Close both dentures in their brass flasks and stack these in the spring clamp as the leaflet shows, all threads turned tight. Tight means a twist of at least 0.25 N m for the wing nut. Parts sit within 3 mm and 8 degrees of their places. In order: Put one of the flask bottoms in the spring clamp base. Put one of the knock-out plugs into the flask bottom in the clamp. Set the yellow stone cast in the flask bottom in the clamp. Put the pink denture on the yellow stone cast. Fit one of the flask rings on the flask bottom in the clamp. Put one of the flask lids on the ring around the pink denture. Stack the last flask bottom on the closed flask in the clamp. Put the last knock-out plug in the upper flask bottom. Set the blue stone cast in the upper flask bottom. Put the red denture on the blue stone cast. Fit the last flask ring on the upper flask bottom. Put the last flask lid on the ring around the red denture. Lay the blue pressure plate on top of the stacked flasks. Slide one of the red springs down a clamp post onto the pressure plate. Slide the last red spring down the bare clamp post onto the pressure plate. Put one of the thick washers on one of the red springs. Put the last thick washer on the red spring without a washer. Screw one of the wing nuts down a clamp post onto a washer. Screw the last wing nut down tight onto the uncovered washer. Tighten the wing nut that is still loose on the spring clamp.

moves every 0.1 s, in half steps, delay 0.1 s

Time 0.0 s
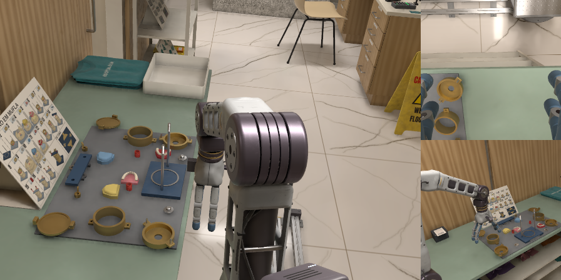C533 R513703486500600500493500400126t518426647i518574647m482574647r482426647e528601401

hold
B500499501
B500496502
B500492504
B500488506
B500484508
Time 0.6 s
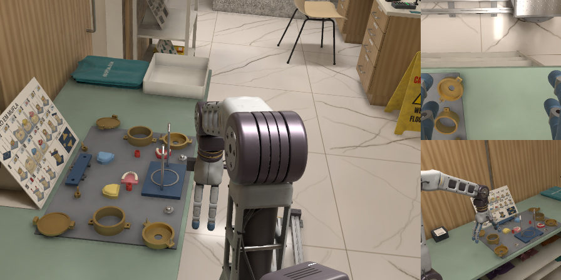C533 R513703487500600500494500400126t518426647i518574647m482574647r482426647e528601402

B499480509
B499476511
B500472514
B499468516
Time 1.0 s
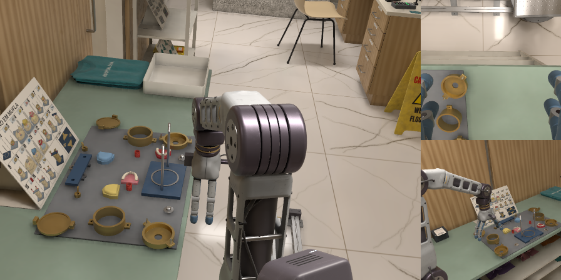C533 R511703492500600500496500400126t518426647i518574647m482574647r482426647e528601408

B498464517
B497460519
B497456521
B496453522
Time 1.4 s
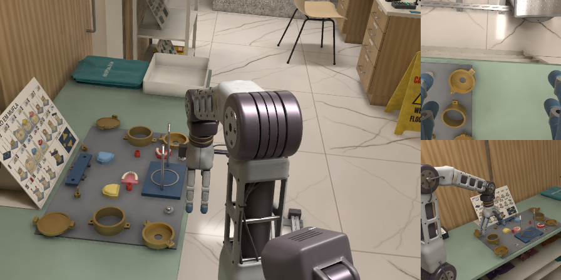C533 R507703502500600500501500400126t518426647i518574647m482574647r482426647e529601419

B495450523
B493447525
B492444527
B491440528
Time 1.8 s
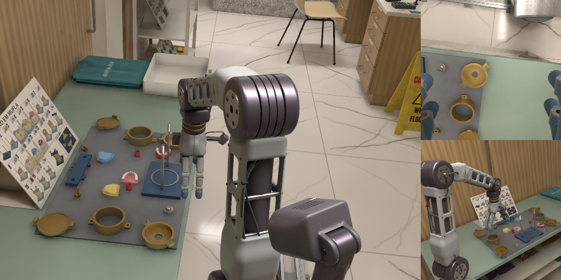C533 R502703517500600500508500400126t518426647i518574647m482574647r482426647e530601435

B489438529
B487435530
B485434531
B483432532
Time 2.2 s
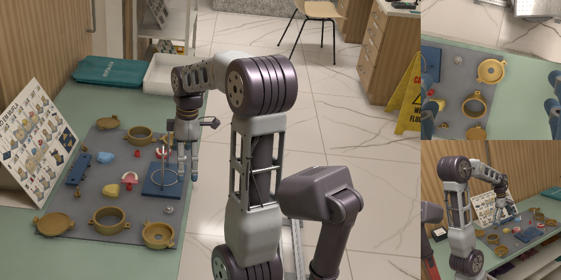C533 R497703534500600500516500401126t518426647i518574647m482574647r482426647e531601455

B481430533
B479428534
B477428534
B474428534
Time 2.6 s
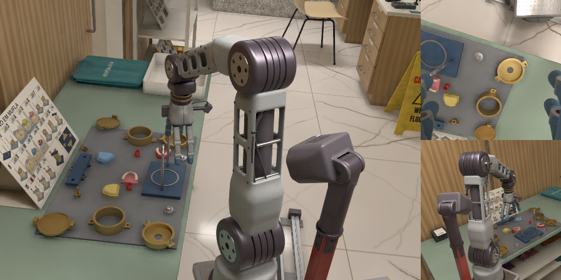C533 R492703553500600500526500403126t518426647i518574647m482574647r482426647e534601478

B472428535
B471427535
B469428535
B466429535
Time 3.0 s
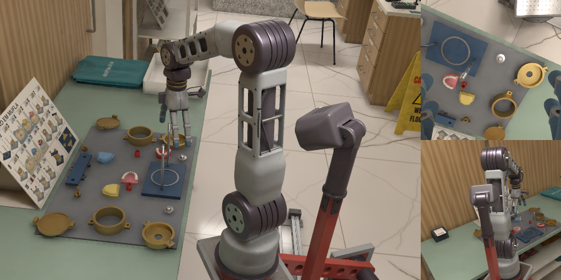C533 R488703573500600500536500407126t518426647i518574647m482574647r482426647e537601503

B464430535
B463431535
B463433534
B461436534
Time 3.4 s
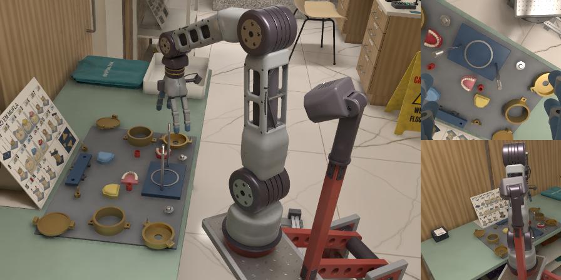C533 R486703594500600500545500411126t518426647i518574647m482574647r482426647e542601528

B460438534
B460440533
B460443532
B459446531
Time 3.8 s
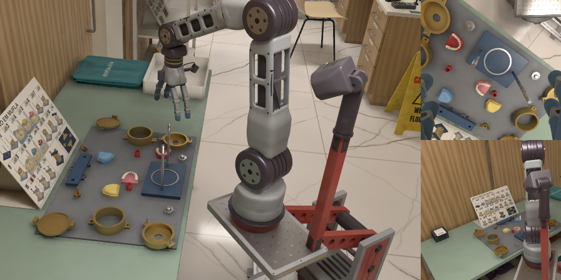C533 R484703612500600500554500416126t518426647i518574647m482574647r482426647e547601552

B460449530
B460452529
B461455528
B463458527
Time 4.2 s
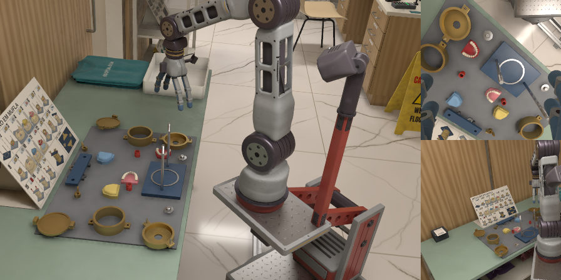C533 R484703627500600500561500421126t518426647i518574647m482574647r482426647e552601574

B464461525
B465464523
B467467522
B469471521
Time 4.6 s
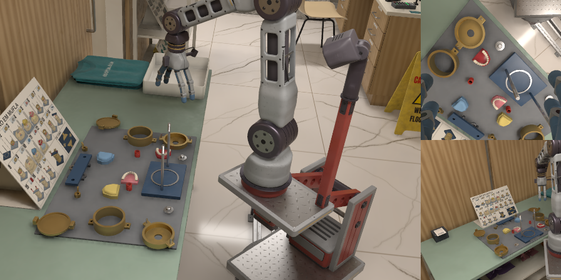C533 R485703640500600500567500425126t518426647i518574647m482574647r482426647e556601591

B471474519
B474476517
B477479515
B479482514
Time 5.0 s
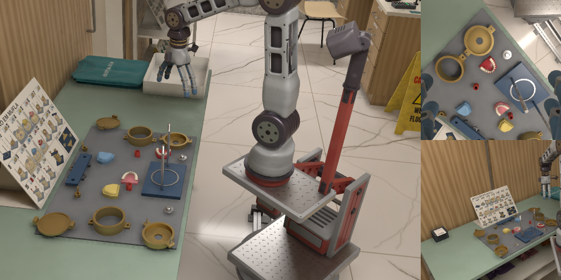C533 R486703649500600500571500429126t518426647i518574647m482574647r482426647e560601605

B482485512
B484487510
B488490508
B491492506
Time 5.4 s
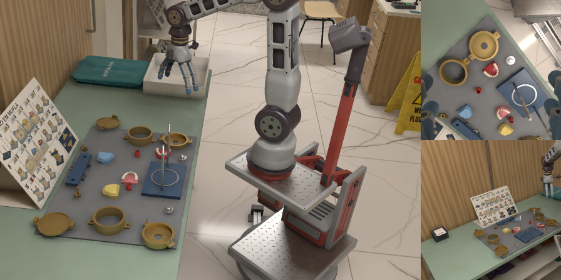C533 R487703655500600500573500432126t518426647i518574647m482574647r482426647e562601613

B494495504
hold
hold
hold
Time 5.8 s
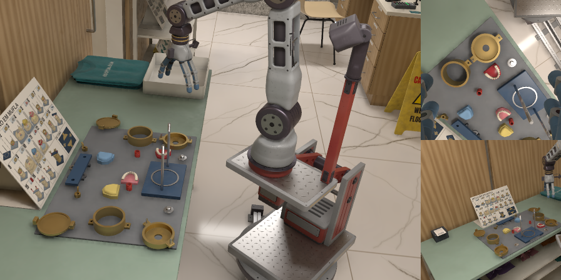C533 R487703657500600500574500433126t518426647i518574647m482574647r482426647e563601616

hold
hold
R499506498e499506498
R499520498e496520493
R499534498e493534490
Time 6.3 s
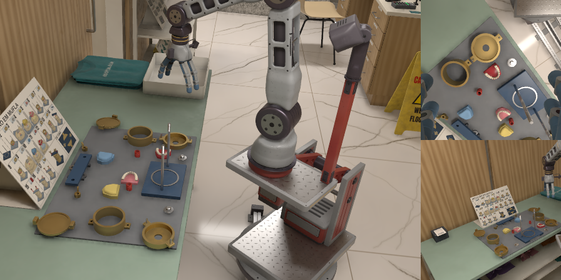C533 R487703656500600500574500433126t518426647i518574647m482574647r482426647e563601615

R500538500e495538489
R501528502e497528492
hold
R501500502
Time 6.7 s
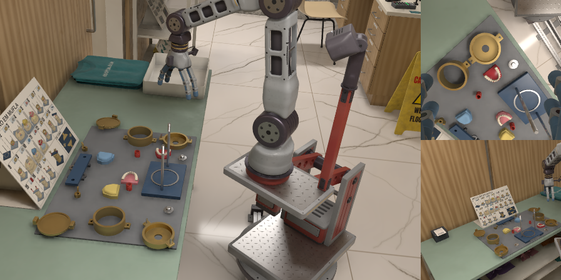C533 R487710656500600500574500433126t518426647i518574647m482574647r482426647e562608614

hold
R500502500
hold
R500506500t500502500i500498500m500498500r500502500
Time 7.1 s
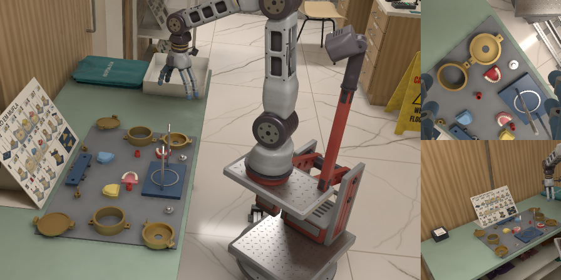C533 R487710657500600500574500433126t518426647i518574647m482574647r482426647e562608614

R501522504500502500500t500505500i500495500m500495500r500505500
R501548509500504500500
R500578512500508500500t500505501i500493502m500493502r500507502
R499596513500508500500t500499500i500501500m500501500r500499500
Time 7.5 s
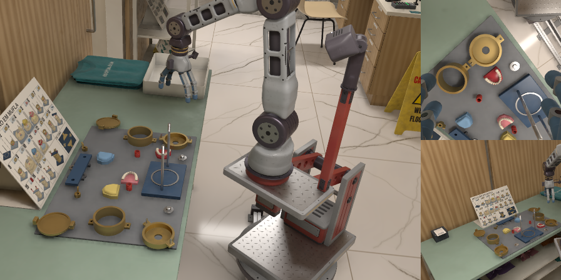C533 R487715657500600500573500432123t518431647i518569647m482569647r482431647e559609615

R499592513500506500500t500500501i500498500m500498500r500502500
R500584512501506502500t500507502i500489502m500489502r500511502
R500588512501506502500t500514503i500478503m500478503r500522503
R499596513500506500500t500499499i500504499m500504499r500496499
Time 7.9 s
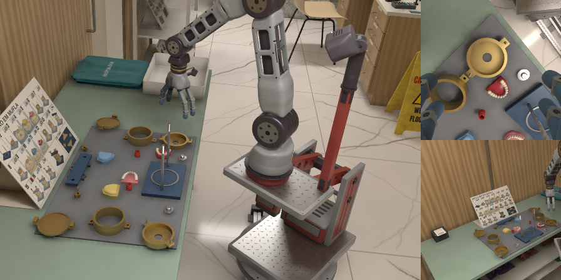C533 R487734660500600499569499428116t518433648i518565648m482565648r482435648e549611622

R499602513500506500500
R499596510501506502500i500514497m500514497r500486497
R502574506
R501546504501502502500
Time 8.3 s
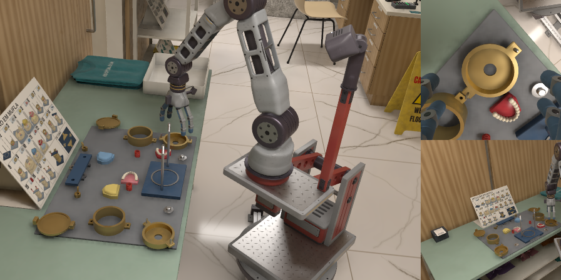C533 R487755662500600499566499425118t518432647i518567648m482567648r482433648e535617631

R501522502
hold
hold
hold
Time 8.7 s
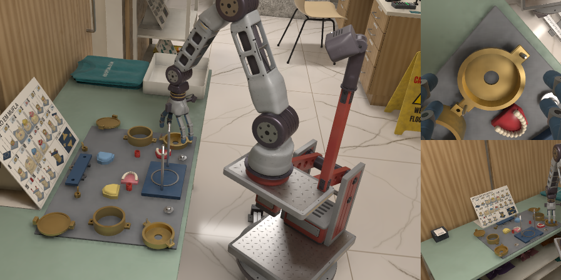C533 R487761663500600500565500424121t518431647i518568647m482568647r482432647e531620634

R499514498501502497500t500503500i500498500m500498500r500502500
R499528498t500506500i500496500m500496500r500504500
R499536498
R500536500i500496500m500496500r500504500
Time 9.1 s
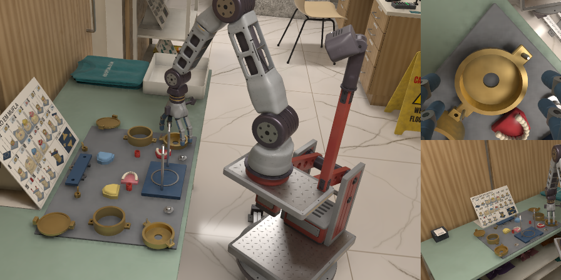C533 R487765663501600500565499424113t518436647i518565647m482565647r482435647e529621635

R500534500t500501500i500496500m500496500r500504500
R500528500t500501500
R500516500t500502500i500496500m500496500r500504500
Rt500503500i500496500m500496500r500504500
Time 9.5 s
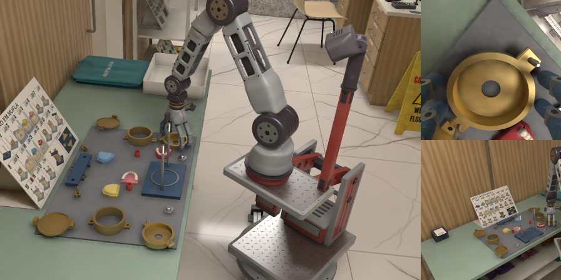C533 R487771663501600500565499424107t518438647i518561647m482561647r482439647e524625639

Rt500503500
R500500500t500503500i500496500m500496500r500504500
Rt500503500i500496500m500496500r500504500
Rt500503500
Rt500503500i500496500m500496500r500504500
Rt500503500i500496500m500496500r500504500
Rt500503500i500496500m500496500r500504500
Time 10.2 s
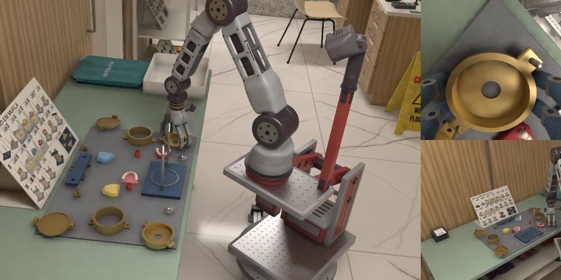C533 R487772663501600500565499424093t518445647i518554647m482554647r482446647e524625639

Rt500503500i500501500m500501500r500499500
Rt500504500
Rt500508500i500486500m500486500r500514500
Rt500520499i500467497m500467497r500532497
Rt500532496i500451491m500452491r500547491
Rt500533495i500452490m500452490r500547490
hold
R500498500t500532496
R500480500
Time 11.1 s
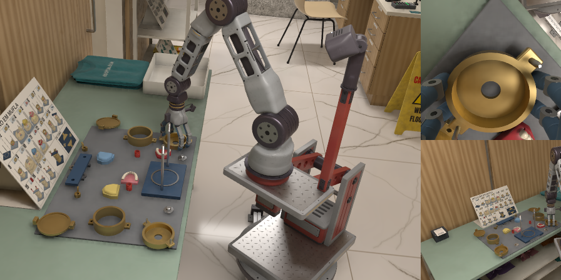C533 R487772663501600500565499424086t519449647i518551647m482551647r482449647e523625639

R500454500
R500420500
R500396500
R499382496
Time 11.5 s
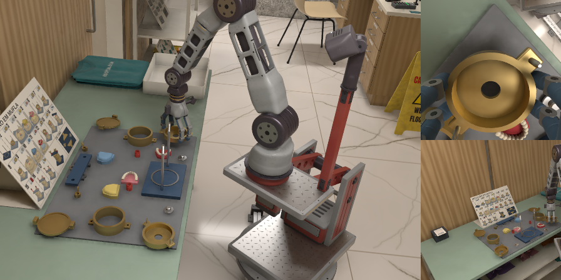C533 R487760663501600500565500424086t519449647i518551647m482551647r482449647e530621635

R498380489
R497386471
R495396448
R492410426
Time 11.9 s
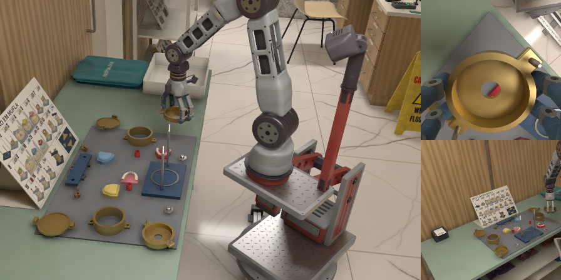C533 R487737658501600500565500424086t519449647i518551647m482551647r482449647e546612624

R491424410
R490434401
R489436400
R489438400
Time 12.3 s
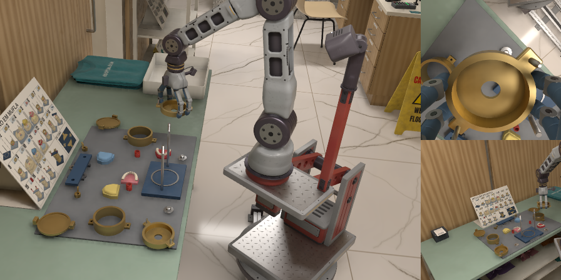C533 R485721640501600501565500424086t519449647i518551647m482551647r482449647e559609613

R491436398
R489436400
R489438400
R490452404
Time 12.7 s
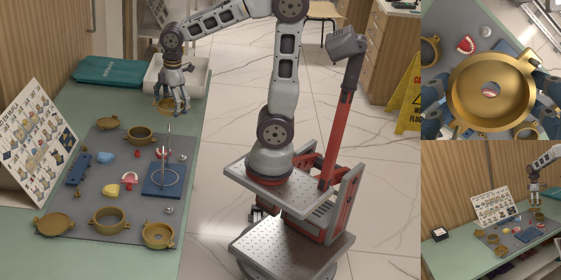C533 R483708619501600501565500424086t519449647i518551647m482551647r482449647e568608608

R491472410
R493512431
R494552454
R495588477
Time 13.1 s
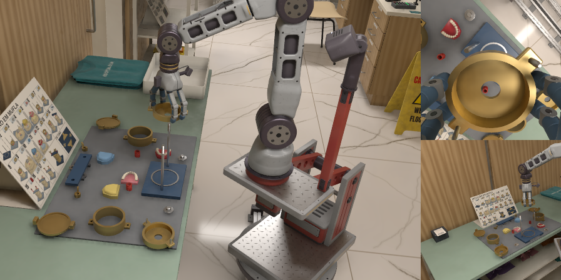C533 R481706602501600501565500424086t519449647i518551647m482551647r482449647e569608607

R497608492
R499616498
R500616500
R500618500
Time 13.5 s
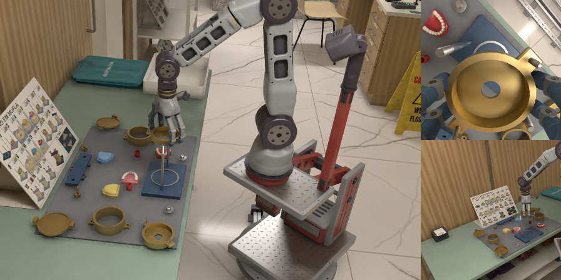C533 R481729600501600500565499424086t519449647i518551647m482551647r482449647e558609606

R500618500
R500612500
R500604500
R501584502
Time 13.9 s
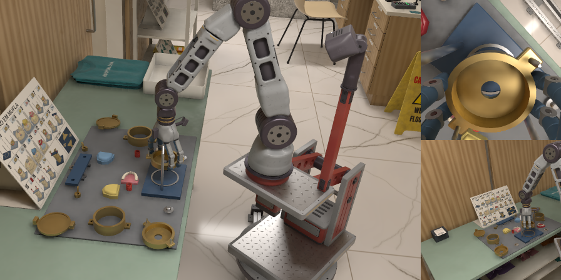C533 R481753600501600500565499424086t519449647i518551647m482551647r482449647e538613605

R501560502
R500530500
R500510500
hold
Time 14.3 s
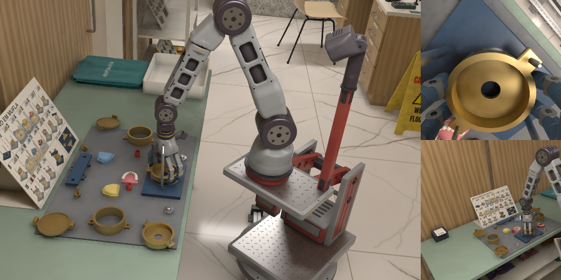C533 R481765600501600500565499424086t519449647i518551647m482551647r482449647e526618604

hold
R500502500500502500500t499532496i501454491m501454491r501547491
R502508499
R502514499
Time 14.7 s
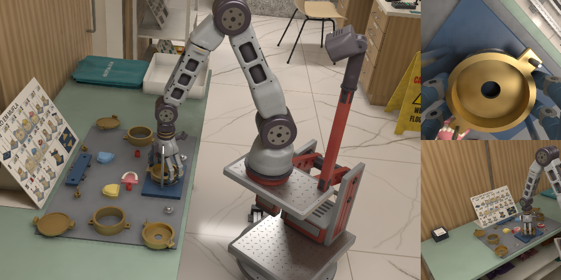C533 R481765601501600500564500423086t519449647i518551647m482551647r482449647e525619604

R500514500
R500508500
hold
R500500500
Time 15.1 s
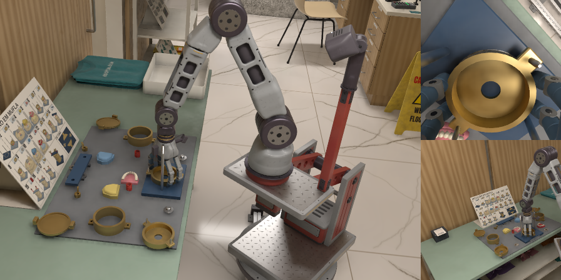C533 R481768600501600500564500423086t518449647i518551647m482551647r482449647e523620603

hold
R500502500t500524498i501464495m501464495r501536495
Rt500508500i500487500m500487500r500513500
Rt500499500i500500501m500500501r500500501
Ri500501500m500501500r500499500
hold
Rt500499500i500501500m500501500r500499500
Rt500497500i500502500m500502500r500498500
Rt500493500i500506500m500506500r500494500
Rt500492500i500508500m500508500r500492500
Rt500495500i500506500m500506500r500494500
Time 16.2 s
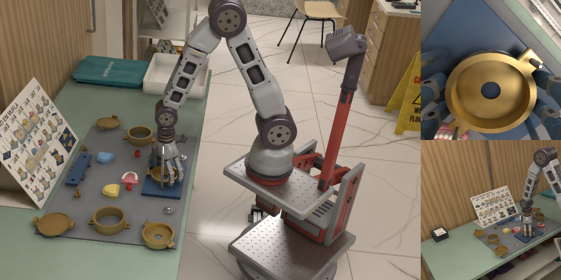C533 R481768600501600500564500423100t519442647i518557647m482557647r482443647e522620603

Ri500502500m500502500
hold
R500498500
R500484500
R500468500
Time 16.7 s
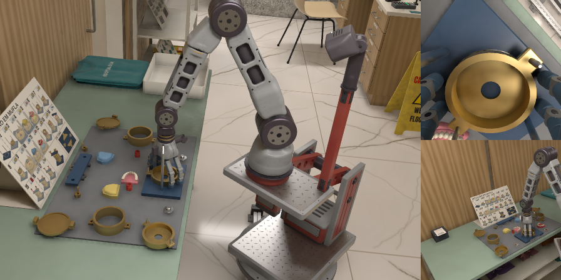C533 R481768600501600500564500423106t519439647i518561647m482561647r482439647e522620603

R500462500
R500466500
R500480500
R500492500
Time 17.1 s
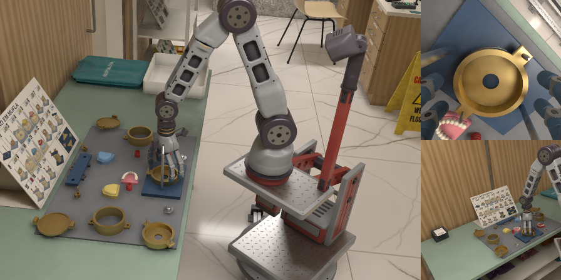C533 R481760600501600500564500423106t519439647i518561647m482561647r482439647e529617604

hold
hold
R500476500t500505500i500497500m500498500r500503500
R500448500t500509500i500494500m500494500r500506500
R501414502t500512500i500491500m500491500r500509500
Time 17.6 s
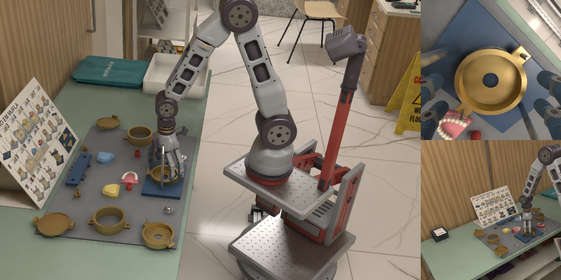C533 R481759600501600500564499423105t519439647i518560647m482560647r482439647e531616604

R500394500t500509500i500489500m500489500r500511500
R500378500t500506500i500489500m500489500r500511500
R501374497501502497500t500504500i500489500m500489500r500511500
R504378488504506495500t500504500i500489500m500489500r500511500
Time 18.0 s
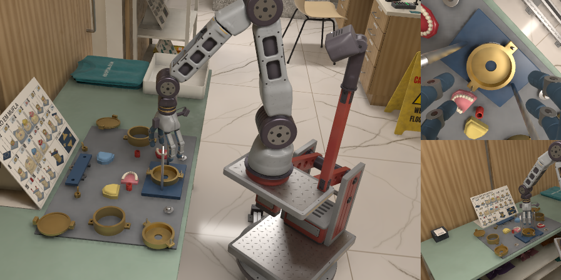C533 R481737600500600500564500423081t519452647i518549647m482549647r482451647e550610606

R506390470506514491500t500505500i500488500m500489500r500512500
R511422440511530483500t500507500i500495500m500495500r500505500
R518454411515544476500t500508500i500495500m500495500r500505500
R522488388514556467500t500509500i500496500m500496500r500504500
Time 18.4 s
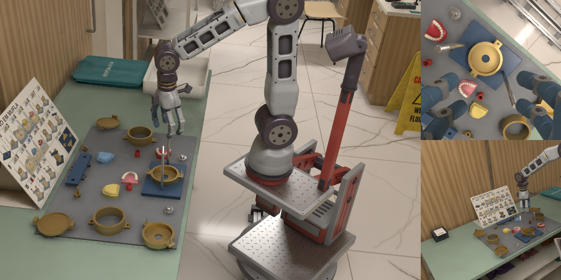C533 R483715594506600504555500417063t519458647i518537647m482537647r482463647e561608605

R524508379512562463500t500505500
R522536385509558463500t500501500i500498500m500498500r500502500
R522558402505550468500t500504500i500493499m500492499r500508499
R514590434502534477500t500502500i500500499m500499500r500501500
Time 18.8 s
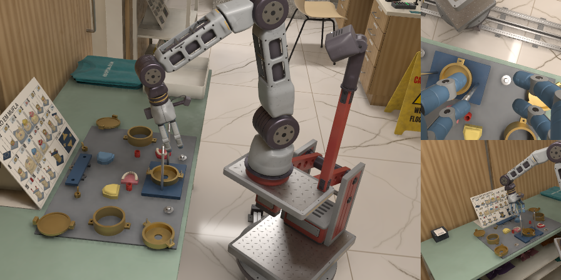C533 R488715571532595506518500402052t519465647i518533647m482534647r482466647e546611597

R507614464501520487500i500501500r500499500
R503630486498508494500m500503500
R501632497
R500624500
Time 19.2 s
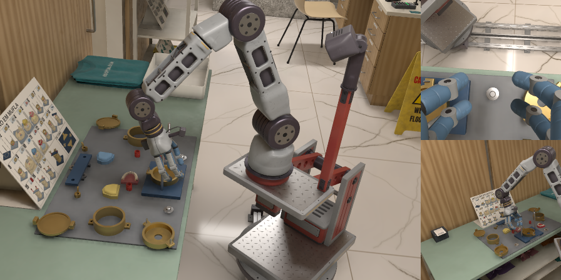C533 R491737561543590501501501400049t519467647i518533647m482532647r482468647e530618589

R500612500
R500584500
R500556500
R500526500
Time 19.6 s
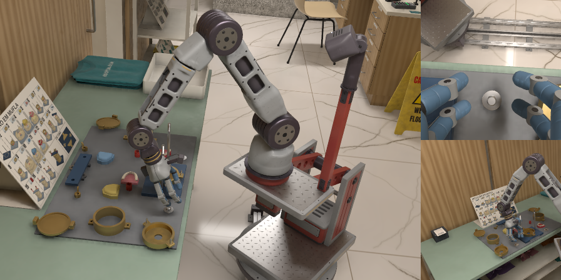C533 R491760561544590500501500400050t519467647i518533647m482533647r482467647e516627583

R500510500
hold
hold
R500512500501502502500t500502500i500498500m500498500r500502500
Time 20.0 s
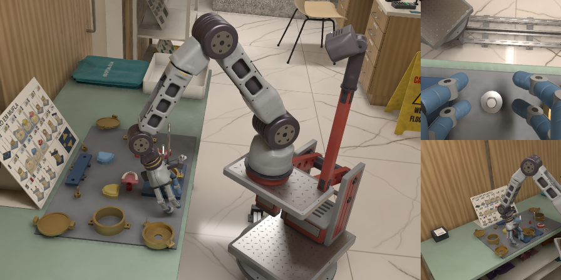C533 R491763561543590500501500400050t519467647i518533647m482533647r482467647e514629582

R500526500t500505500i500495500m500495500r500505500
R500532500t500505500i500495500r500505500
R500526500t500505500i500495500m500495500r500505500
R500516500t500505500i500495500m500495500r500505500
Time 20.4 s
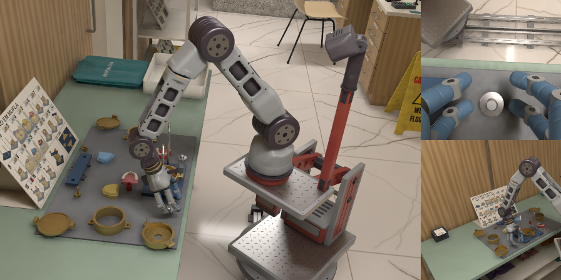C533 R491768561543590500500500400041t519472647i518529647m482529647r482471647e511631581

Rt500505500i500495500m500495500r500505500
Rt500505500i500495500m500495500r500505500
Rt500505500i500495500m500495500r500505500
Rt500505500i500495500m500495500r500505500
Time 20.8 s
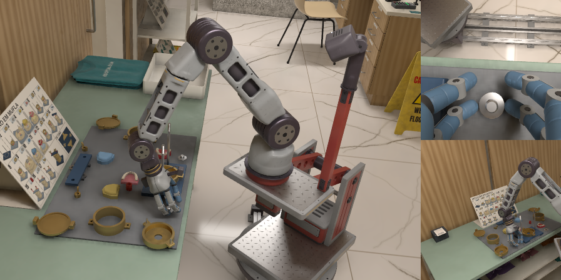C533 R491769561542591500500500400029t519478647i518523647m482523647r482477647e510632581

Rt500505500i500495500m500495500r500505500
Rt500505500i500495500m500495500r500505500
Rt500505500i500495500m500495500r500505500
Rt500505500i500495500m500494500r500506500
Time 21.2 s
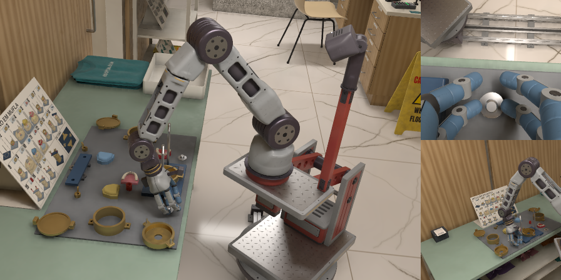C533 R491769561542591500500500400017t519484647i518517647m482519647r482482647e510632581

Rt500505500i500495500m500497500r500506500
Rt500505500i500495500m500499499r500501499
Rt500505500i500494500
Rt500505500i500494500
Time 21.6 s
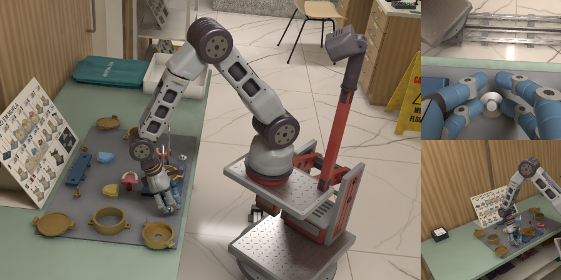C533 R491769561542591500500500400005t519490647i518512647m482518647r482483647e510632581

Rt500505500i500494500
Rt500501499i500498499m500498499r500502499
R500498500t500504497i500493496m500492497r500508497
R500490500
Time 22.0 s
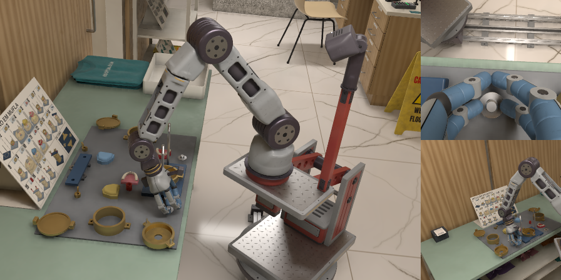C533 R491769561542591500500500400000t519494647i518508647m482518647r482482647e510632581

R500480500t500503499i500496498m500493498r500507498
R500476500t500502499m500494498r500506498
R500478500
Rt500502499
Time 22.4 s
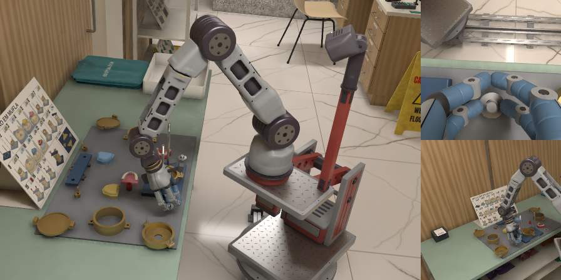C533 R491765561542591500500500400000t519494646i518507646m482518646r482482647e512630582

hold
R500500500
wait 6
R500476500
R500450500
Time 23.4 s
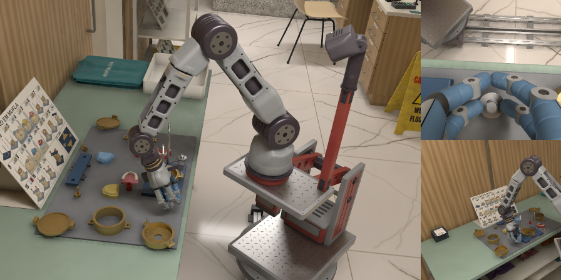C533 R491764561542591500500500400000t519494646i518507646m482518646r482482647e513629582

R500420500
R498402501
R499390506i500497498
R497388514
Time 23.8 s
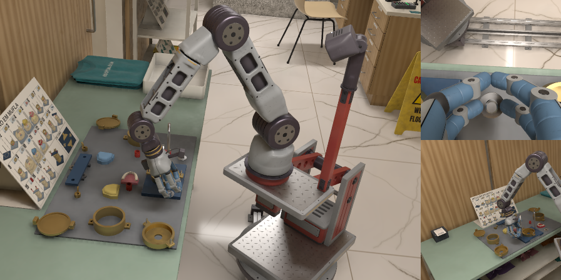C533 R491749561542591500500500400000t519494646i518507646m482518646r482482647e523622586

R497390528500502500500
R494396542i500497499
R492408560500504500500
R490420571
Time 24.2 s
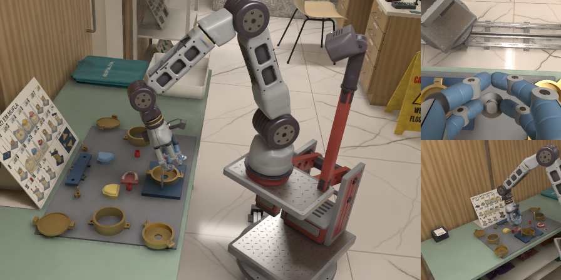C533 R490726567541591499499500400000t519494646i518507645m482518646r482482647e536615594

R490440576501504502500
R490460571503504501500
R489480579503504501500
R486498584501504502500
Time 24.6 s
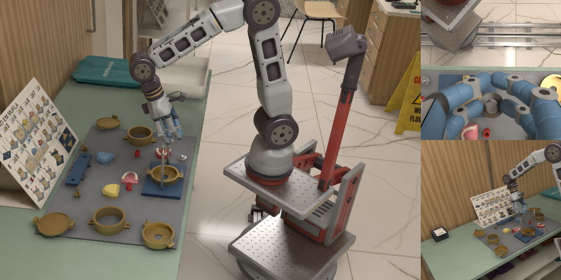C533 R488713582541591498496500400000t519494646i518507646m482518646r482482647e544612601

R488530577501504502500
R490564562500504500500
R495592539502502499500
R495606522
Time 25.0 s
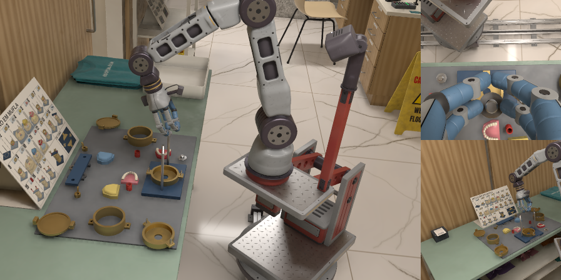C533 R485719597540592497492500400000t519494646i518507646m482518646r482482647e541612605

R498614508501500502500
R499612503
R500608500
R499600498
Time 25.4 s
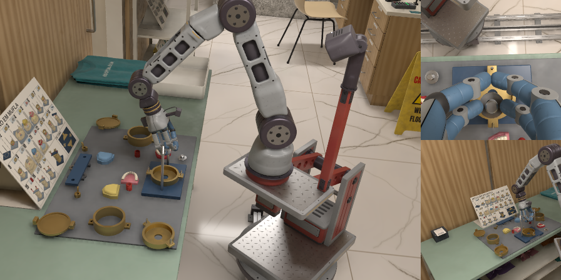C533 R485742600540591497492500400000t519494646i518507646m482518646r482482647e527618605

R502578499
R500552500
R500526500
hold
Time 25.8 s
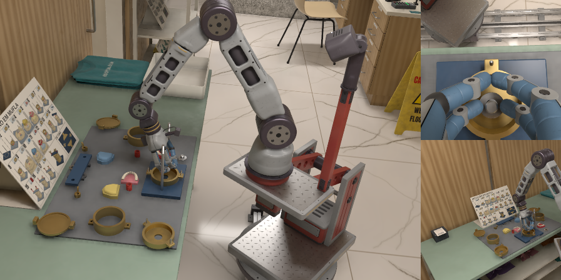C533 R485759600540592497492500400000t519494646i518507646m482518646r482482647e515624605

hold
hold
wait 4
R500504500
R500510500502498499500
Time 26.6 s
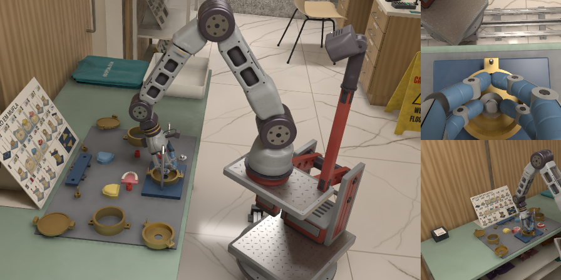C533 R485760600540592497492500400000t519494646i518507646m482518646r482482647e515625605

R500516500
R500518500
R501520502
R500520500
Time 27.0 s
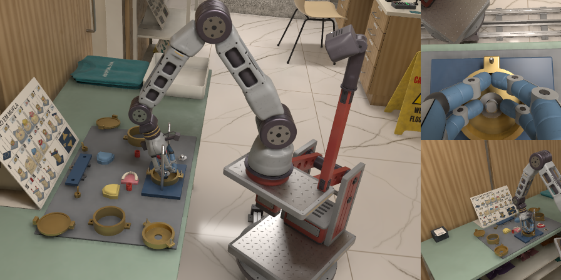C533 R485763600540592498493501400000t519494646i518507646m482518646r482482647e512626604

R500512500
Ri500496499
hold
hold
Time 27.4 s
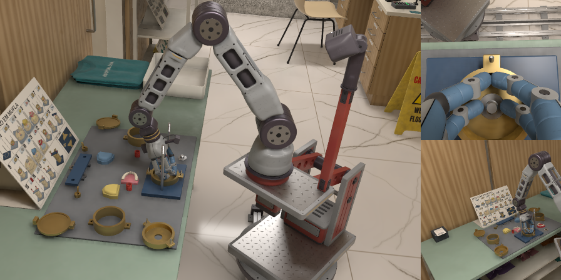C533 R485765600540592498493501400000t519494646i518507646m482519646r482483646e510628604

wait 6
Rt500501500i500498499m500495499r500505499
Rt500494500i500505499m500498499r500501499
Rt500487501i500513501m500503500r500496500
Rt500484501i500515501m500504500r500494500
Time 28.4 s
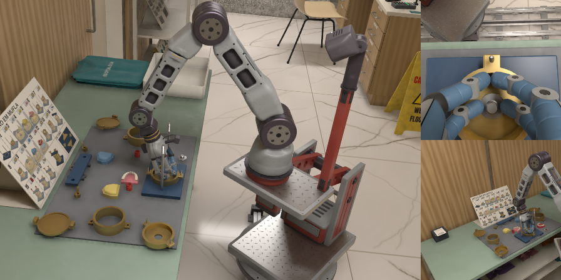C533 R485765600540592498493501400002t519491646i518509645m482519646r482483646e510628604

Ri500512501m500505500
Rm500503500
Rt500496500m500501500
hold
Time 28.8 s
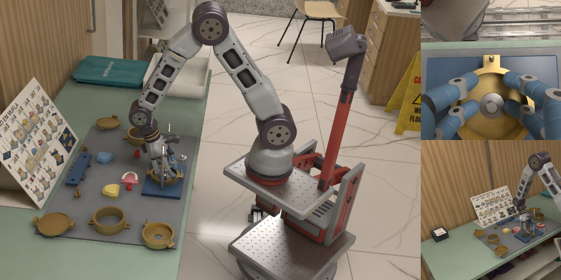C533 R485765600540592498493501400028t519479646i518523647m482523646r482477647e510628604

R500494500t500497500
R500478500
R500464500t500499500
R500462500t500501500
R500472500
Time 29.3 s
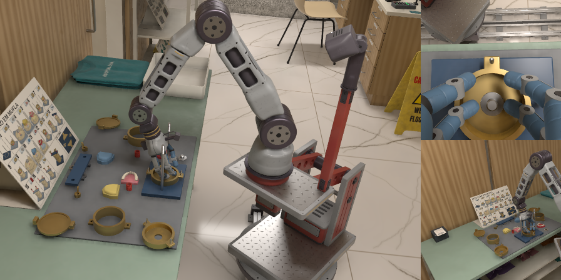C533 R485761600540592498493501400031t519476646i518523647m482523646r482477647e513625604

R500486500
hold
hold
hold
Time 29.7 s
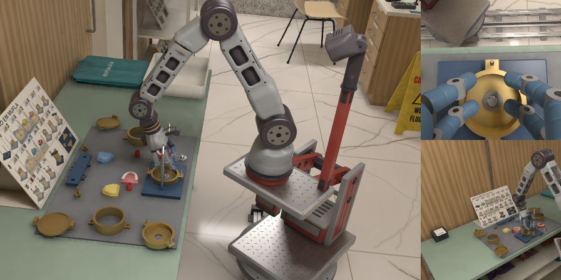C533 R485757600540592498493501400030t519477646i518523647m482523646r482477647e516624604

R500478500t500497500i500504500m500503500r500496500
R500452500t500493500i500507500m500507500r500493500
R500420500t500490500i500510500m500510500r500490500
R500400500t500489500i500511500m500511500r500489500
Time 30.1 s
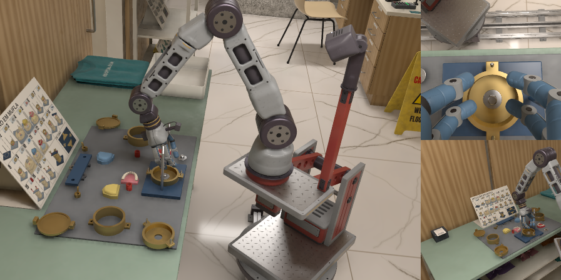C533 R485751600540592498493501400039t519472646i518527647m482527646r482473647e520622605

R500382500t500489500i500512500m500512500r500488500
R499380498500500500500t500489500i500512500m500512500r500488500
R491384497499500503500t500490500i500511500m500511500r500489500
R480400492501500504500i500507500
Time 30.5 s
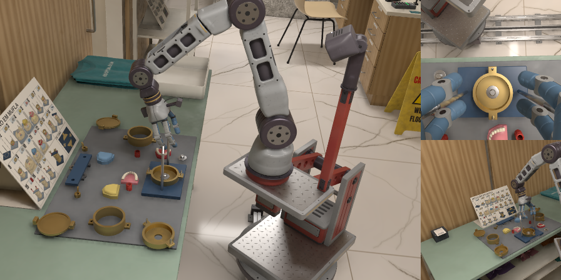C533 R485726600539592498493501400066t519459647i518541647m482541647r482459647e535614605

R464436485500498507500
R450476478499498510500
R435522471500498514500
R426556467502496518500
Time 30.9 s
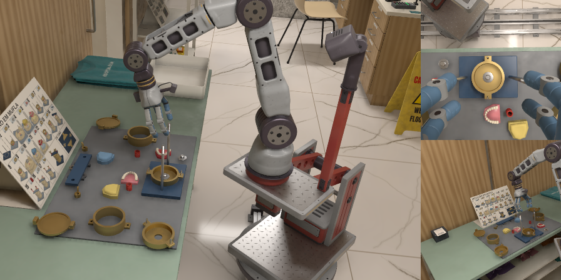C533 R476716597533594498494501400076t519454647i518546647m482546647r482454647e540613605

R423580467500496519500
R423590467499496520500
R423594467499496520500
R423594467500496522500
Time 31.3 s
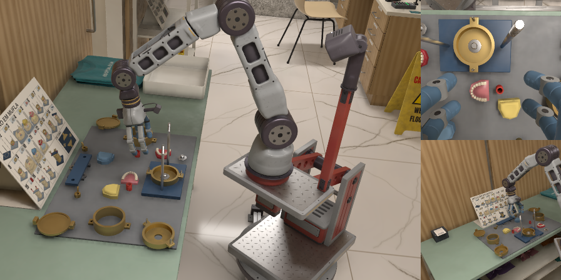C533 R460732590520598500497501400076t519454647i518546647m482546647r482454647e527618601

R423594467500496522500
R424594468499498520500
R431590471499498517500
R440582475499496517500
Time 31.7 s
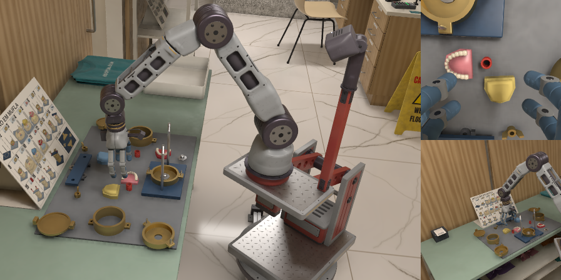C533 R444752583508600500499500400076t519454647i518546647m482546647r482454647e512627597

R459564481499498513500
R477546491498500508500
R491524497
hold
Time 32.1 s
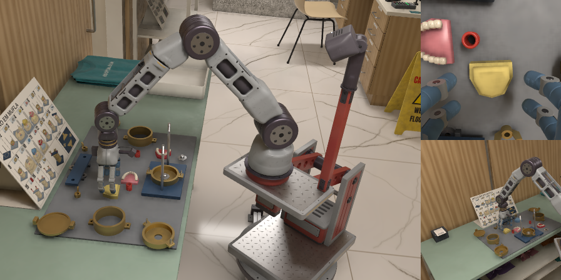C533 R436764580501600500500500400076t519454647i518546647m482546647r482454647e503635593

R500502500
hold
hold
hold
R500512500502498499500t500504500i500497500m500496500r500503500
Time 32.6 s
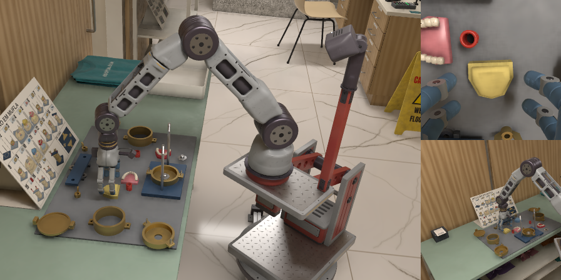C533 R436764580500600500500500400076t519454647i518546647m482546647r482454647e502635593

R499524498t500505500i500495500m500495500r500505500
R499530498t500505500m500495500
R500524500t500505500i500495500m500495500r500505500
R500516500t500505500i500495500m500495500r500505500
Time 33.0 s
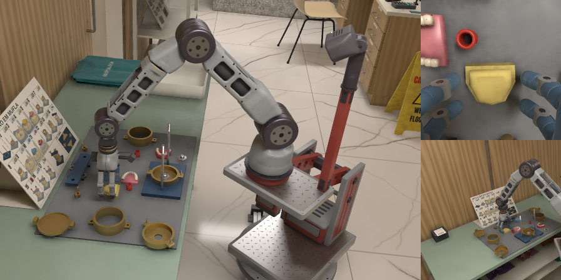C533 R436769580501600500501500400067t519459647i518542647m482541647r482458647e500637593

Rt500505500i500495500m500495500r500505500
Rt500505500i500495500m500495500r500505500
Rt500505500i500495500m500495500r500505500
Rt499500500i500495500m500495500r500505500
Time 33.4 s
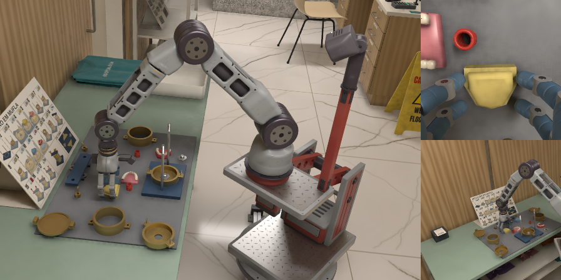C533 R436770580500600500501500400056t519464647i518536647m482536647r482464647e499638592

Rt500499500i500500499m500495500r500505500
Rm500495500r500505500
Ri500501500m500495500r500505500
Rm500495500r500505500
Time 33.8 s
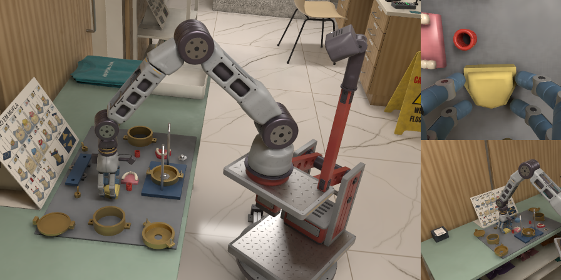C533 R436770580501600500501500400056t518464647i518536646m482530647r482469647e499638592

Rm500495500r500505500
Rm500495500r500505500
Rm500495500r500505500
Rm500495500r500505500
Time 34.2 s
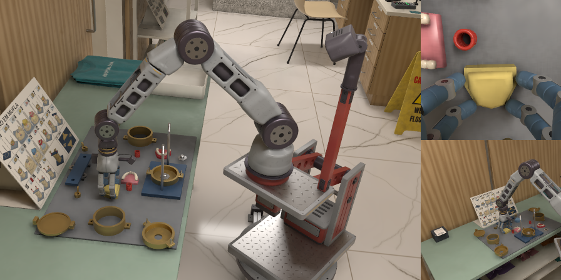C533 R436770580500600500501500400057t519464647i518537647m482525647r482475647e499638592

Rt500503500i500496500m500496499r500504499
Rt500507499i500490498m500491497r500509497
Rm500492497
Rt500507499i500491499m500491498r500509498
Rt500506499i500492499m500490497r500510497
Rt500507499i500491499m500489497r500512497
Ri500489498m500487496r500513496
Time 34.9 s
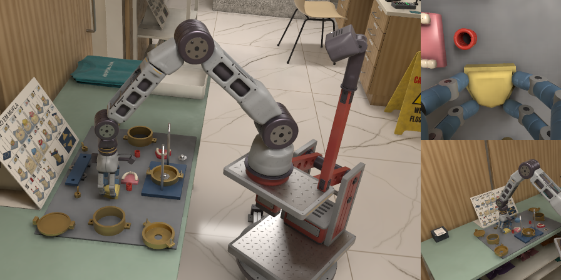C533 R436770580500600500501500400047t519469646i518531646m482522646r482477647e499638593

Rt500508498i500488497m500486495r500515495
R501498502t500509498i500486497m500485495r500516495
R501478502
R503450501500504500500
R512418504500524500500
R524404511500546500500
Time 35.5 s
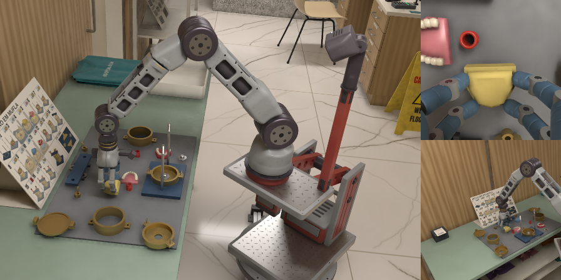C533 R436763580501600500498500400046t519469646i518531646m482522646r482477647e502636593

R534410516500566500500
R538432518500578500500
R541448519502584499500
R541458519502584499500
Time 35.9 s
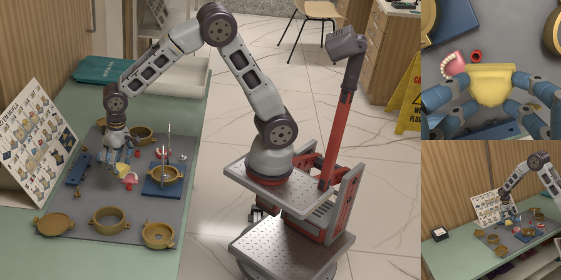C533 R443746583500600500451500413045t519470646i518531646m482522646r482477647e515625596

R541464519500582500500
R542466520500582500500
R541468519499584498500
R543468517499584498500
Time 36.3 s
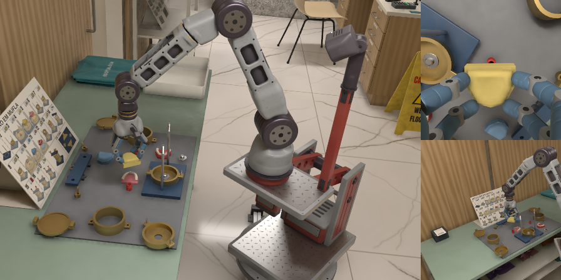C533 R452739587500600500410500456045t519470646i518531646m482522646r482477647e525619599

R541468519500584500500
R542466520500584500500
R541466519500582500500
R543466517501582497500
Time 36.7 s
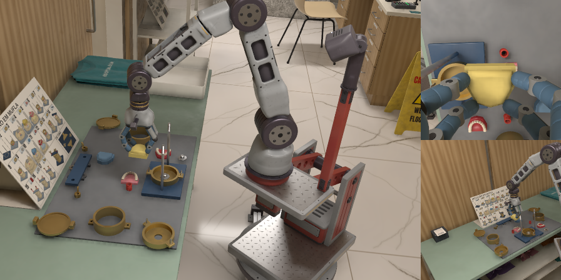C533 R461732591500600500401500516045t519470646i518531646m482522646r482477647e536614602

R543468517501584497500
R541468519500584500500
R542468520500582500500
R541470519500582500500
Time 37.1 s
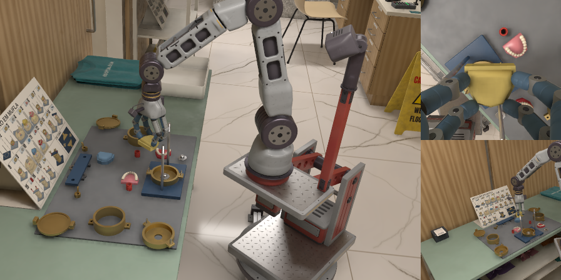C533 R470725595501600499428501569045t519470646i518531646m482522646r482477647e547611604

R540476517500580500500
R537484516500574500500
R530494514500562500500
R525506512502550499500
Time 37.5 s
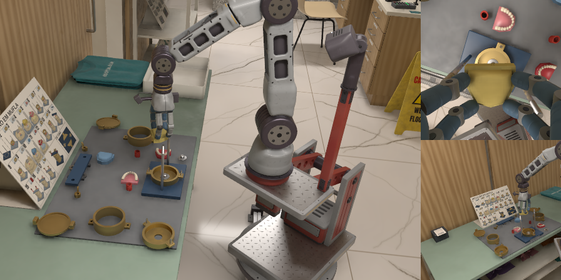C533 R478721599500600499476501597045t519470646i518531646m482522646r482477647e558609606

R521530510501544497500
R520556508499538498500
R512586504500524500500
R504606502
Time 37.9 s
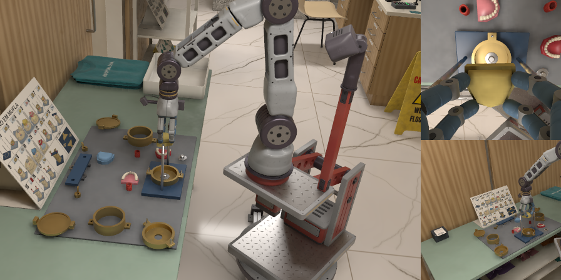C533 R482729601501600499506501600045t519470646i518531646m482522646r482477647e558608606

R500614500500502500500
R500608500
R500584500
R500558500
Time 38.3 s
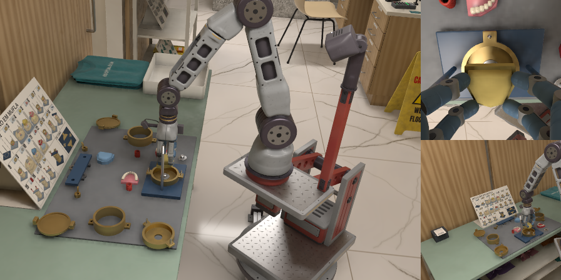C533 R482752601501600499508501600045t519470646i518531646m482522646r482477647e541612605

R501528502
R500510500
hold
hold
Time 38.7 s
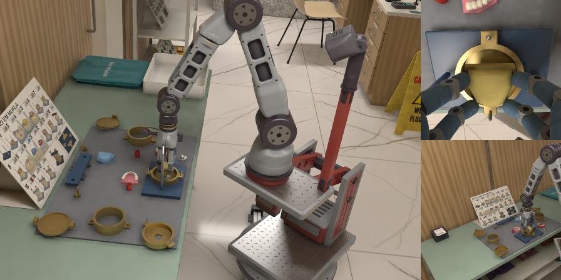C533 R482757601501600499508501600045t519470646i518531646m482522646r482477647e533615605

R503502501501500504500
R503508501500498507500
R503516501
R500522500
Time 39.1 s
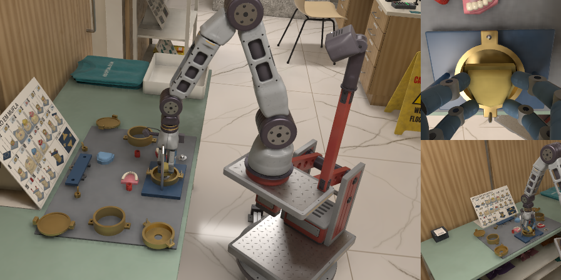C533 R483759601498600499507501600045t519470646i518531646m482522646r482477647e534615605

R500526500
R500524500
R500514500
hold
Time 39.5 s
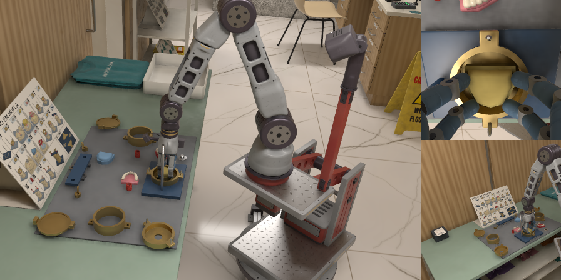C533 R483763601498600499507501600045t519470646i518531646m482522646r482477647e529617604

R500502500
hold
Ri500487497
Rt500505499i500491498m500492497r500509496
Rt499500500i500498500m500503500r500498499
Rt500497501i500502501m500511501r500490500
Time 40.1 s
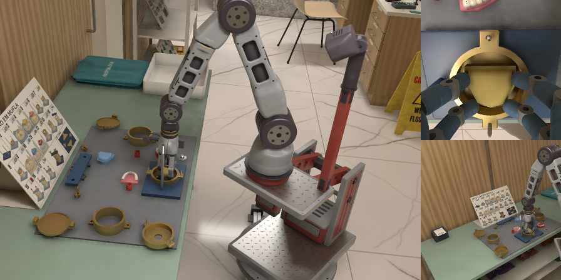C533 R483764601497600499507501600045t519470646i518531646m482522646r482477646e529617604

Rt500496501i500503501m500513501r500488501
hold
Rt500498500i500503500m500508500r500496500
Ri500502500m500508500r500497500
R500500500t500500499i500501500m500509501r500496500
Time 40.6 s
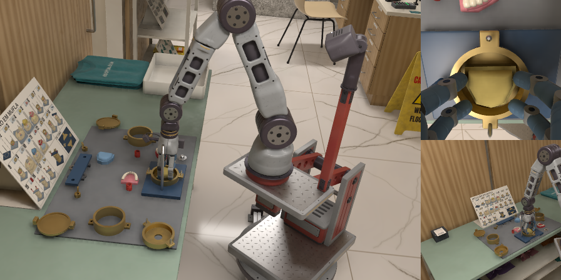C533 R483764601497600499507501600053t519466647i518534647m482529646r482468647e529617604

R500484500t500501500i500499500m500509501
R503468501m500509501r500496500
R501462502m500504500r500499500
R500468500m500498500r500501500
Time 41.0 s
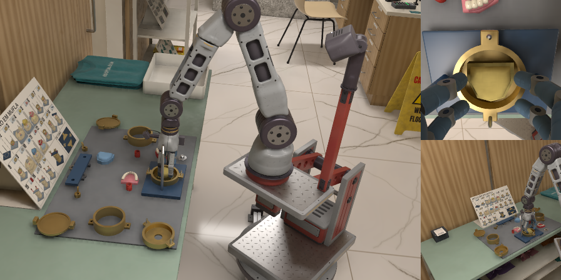C533 R483759601497600499507501600052t519466647i518534647m482538647r482465647e532616605

R499480498
Rm500497500
Rm500498500
hold
R498496501t500498500i500502500m500501500r500499500
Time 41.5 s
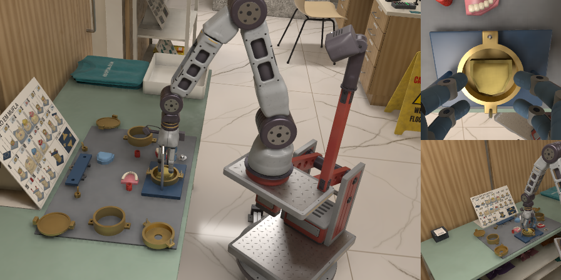C533 R483756601498600499507501600052t519466647i518534647m482535647r482466647e536614605

R498476501t500495500i500505500m500504500r500495500
R500450500t500494500i500506500m500505500
R502420499
R498398501500498500500r500498500
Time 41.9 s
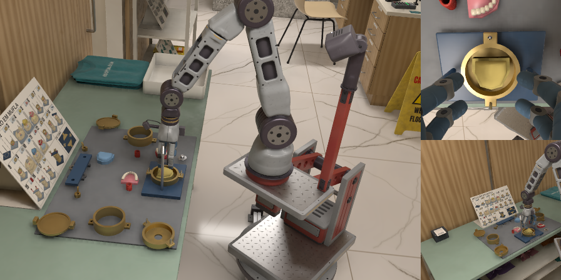C533 R483749601497600499507501600061t519461647i518538647m482538647r482462647e541612605

R489386502500486500500
R481392500499472498500r500499500
R471422500501460497500
R467458500501454497500
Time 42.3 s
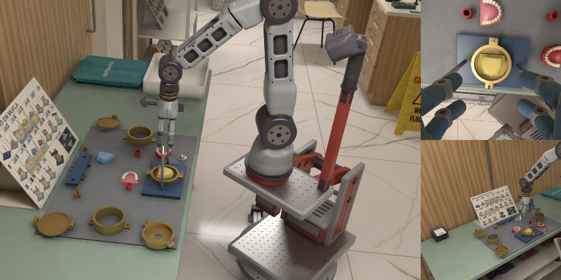C533 R480726601497600498493502600064t519460647i518540647m482539647r482461647e558609606

R462488501501450497500
R461504502500446500500
R455520501500438500500
R452530500502432499500
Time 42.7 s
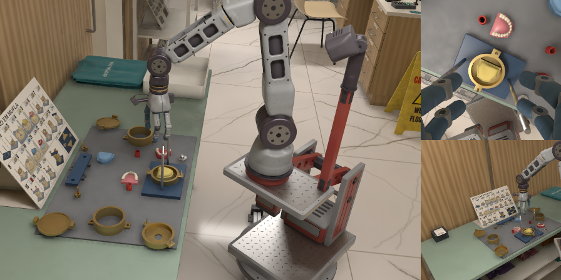C533 R472724601499600498457501590064t519460647i518540647m482539647r482461647e553609606

R456534498502436499500
R458536499500442500500
R455548501500436500500
R448566501502426499500
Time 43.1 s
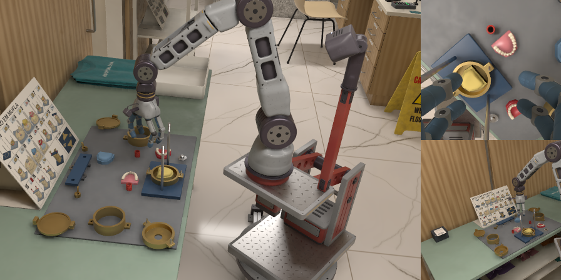C533 R463731601501600498421502561064t519460647i518540647m482539647r482461647e541612606

R445588500501422502500
R448606501501428502500
R462610501501448502500
R480602499501468502500
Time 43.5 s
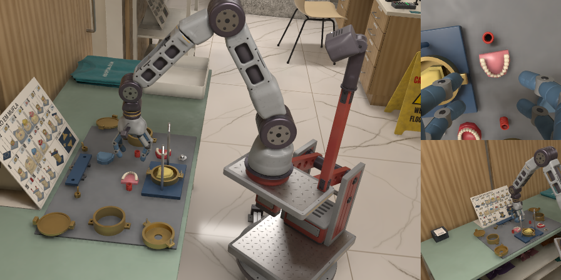C533 R452751601502600500401502513064t519460647i518540647m482539647r482461647e522621605

R493578500
R497554499
R500528500500500500500
hold
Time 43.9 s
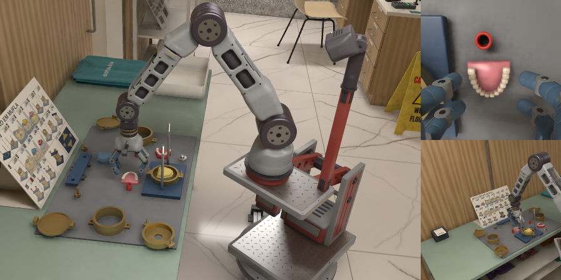C533 R450766601501600500400501504064t519460647i518540647m482539647r482461647e509629604

hold
hold
R497508499497494492500
R496518501497490485500
R496528501
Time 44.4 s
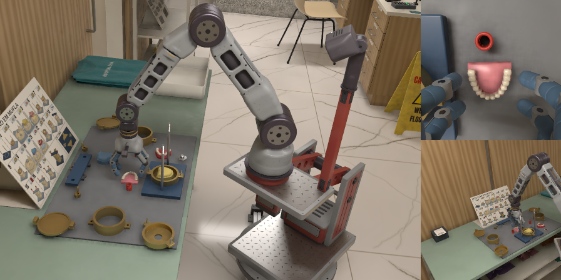C533 R450766601503600500400503502064t519460647i518540647m482539647r482461647e507630604

R498530501
R500520500500498500500
R500508500
hold
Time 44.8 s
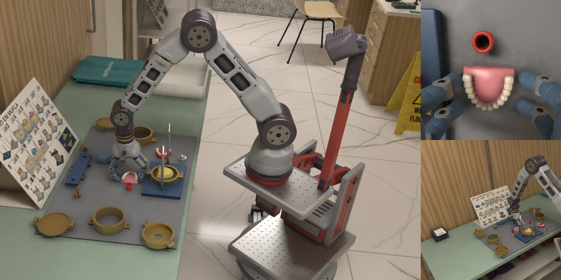C533 R450772601508600499400508499064t519460647i518540647m482539647r482461647e502634604

hold
Rt500504500i500496500m500497500r500503500
Rt500505500i500495500m500495500r500505500
Rt500505500
Rt500505500i500495500m500495500r500505500
Rt500501500i500499500m500495500r500505500
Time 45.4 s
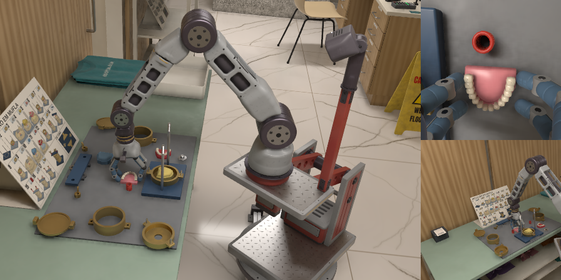C533 R450772601508600499400508498056t519464647i518536647m482536647r482464647e502634604

Rm500495500r500505500
Rm500495500r500505500
Rm500495500r500505500
Rm500495500r500505500
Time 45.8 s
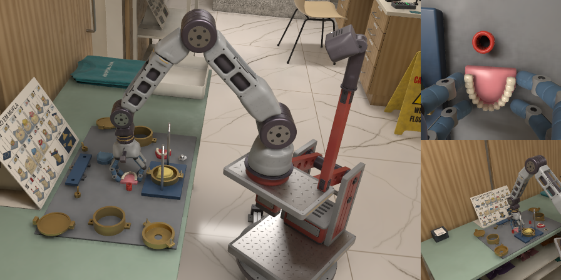C533 R450772601508600499400508498056t519464647i518536647m482531647r482470647e502634604

Rm500495500r500505500
Rm500495500r500505500
Rm500495500r500500499
Rm500495500r500499500
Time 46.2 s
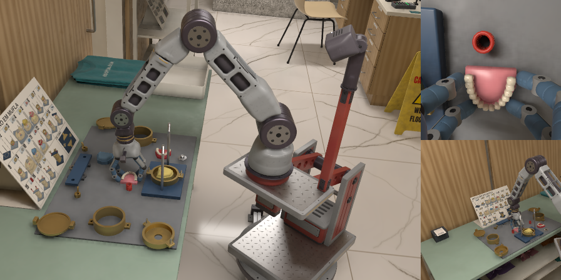C533 R450772601508600499400508498056t519464647i518536647m482525647r482474647e502634604

Rt500503499i500495499m500496499r500505499
Rt500509499i500488498m500490497r500514497
Rt500514497i500481496m500484494r500521494
Rt500514497i500481496m500482493r500521493
Ri500480496
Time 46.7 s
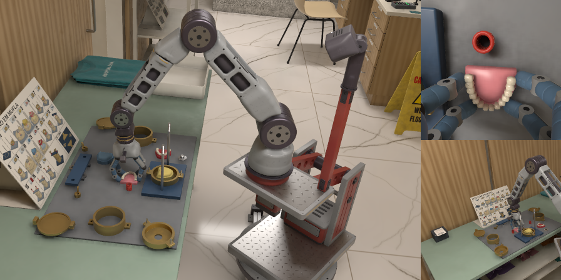C533 R450772601508600499400508498052t519467647i518535647m482522646r482476647e502634604

Rr500519494
Rm500483494
hold
R500488500
R500466500
R507438500500512500500
R520416501500530500500
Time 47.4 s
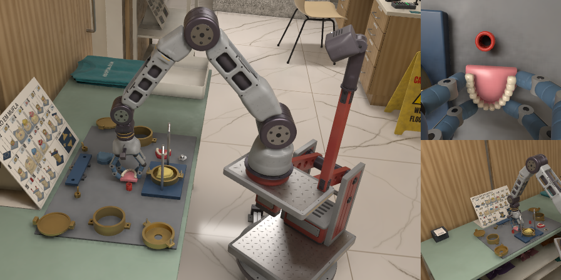C533 R450767601508600499400508499052t519467646i518535647m482522646r482476646e504632604

R536408500500550500500
R548418500497566499500
R555430500497576499500
R559432502500580500500
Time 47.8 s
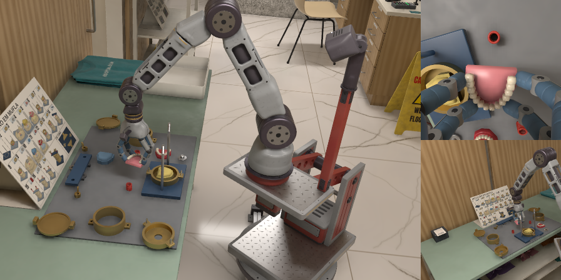C533 R458750601506600495408508537052t519467646i518535647m482522646r482476646e519622606

R558432500500580500500
R558432500500578500500
R558434500500578500500
R558434500500578500500
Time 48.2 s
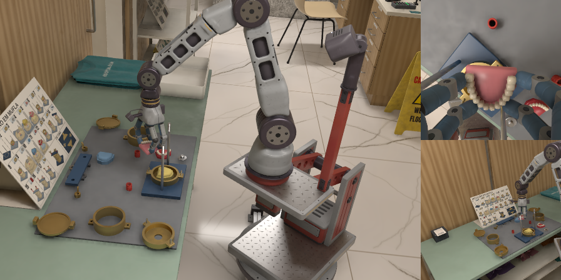C533 R470735601502600493443507582052t519467646i518535647m482522646r482476646e539613607

R552442499498574501500
R545454499500562500500
R533484500500548500500
R523522499500534500500
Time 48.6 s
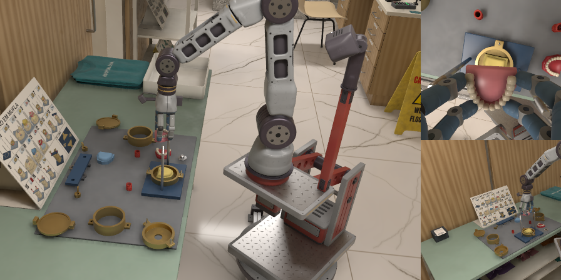C533 R480724601497600493489507599052t519467646i518535647m482522646r482476646e558608607

R512560500500520500500
R504590499
R501604502
R500606500
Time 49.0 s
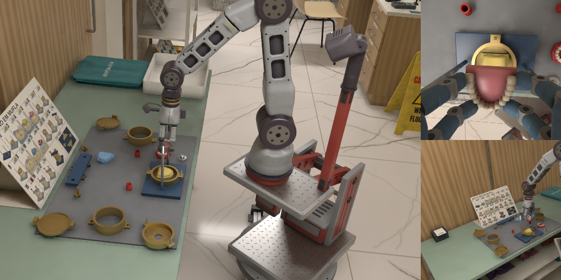C533 R482738601497600493501507600052t519467646i518535647m482522646r482476646e554609607

R500590500
R502566499500500500500
R503538501
R500516500
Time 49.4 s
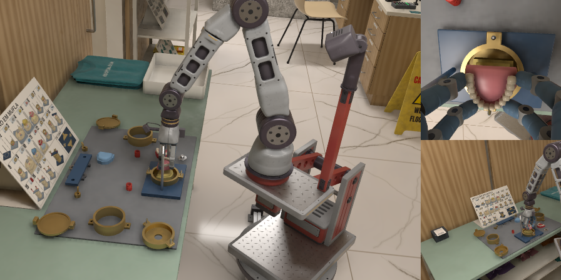C533 R483755601497600493501507600052t519467646i518535647m482522646r482476646e538613606

hold
R500500500
hold
R500502500
R498506501
R498512501499500498500
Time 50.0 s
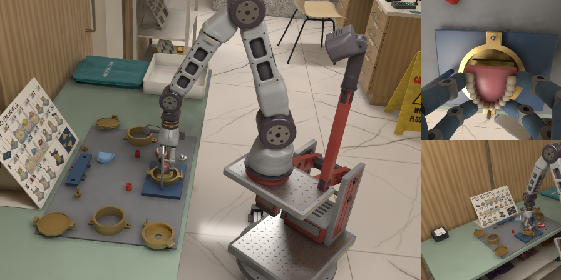C533 R483756601497600493501507600052t519467646i518535647m482522646r482476646e536614606

R500518500
R500520500
R500520500
R500516500
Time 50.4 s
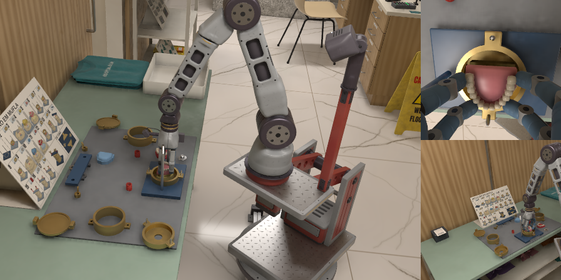C533 R482760601498600493501507600052t519467646i518535647m482522646r482476646e532616607

hold
hold
hold
Rt500509498i500485497m500488496r500514496
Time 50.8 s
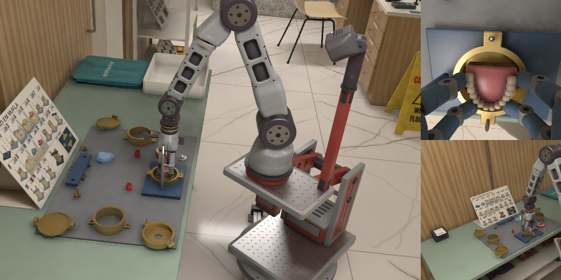C533 R482762601498600493501507600053t519466646i518535647m482522646r482475647e530616606

Rt500503499i500495499m500496499r500505499
Rt500499500i500501500m500501500r500499500
hold
Rt500499500
Ri500501500m500501500r500499500
Rt500497500i500503500m500503500r500497500
Rt500493500i500507500m500510500r500491500
Rm500514500r500487500
Rt500497500i500503500m500512500r500490500
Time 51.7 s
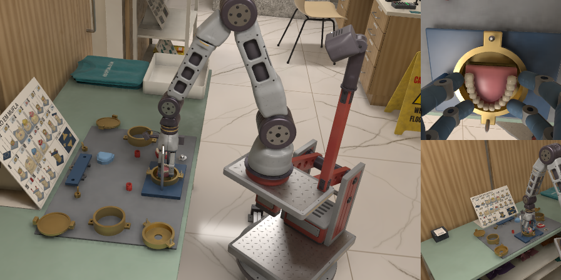C533 R482762601498600493501507600064t519460646i518541647m482529646r482469647e530616606

R500498500t500501500i500499500
R500482500t500503500i500498500
R500466500i500497500
R500462500i500497500
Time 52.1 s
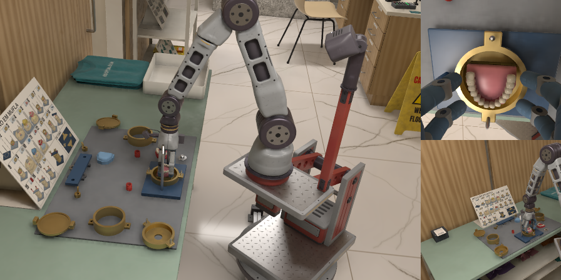C533 R482759601498600493501507600065t519460646i518541647m482538646r482462647e531616606

R498468501
R500480500
hold
hold
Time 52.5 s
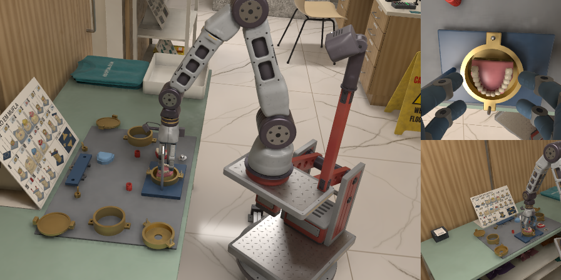C533 R482754601498600493501507600062t519461646i518539647m482538646r482461647e538613607

hold
R500476500t499497500i500503500m500504500r500496500
R500450500t499493500i500507500m500507500r500493500
R500418500t500490500i500510500m500510500r500490500
R498398501t500489500i500512500m500511500r500489500
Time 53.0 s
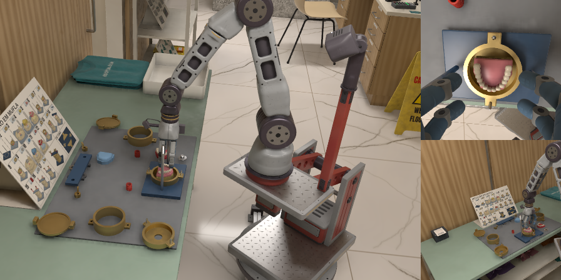C533 R482749601497600493501507600067t518458646i518541647m482541646r482458647e543612607

R500382500t500489500i500512500m500512500r500488500
R499378503t500489500i500512500m500512500r500488500
R494380513502496499500t500488500i500511500m500512500r500488500
R485394529502490499500t500491500i500509500m500509500r500491500
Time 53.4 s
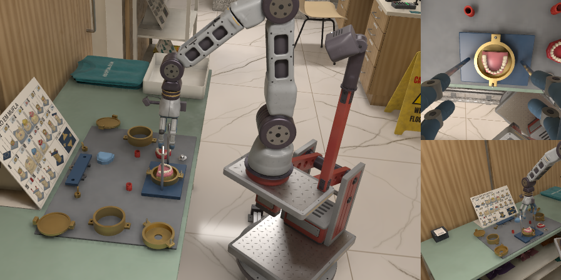C533 R482725601497600493501507600095t518444647i518555647m482555647r482445647e561608607

R474430548502484499500m500506500
R466468568502478499500
R458512585503474498500
R454542595503470498500
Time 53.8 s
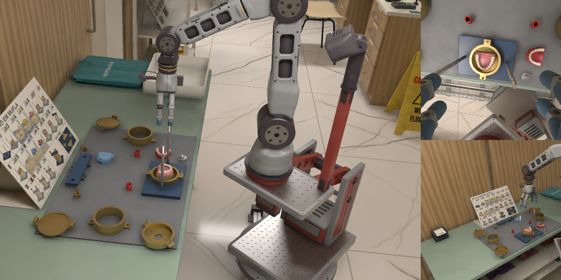C533 R478710611498600493490506599112t518436647i518564647m482564647r482436647e565608608

R451562597503468498500
R453568596504470499500
R453572596506470501500
R453572596506470501500
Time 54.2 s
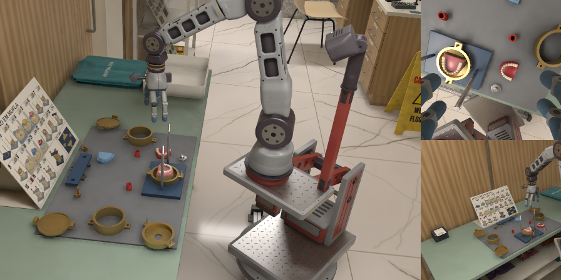C533 R468720631501600495469505595113t518435647i518564647m482565647r482436647e547611614

R453574596506470501500
R453576593504470502500
R457582588504470502500
R462588580504474502500
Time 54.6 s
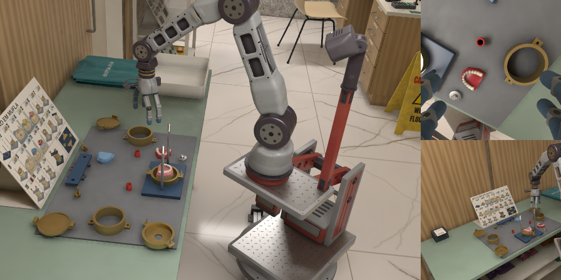C533 R458736651501600497449503586113t518435647i518564647m482565647r482436647e530618624

R468592564504480502500
R477590546503486501500
R487574523503492501500
R496552508
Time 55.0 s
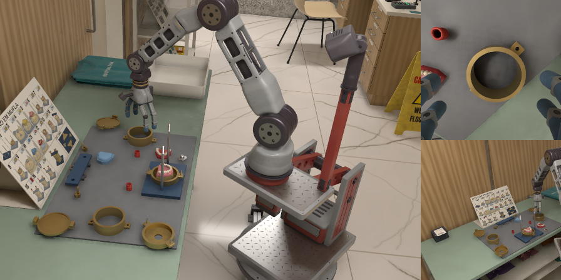C533 R452754664501600499436502577113t518435647i518564647m482565647r482436647e515629635

R500526500
hold
hold
hold
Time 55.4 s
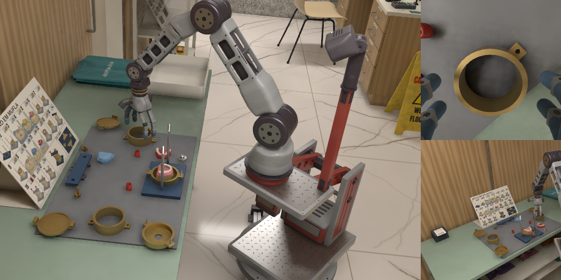C533 R451761666501600500435501576113t518435647i518564647m482565647r482436647e512632637

R499516498t500505500i500498500m500497500r500502500
R499532498498498501500t500507500i500496500m500495500r500504500
R500538500m500495500
R501530502i500496500m500495500r500504500
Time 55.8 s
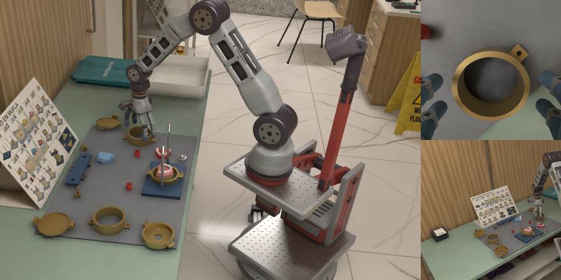C533 R451764665501600500435501576107t518440647i518562647m482562647r482438647e510633637

R500518500i500496500m500495500r500504500
Rt500501500m500495500r500504500
Rt500502500i500496500m500495500r500504500
Rt500502500i500496500m500495500r500504500
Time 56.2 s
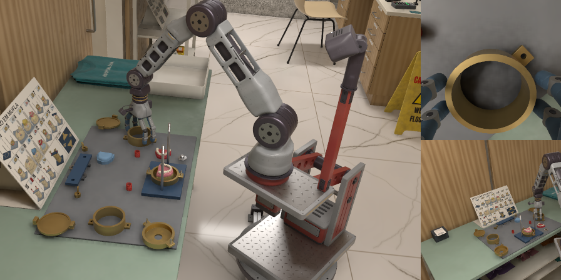C533 R451769665500600499435501576099t518443647i518558647m482556647r482443647e508635638

Rt500503500i500496500m500495500r500504500
Rt500503500i500496500m500499500r500504500
Rt500503500i500496500r500504500
Rt500503500i500496500r500499500
Rt500504500i500493500m500491500r500508500
Rt500517500i500474499m500472499r500527499
Rt500529498i500458493m500456493r500544493
Rt500533496i500453490m500452490r500548490
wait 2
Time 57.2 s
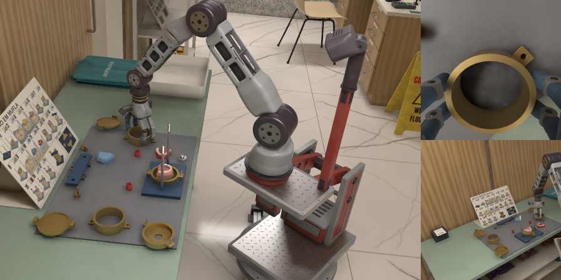C533 R451769665500600499435501576086t519449647i518551647m482551646r482449647e508635638

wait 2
R500476500
R500450500
R498416501
R499392498
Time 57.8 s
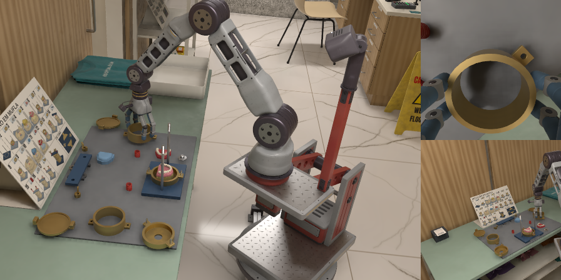C533 R451762665500600499435501576086t519449647i518551647m482551646r482449647e510633637

R501378494
R506382487
R515392468
R527404446
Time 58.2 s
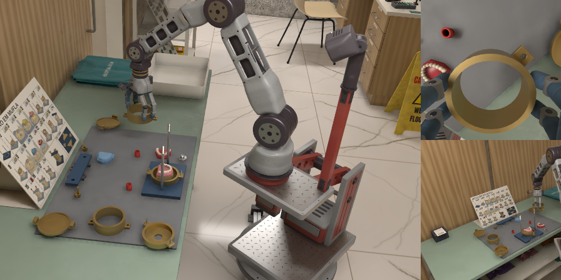C533 R452739663500600499435501576086t519449647i518551647m482551646r482449647e522624631

R534422425
R540438412
R543448405
R545452404500502500500
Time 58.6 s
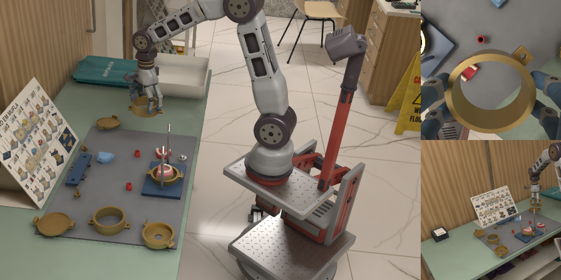C533 R460724647500600500435500576086t519449647i518551647m482551646r482449647e535615621

R543452402
R545452401
R543452402
R545452404
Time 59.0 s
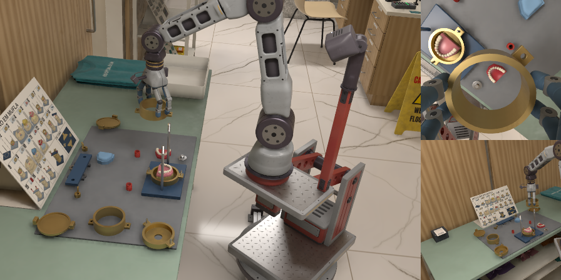C533 R469715627500600500435500576086t519449647i518551647m482551646r482449647e551610612

R545456404
R544466407
R534496420
R525532440
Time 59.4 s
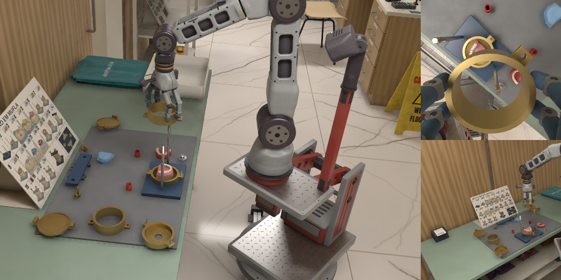C533 R478707607500600500435500576086t519449647i518551647m482551646r482449647e564608607

R513570465
R506596484
R501610494
R502612499
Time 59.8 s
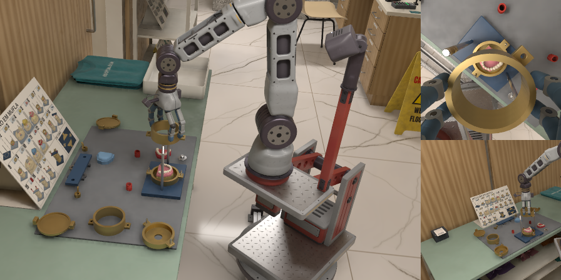C533 R481724600500600500435500576086t519449647i518551647m482551646r482449647e561608606

R500606500
R498598501
R500576500
R500550500
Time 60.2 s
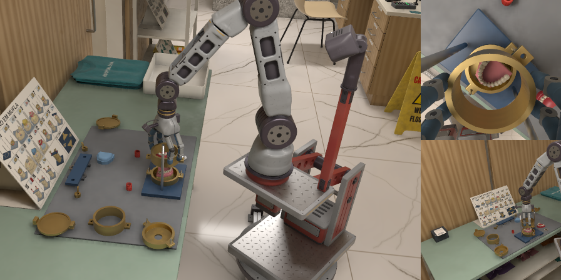C533 R481746600500600500435500576086t519449647i518551647m482551646r482449647e545611605

R501522502
hold
hold
hold
R500502500499500498500
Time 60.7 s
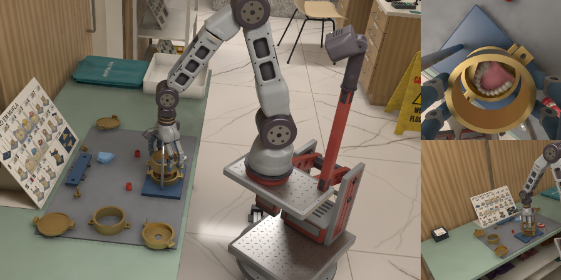C533 R481751601500600500435500576086t519449647i518551647m482551646r482449647e539613605

R502510499497498499500
R500520500
R500524500
R500526500
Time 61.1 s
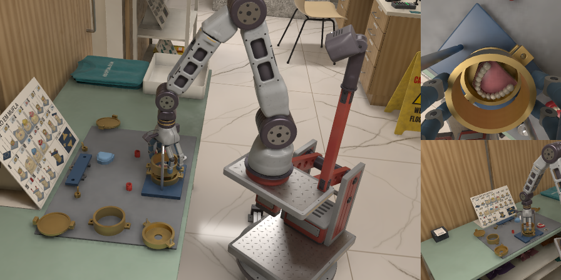C533 R481754600500600499435501576086t519449647i518551647m482551646r482449647e536614605

R500524500
R500514500
hold
hold
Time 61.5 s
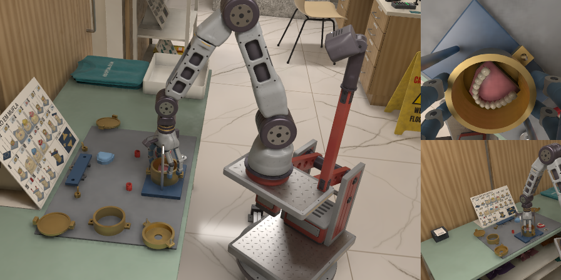C533 R481759600500600499435501576086t519449647i518551647m482551646r482448647e531616605

R500498500
R500502500t500523498i501464495m501463495r501537495
Rt500508500i500488500m500487500r500513500
Rt500499500i500500501m500500501r500500501
Ri500501500m500501500r500499500
hold
Rt500499500i500501500m500501500r500500499
Rt500498500i500502500m500502500r500498500
Rt500493500i500506500m500506500r500494500
Rt500491500i500509500m500509500r500490500
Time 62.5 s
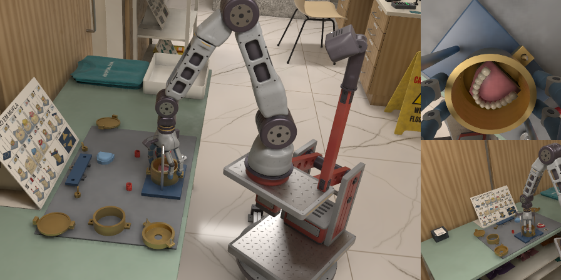C533 R481759600500600499435501576093t519445647i518554647m482554647r482445646e531616605

Rt500491500i500510500m500510500r500490500
Ri500506500m500506500r500494500
Rt500498500r500499500
hold
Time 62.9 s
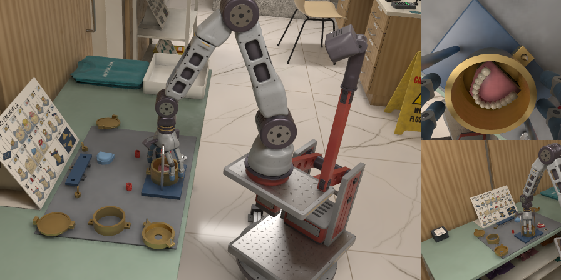C533 R481759600500600499435501576113t519435647i518564647m482564647r482435646e531616605

hold
R500496500
R500474500
R500448500
R500414500
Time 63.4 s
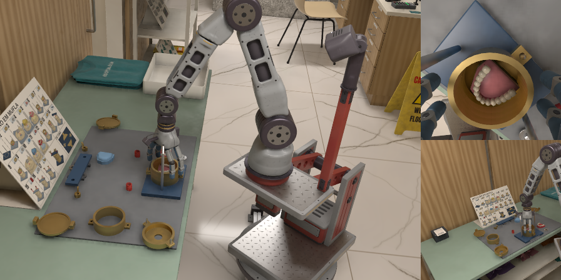C533 R481756600500600499435501576113t519435647i518564647m482564647r482436647e533615605

R500390500
R500374500
R495372496
R484378487
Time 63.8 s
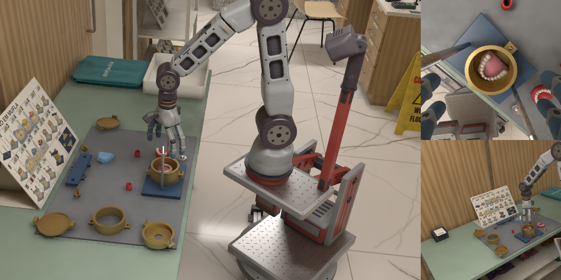C533 R481732600500600498435501576113t519435647i518564647m482564647r482436647e551610606

R468396473
R444436455
R426478441
R411522429502502499500
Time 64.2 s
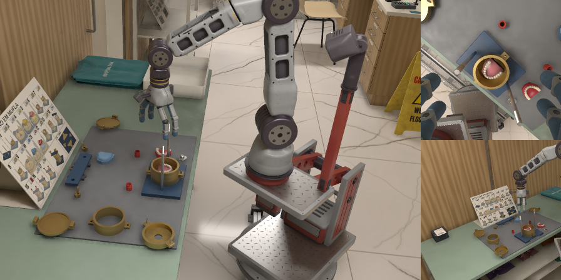C533 R472714593500600499435501576113t519435647i518564647m482564647r482436647e558608606

R407548427
R406564426
R408564426
R407566424
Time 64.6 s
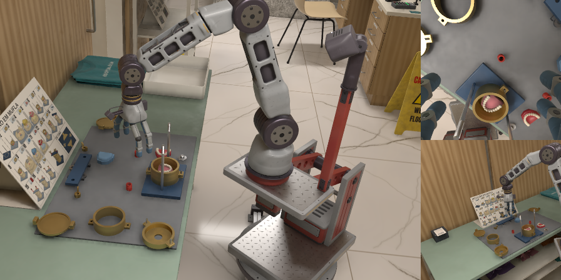C533 R453724578501600500435501576113t519435647i518564647m482564647r482436647e536614599

R408566426
R407568427
R407568427498502501500
R407568424
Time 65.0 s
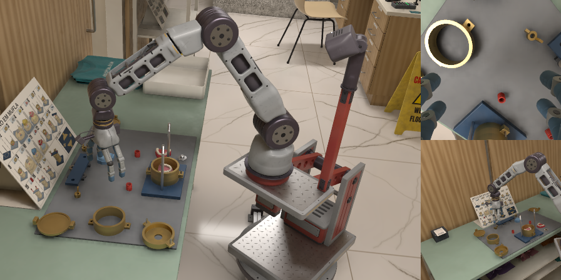C533 R434737563501600500436501576113t519435647i518564647m482564647r482436647e515627589

R408566426
R407566427
R408568429
R415568432
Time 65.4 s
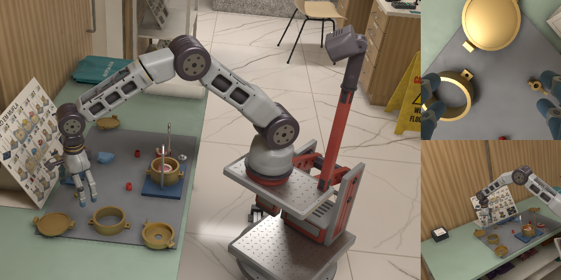C533 R415751548502600500436501577113t519435647i518564647m482564647r482436647e496645579

R424564440
R446554459
R469542478
R486522490
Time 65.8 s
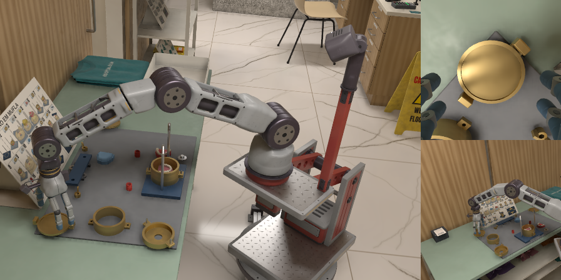C533 R401763537501600500436501577113t519435647i518564647m482564647r482436647e484668571

R495510496
hold
hold
R500516500501502502500t500505500i500497500m500497500r500504500
R500532500t500507500i500496500m500495500r500505500
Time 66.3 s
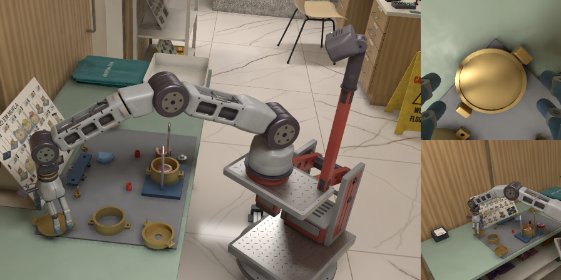C533 R400765536501600499436501577113t519435647i518564647m482564647r482436647e482671570

R502538499r500505500
R500532500i500496500m500495500r500505500
R500520500i500496500m500495500r500505500
Rt500501500i500496500m500495500r500505500
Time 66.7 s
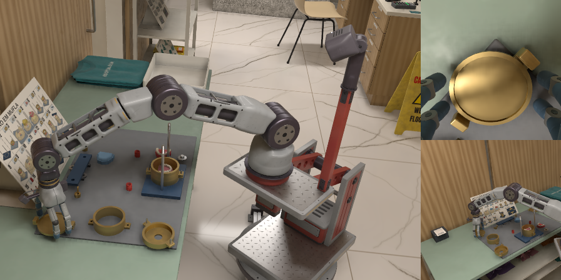C533 R400772536500600500437500577102t519442647i518560647m482559647r482441646e481674570

Rt500502500i500496500m500495500r500505500
Rt500503500i500496500m500495500r500506500
Rt500503500i500496500m500495500r500506500
Rt500503500i500496500m500499500r500501500
Rt500504500i500496500
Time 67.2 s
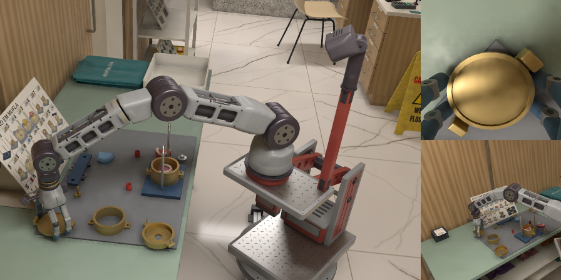C533 R400773536500600500437500577092t519446647i518554647m482553646r482447646e481675570

Ri500501500
Rt500501500i500497500m500496500r500505500
Rt500514500i500478499m500477499r500524499
R500500500t500526498i500460494m500460494r500541494
Rt500533496i500452490m500451490r500549490
hold
Rm500453490
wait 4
R504474502
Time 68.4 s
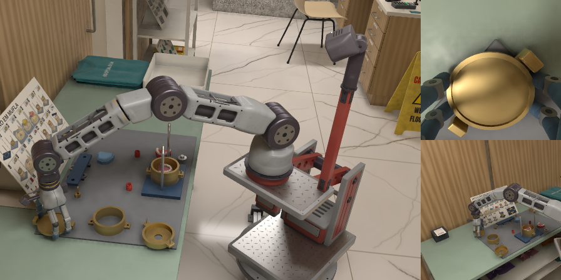C533 R400773536500600500437500577086t519449647i518551646m482550646r482449646e481675570

R509446506
R526418521
R547412539
R567414554
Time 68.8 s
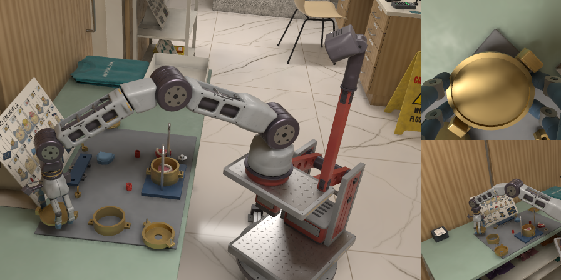C533 R404762539500600500437500577086t519449647i518551646m482550646r482449646e484667571

R577430562
R583438568
R585440568
R587442570
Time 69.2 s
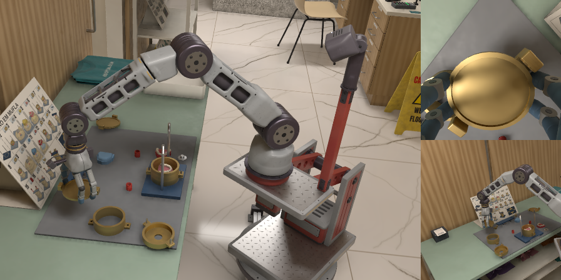C533 R420747552500600499437500577086t519449647i518551646m482550646r482449646e498644580

R587442570
R585442568502498499500
R585442568
R585442568
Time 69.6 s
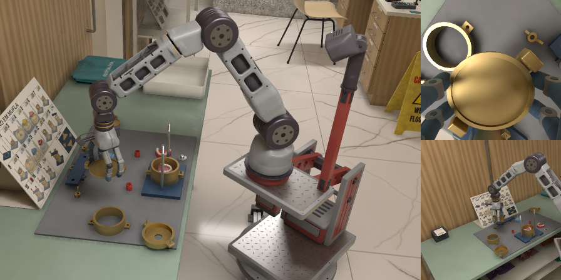C533 R438736566499600500436500577086t519449647i518551646m482550646r482449646e515627589

R585442568
R583442568
R583442568
R584442569
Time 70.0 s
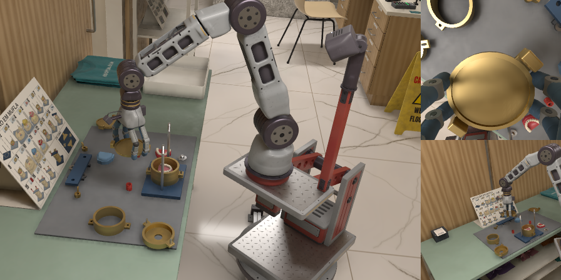C533 R456724581499600500436500577086t519449647i518551646m482550646r482449646e534615598

R584444569
R582454566500498500500
R577472562
R558512548
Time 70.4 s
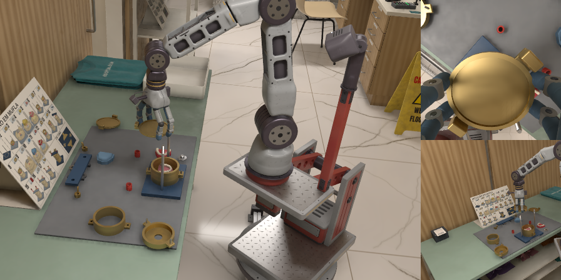C533 R474714595499600499435500576086t519449647i518551646m482550646r482449646e556609605

R538554532501500497500
R518590517
R506608506
R500614500
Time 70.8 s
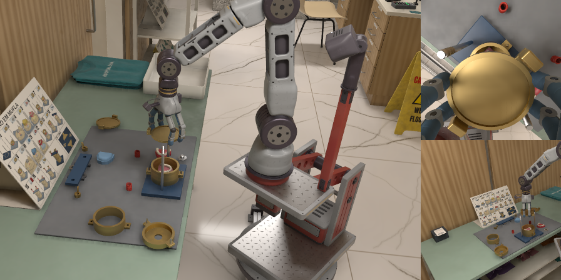C533 R481728601500600499435500576086t519449647i518551646m482550646r482449646e559608606

R500606500
R500584500
R500556500
R500526500
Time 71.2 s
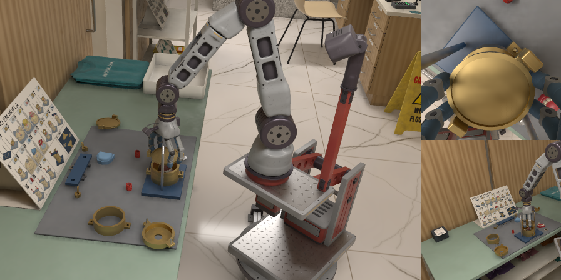C533 R481749601500600500435500576086t519449647i518551646m482550646r482449646e542612605

hold
Rt499531496i501453490m501453490r501548490
Ri501453490m501453490r501548490
Ri501453490m501453490r501548490
R500502500i501453490m501453490r501548490
R502506499498498501500i501453490m501453490r501548490
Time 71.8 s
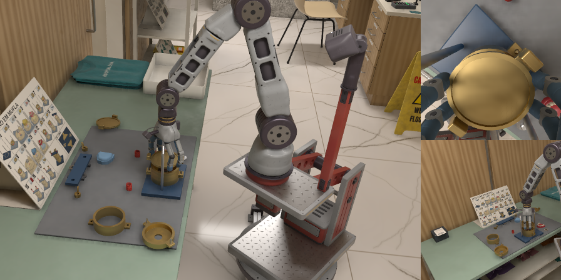C533 R481751601500600500435500576086t519449647i518551646m482550646r482449646e539613605

R502512499i501453491m501453491r501548490
R501516502i501453491m501453491r501548490
R500518500i501453490m501453490r501548490
R500514500i502453490m501453490r501548490
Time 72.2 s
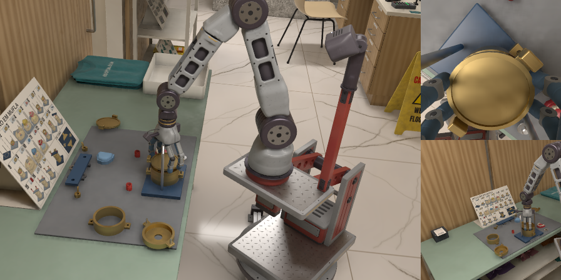C533 R481754601500600499435501576086t519449647i518550647m482550646r482449646e537614605

R500508500i502453490m502453490r502548490
Ri502453490m502453490r502548490
Ri502453490m502453490r502548490
Rt499532496i502453491m502453491r502548490
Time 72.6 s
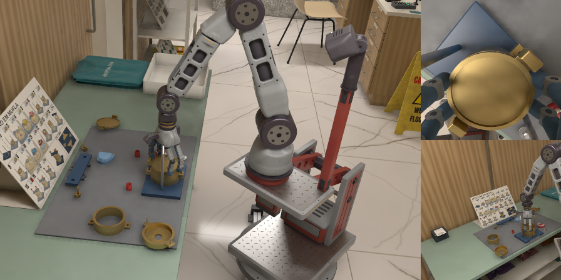C533 R481756601499600499435500576086t519449647i518551647m482550646r482449646e535614605

R500502500t499524498i501464495m501464495r501537495
Rt500508500i500487500m500487500r500513500
Rt500499500i500500501m500500501r500500501
Ri500501500m500501500r500499500
hold
Rt500499500i500500499m500500499r500500499
Rt500498500i500502500m500502500r500498500
Rt500493500i500506500m500506500r500494500
Rt499491500i500510501m500510501r500491501
Rt499491500i500511500m500510500r500490500
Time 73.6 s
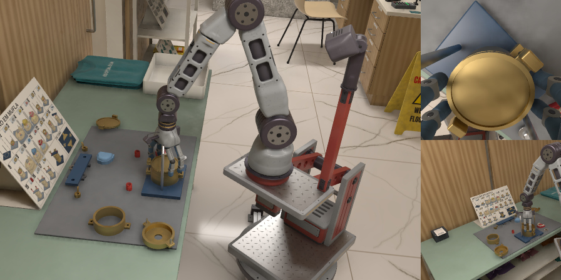C533 R481756601499600499435501576099t519442647i518557647m482557646r482443646e534615605

Rt499492500i500510500m500510500r500490500
Ri500505500m500505500r500495500
hold
hold
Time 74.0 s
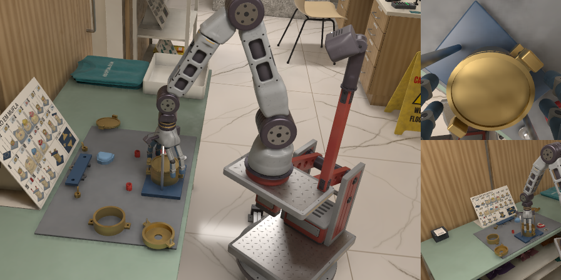C533 R481756601499600499435501576119t518433647i518568647m482568647r482432646e534615605

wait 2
R500496500
R500476500
R500450500
R500418500
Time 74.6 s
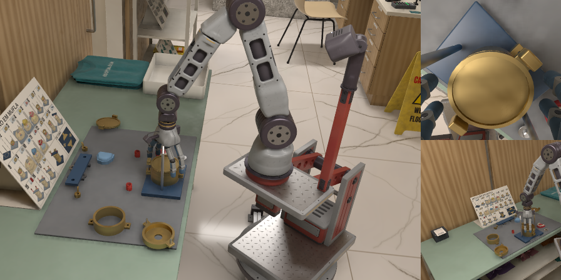C533 R481754601499600499435500576120t518432647i518568647m482567647r482432647e536614605

R500394500
R500378500
R499374496502502499500
R500378481502506499500
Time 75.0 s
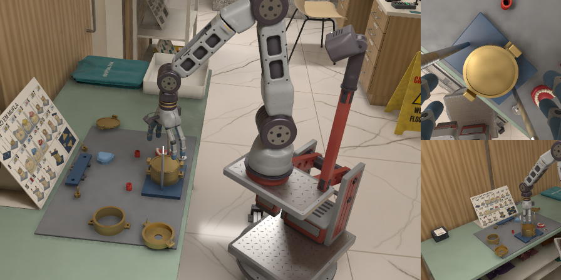C533 R481733600499600499435500576120t518432647i518568647m482567647r482432647e554609606

R501390461499512498500
R501422432499520498500
R500458409499526498500
R500498390501530497500
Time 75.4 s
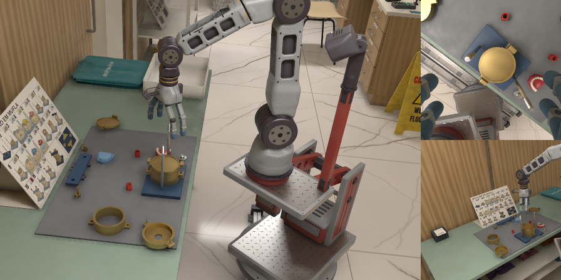C533 R481711593499600499442500581120t518432647i518568647m482567647r482432647e566608606

R500526380499534498500
R500546376500536500500
R501550377500536500500
R502554379499536498500
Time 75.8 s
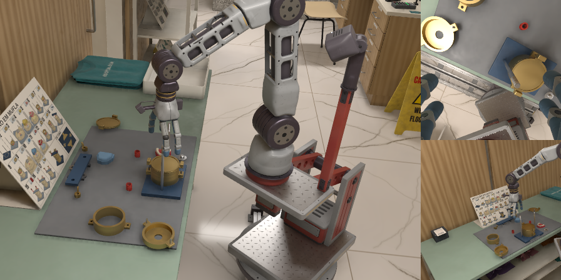C533 R481714569499600500462499593120t518432647i518568647m482567647r482432647e559608602

R501558382497534499500
R500570387497532499500
R500582397498530501500
R500598416498524501500
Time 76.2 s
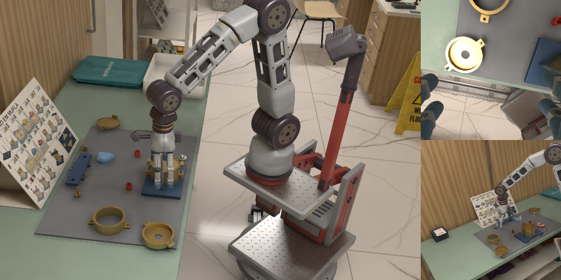C533 R481726544500600501486499599120t518432647i518568647m482567647r482432647e547612589

R500610435497518499500
R500614460497512499500
R498608479
R500584493498502501500
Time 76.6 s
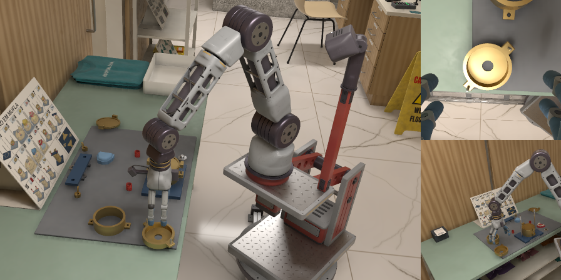C533 R481748530501600501500499600120t518432647i518568647m482567647r482432647e534620575

R501558497
R500526500
R500510500
hold
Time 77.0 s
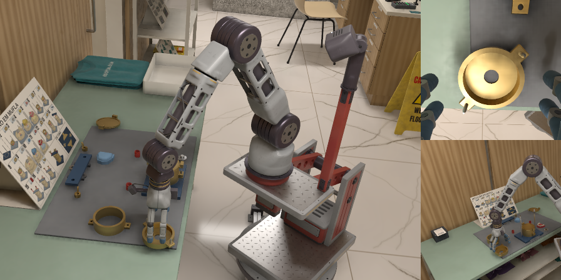C533 R481761529500600500501500600120t518432647i518568647m482567647r482432647e528625569

hold
R501514502500502500500t500505500i500497500m500497500r500504500
R501530502t500507500i500496500m500495500r500505500
R501540502i500496500r500505500
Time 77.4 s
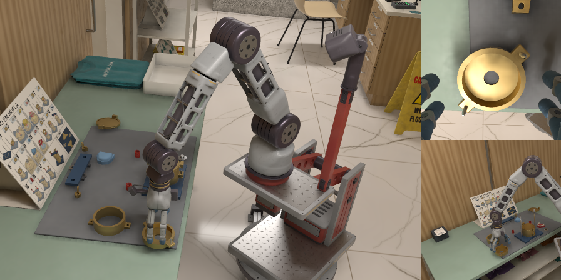C533 R482763529500600500502500600115t518435647i518566647m482566647r482435647e527626568

R501538502i500496500m500496500r500505500
R500536500i500496500m500496500r500505500
R500530500t500501500i500496500m500496500r500505500
R500518500t500502500i500496500m500496500r500505500
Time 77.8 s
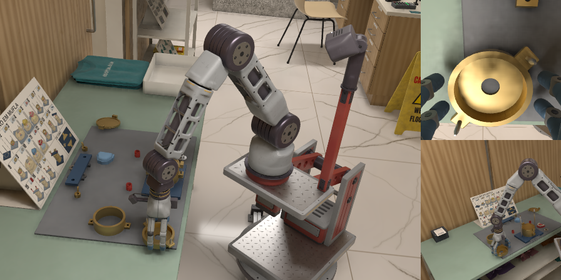C533 R482771529500600500502500600106t518439647i518561647m482560647r482441647e523630565

Rt500503500i500496500m500496500r500505500
Rt500503500i500496500m500495500r500505500
Rt500503500i500496500m500495500r500505500
Rt500503500i500496500m500495500r500505500
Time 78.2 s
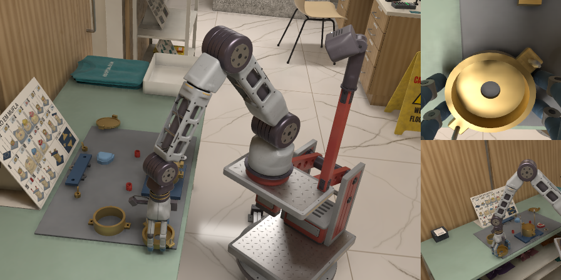C533 R482772530500600500502500600098t518443647i518556647m482555647r482446646e522631564

Rt500503500i500496500m500495500r500500501
Rt500504500i500496500m500499500r500499500
Rt500504500i500496500m500501500
Ri500495500m500494500r500506500
Rt500515500i500477499m500474498r500524499
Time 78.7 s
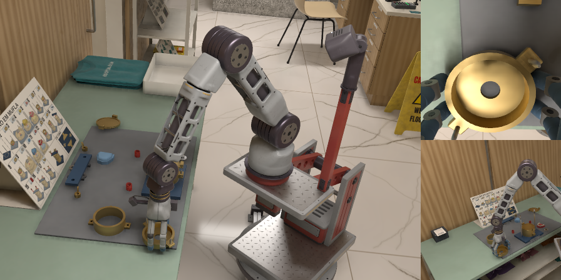C533 R482772530500600500502500600090t518446646i518552647m482552646r482447646e522631564

Rt500528498i500459494m500458494r500541495
Rt500533496i500452490m500452490r500547491
Rt500533496r500547491
Rm500454490
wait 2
R498474501
R498444501
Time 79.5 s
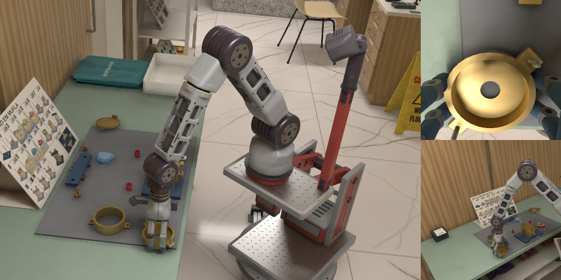C533 R482772530500600500502500600086t519448646i518550647m482550646r482448647e522631564

R498410508500498500500
R500390519500494500500
R500380533500490500500
R500384548500486500500
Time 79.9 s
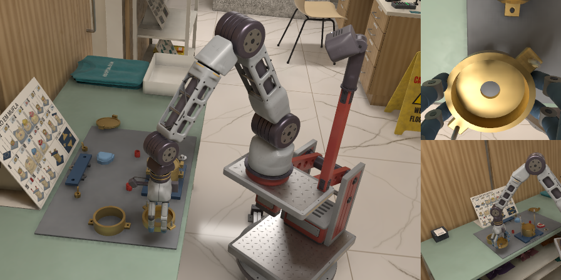C533 R482753532500600500499500600086t519448647i518550647m482550646r482448647e530623572

R498394563500482500500
R500404577502478499500
R498414588502474499500
R499422597502472499500
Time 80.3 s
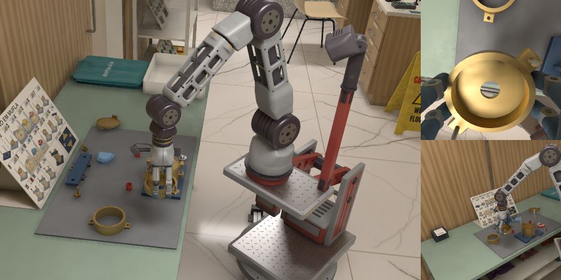C533 R482732546500600500485500599086t519448647i518550647m482550646r482448647e543614587

R499426601502472499500
R499430601502470499500
R498430602500470500500
R499432604500470500500
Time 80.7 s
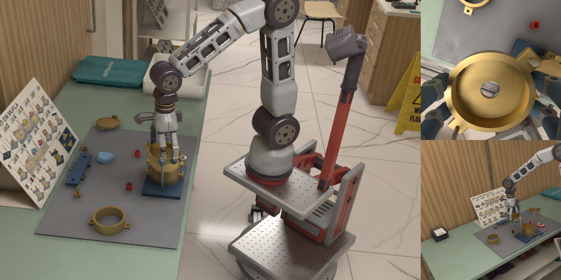C533 R481717567501600500464501593086t519448647i518550647m482550646r482448647e556609599

R498436606502468499500
R498448606503468501500
R498478599503470501500
R499514589502474499500
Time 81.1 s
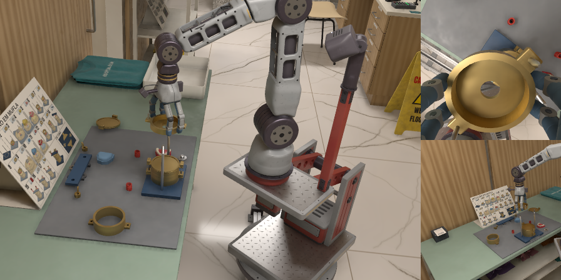C533 R481705589500600499445501583086t519448647i518550647m482550646r482448647e567608606

R497560564502482499500
R497596540503490501500
R499616517503494501500
R500620507
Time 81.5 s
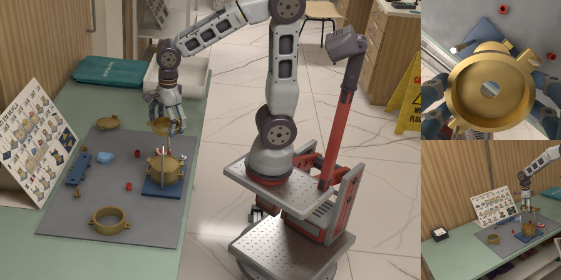C533 R481719601501600500435501576086t519448647i518550647m482550646r482448647e563608607

R500616500500500500500
R500608500
R500584500
R500558500
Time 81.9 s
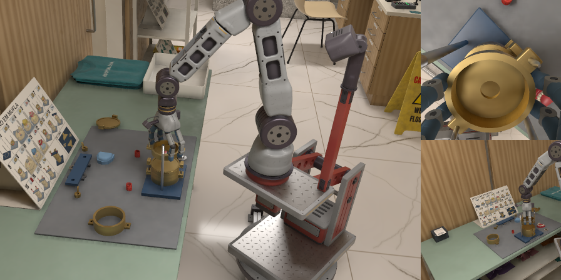C533 R481743601501600500435501576086t519448647i518550647m482550646r482448647e547611606

R502528499
hold
hold
hold
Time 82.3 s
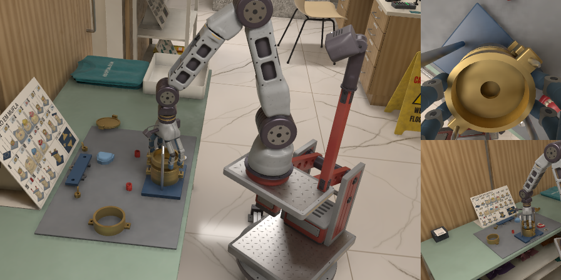C533 R481749601501600500435500576086t519448647i518550647m482550646r482448647e540613605

R500502500498498501500
R498508501
R498514501
R500514500
R502508499
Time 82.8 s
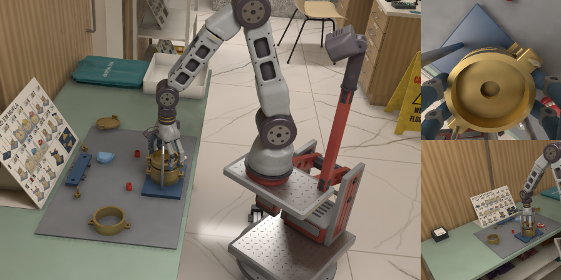C533 R481751601500600499434501575086t519448647i518550647m482550646r482448647e539613605

hold
hold
R500500500
R500498500
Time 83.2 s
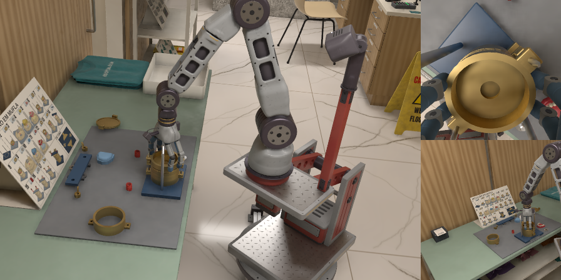C533 R481752601500600500434500575086t519448647i518550647m482550646r482448647e538613605

hold
R501498497
hold
R499498496
R501498497
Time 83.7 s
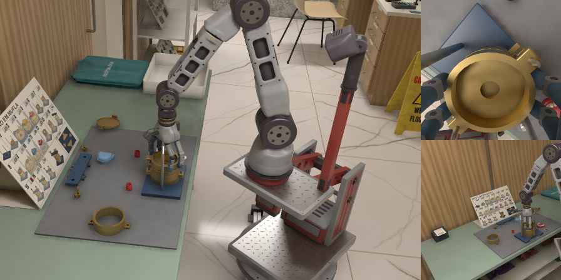C533 R481752601500600500434500575086t519448647i518550647m482550646r482448647e538613605

hold
R501500502
R499502503
hold
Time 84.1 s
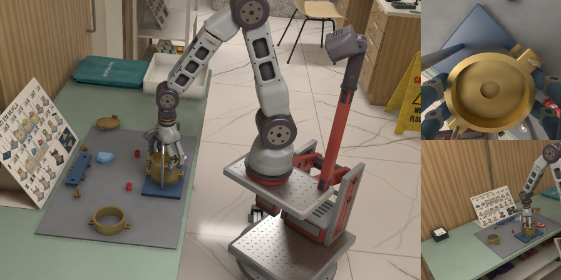C533 R481752600500600499434501575086t519448647i518550647m482550646r482448647e538613605

hold
R500502500t500517500i501476499m501476499r501524499
Rt500499500i500500501m500500501r500500501
Ri500501500m500501500r500499500
hold
Rt500501500i500500499m500500499r500500499
Rt500499500i500501500r500499500
Rt500495500i500504500m500504500r500496500
Rt500492500i500509501m500508501r500492501
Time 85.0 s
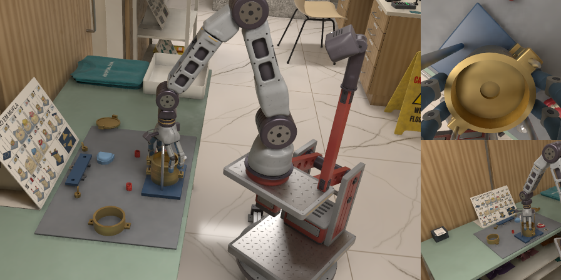C533 R481752600500600499434501575093t519445646i518554646m482553646r482445646e537614605

Ri500508500m500509501r500493500
Rt500497500i500504500m500505500r500496500
Rr500501500
Rt500501500r500501500
R500490500
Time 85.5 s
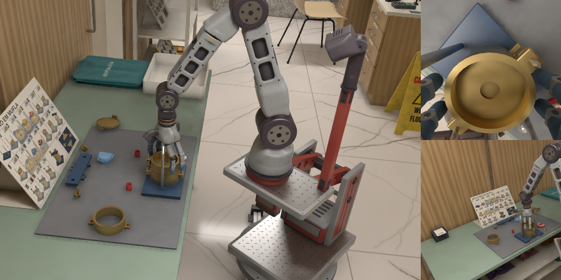C533 R481752600500600499434501575107t519438646i518561647m482561647r482438647e537614605

R500474500
R500462500
R500462500
R500472500
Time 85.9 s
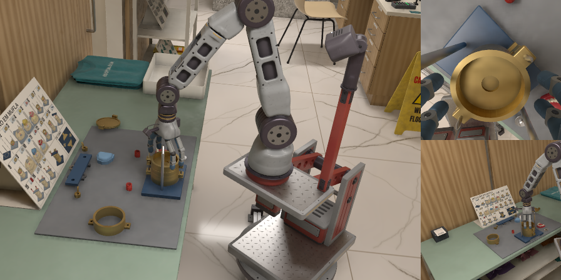C533 R481747600500600499434501575106t519439646i518561647m482561646r482439647e541612605

hold
R500498500
hold
hold
R500476500t500503500i500497500m500496500r500503500
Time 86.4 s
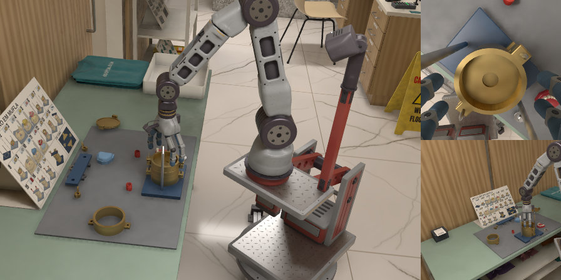C533 R481744600500600499434501575106t519439646i518561647m482561646r482439647e544611605

R500448500t500507500i500494500m500493500r500507500
R501416502501498502500t500510500i500491500m500490500r500510500
R501400504498494501500t500510500i500489500m500489500r500511500
R508402516495476503500t500507500i500489500m500488500r500511500
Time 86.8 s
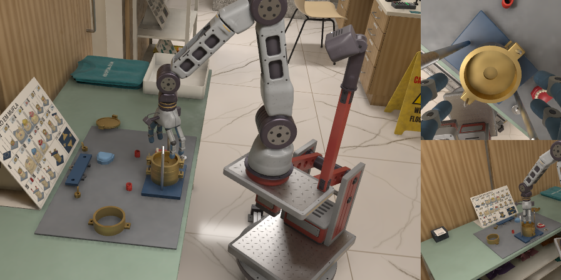C533 R481735601500600500434500575094t519445646i518556647m482555646r482445647e553609606

R514422529492456505500t500505500i500489500m500488500r500511500
R518450538490442507500t500505500i500489500m500488500r500512500
R519474543488436508500t500506500i500488500m500489500r500512500
R521492546487428506500t500507500i500495500m500495500r500505500
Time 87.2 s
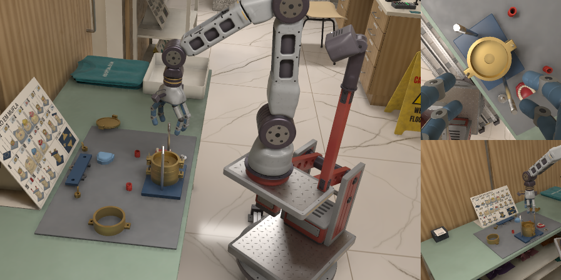C533 R483718606497600494416501554073t519454646i518543647m482541646r482458647e568608607

R524500551484422505500t500508500i500495500m500496500r500505500
R523508554482416502500t500505500i500496500
R525510556480414499500t500505500m500498500
R522512555482412495500t500501500i500499500m500499500r500501500
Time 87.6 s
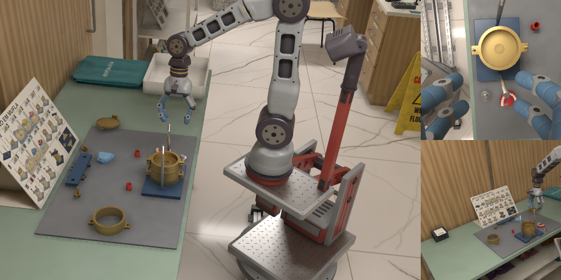C533 R488717616500598480400500502057t519462646i518535647m482534646r482465647e568608608

R523514554483412492500t500505500i500493499m500492499r500508499
R521524553485414491500t500501500i500499500m500499500r500501500
R522534552485416488500t500502500i500498500m500498500r500502500
R519560547488424489500t500501500i500503500m500503500r500497500
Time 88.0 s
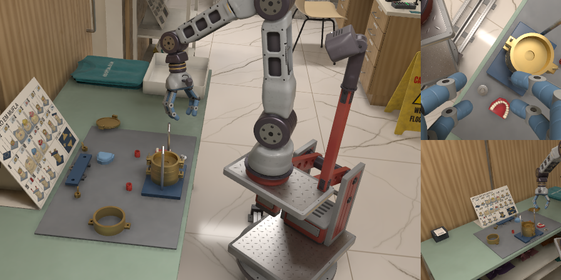C533 R494720627519594473418500443048t519466647i518530646m482530646r482470646e556609614

R515586538492436488500m500502500
R510610522496460491500r500498500
R503622508
R500620500
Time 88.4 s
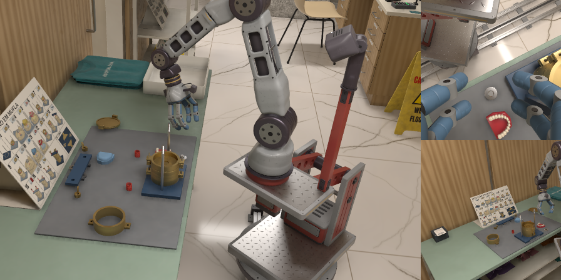C533 R498737635537590479451500413050t519467647i518533647m482532646r482467646e537615622

R502608499501500502500
R500584500
R500558500
R500530500
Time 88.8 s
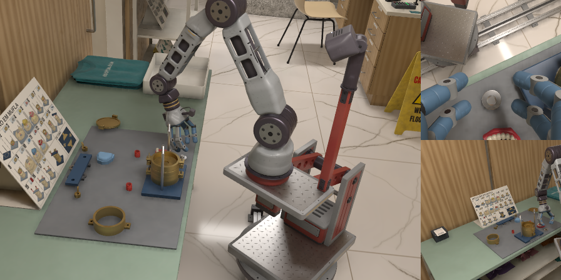C533 R498759635538590479452500412050t519467647i518533647m482532646r482467646e521623629

hold
hold
hold
R500512500t500503500i500497500m500497500r500503500
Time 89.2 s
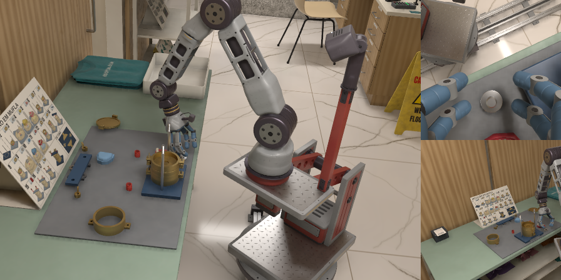C533 R498763635538590479452500412050t519467647i518533647m482532646r482467646e519625630

R500524500501500502500t500505500i500495500m500496500r500505500
R499530498t500505500m500496500
R500524500t500505500i500495500m500496500r500505500
R500516500t500505500i500495500m500496500r500505500
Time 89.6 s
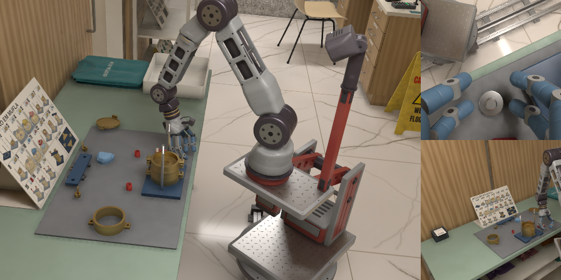C533 R498768635537591480452500412041t519472647i518529647m482529646r482472646e516627631

Rt500505500i500495500m500496500r500505500
Rt500505500i500495500m500496500r500505500
Rt500505500i500495500m500496500r500505500
Rt500505500i500495500m500496500r500505500
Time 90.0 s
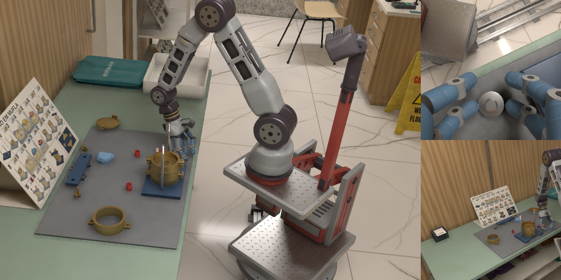C533 R498769635537591480452500412029t519478647i518523647m482524646r482477646e515628631

Rt500505500i500495500m500496500r500505500
Rt500505500i500495500m500496500r500505500
Rt500505500i500495500m500496500r500505500
Rt500505500i500495500m500496500r500505500
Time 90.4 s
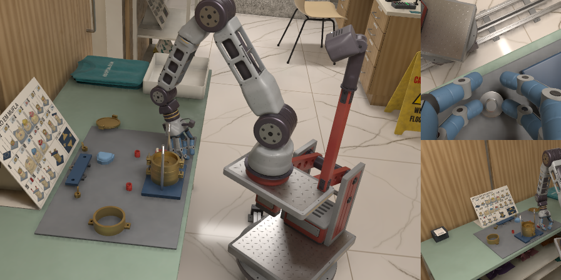C533 R498769635537591480452500412017t519484647i518518647m482520646r482483647e515628631

Rt500505500i500495500m500499500r500501500
Rt500505500i500495500m500501500
Rt500505500i500495500r500500499
Rt500505500i500495500
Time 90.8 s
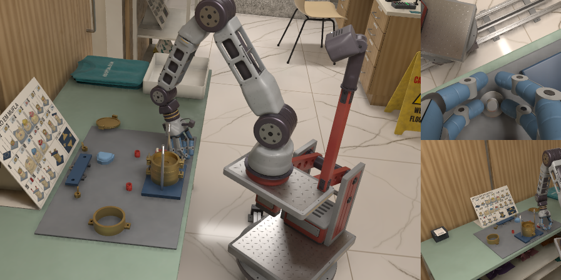C533 R498769635537591480452500412005t519490647i518512647m482520647r482483647e515628631

Rt500505500i500495500
Ri500495500
Rt500502499i500497498m500496499r500503499
Rt500506497i500490495m500489497r500510497
Rt500501499i500496499m500498500r500499500
Rt500503499i500495499m500496499r500504499
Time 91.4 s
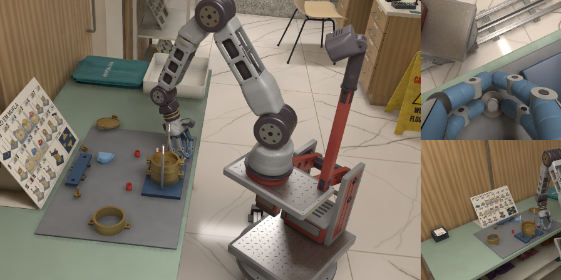C533 R498769635537591480452500412000t519495646i518507646m482519647r482483646e515628631

R500498500t500504499i500494498m500495499
R500488500m500495498
R500478500
R500476500i500493497r500504499
R500482500t500504498i500494497
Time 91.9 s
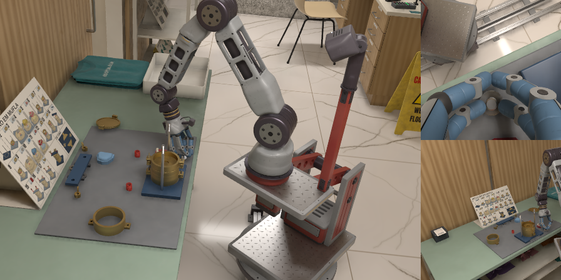C533 R498767635537591480452500412000t519495647i518507647m482515645r482486646e517626630

R500490500m500499500
R500496500
Ri500494498
Rt500503498
Rt500492500i500506500m500497502r500500502
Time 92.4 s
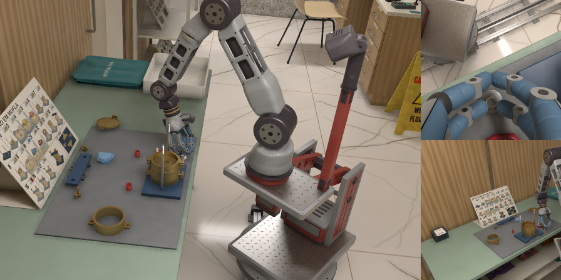C533 R498764635537591480452500412000t519495647i518507647m482514645r482488645e518625630

Rt500488500i500509500m500501502r500497502
Rt500487500i500512500m500505501r500493501
Rt500488500i500512500m500509500r500490500
Rt500489500i500512500m500511500r500489500
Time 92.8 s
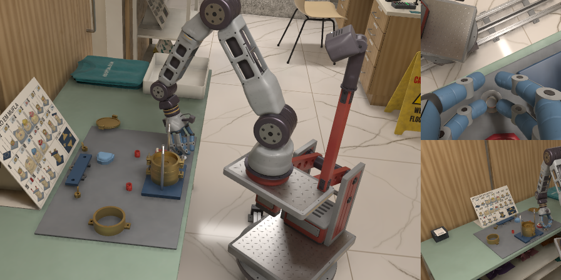C533 R498764635537591480452500412014t519484647i518514647m482515647r482486647e518625630

Rt500493500
Ri500505500r500495500
Ri500501500
R500498500
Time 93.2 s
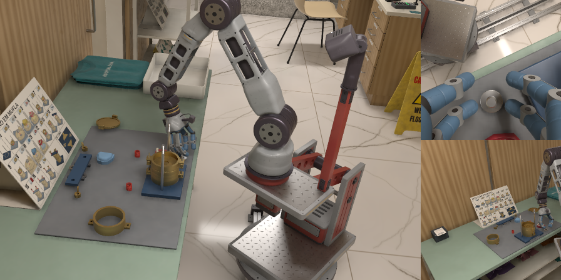C533 R498764635537591480452500412036t519474647i518526647m482525647r482475647e518625630

R500494500
R500492500
R500494500
hold
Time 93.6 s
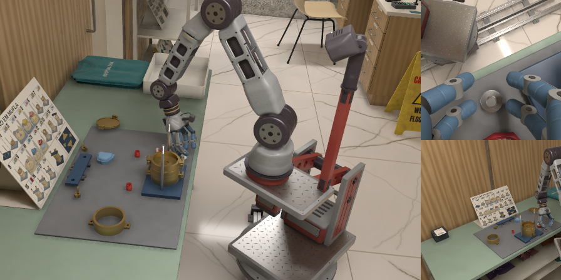C533 R498763635537591480452500412036t519474647i518526647m482526647r482474647e519625629

hold
R500490500i500501500m500501500r500499500
R502482499499500498500t500496500i500504500m500504500r500496500
R502496499t500494500i500506500m500506500r500494500
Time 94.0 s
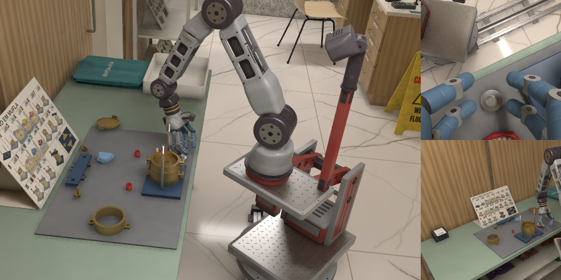C533 R498762635537591480452500412036t519474647i518526647m482526647r482474647e520624629

R500516500
R500518500
hold
Ri500501500m500501500r500499500
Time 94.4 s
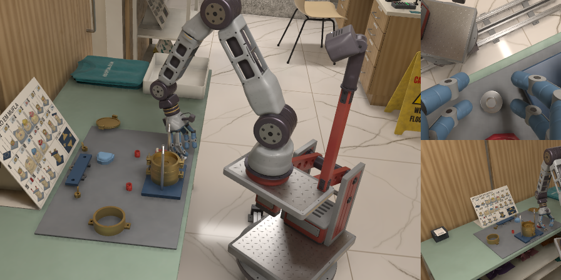C533 R498763635538590479452500412047t519468647i518531647m482531647r482469647e519625629

hold
R500502500t500502500i500498500m500498500r500502500
R498514501t500505500i500495500m500495500r500505500
R497526499
R499530498t500505500i500495500m500495500r500505500
R500526500t500505500i500495500m500495500r500505500
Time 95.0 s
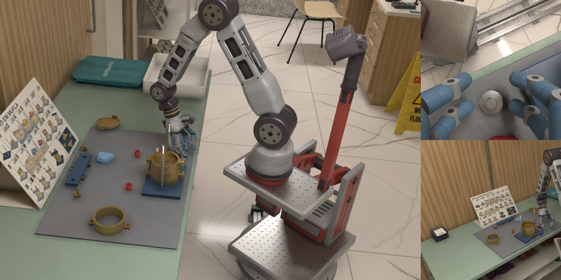C533 R498766635538590479452500412040t519472647i518528647m482528647r482472647e517626630

R500516500t500505500i500495500m500495500r500505500
Rt500505500i500495500m500495500r500505500
Rt500505500i500495500m500495500r500505500
Rt500505500i500495500m500495500r500505500
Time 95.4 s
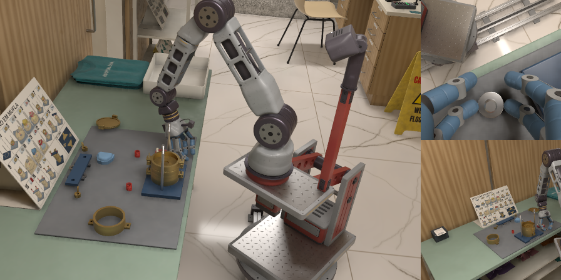C533 R498770635538590479452500412029t519478647i518523647m482523647r482477647e514628631

Rt500505500i500495500m500495500r500501500
Rt500505500i500495500m500499500
Rt500505500i500495500m500500499
Rt500505500i500495500
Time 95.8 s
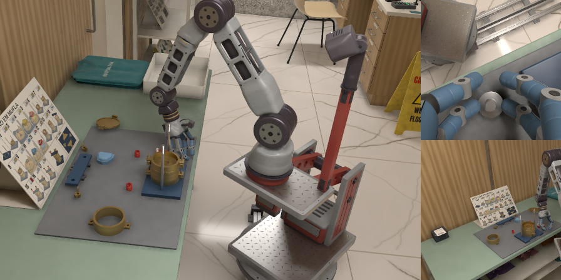C533 R498770635538590479452500412017t519484647i518517647m482520647r482479647e514628631

Rt500505500i500495500
Rt500505500i500494500
Rt500505500i500494500
Rt500505500i500494499m500501500
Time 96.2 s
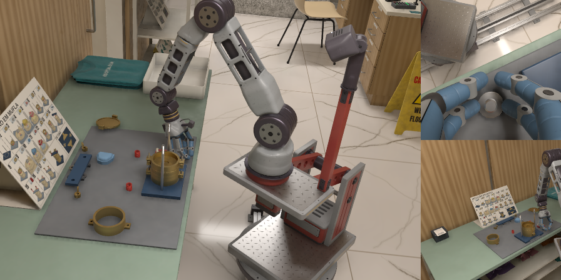C533 R498770635538590479452500412005t519491647i518511647m482520646r482479647e514628631

Rt500501500i500498499m500499500r500502499
Rt500503498i500494497m500494498r500508497
Rt500504497i500492496m500491498r500510497
Rt500505497i500491496m500491497r500510497
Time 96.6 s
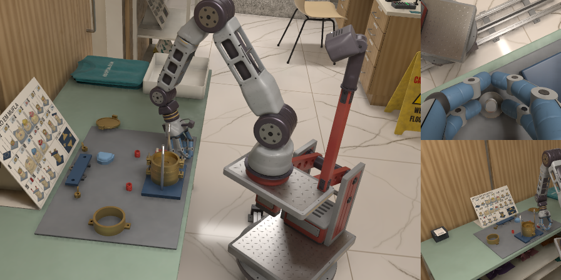C533 R498770635538590479452500412000t519494646i518507646m482519646r482481646e514628631

Rt500502499i500496498m500496499r500504499
Ri500496499
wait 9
Ri500497498
hold
hold
R500494500
R500484500
R500478500
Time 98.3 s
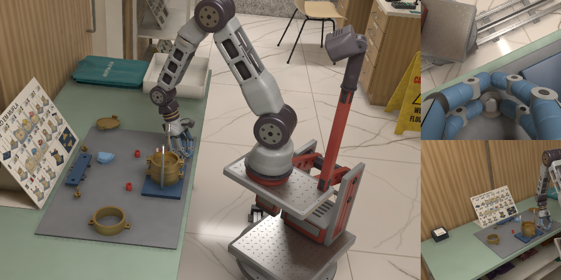C533 R498769635538590479452500412000t519494646i518507646m482518646r482482646e514628631

R500478500
R500484500
hold
hold
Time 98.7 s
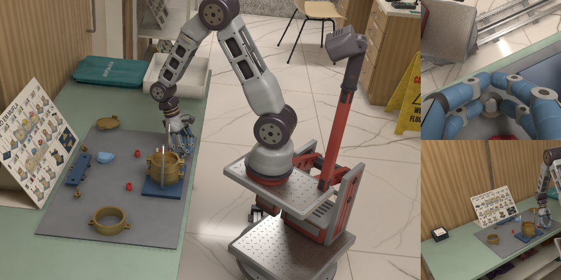C533 R498765635538590479452500412000t519494646i518507646m482518646r482482646e518626630

hold
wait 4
R500474500
R500444500
R500414500
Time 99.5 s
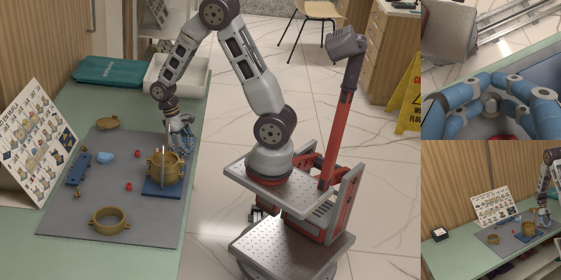C533 R498763635538590479452500412000t519494646i518507646m482518646r482482646e519625629

R500396500
R499382498i500496499
R497380492500498500500m500498500
R492382481500492500500
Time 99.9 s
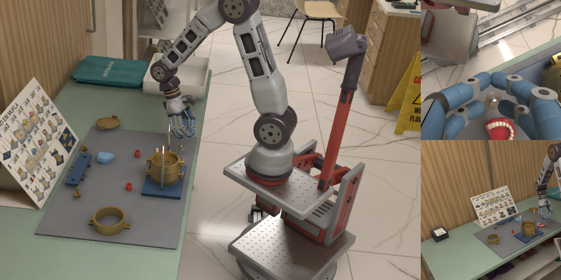C533 R498742635537591480452500412000t519494646i518507646m482515645r482485645e534616623

R487388466500488500500t500501501i500499501m500501502r500499502
R479402442500480500500t500502501i500497501m500498502r500501502
R472420425501474502500i500497500r500502501
R469450420501472502500m500495500r500504500
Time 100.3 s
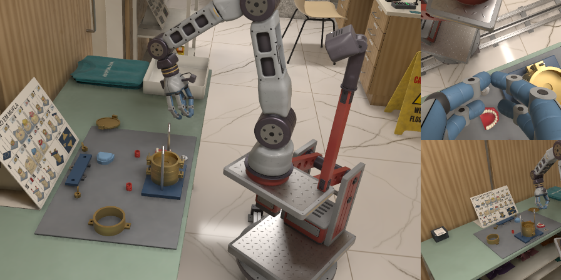C533 R495719628538591483460500408000t519493647i518507647m482515647r482484646e548611615

R470476422499474503500m500494500r500505500
R469508420499474503500m500494500r500505500
R470534417499474503500m500494500r500505500
R474570431498478501500m500495500r500505500
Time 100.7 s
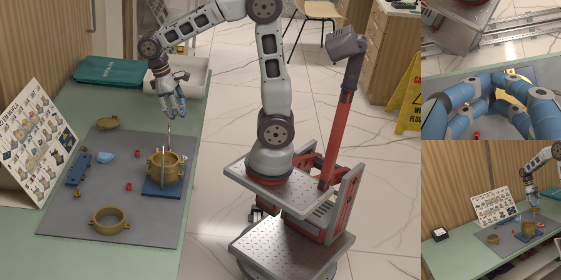C533 R489713611538592492479500402000t519494648i518507648m482509647r482489647e548610609

R483596452498484501500r500505500
R491612475498492501500t500505498i500494498m500496498r500503499
R496608491499496503500i500493497m500495497r500504498
R499584498r500503498
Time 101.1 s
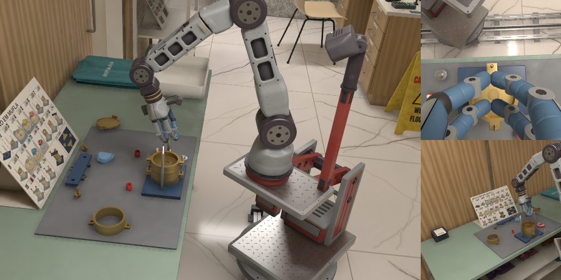C533 R485731600539592497491500400000t519494648i518507648m482506648r482493647e535614606

R499558498t500505498m500495498
R500530500i500493497m500495498r500504498
hold
hold
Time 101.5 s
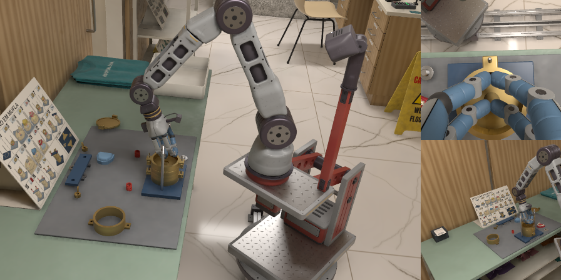C533 R484745600538592497492500400000t519494647i518506647m482505647r482493646e526618605

hold
Rt500504497
Ri500494497
hold
R500496500t500504498
R500474500t500496499i500503499m500503499r500497499
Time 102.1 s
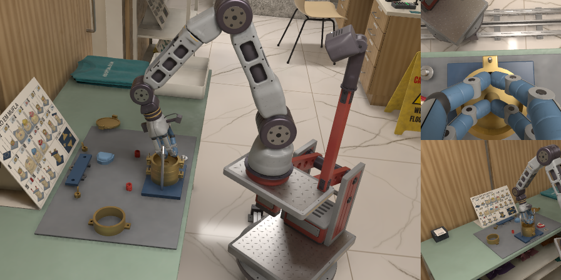C533 R485744600538593497492500400000t519494647i518506647m482505647r482493646e527618605

R500448500t500482501i500517501m500517501r500484501
R500416500t500476500i500526500m500526500r500476500
R501396502t500478500i500524500m500523500
R503394508499502498500r500487500
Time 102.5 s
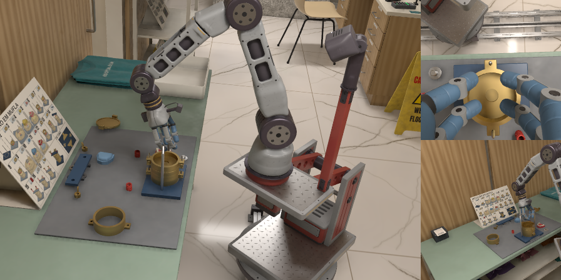C533 R484731600537593497492500400033t519475647i518523647m482523647r482476647e533615605

R508414519499506498500t500496500i500506500m500506500
R517450544501512497500
R527482571499520496500
R536508598498528494500t500501500i500499500
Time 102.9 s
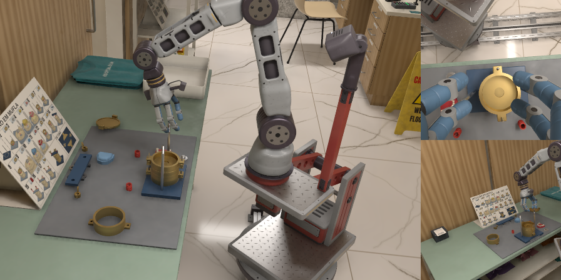C533 R487716606538592494486500401050t519467647i518533647m482532647r482468647e545611607

R543518613498532494500
R542528611501530494500
R538536597501526494500
R527562566501518497500
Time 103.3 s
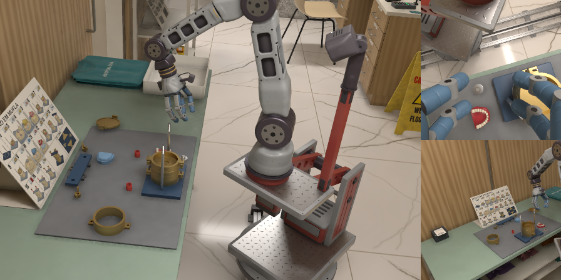C533 R495721628539591485464499407049t519468647i518532647m482532647r482468647e547611614

R513588534502510499500
R503612512
R499624503
R500624500
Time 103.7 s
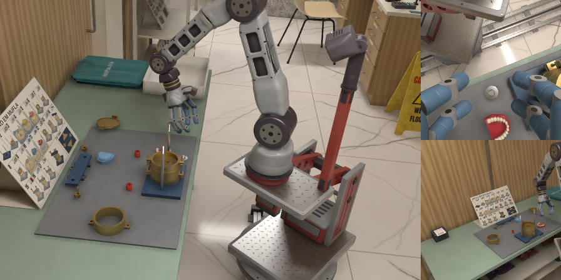C533 R498740635539590482458500409048t519468647i518532647m482532647r482468647e537614621

R500612500
R500586500
R500558500
R500528500
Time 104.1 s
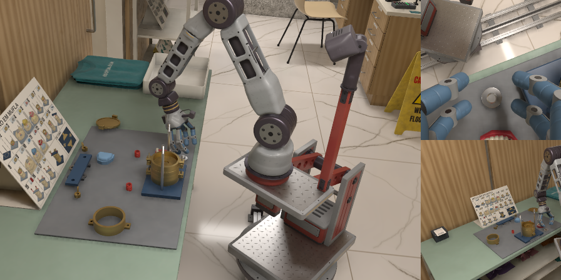C533 R498761635539590482458500409048t519468647i518532647m482532647r482468647e521623628

hold
hold
hold
R503512498498500501500t500504500i500496500m500496500r500504500
R507526496t500505500i500494500m500495500r500505500
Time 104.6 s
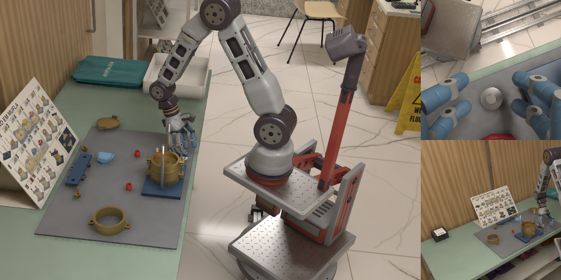C533 R498763635539591482458500409048t519468647i518532647m482532647r482468647e518625629

R507532496t500505500m500495500r500505500
R503528498t500505500i500494500m500495500r500505500
R500518500t500505500i500494500m500495500r500505500
Rt500505500i500494500m500495500r500505500
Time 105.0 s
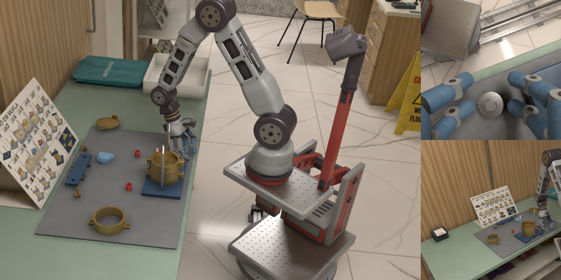C533 R499769634538590482458499409037t519474647i518526647m482527647r482473647e515628630

Rt500505500i500494500m500495500r500505500
Rt500505500i500494500m500495500r500505500
Rt500505500i500494500m500495500r500501500
Rt500505500i500494500m500499500
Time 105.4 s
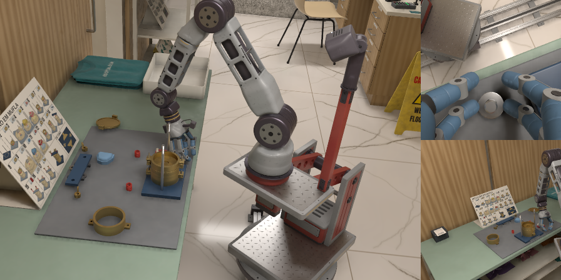C533 R499770634538591482458499409023t519480647i518519647m482522647r482478647e514628630

Rt500505500i500494500
Rt500505500i500494499m500500499
Rt500505500i500494500
Rt500505500i500494500
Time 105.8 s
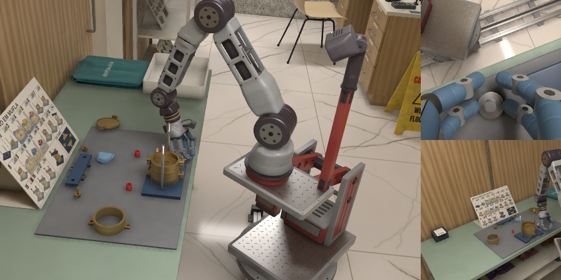C533 R499770634538591482458499409010t519487647i518512647m482522647r482477647e514628630

Rt500505500i500495500
Rt500505500i500495500
Ri500499499r500502499
Rt500503498i500494497m500494499r500507498
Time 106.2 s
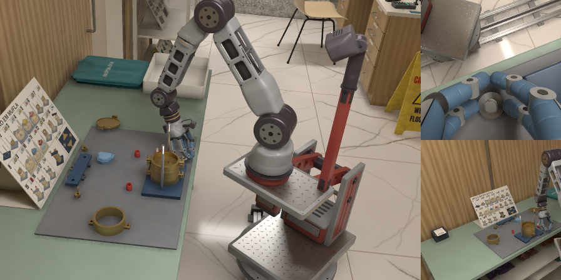C533 R499770634538591482458499409000t519492647i518507647m482522646r482477647e514628630

Rt500504497i500491495m500491497r500510497
Rt500503498i500493497m500494498r500507498
Ri500494498m500496499r500505499
hold
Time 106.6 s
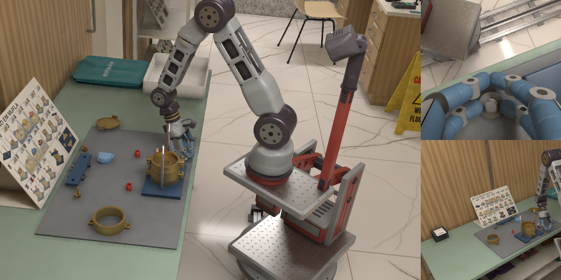C533 R499770634538591482458499409000t519493646i518505646m482518645r482482645e514628630

Rm500497500
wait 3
Rt500503499i500495498
hold
hold
Ri500496498
Rt500502498
hold
hold
R500492500t500503499
R500480500
R500476500
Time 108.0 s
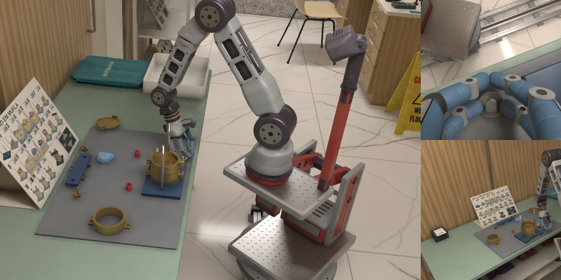C533 R499768634538591482458499409000t519492646i518505646m482518646r482482646e515628630

R500480500
R500488500
Rt500502499
hold
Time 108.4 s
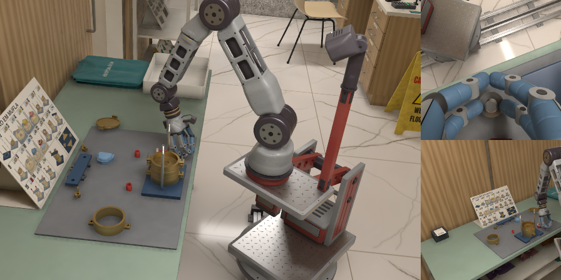C533 R499765634538591482458499409000t519492646i518505646m482518646r482482646e518625629

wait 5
R500474500
R500448500
R500418500
R499400498
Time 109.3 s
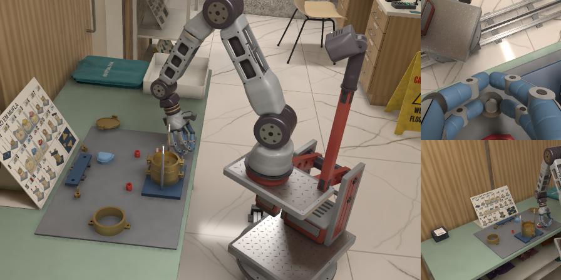C533 R499760634538591482458499409000t519492646i518505646m482518646r482482646e522623627

R498386494500498500500
R493386486500496500500
R489388472500492500500
R483396456500486500500
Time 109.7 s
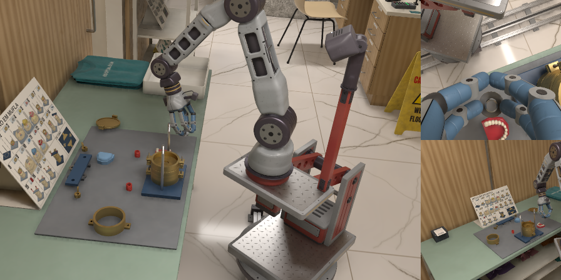C533 R498737633538591483459499409000t519492646i518505646m482518646r482482646e538614620

R475410437500482500500
R468426425499480503500
R468450425499478503500
R472472428498480501500t500498500i500501500m500501501r500498501
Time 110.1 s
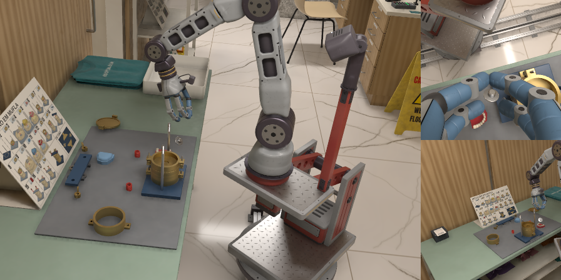C533 R493718621538592488470500404000t519492646i518505646m482516645r482484645e548610612

R471500426498480501500t500502501i500501501m500498502r500502502
R469524424499478503500m500498501r500502501
R473562437499482503500i500499500m500496500r500504500
R481590457499488503500t500503500m500494500r500505500
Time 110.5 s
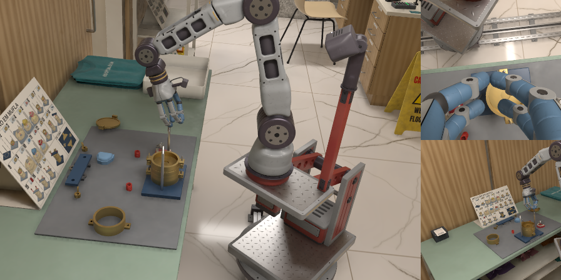C533 R487717606538592494486500401000t519492647i518507647m482515647r482485647e545611608

R490606478498494501500r500505500
R496602491m500495500r500505500
R499582498m500494500r500505500
R500556500t500502499i500497499m500494500r500505500
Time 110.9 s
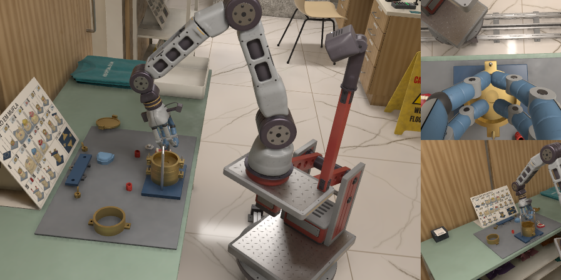C533 R485737600538592496492499400000t519494648i518507647m482510647r482490647e531616606

R500528500t500504498i500496498m500497499r500502499
Rt500506497i500492497m500495497r500505497
hold
hold
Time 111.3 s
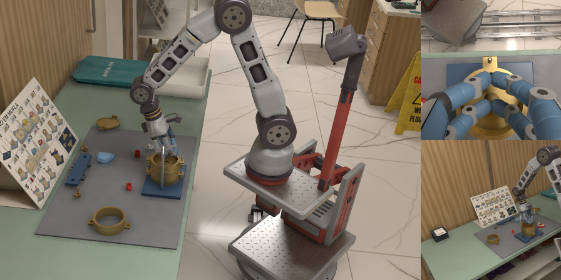C533 R485744600538592496492499400000t519495647i518507647m482506646r482493646e526618605

R500474500t500504498i500494497m500496498
R500444500t500496500i500501499m500503500r500497500
R500410500t500483500i500516500m500516501r500484501
R501390502t500476500i500525500m500524501r500476501
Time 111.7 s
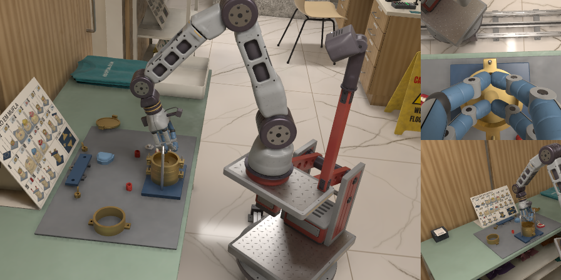C533 R485737600538593496492499400000t519492647i518507647m482507646r482492646e530616606

R498384511500496500500t500478499i500523500m500522500
R492400524500492500500r500487500
R481440548501486497500t500496500
R472480574499478496500
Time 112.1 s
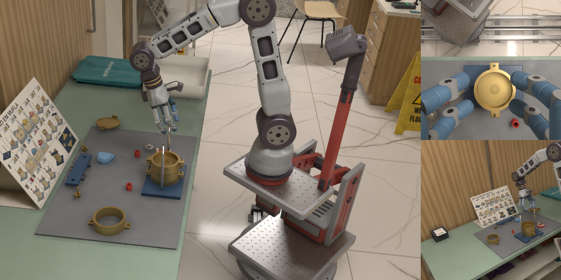C533 R483715603537593497495499400047t519468646i518531647m482530647r482470647e543612606

R463520596501472494500
R459542608502468496500
R456556615502466496500
R457558617503466498500
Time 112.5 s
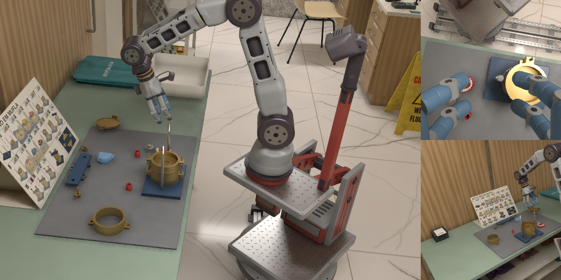C533 R476719624540592505516499401048t519468647i518532647m482532646r482468647e535615611

R458564614503466498500
R459572606502468499500
R467594584502474499500
R478614558503482501500
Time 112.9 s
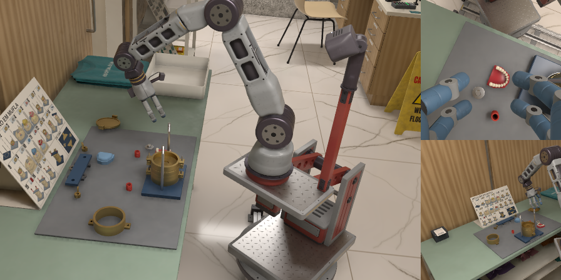C533 R467733647539591514537498407048t519468647i518532647m482532646r482468647e521622619

R488622529503490501500
R497616509
R500592500
R500562500
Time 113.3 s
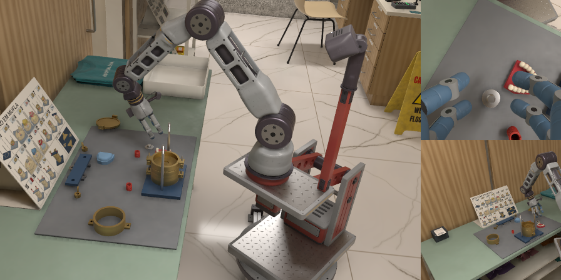C533 R465757653539590517543499410048t519468647i518532647m482532646r482468647e507632624

R500530500
R500512500
hold
hold
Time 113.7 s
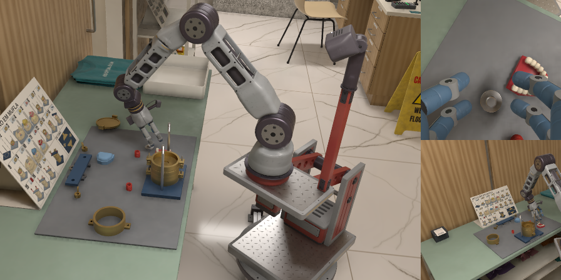C533 R465763653538591518543499410048t519468647i518532647m482532646r482468647e503636625

R500512500
R500526500
R500530500
R502526499
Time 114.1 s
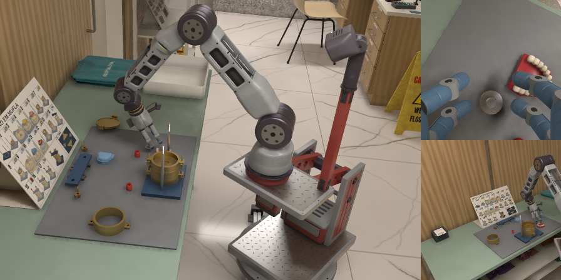C533 R465766653538591518543499410048t519468647i518532647m482532646r482468647e501637626

R502516499
R500506500
R498500501501500502500
hold
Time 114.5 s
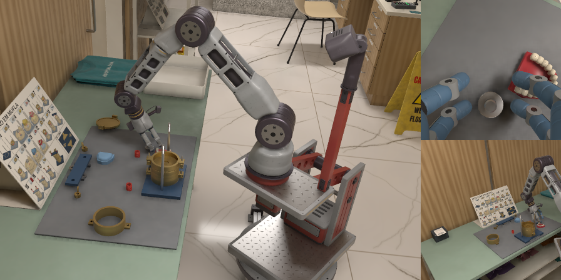C533 R465769653538591518543499410048t519468647i518532647m482532646r482468647e499639626

hold
R501500502t500502500i500498500m500499500r500502500
R501498502t500505500i500495500m500495500r500505500
Rt500505500r500505500
Rt500505500i500495500m500495500r500505500
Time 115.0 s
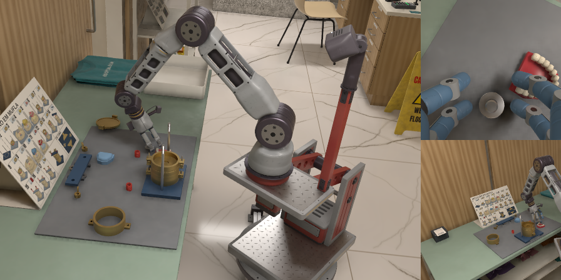C533 R465769653538591518543500410044t519470647i518531647m482530646r482470647e500639626

Rt500505500i500495500m500495500r500505500
Rt500505500i500495500m500496500r500505500
Rt500505500i500495500m500496500r500505500
Rt500505500i500495500m500496500r500505500
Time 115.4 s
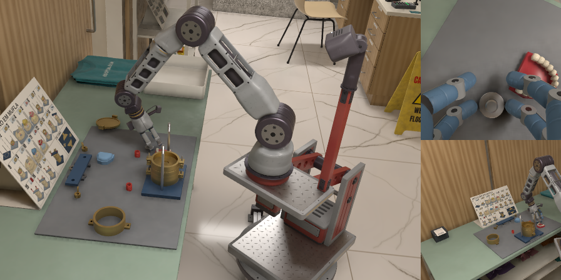C533 R465769653538591518543500410032t519477647i518525647m482524646r482476647e500639626

Rt500505500i500495500m500496500r500505500
Rt500505500i500495500m500496500r500505500
Rt500505500i500495500m500496500r500505500
Rt500505500i500495500m500496500r500505500
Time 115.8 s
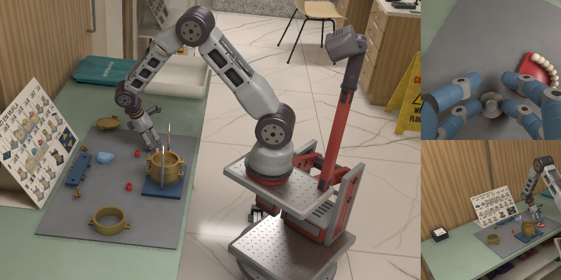C533 R465769653538591518543500410020t519483647i518519647m482520646r482482647e500639626

Rt500505500i500495500m500496500r500501500
Rt500505500i500495500m500501500
Rt500505500i500495500m500500499r500500499
Rt500505500i500495500
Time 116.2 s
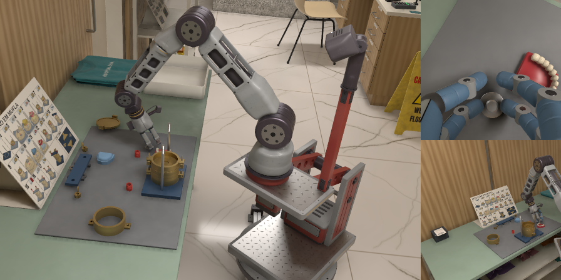C533 R465769653538591518543500410008t519489647i518513647m482519647r482483647e500639626

Rt500505500i500495500
Ri500495500
Ri500495500m500501500
Rt500503498i500495497m500496499r500505498
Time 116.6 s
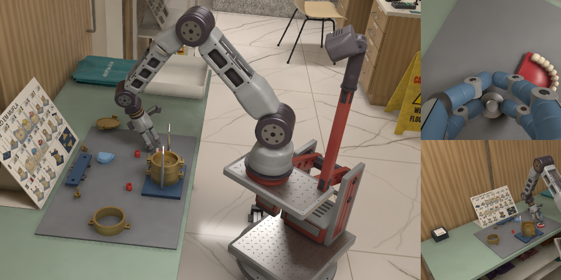C533 R465769653538591518543500410000t519494647i518508647m482519646r482483647e500639626

Rt500505498i500494497m500494499r500507498
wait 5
Rt500503498i500495498
hold
hold
hold
R500490500i500496498
R500480500
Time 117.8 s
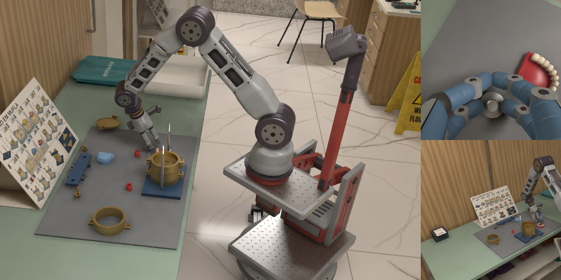C533 R465769653538591518543500410000t519495646i518508647m482519647r482484646e500639626

R500476500
R500480500t500503499r500501500
R500486500t500499500i500498500m500500501r500499502
Rm500498501r500501502
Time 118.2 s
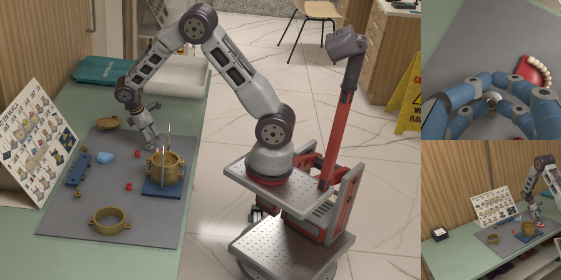C533 R465764653538591518543500410000t519495646i518508646m482514645r482489645e502636626

R500500500r500502501
Ri500497500m500496501r500504501
Rt500495500i500504500m500498500r500501500
Rt500492500i500507500m500502500r500496500
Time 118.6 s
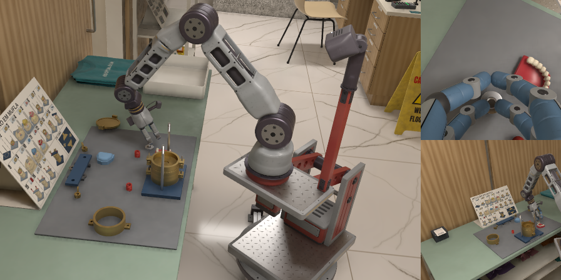C533 R465764653538591518543500410000t519493647i518507647m482511647r482491647e502636626

Rt500490500i500510500m500506500r500492500
Rt500489500i500511500m500510500r500489500
Rt500490500i500511500m500511500r500488500
Rt500492500i500509500m500509500r500490500
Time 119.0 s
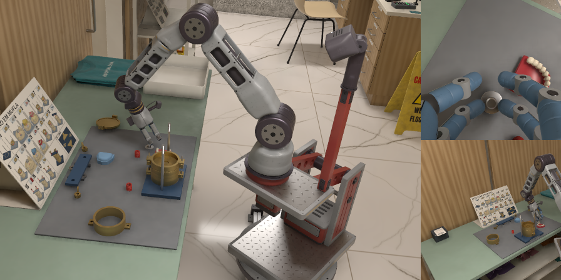C533 R465764653538591518543500410021t519481647i518518647m482517647r482483647e502636626

hold
Rr500497500
hold
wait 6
R500506500
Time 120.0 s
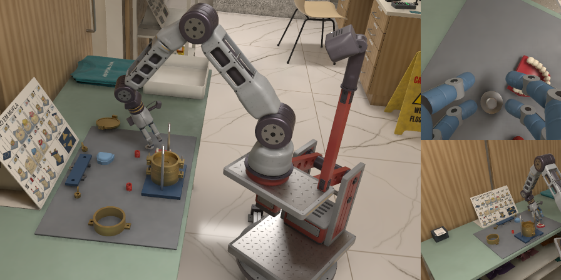C533 R465764653538591518543500410034t519475647i518525647m482525647r482475647e502636626

R500514500
R500518500
R500516500
R500516500
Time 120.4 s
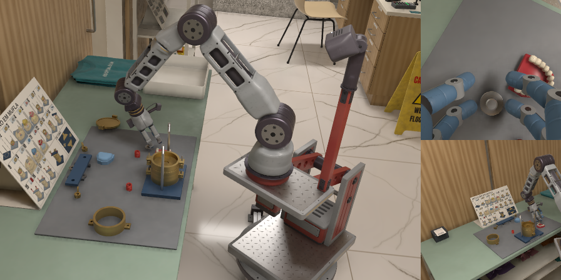C533 R465767653538591518543500410034t519475647i518525647m482525647r482475647e501637626

R500516500
hold
hold
R500500500
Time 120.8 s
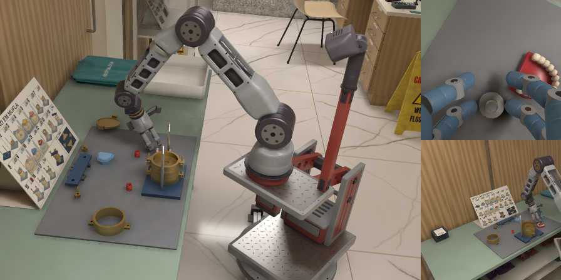C533 R465769653538591518543500410034t519475647i518525647m482525647r482475647e500639626

hold
Rt500502500i500497500m500498500r500502500
Rt500506500i500494500m500495500r500505500
R503500501m500495500r500505500
Rt500505500i500494500m500495500r500505500
R500500500t500506500i500494500m500495500r500505500
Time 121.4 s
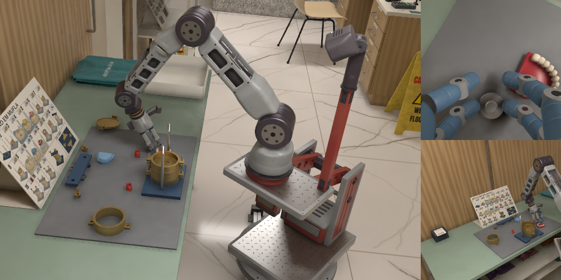C533 R466769653538591518543500410024t519480647i518520647m482520647r482479647e500639626

Rt500505500i500494500m500495500r500505500
Rt500505500i500494500m500495500r500505500
Rt500505500i500494500m500499500r500501500
Rt500505499i500494499
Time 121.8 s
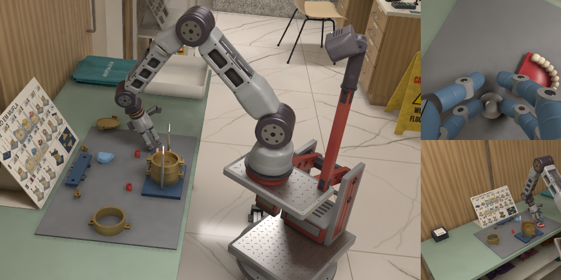C533 R465769653538591518543500410011t519486647i518513647m482518647r482482647e500639626

Rt500505500i500494499
Rt500505500i500494499
Rt500504500i500495500
Rt500501500i500499500m500497499r500503499
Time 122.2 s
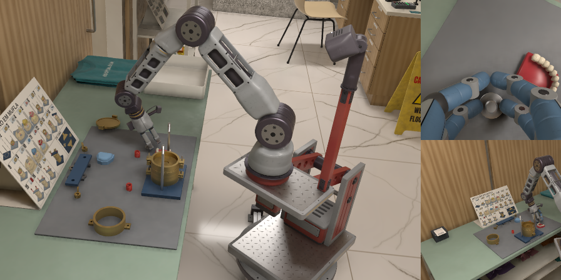C533 R465769653538591518543500410000t519493647i518507647m482518647r482482647e500639626

Rt500503498i500495497m500492497r500509497
Rt500507496i500490494m500487495r500514495
Rt500509495i500487493m500484493r500517493
Rt500502499i500497499m500493498r500507498
hold
Rt500501499i500498499
hold
hold
hold
hold
Ri500497499
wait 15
R500496500
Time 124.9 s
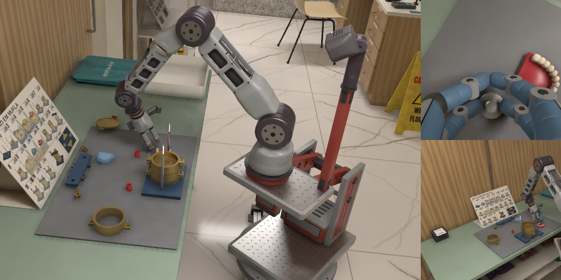C533 R465769653538591518543500410000t519493646i518506646m482518647r482482647e500639626

R500490500
R500488500
R500488500
hold
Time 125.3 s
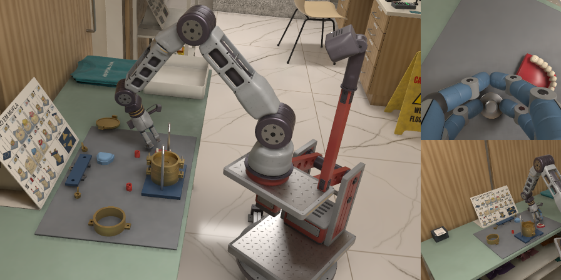C533 R465767653538591518543500410000t519493646i518506646m482518647r482482647e501638626

hold
hold
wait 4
R500498500
R500494500
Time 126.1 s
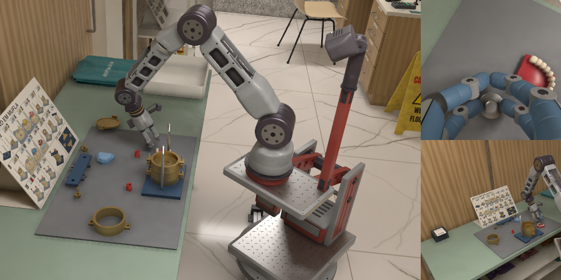C533 R465767653538591518543500410000t519492646i518506646m482518647r482482647e501637626

R500492500
R500494500
R500494500
R500494500
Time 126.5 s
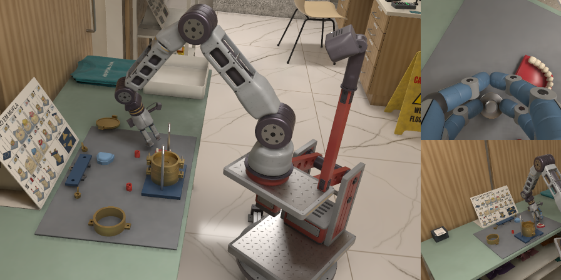C533 R466766653538591518543500410000t519493646i518506646m482518647r482482647e502637626

R500494500
R500494500
hold
hold
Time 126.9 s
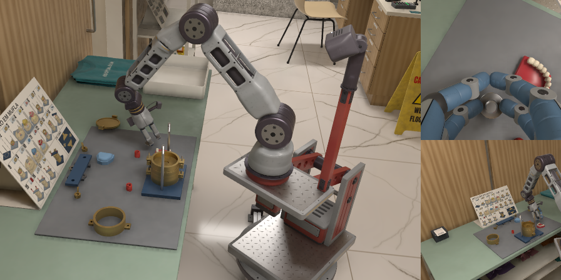C533 R466764653538591518543500410000t519493646i518506646m482518647r482482647e502636626

hold
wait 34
R498482487500504500500
R494464468500510500500
R490448444500516500500
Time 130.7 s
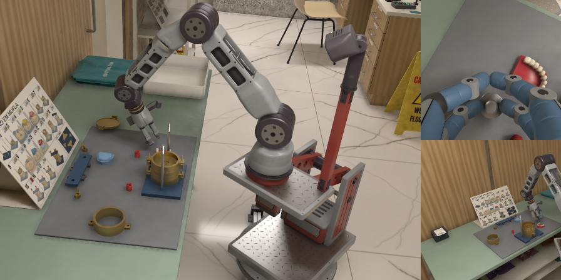C533 R465762651538591517541500409000t519492646i518506646m482518647r482482647e503636625

R487444422500522500500
R487440411498528501500
R485442404498530501500
R487442403497530499500
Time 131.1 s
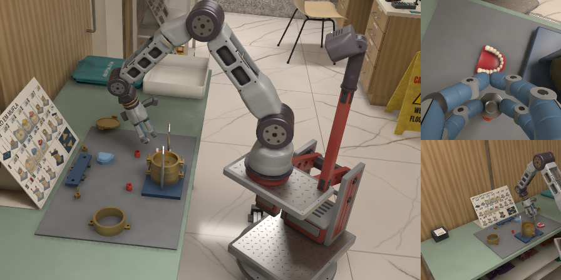C533 R463750635540591511525500403000t519492646i518506646m482518647r482482647e507631618

R488444402497530499500
R496446402498530501500
R507450402498530501500
R531462415497526499500
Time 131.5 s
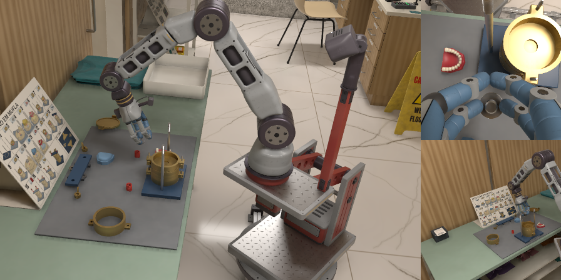C533 R461739614540591502504500400000t519492646i518506646m482518647r482482647e512627610

R552476433497520499500
R565492457498512501500
R569506478
R576524491
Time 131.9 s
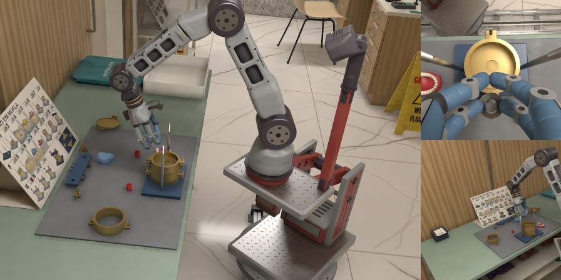C533 R472735601540592496492500400000t519492646i518506646m482518647r482482647e521621606

R575538494
R551542498
R523538499
R507524500
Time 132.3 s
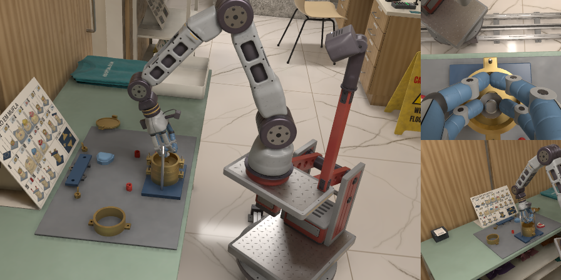C533 R484742600540592496492499400000t519492646i518506646m482518647r482482647e527618605

hold
hold
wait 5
R497504499502500499500
R496510498504498499500
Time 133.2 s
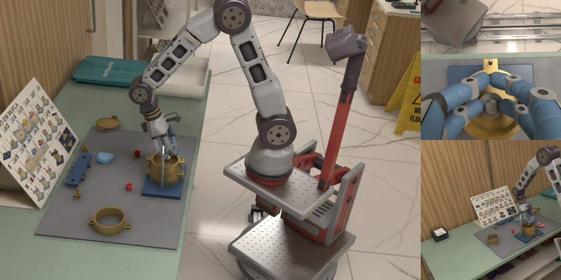C533 R485744600540592496492499400000t519492646i518506646m482518647r482482647e526618605

R499516498504498499500
R500520500
R500522500
R500520500
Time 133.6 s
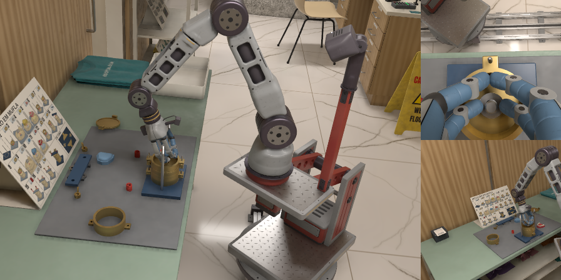C533 R485747600541591499493502400000t519492646i518506646m482518647r482482647e523620604

R500512500
hold
hold
hold
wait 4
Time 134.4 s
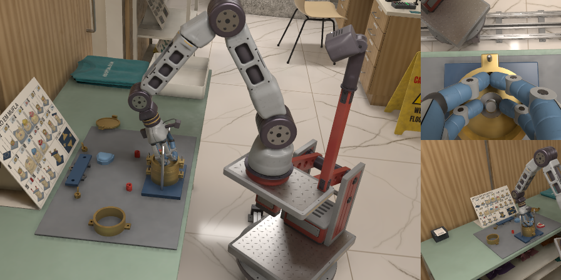C533 R485749600540591498493501400000t519492646i518506646m482517647r482482647e522621604

hold
Rt500501500i500498499m500494498r500506498
Rt500495500i500505500m500498498r500502498
Rt500488501i500514501m500503499r500497499
Rt500486501i500517501m500505500r500495500
Rm500506501r500494500
Rm500506501
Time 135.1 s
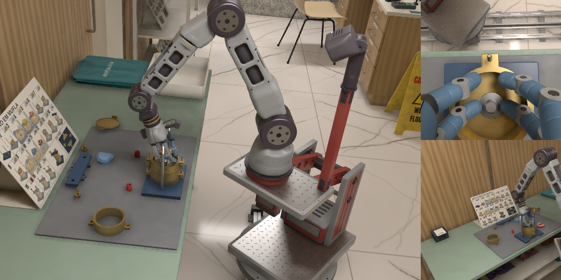C533 R485750600540591498493501400022t519481647i518519646m482519646r482480646e521621604

Rt500496500m500505501
Rm500505501r500499500
R500494500m500505501
R500478500t500497500i500502500r500501500
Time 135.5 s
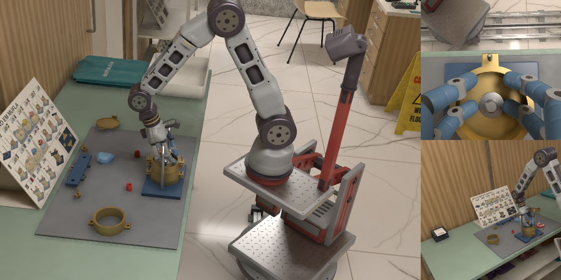C533 R485750600540591498493501400029t519477646i518522646m482522646r482476646e521621604

R500464500t500499500i500501500m500502500
R500462500t500501500m500498500
R500472500
R500486500
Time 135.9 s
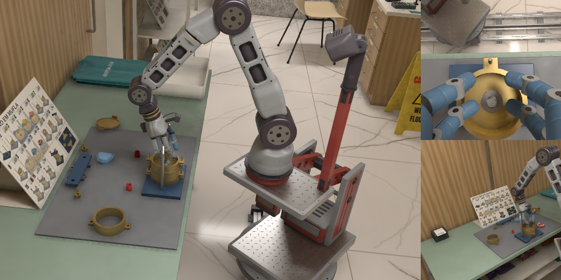C533 R485743600540592499493501400031t519476646i518524646m482525647r482477646e526619605

hold
hold
R500476500t500498500i500501500m500501500r500498500
R497448502500502500500t500495500i500505500m500505500r500494500
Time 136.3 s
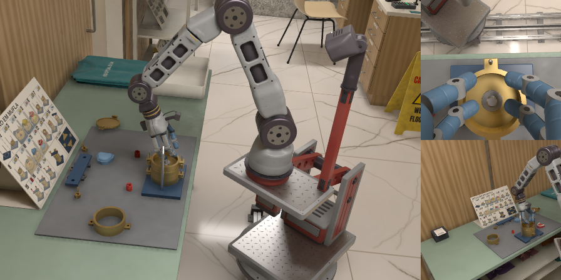C533 R485742600541591499493502400031t519477646i518524646m482523647r482477646e527618605

R486418507501510504500t500491500i500508500m500508500r500491500
R473408513501520504500t500490500i500511500m500511500r500489500
R452424522501538509500t500489500i500512500m500512500r500489500
R428460533503556512500t500489500i500512500m500512500r500488500
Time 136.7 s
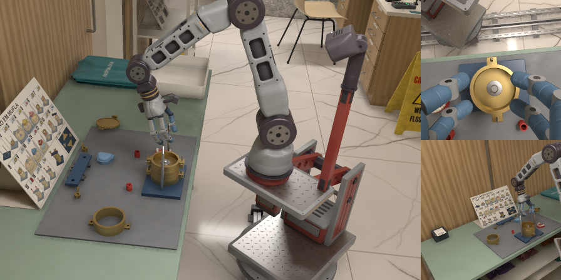C533 R480725602537593495483501402049t519467646i518532647m482532647r482468646e535614606

R409502540507570517500t500491500i500509500m500510500r500490500
R397534544509578518500i500506500r500494500
R394556546513582516500
R394564546515582516500
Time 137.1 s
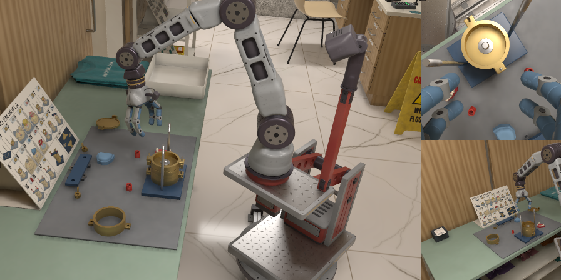C533 R461726610521597485436502423070t519457646i518543647m482543647r482457647e530616611

R394568546517580515500
R394568543518578512500
R398576541520576508500
R404584536520572508500
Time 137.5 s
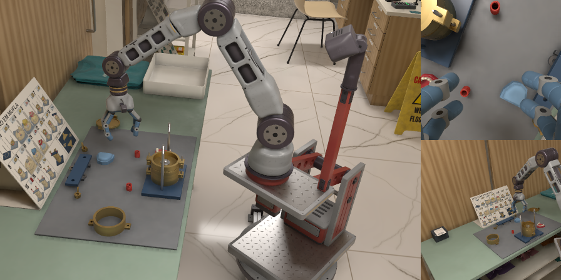C533 R438740619505599490404502471071t519457646i518543647m482544647r482457646e515625615

R423592529516558506500
R445592522512542504500
R470580513508524502500
R488558503
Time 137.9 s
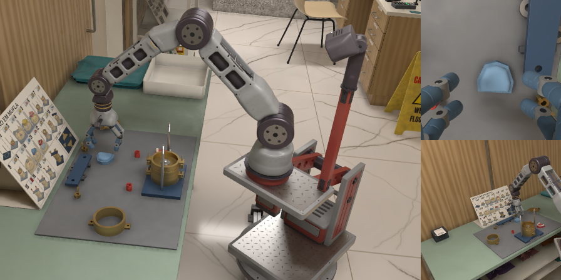C533 R424759626501600499400501509071t519457646i518543647m482544647r482457646e499637617

R497530499
hold
hold
hold
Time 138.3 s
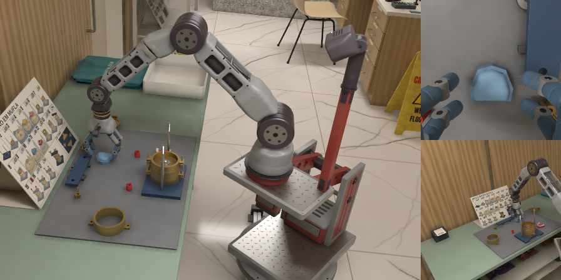C533 R423764626501600500401501510071t519457646i518543647m482544647r482457646e495641617

Rt500504500i500496500m500497500r500504500
Rt500505500i500495500m500496500r500505500
Rt500505500i500495500m500495500r500505500
Rt500505500i500495500m500495500r500505500
Rt500505500i500495500m500495500r500505500
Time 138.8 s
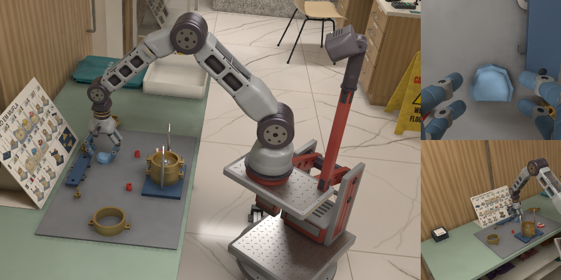C533 R423764626500600500401500510062t519462646i518539647m482540647r482461647e495641617

Rt500505500i500495500m500495500r500505500
Rt500505500i500495500m500495500r500505500
Rt500505500i500495500m500494500r500505500
Rt500505500i500495500m500494500r500505500
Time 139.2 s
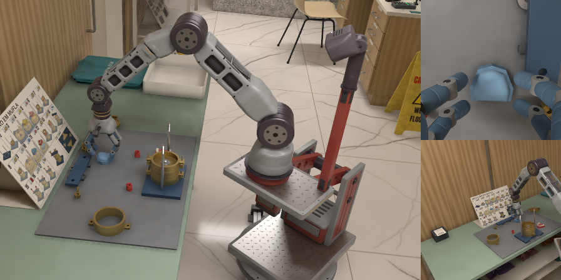C533 R423764626501600500401500510050t519468647i518533647m482534647r482467647e495641617

Rt500505500i500495500m500494500r500505500
Rt500505500i500495500m500494500r500505500
Rt500505500i500495500m500494500r500505500
Rt500505500i500495500m500494500r500505500
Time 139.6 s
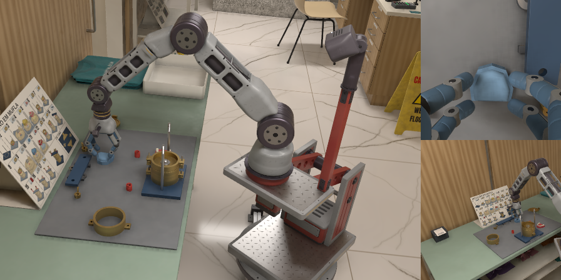C533 R423764626501600500401501510038t519474646i518528647m482527647r482473647e495641617

Rt500505500i500495500m500494500r500505500
Rt500505500i500495500m500494499r500505500
Rt500505500i500495500m500494499r500505500
Rt500505500i500495500m500494500r500505500
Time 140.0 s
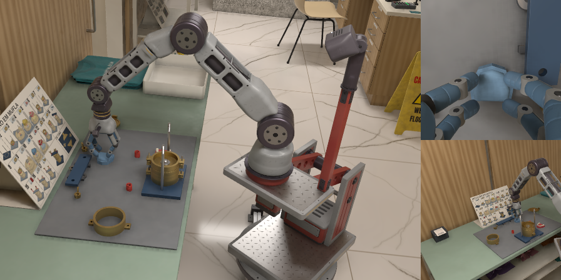C533 R423764626501600500401501510026t519480646i518522647m482520647r482479647e495641617

Rt500505500i500495500r500505500
Rt500505500i500495500m500495500r500505500
Rt500505500i500495500m500495500r500505500
Rt500505500i500495500m500494500r500505500
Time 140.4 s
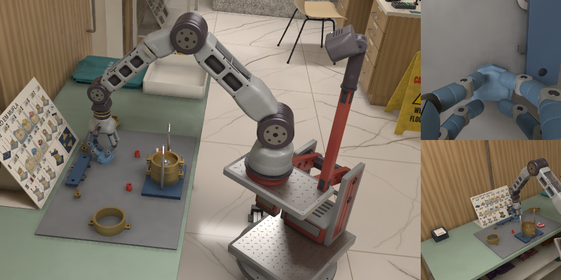C533 R423764626501600500401501510014t519487646i518516647m482514647r482484647e495641617

Rt500505500i500495500m500495500r500505500
Rt500505500i500495500m500494500r500505500
Rt500505500i500495500m500494500r500505500
Rt500504500i500495500m500495500r500505500
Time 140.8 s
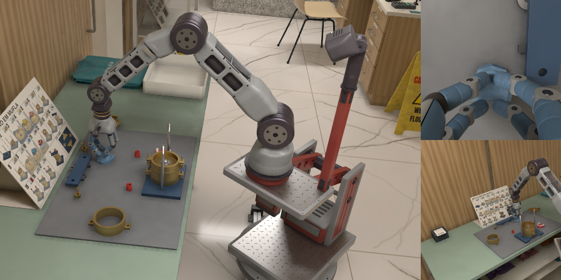C533 R423764626501600500401501510002t519493646i518511647m482508647r482490647e495641617

Ri500495500r500505500
R499496503500506500500t500504498i500494497m500494497r500506497
R497486509500518500500t500513493i500481490m500480489r500519490
R492482517500532500500t500508497i500489495m500488495r500511495
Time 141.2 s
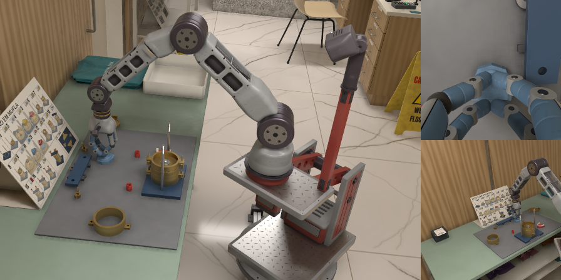C533 R423764626501600500401501513000t519495647i518507647m482505647r482493647e495641617

R487486523500546500500t500504499i500495498m500494498r500505498
R486492526500554500500t500503499m500495498r500504498
R485496529500558500500t500503498i500495498
R485500529500558500500i500495498
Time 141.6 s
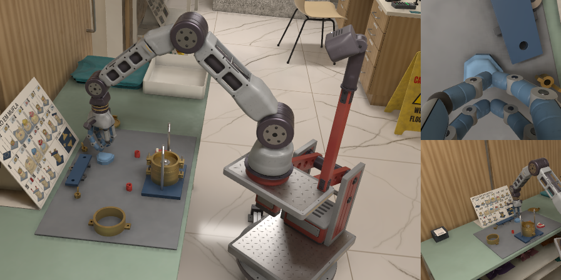C533 R420761631501600500411501545000t519495647i518508647m482505647r482493647e495642619

R488504529500556500500t500503498
R487506528500556500500r500505498
R485508529500558500500
R486514526500550500500t500503499i500496498m500496498
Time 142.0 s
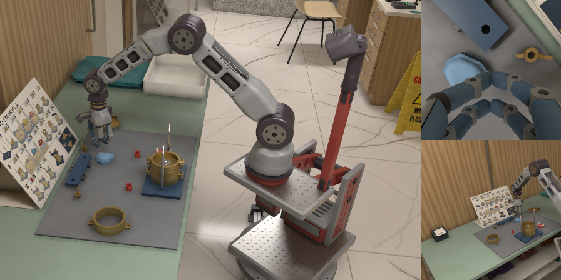C533 R417762637501600499437501578000t519495646i518508647m482505647r482492646e494644622

R492520517501534502500
R496518508501518502500r500504498
R499510503
R499504503500502500500t500502498
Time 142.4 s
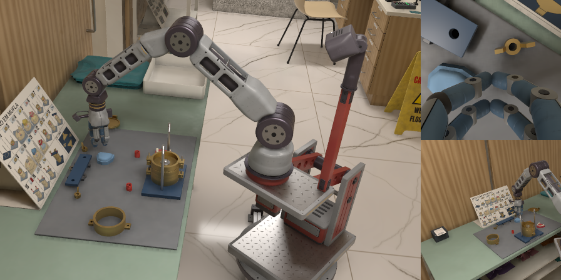C533 R416765640500600500456500590000t519495646i518508647m482505647r482492646e491647624

R500500500
hold
R500508500
R500522500
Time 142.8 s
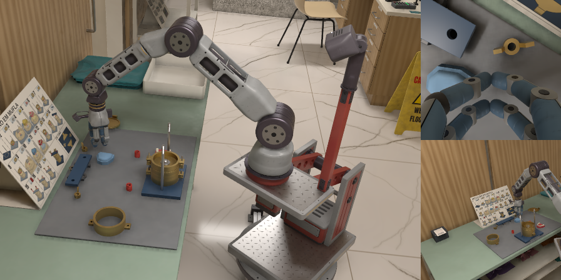C533 R416765640500600500456500590000t519495646i518507646m482505647r482492646e491648625

R500532500
R501532497
R503526493
R506514487r500504498
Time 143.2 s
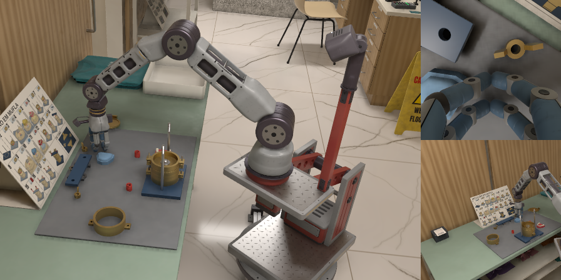C533 R416772640500600500456501590000t519495646i518507646m482505647r482492646e489650625

R510502482
R511498481
R511500481
R508502480
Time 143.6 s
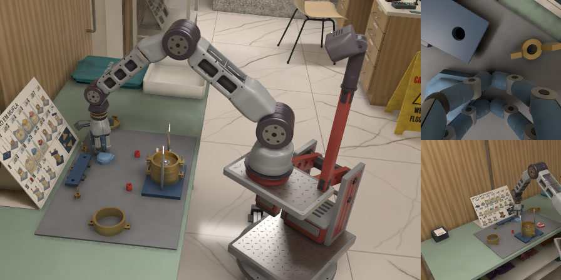C533 R418773637500600500456500590000t519495646i518507646m482505647r482492646e489650623

R510500479t500511495i500484492m500484491r500516492
R510500479t500518490i500474484m500474483r500526484
R510500479t500513494i500481490m500481489r500519490
R510502479i500482491m500482490r500518491
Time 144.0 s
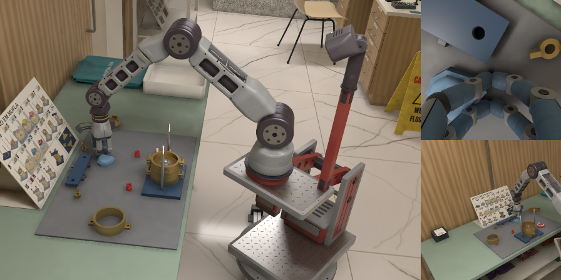C533 R420772632500600500456500590000t519496645i518507646m482504645r482494645e490648621

R511500481t500515493i500478489m500478488r500522489
R508500480t499512494i500481490m500482490r500518491
R506500484m500481490r500519491
Rt500512494i500480490
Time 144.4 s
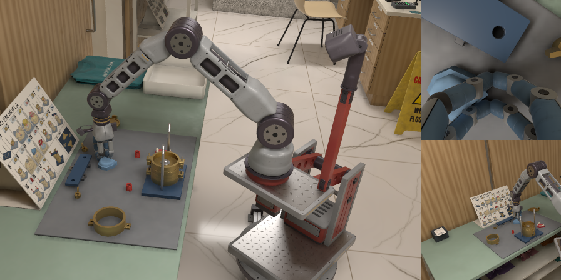C533 R422773628500600500456500590000t519497645i518507646m482504646r482494645e491646619

R502500499
Rm500480490
hold
Rt500515492i500476487m500477487r500523488
Rt500518490i500473484m500473483r500527484
Rt500520488i500469481m500470480r500530481
R498494501t499524485i500465476m500465475r500535476
R498480504t499526483i500462473m500462471r500538473
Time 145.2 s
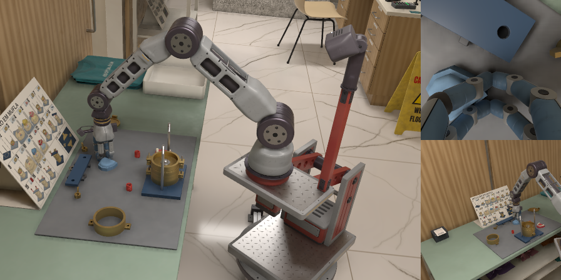C533 R422773628500600500456500590000t519497646i518507646m482504646r482494646e491646618

R497466507t500524484i500464475m500464473r500535475
R497460507t500518489i500472483m500472482r500527483
R496460508t500511493i500481490m500481489r500518490
R496462508t500503497i500491496m500491495r500508496
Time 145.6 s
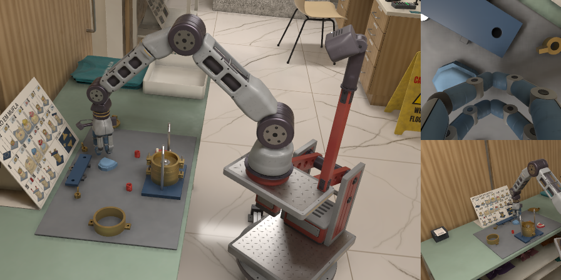C533 R421766629500600500456500590000t519497645i518507646m482504646r482494646e494643619

R499472506t500499499i500498499m500498498r500501499
R499486503i500499499m500498498
Rt500500499m500498498r500501498
Rt500501499
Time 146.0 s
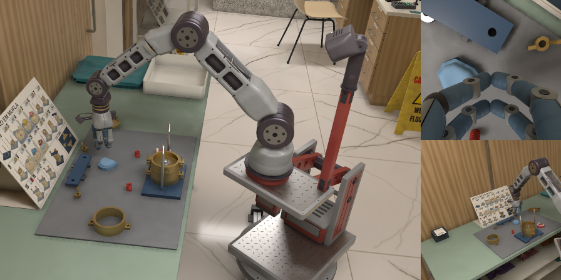C533 R421761630500600500456500590000t519494645i518508646m482505646r482492646e496641619

Rr500502499
R499492498t500499500i500500499m500500499r500501500
R499468498t500485503i500514503m500515503r500486503
R500438500t500472503i500532503m500534503r500468503
R501408502t500463501i500539501m500541501r500461501
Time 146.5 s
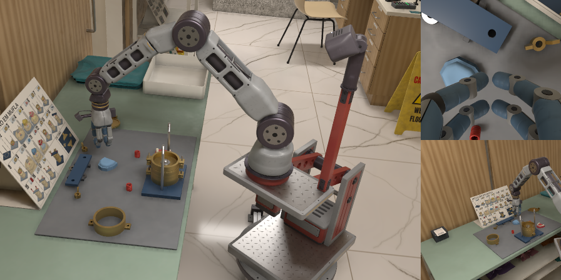C533 R421756630500600500456500590012t519486647i518514647m482512647r482486647e497640619

R500388500t500472499i500529499r500471499
R500374500i500515498m500516498r500485498
R500372500t500495499i500505499m500505499r500495499
R500370500i500501499r500499499
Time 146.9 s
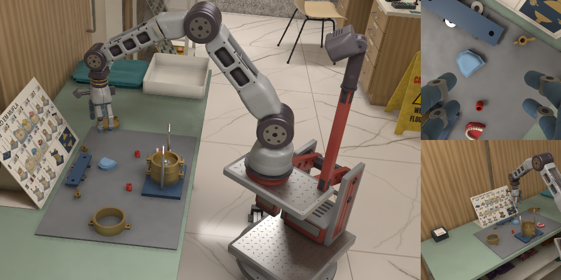C533 R421732630500600500456500590078t519453647i518547647m482547647r482453647e505632617

R502372496499494498500m500499500r500501500
R506376487500478500500t500501500i500499500
R510394479500460500500
R515430471499446498500i500499500
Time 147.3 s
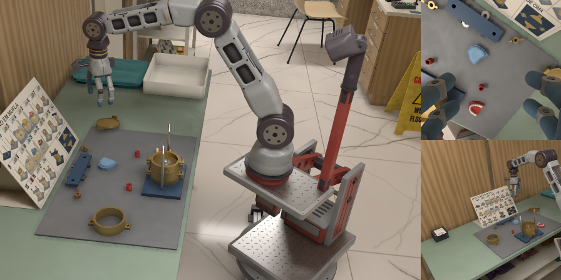C533 R422706628500600500447500585078t519453647i518547647m482547647r482453647e513626616

R515464468499442498500t500501500m500499500r500501500
R514484470500444500500
R514494470500448500500
R512506471502448499500
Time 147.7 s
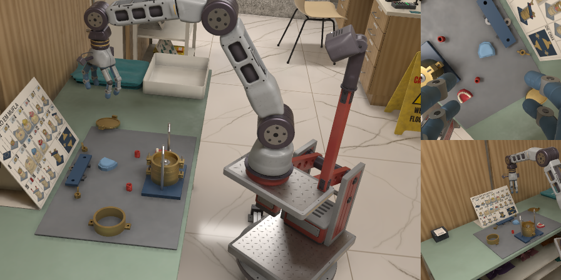C533 R425698622500600499418500557076t519454647i518546647m482547647r482454647e518623613

R513518472500448500500
R513542472500448500500
R512572475499456498500
R506604484499472498500
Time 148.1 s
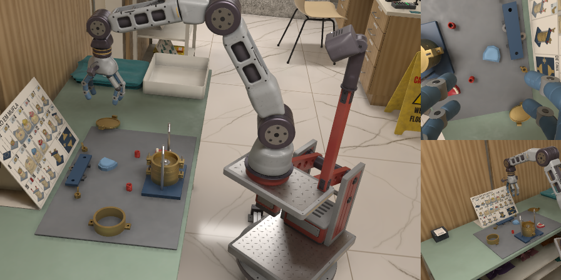C533 R427704616500600500403500522076t519454647i518546647m482547647r482454647e520622611

R503622493
R502630499
R500630500
R500632500501500502500
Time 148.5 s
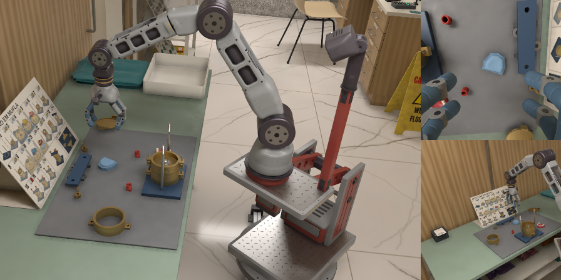C533 R428730615501600499401501514076t519454647i518546647m482546647r482454647e514625610

R500628500
R500618500
R500602500
R502576499
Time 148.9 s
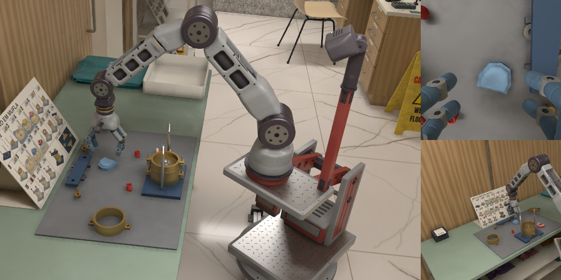C533 R428756615501600500401501514076t519454647i518546647m482546647r482454647e503633611

R500548500
R500520500
hold
R500498500
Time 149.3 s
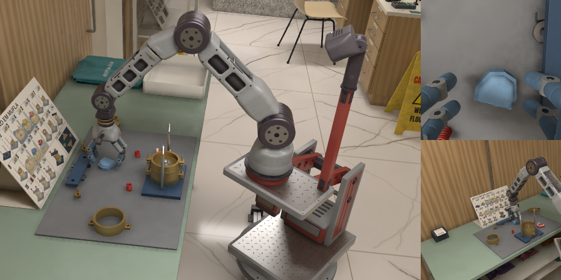C533 R428765615501600500401501514076t519454647i518546647m482546647r482454647e498638611

hold
R498494501500504500500t500502500i500498500m500498500r500502500
R497482502500514500500t500503500i500494500m500494500r500506500
R494476506500526500500t500499500i500499500m500499500r500501500
R491484508499534498500t499500500
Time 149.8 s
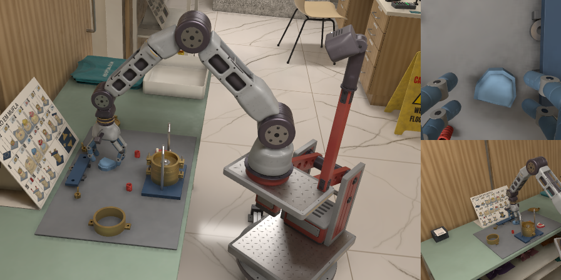C533 R428763615500600500402500519073t519456647i518544647m482545647r482456647e499637611

R489500509499536498500t500499500i500502500m500501500
R493518507500530500500t500501500r500499500
R496524505500520500500
R497516502500510500500
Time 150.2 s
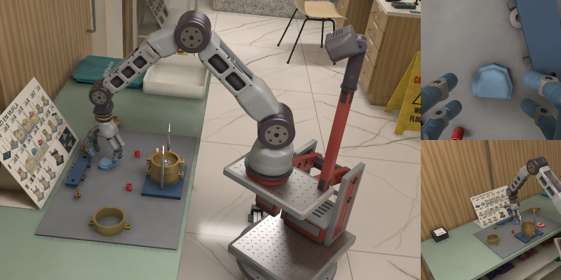C533 R426762616501600499409501541074t518455647i518544647m482544647r482456647e498638612

R498504501
hold
hold
R500512500
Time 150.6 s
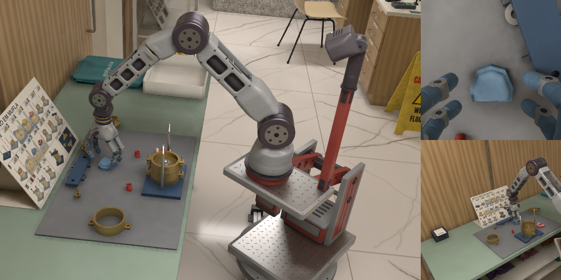C533 R426764617501600499411501545073t518456647i518545647m482544647r482456647e497639612

R502524499501500502500
R502530499
R500524500
R500516500
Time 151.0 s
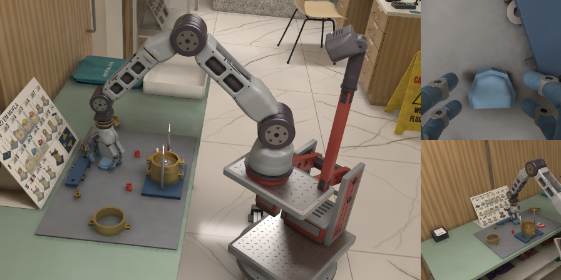C533 R426769617500600500411500545073t518456647i518545647m482544647r482456647e495641612

hold
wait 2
Rt500504500i500497500m500497500r500503500
Rt500505500i500495500m500495500r500505500
Rt500505500
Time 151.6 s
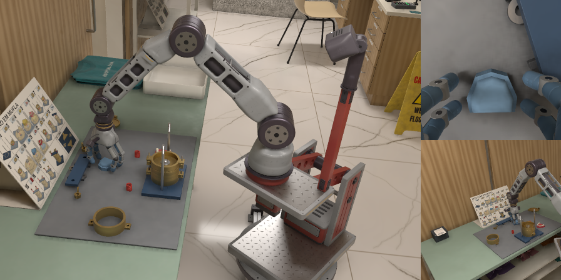C533 R426770616500600500411500545070t518458647i518543647m482543647r482457647e494642612

Rt500505500i500495500m500495500r500505500
Rt500505500i500495500m500495500r500505500
Rt500505500i500495500m500495500r500505500
Rt500505500i500495500m500495500r500505500
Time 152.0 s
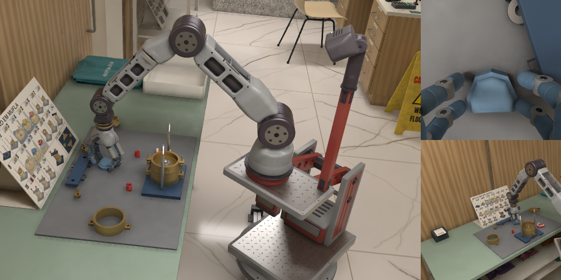C533 R426770616500600500411500545058t518464647i518538647m482538647r482463647e494642612

Rt500505500i500495500m500500499r500505500
Rt500505500i500495500r500505500
Rt500505500i500495500m500501500r500500499
Rt500505500i500495500r500499500
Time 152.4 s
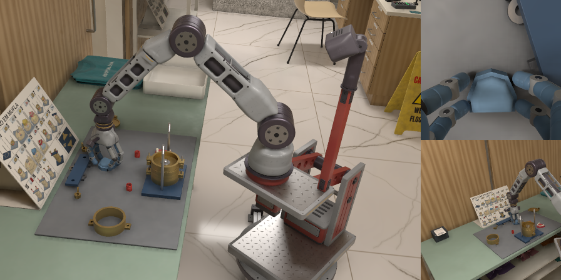C533 R426770616500600500411500545046t518470647i518532647m482537646r482466647e494642612

Rt500505500i500495500
Rt500505500i500494500
Rt500505500i500494500
Rt500505500i500494500
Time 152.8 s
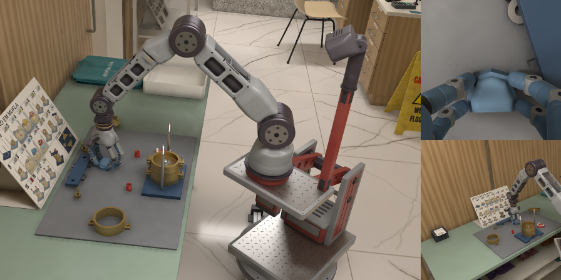C533 R426770616500600500411500545034t518476647i518526647m482538647r482464647e494642612

Rt500503499i500495498m500495499r500505499
Rt500505498i500491497m500490499r500510499
hold
Rt500506499i500491498m500491499r500509499
Rt500506498i500490497m500491498r500509498
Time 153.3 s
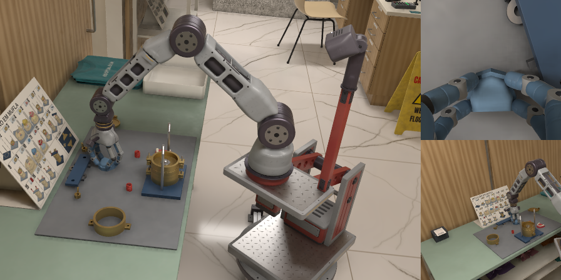C533 R426770616500600500411500545028t518480646i518523646m482532646r482469646e495642612

Rt500506498i500489497m500491498r500510498
Rt500507498i500487496m500489498r500512498
Rt500508498i500486496m500488498r500513497
Rt500508497i500485495m500487497r500514496
Rr500514497
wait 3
R508480497500488500500
R516452495500472500500
R526428488500450500500
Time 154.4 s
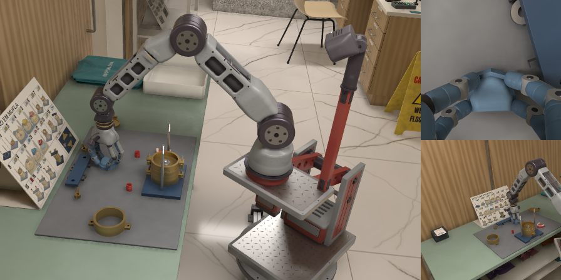C533 R427767616500600500408500540027t519481645i518523646m482532646r482469646e495641612

R534422482500430500500
R542422480500420500500
R543428479500418500500
R542436480499420498500
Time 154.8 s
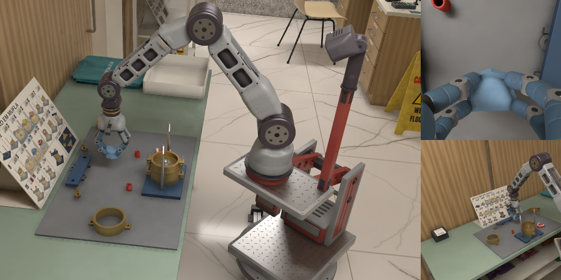C533 R434751613499600500400499491027t519481645i518523646m482532646r482469646e507630610

R538442482499424498500
R535450484500432500500
R534454482500436500500
R540452481500432500500
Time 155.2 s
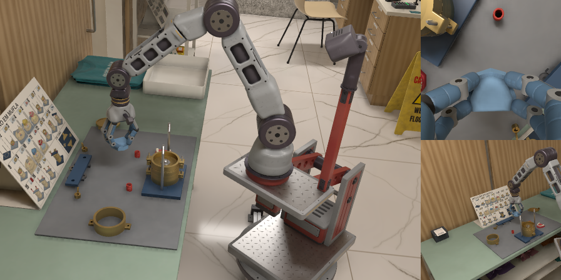C533 R442740609499600499419499442026t519481645i518523646m482532646r482469646e518622608

R549446480500422500500
R563442480500418500500
R572446479501418497500
R587458479501432497500
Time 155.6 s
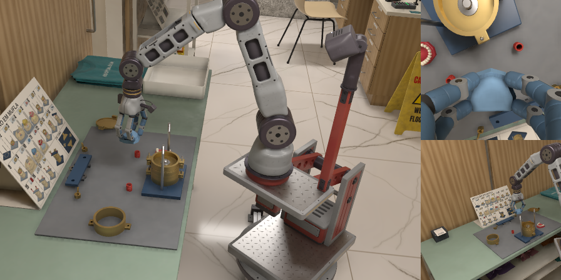C533 R454729604499600499462499407026t519481645i518523646m482532646r482469646e532616607

R593478482500450500500
R592500487500472500500
R583522491
R569552495
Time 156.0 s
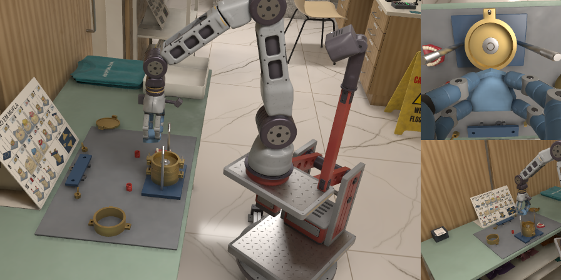C533 R473726601500600499493499400026t519481645i518523646m482532646r482469646e550610606

R555572497
R532572498
R513554498
R502530499
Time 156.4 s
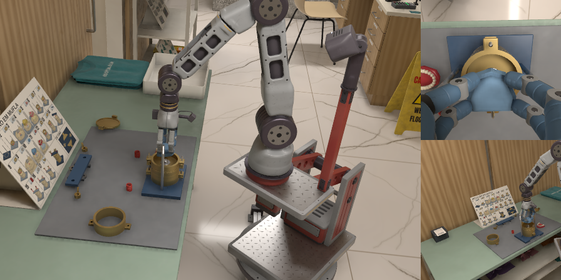C533 R482739600500600499493499400026t519481645i518523646m482532646r482469646e551610606

hold
hold
R500504500
R498512501501502502500
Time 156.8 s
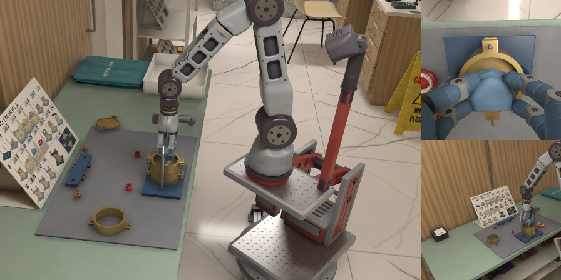C533 R483741600500600499493499400026t519481645i518523646m482532646r482469646e548610605

R498518501
R500522500
R500524500
R500524500
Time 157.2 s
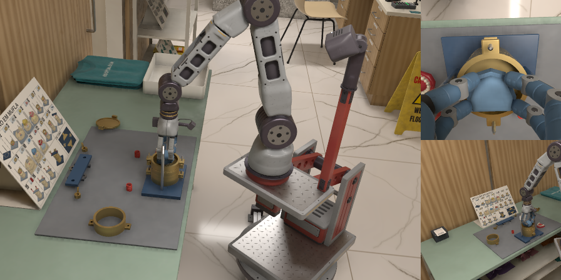C533 R482746600500600500492500400026t519481645i518523646m482532646r482469646e545611605

R500516500
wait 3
Rt499502499i500491497m500491498r500510498
Rt499493501i500502500m500497500r500503500
Rt500486501i500510500m500501500r500498500
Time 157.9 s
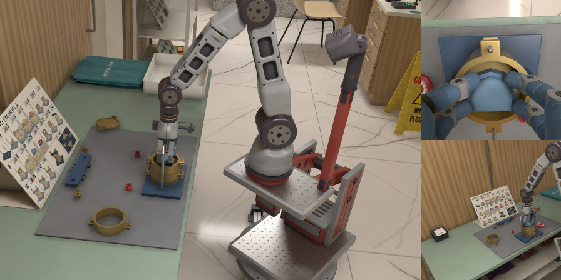C533 R482748600499600500492500400027t519481645i518523646m482532646r482469646e543612605

Rt500485501i500512500m500502500r500497500
Rt500491501m500502501
Rt500494501i500504501m500502501r500497501
Rt500494501i500503501
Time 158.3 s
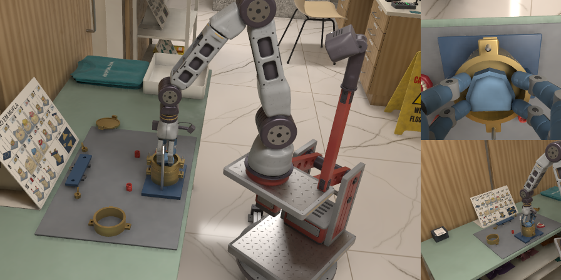C533 R482748600499600500492500400046t518470646i518532646m482533646r482467646e542612605

R501500502t500493501
R501486502t500492501i500504501m500499500r500501500
R503468501t500492501
R500462500t500497500i500502500
R500466500t500502500i500499500
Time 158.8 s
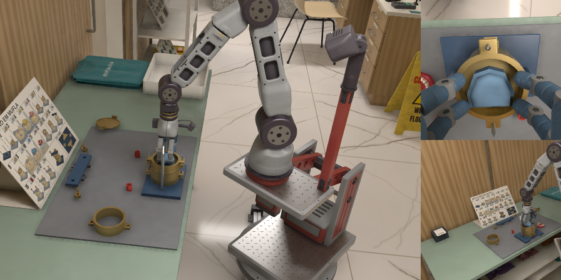C533 R482745601500600500492500400056t518463647i518535647m482534647r482465647e545611605

R500480500t500503500
R500492500t500503500
hold
hold
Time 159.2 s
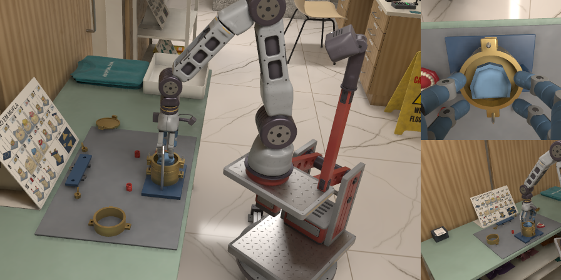C533 R482740601499600500492500400053t518465647i518534647m482534647r482466647e549610606

R500478500t500499500i500502500m500502500r500499500
R500450500t500495500i500505500m500505500r500495500
R501418502t500492500i500508500m500508500r500492500
R499402503500504500500t500490500i500510500m500510500r500490500
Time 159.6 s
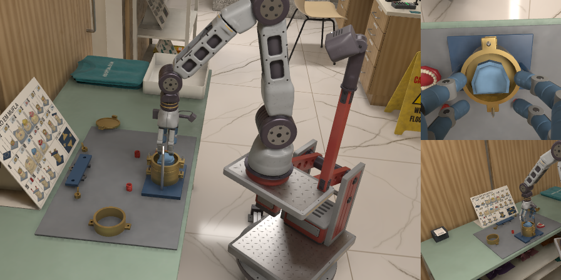C533 R482735601499600500492500400055t518464647i518535647m482535647r482465647e553609606

R498404516500520500500
R495424532499536498500
R492454546499550498500
R490482554501562497500
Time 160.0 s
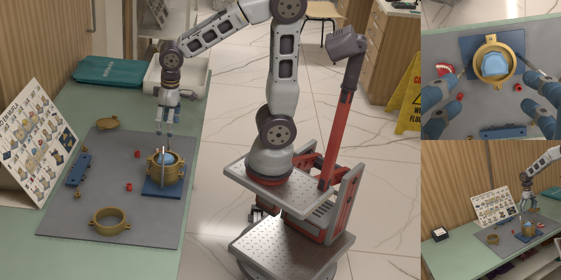C533 R482717604499600500479499402074t518455647i518545647m482545647r482456647e565608607

R488506565502574499500
R487520575500582500500
R488526577500586500500
R488528577500588500500
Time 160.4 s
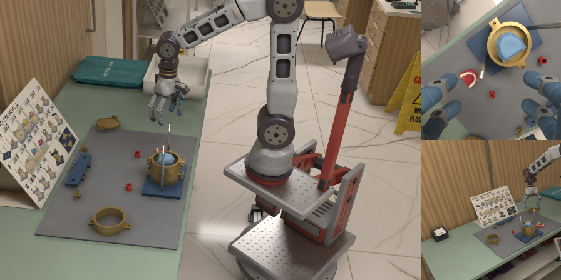C533 R480716617500600499433499426075t518455647i518545647m482545647r482455647e562608608

R487536578502586499500
R487550575502584499500
R488578563500572500500
R493604548501554502500
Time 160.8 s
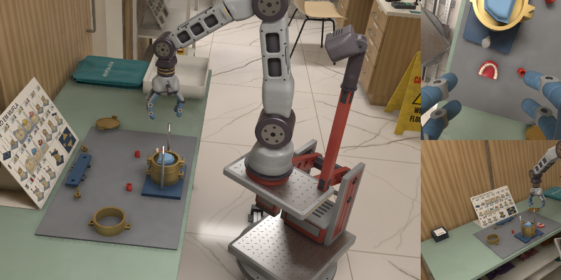C533 R477724633501600499402500479075t518455647i518545647m482545647r482455647e553609613

R496620527503530501500
R499624510
R500618500
R501606497
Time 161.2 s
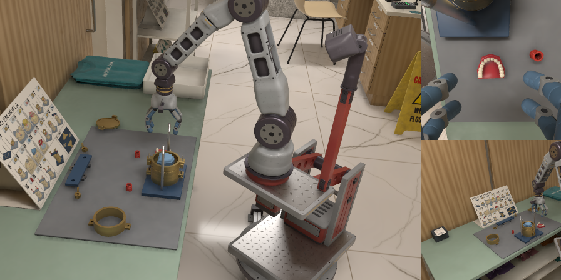C533 R476747640501600500400501506075t518455647i518545647m482545647r482455647e536615620

R501580497
R502554499
R502526499
R500508500
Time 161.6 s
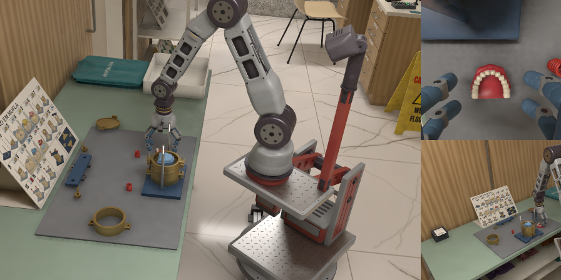C533 R476765640500600500400500505075t518455647i518545647m482545647r482455647e523621624

hold
hold
R500514500498502501500t500501500i500499500m500499500r500501500
R500526500t500505500i500496500m500496500r500505500
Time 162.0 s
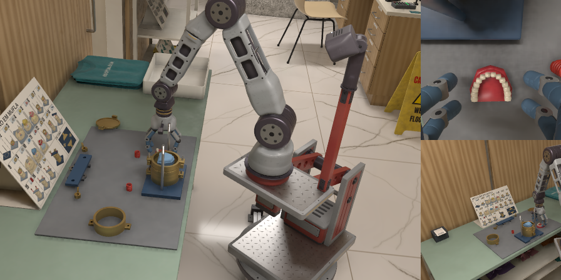C533 R476766640500600500400500505075t518455647i518545647m482545647r482455647e522622624

R498530501499502498500
R500524500t500505500i500496500m500496500r500505500
R500516500t500505500i500495500m500495500r500505500
Rt500505500i500495500m500495500r500505500
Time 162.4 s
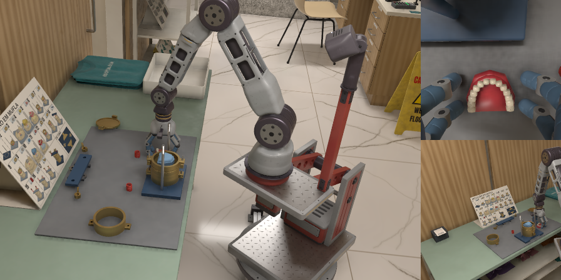C533 R476772640501600499400501506065t518460647i518541647m482541647r482460647e517625626

Rt500505500i500495500m500495500r500505500
Rt500505500i500495500m500495500r500505500
Rt500505500i500495500m500495500r500505500
Rt500505500i500494500m500500499r500500499
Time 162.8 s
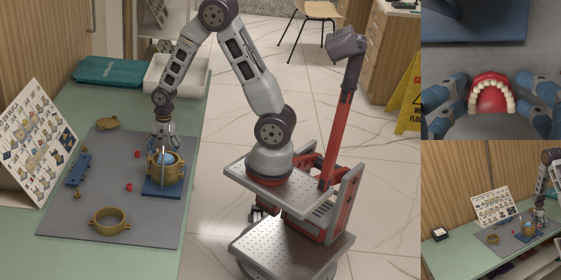C533 R476772640501600499400501506053t518466647i518535647m482537647r482464647e517625626

Rt500506500i500494500
Rt500506500i500494500
Rt500506499i500494499
Rt500506499i500494499
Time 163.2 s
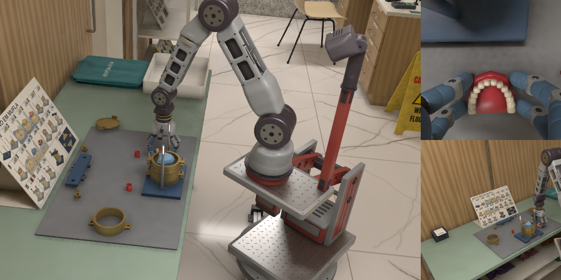C533 R476772640501600499400501506040t518473647i518529647m482537646r482464646e517625626

Rt500506500i500494500
Rt500502499i500496499m500496500r500503500
Rt500506498i500489497m500489499r500511499
Rt500511496i500482494m500482497r500517497
Rt500513496i500481494m500481497r500518497
Ri500482494m500482496r500518496
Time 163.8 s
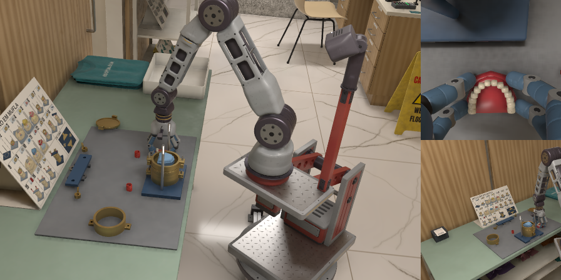C533 R476772640501600499400501506032t518476646i518525646m482535646r482466646e517625626

hold
Rt500508498i500489497m500489498r500511498
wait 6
R500476500
R500448500
R500418500
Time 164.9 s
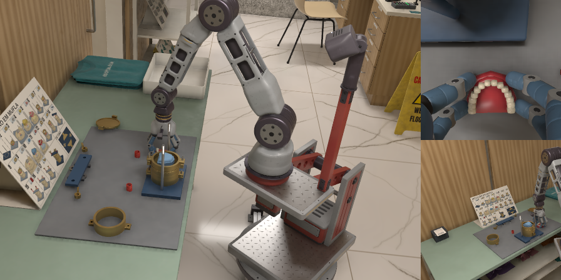C533 R476771640501600499400501506033t518476646i518525646m482535646r482466646e518624626

R500402500
R501388497500496500500t500509497i500488496m500487498r500513498
R499386496500492500500t500510496i500486495m500485497r500515497
R502386484500482500500t500512496i500484495m500483497r500517497
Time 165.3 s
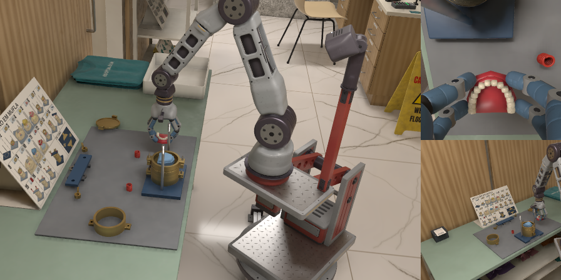C533 R476751640500600499400500505033t518476646i518525646m482535646r482466646e534616620

R504388473499470498500i500483494m500482496r500518496
R508396457499452498500
R509408444501436497500i500483495r500517496
R509426434501428497500
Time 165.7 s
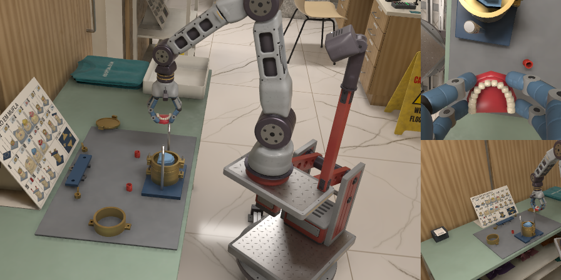C533 R477727634500600499401500483032t519477646i518525646m482535646r482467646e551610613

R509442434499426498500
R509460441499432498500
R508474450499440498500
R508484447499440498500
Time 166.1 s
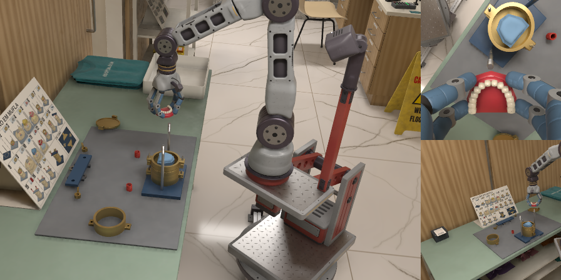C533 R479714621501600500423501437032t519477646i518525646m482535646r482467646e562608609

R509490441499434498500
R511504440502432499500
R509524444502436499500
R506558451499446498500
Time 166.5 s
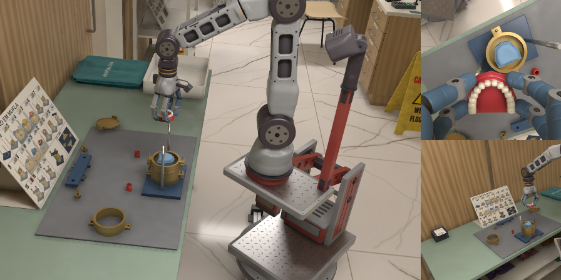C533 R481713609502600502460502409032t519477646i518525646m482535646r482467646e565608607

R505588461499456498500
R503602476498472501500
R502598489498488501500
R501580497
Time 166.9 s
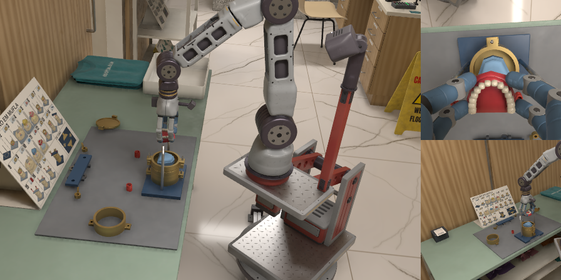C533 R482729601502600502491502400032t519477646i518525646m482535646r482467646e556609606

R502554499
R501526502
R500508500
R500500500
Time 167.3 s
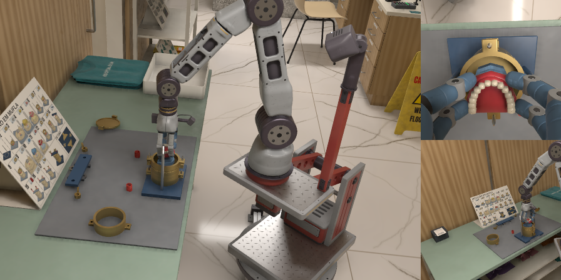C533 R482741601502600502492502400032t519477646i518525646m482535646r482467646e547611605

hold
R500500500
R500504500501498502500
R500508500501496504500
R500514500501498504500
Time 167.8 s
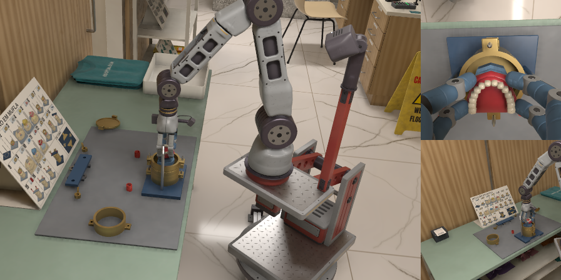C533 R482742601501600502493502400032t519477646i518525646m482535646r482467646e547611605

R500518500
R500520500
R500518500
hold
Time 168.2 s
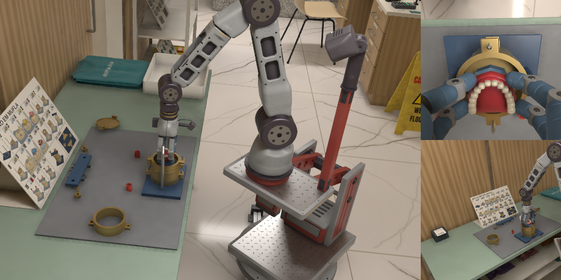C533 R482745601499600502493502400032t519477646i518525646m482535646r482467646e545611605

R500504500
hold
hold
Rt500508498i500488497m500487498r500513498
Rt500503499i500496499m500495499r500505499
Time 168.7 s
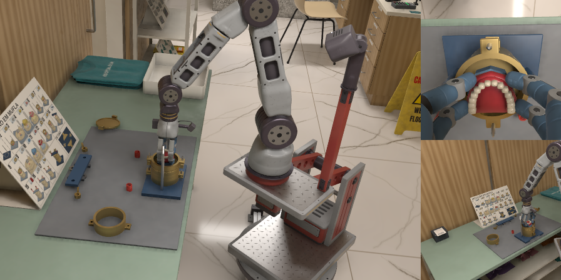C533 R482746601499600502493502400032t519476646i518525646m482535646r482466646e544611605

Rt500499500i500501500m500501500r500499500
hold
Rt500499500m500501500
Ri500501500r500499500
Rt500497500i500503500m500503500r500497500
Rt500490500i500510500m500507500r500493500
Rt500488500i500512500m500509500r500492500
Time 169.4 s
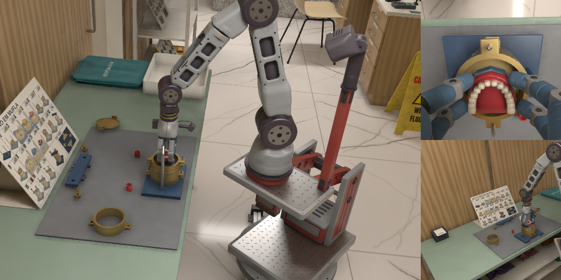C533 R482746601499600502493502400039t519473646i518528646m482538646r482463646e544611605

Ri500509500m500506500r500495500
Rm500502500
Rm500499500r500501500
R500498500m500497500r500502500
R500482500r500503500
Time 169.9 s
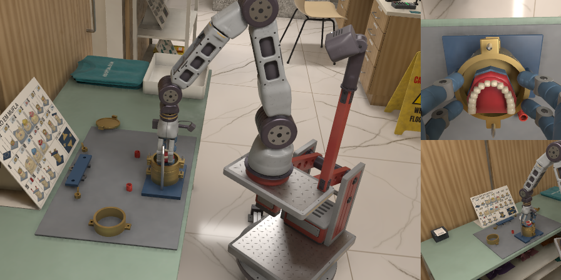C533 R482746601499600502493502400060t519462646i518538646m482544646r482457646e544611605

R500466500m500497500r500503500
R500462500m500497500r500503500
R498468501m500497500
R500480500
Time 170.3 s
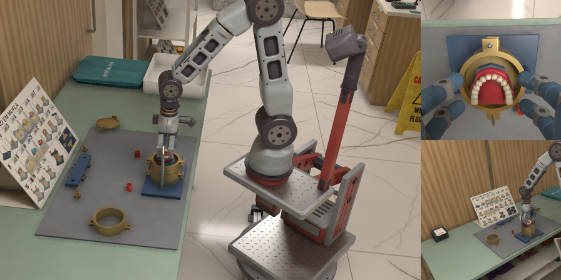C533 R482741601499600502493502400060t519462646i518538646m482541646r482460646e549610605

R500492500
hold
hold
R500476500t500496500i500504500m500503500r500497500
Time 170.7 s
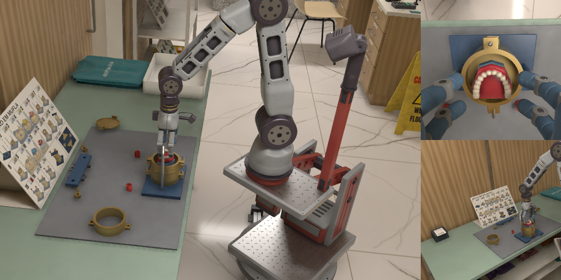C533 R482738601499600502493502400060t519462646i518538646m482539646r482461646e551610605

R500448500t500492500i500507500m500506500r500493500
R498416497500498500500t500490500i500510500m500509500r500490500
R493400490500496500500t500489500i500511500m500511500r500489500
R484404475500492500500t500489500i500512500m500512500r500488500
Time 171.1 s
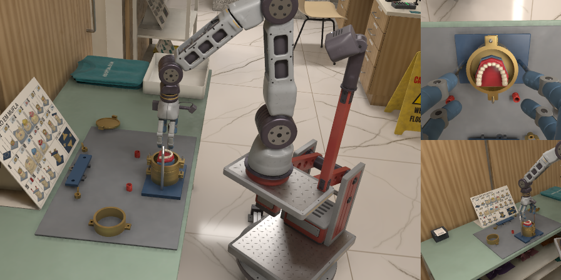C533 R482726600499600502494502400077t519453646i518546647m482546646r482454646e558609606

R473428458499486498500t500489500i500512500m500512500r500488500
R459472438499476498500t500489500i500512500m500512500r500488500
R450514423499470498500t500491500i500510500m500509500r500491500
R441550414499468498500i500506500m500506500r500494500
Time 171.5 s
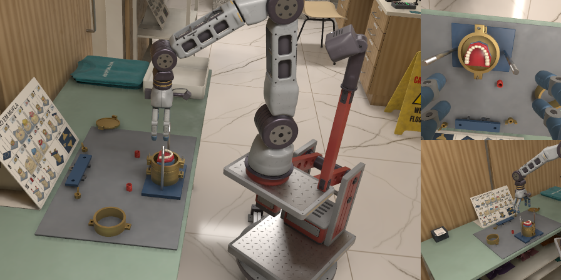C533 R475714590499600502507502400105t519439647i518560647m482561647r482439647e561608605

R440568412499468498500
R443580413498468501500
R443582413498468501500
R443580413497468499500
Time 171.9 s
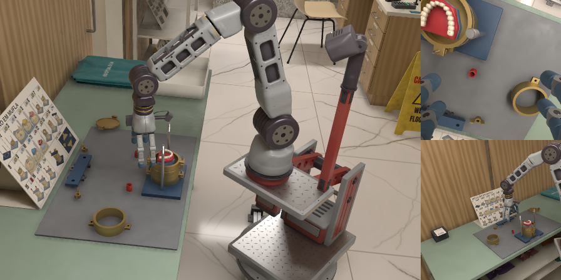C533 R463728572500600502530502405113t519436647i518564647m482565647r482435647e541613597

R442582411497468499500
R443582413498468501500
R442582416498468501500
R447578423498470501500
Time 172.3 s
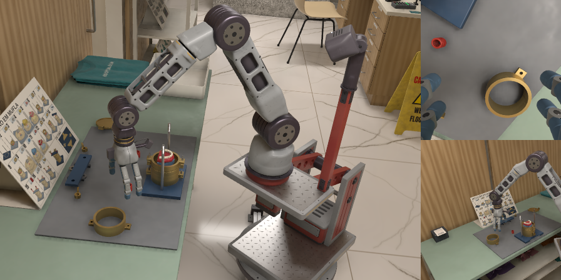C533 R451745554501600501551501414113t519435646i518564647m482565647r482435647e522623585

R455574431497474499500
R469560453498482501500
R481544474498490501500
R491522489
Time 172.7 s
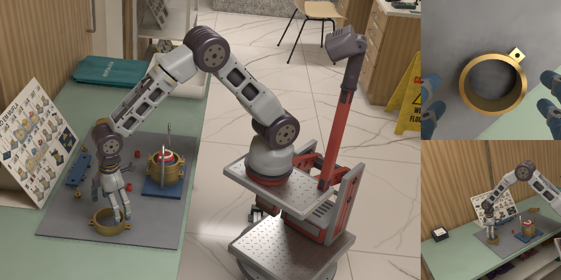C533 R443759541501600501565500424113t519435646i518564647m482565647r482435647e508636575

hold
hold
hold
R502516499t500504500i500499500m500498500r500501500
R502532499498502501500t500507500i500495500m500495500r500505500
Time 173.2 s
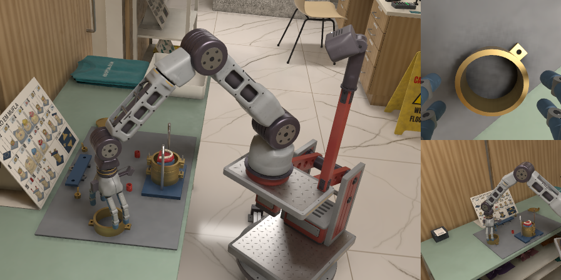C533 R442761540501600500565500424113t519435646i518564647m482565647r482435647e507638573

R502538499m500495500
R500530500t500503500i500496500m500495500r500505500
R500520500i500495500m500495500r500505500
Rm500495500r500505500
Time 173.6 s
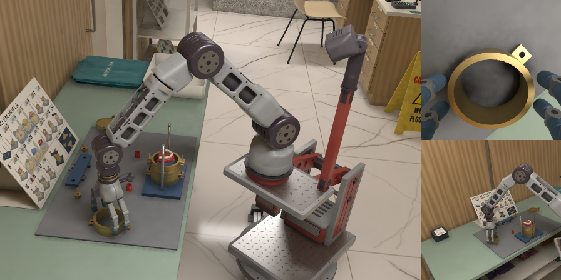C533 R442768540500600500565500424102t519442646i518560647m482560647r482440647e504640572

Rt500501500i500495500m500495500r500505500
Rt500503500i500495500m500495500r500505500
Rt500504500i500495500m500495500r500505500
Rt500504500i500495500m500499500r500505500
R500500500t500503500i500501500r500500501
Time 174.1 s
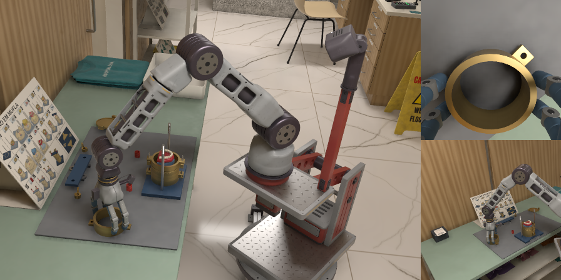C533 R443769540500600500565500424093t519445647i518554647m482554646r482447647e504641572

Rt500503500i500501500r500499500
Ri500494500m500493500r500506500
Rt500515500i500474499m500474499r500526499
Rt500528498i500458494m500457494r500542494
Rt500533496i500452490m500451490r500549490
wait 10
R501476504
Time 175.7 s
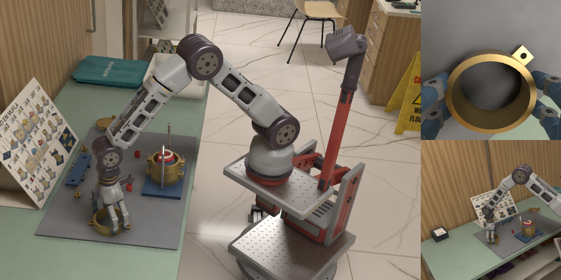C533 R443769540500600500565500424086t519449647i518551647m482551646r482449647e504641572

R502452513
R505430537
R512420562
R517418580500498500500
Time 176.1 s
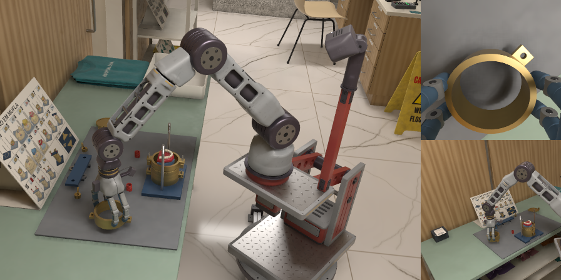C533 R443761544500600500565500424086t519449647i518551647m482551646r482449647e507636575

R515424588
R515428593
R518428593
R517428592500498500500
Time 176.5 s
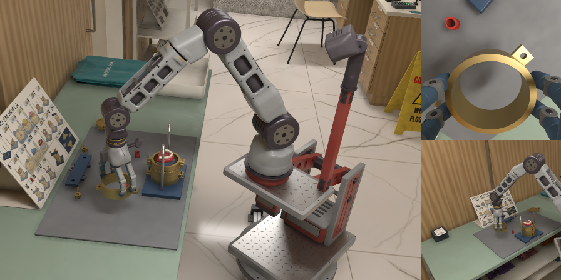C533 R446746562500600499565499424086t519449647i518551647m482551646r482449647e517625588

R515430593
R515428593
R517430592502498499500
R517430592
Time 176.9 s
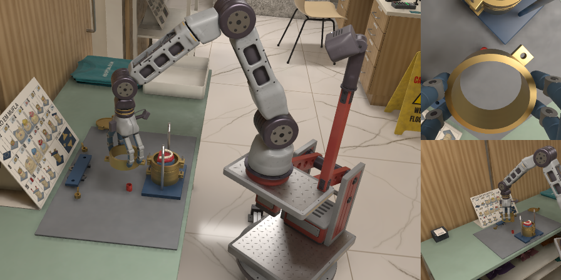C533 R450731581500600499566499425086t519449647i518551647m482551646r482449647e528618598

R519432588
R530446571
R547464550
R571488525
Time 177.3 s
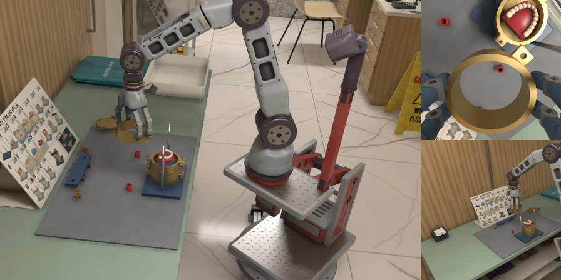C533 R455719599500600499567499425086t519449647i518551647m482551646r482449647e539613605

R593504506500498500500
R599520495
R593530492
R563550494
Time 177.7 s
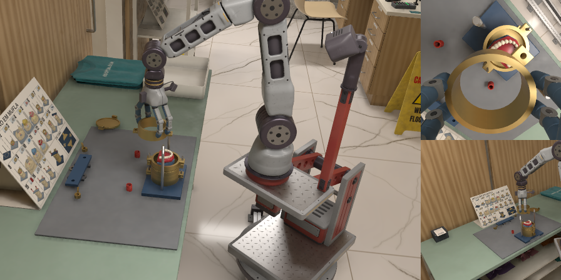C533 R472719601500600499567499426086t519449647i518551647m482551646r482449647e554609606

R535566499
R512564500
R504546499
R500522500
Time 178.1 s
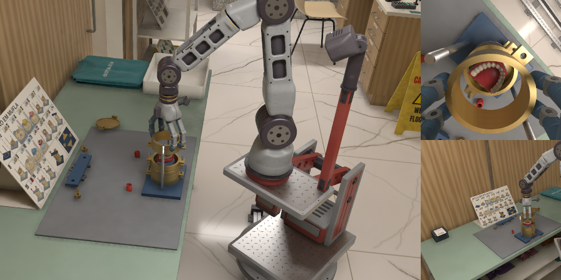C533 R482732601500600499567499426086t519449647i518551647m482551646r482449647e555609606

hold
hold
hold
hold
R498502501
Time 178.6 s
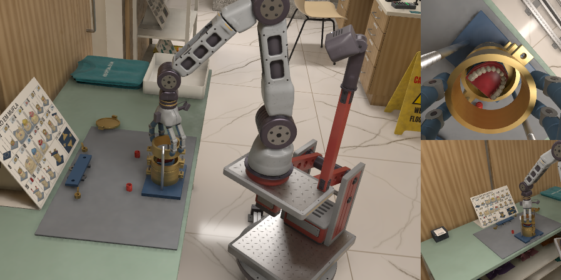C533 R482736601500600499567499426086t519449647i518551647m482551646r482449647e552609606

R497510499503502501500
R497518499
R500524500
R500526500
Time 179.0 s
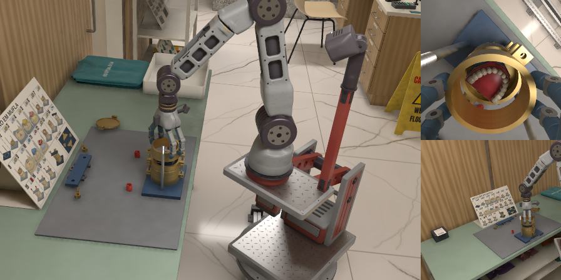C533 R481739601500600500567500425086t519449647i518551647m482551646r482449647e550610606

R500524500
R500514500
hold
hold
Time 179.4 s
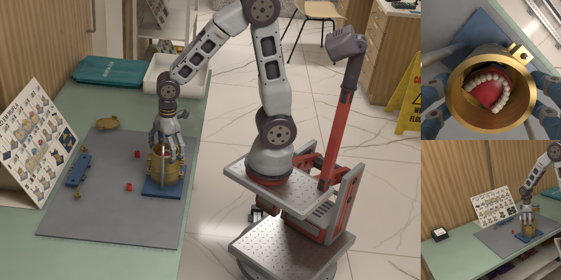C533 R481743601500600500567500425086t519449647i518551647m482551646r482449647e545611605

R500502500t500516499i500475498m500475498r500525498
R500502500500500500500t500501500i500500501m500500501r500500501
Rt500499500i500501500m500501500r500499500
hold
Rt500499500i500499500m500499500r500500499
Ri500500501m500500501r500499500
Rt500495500i500504500m500504500r500496500
Rt500491500i500509500m500508500r500491500
Rt499490500i500510500m500510500r500490500
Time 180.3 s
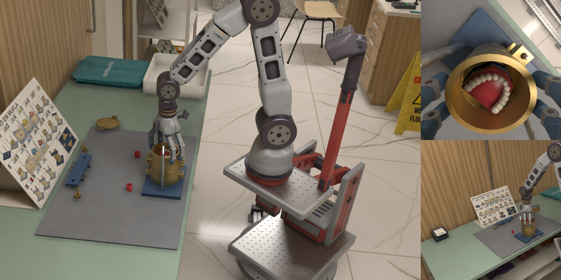C533 R481744601500600500567500425093t519445647i518554647m482555647r482445647e545611605

Ri500508500m500508500r500492500
Rm500504500r500497500
hold
hold
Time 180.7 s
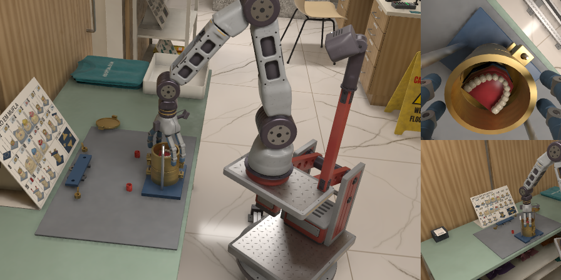C533 R481744601500600500567500425113t518435647i518565647m482564647r482435647e545611605

hold
R498486501
R498464504500502500500
R488446518500510500500
R472442538501522497500
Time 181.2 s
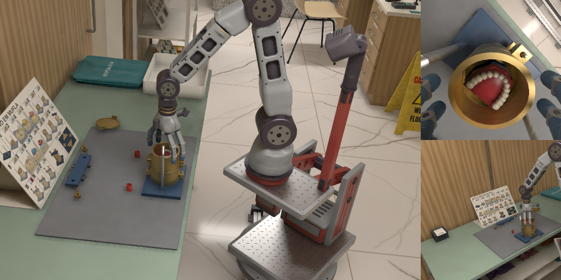C533 R481740601500600500566500425114t518435646i518565647m482564647r482435647e548610606

R452456562501538497500
R438482584501552497500
R428510598501558494500
R426530602501560494500
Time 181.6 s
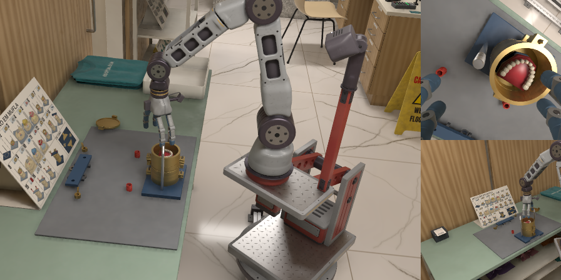C533 R472731613501600500545499411114t518435646i518565647m482564647r482435647e546611609

R426540602501560497500
R427542600501560497500
R426542599501560497500
R426542599501560497500
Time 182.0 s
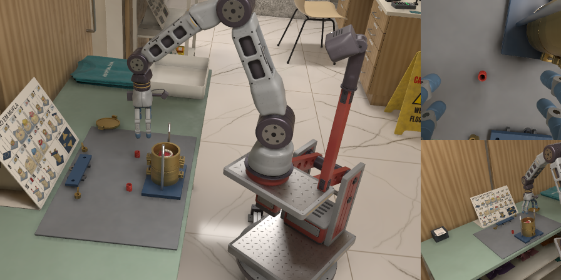C533 R457739634505600498503497400114t518435646i518565647m482564647r482435647e527618618

R427540600501560497500
R427542600499560498500
R427542600499560498500
R427542600499560498500
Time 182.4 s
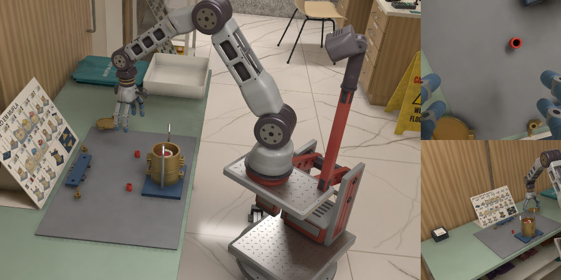C533 R441747655506600494460497408114t518435646i518565647m482564647r482435647e510631631

R427542600497560499500
R429542599497558499500
R430544594497556499500
R436544585498552501500
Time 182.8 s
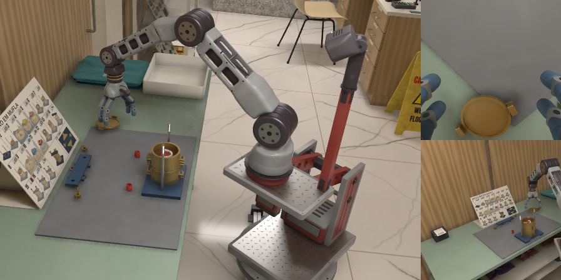C533 R426756676505599490425497434114t518435646i518565647m482564647r482435647e498649645

R450542569498542501500
R468536545498526501500
R484526523501514502500
hold
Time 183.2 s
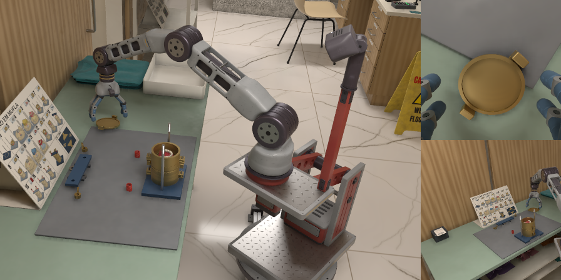C533 R415765691502599487408497460114t518435646i518565647m482564647r482435647e490667655

R498502501
hold
hold
R502514499498494504500t500505500i500498500m500497500r500503500
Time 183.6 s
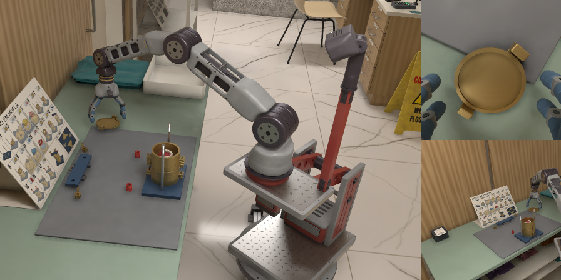C533 R415766692501599488408496462114t518435646i518565647m482564647r482435647e490668655

R502528496496488505500t500506500i500496500m500496500r500505500
R502536496m500496500r500505500
R501532494i500496500m500496500r500505500
R501522497t500501500i500496500m500496500r500505500
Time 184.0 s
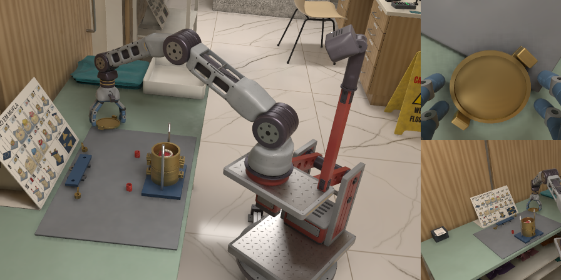C533 R415772691500599486410494457105t518441646i518561647m482561647r482440647e489669656

Rt500502500i500496500m500496500r500505500
Rt500502500i500496500m500496500r500506500
Rt500503500i500496500m500496500r500506500
Rt500503500i500496500m500495500r500506500
Rt500503500i500496500m500495500r500506501
Rt500503500i500496500m500495500r500507501
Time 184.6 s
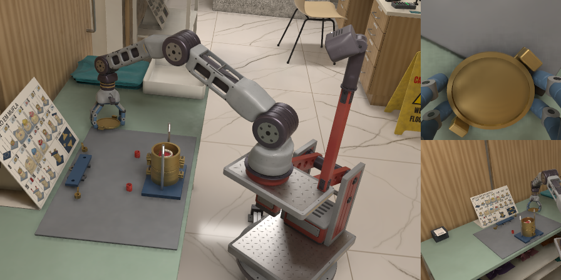C533 R415774691500599486410494457094t518445646i518554647m482554647r482446646e489670656

Rt500503500i500496500m500501500r500502501
Rt500504500i500501500m500501500
Rt500509500i500485500m500484500r500517500
Rt500522500i500467497m500465497r500535497
Rt500533496i500451490m500451490r500550489
hold
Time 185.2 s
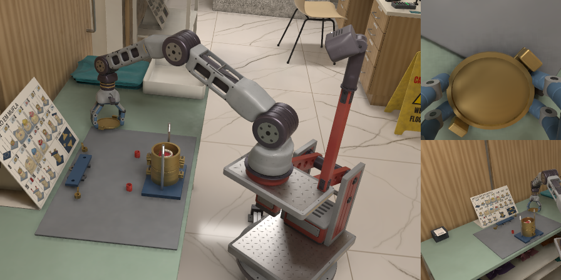C533 R415774691500599486410494457087t518448647i518551647m482550647r482448646e489670656

Ri500454490m500454490
Rr500548490
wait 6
R503480491499504503500
R509458477501508502500
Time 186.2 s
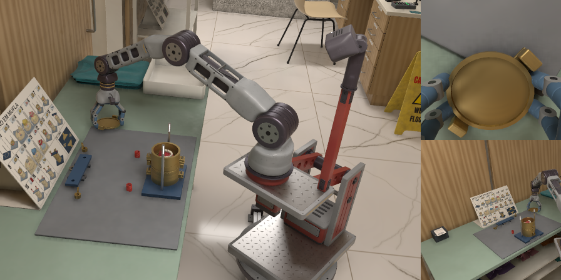C533 R415774691500599486410494458086t519448646i518550647m482550647r482449646e489670656

R519436456501518502500
R528428436502528499500
R536426419502534499500
R540432412503536498500
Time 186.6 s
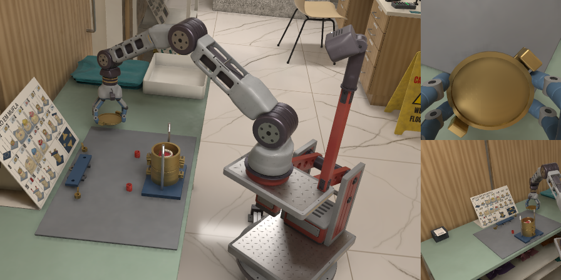C533 R420761680498599488404494472086t519448646i518550647m482550647r482449646e494657650

R542438408503538498500
R542442408503540498500
R541444406503540498500
R541442406503538498500
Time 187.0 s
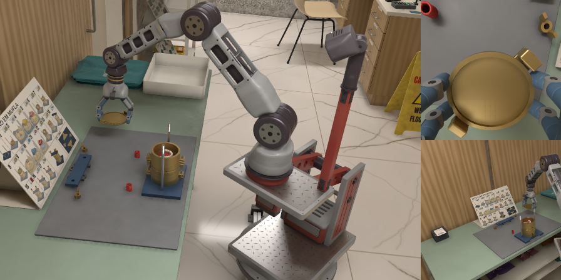C533 R428749661496600492400496500086t519448646i518550647m482550647r482449646e504638637

R541442406502538496500
R541442409501540497500
R539444407501540497500
R541444406501540497500
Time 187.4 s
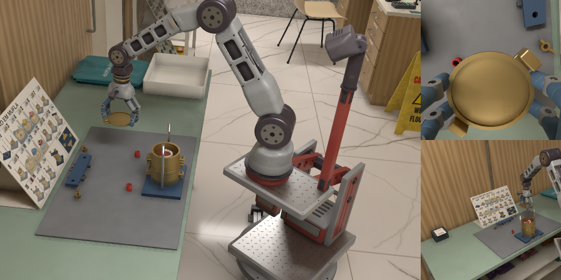C533 R437737641495600495404497528086t519448646i518550647m482550647r482449646e516626624

R541444406501538494500
R542442408501538494500
R546446410499538496500
R552448411501538497500
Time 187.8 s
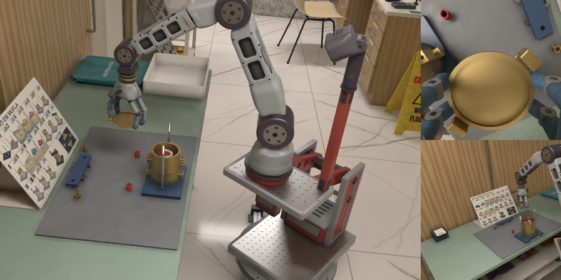C533 R446726621497600498416499554086t519448646i518550647m482550647r482449646e528618614

R562456416499536496500
R575464425499532496500
R581478445499522498500
R582494465499512498500
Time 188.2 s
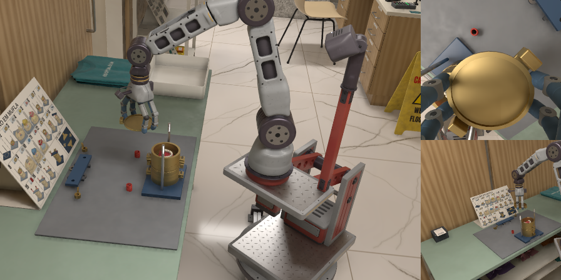C533 R460718605499600499432500573086t519448646i518550647m482550647r482449646e542612607

R582512482
R578528492
R564552496
R548570497
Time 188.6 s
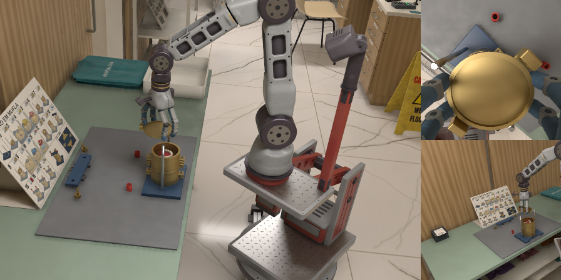C533 R476722601499600499434500575086t519448646i518550647m482550647r482449646e556609606

R527566497
R509546499
R500524500i501454490m501454490r501549489
hold
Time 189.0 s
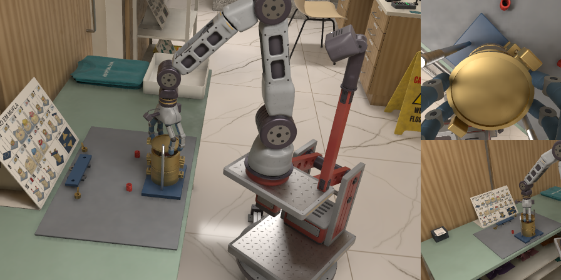C533 R481735601499600498434501575086t519448646i518550647m482550647r482449646e553609606

hold
Ri501454490m501454490r501548490
hold
R501502502
R499506503498502501500
R499512503
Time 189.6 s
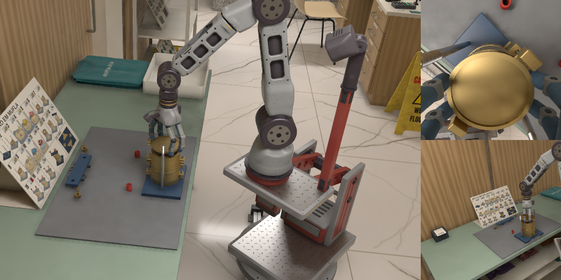C533 R481735601499600498434501575086t519448646i518550647m482550647r482449646e552609606

R500514500
R500516500
R500514500i501454490m501454490r501548489
R500508500i501454490m501454490r501548489
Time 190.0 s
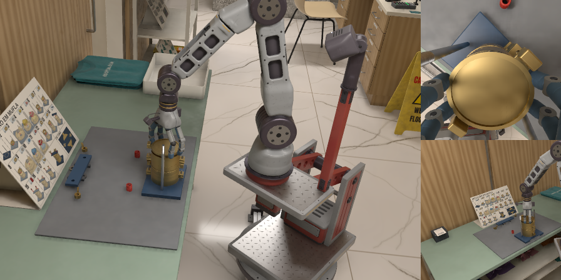C533 R481739601499600498435501576086t519448646i518550647m482550647r482449646e550610606

Ri501454490m501454490r501548489
Ri501454490m501454490r501548490
R500500500i501454490m501454490r501548490
R500502500t499524499i501464495m501465495r501537495
Rt500508500i500488500m500488500r500513500
Rt500499500i500501500m500500501r500500501
Rm500501500r500499500
hold
Rt500499500i500500501m500500499r500500499
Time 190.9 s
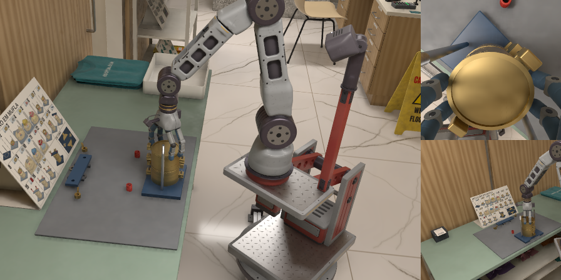C533 R481740601499600498434501576091t519446646i518553647m482553647r482446646e549610606

Rt500498500i500502500m500502500r500498500
Rt500493500i500506500m500506500r500494500
Rt500492500i500509500m500511500r500490501
Rt500495500i500507500m500507500r500494501
Ri500503500m500503500r500498500
hold
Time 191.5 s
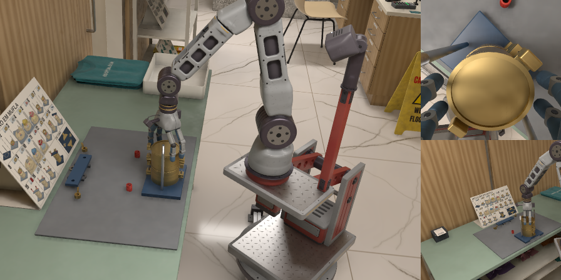C533 R481740601499600498435501576107t519438646i518561647m482562647r482438647e549610606

R500498500m500499500
R500484500
R500468500t500501500
R500460500
R500466500
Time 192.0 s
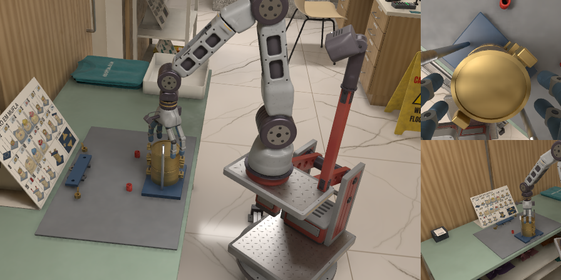C533 R481736601499600498435501576106t519439646i518561647m482561647r482439647e551610606

R500480500
hold
R500500500
hold
R500496500t500501500m500498500r500502500
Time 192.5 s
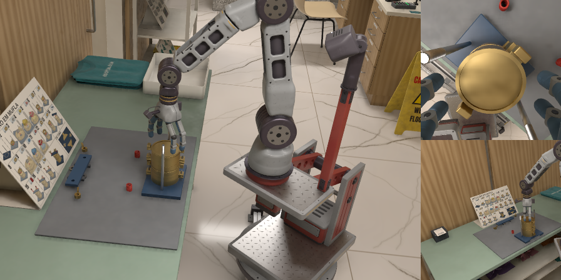C533 R481732601499600498434501576106t519439646i518561647m482561647r482439647e555609606

R497476499t500505500i500496499m500495500r500506500
R491452501t500508500i500493499m500492500r500509500
R471430503t500511500i500490500m500490500r500511500
R448424505i500490500m500489500r500511500
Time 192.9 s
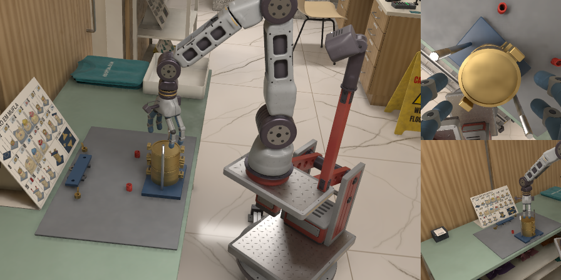C533 R480725601499600498434501576095t519445646i518556646m482555647r482445646e558609607

R431442505t500506500i500489500m500488500r500511500
R424466504t500504500i500489500m500495500r500505500
R413492507502494499500t500505500i500495500m500495500r500505500
R405512508502488499500t500507500i500496500m500496500r500504500
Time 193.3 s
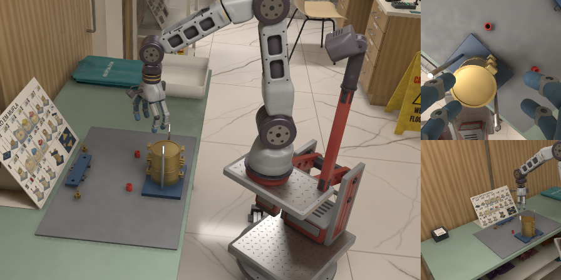C533 R465715602499600498434501575074t519453646i518543647m482544647r482456646e552609607

R396538506500478500500t500503500i500489499m500488499r500512499
R392558506501470502500t500497500i500499500m500499500r500501500
R393574505501464502500t500499500i500501500m500501500r500499500
R398582505501460502500t500503500i500504500
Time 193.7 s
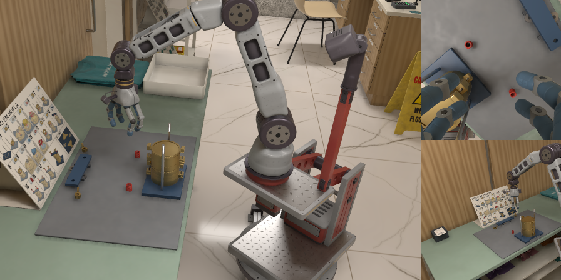C533 R443724604500600498422501563066t519456646i518538646m482538646r482462646e531616606

R402588504501458502500m500501500
R405592505501458502500
R407592504501458502500
R410592504501458502500
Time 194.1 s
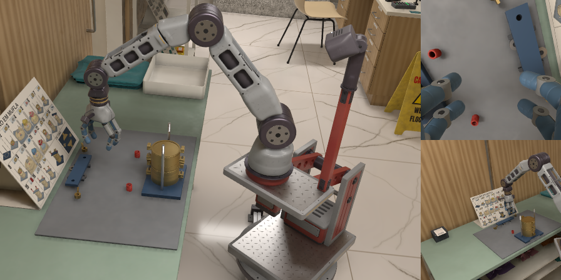C533 R423742605501600499407501537065t519459646i518541646m482540646r482460646e507630606

R416588503501462502500
R426582503501466502500
R449564502501476502500
R472546501501486502500
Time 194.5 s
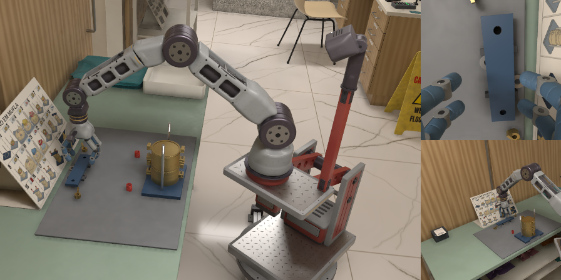C533 R406760605502600500401502511065t519460646i518541646m482540646r482460646e489648606

R488522500
hold
hold
hold
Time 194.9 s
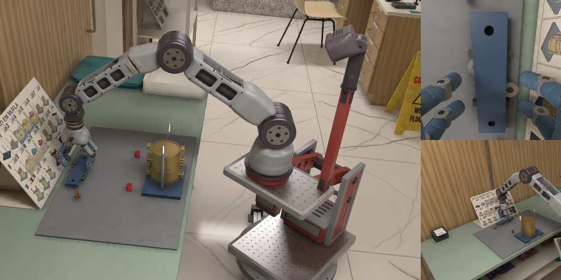C533 R404764606501600500400501507065t519460646i518541646m482540646r482460646e485653606

R502514499t500502500i500498500m500498500r500502500
R501528497498500501500t500505500i500495500m500495500r500505500
R501534497
R500528500t500505500i500495500m500495500r500505500
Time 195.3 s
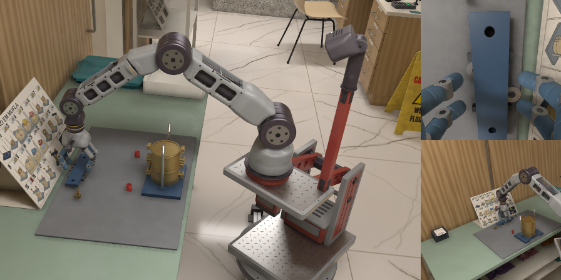C533 R404768605500600499400501507060t519463647i518538646m482538646r482462646e484654606

R500518500t500505500i500495500m500495500r500505500
Rt500505500i500495500m500495500r500505500
Rt500505500i500495500m500495500r500505500
Rt500505500i500495500m500495500r500505500
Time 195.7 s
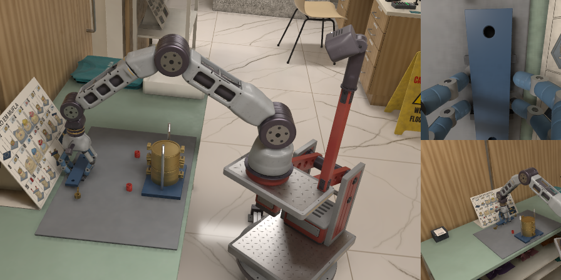C533 R404771605500600499400500508048t519468647i518533646m482532647r482468646e483656606

Rt500505500i500495500m500495500r500505500
Rt500505500i500495500m500495500r500505500
Rt500499500i500500501m500499500r500501500
Rt500511497i500485496m500484496r500515496
Rt500523492i500469488m500469488r500530488
Rt500531487i500459480m500458480r500541480
Rr500540481
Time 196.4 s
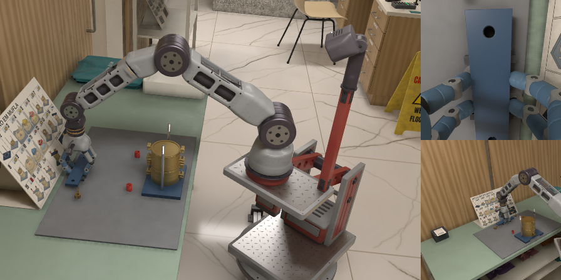C533 R404771605500600499400500507038t519473646i518527646m482527646r482473646e483656606

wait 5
R498498501
hold
hold
hold
R511474498
R525448498
R551424498
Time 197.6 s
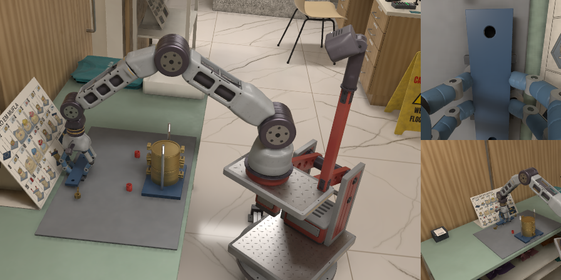C533 R405770605500600499400501508037t519474646i518527646m482527646r482474646e484655606

R573416495
R591412493
R598420493500500500500
R604426494
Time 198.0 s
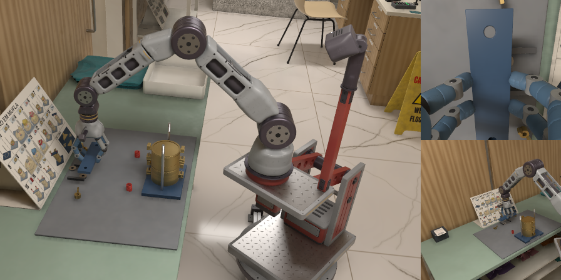C533 R418754604500600499400500507037t519474646i518527646m482527646r482474646e498638606

R604426494
R604426494
R604426494
R604428494
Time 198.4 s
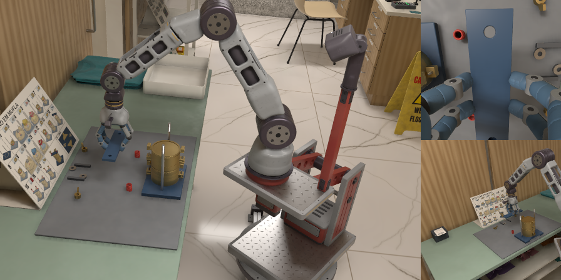C533 R440739603499600499400499508037t519474646i518527646m482527646r482474646e519622606

R603428492
R604428494
R604432494
R601444494
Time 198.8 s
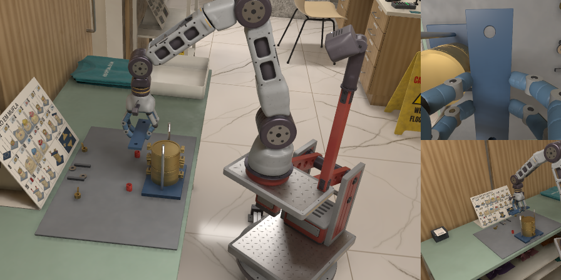C533 R462724602499600499400499507037t519474646i518527646m482527646r482474646e543612606

R591462493
R563492497
R532516498
R511518498
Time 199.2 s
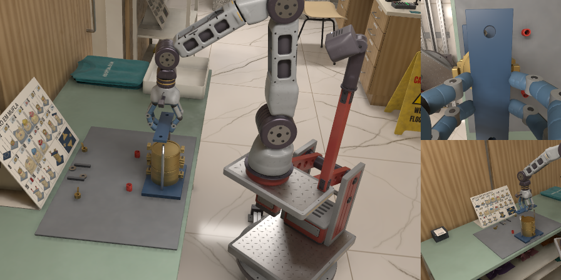C533 R480717600499600499400499507037t519474646i518527646m482527646r482474646e563608607

hold
hold
hold
R498502501
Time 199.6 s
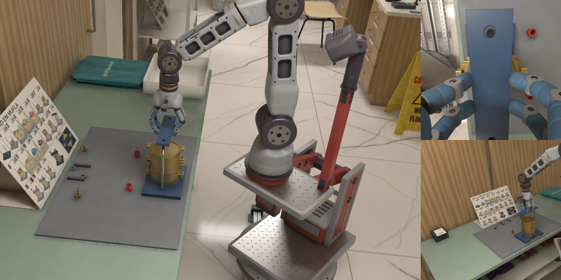C533 R481720600500600499400500507037t519474646i518527646m482527646r482474646e562608607

R498508501
R498512501
R501514502
hold
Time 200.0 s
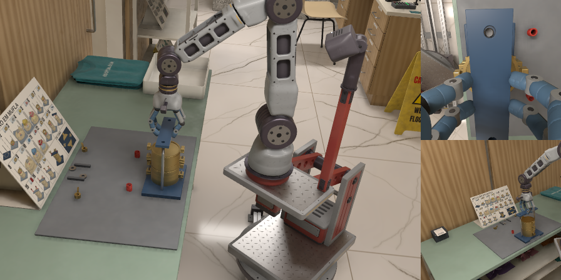C533 R481722600500600499400500507037t519474646i518527646m482527646r482474646e561608606

R500502500
hold
hold
hold
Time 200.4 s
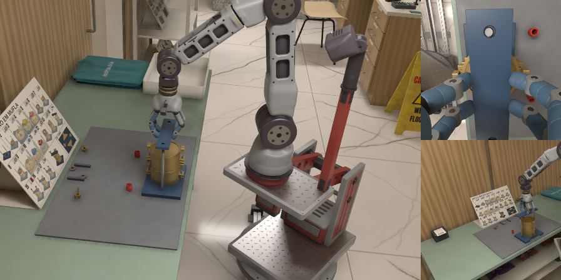C533 R481723600500600499400500507037t519474646i518527646m482527646r482474646e560608606

hold
R500516500
R500536500
R500548500
R500546500
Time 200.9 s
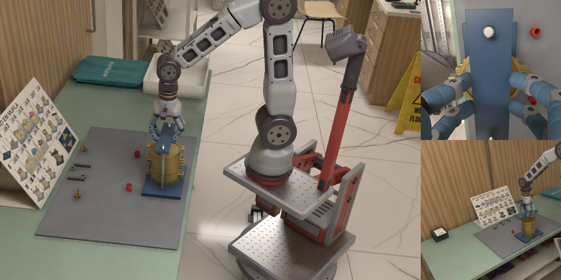C533 R481729600500600499400500507037t519474646i518527646m482527646r482474646e557609606

R500540500
R500530500
R500514500
hold
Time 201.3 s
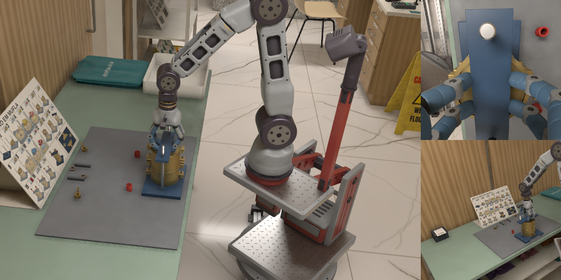C533 R481737600500600499400500507037t519474646i518527646m482527646r482474646e551610606

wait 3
R500500500t500515495i500478493m500478493r500521493
Rt500499500i500499500m500499500r500501500
Ri500501500m500501500r500499500
hold
Rt500500499
Ri500501500m500501500r500500499
Rt500496500i500504500m500504500r500496500
Rt500493501i500507500m500507500r500493501
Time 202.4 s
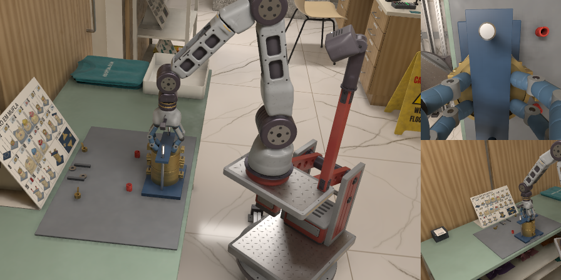C533 R481737600500600499400500508043t519471646i518530646m482530647r482471646e551610606

Ri500505500m500505500
Rt500497500r500497500
R496490501r500499500
R486468500t500497500
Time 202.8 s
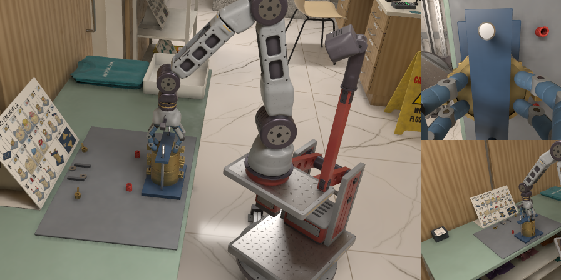C533 R481737600500600499400500508052t519467646i518535646m482535646r482465647e550610606

R462454504t500499500
R432454506
R414468511
R413484517498498501500
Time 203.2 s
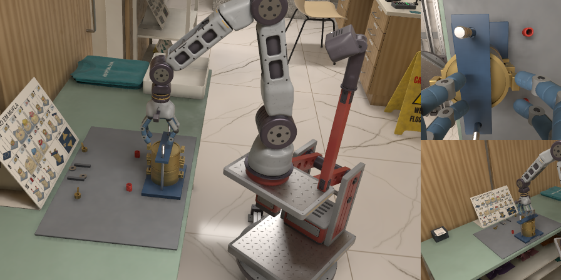C533 R473729601500600499400500508055t519465646i518535646m482535646r482465647e549610606

R421508533494500502500
R431532559488500500500
R448548575486500500500
R472554574487500502500
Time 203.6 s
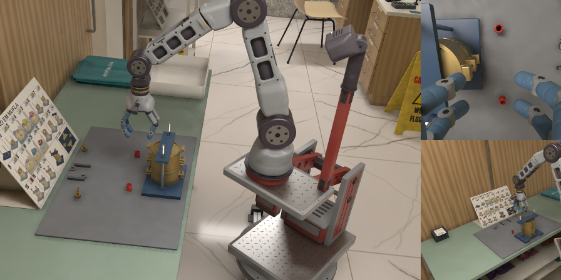C533 R456730608500600495400500507055t519465646i518535646m482535646r482465647e535614609

R488560570488500503500
R493570574485500503500
R496584570487500502500
R497598557489500502500
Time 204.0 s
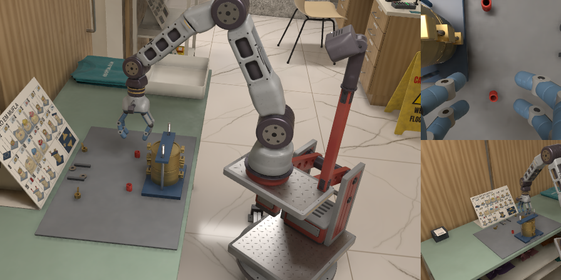C533 R452743623499599484400500507055t519465646i518535646m482535646r482465647e524620618

R498594537494500502500
R499572517
R501542504500500500500
R500518500
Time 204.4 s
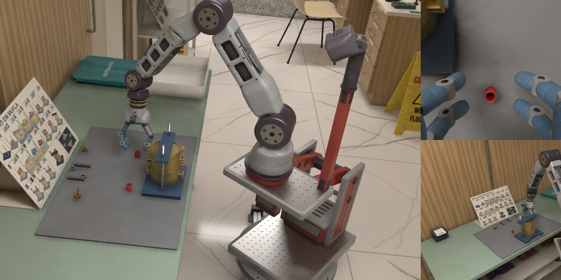C533 R452761632499598479400500507055t519465646i518535646m482535646r482465647e512628626

hold
hold
hold
R502514499t500503500i500497500m500497500r500503500
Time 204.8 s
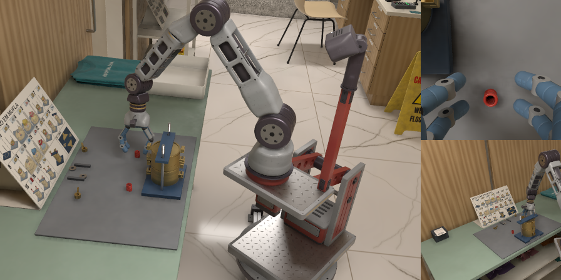C533 R452763632499598479400500507055t519465646i518535646m482535646r482465647e511629627

R501528497t500504500i500495500m500495500r500505500
R501534497t500504500r500505500
R500528500t500504500i500495500m500495500r500505500
R500518500t500504500i500495500m500495500r500505500
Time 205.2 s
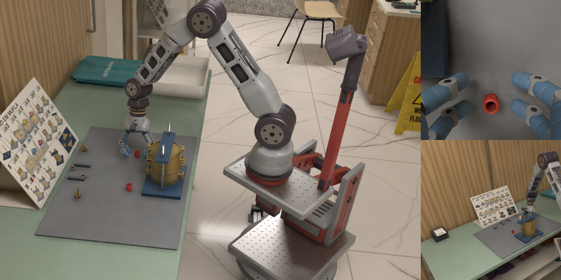C533 R452769631499598479400500507047t519468646i518531646m482531647r482469647e508632627

Rt500504500m500495500r500505500
Rt500504500i500496500m500495500r500505500
Rt500504500i500496500m500495500r500505500
Rt500504500i500496500m500495500r500505500
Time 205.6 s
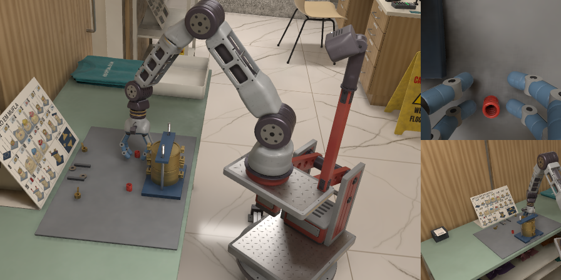C533 R452770631499598479400500507037t519473646i518526646m482525647r482475647e507633628

Rt500504500i500496500m500495500r500505500
Rt500504500i500496500m500495500r500505500
Rt500504500i500496500m500495500r500505500
Rt500504500i500496500m500495500r500505500
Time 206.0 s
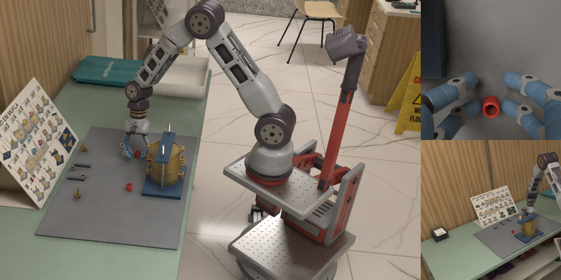C533 R452770631499598479400500507027t519478646i518522646m482520647r482481647e507633628

Rt500504500i500496500m500495500r500505500
Rt500504500i500496500m500498500r500501500
Rt500504501i500496501m500500499
Rt500504500i500496500m500500499r500500499
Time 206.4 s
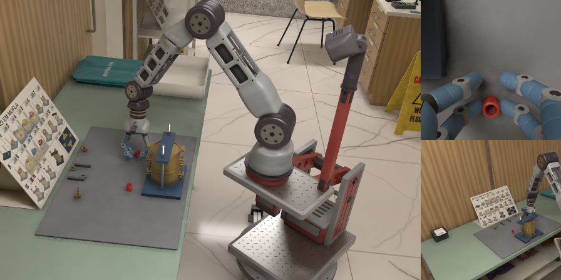C533 R452770631499598479400500507018t519483646i518517646m482517647r482483647e507633628

Rt500505500i500495500
Rt500505500i500494500
Rt500505500i500495500m500500501
Rt500505500i500495500m500500501
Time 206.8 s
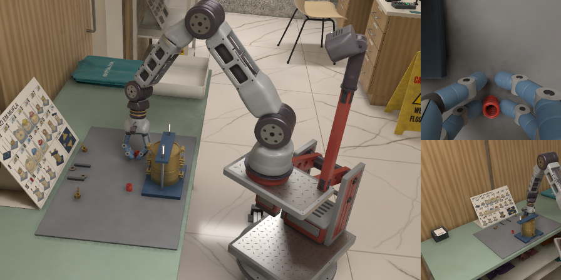C533 R452770631499598479400500507006t519489647i518512647m482518646r482482647e507633628

Rt500505500i500495500m500500501
Rt500505500i500495500m500500499
R500498500t500503498i500494497m500491497r500507498
R500480500t500512493i500481489m500477490r500521492
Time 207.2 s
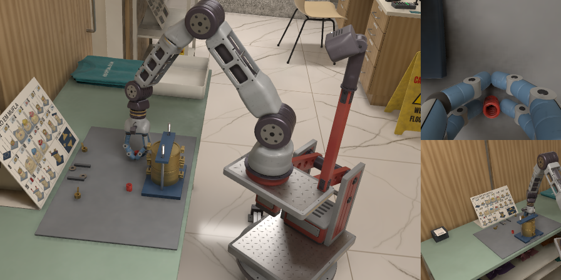C533 R452770631499598479400500507000t519494647i518508647m482518647r482482646e507633628

R500456500t500508495i500486492m500484494r500515494
R500426500t500501499i500498499m500496499r500503499
R503406498t500500499r500503499
R511394495i500499499
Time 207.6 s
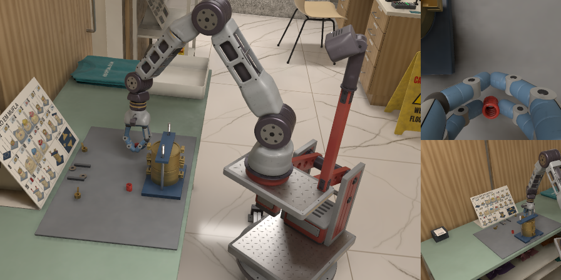C533 R452759631499598479400500507000t519494646i518506646m482515646r482483646e512628626

R518392491
R530394483i500498499
R540400476
R551412469
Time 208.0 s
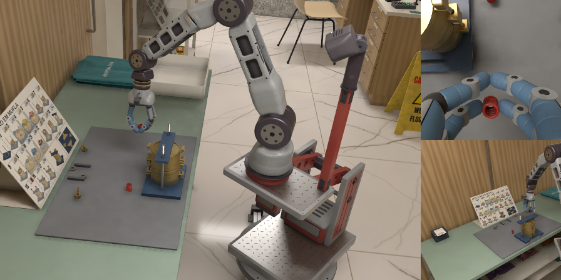C533 R457737629498598479400500507000t519493645i518507646m482515646r482483646e527619621

R559426466t500502500i500497499
R561444465
R557456467
R560460463
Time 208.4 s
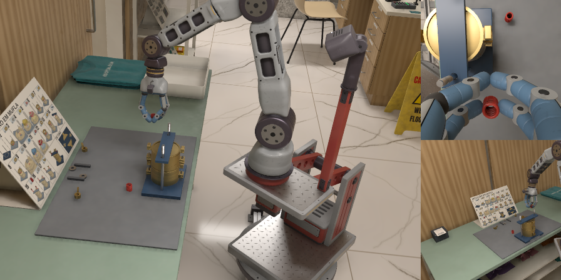C533 R469722622498598479400500507000t519493646i518507646m482515646r482483646e546611615

R566460462
R556476468
R538496478
R518504488
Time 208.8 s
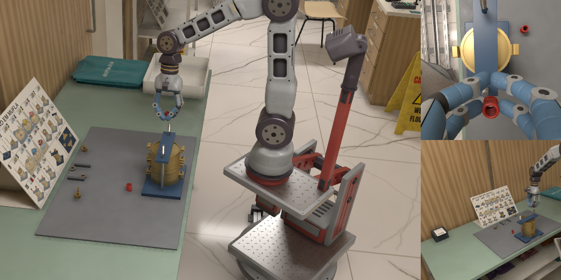C533 R481716615498598479400500507000t519493646i518507646m482515646r482483646e561608610

hold
hold
hold
R498506501501502502500
R498510501504502502500
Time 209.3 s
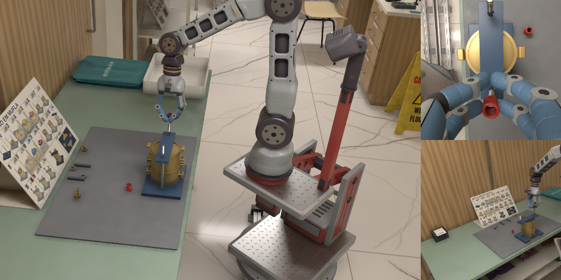C533 R482716614499598479400500507000t519493646i518507646m482515646r482483646e563608609

R498516501
R500522500
R500532500
R500538500
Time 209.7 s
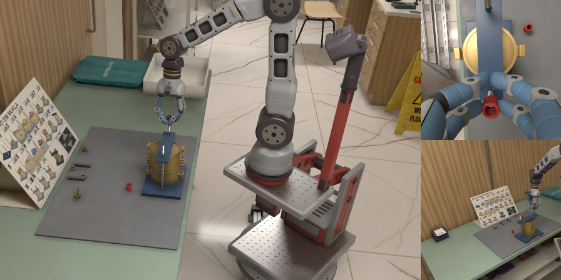C533 R482720614498598480400499508000t519493646i518507646m482515646r482483646e562608610

R500542500
R500542500
R500536500
R500528500
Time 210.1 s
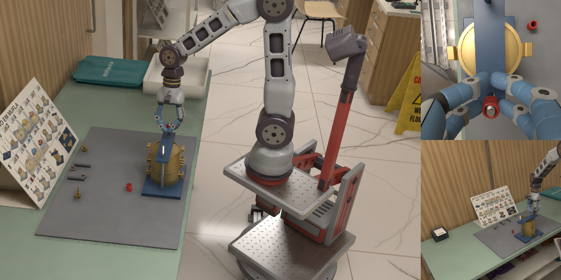C533 R482728614498598480400499508000t519493646i518507646m482515646r482483646e557609611

R500514500
hold
hold
hold
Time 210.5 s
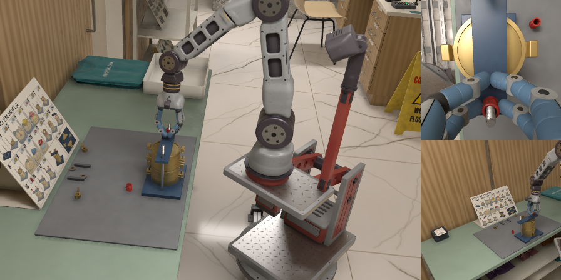C533 R482732614498598481400499508000t519493646i518507646m482515646r482483646e554609611

Rt500500499i500499499m500497499r500503499
Rt500492501i500508501m500503500r500498500
Rt500483501i500517501m500510500r500492500
Rt500481501i500520501m500511500r500490500
Rm500509500
hold
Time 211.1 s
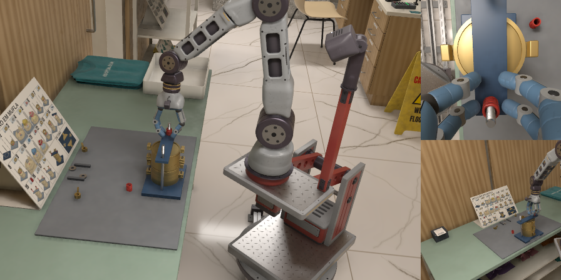C533 R482732614498598481400499508025t519479647i518520647m482523646r482477646e554609611

hold
hold
R497488499
R495464496500502500500
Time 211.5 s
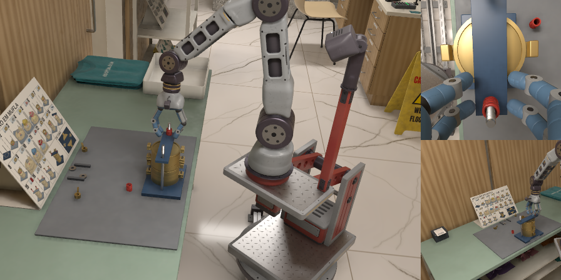C533 R482732614498598481400499508039t519473647i518528647m482527646r482473646e554609611

R485446484500512500500
R466442467500526500500
R445462450499540498500
R428494435497552499500
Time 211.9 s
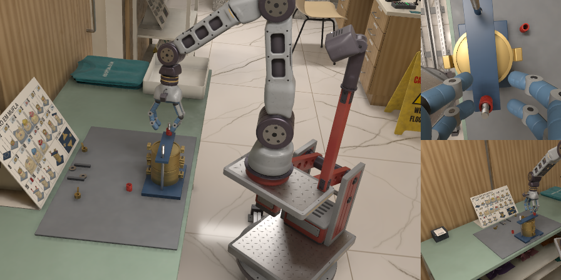C533 R478722610496598481401499517039t519473647i518528647m482527646r482473646e559608610

R424520432497556499500
R437530441498548501500
R440542446498544501500
R437562444498548501500
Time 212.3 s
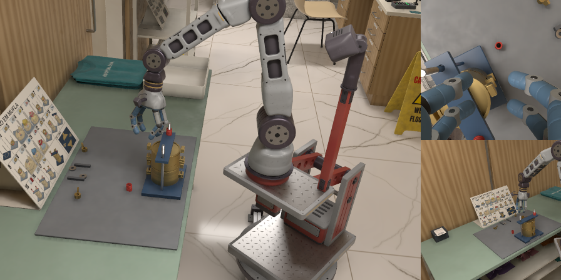C533 R464724597490598483414500551039t519473647i518528647m482527646r482473646e549610607

R437584444498548501500
R447602449498540501500
R460614461498530501500
R476618478499518503500
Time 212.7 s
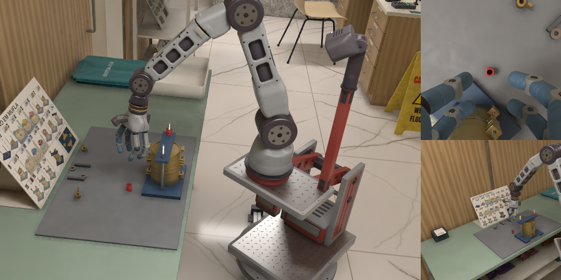C533 R451740586486598487435501576039t519473647i518528647m482527646r482473646e531616603

R490602492499508503500
R499576498
R500544500
R500518500
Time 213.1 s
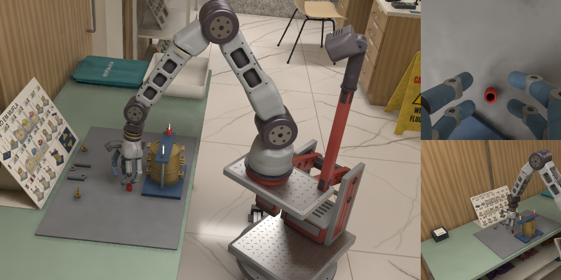C533 R448761583484598488442501581039t519473647i518528647m482527646r482473646e515625599

R501504502
hold
hold
hold
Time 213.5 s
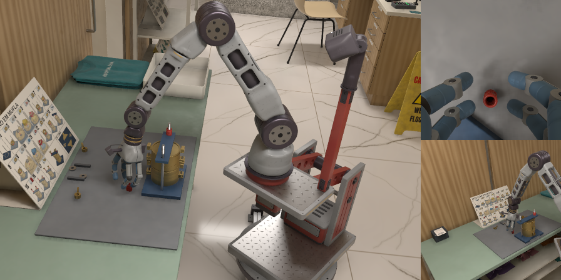C533 R448764583484598488441500581039t519473647i518528647m482527646r482473646e514626599

R499514498t500503500i500498500m500499500r500501500
R501528497500502500500t500506500i500495500m500495500r500504500
R501534497i500495500
R502528499t500506500i500495500m500495500r500504500
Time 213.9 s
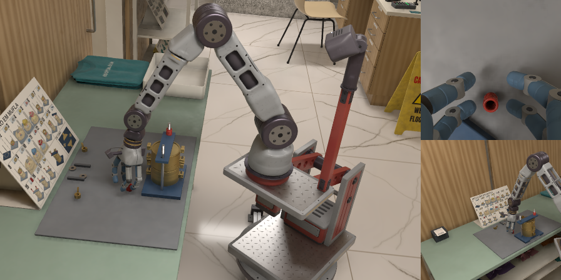C533 R448767583483598488442500581032t519477647i518525647m482525646r482475646e512627599

R500516500t500506500i500495500m500495500r500504500
Rt500506500i500495500m500496500r500504500
Rt500506500i500495500m500496500r500504500
Rt500506500i500495500m500495500r500504500
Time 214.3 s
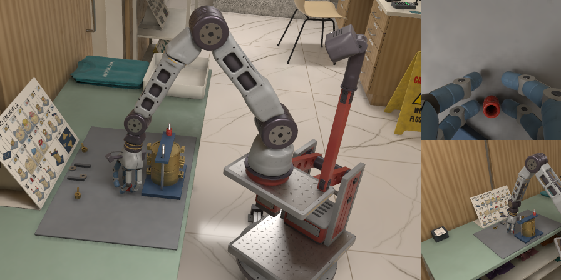C533 R448770583483598488442500581020t519484647i518519647m482520646r482479646e509629598

Rt500506500i500495500r500504500
Rt500506500i500495500m500495500r500504500
Rt500506500i500495500m500495500r500504500
Rt500506500i500495500m500501500r500499500
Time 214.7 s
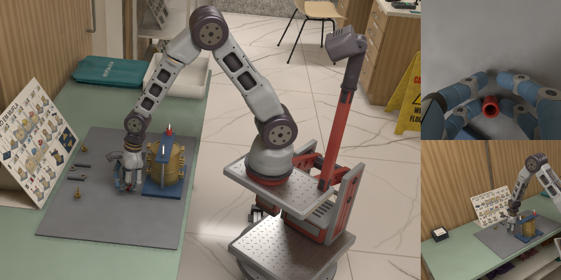C533 R448770583483598488442500582006t519491647i518514647m482516647r482483647e509629598

Ri500495500m500501500r500499500
R500502500i500495500
Ri500494500
Rt500504498i500494498m500494498r500505499
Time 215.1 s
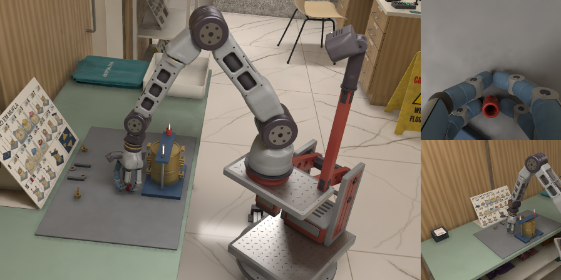C533 R448770583483598488442500581000t519495647i518509647m482517647r482482647e509629598

Rt500513493i500482490m500480492r500519493
Rt500507497i500492496m500491497r500508498
Rt500505498i500496497m500495498r500505498
Rt500504498i500496498
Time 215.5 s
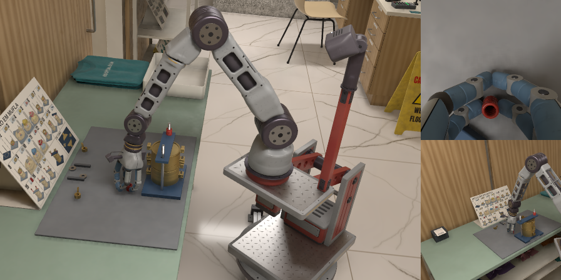C533 R448770583483598488442500582000t519496647i518508647m482514646r482483647e509629598

Rr500505498
R500486500t500503498i500495498
R500464500
R500436500
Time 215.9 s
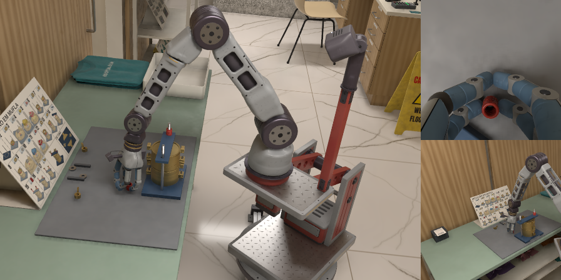C533 R448768583483598488442500582000t519497646i518509647m482515646r482483646e510629598

R500414500
R503400501i500496498
R504394499
R513392498
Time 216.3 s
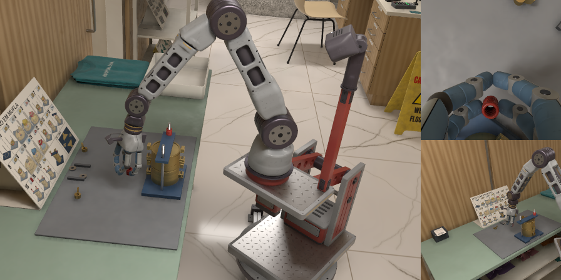C533 R448750583483598488442500581000t519496646i518509646m482515646r482483646e521621600

R522394497
R537400497t500502499
R551410498
R560428497499500498500
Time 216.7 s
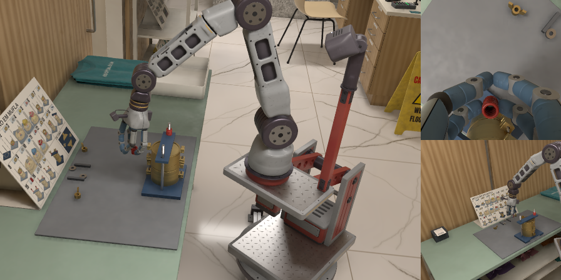C533 R454728582483598488442500581000t519496646i518509646m482515646r482483646e539613602

R562450495
R563462494
R572466493499498498500
R564478496
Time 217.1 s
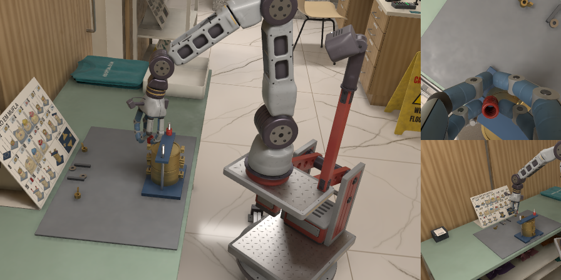C533 R468718581483598487442501581000t519496646i518509646m482515646r482483646e556609604

R546496496
R522508497501500497500
R509504499
hold
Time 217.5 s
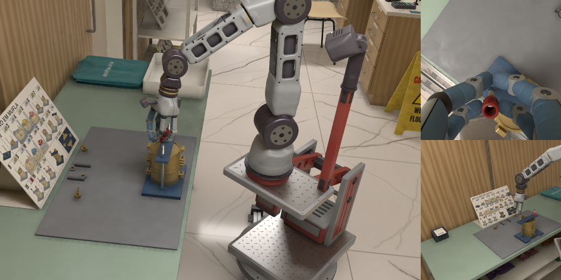C533 R476717581484598487441502581000t519496646i518509646m482515646r482483646e566608606

R500500500
hold
R500504500
R501508502498500501500
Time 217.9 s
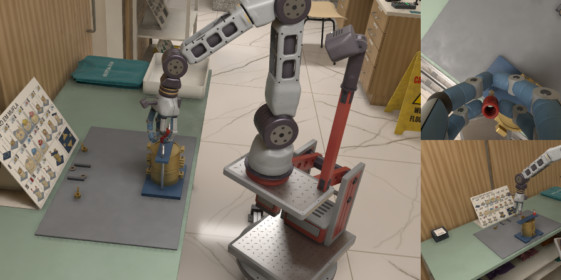C533 R476717581485598487441502581000t519496646i518509646m482515646r482483646e566608606

R501514502
R500518500
R499526498i500497499
R500534500
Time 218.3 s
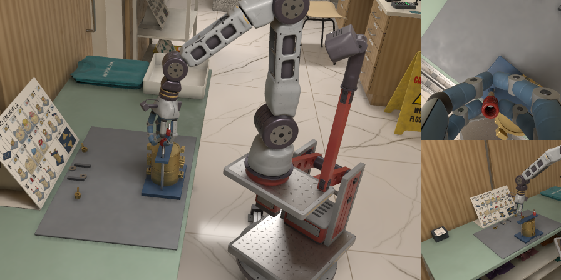C533 R476720581484598486441502581000t519496646i518509646m482515646r482483646e565608606

R500542500
R500544500
R500538500
R500530500
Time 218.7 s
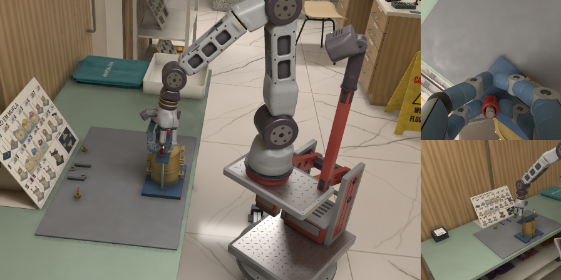C533 R476729581484598486442502581000t519496646i518509646m482515646r482483646e560608605

R500520500
hold
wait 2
Rt500502499m500495499
Rt500494500i500503500m500500499r500501500
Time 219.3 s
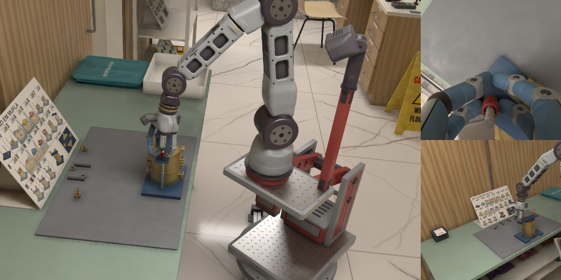C533 R476732581484598486441502581000t519496646i518509646m482515646r482483646e557609604

Rt500483500i500513500m500507500r500495500
Rt500479500i500519500m500511500r500491500
Rt500482500m500511500r500491500
Rm500507500
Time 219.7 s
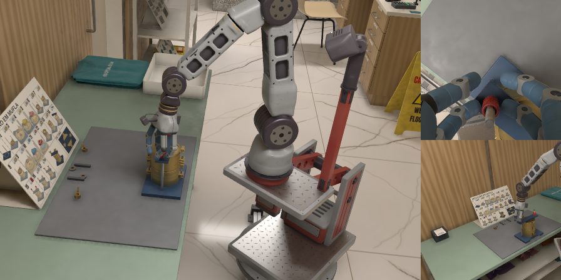C533 R476732581484598486441502581028t519478646i518522646m482522646r482478646e557609604

Ri500503500m500503500
Rt500499500
R500494500t500501500
R500474500
R498450501i500499500
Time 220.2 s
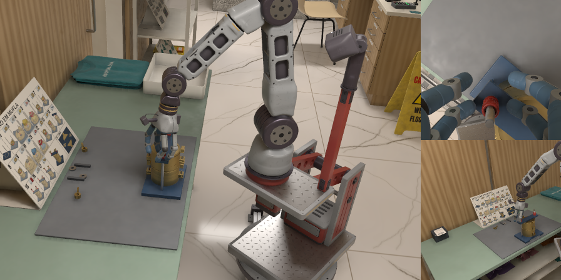C533 R476732581484598486441502581040t519472646i518528646m482527646r482473646e557609604

R494428502500498500500
R488422503500494500500
R470442505500488500500
R449476510500482500500
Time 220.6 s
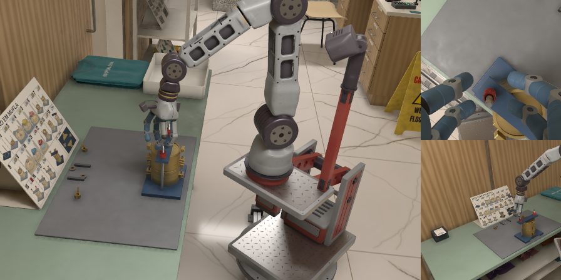C533 R475718581484598486440502580038t519473646i518527646m482527646r482473646e564608606

R429520516502474499500
R415550520502468499500
R403572520502466499500
R401576520503464501500
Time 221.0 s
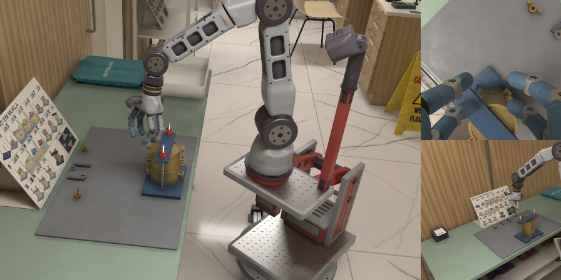C533 R461720584488598484427502568038t519473646i518527646m482527646r482473646e550610604

R401578520503464501500
R402578521501464502500
R402578521501464502500
R401578520501464502500
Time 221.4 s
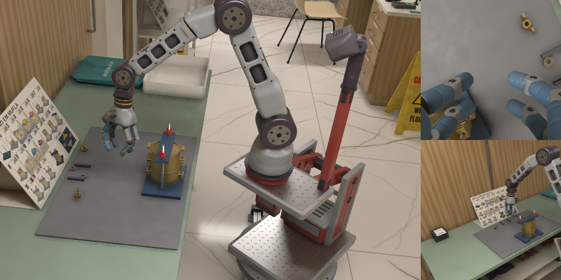C533 R441736588493598482412502547038t519473646i518527646m482527646r482473646e523620604

R399578521503464501500
R401576520503464501500
R411574518501468502500
R426568515501474502500
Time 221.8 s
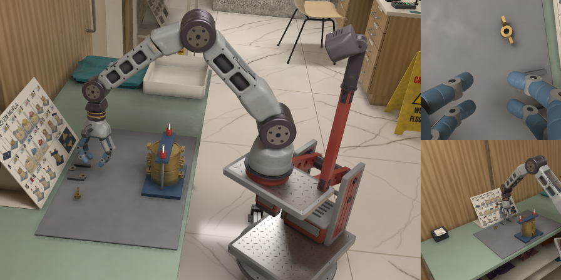C533 R420752593498598482402502522038t519473646i518527646m482527646r482473646e499637606

R450556511501482502500
R473540506501490502500
R489520502
R497508499
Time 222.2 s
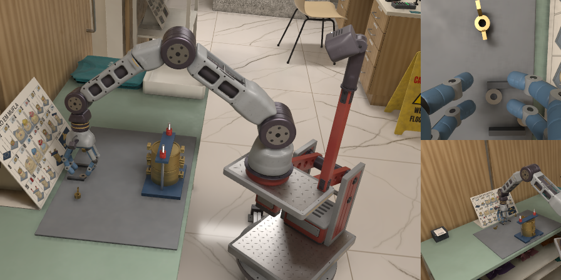C533 R409764595500598482400502507038t519473646i518527646m482527646r482473646e487650607

hold
hold
R501510502499500503500
R502524503
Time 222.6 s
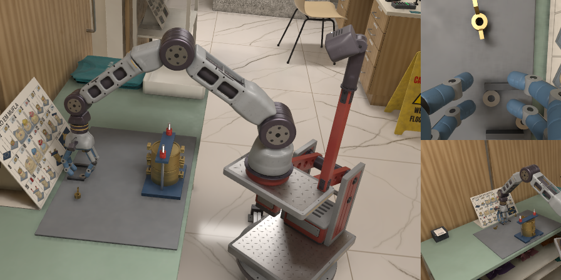C533 R408765595500598483400501507038t519473646i518527646m482527646r482473646e487651607

R502530503
R499524503
R500514500
hold
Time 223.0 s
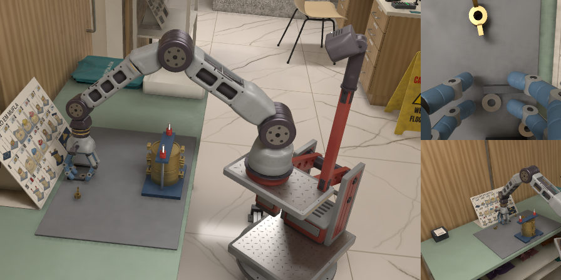C533 R408770596499598482400500507038t519473646i518527646m482527646r482473646e486653607

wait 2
Rt500503500i500497500m500497500r500503500
Rt500504500i500495500m500496500r500505500
Rt500504500
Rt500504500i500495500m500496500r500505500
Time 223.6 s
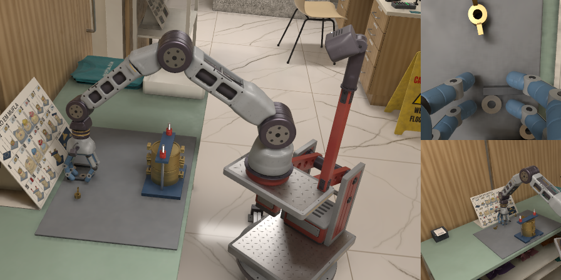C533 R408771595499598482400500507033t519475646i518525646m482525646r482475646e485653607

Rt500504500i500496500m500496500r500505500
Rt500504500i500496500m500496500r500505500
Rt500504500i500496500m500496500r500505500
Rt500504500i500496500m500496500r500505500
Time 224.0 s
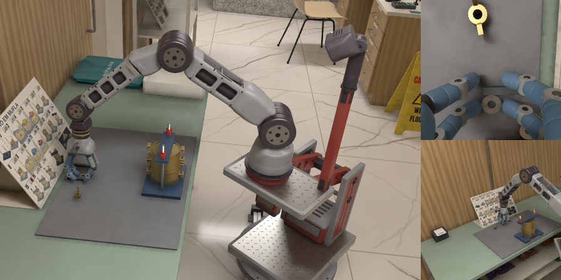C533 R408771595499598482400500507023t519480646i518520646m482520646r482481646e485653607

Rt500504500i500496500m500496500r500505500
Rt500504500i500495500m500496500r500505500
Rt500504500i500495500m500496500r500505500
Rt500504500i500495500m500496500r500505500
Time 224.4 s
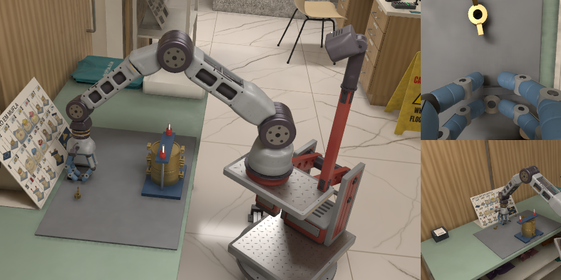C533 R409771595499598482400500507014t519485646i518515646m482516646r482486647e485653607

Rt500504500i500495500m500501500r500505500
Rt500504501i500495500r500503500
Rt500504500i500495500r500501499
Rt500504500i500495500
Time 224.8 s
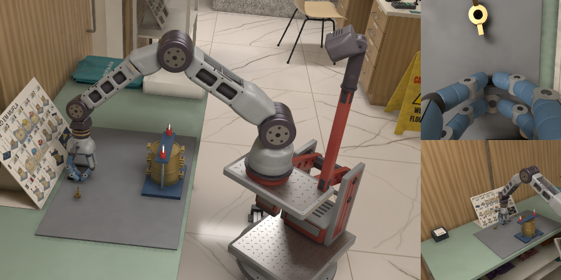C533 R409771596499598482400500507003t519490646i518509647m482516646r482488647e486653607

Rt500503499i500496499m500496499r500507498
Rt500511495i500485492m500483493r500519492
Rt500513493i500480489m500478491r500523489
Rt500506497i500491495m500488496r500513495
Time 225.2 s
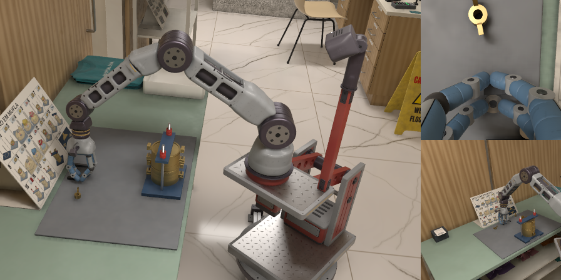C533 R409771595499598482400500507000t519494646i518506646m482516646r482489647e485653607

Rt500501499i500498498m500494498r500507497
Rt500500499i500499499r500507498
hold
R504490499
R513468498
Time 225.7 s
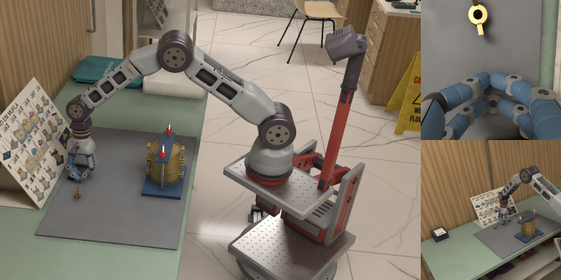C533 R409771596499598482400500507000t519493646i518506646m482516647r482489647e485653607

R533440492r500507497
R558422486i500497499
R579416482
R588420478500500500500t500502500
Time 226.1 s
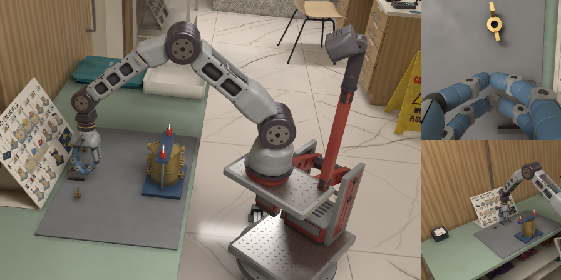C533 R415760594499598482400500507000t519493645i518506646m482516647r482490647e493643606

R593424477i500497499m500494498
R594426479
R596426478
R596426478
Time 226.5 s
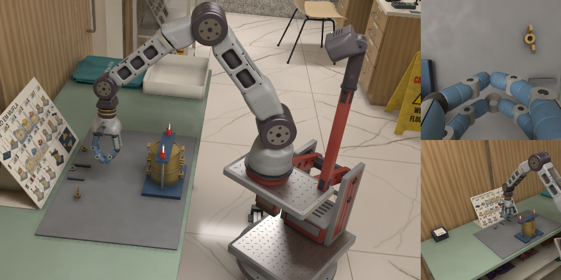C533 R434744590498598482400499507000t519493646i518506646m482516647r482490647e512626604

R596426478
R596426478499500498500
R597428477
R597428477
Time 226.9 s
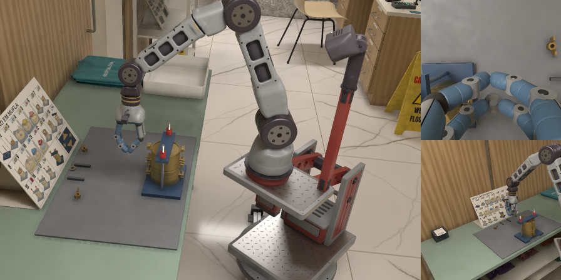C533 R454728585498598482400499507000t519493646i518506646m482516647r482490647e535615604

R596438478
R589450480
R572476482
R543506489
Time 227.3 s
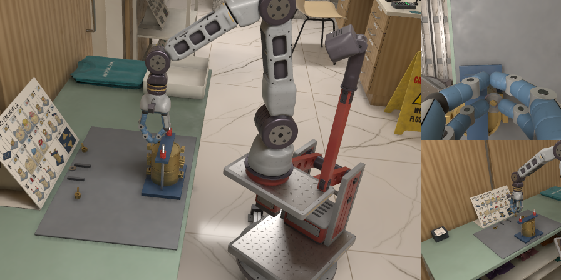C533 R474715580498598482400499507000t519493646i518506646m482516647r482490647e558609605

R518522495
R504514499
hold
hold
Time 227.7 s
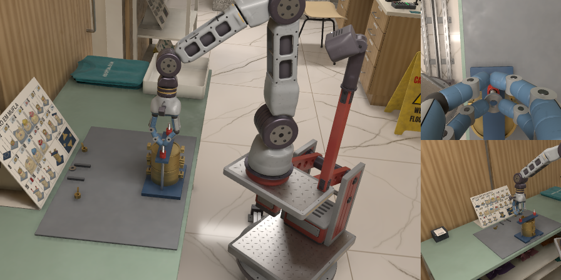C533 R480717579498598482400500507000t519493646i518506646m482516647r482490647e562608605

R500500500
hold
hold
R500502500
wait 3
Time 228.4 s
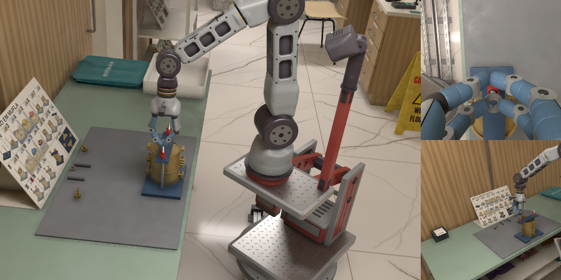C533 R480718579499598482400500507000t519493646i518506646m482516647r482490647e562608605

R500506500
R500512500
R500516500
R500516500
R500512500
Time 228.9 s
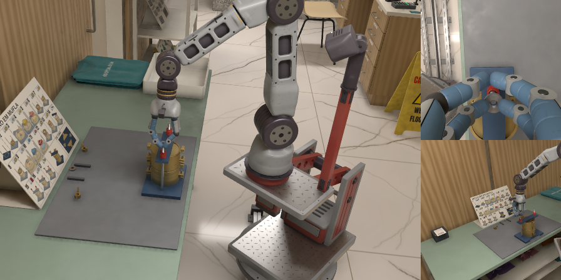C533 R480720579498598482400500507000t519493646i518506646m482516647r482490647e561608605

hold
hold
hold
R500512500502498499500
R500524500
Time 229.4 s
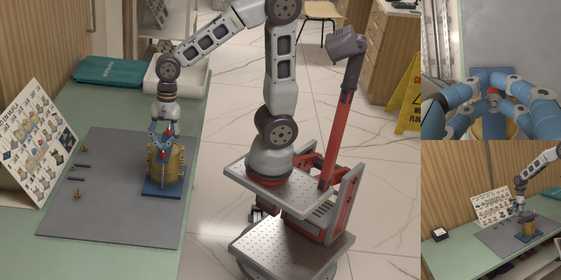C533 R480721579499598482400500507000t519493646i518506646m482516647r482490647e560608605

R500526500
R500518500
R500510500
hold
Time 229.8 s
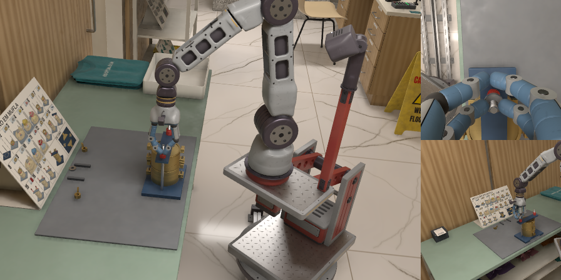C533 R480726579499598483400500507000t519493646i518506646m482516647r482490647e557609604

hold
Rt500501499i500498499m500495498r500505498
Rt500494500i500506500m500499499r500498499
Rt500487501i500513501m500504500r500491500
Rt500486501i500516501m500506500r500488500
Rm500507501r500488501
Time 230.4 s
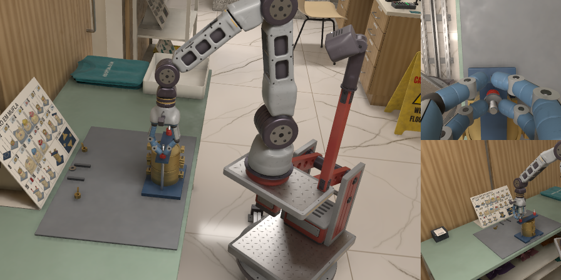C533 R480726579499599483400500507008t519487646i518511646m482516646r482488646e556609604

Rm500506501r500494500
Rm500503500
Rm500501500
R498486501m500499500
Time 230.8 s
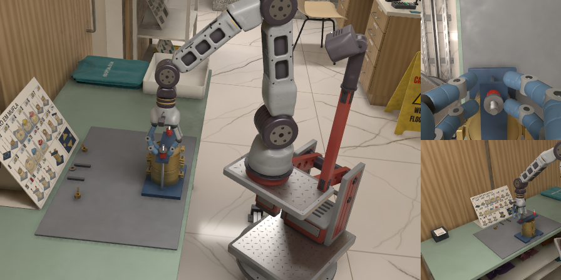C533 R480726579499598483400500507029t519478647i518522647m482523647r482477647e556609604

R497464502
R483450507
R460452512
R434474519
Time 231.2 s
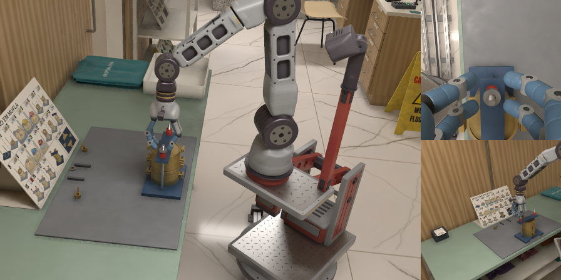C533 R479720579499598483400500506029t519478647i518523647m482523647r482477647e559608605

R413506528
R398536534
R393556534
R395566533
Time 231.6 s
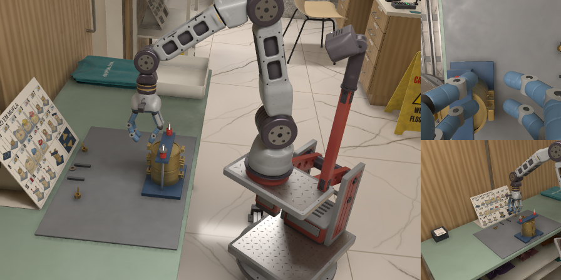C533 R462720585500598483400501506029t519478647i518523647m482522647r482477647e544611604

R396568535
R396568535
R395568533
R395568533
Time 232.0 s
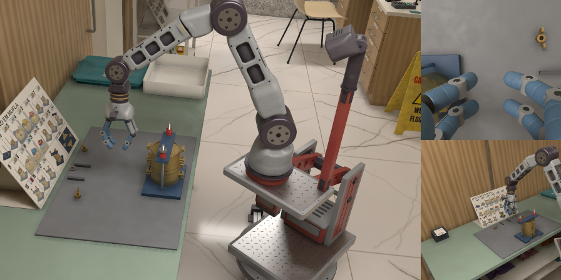C533 R440734592500598482400501506029t519478647i518523647m482522647r482477647e520621606

R396568535
R396568535
R397568532
R403568530
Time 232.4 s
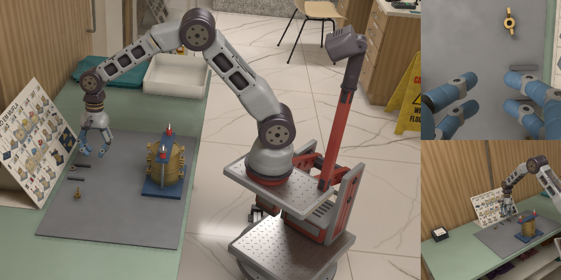C533 R418748599500598482400501506029t519478647i518523647m482522647r482477647e499637609

R410566528
R429558523
R454546514
R478530507
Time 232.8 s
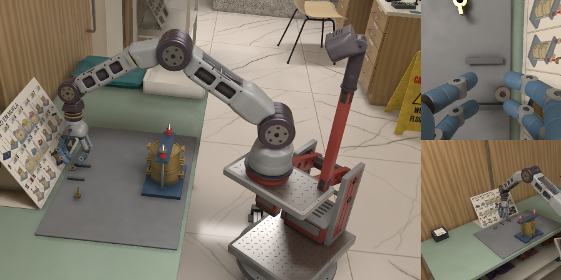C533 R400762605500598482400501506029t519478647i518523647m482522647r482477647e484656612

R492514503
hold
hold
hold
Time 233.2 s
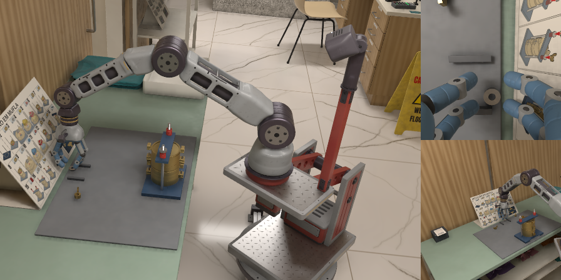C533 R397766606499598483400500506029t519478647i518523647m482522647r482477647e481660613

R500512500500502500500
R500526500
R500530500
R500524500
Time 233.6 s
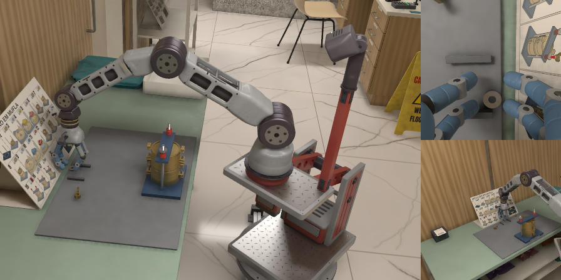C533 R397769606499598483400501507029t519478647i518523647m482522647r482477647e481661613

R502516499
hold
R499500498
hold
Rt500503500i500498500m500498500r500502500
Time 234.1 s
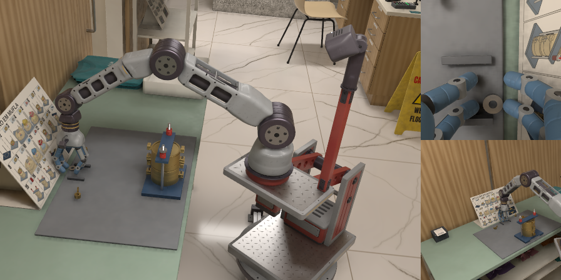C533 R397771606499598483400500507029t519478647i518523647m482522647r482477647e480662612

Rt500506500i500495500m500495500r500505500
Ri500495500m500495500
Rt500506500i500495500m500495500r500505500
Rt500506500i500495500m500494500r500505500
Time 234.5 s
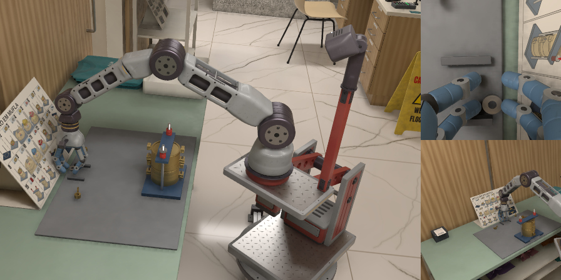C533 R397772606499598483400500507021t519483647i518519647m482519647r482481647e480663612

Rt500506500i500495500m500497500r500505500
Rt500506500i500495500m500500499r500500499
Rt500506500i500495500m500500499r500499500
Rt500506500i500495500
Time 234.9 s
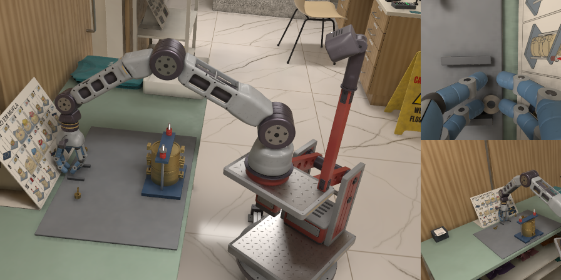C533 R397771606499598483400500507008t519490647i518514647m482517647r482484647e480662612

Ri500494500
Ri500494500
Ri500496500r500501500
Rt500507497i500491496m500491497r500509497
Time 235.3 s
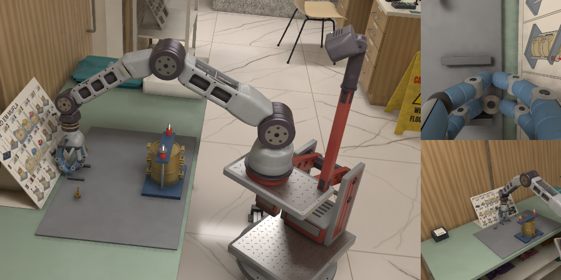C533 R397771606499598483400500507000t519495647i518509647m482517647r482483647e480663612

Rt500505498i500495497m500494498r500506498
Ri500495497
Rt500505498r500504499
hold
R501498502
R506478501t500504498i500495498m500496499
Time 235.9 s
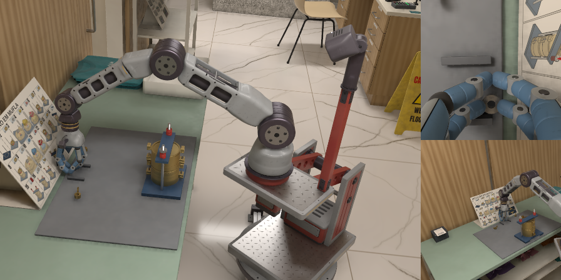C533 R397771606499598483400500507000t519496647i518508647m482515646r482486646e480662612

R513454501t500503498
R535432503
R558422505
R576420507
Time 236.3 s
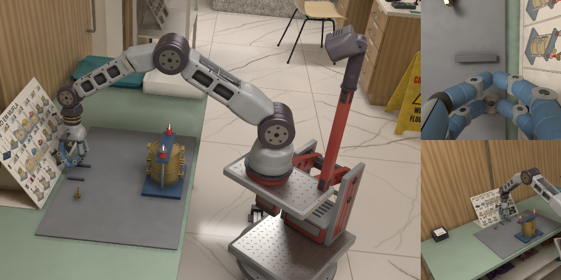C533 R400763606499598483400500507000t519496646i518509647m482515646r482486646e484655612

R589430508
R596438508
R599442509499500498500i500496498
R601446508
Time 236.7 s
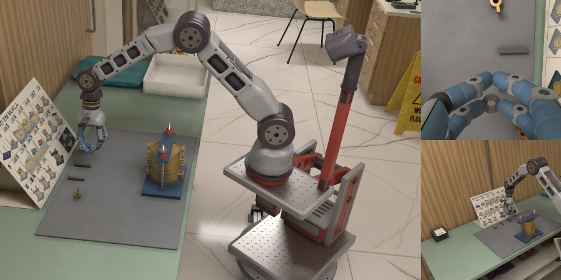C533 R418748608498598483400500507000t519496646i518508647m482515646r482486646e500637613

R602446510
R602448510t500503499
R602446510
R602446510500500500500
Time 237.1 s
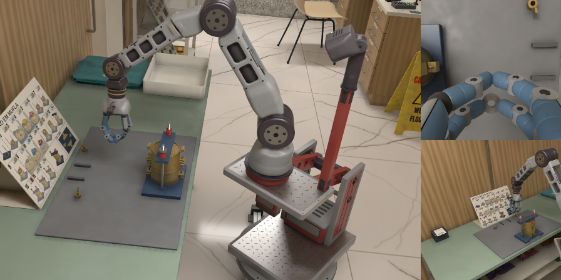C533 R440737610498598482400500508000t519496646i518509647m482515646r482486646e519622613

R602446510t500502498
R602448510499500498500
R602450510
R599452509
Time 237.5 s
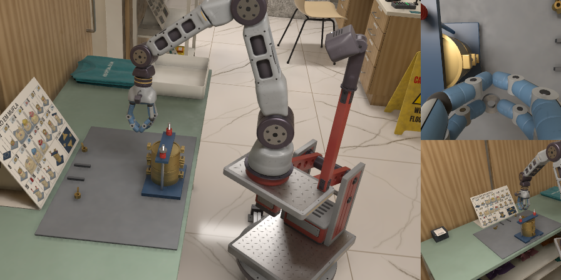C533 R461725612498598482400499508000t519496646i518508646m482515646r482486646e541612612

R591460507
R568478505
R544496505
R519504504
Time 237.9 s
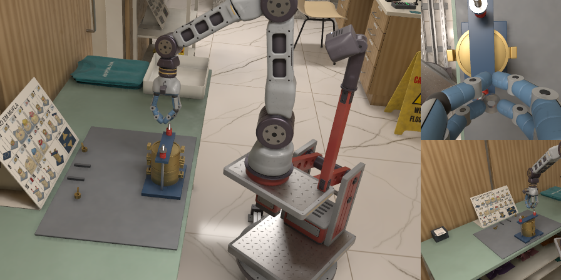C533 R480717613498598482400499508000t519495646i518508646m482515646r482486646e561608609

R506502501
hold
hold
R500504500
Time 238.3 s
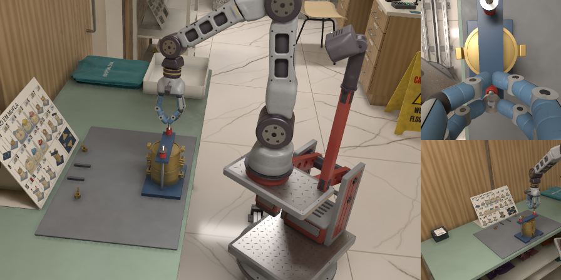C533 R482718614498598482400500508000t519495646i518508646m482515646r482486646e563608609

R500510500503500501500
R500516500
R498516501
R498510501
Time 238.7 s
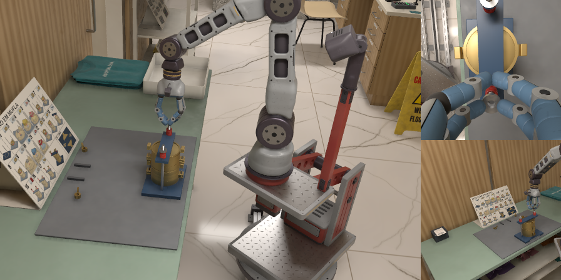C533 R482720614498598483400500508000t519495646i518508646m482515646r482486646e562608609

R500504500
hold
hold
R500512500i500497498
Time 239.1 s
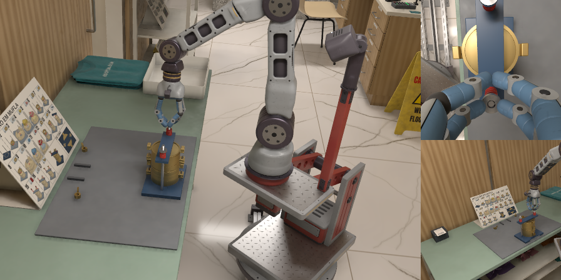C533 R482721614498598483400500508000t519495646i518508646m482515646r482486646e561608609

R500524500502500499500
R500526500
R500518500
R500510500
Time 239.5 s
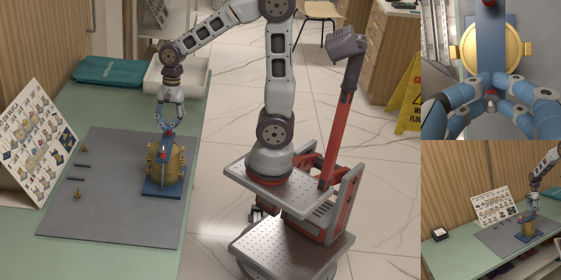C533 R482725614499599483400500508000t519496646i518509646m482515646r482486646e559608610

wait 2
Rt500500499i500498499m500497499r500503499
Rt500492501i500505501m500501500r500498500
Rt500483501i500513501m500506501r500494501
Rt500482501i500515501m500508501r500492501
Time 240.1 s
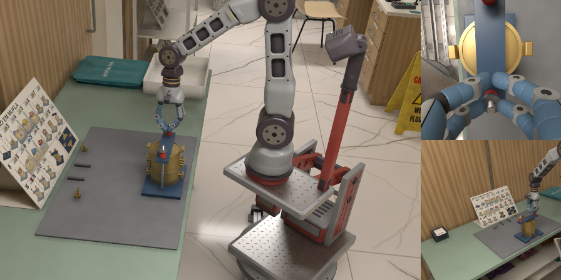C533 R482726614499599484400500508000t519494646i518509646m482515646r482485646e558608610

Rm500509501r500491501
Rt500495500r500495500
Rt500499500i500502500m500502500r500498500
Rt500501500
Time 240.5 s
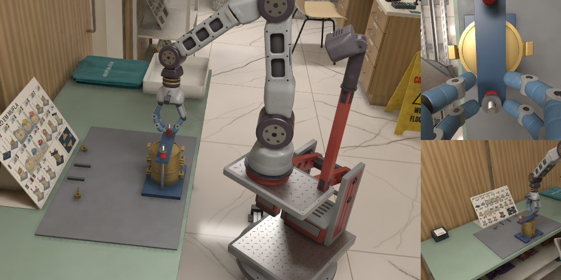C533 R482726614499599484400500508031t519476647i518523647m482523647r482477647e558608610

R500486500m500499500r500501500
R498462501i500499500
R491442504500496500500
R476436506502494499500
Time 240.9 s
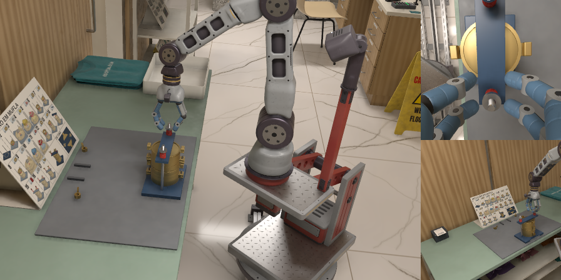C533 R482723614499599483400500508031t519477647i518524647m482523647r482477647e560608610

R456456512503488498500
R432494521504484499500
R413532528504478499500
R401556531506474501500
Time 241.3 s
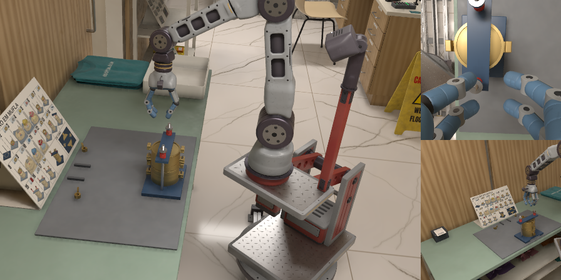C533 R473714617500599485400500500030t519477647i518523647m482523647r482478647e556609610

R393568534506474501500
R392570535507474503500
R392570535507472503500
R392570535507472503500
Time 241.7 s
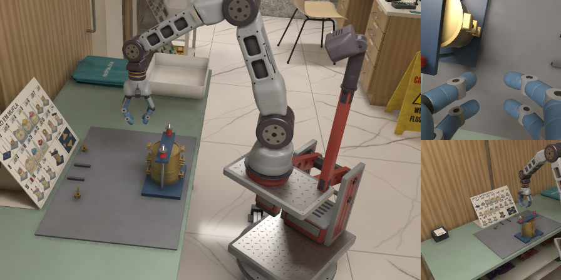C533 R452727624503599489402501481030t519477647i518523647m482523647r482478646e530617615

R392572535507474503500
R392572535508474504500
R392572535506472506500
R392570535506472506500
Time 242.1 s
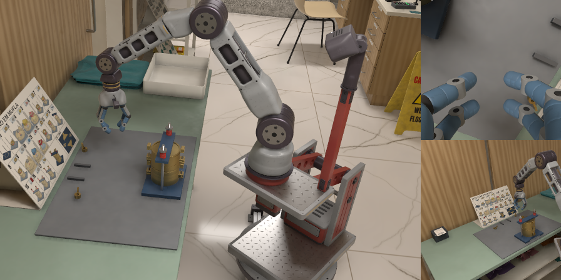C533 R429742631504600494408501462030t519477647i518523647m482523647r482478646e507631620

R396570535506474506500
R404568532506476506500
R425560525505482504500
R453550516502488503500
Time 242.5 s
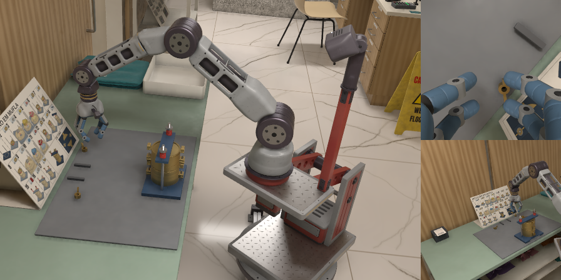C533 R408757638502600498416501445030t519477647i518523647m482523647r482478646e489650623

R477532508
R492514503
R497502499501500502500
hold
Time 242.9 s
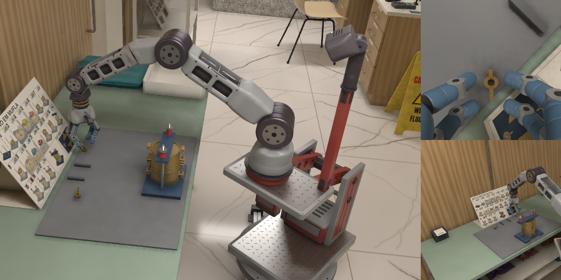C533 R401765641501600499420500441030t519477647i518523647m482523647r482478646e483659625

hold
R502512499t500504500i500496500m500496500r500503500
R502526499501500502500t500505500i500495500m500495500r500505500
R500532500t500505500i500495500m500495500
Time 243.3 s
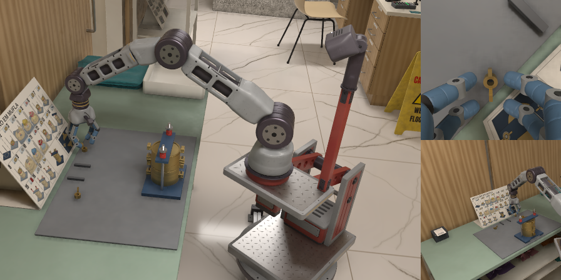C533 R401765641501600500420500441028t519478647i518522647m482522647r482478646e483659625

R500526500t500505500i500495500m500495500r500505500
R500516500t500505500i500495500m500495500r500505500
Rt500505500i500495500m500495500r500505500
Rt500505500i500495500m500495500r500505500
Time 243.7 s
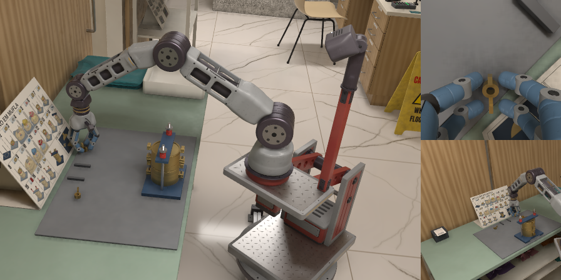C533 R401771641500600500420500441015t519485647i518516647m482516647r482484647e482661625

Rt500505500i500495500m500495500r500505500
Rt500505500i500494500m500495500r500505500
Rt500505500i500494500m500495500r500505500
Rt500501500i500494500m500494500r500505500
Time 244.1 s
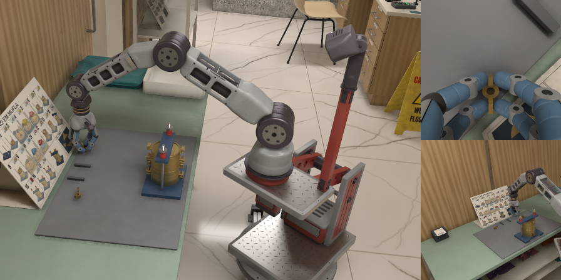C533 R401771641500600500420500441004t519491647i518510647m482510647r482490647e482661625

Rt500505498i500492497m500492497r500508497
Rt500516491i500477486m500478487r500523487
Rt500526484i500465475m500466476r500535476
Rt500528481i500462472m500463472r500538472
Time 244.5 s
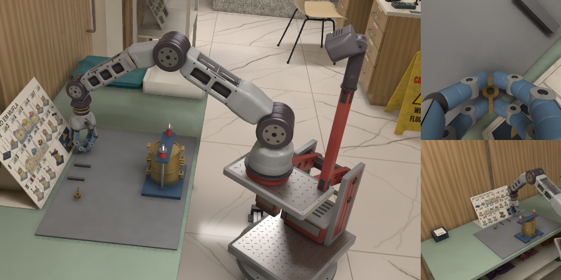C533 R401771641500600500420500441000t519492647i518507647m482508647r482492647e482661625

Rt500527483m500463474r500537474
Ri500463473m500464474
hold
hold
R509480499500492500500
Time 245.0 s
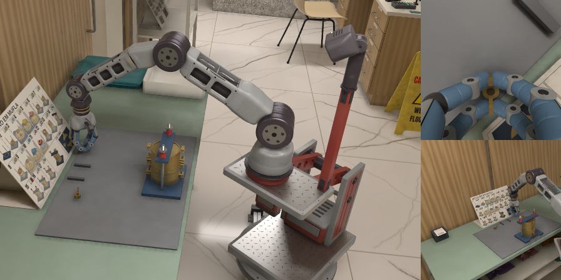C533 R401771641500600500420500441000t519493646i518507646m482507646r482493646e482661625

R521458496500484500500
R543438489500466500500
R564434482500450500500
R581430478500438500500
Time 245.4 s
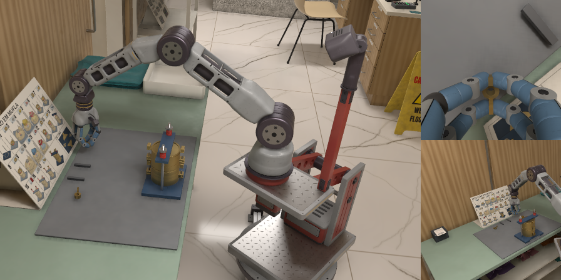C533 R406764639500600500428500431000t519493646i518507646m482507646r482493646e487653624

R589434475499432498500
R592438473499430498500
R593442475499428498500
R593442475499428498500
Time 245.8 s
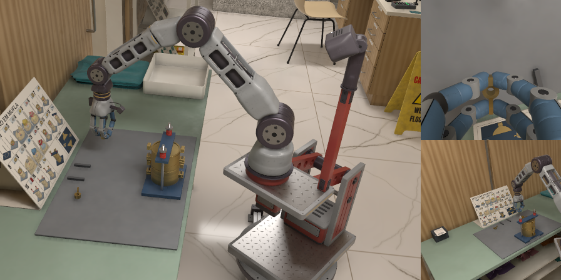C533 R424750634499600500468499405000t519493646i518507646m482507646r482493646e502635620

R593442475501428497500
R593442475501428497500
R592444473499426498500
R593442475499426498500
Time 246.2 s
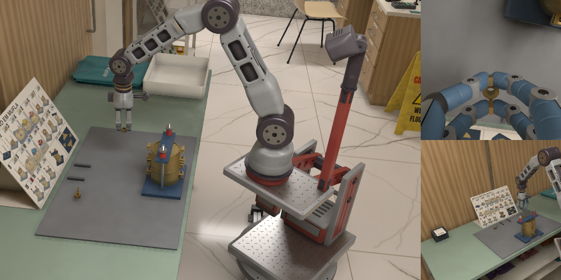C533 R443738629500600500519500402000t519493646i518507646m482507646r482493646e521621616

R595442473501428497500
R595444473501428497500
R593446475499428498500
R589450475499430498500
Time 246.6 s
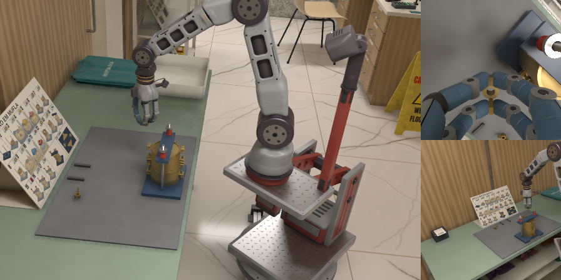C533 R463726623500600500567499425000t519493646i518507646m482507646r482493646e542612612

R583456477499434498500
R563476483501450497500
R541494490502468499500
R518504495
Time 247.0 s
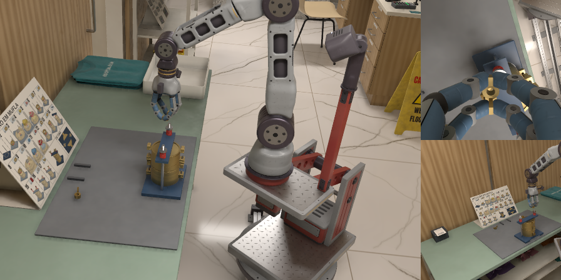C533 R480717619501600500593499462000t519493646i518507646m482507646r482493646e562608609

R506500498499496498500
hold
hold
R497506499
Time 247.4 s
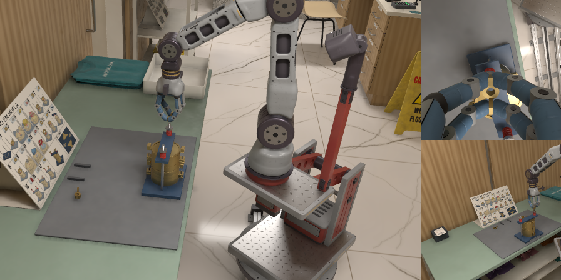C533 R483717618502600500595498468000t519493646i518507646m482507646r482493646e564608608

R497512499
R497516499
R500516500
R500512500
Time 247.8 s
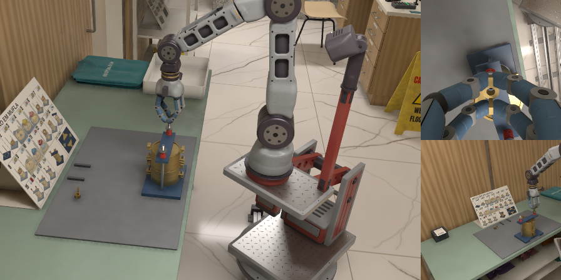C533 R482719618502600500595498468000t519493646i518507646m482507646r482493646e562608609

R500506500501500502500
R500500500
hold
hold
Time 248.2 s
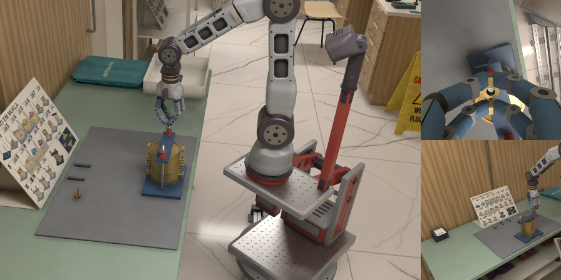C533 R482721618501600500595499468000t519493646i518507646m482507646r482493646e561608609

hold
R500504500
R499510498
R499512498
R500510500500504500500
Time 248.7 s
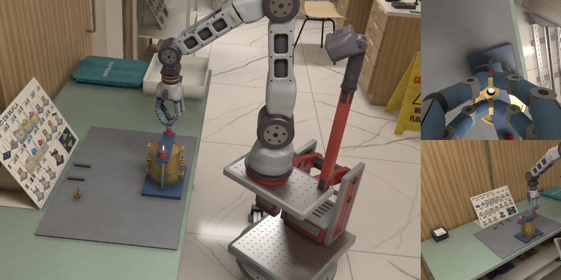C533 R482722618501600500595499468000t519493646i518507646m482507646r482493646e561608609

R498506501500528500500
R498504501500556500500
R498504501500584500500
R498504501500604500500
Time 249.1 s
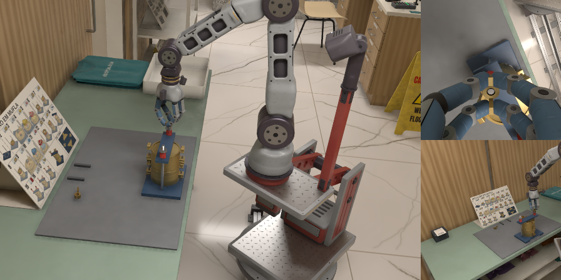C533 R482723618501600500583499444000t519493646i518507646m482507646r482493646e560608609

R498504501500614500500
R498504501500616500500
R498504501500618500500
R498504501500618500500
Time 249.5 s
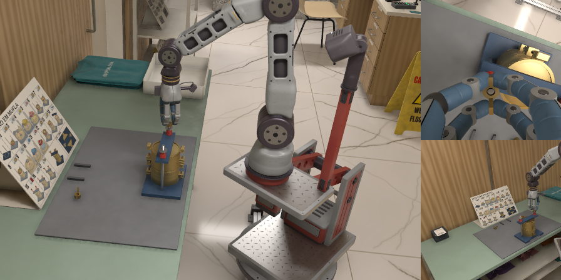C533 R482723618501600499517499402000t519493646i518507646m482507646r482493646e561608609

R498504501500616500500
R498504501500616500500
R498504501500616500500
R498504501500616500500
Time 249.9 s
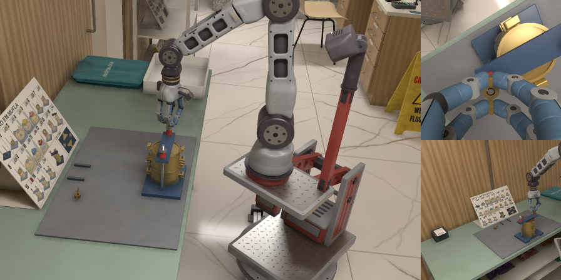C533 R482723618500600499438499421000t519493646i518507646m482507646r482493646e561608609

R498504501500616500500
R498504501500616500500
R498504501498616501500
R498504501498616501500
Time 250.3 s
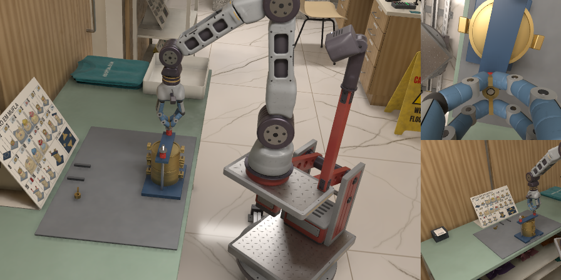C533 R482723618500600499400500492000t519493646i518507646m482507646r482493646e561608609

R498504501500616500500
R497504499500616500500
R497502499500616500500
R498502501500616500500
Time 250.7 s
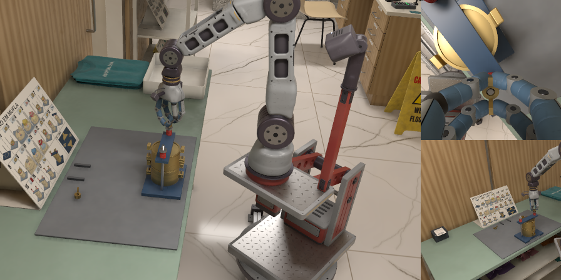C533 R482723618499600500427499568000t519493646i518507646m482507646r482493646e561608609

R498504501500616500500
R497502499501616502500
R497502499501616502500
R498502501501618502500
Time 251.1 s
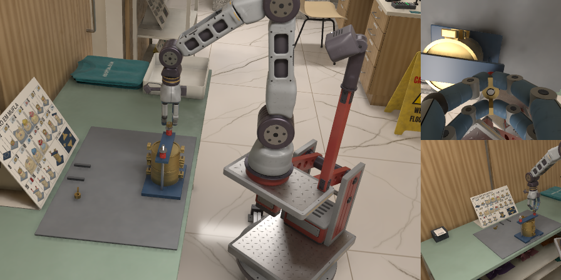C533 R482723618500600501501499600000t519493646i518507646m482507646r482493646e561608609

R498502501498618501500
R498502501498616501500
R497502499500616500500
R497502499502612499500
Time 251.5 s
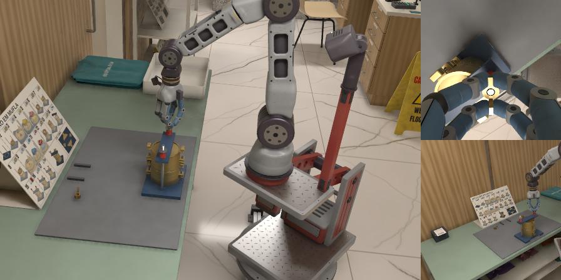C533 R482723618500600500575499566000t519493646i518507646m482507646r482493646e561608609

R498502501500598500500
R498502501501576502500
R498502501501544502500
hold
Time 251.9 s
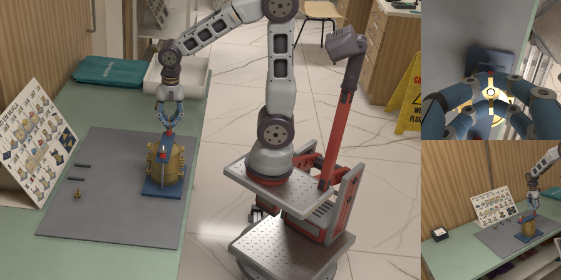C533 R482723618501600501600499510000t519493646i518507646m482507646r482493646e560608609

R498502501500504500500
hold
Rt499520489i500470481m500471482r500529482
Rt500507497i500489495m500489495r500511495
Rt500499500i500500501m500500501r500500501
Ri500500499m500500499r500499500
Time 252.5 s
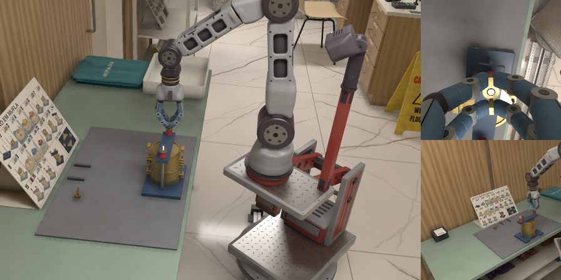C533 R482723618501600500600499506000t519493646i518508647m482508646r482492646e560608609

Rt500499500i500500499m500500499
Ri500500499m500500499r500499499
Rt500497500i500502500m500502500r500497500
Rt500492500i500507500m500506500r500493500
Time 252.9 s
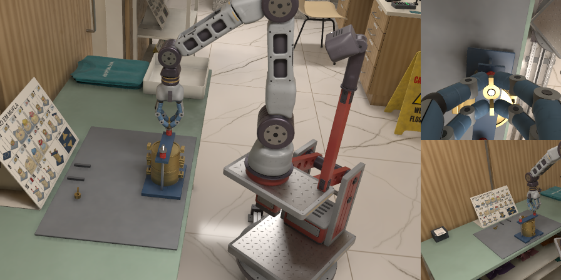C533 R482723618501600500600499506004t519491646i518510646m482510646r482491646e560608609

Ri500508500m500507500
Rt500496500i500505500m500505500
R500498500
R500490500498500501500
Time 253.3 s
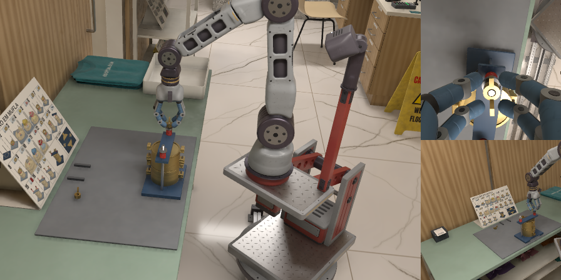C533 R482723618501600501600499506018t519484646i518517646m482516646r482484646e560608609

R500480500
R502476499498500501500
R500478500498496501500
R500484500500472500500
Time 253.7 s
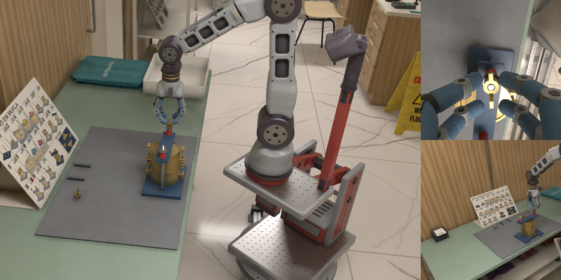C533 R482719618500600499600500507017t519484646i518517646m482517646r482484646e562608609

R500492500500444500500
R500498500500414500500
R500500500500396500500
R500502500500386500500
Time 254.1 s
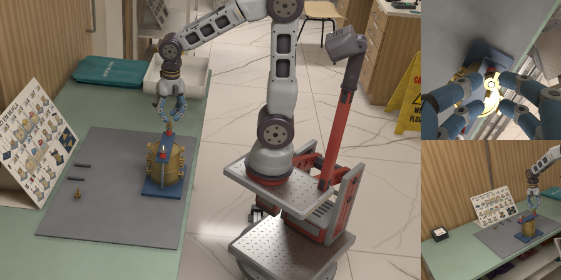C533 R482718618500600499586500551017t519484646i518517646m482517646r482484646e564608608

R500500500500384500500
R500500500500384500500
R500500500500384500500
R500500500500384500500
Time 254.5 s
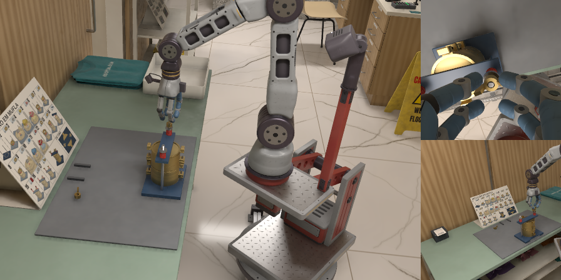C533 R482718618501600499520500598017t519484646i518517646m482517646r482484646e563608608

R500500500500384500500
R500500500500384500500
R500500500500384500500
R500500500500384500500
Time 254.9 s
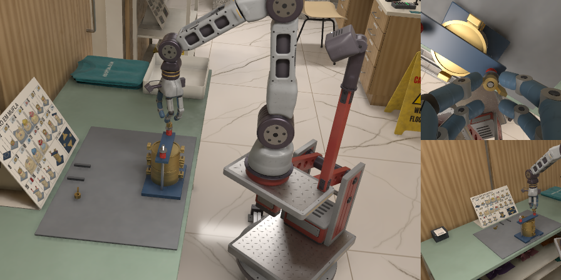C533 R482718618501600500440500580017t519484646i518517646m482517646r482484646e563608608

R500500500500384500500
R500500500500384500500
R500500500500384500500
R500500500500384500500
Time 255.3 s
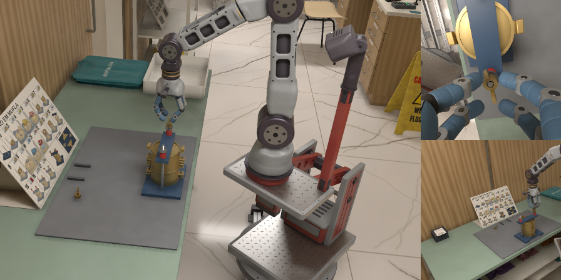C533 R482718618500600500400500509017t519484646i518517646m482517646r482484646e564608608

R500500500500384500500
R500500500500384500500
R500500500500384500500
R500500500500384500500
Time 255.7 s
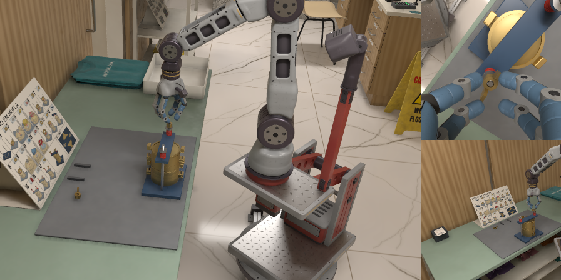C533 R482718618500600500427500432017t519484646i518517646m482517646r482484646e564608608

R500500500502388499500
R500500500502404499500
R500502500500424500500
R500510500500456500500
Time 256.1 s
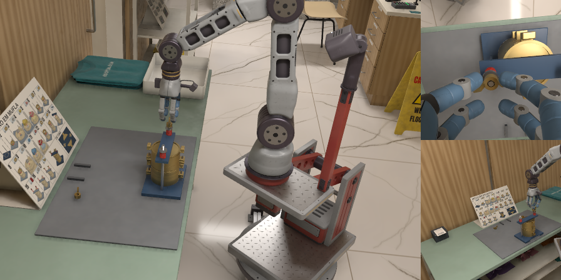C533 R482718618500600500493500400017t519484646i518517646m482517646r482484646e564608608

R500520500
R500524500500502500500
R500522500500512500500
R500514500500534500500
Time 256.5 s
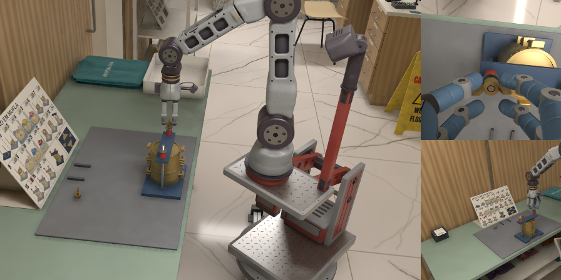C533 R482722618500600500504500400017t519484646i518517646m482517646r482484646e562608609

R500506500500560500500
R500502500500588500500
R500502500500608500500
R500500500500616500500
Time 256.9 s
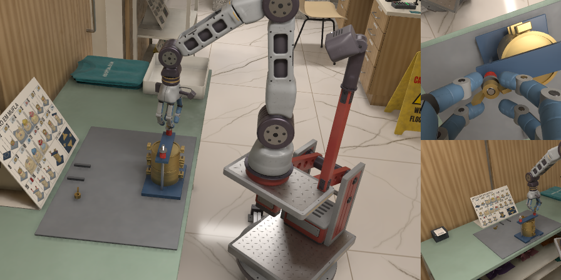C533 R482723618500600500456500410017t519484646i518517646m482517646r482484646e561608609

R500500500500618500500
R500500500501620502500
R500500500501620502500
R500500500500618500500i500500501r500499501
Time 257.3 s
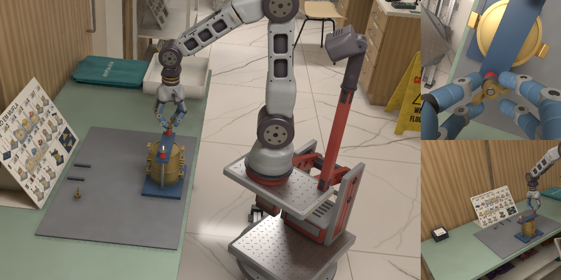C533 R482723618500600501403500475017t519484646i518517646m482517646r482484646e561608609

R498500501498618501500
R498500501500620500500
R500500500500620500500
R500502500500618500500
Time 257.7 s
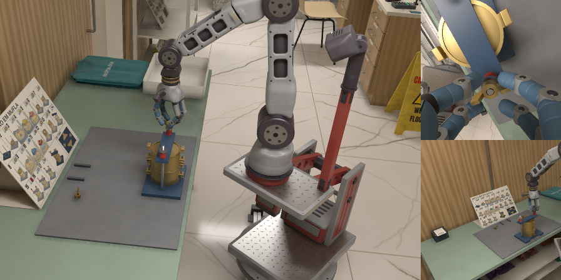C533 R482723618501600500418501557016t519484646i518516647m482517646r482483647e560608609

R500500500500618500500r500501500
R499502498500620500500
R500500500500620500500i500501499
R500500500501620502500
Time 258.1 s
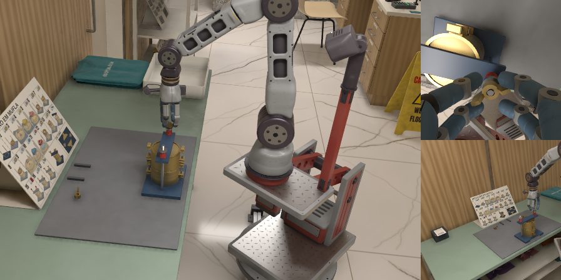C533 R482723618501600500490500599017t519484646i518516647m482517646r482484647e560608609

R500500500501618502500
R500500500500618500500
R500500500500616500500r500500499
R500500500500600500500i500499500
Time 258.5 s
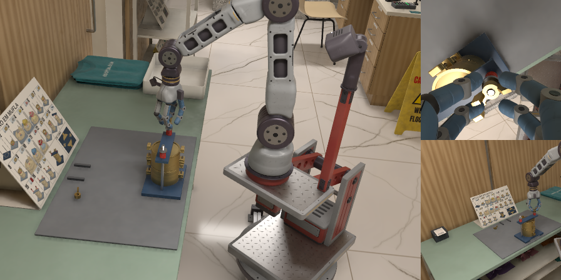C533 R482723618501600499568500573017t519484646i518517646m482517646r482484647e561608609

R500500500500578500500
R498492501500542500500
R500480500500508500500
R500474500500490500500
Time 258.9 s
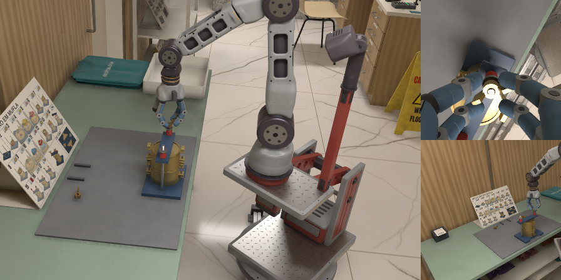C533 R482722618500600499593500536017t519484646i518517646m482517646r482484646e561608609

R500476500500488500500
R498484501500492500500
R500494500
hold
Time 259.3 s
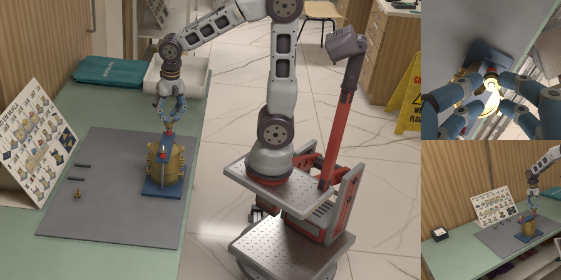C533 R482718618500600499591500542017t519484646i518516646m482517646r482484646e563608608

hold
R500500500500472500500
R502498499500442500500
R502498499500414500500
R502498499500398500500
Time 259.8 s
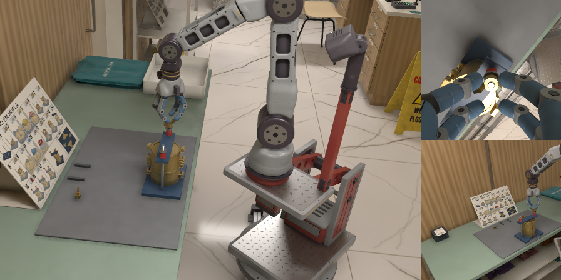C533 R482718618500600499581500559017t519484646i518516646m482517646r482484646e564608608

R500500500500388500500
R500500500500386500500
R500500500500386500500
R500500500500388500500
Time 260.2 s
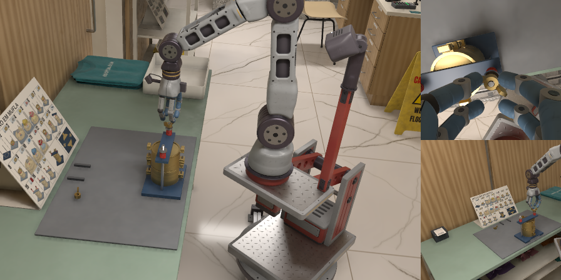C533 R482718618501600500516500599017t519484646i518516646m482517646r482484646e564608608

R500500500500386500500
R500502500500386500500
R500500500500386500500
R500500500500386500500
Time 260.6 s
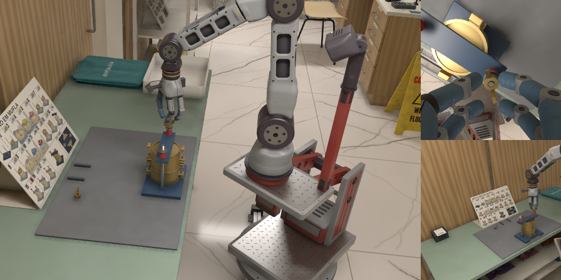C533 R482718618500600500439500579017t519484646i518516646m482517646r482484646e564608608

R500500500500386500500
R500500500500388500500
R500500500500388500500
R500500500500386500500
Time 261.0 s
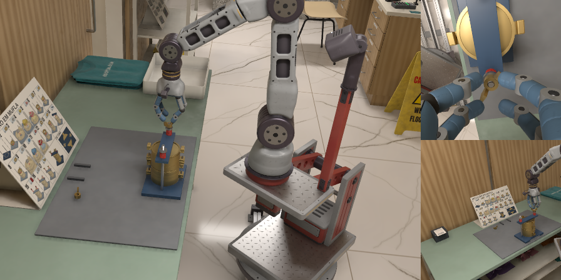C533 R482718618500600500400500509017t519484646i518516646m482517646r482484646e564608608

R500500500500386500500
R500500500500386500500
R500500500502386499500
R500500500502386499500
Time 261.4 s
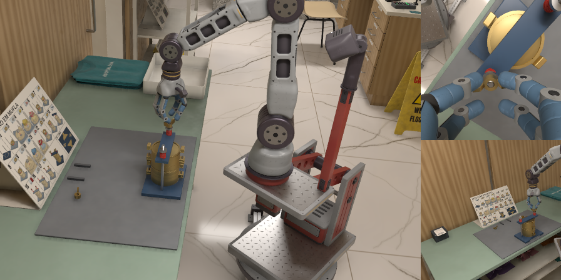C533 R482718618500600500426500433017t519484646i518516646m482517646r482484646e564608608

R500500500500388500500
R500500500500388500500
R500500500500386500500
R500500500500388500500
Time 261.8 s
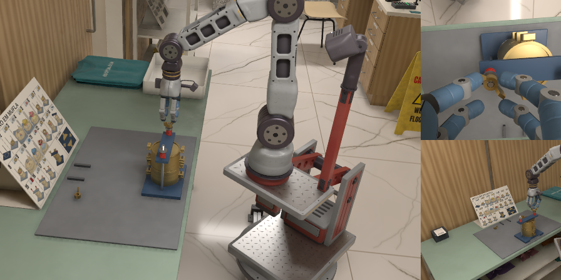C533 R482718618500600500498500400017t519484646i518516646m482517646r482484646e564608608

R500500500500404500500
R500502500500426500500
R500510500500458500500
R500518500
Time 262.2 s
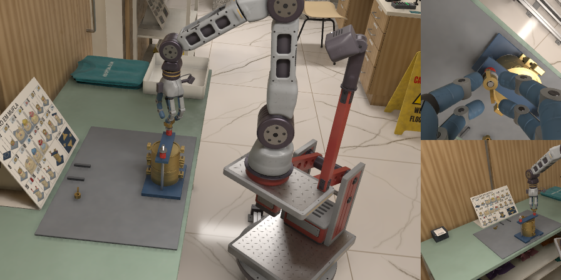C533 R482718618500600499563500422017t519484646i518516646m482517646r482484646e564608608

R500524500500502500500
R500522500500512500500
R500514500500534500500
R500506500500560500500
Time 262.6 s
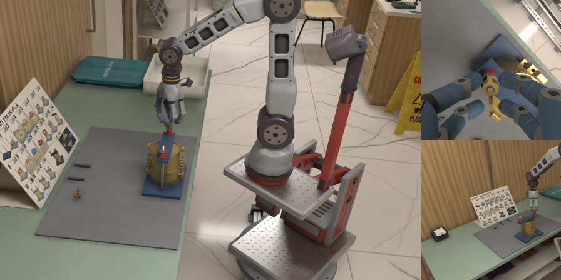C533 R482722618500600499565499424017t519484646i518516646m482517646r482484646e561608609

R500502500500588500500
R500502500500608500500
R500502500500618500500
R500500500500620500500
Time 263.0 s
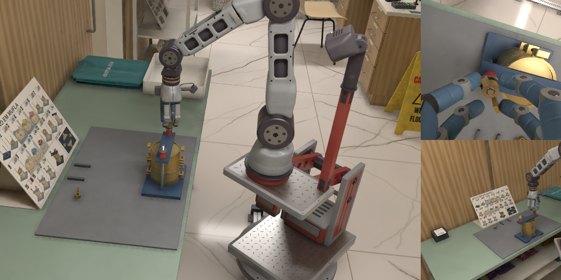C533 R482723618500600500512500401017t519483646i518516646m482517646r482484646e561608609

R500500500500620500500t500501500
R500500500500618500500m500499500
R500502500500618500500
R500500500500620500500
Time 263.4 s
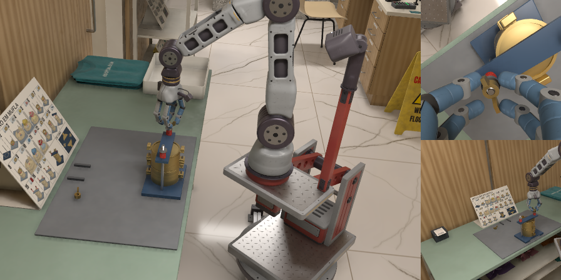C533 R482723618500600500433500426017t519483647i518516646m482518646r482484646e561608609

R500500500500620500500m500498500
R500500500500620500500
R500502500500618500500m500497500
R500500500500618500500t500502500
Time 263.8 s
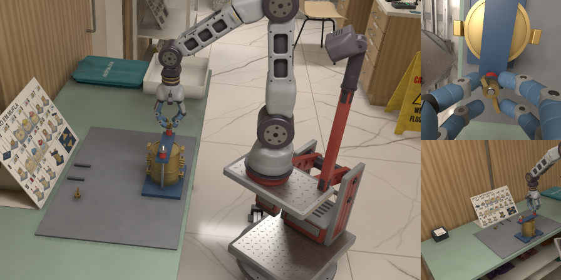C533 R482723618501600500400501503017t519483647i518516646m482518647r482484646e561608609

R500500500500620500500
R500500500501620502500
R500502500501620502500
R500500500500620500500
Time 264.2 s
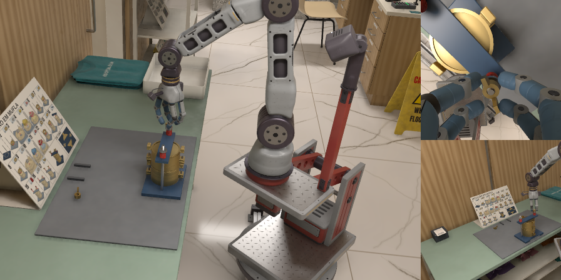C533 R482723618501600500438500578017t519483647i518516646m482517647r482484646e560608609

R500500500498620501500
R500500500500616500500
R500502500500600500500
R500500500500576500500
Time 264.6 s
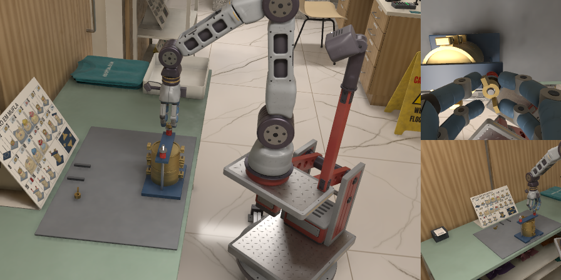C533 R482723618501600500518500598017t519483647i518516646m482517647r482484646e561608609

R500490500501540502500m500498499
R500482500500510500500t499501499
R500474500500492500500
R500474500500488500500
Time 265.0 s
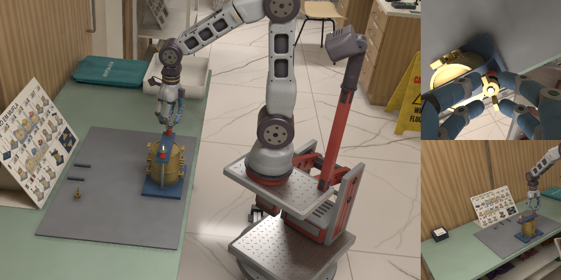C533 R482722618500600500550500587017t518484647i518516646m482516647r482484646e562608609

R500484500500490500500
Rt501499500m500501500
R500500500
hold
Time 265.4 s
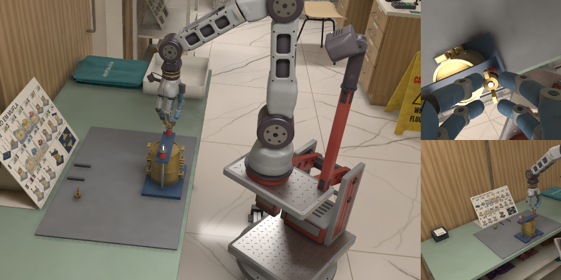C533 R482718618500600500544500590016t518484646i518516646m482515646r482484646e564608608

R500500500500496500500
R500500500500472500500
R500500500500444500500
R500500500500416500500
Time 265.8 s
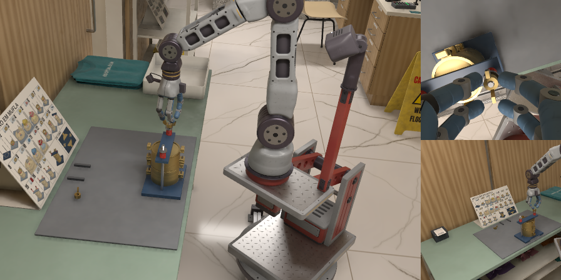C533 R482718618500600500532500595017t519483646i518516646m482516646r482484646e564608608

R500500500500396500500
R500500500500388500500
R500500500500386500500
R500500500500386500500
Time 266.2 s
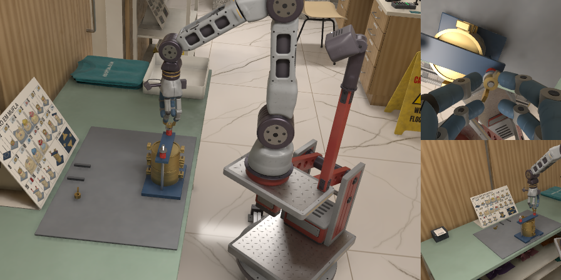C533 R482718618500600500460500592017t519483646i518516646m482516646r482484646e564608608

R500500500500384500500
R500500500500384500500
R500500500500386500500
R500500500500386500500
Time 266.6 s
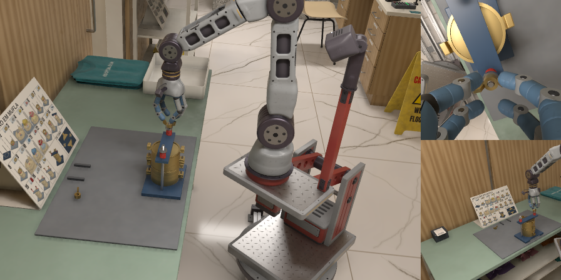C533 R482718618500600500405500531017t519483646i518516646m482516646r482484646e564608608

R500500500500386500500
R500500500500386500500
R500500500500386500500
R500500500500384500500
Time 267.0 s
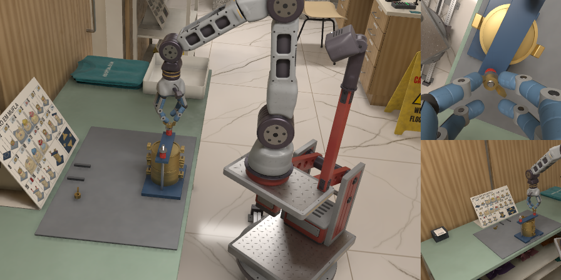C533 R482718618500600500413500452017t519483646i518516646m482516646r482484646e564608608

R500500500500388500500
R500500500502404499500
R500502500502426499500
R499510498500456500500
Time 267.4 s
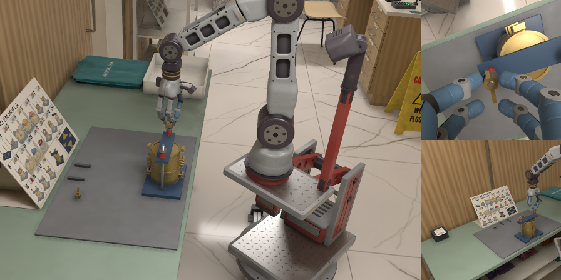C533 R482718618500600500469500405017t519483646i518516646m482516646r482484646e564608608

R500518500
R500522500500502500500
R500522500500512500500
R500516500500534500500
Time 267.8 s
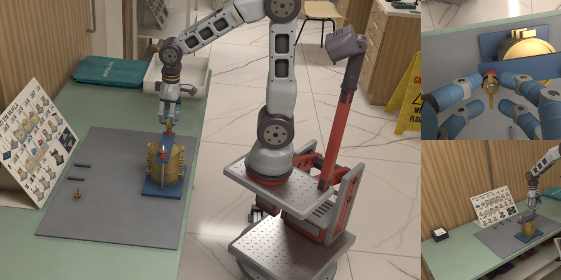C533 R482722618500600500479500402017t519483646i518516646m482516646r482484646e562608609

R500508500500560500500
R500502500500588500500
R500500500500608500500
R500500500500618500500
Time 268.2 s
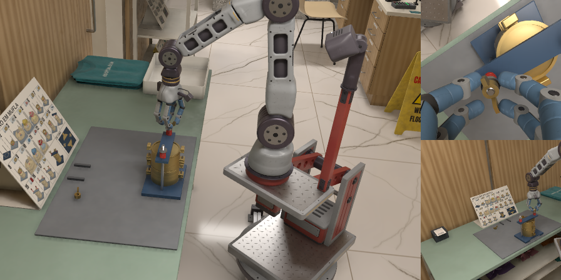C533 R482723618500600500435500424017t519483646i518516646m482517646r482484646e561608609

R500500500500620500500t500501500
R500500500500618500500i500499500
R500500500500618500500t500504499i500494498m500493498r500505498
R500500500500620500500t500506498i500492497m500491497r500508497
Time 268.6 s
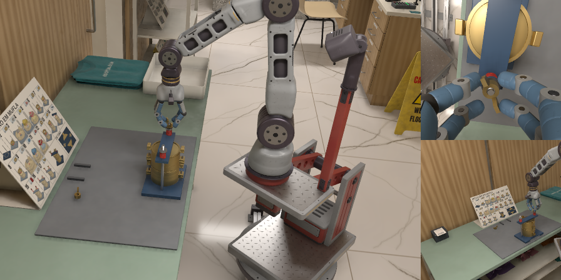C533 R482723618501600500400501499017t518483647i518516646m482517647r482484646e561608609

R500500500501620502500t500505498m500492497r500506498
R500500500501618502500t500503499i500497500m500495499r500503500
R500500500500618500500t500501500i500501501m500498500r500499501
R500500500500620500500i500503501m500499500r500498501
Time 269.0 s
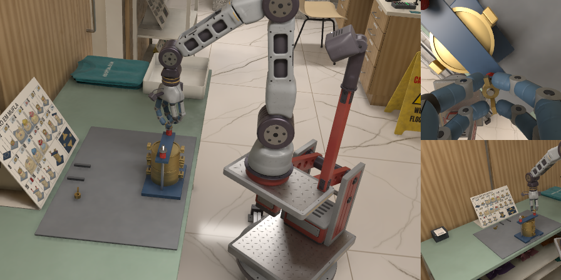C533 R482723618500600500434500575007t518486645i518509644m482513646r482490644e561608609

R500500500500620500500t500500501i500503501m500500501r500497501
R502500499500618500500i500503501m500501500
R500500500500618500500t500499500r500498501
R500502500501620502500i500502501r500498501
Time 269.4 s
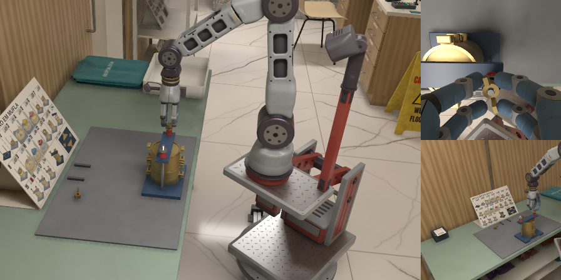C533 R482723618501600500514500599011t518485647i518512645m482515647r482488645e560608609

R500502500501620502500
R500500500500618500500m500499500
R500500500500616500500
R500500500500600500500m500499500r500499500
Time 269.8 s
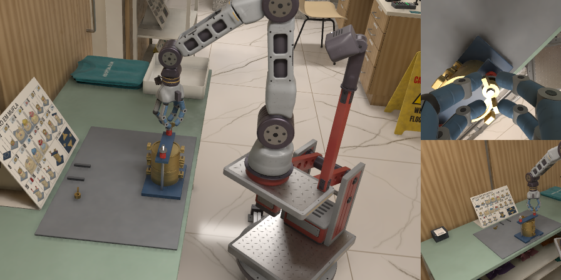C533 R482723618501600500584500554014t518484646i518513646m482516646r482486646e560608609

R499498498500578500500i500501500
R500492500500540500500
R500482500500508500500
R500474500500492500500
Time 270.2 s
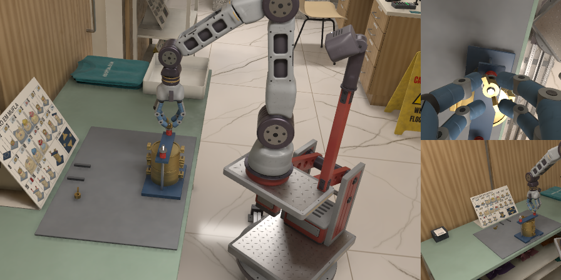C533 R482722618501600500599500512015t518484646i518514646m482516647r482485646e561608609

R500476500500488500500
R500484500t500499501i500502501m500501500r500498501
R500494500500496500500t500499500
Rt500499500i500502500
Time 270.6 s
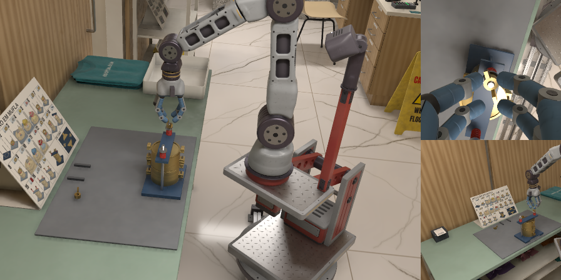C533 R482718618500600500598500518015t518484647i518515647m482515647r482485646e563608608

Ri500501500
R500500500500496500500
R500500500500474500500
R500502500500446500500
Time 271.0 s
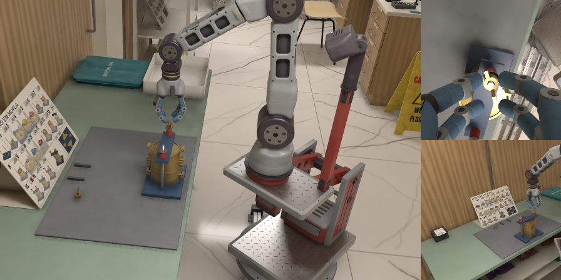C533 R482718618500600500598500521017t518483646i518516647m482516647r482484647e564608608

R500502500500416500500
R500500500500398500500
R500500500500390500500
R500500500500388500500
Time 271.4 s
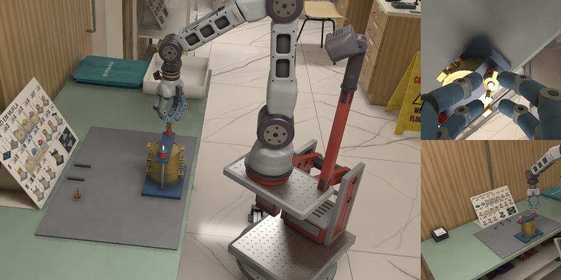C533 R482718618500600500567500574017t518483646i518516647m482516647r482484647e563608608

R500500500500388500500
R500500500500388500500
R500500500500388500500
R500500500500388500500
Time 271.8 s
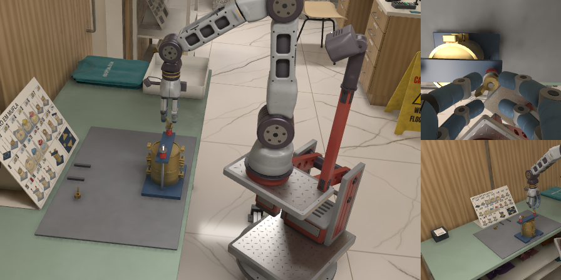C533 R482718618500600500492500600017t518483646i518516647m482516647r482484647e563608608

R500500500500388500500
R500500500500388500500
R500500500500386500500
R500500500500386500500
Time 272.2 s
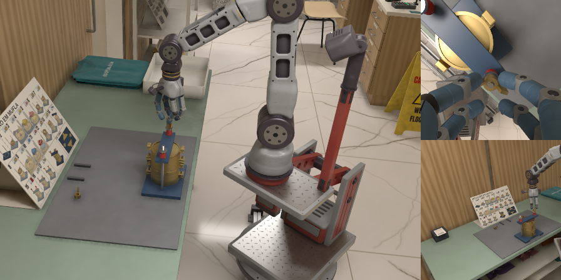C533 R482718618500600500422500563017t518483646i518516647m482516647r482484647e564608608

R500500500502388499500
R500500500502388499500
R500500500500388500500
R500500500499388498500
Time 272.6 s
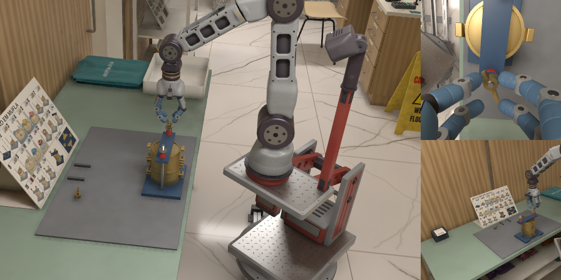C533 R482718618500600500401500486017t518483646i518516647m482516647r482484647e564608608

R500500500500388500500
R500500500500388500500
R502500499500388500500
R500500500502388499500
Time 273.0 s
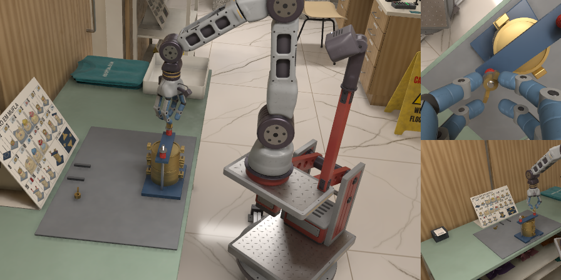C533 R482718618500600500442500418017t518483646i518516647m482516647r482484647e564608608

R500500500500388500500
R500500500500390500500
R500500500500406500500
R500502500500426500500
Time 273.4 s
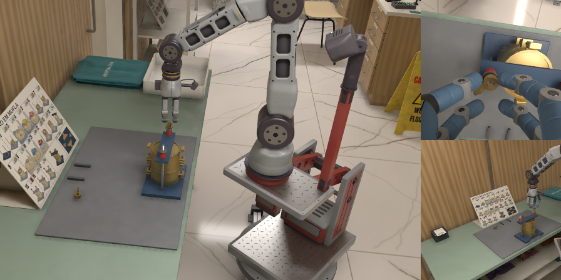C533 R482718618500600500518500402017t518483646i518516647m482516647r482484647e564608608

R500510500500458500500
R500518500
R500522500500502500500
R500522500500512500500
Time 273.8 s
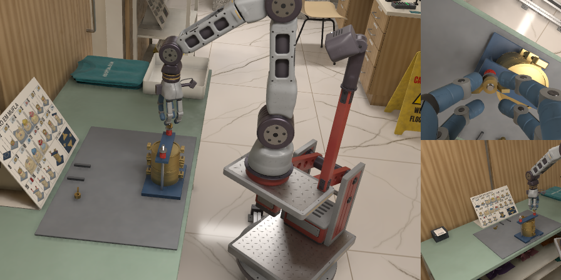C533 R482721618500600500542500409017t518483646i518516647m482516647r482484647e563608609

R500516500500534500500
R500508500500560500500
R500502500500588500500
R500500500500608500500
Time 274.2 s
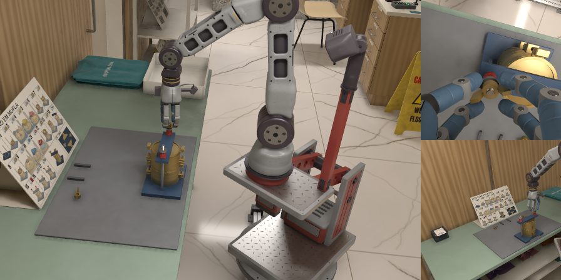C533 R482724618500600500512500401017t518483646i518516647m482516647r482484647e561608609

R500500500500616500500
R500500500500618500500
R500500500500618500500
R500500500500618500500
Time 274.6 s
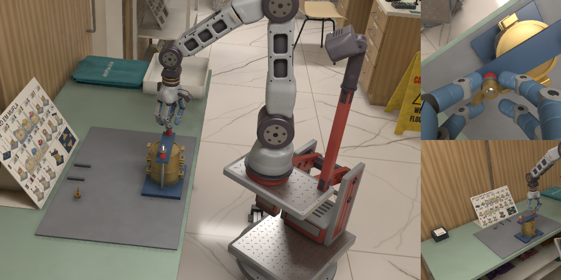C533 R482724618500600500434500425017t518483646i518516647m482516647r482484647e561608609

R500500500500618500500r500500499
R500500500500618500500
R500500500500620500500
R500500500500620500500r500499500
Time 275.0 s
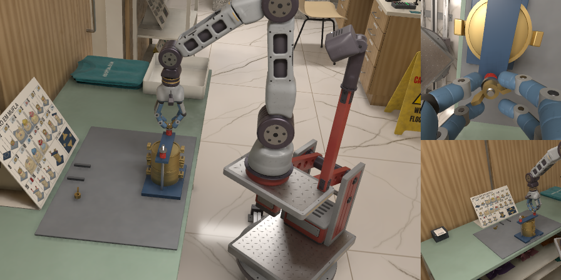C533 R482724618500600500400500500017t518483646i518516647m482516647r482484646e560608609

R500500500500618500500
R500500500500618500500
R500500500500618500500
R500500500500618500500r500499501
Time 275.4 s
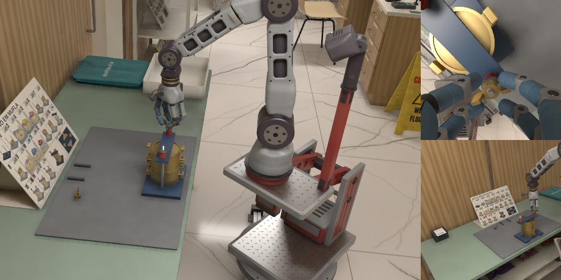C533 R482724618501600500435501576017t518483646i518516647m482516647r482484646e560608609

R500500500501620502500
R500500500501620502500
R500500500500618500500
R500500500500614500500r500499500
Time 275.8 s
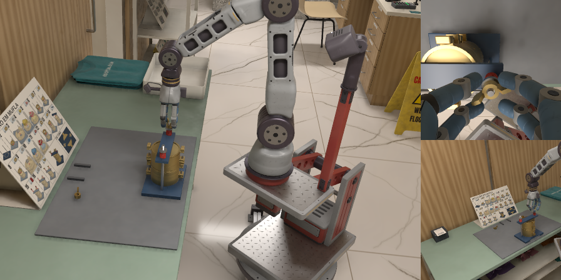C533 R482724618500600500515500599017t518483646i518516647m482516647r482484647e560608609

R500500500500600500500
R500498500500578500500
R500490500500542500500
R500480500500508500500i500501499
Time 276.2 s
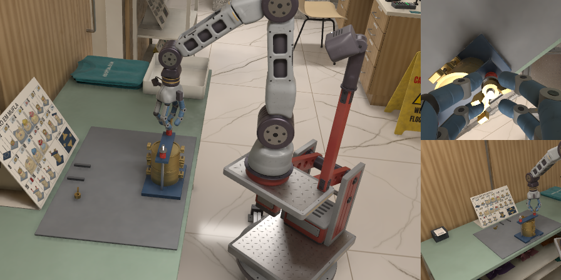C533 R482724618501600500572500570017t518483646i518516647m482516647r482483647e560608609

R500476500500490500500
R500476500500488500500
R500484500500492500500i500500501
Rr500501500
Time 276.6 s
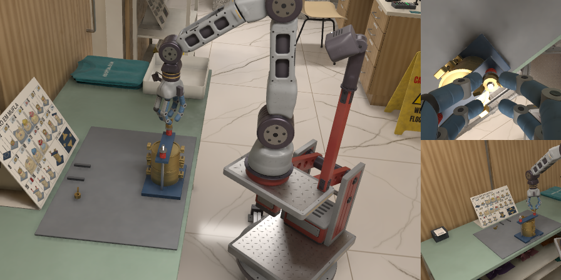C533 R482719618500600500568500573018t518483646i518517646m482516647r482483647e563608608

hold
Ri500499500
R499498498500498500500t500498500i500501500m500502500r500498500
R490486492500490500500t500496500i500504500m500504500r500496500
R478476485500478500500
R455486472500458500500
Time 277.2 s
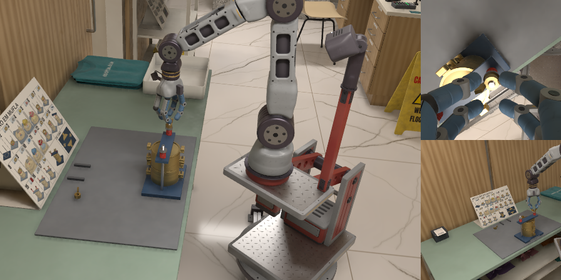C533 R482717617500600500566500575020t518481646i518518647m482518647r482482647e563608608

R436504461500440500500
R419524450500426500500
R412536446500416500500
R407546442500412500500
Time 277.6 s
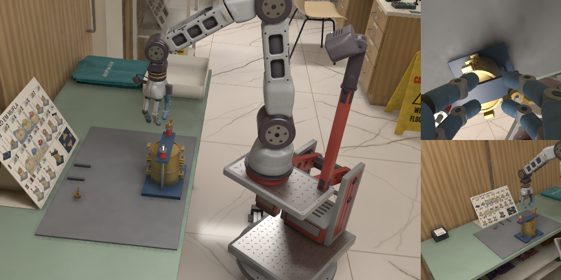C533 R469717610501600500531500595025t518479646i518521647m482520647r482480647e552609608

R409550442498412501500
R409550442498412501500
R408550443498412501500
R407550442498412501500
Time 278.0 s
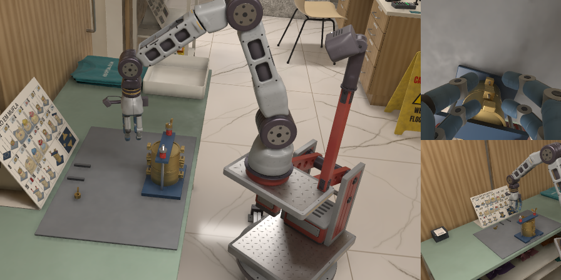C533 R450727598501600500468500595026t518479646i518521647m482520647r482480647e531616604

R407552442498412501500
R408552441498412501500
R408554443499412503500
R411562444499414503500
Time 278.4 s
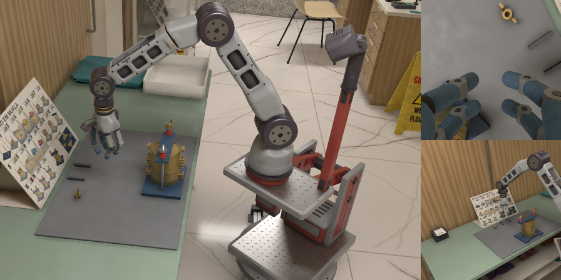C533 R431738585501600500417501556025t518479646i518521647m482520647r482480647e511628598

R414572446498420501500
R431582457500434500500
R450584471499452503500
R473572484499474503500
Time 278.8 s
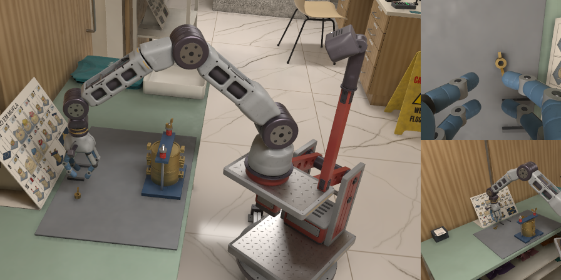C533 R413753575501600501400501503026t518479646i518521647m482520647r482480647e494644591

R489552495498490501500
R499526498
R500508500
hold
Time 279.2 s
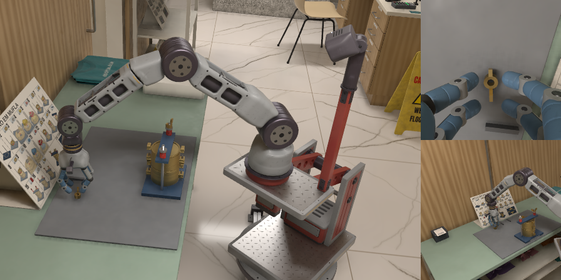C533 R410765572501600500400501491026t518479646i518521647m482520647r482480647e488652589

hold
R501512502t500501500i500497500m500498500r500502500
R501526502t500505500i500494500m500495500r500505500
R501532502m500495500r500505500
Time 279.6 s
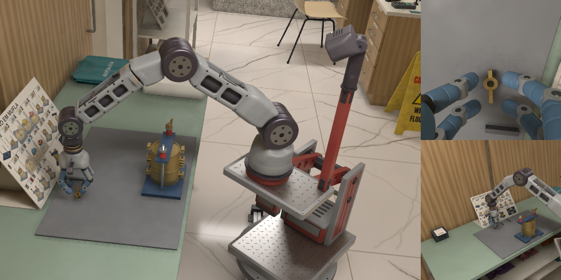C533 R410766572500600500400500491024t518480646i518520647m482520647r482480647e488652589

R500528500t500505500i500494500m500495500r500505500
R500516500t500505500i500494500m500495500r500505500
Rt500504500i500494500m500495500r500505500
Rt500504500i500494499m500495500r500505500
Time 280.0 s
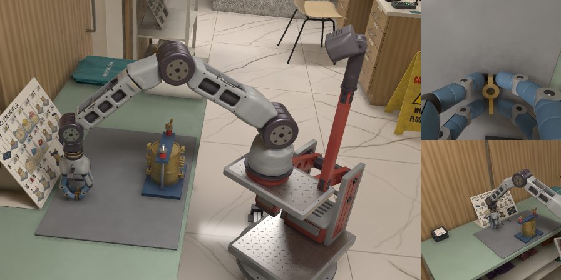C533 R410771573500600500400500491010t518487646i518513647m482513647r482487647e486655589

Rt500504500i500494499m500494500r500505500
Rt500504500i500494500m500494500r500505500
Rt500500501i500499500m500497500r500506500
Rt500505498i500491496m500491496r500509496
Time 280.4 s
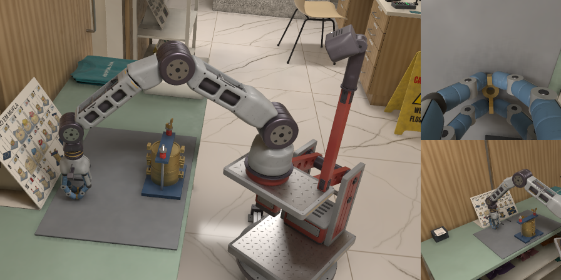C533 R410771573500600500400500491002t518490647i518508648m482509648r482491647e486654589

Rt500516491i500476486m500476486r500524486
Rt500526484i500465475m500464474r500535475
Rt500527483i500463473m500462472r500538473
Rr500537473
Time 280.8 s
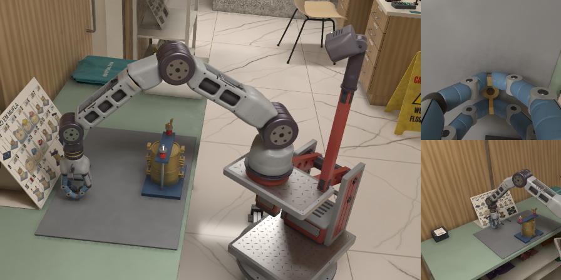C533 R410771573500600500400500491000t518492646i518506646m482507646r482493646e486654589

hold
hold
R508478502500490500500
R519456504500474500500
R538438506500452500500
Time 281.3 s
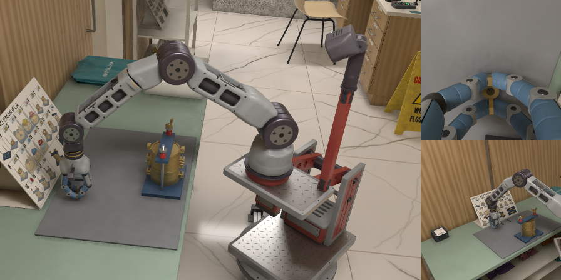C533 R411770573501600500401501489000t518492645i518506646m482507646r482493646e487653589

R553438508500434500500
R562438510500424500500
R563446509500420500500
R563450509499418498500
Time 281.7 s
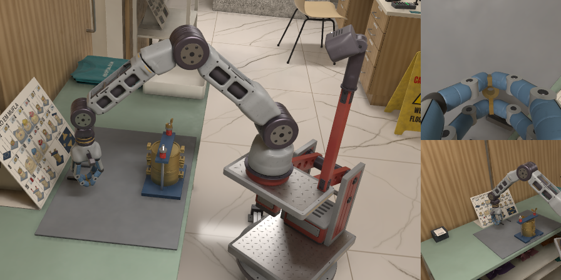C533 R421757574500600500415500448000t518492645i518506646m482507646r482493646e497640591

R562450510501418497500
R562454510502420499500
R563456509500420500500
R564456510499418498500
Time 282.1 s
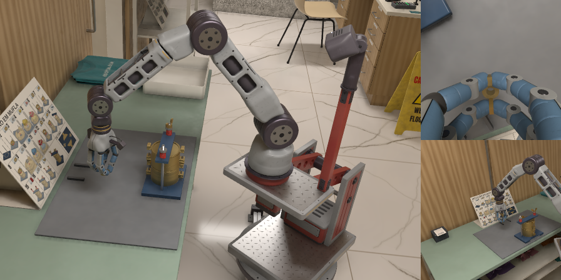C533 R434746576500600500458500409000t518492645i518506646m482507646r482493646e510629593

R563454512501418497500
R562454510501420497500
R563456509501420497500
R563456509502418499500
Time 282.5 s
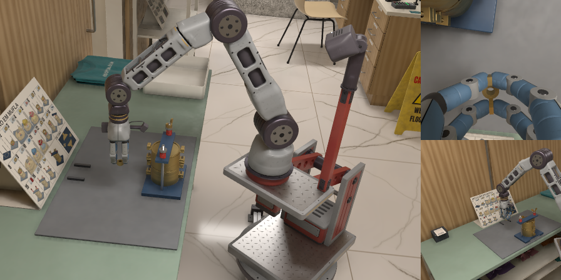C533 R447737578501600499516499401000t518492645i518506646m482507646r482493646e523621596

R563454509502418499500
R563456509501420497500
R563458509501420497500
R563458509500418500500
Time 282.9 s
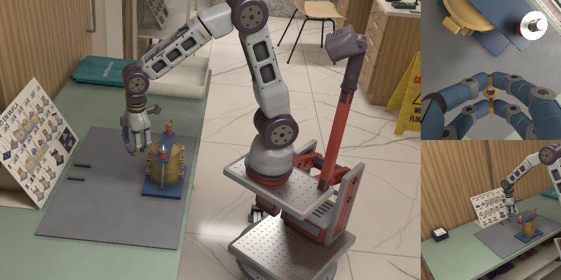C533 R460727580501600501568500427000t518492645i518506646m482507646r482493646e537614599

R562458510500420500500
R560462511502422499500
R556470509502428499500
R542484506501446497500
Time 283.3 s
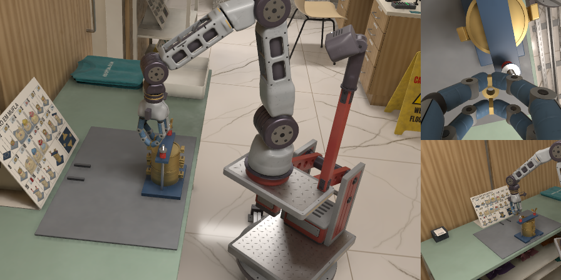C533 R473719582501600501597500476000t518492645i518506646m482507646r482493646e553609602

R527498504501466497500
R511504502502484499500
R506502501500494500500
hold
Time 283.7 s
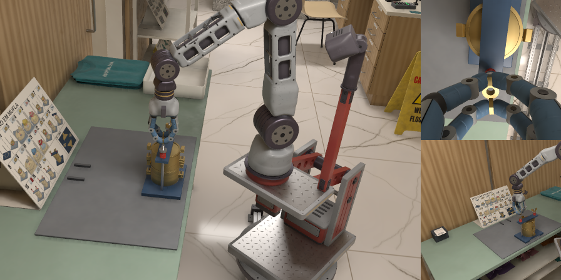C533 R480717583501600502600499505000t518492645i518506646m482507646r482493646e559608604

hold
R499504498
R499510498
R499516498
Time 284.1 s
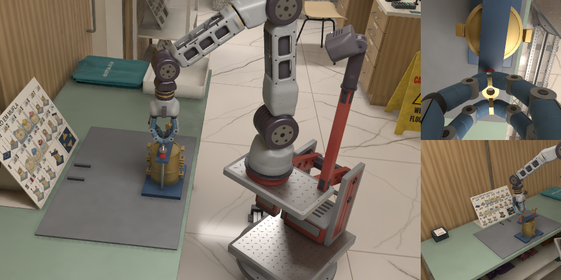C533 R480718583501600502600499505000t518492645i518506646m482507646r482493646e559608604

R500516500
R500510500
R500504500
hold
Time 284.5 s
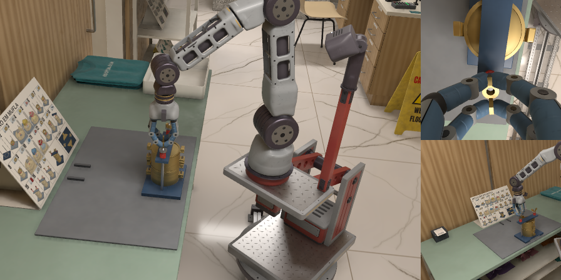C533 R480721583501600502600499505000t518492645i518506646m482507646r482493646e558609603

hold
R500504500
R500510500
R500512500
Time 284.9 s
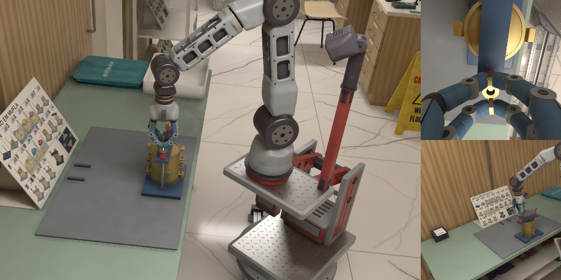C533 R480721583501600502600499505000t518492645i518506646m482507646r482493646e557609603

R500510500500506500500
R500506500500530500500
R499504498500558500500
R499504498500588500500
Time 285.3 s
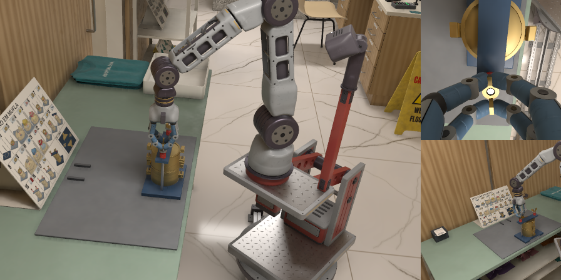C533 R480723583501600502600499497000t518492645i518506646m482507646r482493646e556609603

R500504500501608502500
R500502500500618500500
R500502500500620500500
R500502500500622500500
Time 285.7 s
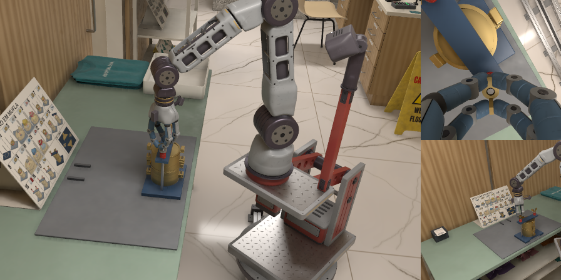C533 R480723583501600501573499432000t518492645i518506646m482507646r482493646e556609603

R500502500500620500500
R500502500500620500500
R500502500499620498500
R500502500499620498500
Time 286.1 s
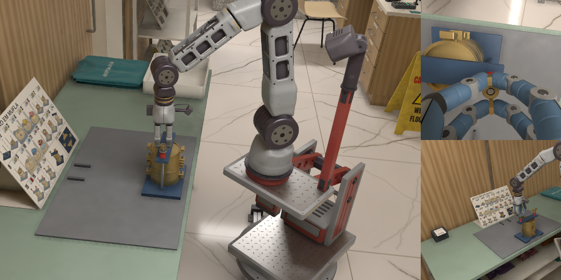C533 R480723583501600500496500400000t518492645i518506646m482507646r482493646e556609603

R500502500500620500500
R500502500500620500500
R500502500500620500500
R500502500500620500500
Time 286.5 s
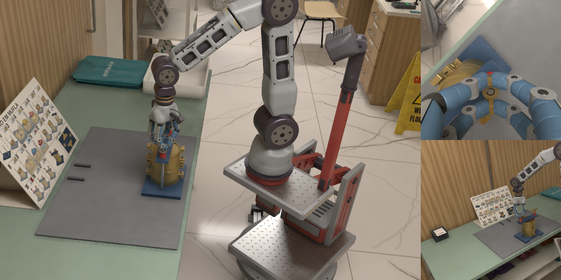C533 R480723583501600499421500438000t518492645i518506646m482507646r482493646e557609603

R500502500500618500500
R500502500498618501500
R500502500498620501500
R500502500500620500500
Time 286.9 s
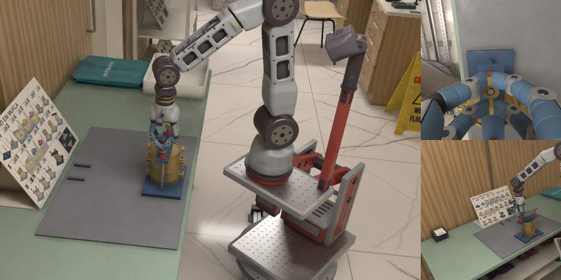C533 R480723583499600499402500519000t518492645i518506646m482507646r482493646e557609603

R499502498500620500500
R499502498500620500500
R502502499498618501500
R499502498498618501500
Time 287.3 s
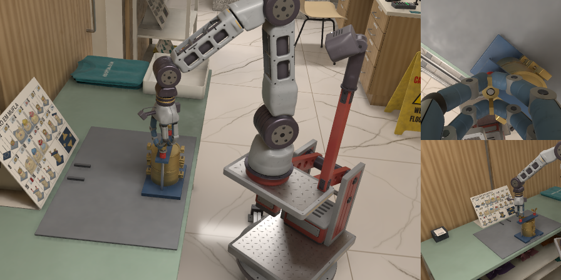C533 R480723583499600500452500587000t518492645i518506646m482507646r482493646e557609603

R499502498500620500500
R499500498500620500500
R499500498501616502500
R499500498501600502500
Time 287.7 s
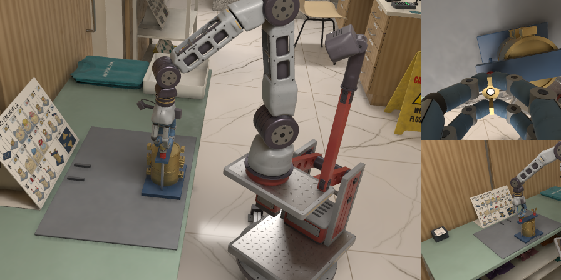C533 R480723583499600501535499594000t518492645i518506646m482507646r482493646e557609603

R499500498500578500500
R499500498500544500500
R500500500500516500500
hold
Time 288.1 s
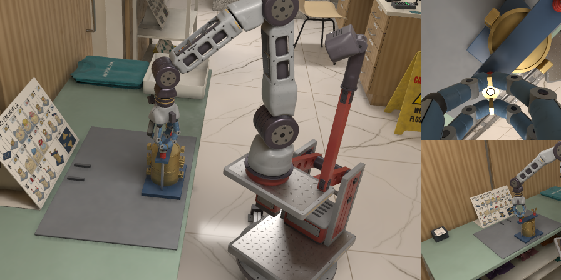C533 R480723583500600502579499561000t518492645i518506646m482507646r482493646e557609603

hold
Rt500513493i500479488m500479489r500520489
Rt500499500i500499500m500499500r500501500
Ri500501500m500501500r500499500
R499502498
Rt500500499i500500499m500500499
Rt500499500i500500499r500500499
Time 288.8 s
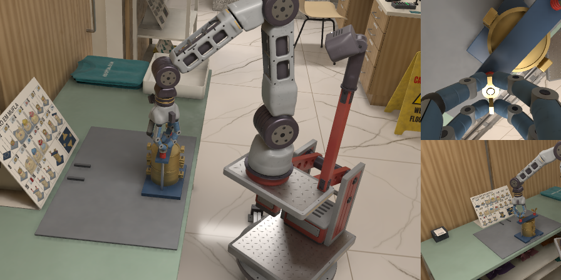C533 R480723583500600502580499560003t518490646i518509646m482510647r482491646e557609603

Rt500495500i500504500m500504500r500495500
Rt500493501i500508500m500507500r500491500
R500500500i500508500m500508500
Rt500498500i500505500m500504500r500496500
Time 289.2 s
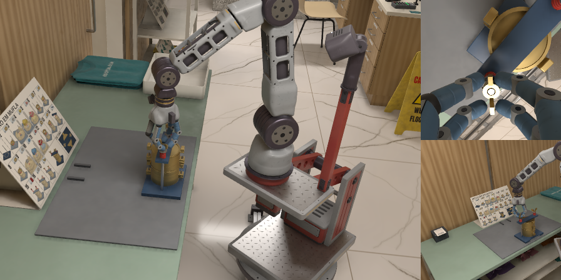C533 R480723583500600502580499560013t518485646i518514646m482514646r482486646e557609603

R500494500i500501500
R500484500497500499500
R500476500
R499474503t500500501
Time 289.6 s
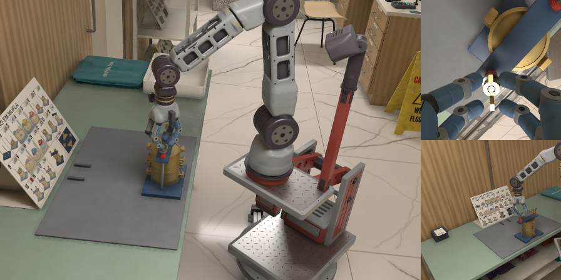C533 R480721583500600501580500560017t518484646i518516646m482517646r482483646e557609603

R498482501499486498500i500500501
R500490500499458498500
R500496500500428500500
R500498500500404500500
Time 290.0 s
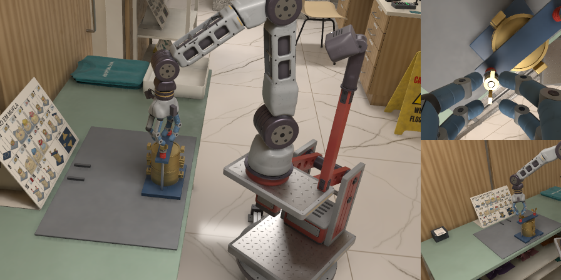C533 R480718583501600500566500575017t518484647i518517647m482517646r482483646e559608604

R500500500500390500500
R500502500500384500500
R500500500500382500500
R500500500500382500500
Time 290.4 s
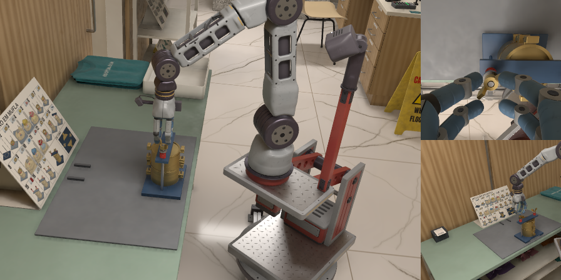C533 R480718583500600500493500600017t518484647i518517647m482517646r482483646e559608604

R500500500500384500500
R500500500500384500500
R500500500500384500500
R500500500500384500500
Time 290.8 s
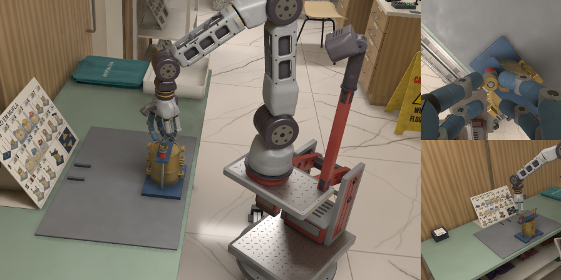C533 R480718583500600500421500561017t518484647i518517647m482517646r482483646e560608604

R500500500500384500500
R500500500500382500500
R500500500500382500500
R500500500500384500500
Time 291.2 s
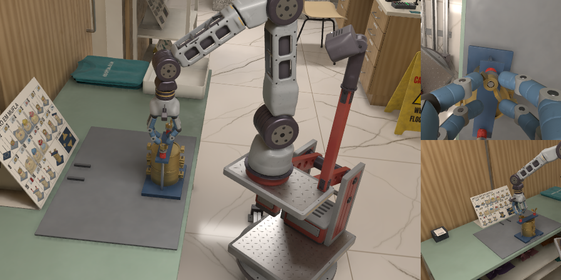C533 R480718583500600500402500481017t518484647i518517647m482517646r482483646e560608604

R500500500502384499500
R500500500502384499500
R500500500500384500500
R500500500500382500500
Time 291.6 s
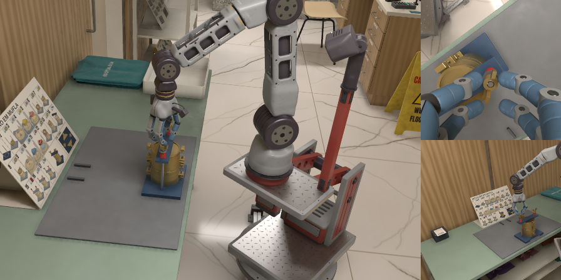C533 R480718583500600500449500414017t518484647i518517647m482517646r482483646e560608604

R500500500500382500500
R500500500500384500500
R500500500500394500500
R500500500502412499500
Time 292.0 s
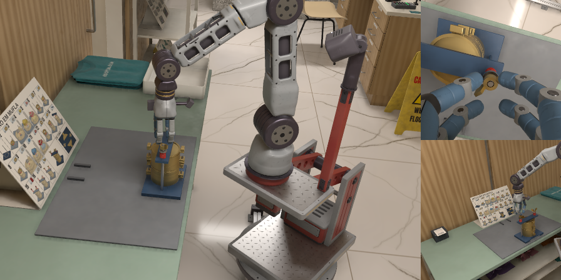C533 R480718583500600500530500405017t518484647i518517647m482517646r482483646e560608604

R500504500502440499500
R500514500500472500500
R500522500
R500524500500506500500
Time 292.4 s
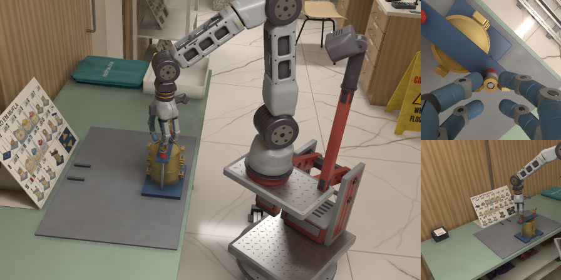C533 R480719583500600500562500421017t518484647i518517647m482517646r482483646e559608604

R500520500500522500500
R500512500500546500500
R500504500500572500500
R500500500500596500500
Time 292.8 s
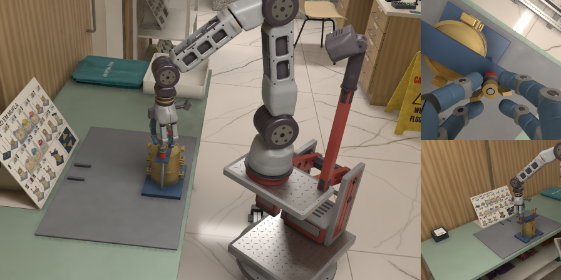C533 R480723583500600500542500409017t518484647i518517647m482517646r482483646e557609603

R500500500500610500500
R500500500500614500500r500500501
R500500500500616500500
R500500500500616500500
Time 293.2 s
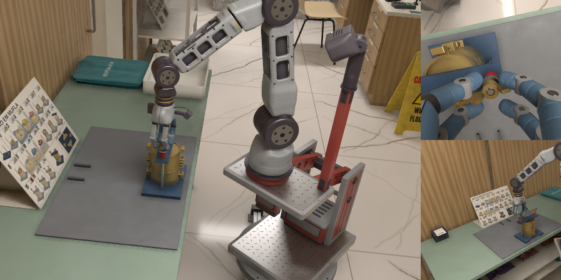C533 R480723583500600500465500406017t518484647i518516647m482517646r482483646e557609603

R500500500500616500500i500500499
R500500500500614500500
R500500500500614500500
R500500500501616502500
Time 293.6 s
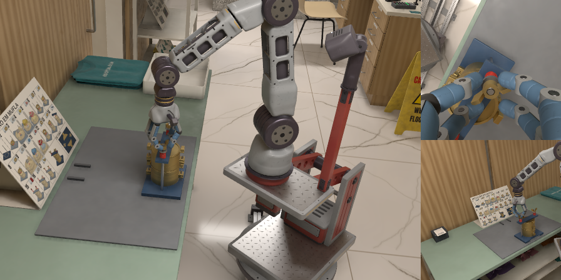C533 R480723583501600500407501462017t518484647i518516646m482517646r482483647e557609603

R500500500501616502500
R500500500498616501500
R500500500498616501500
R500500500500616500500i500500501
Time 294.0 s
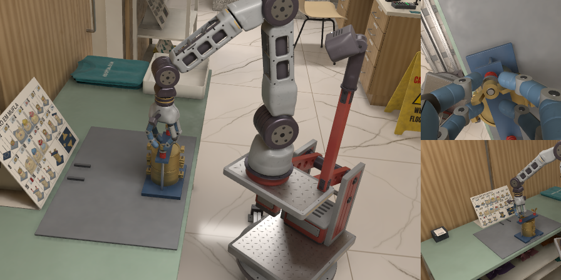C533 R480723583500600500410500544017t518484647i518516646m482517646r482483647e557609603

R499500498500614500500
R500500500500614500500r500500499
R500500500500616500500
R500502500500616500500
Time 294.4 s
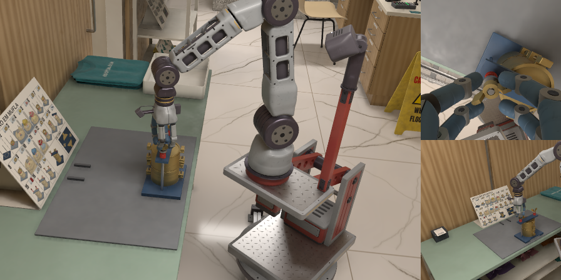C533 R480723583501600500472500596017t518484647i518517647m482517646r482484646e557609603

R500500500500606500500
R500500500500588500500
R500494500500556500500i500500499
R500486500
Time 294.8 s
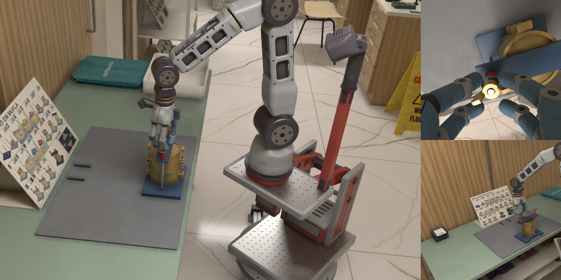C533 R480723583501600500540500592017t518484647i518517647m482517646r482484646e556609603

R500478500500498500500r500500501
R500474500500488500500
R500480500500488500500
R500490500
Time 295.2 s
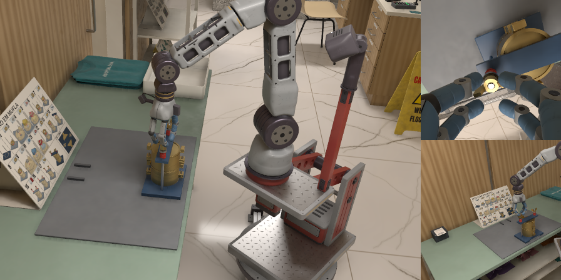C533 R480718583500600500540500592017t518484647i518516646m482517646r482483647e559608604

hold
hold
hold
R500500500501472502500
R500500500501442502500
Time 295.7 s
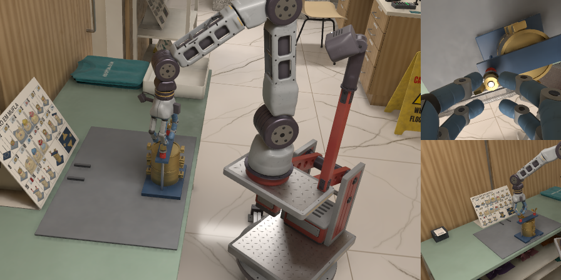C533 R480718583501600500537500593017t518484647i518517646m482517646r482484647e559608604

R500500500500414500500
R500500500500398500500
R500500500500388500500
R500500500500386500500
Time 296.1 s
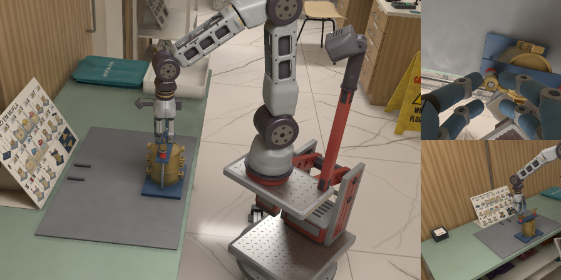C533 R480718583500600500473500596017t518484647i518517646m482517646r482484647e560608604

R500500500500386500500
R500500500500386500500
R500500500500386500500
R500500500500386500500
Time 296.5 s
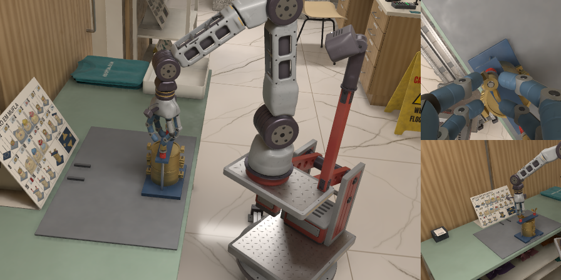C533 R480718583500600500411500545017t518484647i518517646m482517646r482484647e560608604

R500500500500386500500
R500500500502386499500
R500500500502386499500
R500500500500386500500
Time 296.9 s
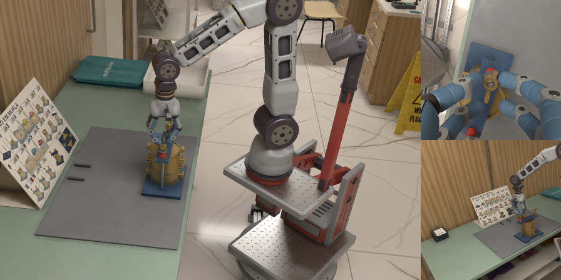C533 R480718583500600500406500465017t518484647i518517646m482517646r482484647e560608604

R500500500500386500500
R500500500500386500500
R500500500500386500500
R500500500500386500500
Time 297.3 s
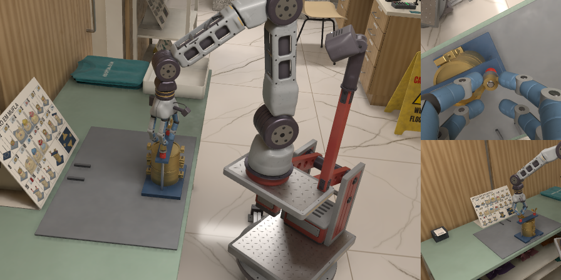C533 R480718583500600500462500407017t518484647i518517646m482517646r482484647e560608604

R500500500500386500500
R500500500500386500500
R500500500502386499500
R500500500502386499500
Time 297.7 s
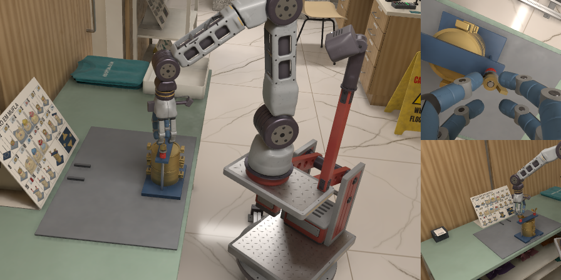C533 R480718583500600500542499409017t518484647i518517646m482517646r482484647e560608604

R500500500500386500500
R500500500500390500500
R500500500500406500500
R500502500500426500500
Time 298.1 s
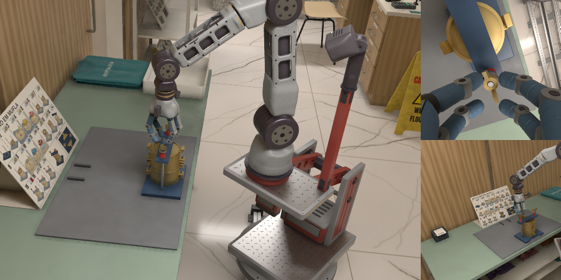C533 R480718583501600500595500467017t518484647i518517646m482517646r482484647e559608604

R500510500500458500500
R500518500
R500524500500502500500
R500522500500510500500
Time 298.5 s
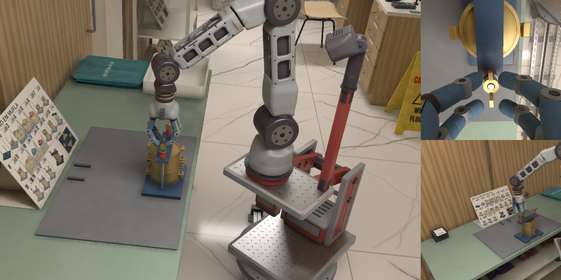C533 R480720583500600500600500493017t518484647i518517646m482517646r482484647e558609604

R500516500500534500500
R500506500500558500500
R500502500500586500500
R500500500500604500500
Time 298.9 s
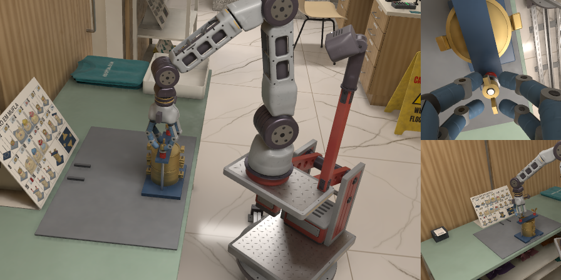C533 R480723583501600500593499463017t518484647i518517646m482517646r482484647e556609603

R500500500500614500500m500499500
R500500500500616500500
R500500500500616500500t500501499
R500500500500616500500m500498500
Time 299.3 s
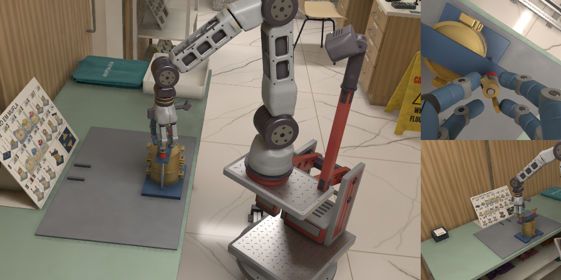C533 R480723583501600500536500407018t518483647i518517646m482518647r482484647e556609603

R500502500500616500500
R500502500500614500500
R500500500500614500500m500498500
R500500500500616500500
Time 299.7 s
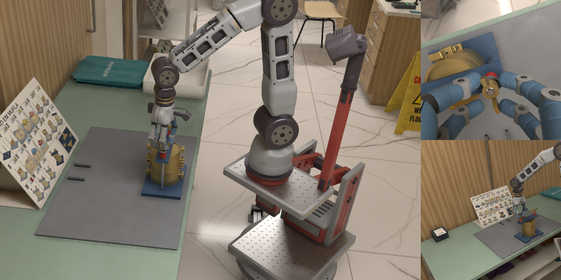C533 R480723583501600500456500410018t518483647i518517646m482517647r482484647e556609603

R500500500500616500500
R500500500500616500500t500502499
R500500500500616500500
R502500499501616502500m500498499
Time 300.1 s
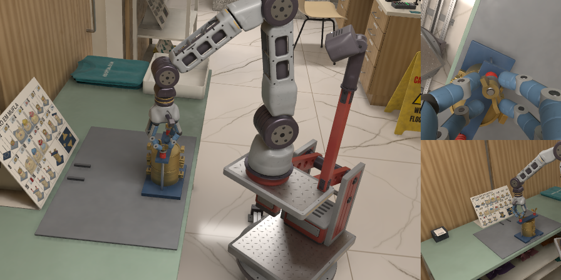C533 R480723583501600500404501473018t518483646i518517646m482517647r482484647e556609603

R502500499501616502500
R500500500498616501500t501502500
R500500500498616501500m500497499
R500500500500612500500
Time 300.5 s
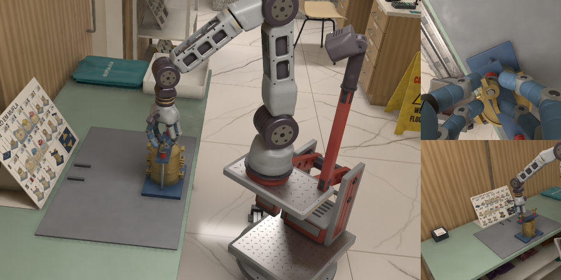C533 R480723583500600500416500554017t519483646i518517646m482517647r482484647e557609603

R500500500500596500500
R500498500500574500500
R500490500500540500500
R500482500500508500500
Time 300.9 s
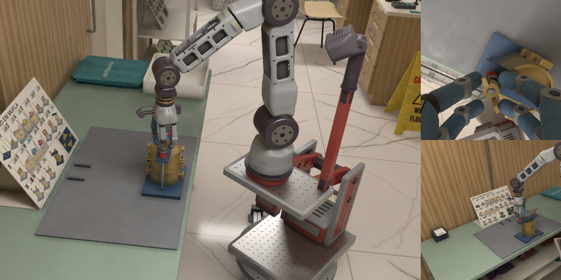C533 R480723583500600500463500593017t519484647i518517646m482517647r482484647e557609603

R500474500500492500500t499501500
R500476500500488500500
R500486500500492500500t499500500m500501500
R500494500500496500500t500499500
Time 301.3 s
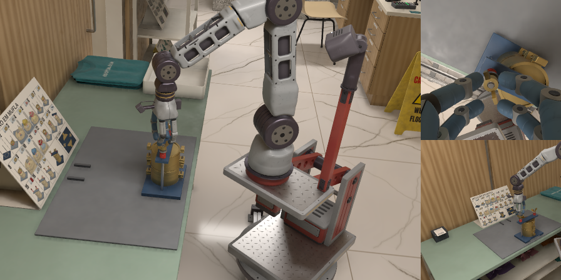C533 R480718583500600500459500591016t518485647i518517646m482515646r482484647e559608604

hold
hold
R500500500500472500500
R500502500499442498500
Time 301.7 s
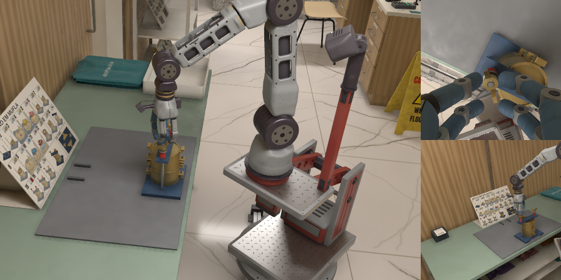C533 R480718583500600500457500590017t518484647i518517646m482516646r482484647e560608604

R500502500501414497500
R500500500502396499500
R500500500500388500500
R500500500500386500500
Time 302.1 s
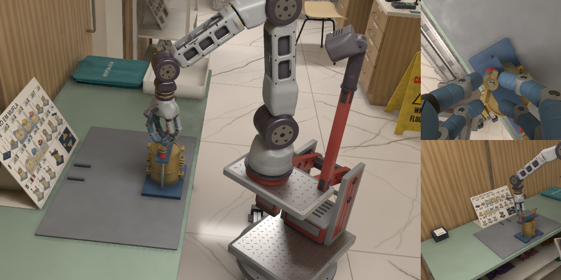C533 R480718583501600500411500545017t518484647i518517646m482516646r482484647e559608604

R500500500500386500500
R500500500500386500500
R500500500500386500500
R500500500500386500500
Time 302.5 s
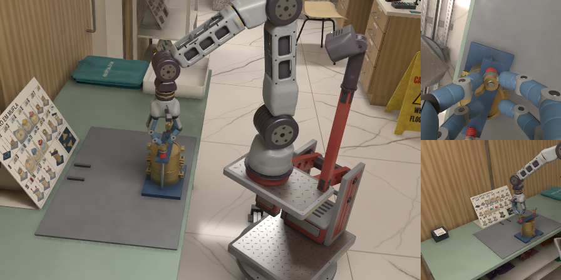C533 R480718583500600500406500465017t518484647i518517646m482516646r482484647e559608604

R500500500500384500500
R500500500500384500500
R500500500502386499500
R500500500502386499500
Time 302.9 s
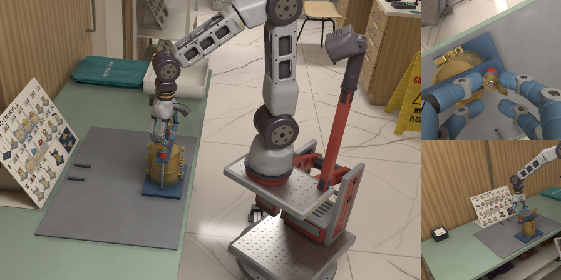C533 R480718583500600500463500407017t518484647i518517646m482516646r482484647e560608604

R500500500500386500500
R500500500500388500500
R500500500500404500500
R500502500500426500500
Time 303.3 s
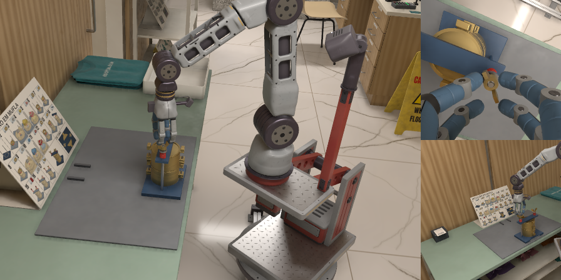C533 R480718583500600500542500409017t518484647i518517646m482516646r482484647e560608604

R500508500500458500500
R500518500
R500524500500502500500
R500524500500512500500
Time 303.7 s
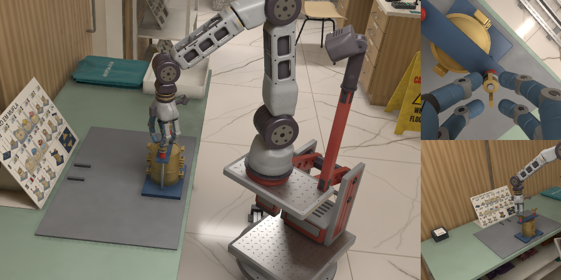C533 R480721583500600500563500423017t518484647i518517646m482516646r482484647e559608604

R500516500500534500500
R500506500500558500500
R500502500500584500500
R500500500500604500500
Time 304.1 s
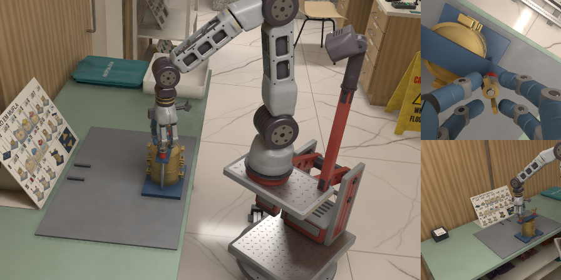C533 R480723583500600500537500407017t518484647i518517646m482516646r482484647e557609603

R500500500500614500500
R500500500500616500500
R500500500500616500500m500499500
R500500500500614500500
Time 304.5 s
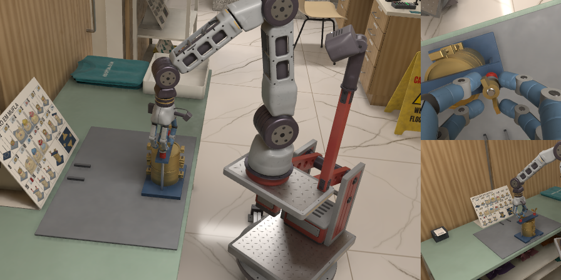C533 R480723583500600500458501409018t518483647i518517646m482517647r482484647e556609603

R500500500500614500500
R500500500500616500500m500498500
R500500500500616500500
R500502500500616500500
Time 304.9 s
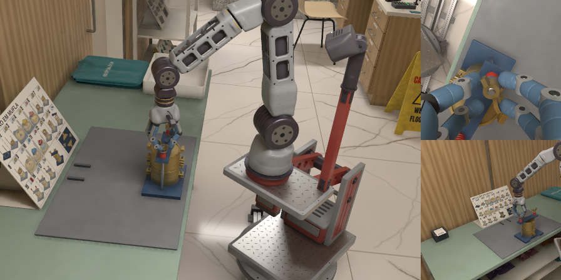C533 R480723583501600500405501470018t518483647i518517646m482518647r482484647e556609603

R500502500501616502500
R500500500501616502500t500502499m500497499
R500500500498614501500
R500500500498614501500
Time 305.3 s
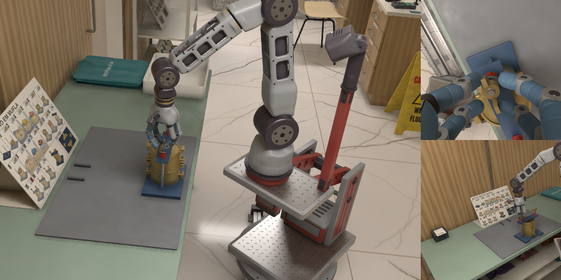C533 R480724583501600501414500551017t518483647i518517646m482517647r482484647e556609603

R500500500500616500500
R500500500500616500500
R500500500500616500500
R500500500500612500500
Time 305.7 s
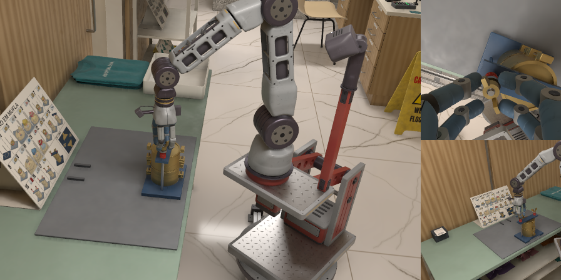C533 R480724583501600500480500598017t518484646i518517646m482517647r482484647e556609603

R500500500500596500500t500501500m500497499
R500498500500574500500
R500490500500540500500
R500480500500510500500
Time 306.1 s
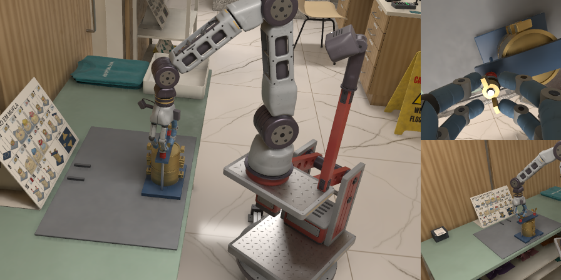C533 R480723583501600500541500591017t518483647i518517646m482517647r482484647e556609603

R500474500500492500500
R500476500500486500500
R500486500m500501500
Rt500499500
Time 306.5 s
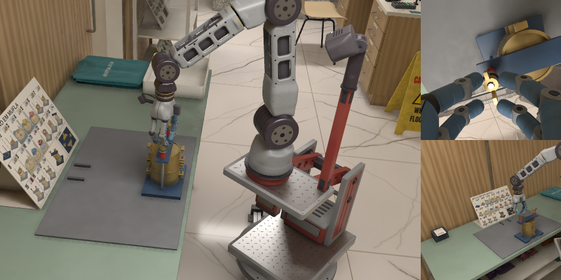C533 R480719583500600500537500593016t518484646i518517646m482514646r482484647e559608604

hold
hold
R500500500500472500500
R500498500501442502500
R500498500501416502500
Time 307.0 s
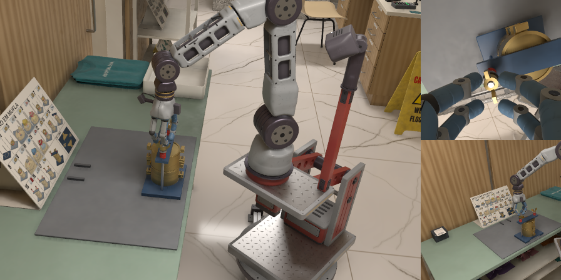C533 R480718583501600500530500595017t518483646i518517646m482516646r482484647e559608604

R500500500500398500500
R500502500500390500500
R500500500500388500500
R500500500500386500500
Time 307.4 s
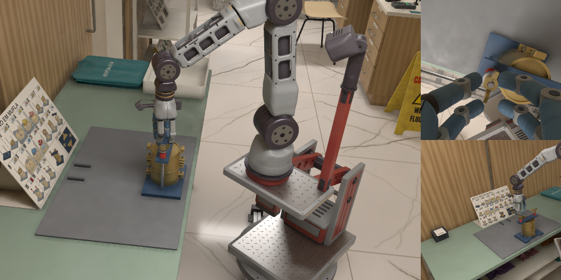C533 R480718583500600500462500593017t518483646i518517646m482516646r482484647e559608604

R500500500502386499500
R500500500500388500500
R500500500500388500500
R501500502500388500500
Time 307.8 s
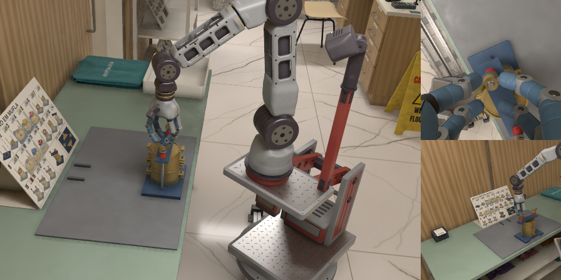C533 R480718583500600500407500535017t518483646i518517646m482516646r482484647e559608604

R500500500500388500500
R500500500500388500500
R500500500502386499500
R500500500502386499500
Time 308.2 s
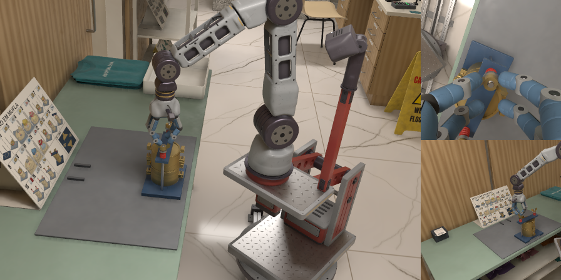C533 R480718583500600500410500457017t518483646i518517646m482516646r482484647e560608604

R500500500500388500500
R500500500500388500500
R500500500500388500500
R500500500500386500500
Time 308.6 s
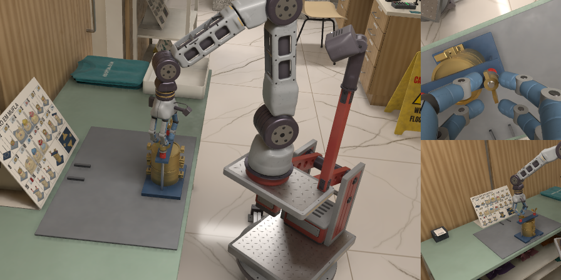C533 R480718583500600500470500405017t518483646i518517646m482516646r482484647e559608604

R500500500500386500500
R500500500500388500500
R500500500502388499500
R500500500502388499500
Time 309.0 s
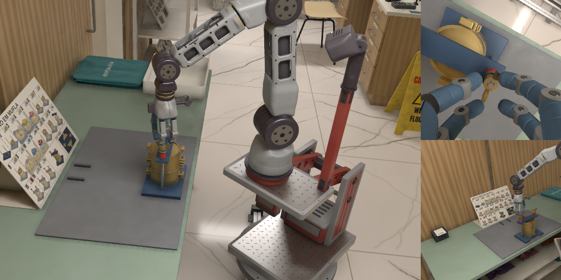C533 R480718583500600500549500413017t518483646i518517646m482516646r482484647e559608604

R500500500500390500500
R500500500500406500500
R500502500500426500500
R499510498500458500500
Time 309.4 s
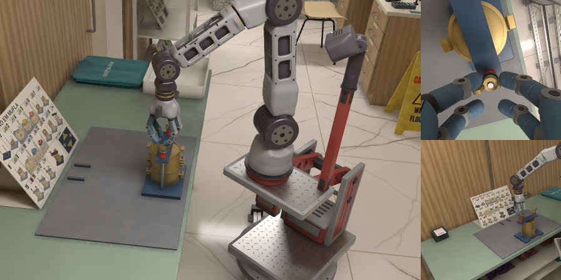C533 R480718583500600500596500472017t518483646i518517646m482516646r482484647e559608604

R500518500
R500524500500502500500
R500522500500512500500
R500516500500534500500
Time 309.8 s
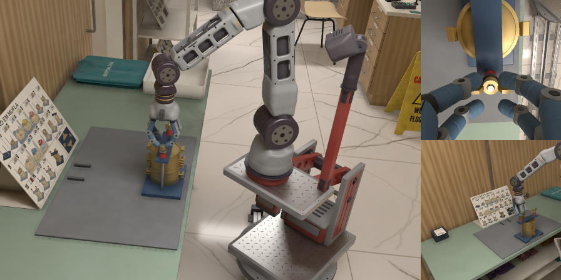C533 R480722583500600500599500489017t518483646i518517646m482516646r482484647e557609603

R500506500500558500500
R500502500500584500500
R500500500500604500500
R500500500501614502500
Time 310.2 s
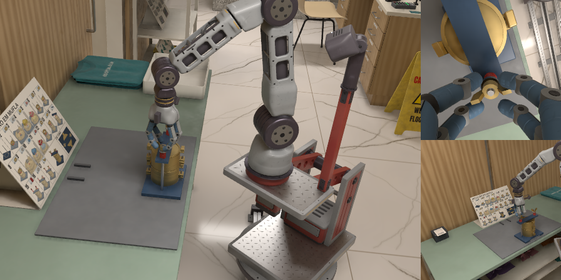C533 R480724583501600500588499452017t518483646i518517646m482516646r482484647e556609603

R500500500501616502500
R500500500498614501500i500500501
R500500500498614501500
R500500500500616500500r500500499
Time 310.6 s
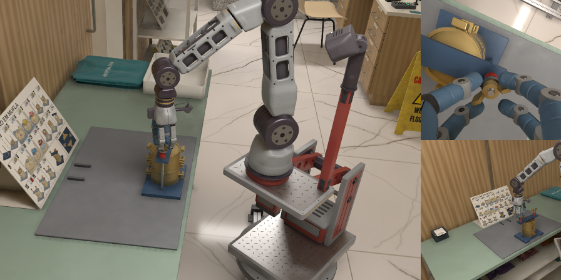C533 R480724583500600500524500403017t518483646i518516646m482516646r482484647e556609603

R500500500500616500500
R500500500500616500500r500499499
R500500500500614500500r500499500
R500500500500614500500
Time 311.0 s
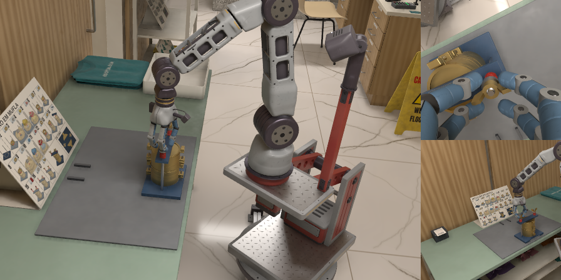C533 R480724583500600500444500417017t518483646i518517647m482516646r482484646e556609603

R500500500498616501500
R500500500498616501500
R500500500500616500500
R500500500500616500500
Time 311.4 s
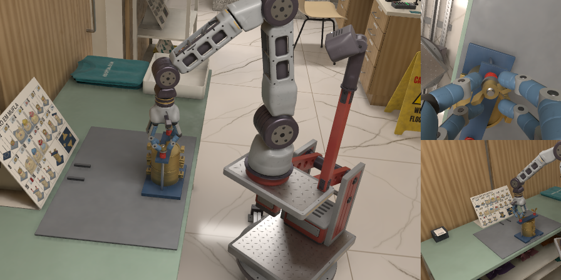C533 R480724583500600500401500485017t518483646i518516647m482516646r482483646e556609603

R500500500500614500500
R500500500500614500500
R500500500500612500500r500500501
R500500500500598500500
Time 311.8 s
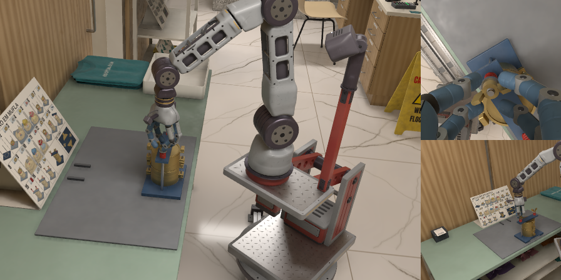C533 R480724583500600500422500563017t518483646i518517647m482516646r482483646e556609603

R500498500500576500500i500500499
R500490500500540500500
R500482500500508500500
R500476500500490500500
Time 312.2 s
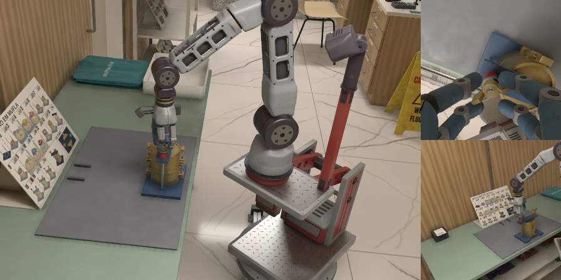C533 R480723583501600500466500594017t518483646i518517646m482516646r482483647e557609603

R500476500500486500500
R502484499
hold
R500500500
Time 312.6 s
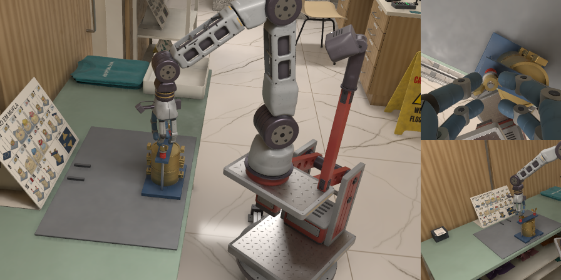C533 R480719583500600500460500592017t518483646i518516646m482516646r482483647e559608604

hold
R500500500500494500500
R500500500500472500500
R498500501500444500500
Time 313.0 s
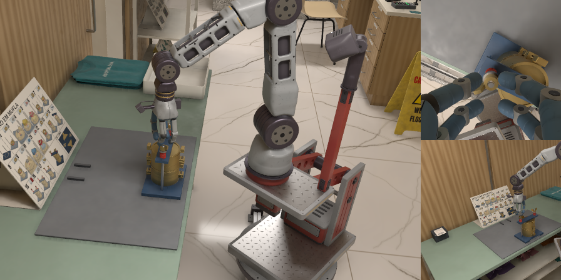C533 R480719583500600500457500590017t518483646i518516646m482516646r482483647e559608604

R498500501500414500500
R500500500500394500500
R501500502500386500500
R500500500500384500500
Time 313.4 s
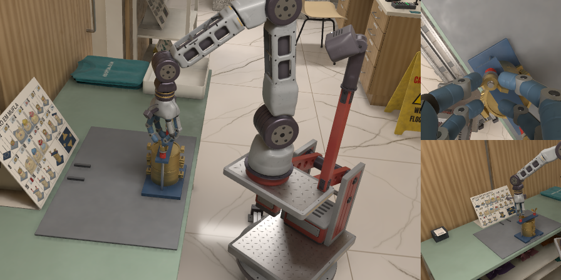C533 R480719583500600500411500546017t518483646i518516646m482516646r482483647e559608604

R500500500500384500500
R500500500500384500500
R500500500500384500500
R500500500500384500500
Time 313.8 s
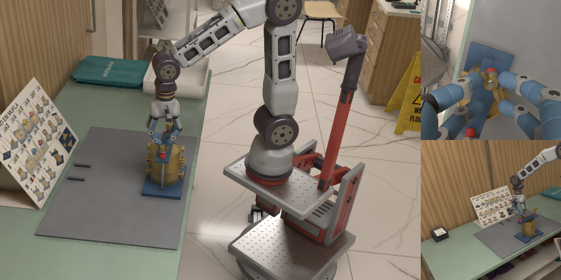C533 R480719583500600500407500464017t518483646i518516646m482516646r482483647e559608604

R500500500500382500500
R500500500502382499500
R500500500502384499500
R500500500500384500500
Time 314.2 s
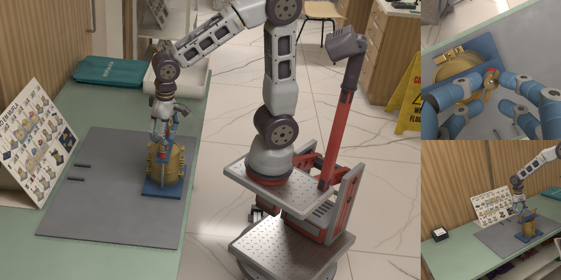C533 R480719583500600500465500406017t518483646i518516646m482516646r482483647e559608604

R500500500500384500500
R500500500500386500500
R500500500502402499500
R500502500500424500500
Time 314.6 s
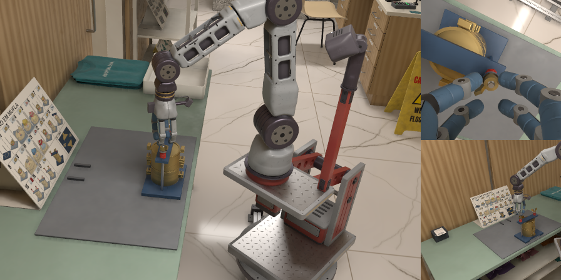C533 R480719583500600500545500411017t518483646i518516646m482516646r482483647e559608604

R500510500500456500500
R500518500
R500524500500502500500
R500524500500512500500
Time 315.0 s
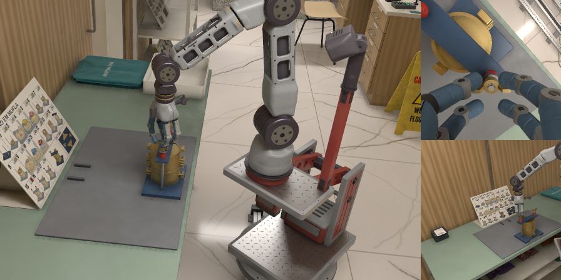C533 R480721583500600500567500426017t518483646i518516646m482516646r482483647e558609604

R500516500500534500500
R500506500500560500500
R500500500500586500500
R500500500500606500500
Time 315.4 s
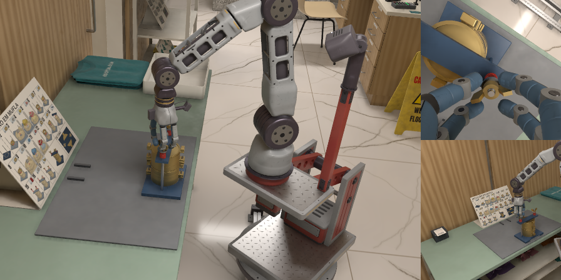C533 R480724583501600500541500409017t518483646i518516646m482516646r482483647e556609603

R500500500500614500500r500500499
R500500500500616500500i500500501
R500500500500616500500
R500500500500616500500
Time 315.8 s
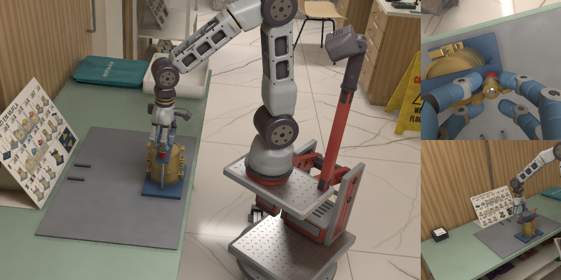C533 R480724583501600500461500408017t518483646i518516646m482516646r482484646e556609603

R500500500500616500500
R500500500500616500500
R500500500500616500500
R500500500500618500500
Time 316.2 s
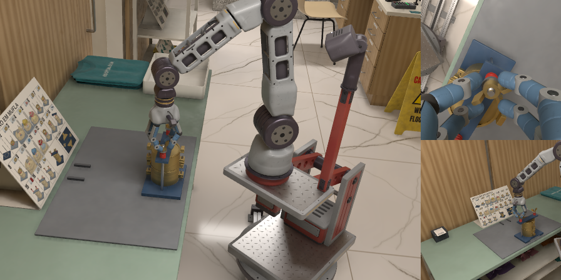C533 R480724583501600500406501467017t518483646i518516647m482516646r482483646e556609603

R500500500501618502500
R500500500501616502500
R500500500500616500500i500501500
R500500500500616500500r500501500
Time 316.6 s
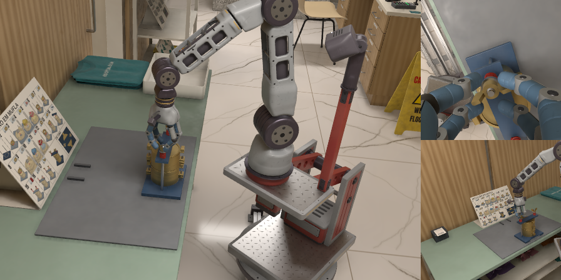C533 R480724583500600500413500549017t518483646i518516647m482516646r482483646e556609603

R500500500500616500500r500501501
R500500500500616500500
R501500502500616500500
R501502502500614500500
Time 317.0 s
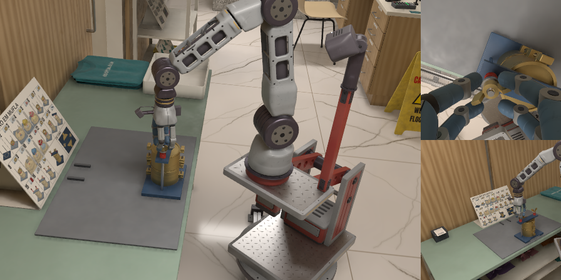C533 R480724583500600500478500598017t518483646i518516647m482516646r482483647e556609603

R500502500500598500500
R500498500500576500500r500501499
R500490500501540502500
R500482500501508502500
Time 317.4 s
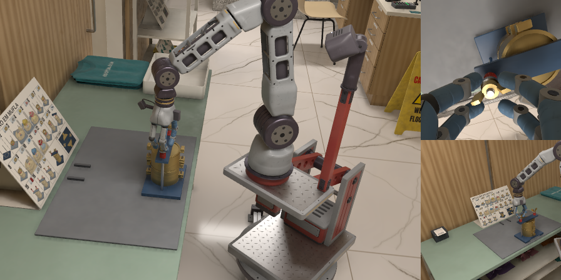C533 R480724583500600500541500591017t518483646i518516647m482516646r482484647e556609603

R500474500500492500500i500501500
R500474500500488500500
R500484500500490500500r500499500
Ri500499500
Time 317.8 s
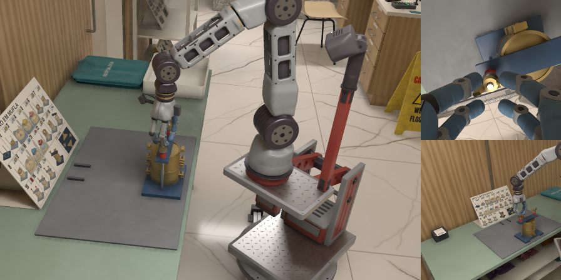C533 R480719583500600500536500593018t518483646i518517647m482516646r482484646e559608604

hold
hold
R500500500500476500500t500499500i500501500m500501500r500499500
R500500500500446500500
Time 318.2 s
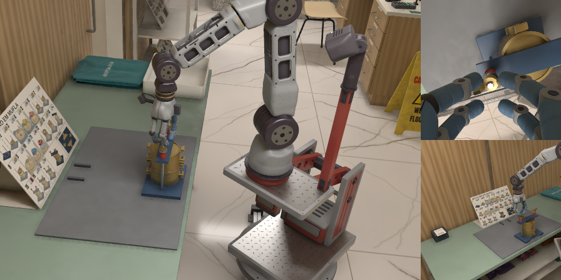C533 R480719583500600500534500594017t518483646i518516647m482516646r482484647e559608604

R500500500500418500500
R500500500500398500500
R500500500500388500500
R500500500500384500500
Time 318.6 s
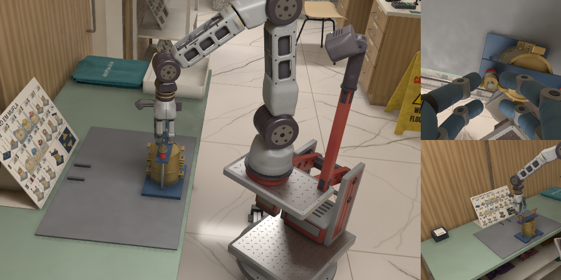C533 R480719583500600500472500596019t518482647i518518647m482517646r482483647e559608604

R500500500502382499500
R500500500502382499500
R500500500500382500500
R500500500500382500500
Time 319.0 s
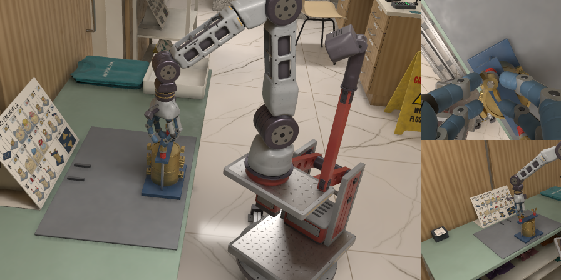C533 R480719583500600500409500542019t518482647i518518647m482517646r482483647e559608604

R500500500500382500500
R500500500502384499500
R500500500502384499500
R500500500500382500500
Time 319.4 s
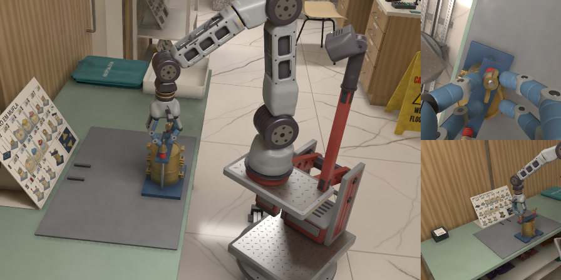C533 R480719583500600500408500460019t518482647i518518647m482517646r482483647e559608604

R500500500500382500500
R500500500500382500500
R500502500502382499500
R500500500502384499500
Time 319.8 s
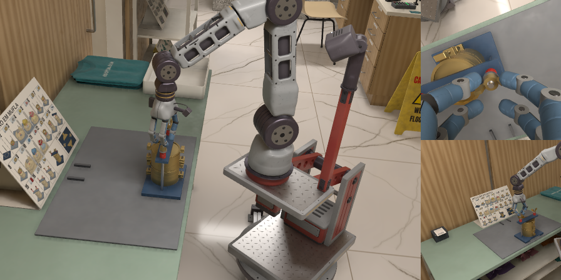C533 R480719583500600500470500405019t518482647i518518647m482517646r482483647e559608604

R500500500500384500500
R500500500500382500500
R500500500500382500500
R500500500500382500500
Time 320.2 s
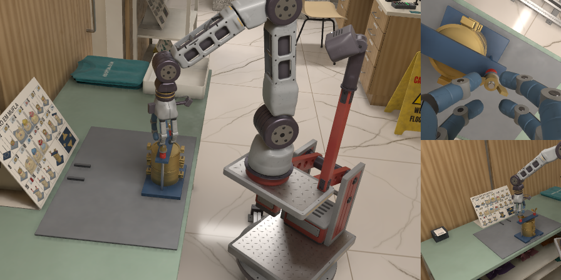C533 R480719583500600500552500415019t518482647i518518647m482517646r482483647e559608604

R500500500500386500500
R500500500500394500500
R500500500500416500500
R500500500500440500500
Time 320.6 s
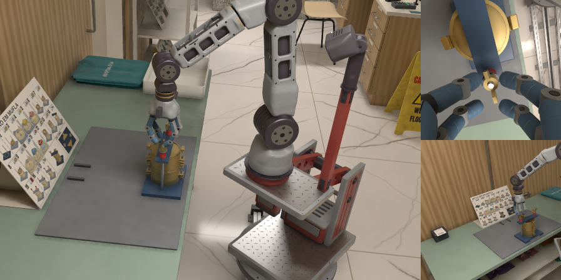C533 R480719583500600499597500477019t518482647i518518647m482517646r482483647e559608604

R500500500500468500500
hold
hold
R500508500t500502500i500498500m500499500r500502500
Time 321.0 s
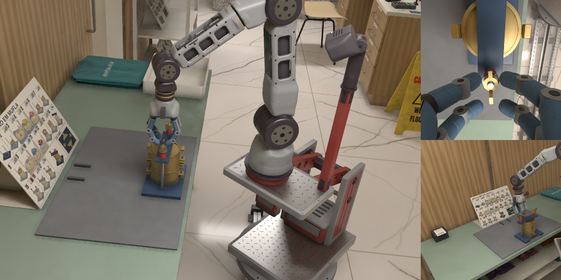C533 R480719583500600499600500497019t518482647i518518647m482517646r482483647e559608604

R500516500501500502500t500505500i500494500m500496500r500505500
R500522500
R500522500t500505500i500494500m500496500r500505500
R500516500t500505500i500494500m500496500r500505500
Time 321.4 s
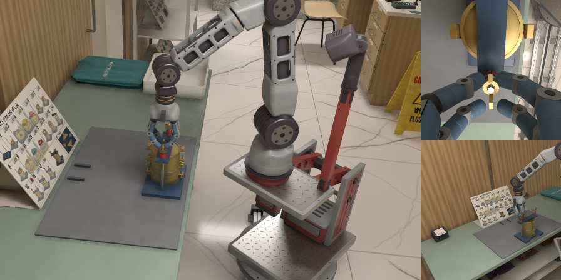C533 R480722583500600500600500497010t518487647i518513647m482514646r482487647e558609603

R500508500t500505500i500494500m500496500r500505500
R500504500t500505500i500494500m500496500r500505500
Rt500499500i500499499m500496500r500505500
Rt500499500m500495500r500500499
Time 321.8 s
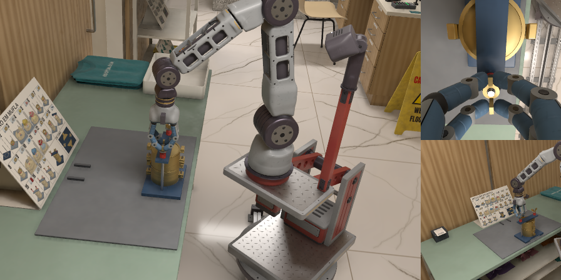C533 R480724583499600500600501497002t518491647i518509648m482510647r482491647e557609603

R500502500500506500500t500506498i500490496m500494498r500507497
R500502500500538500500t500512495i500483492m500487493r500515492
R500500500500568500500t500516492i500478489m500481489r500521489
R500500500500554500500m500480489r500519490
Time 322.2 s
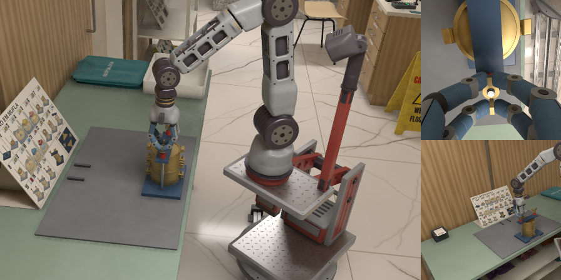C533 R480724583499600500598501479000t518491647i518507646m482509646r482493646e557609603

Rt500515493i500480490r500518491
R500500500500504500500m500481490
hold
hold
R500500500500528500500
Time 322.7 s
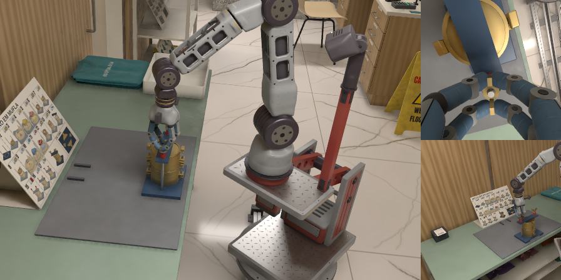C533 R480724583500600500593501463000t518492647i518507646m482509646r482493646e556609603

R500500500499560498500
R500500500499588498500
R500500500500606500500
R500500500500614500500
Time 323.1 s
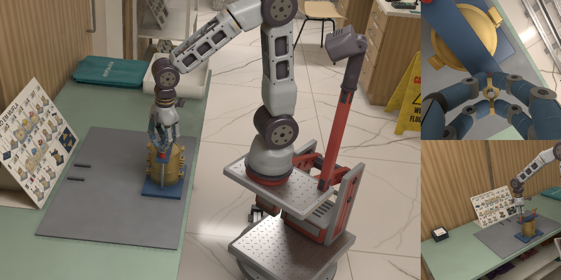C533 R480724583500600500573500431000t518492647i518507646m482509646r482493646e556609603

R500500500498616501500
R500500500498618501500
R500500500500618500500
R500500500500618500500
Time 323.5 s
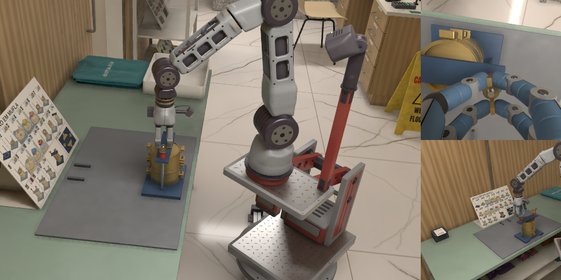C533 R480724583500600500498500400000t518491647i518507646m482509646r482494646e556609603

R500500500500616500500m500481491r500516492
R498500501500600500500
R498500501500578500500
R498500501500544500500
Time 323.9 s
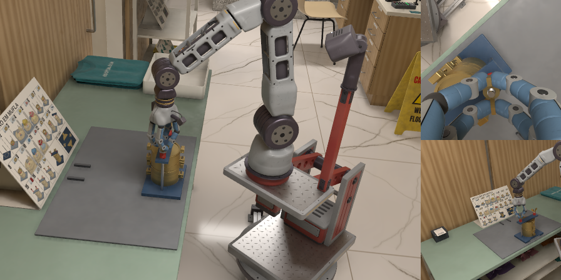C533 R480724583501600500427501431000t518491647i518506646m482510646r482494646e556609603

hold
R500500500501504502500
hold
Rt501516492r500514493
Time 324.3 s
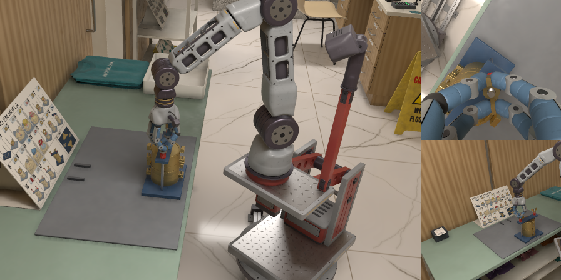C533 R480724583501600500415501447000t518491647i518506646m482510647r482495646e556609603

R498500501500508500500
R498500501500542500500
R498500501500572500500
R498500501500558500500
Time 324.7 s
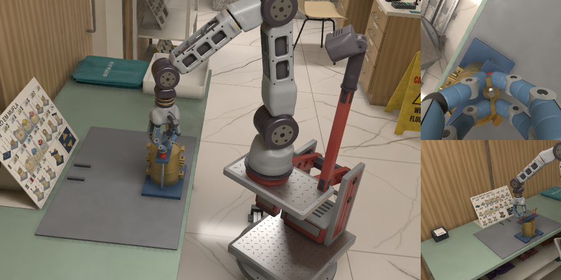C533 R480724583501600500410501457000t518491647i518506646m482510647r482494646e556609603

hold
hold
hold
R500500500500546500500
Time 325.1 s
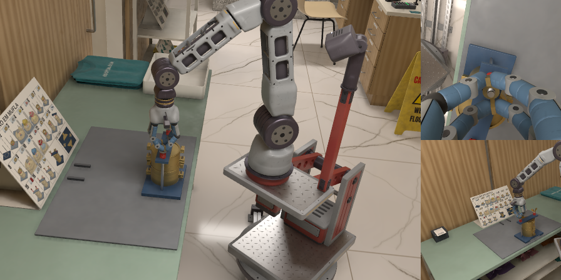C533 R480724583501600500402501480000t518490647i518506646m482510647r482494646e556609603

R500500500500584500500
R498500501500566500500t500517491i500483491m500480490r500513494
R498500501501528502500
hold
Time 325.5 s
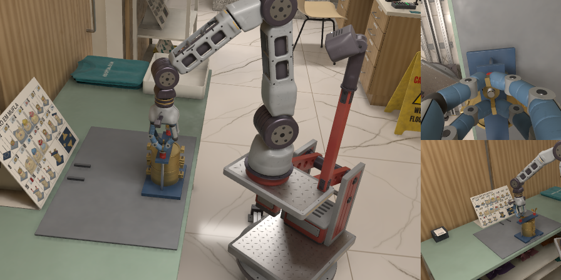C533 R480724583501600500402501517000t518490647i518505646m482511647r482495646e556609603

hold
R500500500500536500500
R500500500500564500500
R499500503500552500500t501519491i500485492r500511495
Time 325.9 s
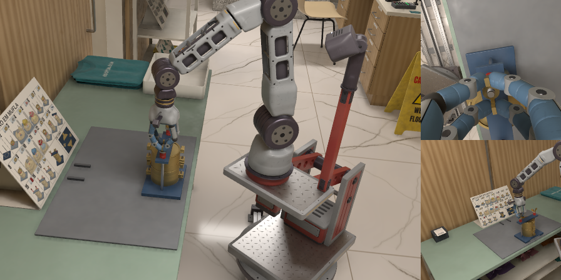C533 R480724583500600500404500528000t518489647i518505646m482511647r482495646e556609603

Ri500489495r500507497
R499502503i500492496m500474488r500504498
hold
Rt502518493i500494497m500480492r500503498
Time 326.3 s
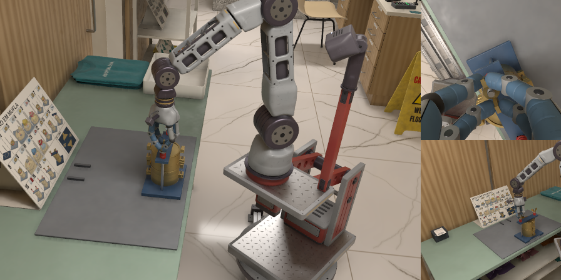C533 R480724583500600500412500547000t516485648i518501645m482516648r482498645e556609603

Rt501506498i500498499m500493498r500501499
Rt500499500i500501500m500501500r500500499
Rr500499500
Ri500501500
R500502500t500500499i500501500m500500499r500499500
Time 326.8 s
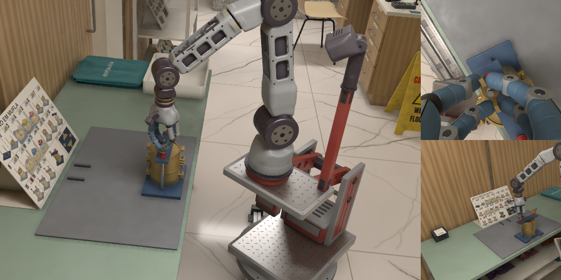C533 R480724583500600500412500548004t516483649i518502645m482518648r482497645e556609603

Rt500498499i500503500m500502499r500497500
Rt501495499i500510501m500505499r500490501
Rt502493498i500516501m500508499r500485501
Rt502492499i500518502m500509500r500483502
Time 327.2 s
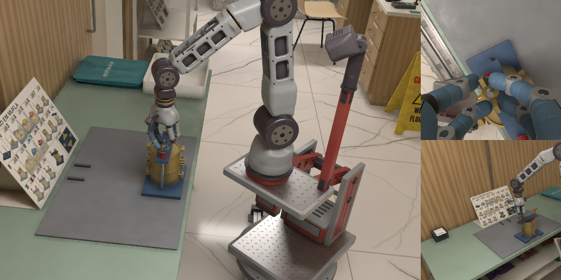C533 R480724583500600500413500549013t516479648i518508645m482521647r482492645e556609603

Ri500515501m500507500r500485501
Rt501498500m500503500
Rt500501500i500505500m500500499
Rt500501500m500498500
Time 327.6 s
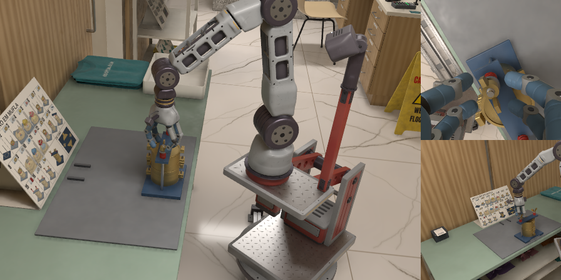C533 R480724583500600500413500549036t518473647i518524647m482528647r482475646e556609603

R500496500m500498500
R500482500
R501468502500498500500
R500468507500484500500
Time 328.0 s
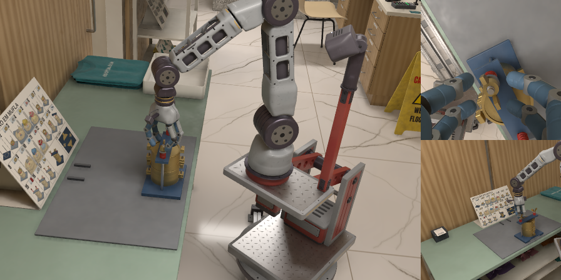C533 R480722583500600500413500549036t518474647i518526647m482526647r482474646e557609603

R502478513500464500500
R502490525500432500500
R503498537500404500500
R501502542500390500500
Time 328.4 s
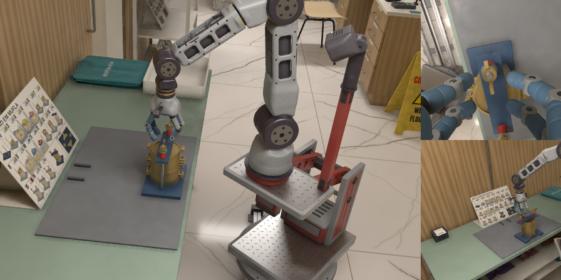C533 R480718587500600500401500515036t518474647i518526647m482526647r482474646e560608604

R504502543500386500500
R504500543502384499500
R502500544502384499500
R502502544502384499500
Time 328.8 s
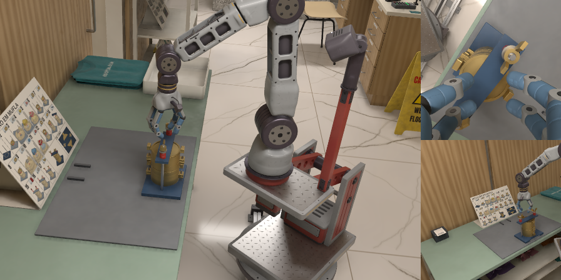C533 R481718596500600500422500437036t518474647i518526647m482526647r482474646e562608606

R502502544500384500500
R504500543501382502500
R504500543501384502500
R503502541502386499500
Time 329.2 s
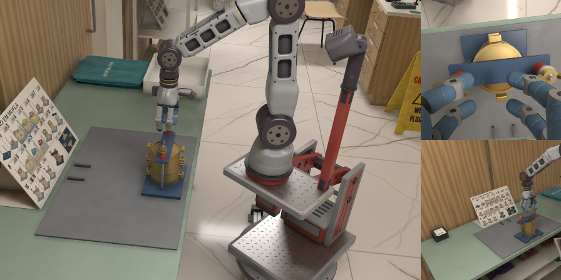C533 R481718605500600500495500400036t518474647i518526647m482526647r482474646e563608607

R503502541502388499500
R503500541502390499500
R502500539501394502500
R501502531500414500500
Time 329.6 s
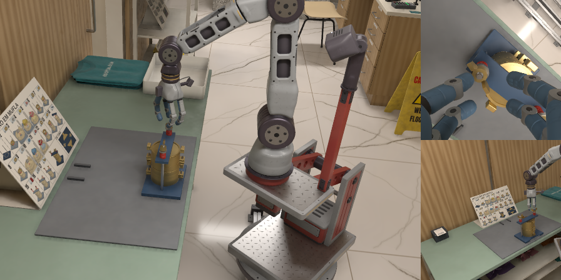C533 R482718614500600500568500427036t518474647i518526647m482526647r482474646e564608608

R503500522500438500500
R500500512502466499500
R501500504
hold
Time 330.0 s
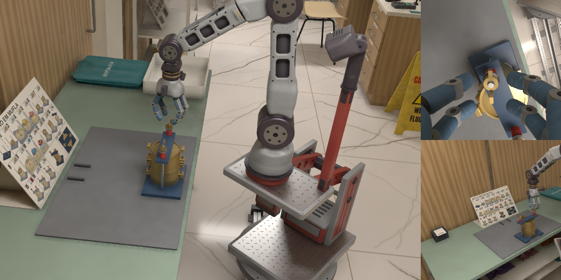C533 R482719618500600500591500458036t518474647i518526647m482526647r482474646e563608608

hold
R502508499499500503500t500502500i500499500m500498500r500501500
R502516499499498503500t500505500i500495500m500495500r500504500
R500520500t500505500m500495500r500505500
R500520500t500505500i500495500m500495500
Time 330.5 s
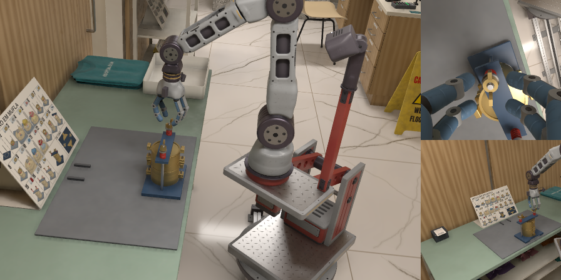C533 R483720618499600500591501459033t518476647i518525647m482524647r482475646e563608608

R500516500t500505500i500495500m500495500r500505500
R500510500t500505500i500495500m500495500r500505500
Rt500505500i500495500m500495500
R500502500t500505500i500495500m500495500r500505500
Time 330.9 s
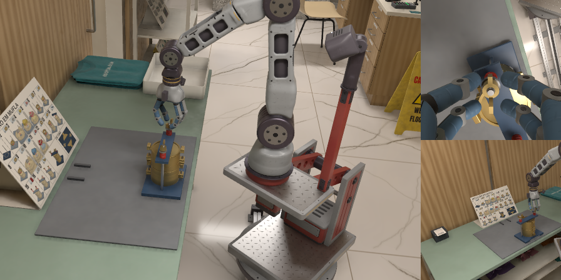C533 R482724618499600500591501459020t518482647i518518647m482518647r482481646e561608609

Rt500505500i500495500m500495500r500505500
Rt500505500i500495500m500495500
Rt500505500i500495500m500494500r500505500
Rt500505500i500495500m500494500r500505500
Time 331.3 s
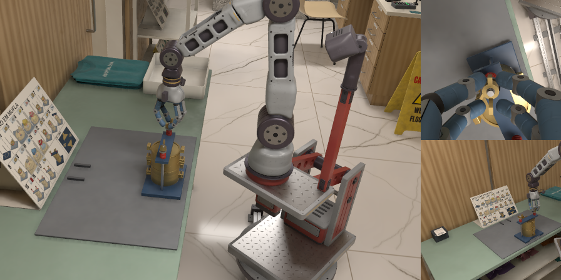C533 R482724618499600500591501459008t518489647i518513647m482513647r482486646e561608609

Rt500501500i500495500m500494500r500505500
Ri500495500m500499500r500505500
Ri500499499r500502500
R500500500500504500500t500508497i500492496m500491496r500507497
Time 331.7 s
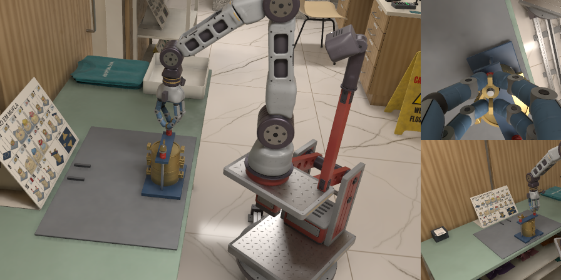C533 R482724618499600500591501459003t518490647i518509648m482509648r482490647e561608609

R500500500500526500500t500513495i500485493m500483492r500514493
R500500500500554500500t500516493i500480490m500478489r500519490
R500500500500582500500
R500500500500600500500r500517491
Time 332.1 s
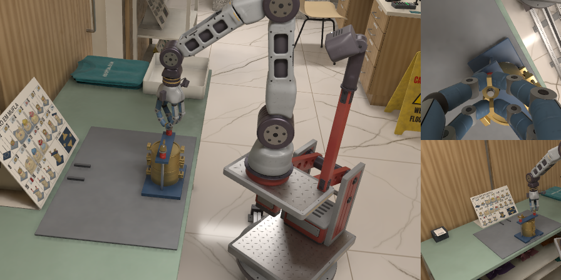C533 R482724618499600500577501436000t518491647i518507646m482508647r482493646e561608609

R500500500500608500500i500482491m500478489
R500500500500612500500
R500500500498612501500
R500500500498612501500
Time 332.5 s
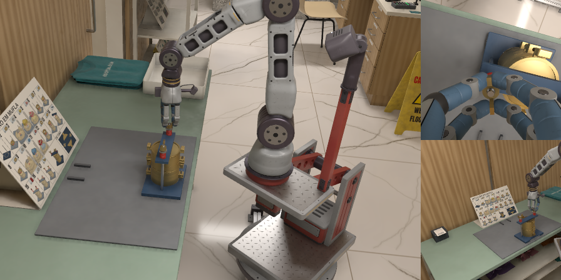C533 R482724618500600501510501401000t518491647i518507646m482508647r482493646e561608609

R500500500500612500500
R500500500500612500500
R500500500500612500500
R500500500498610501500
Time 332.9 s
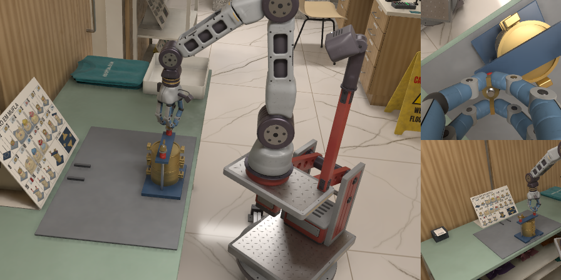C533 R482724618500600501436501423000t518491647i518506646m482509647r482494646e560608609

R500500500498594501500t501516492i500484491r500515492
R500500500500574500500
R500500500500544500500i500485492r500513493
R500500500500518500500
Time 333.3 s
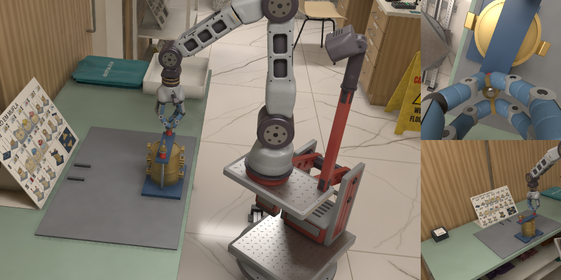C533 R482724618501600500404501473000t518490648i518505646m482510648r482494645e560608609

hold
hold
R500500500500540500500
R500500500500570500500i500486493m500476487
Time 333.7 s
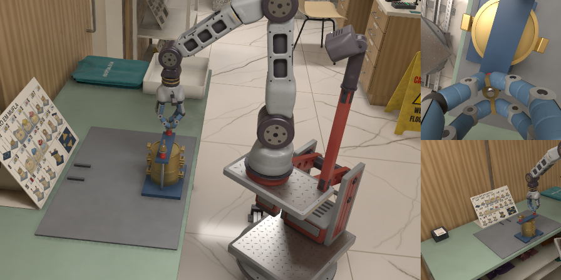C533 R482724618501600500402501478000t518490648i518505646m482510648r482494645e560608609

R500500500500554500500
R500500500500522500500
Rt501518491i500487493r500511494
R500500500500504500500
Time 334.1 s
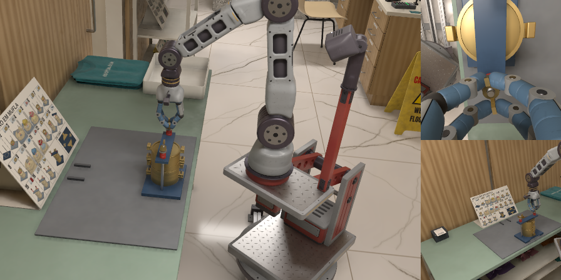C533 R482724618501600500400501508000t518489648i518505646m482511647r482495645e560608609

R500500500500510500500
R500500500500534500500
R500500500500558500500
R500500500500546500500
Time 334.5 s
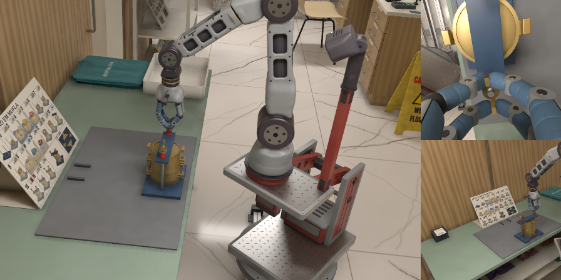C533 R482724618501600500402501522000t518489647i518505646m482511647r482495645e560608609

R500500500500522500500i500488494r500510495
hold
hold
R500500500500536500500
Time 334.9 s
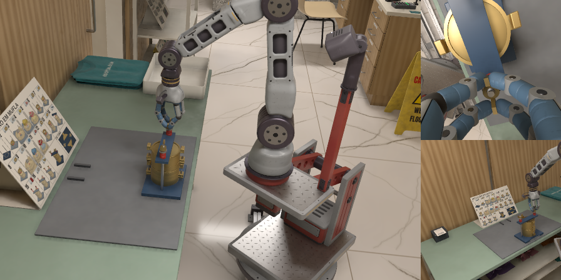C533 R482724618501600500407501535000t518489647i518505646m482511647r482495645e560608609

R500500500500562500500
R500500500500550500500
Rt501519491i500489495m500473487r500508497
R500500500500508500500i500491496r500506498
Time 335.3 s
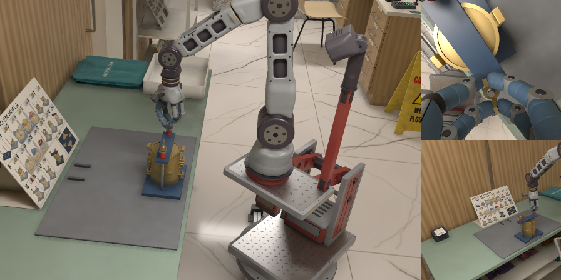C533 R482724618501600500420501560000t517487648i518503645m482514648r482497644e560608609

hold
hold
R500502500500524500500
R500502500500540500500t502521490i499492496m499471485r499505497
R501502502500532500500i499494497m499470485r499504498
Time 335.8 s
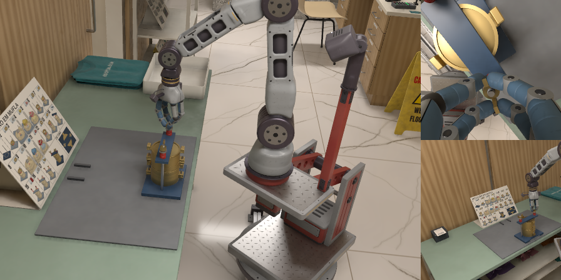C533 R482724618501600500423501564000t517486648i518503645m482515648r482497645e560608609

Ri499497498m499468485r499502499
R501502502500510500500t504524489i499498499m499468484r499500500
Ri499498499m499467484r499500500
Ri499498499m499467484r499500500
Rt503519492i499499500m499474489r499500500
Rt501507498m500491497
Rt500499500i500501500m500501500
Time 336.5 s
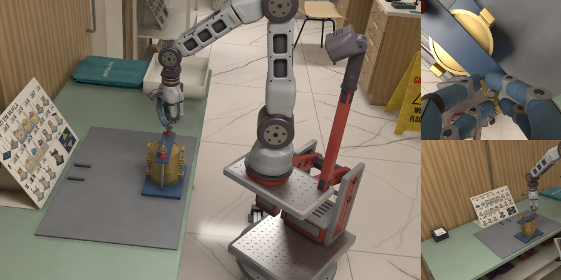C533 R482724618501600500430501572001t515484649i518501645m482517649r482498644e560608609

R501504502r500499500
Rt501499500i500501500
Ri500502500m500499500r500498500
Rt501498499i500504500m500501499r500496500
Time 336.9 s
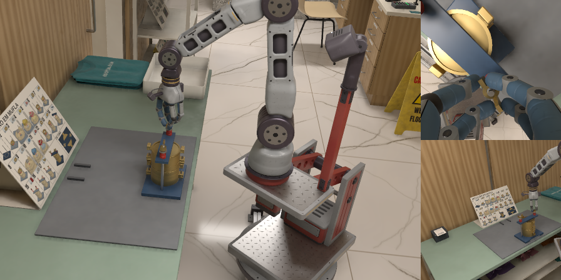C533 R482724618501600500432501574004t515482649i518502645m482520649r482497644e560608609

Rt501496498i500510501m500503498r500490501
Rt502494497i500515501m500505497r500485501
Rt503493498i500517502m500507498r500484502
Rt502493499i500516501m500508499r500484501
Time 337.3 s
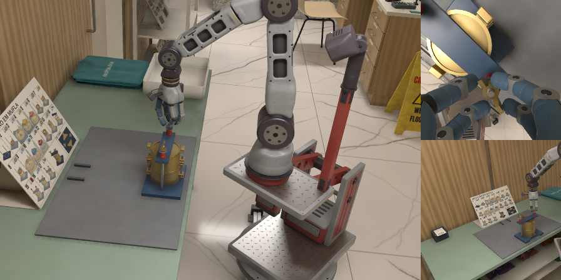C533 R482724618501600500433501574017t516478647i518510645m482522648r482489645e560608609

Rt501492500i500515501m500508500r500486501
Rt500491500i500513500m500509500r500487500
Rt500490500i500513500m500510500r500487500
Rt500494500
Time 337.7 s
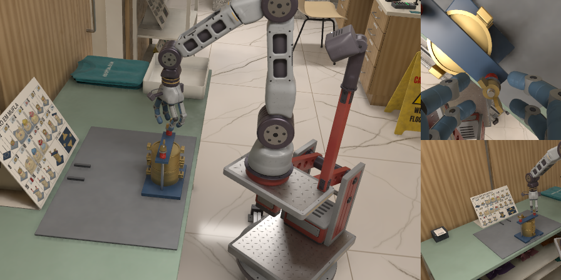C533 R482724618501600500433501574045t518468646i518529647m482532647r482471646e560608609

Rm500504500
R500496500m500501500
R500474500
R498448501
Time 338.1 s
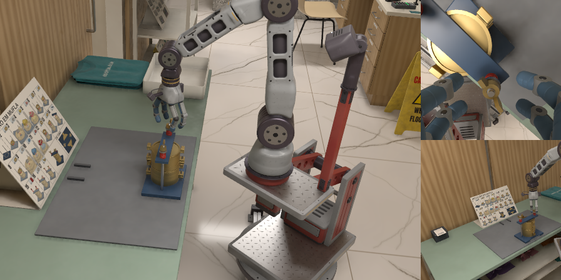C533 R482724618501600500433501574059t518462646i518537647m482538647r482463646e560608609

R488422500
R472410501
R454414504
R438428505
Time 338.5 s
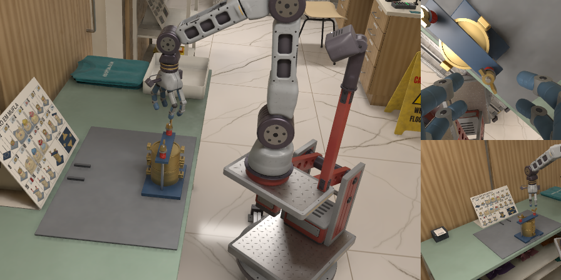C533 R480709618500600500433500574060t518462646i518538646m482538647r482462646e565608608

R441448505
R454466504
R475484502
hold
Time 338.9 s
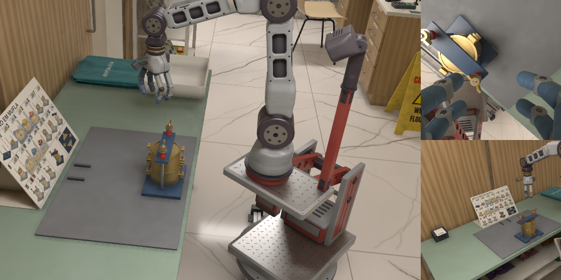C533 R469697619501600500433501574060t518462646i518538646m482538647r482462646e559608609

hold
R500500500
hold
hold
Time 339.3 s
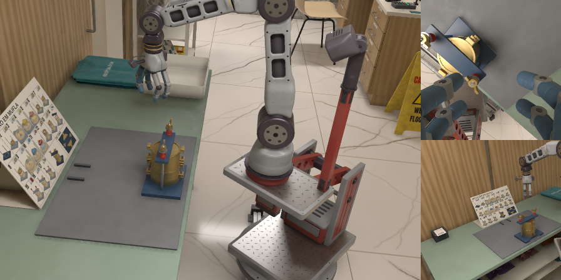C533 R467697619501600500433501574060t518462646i518538646m482538647r482462646e558609609

hold
hold
hold
hold
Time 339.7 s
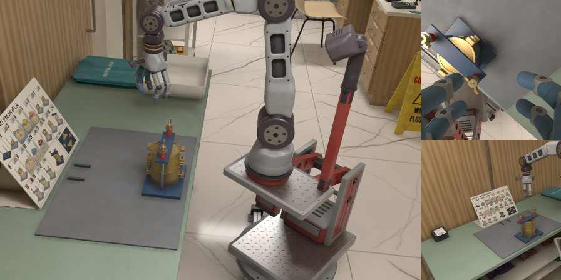C533 R467697619501600500433501574060t518462646i518538646m482538647r482462646e558609609

done
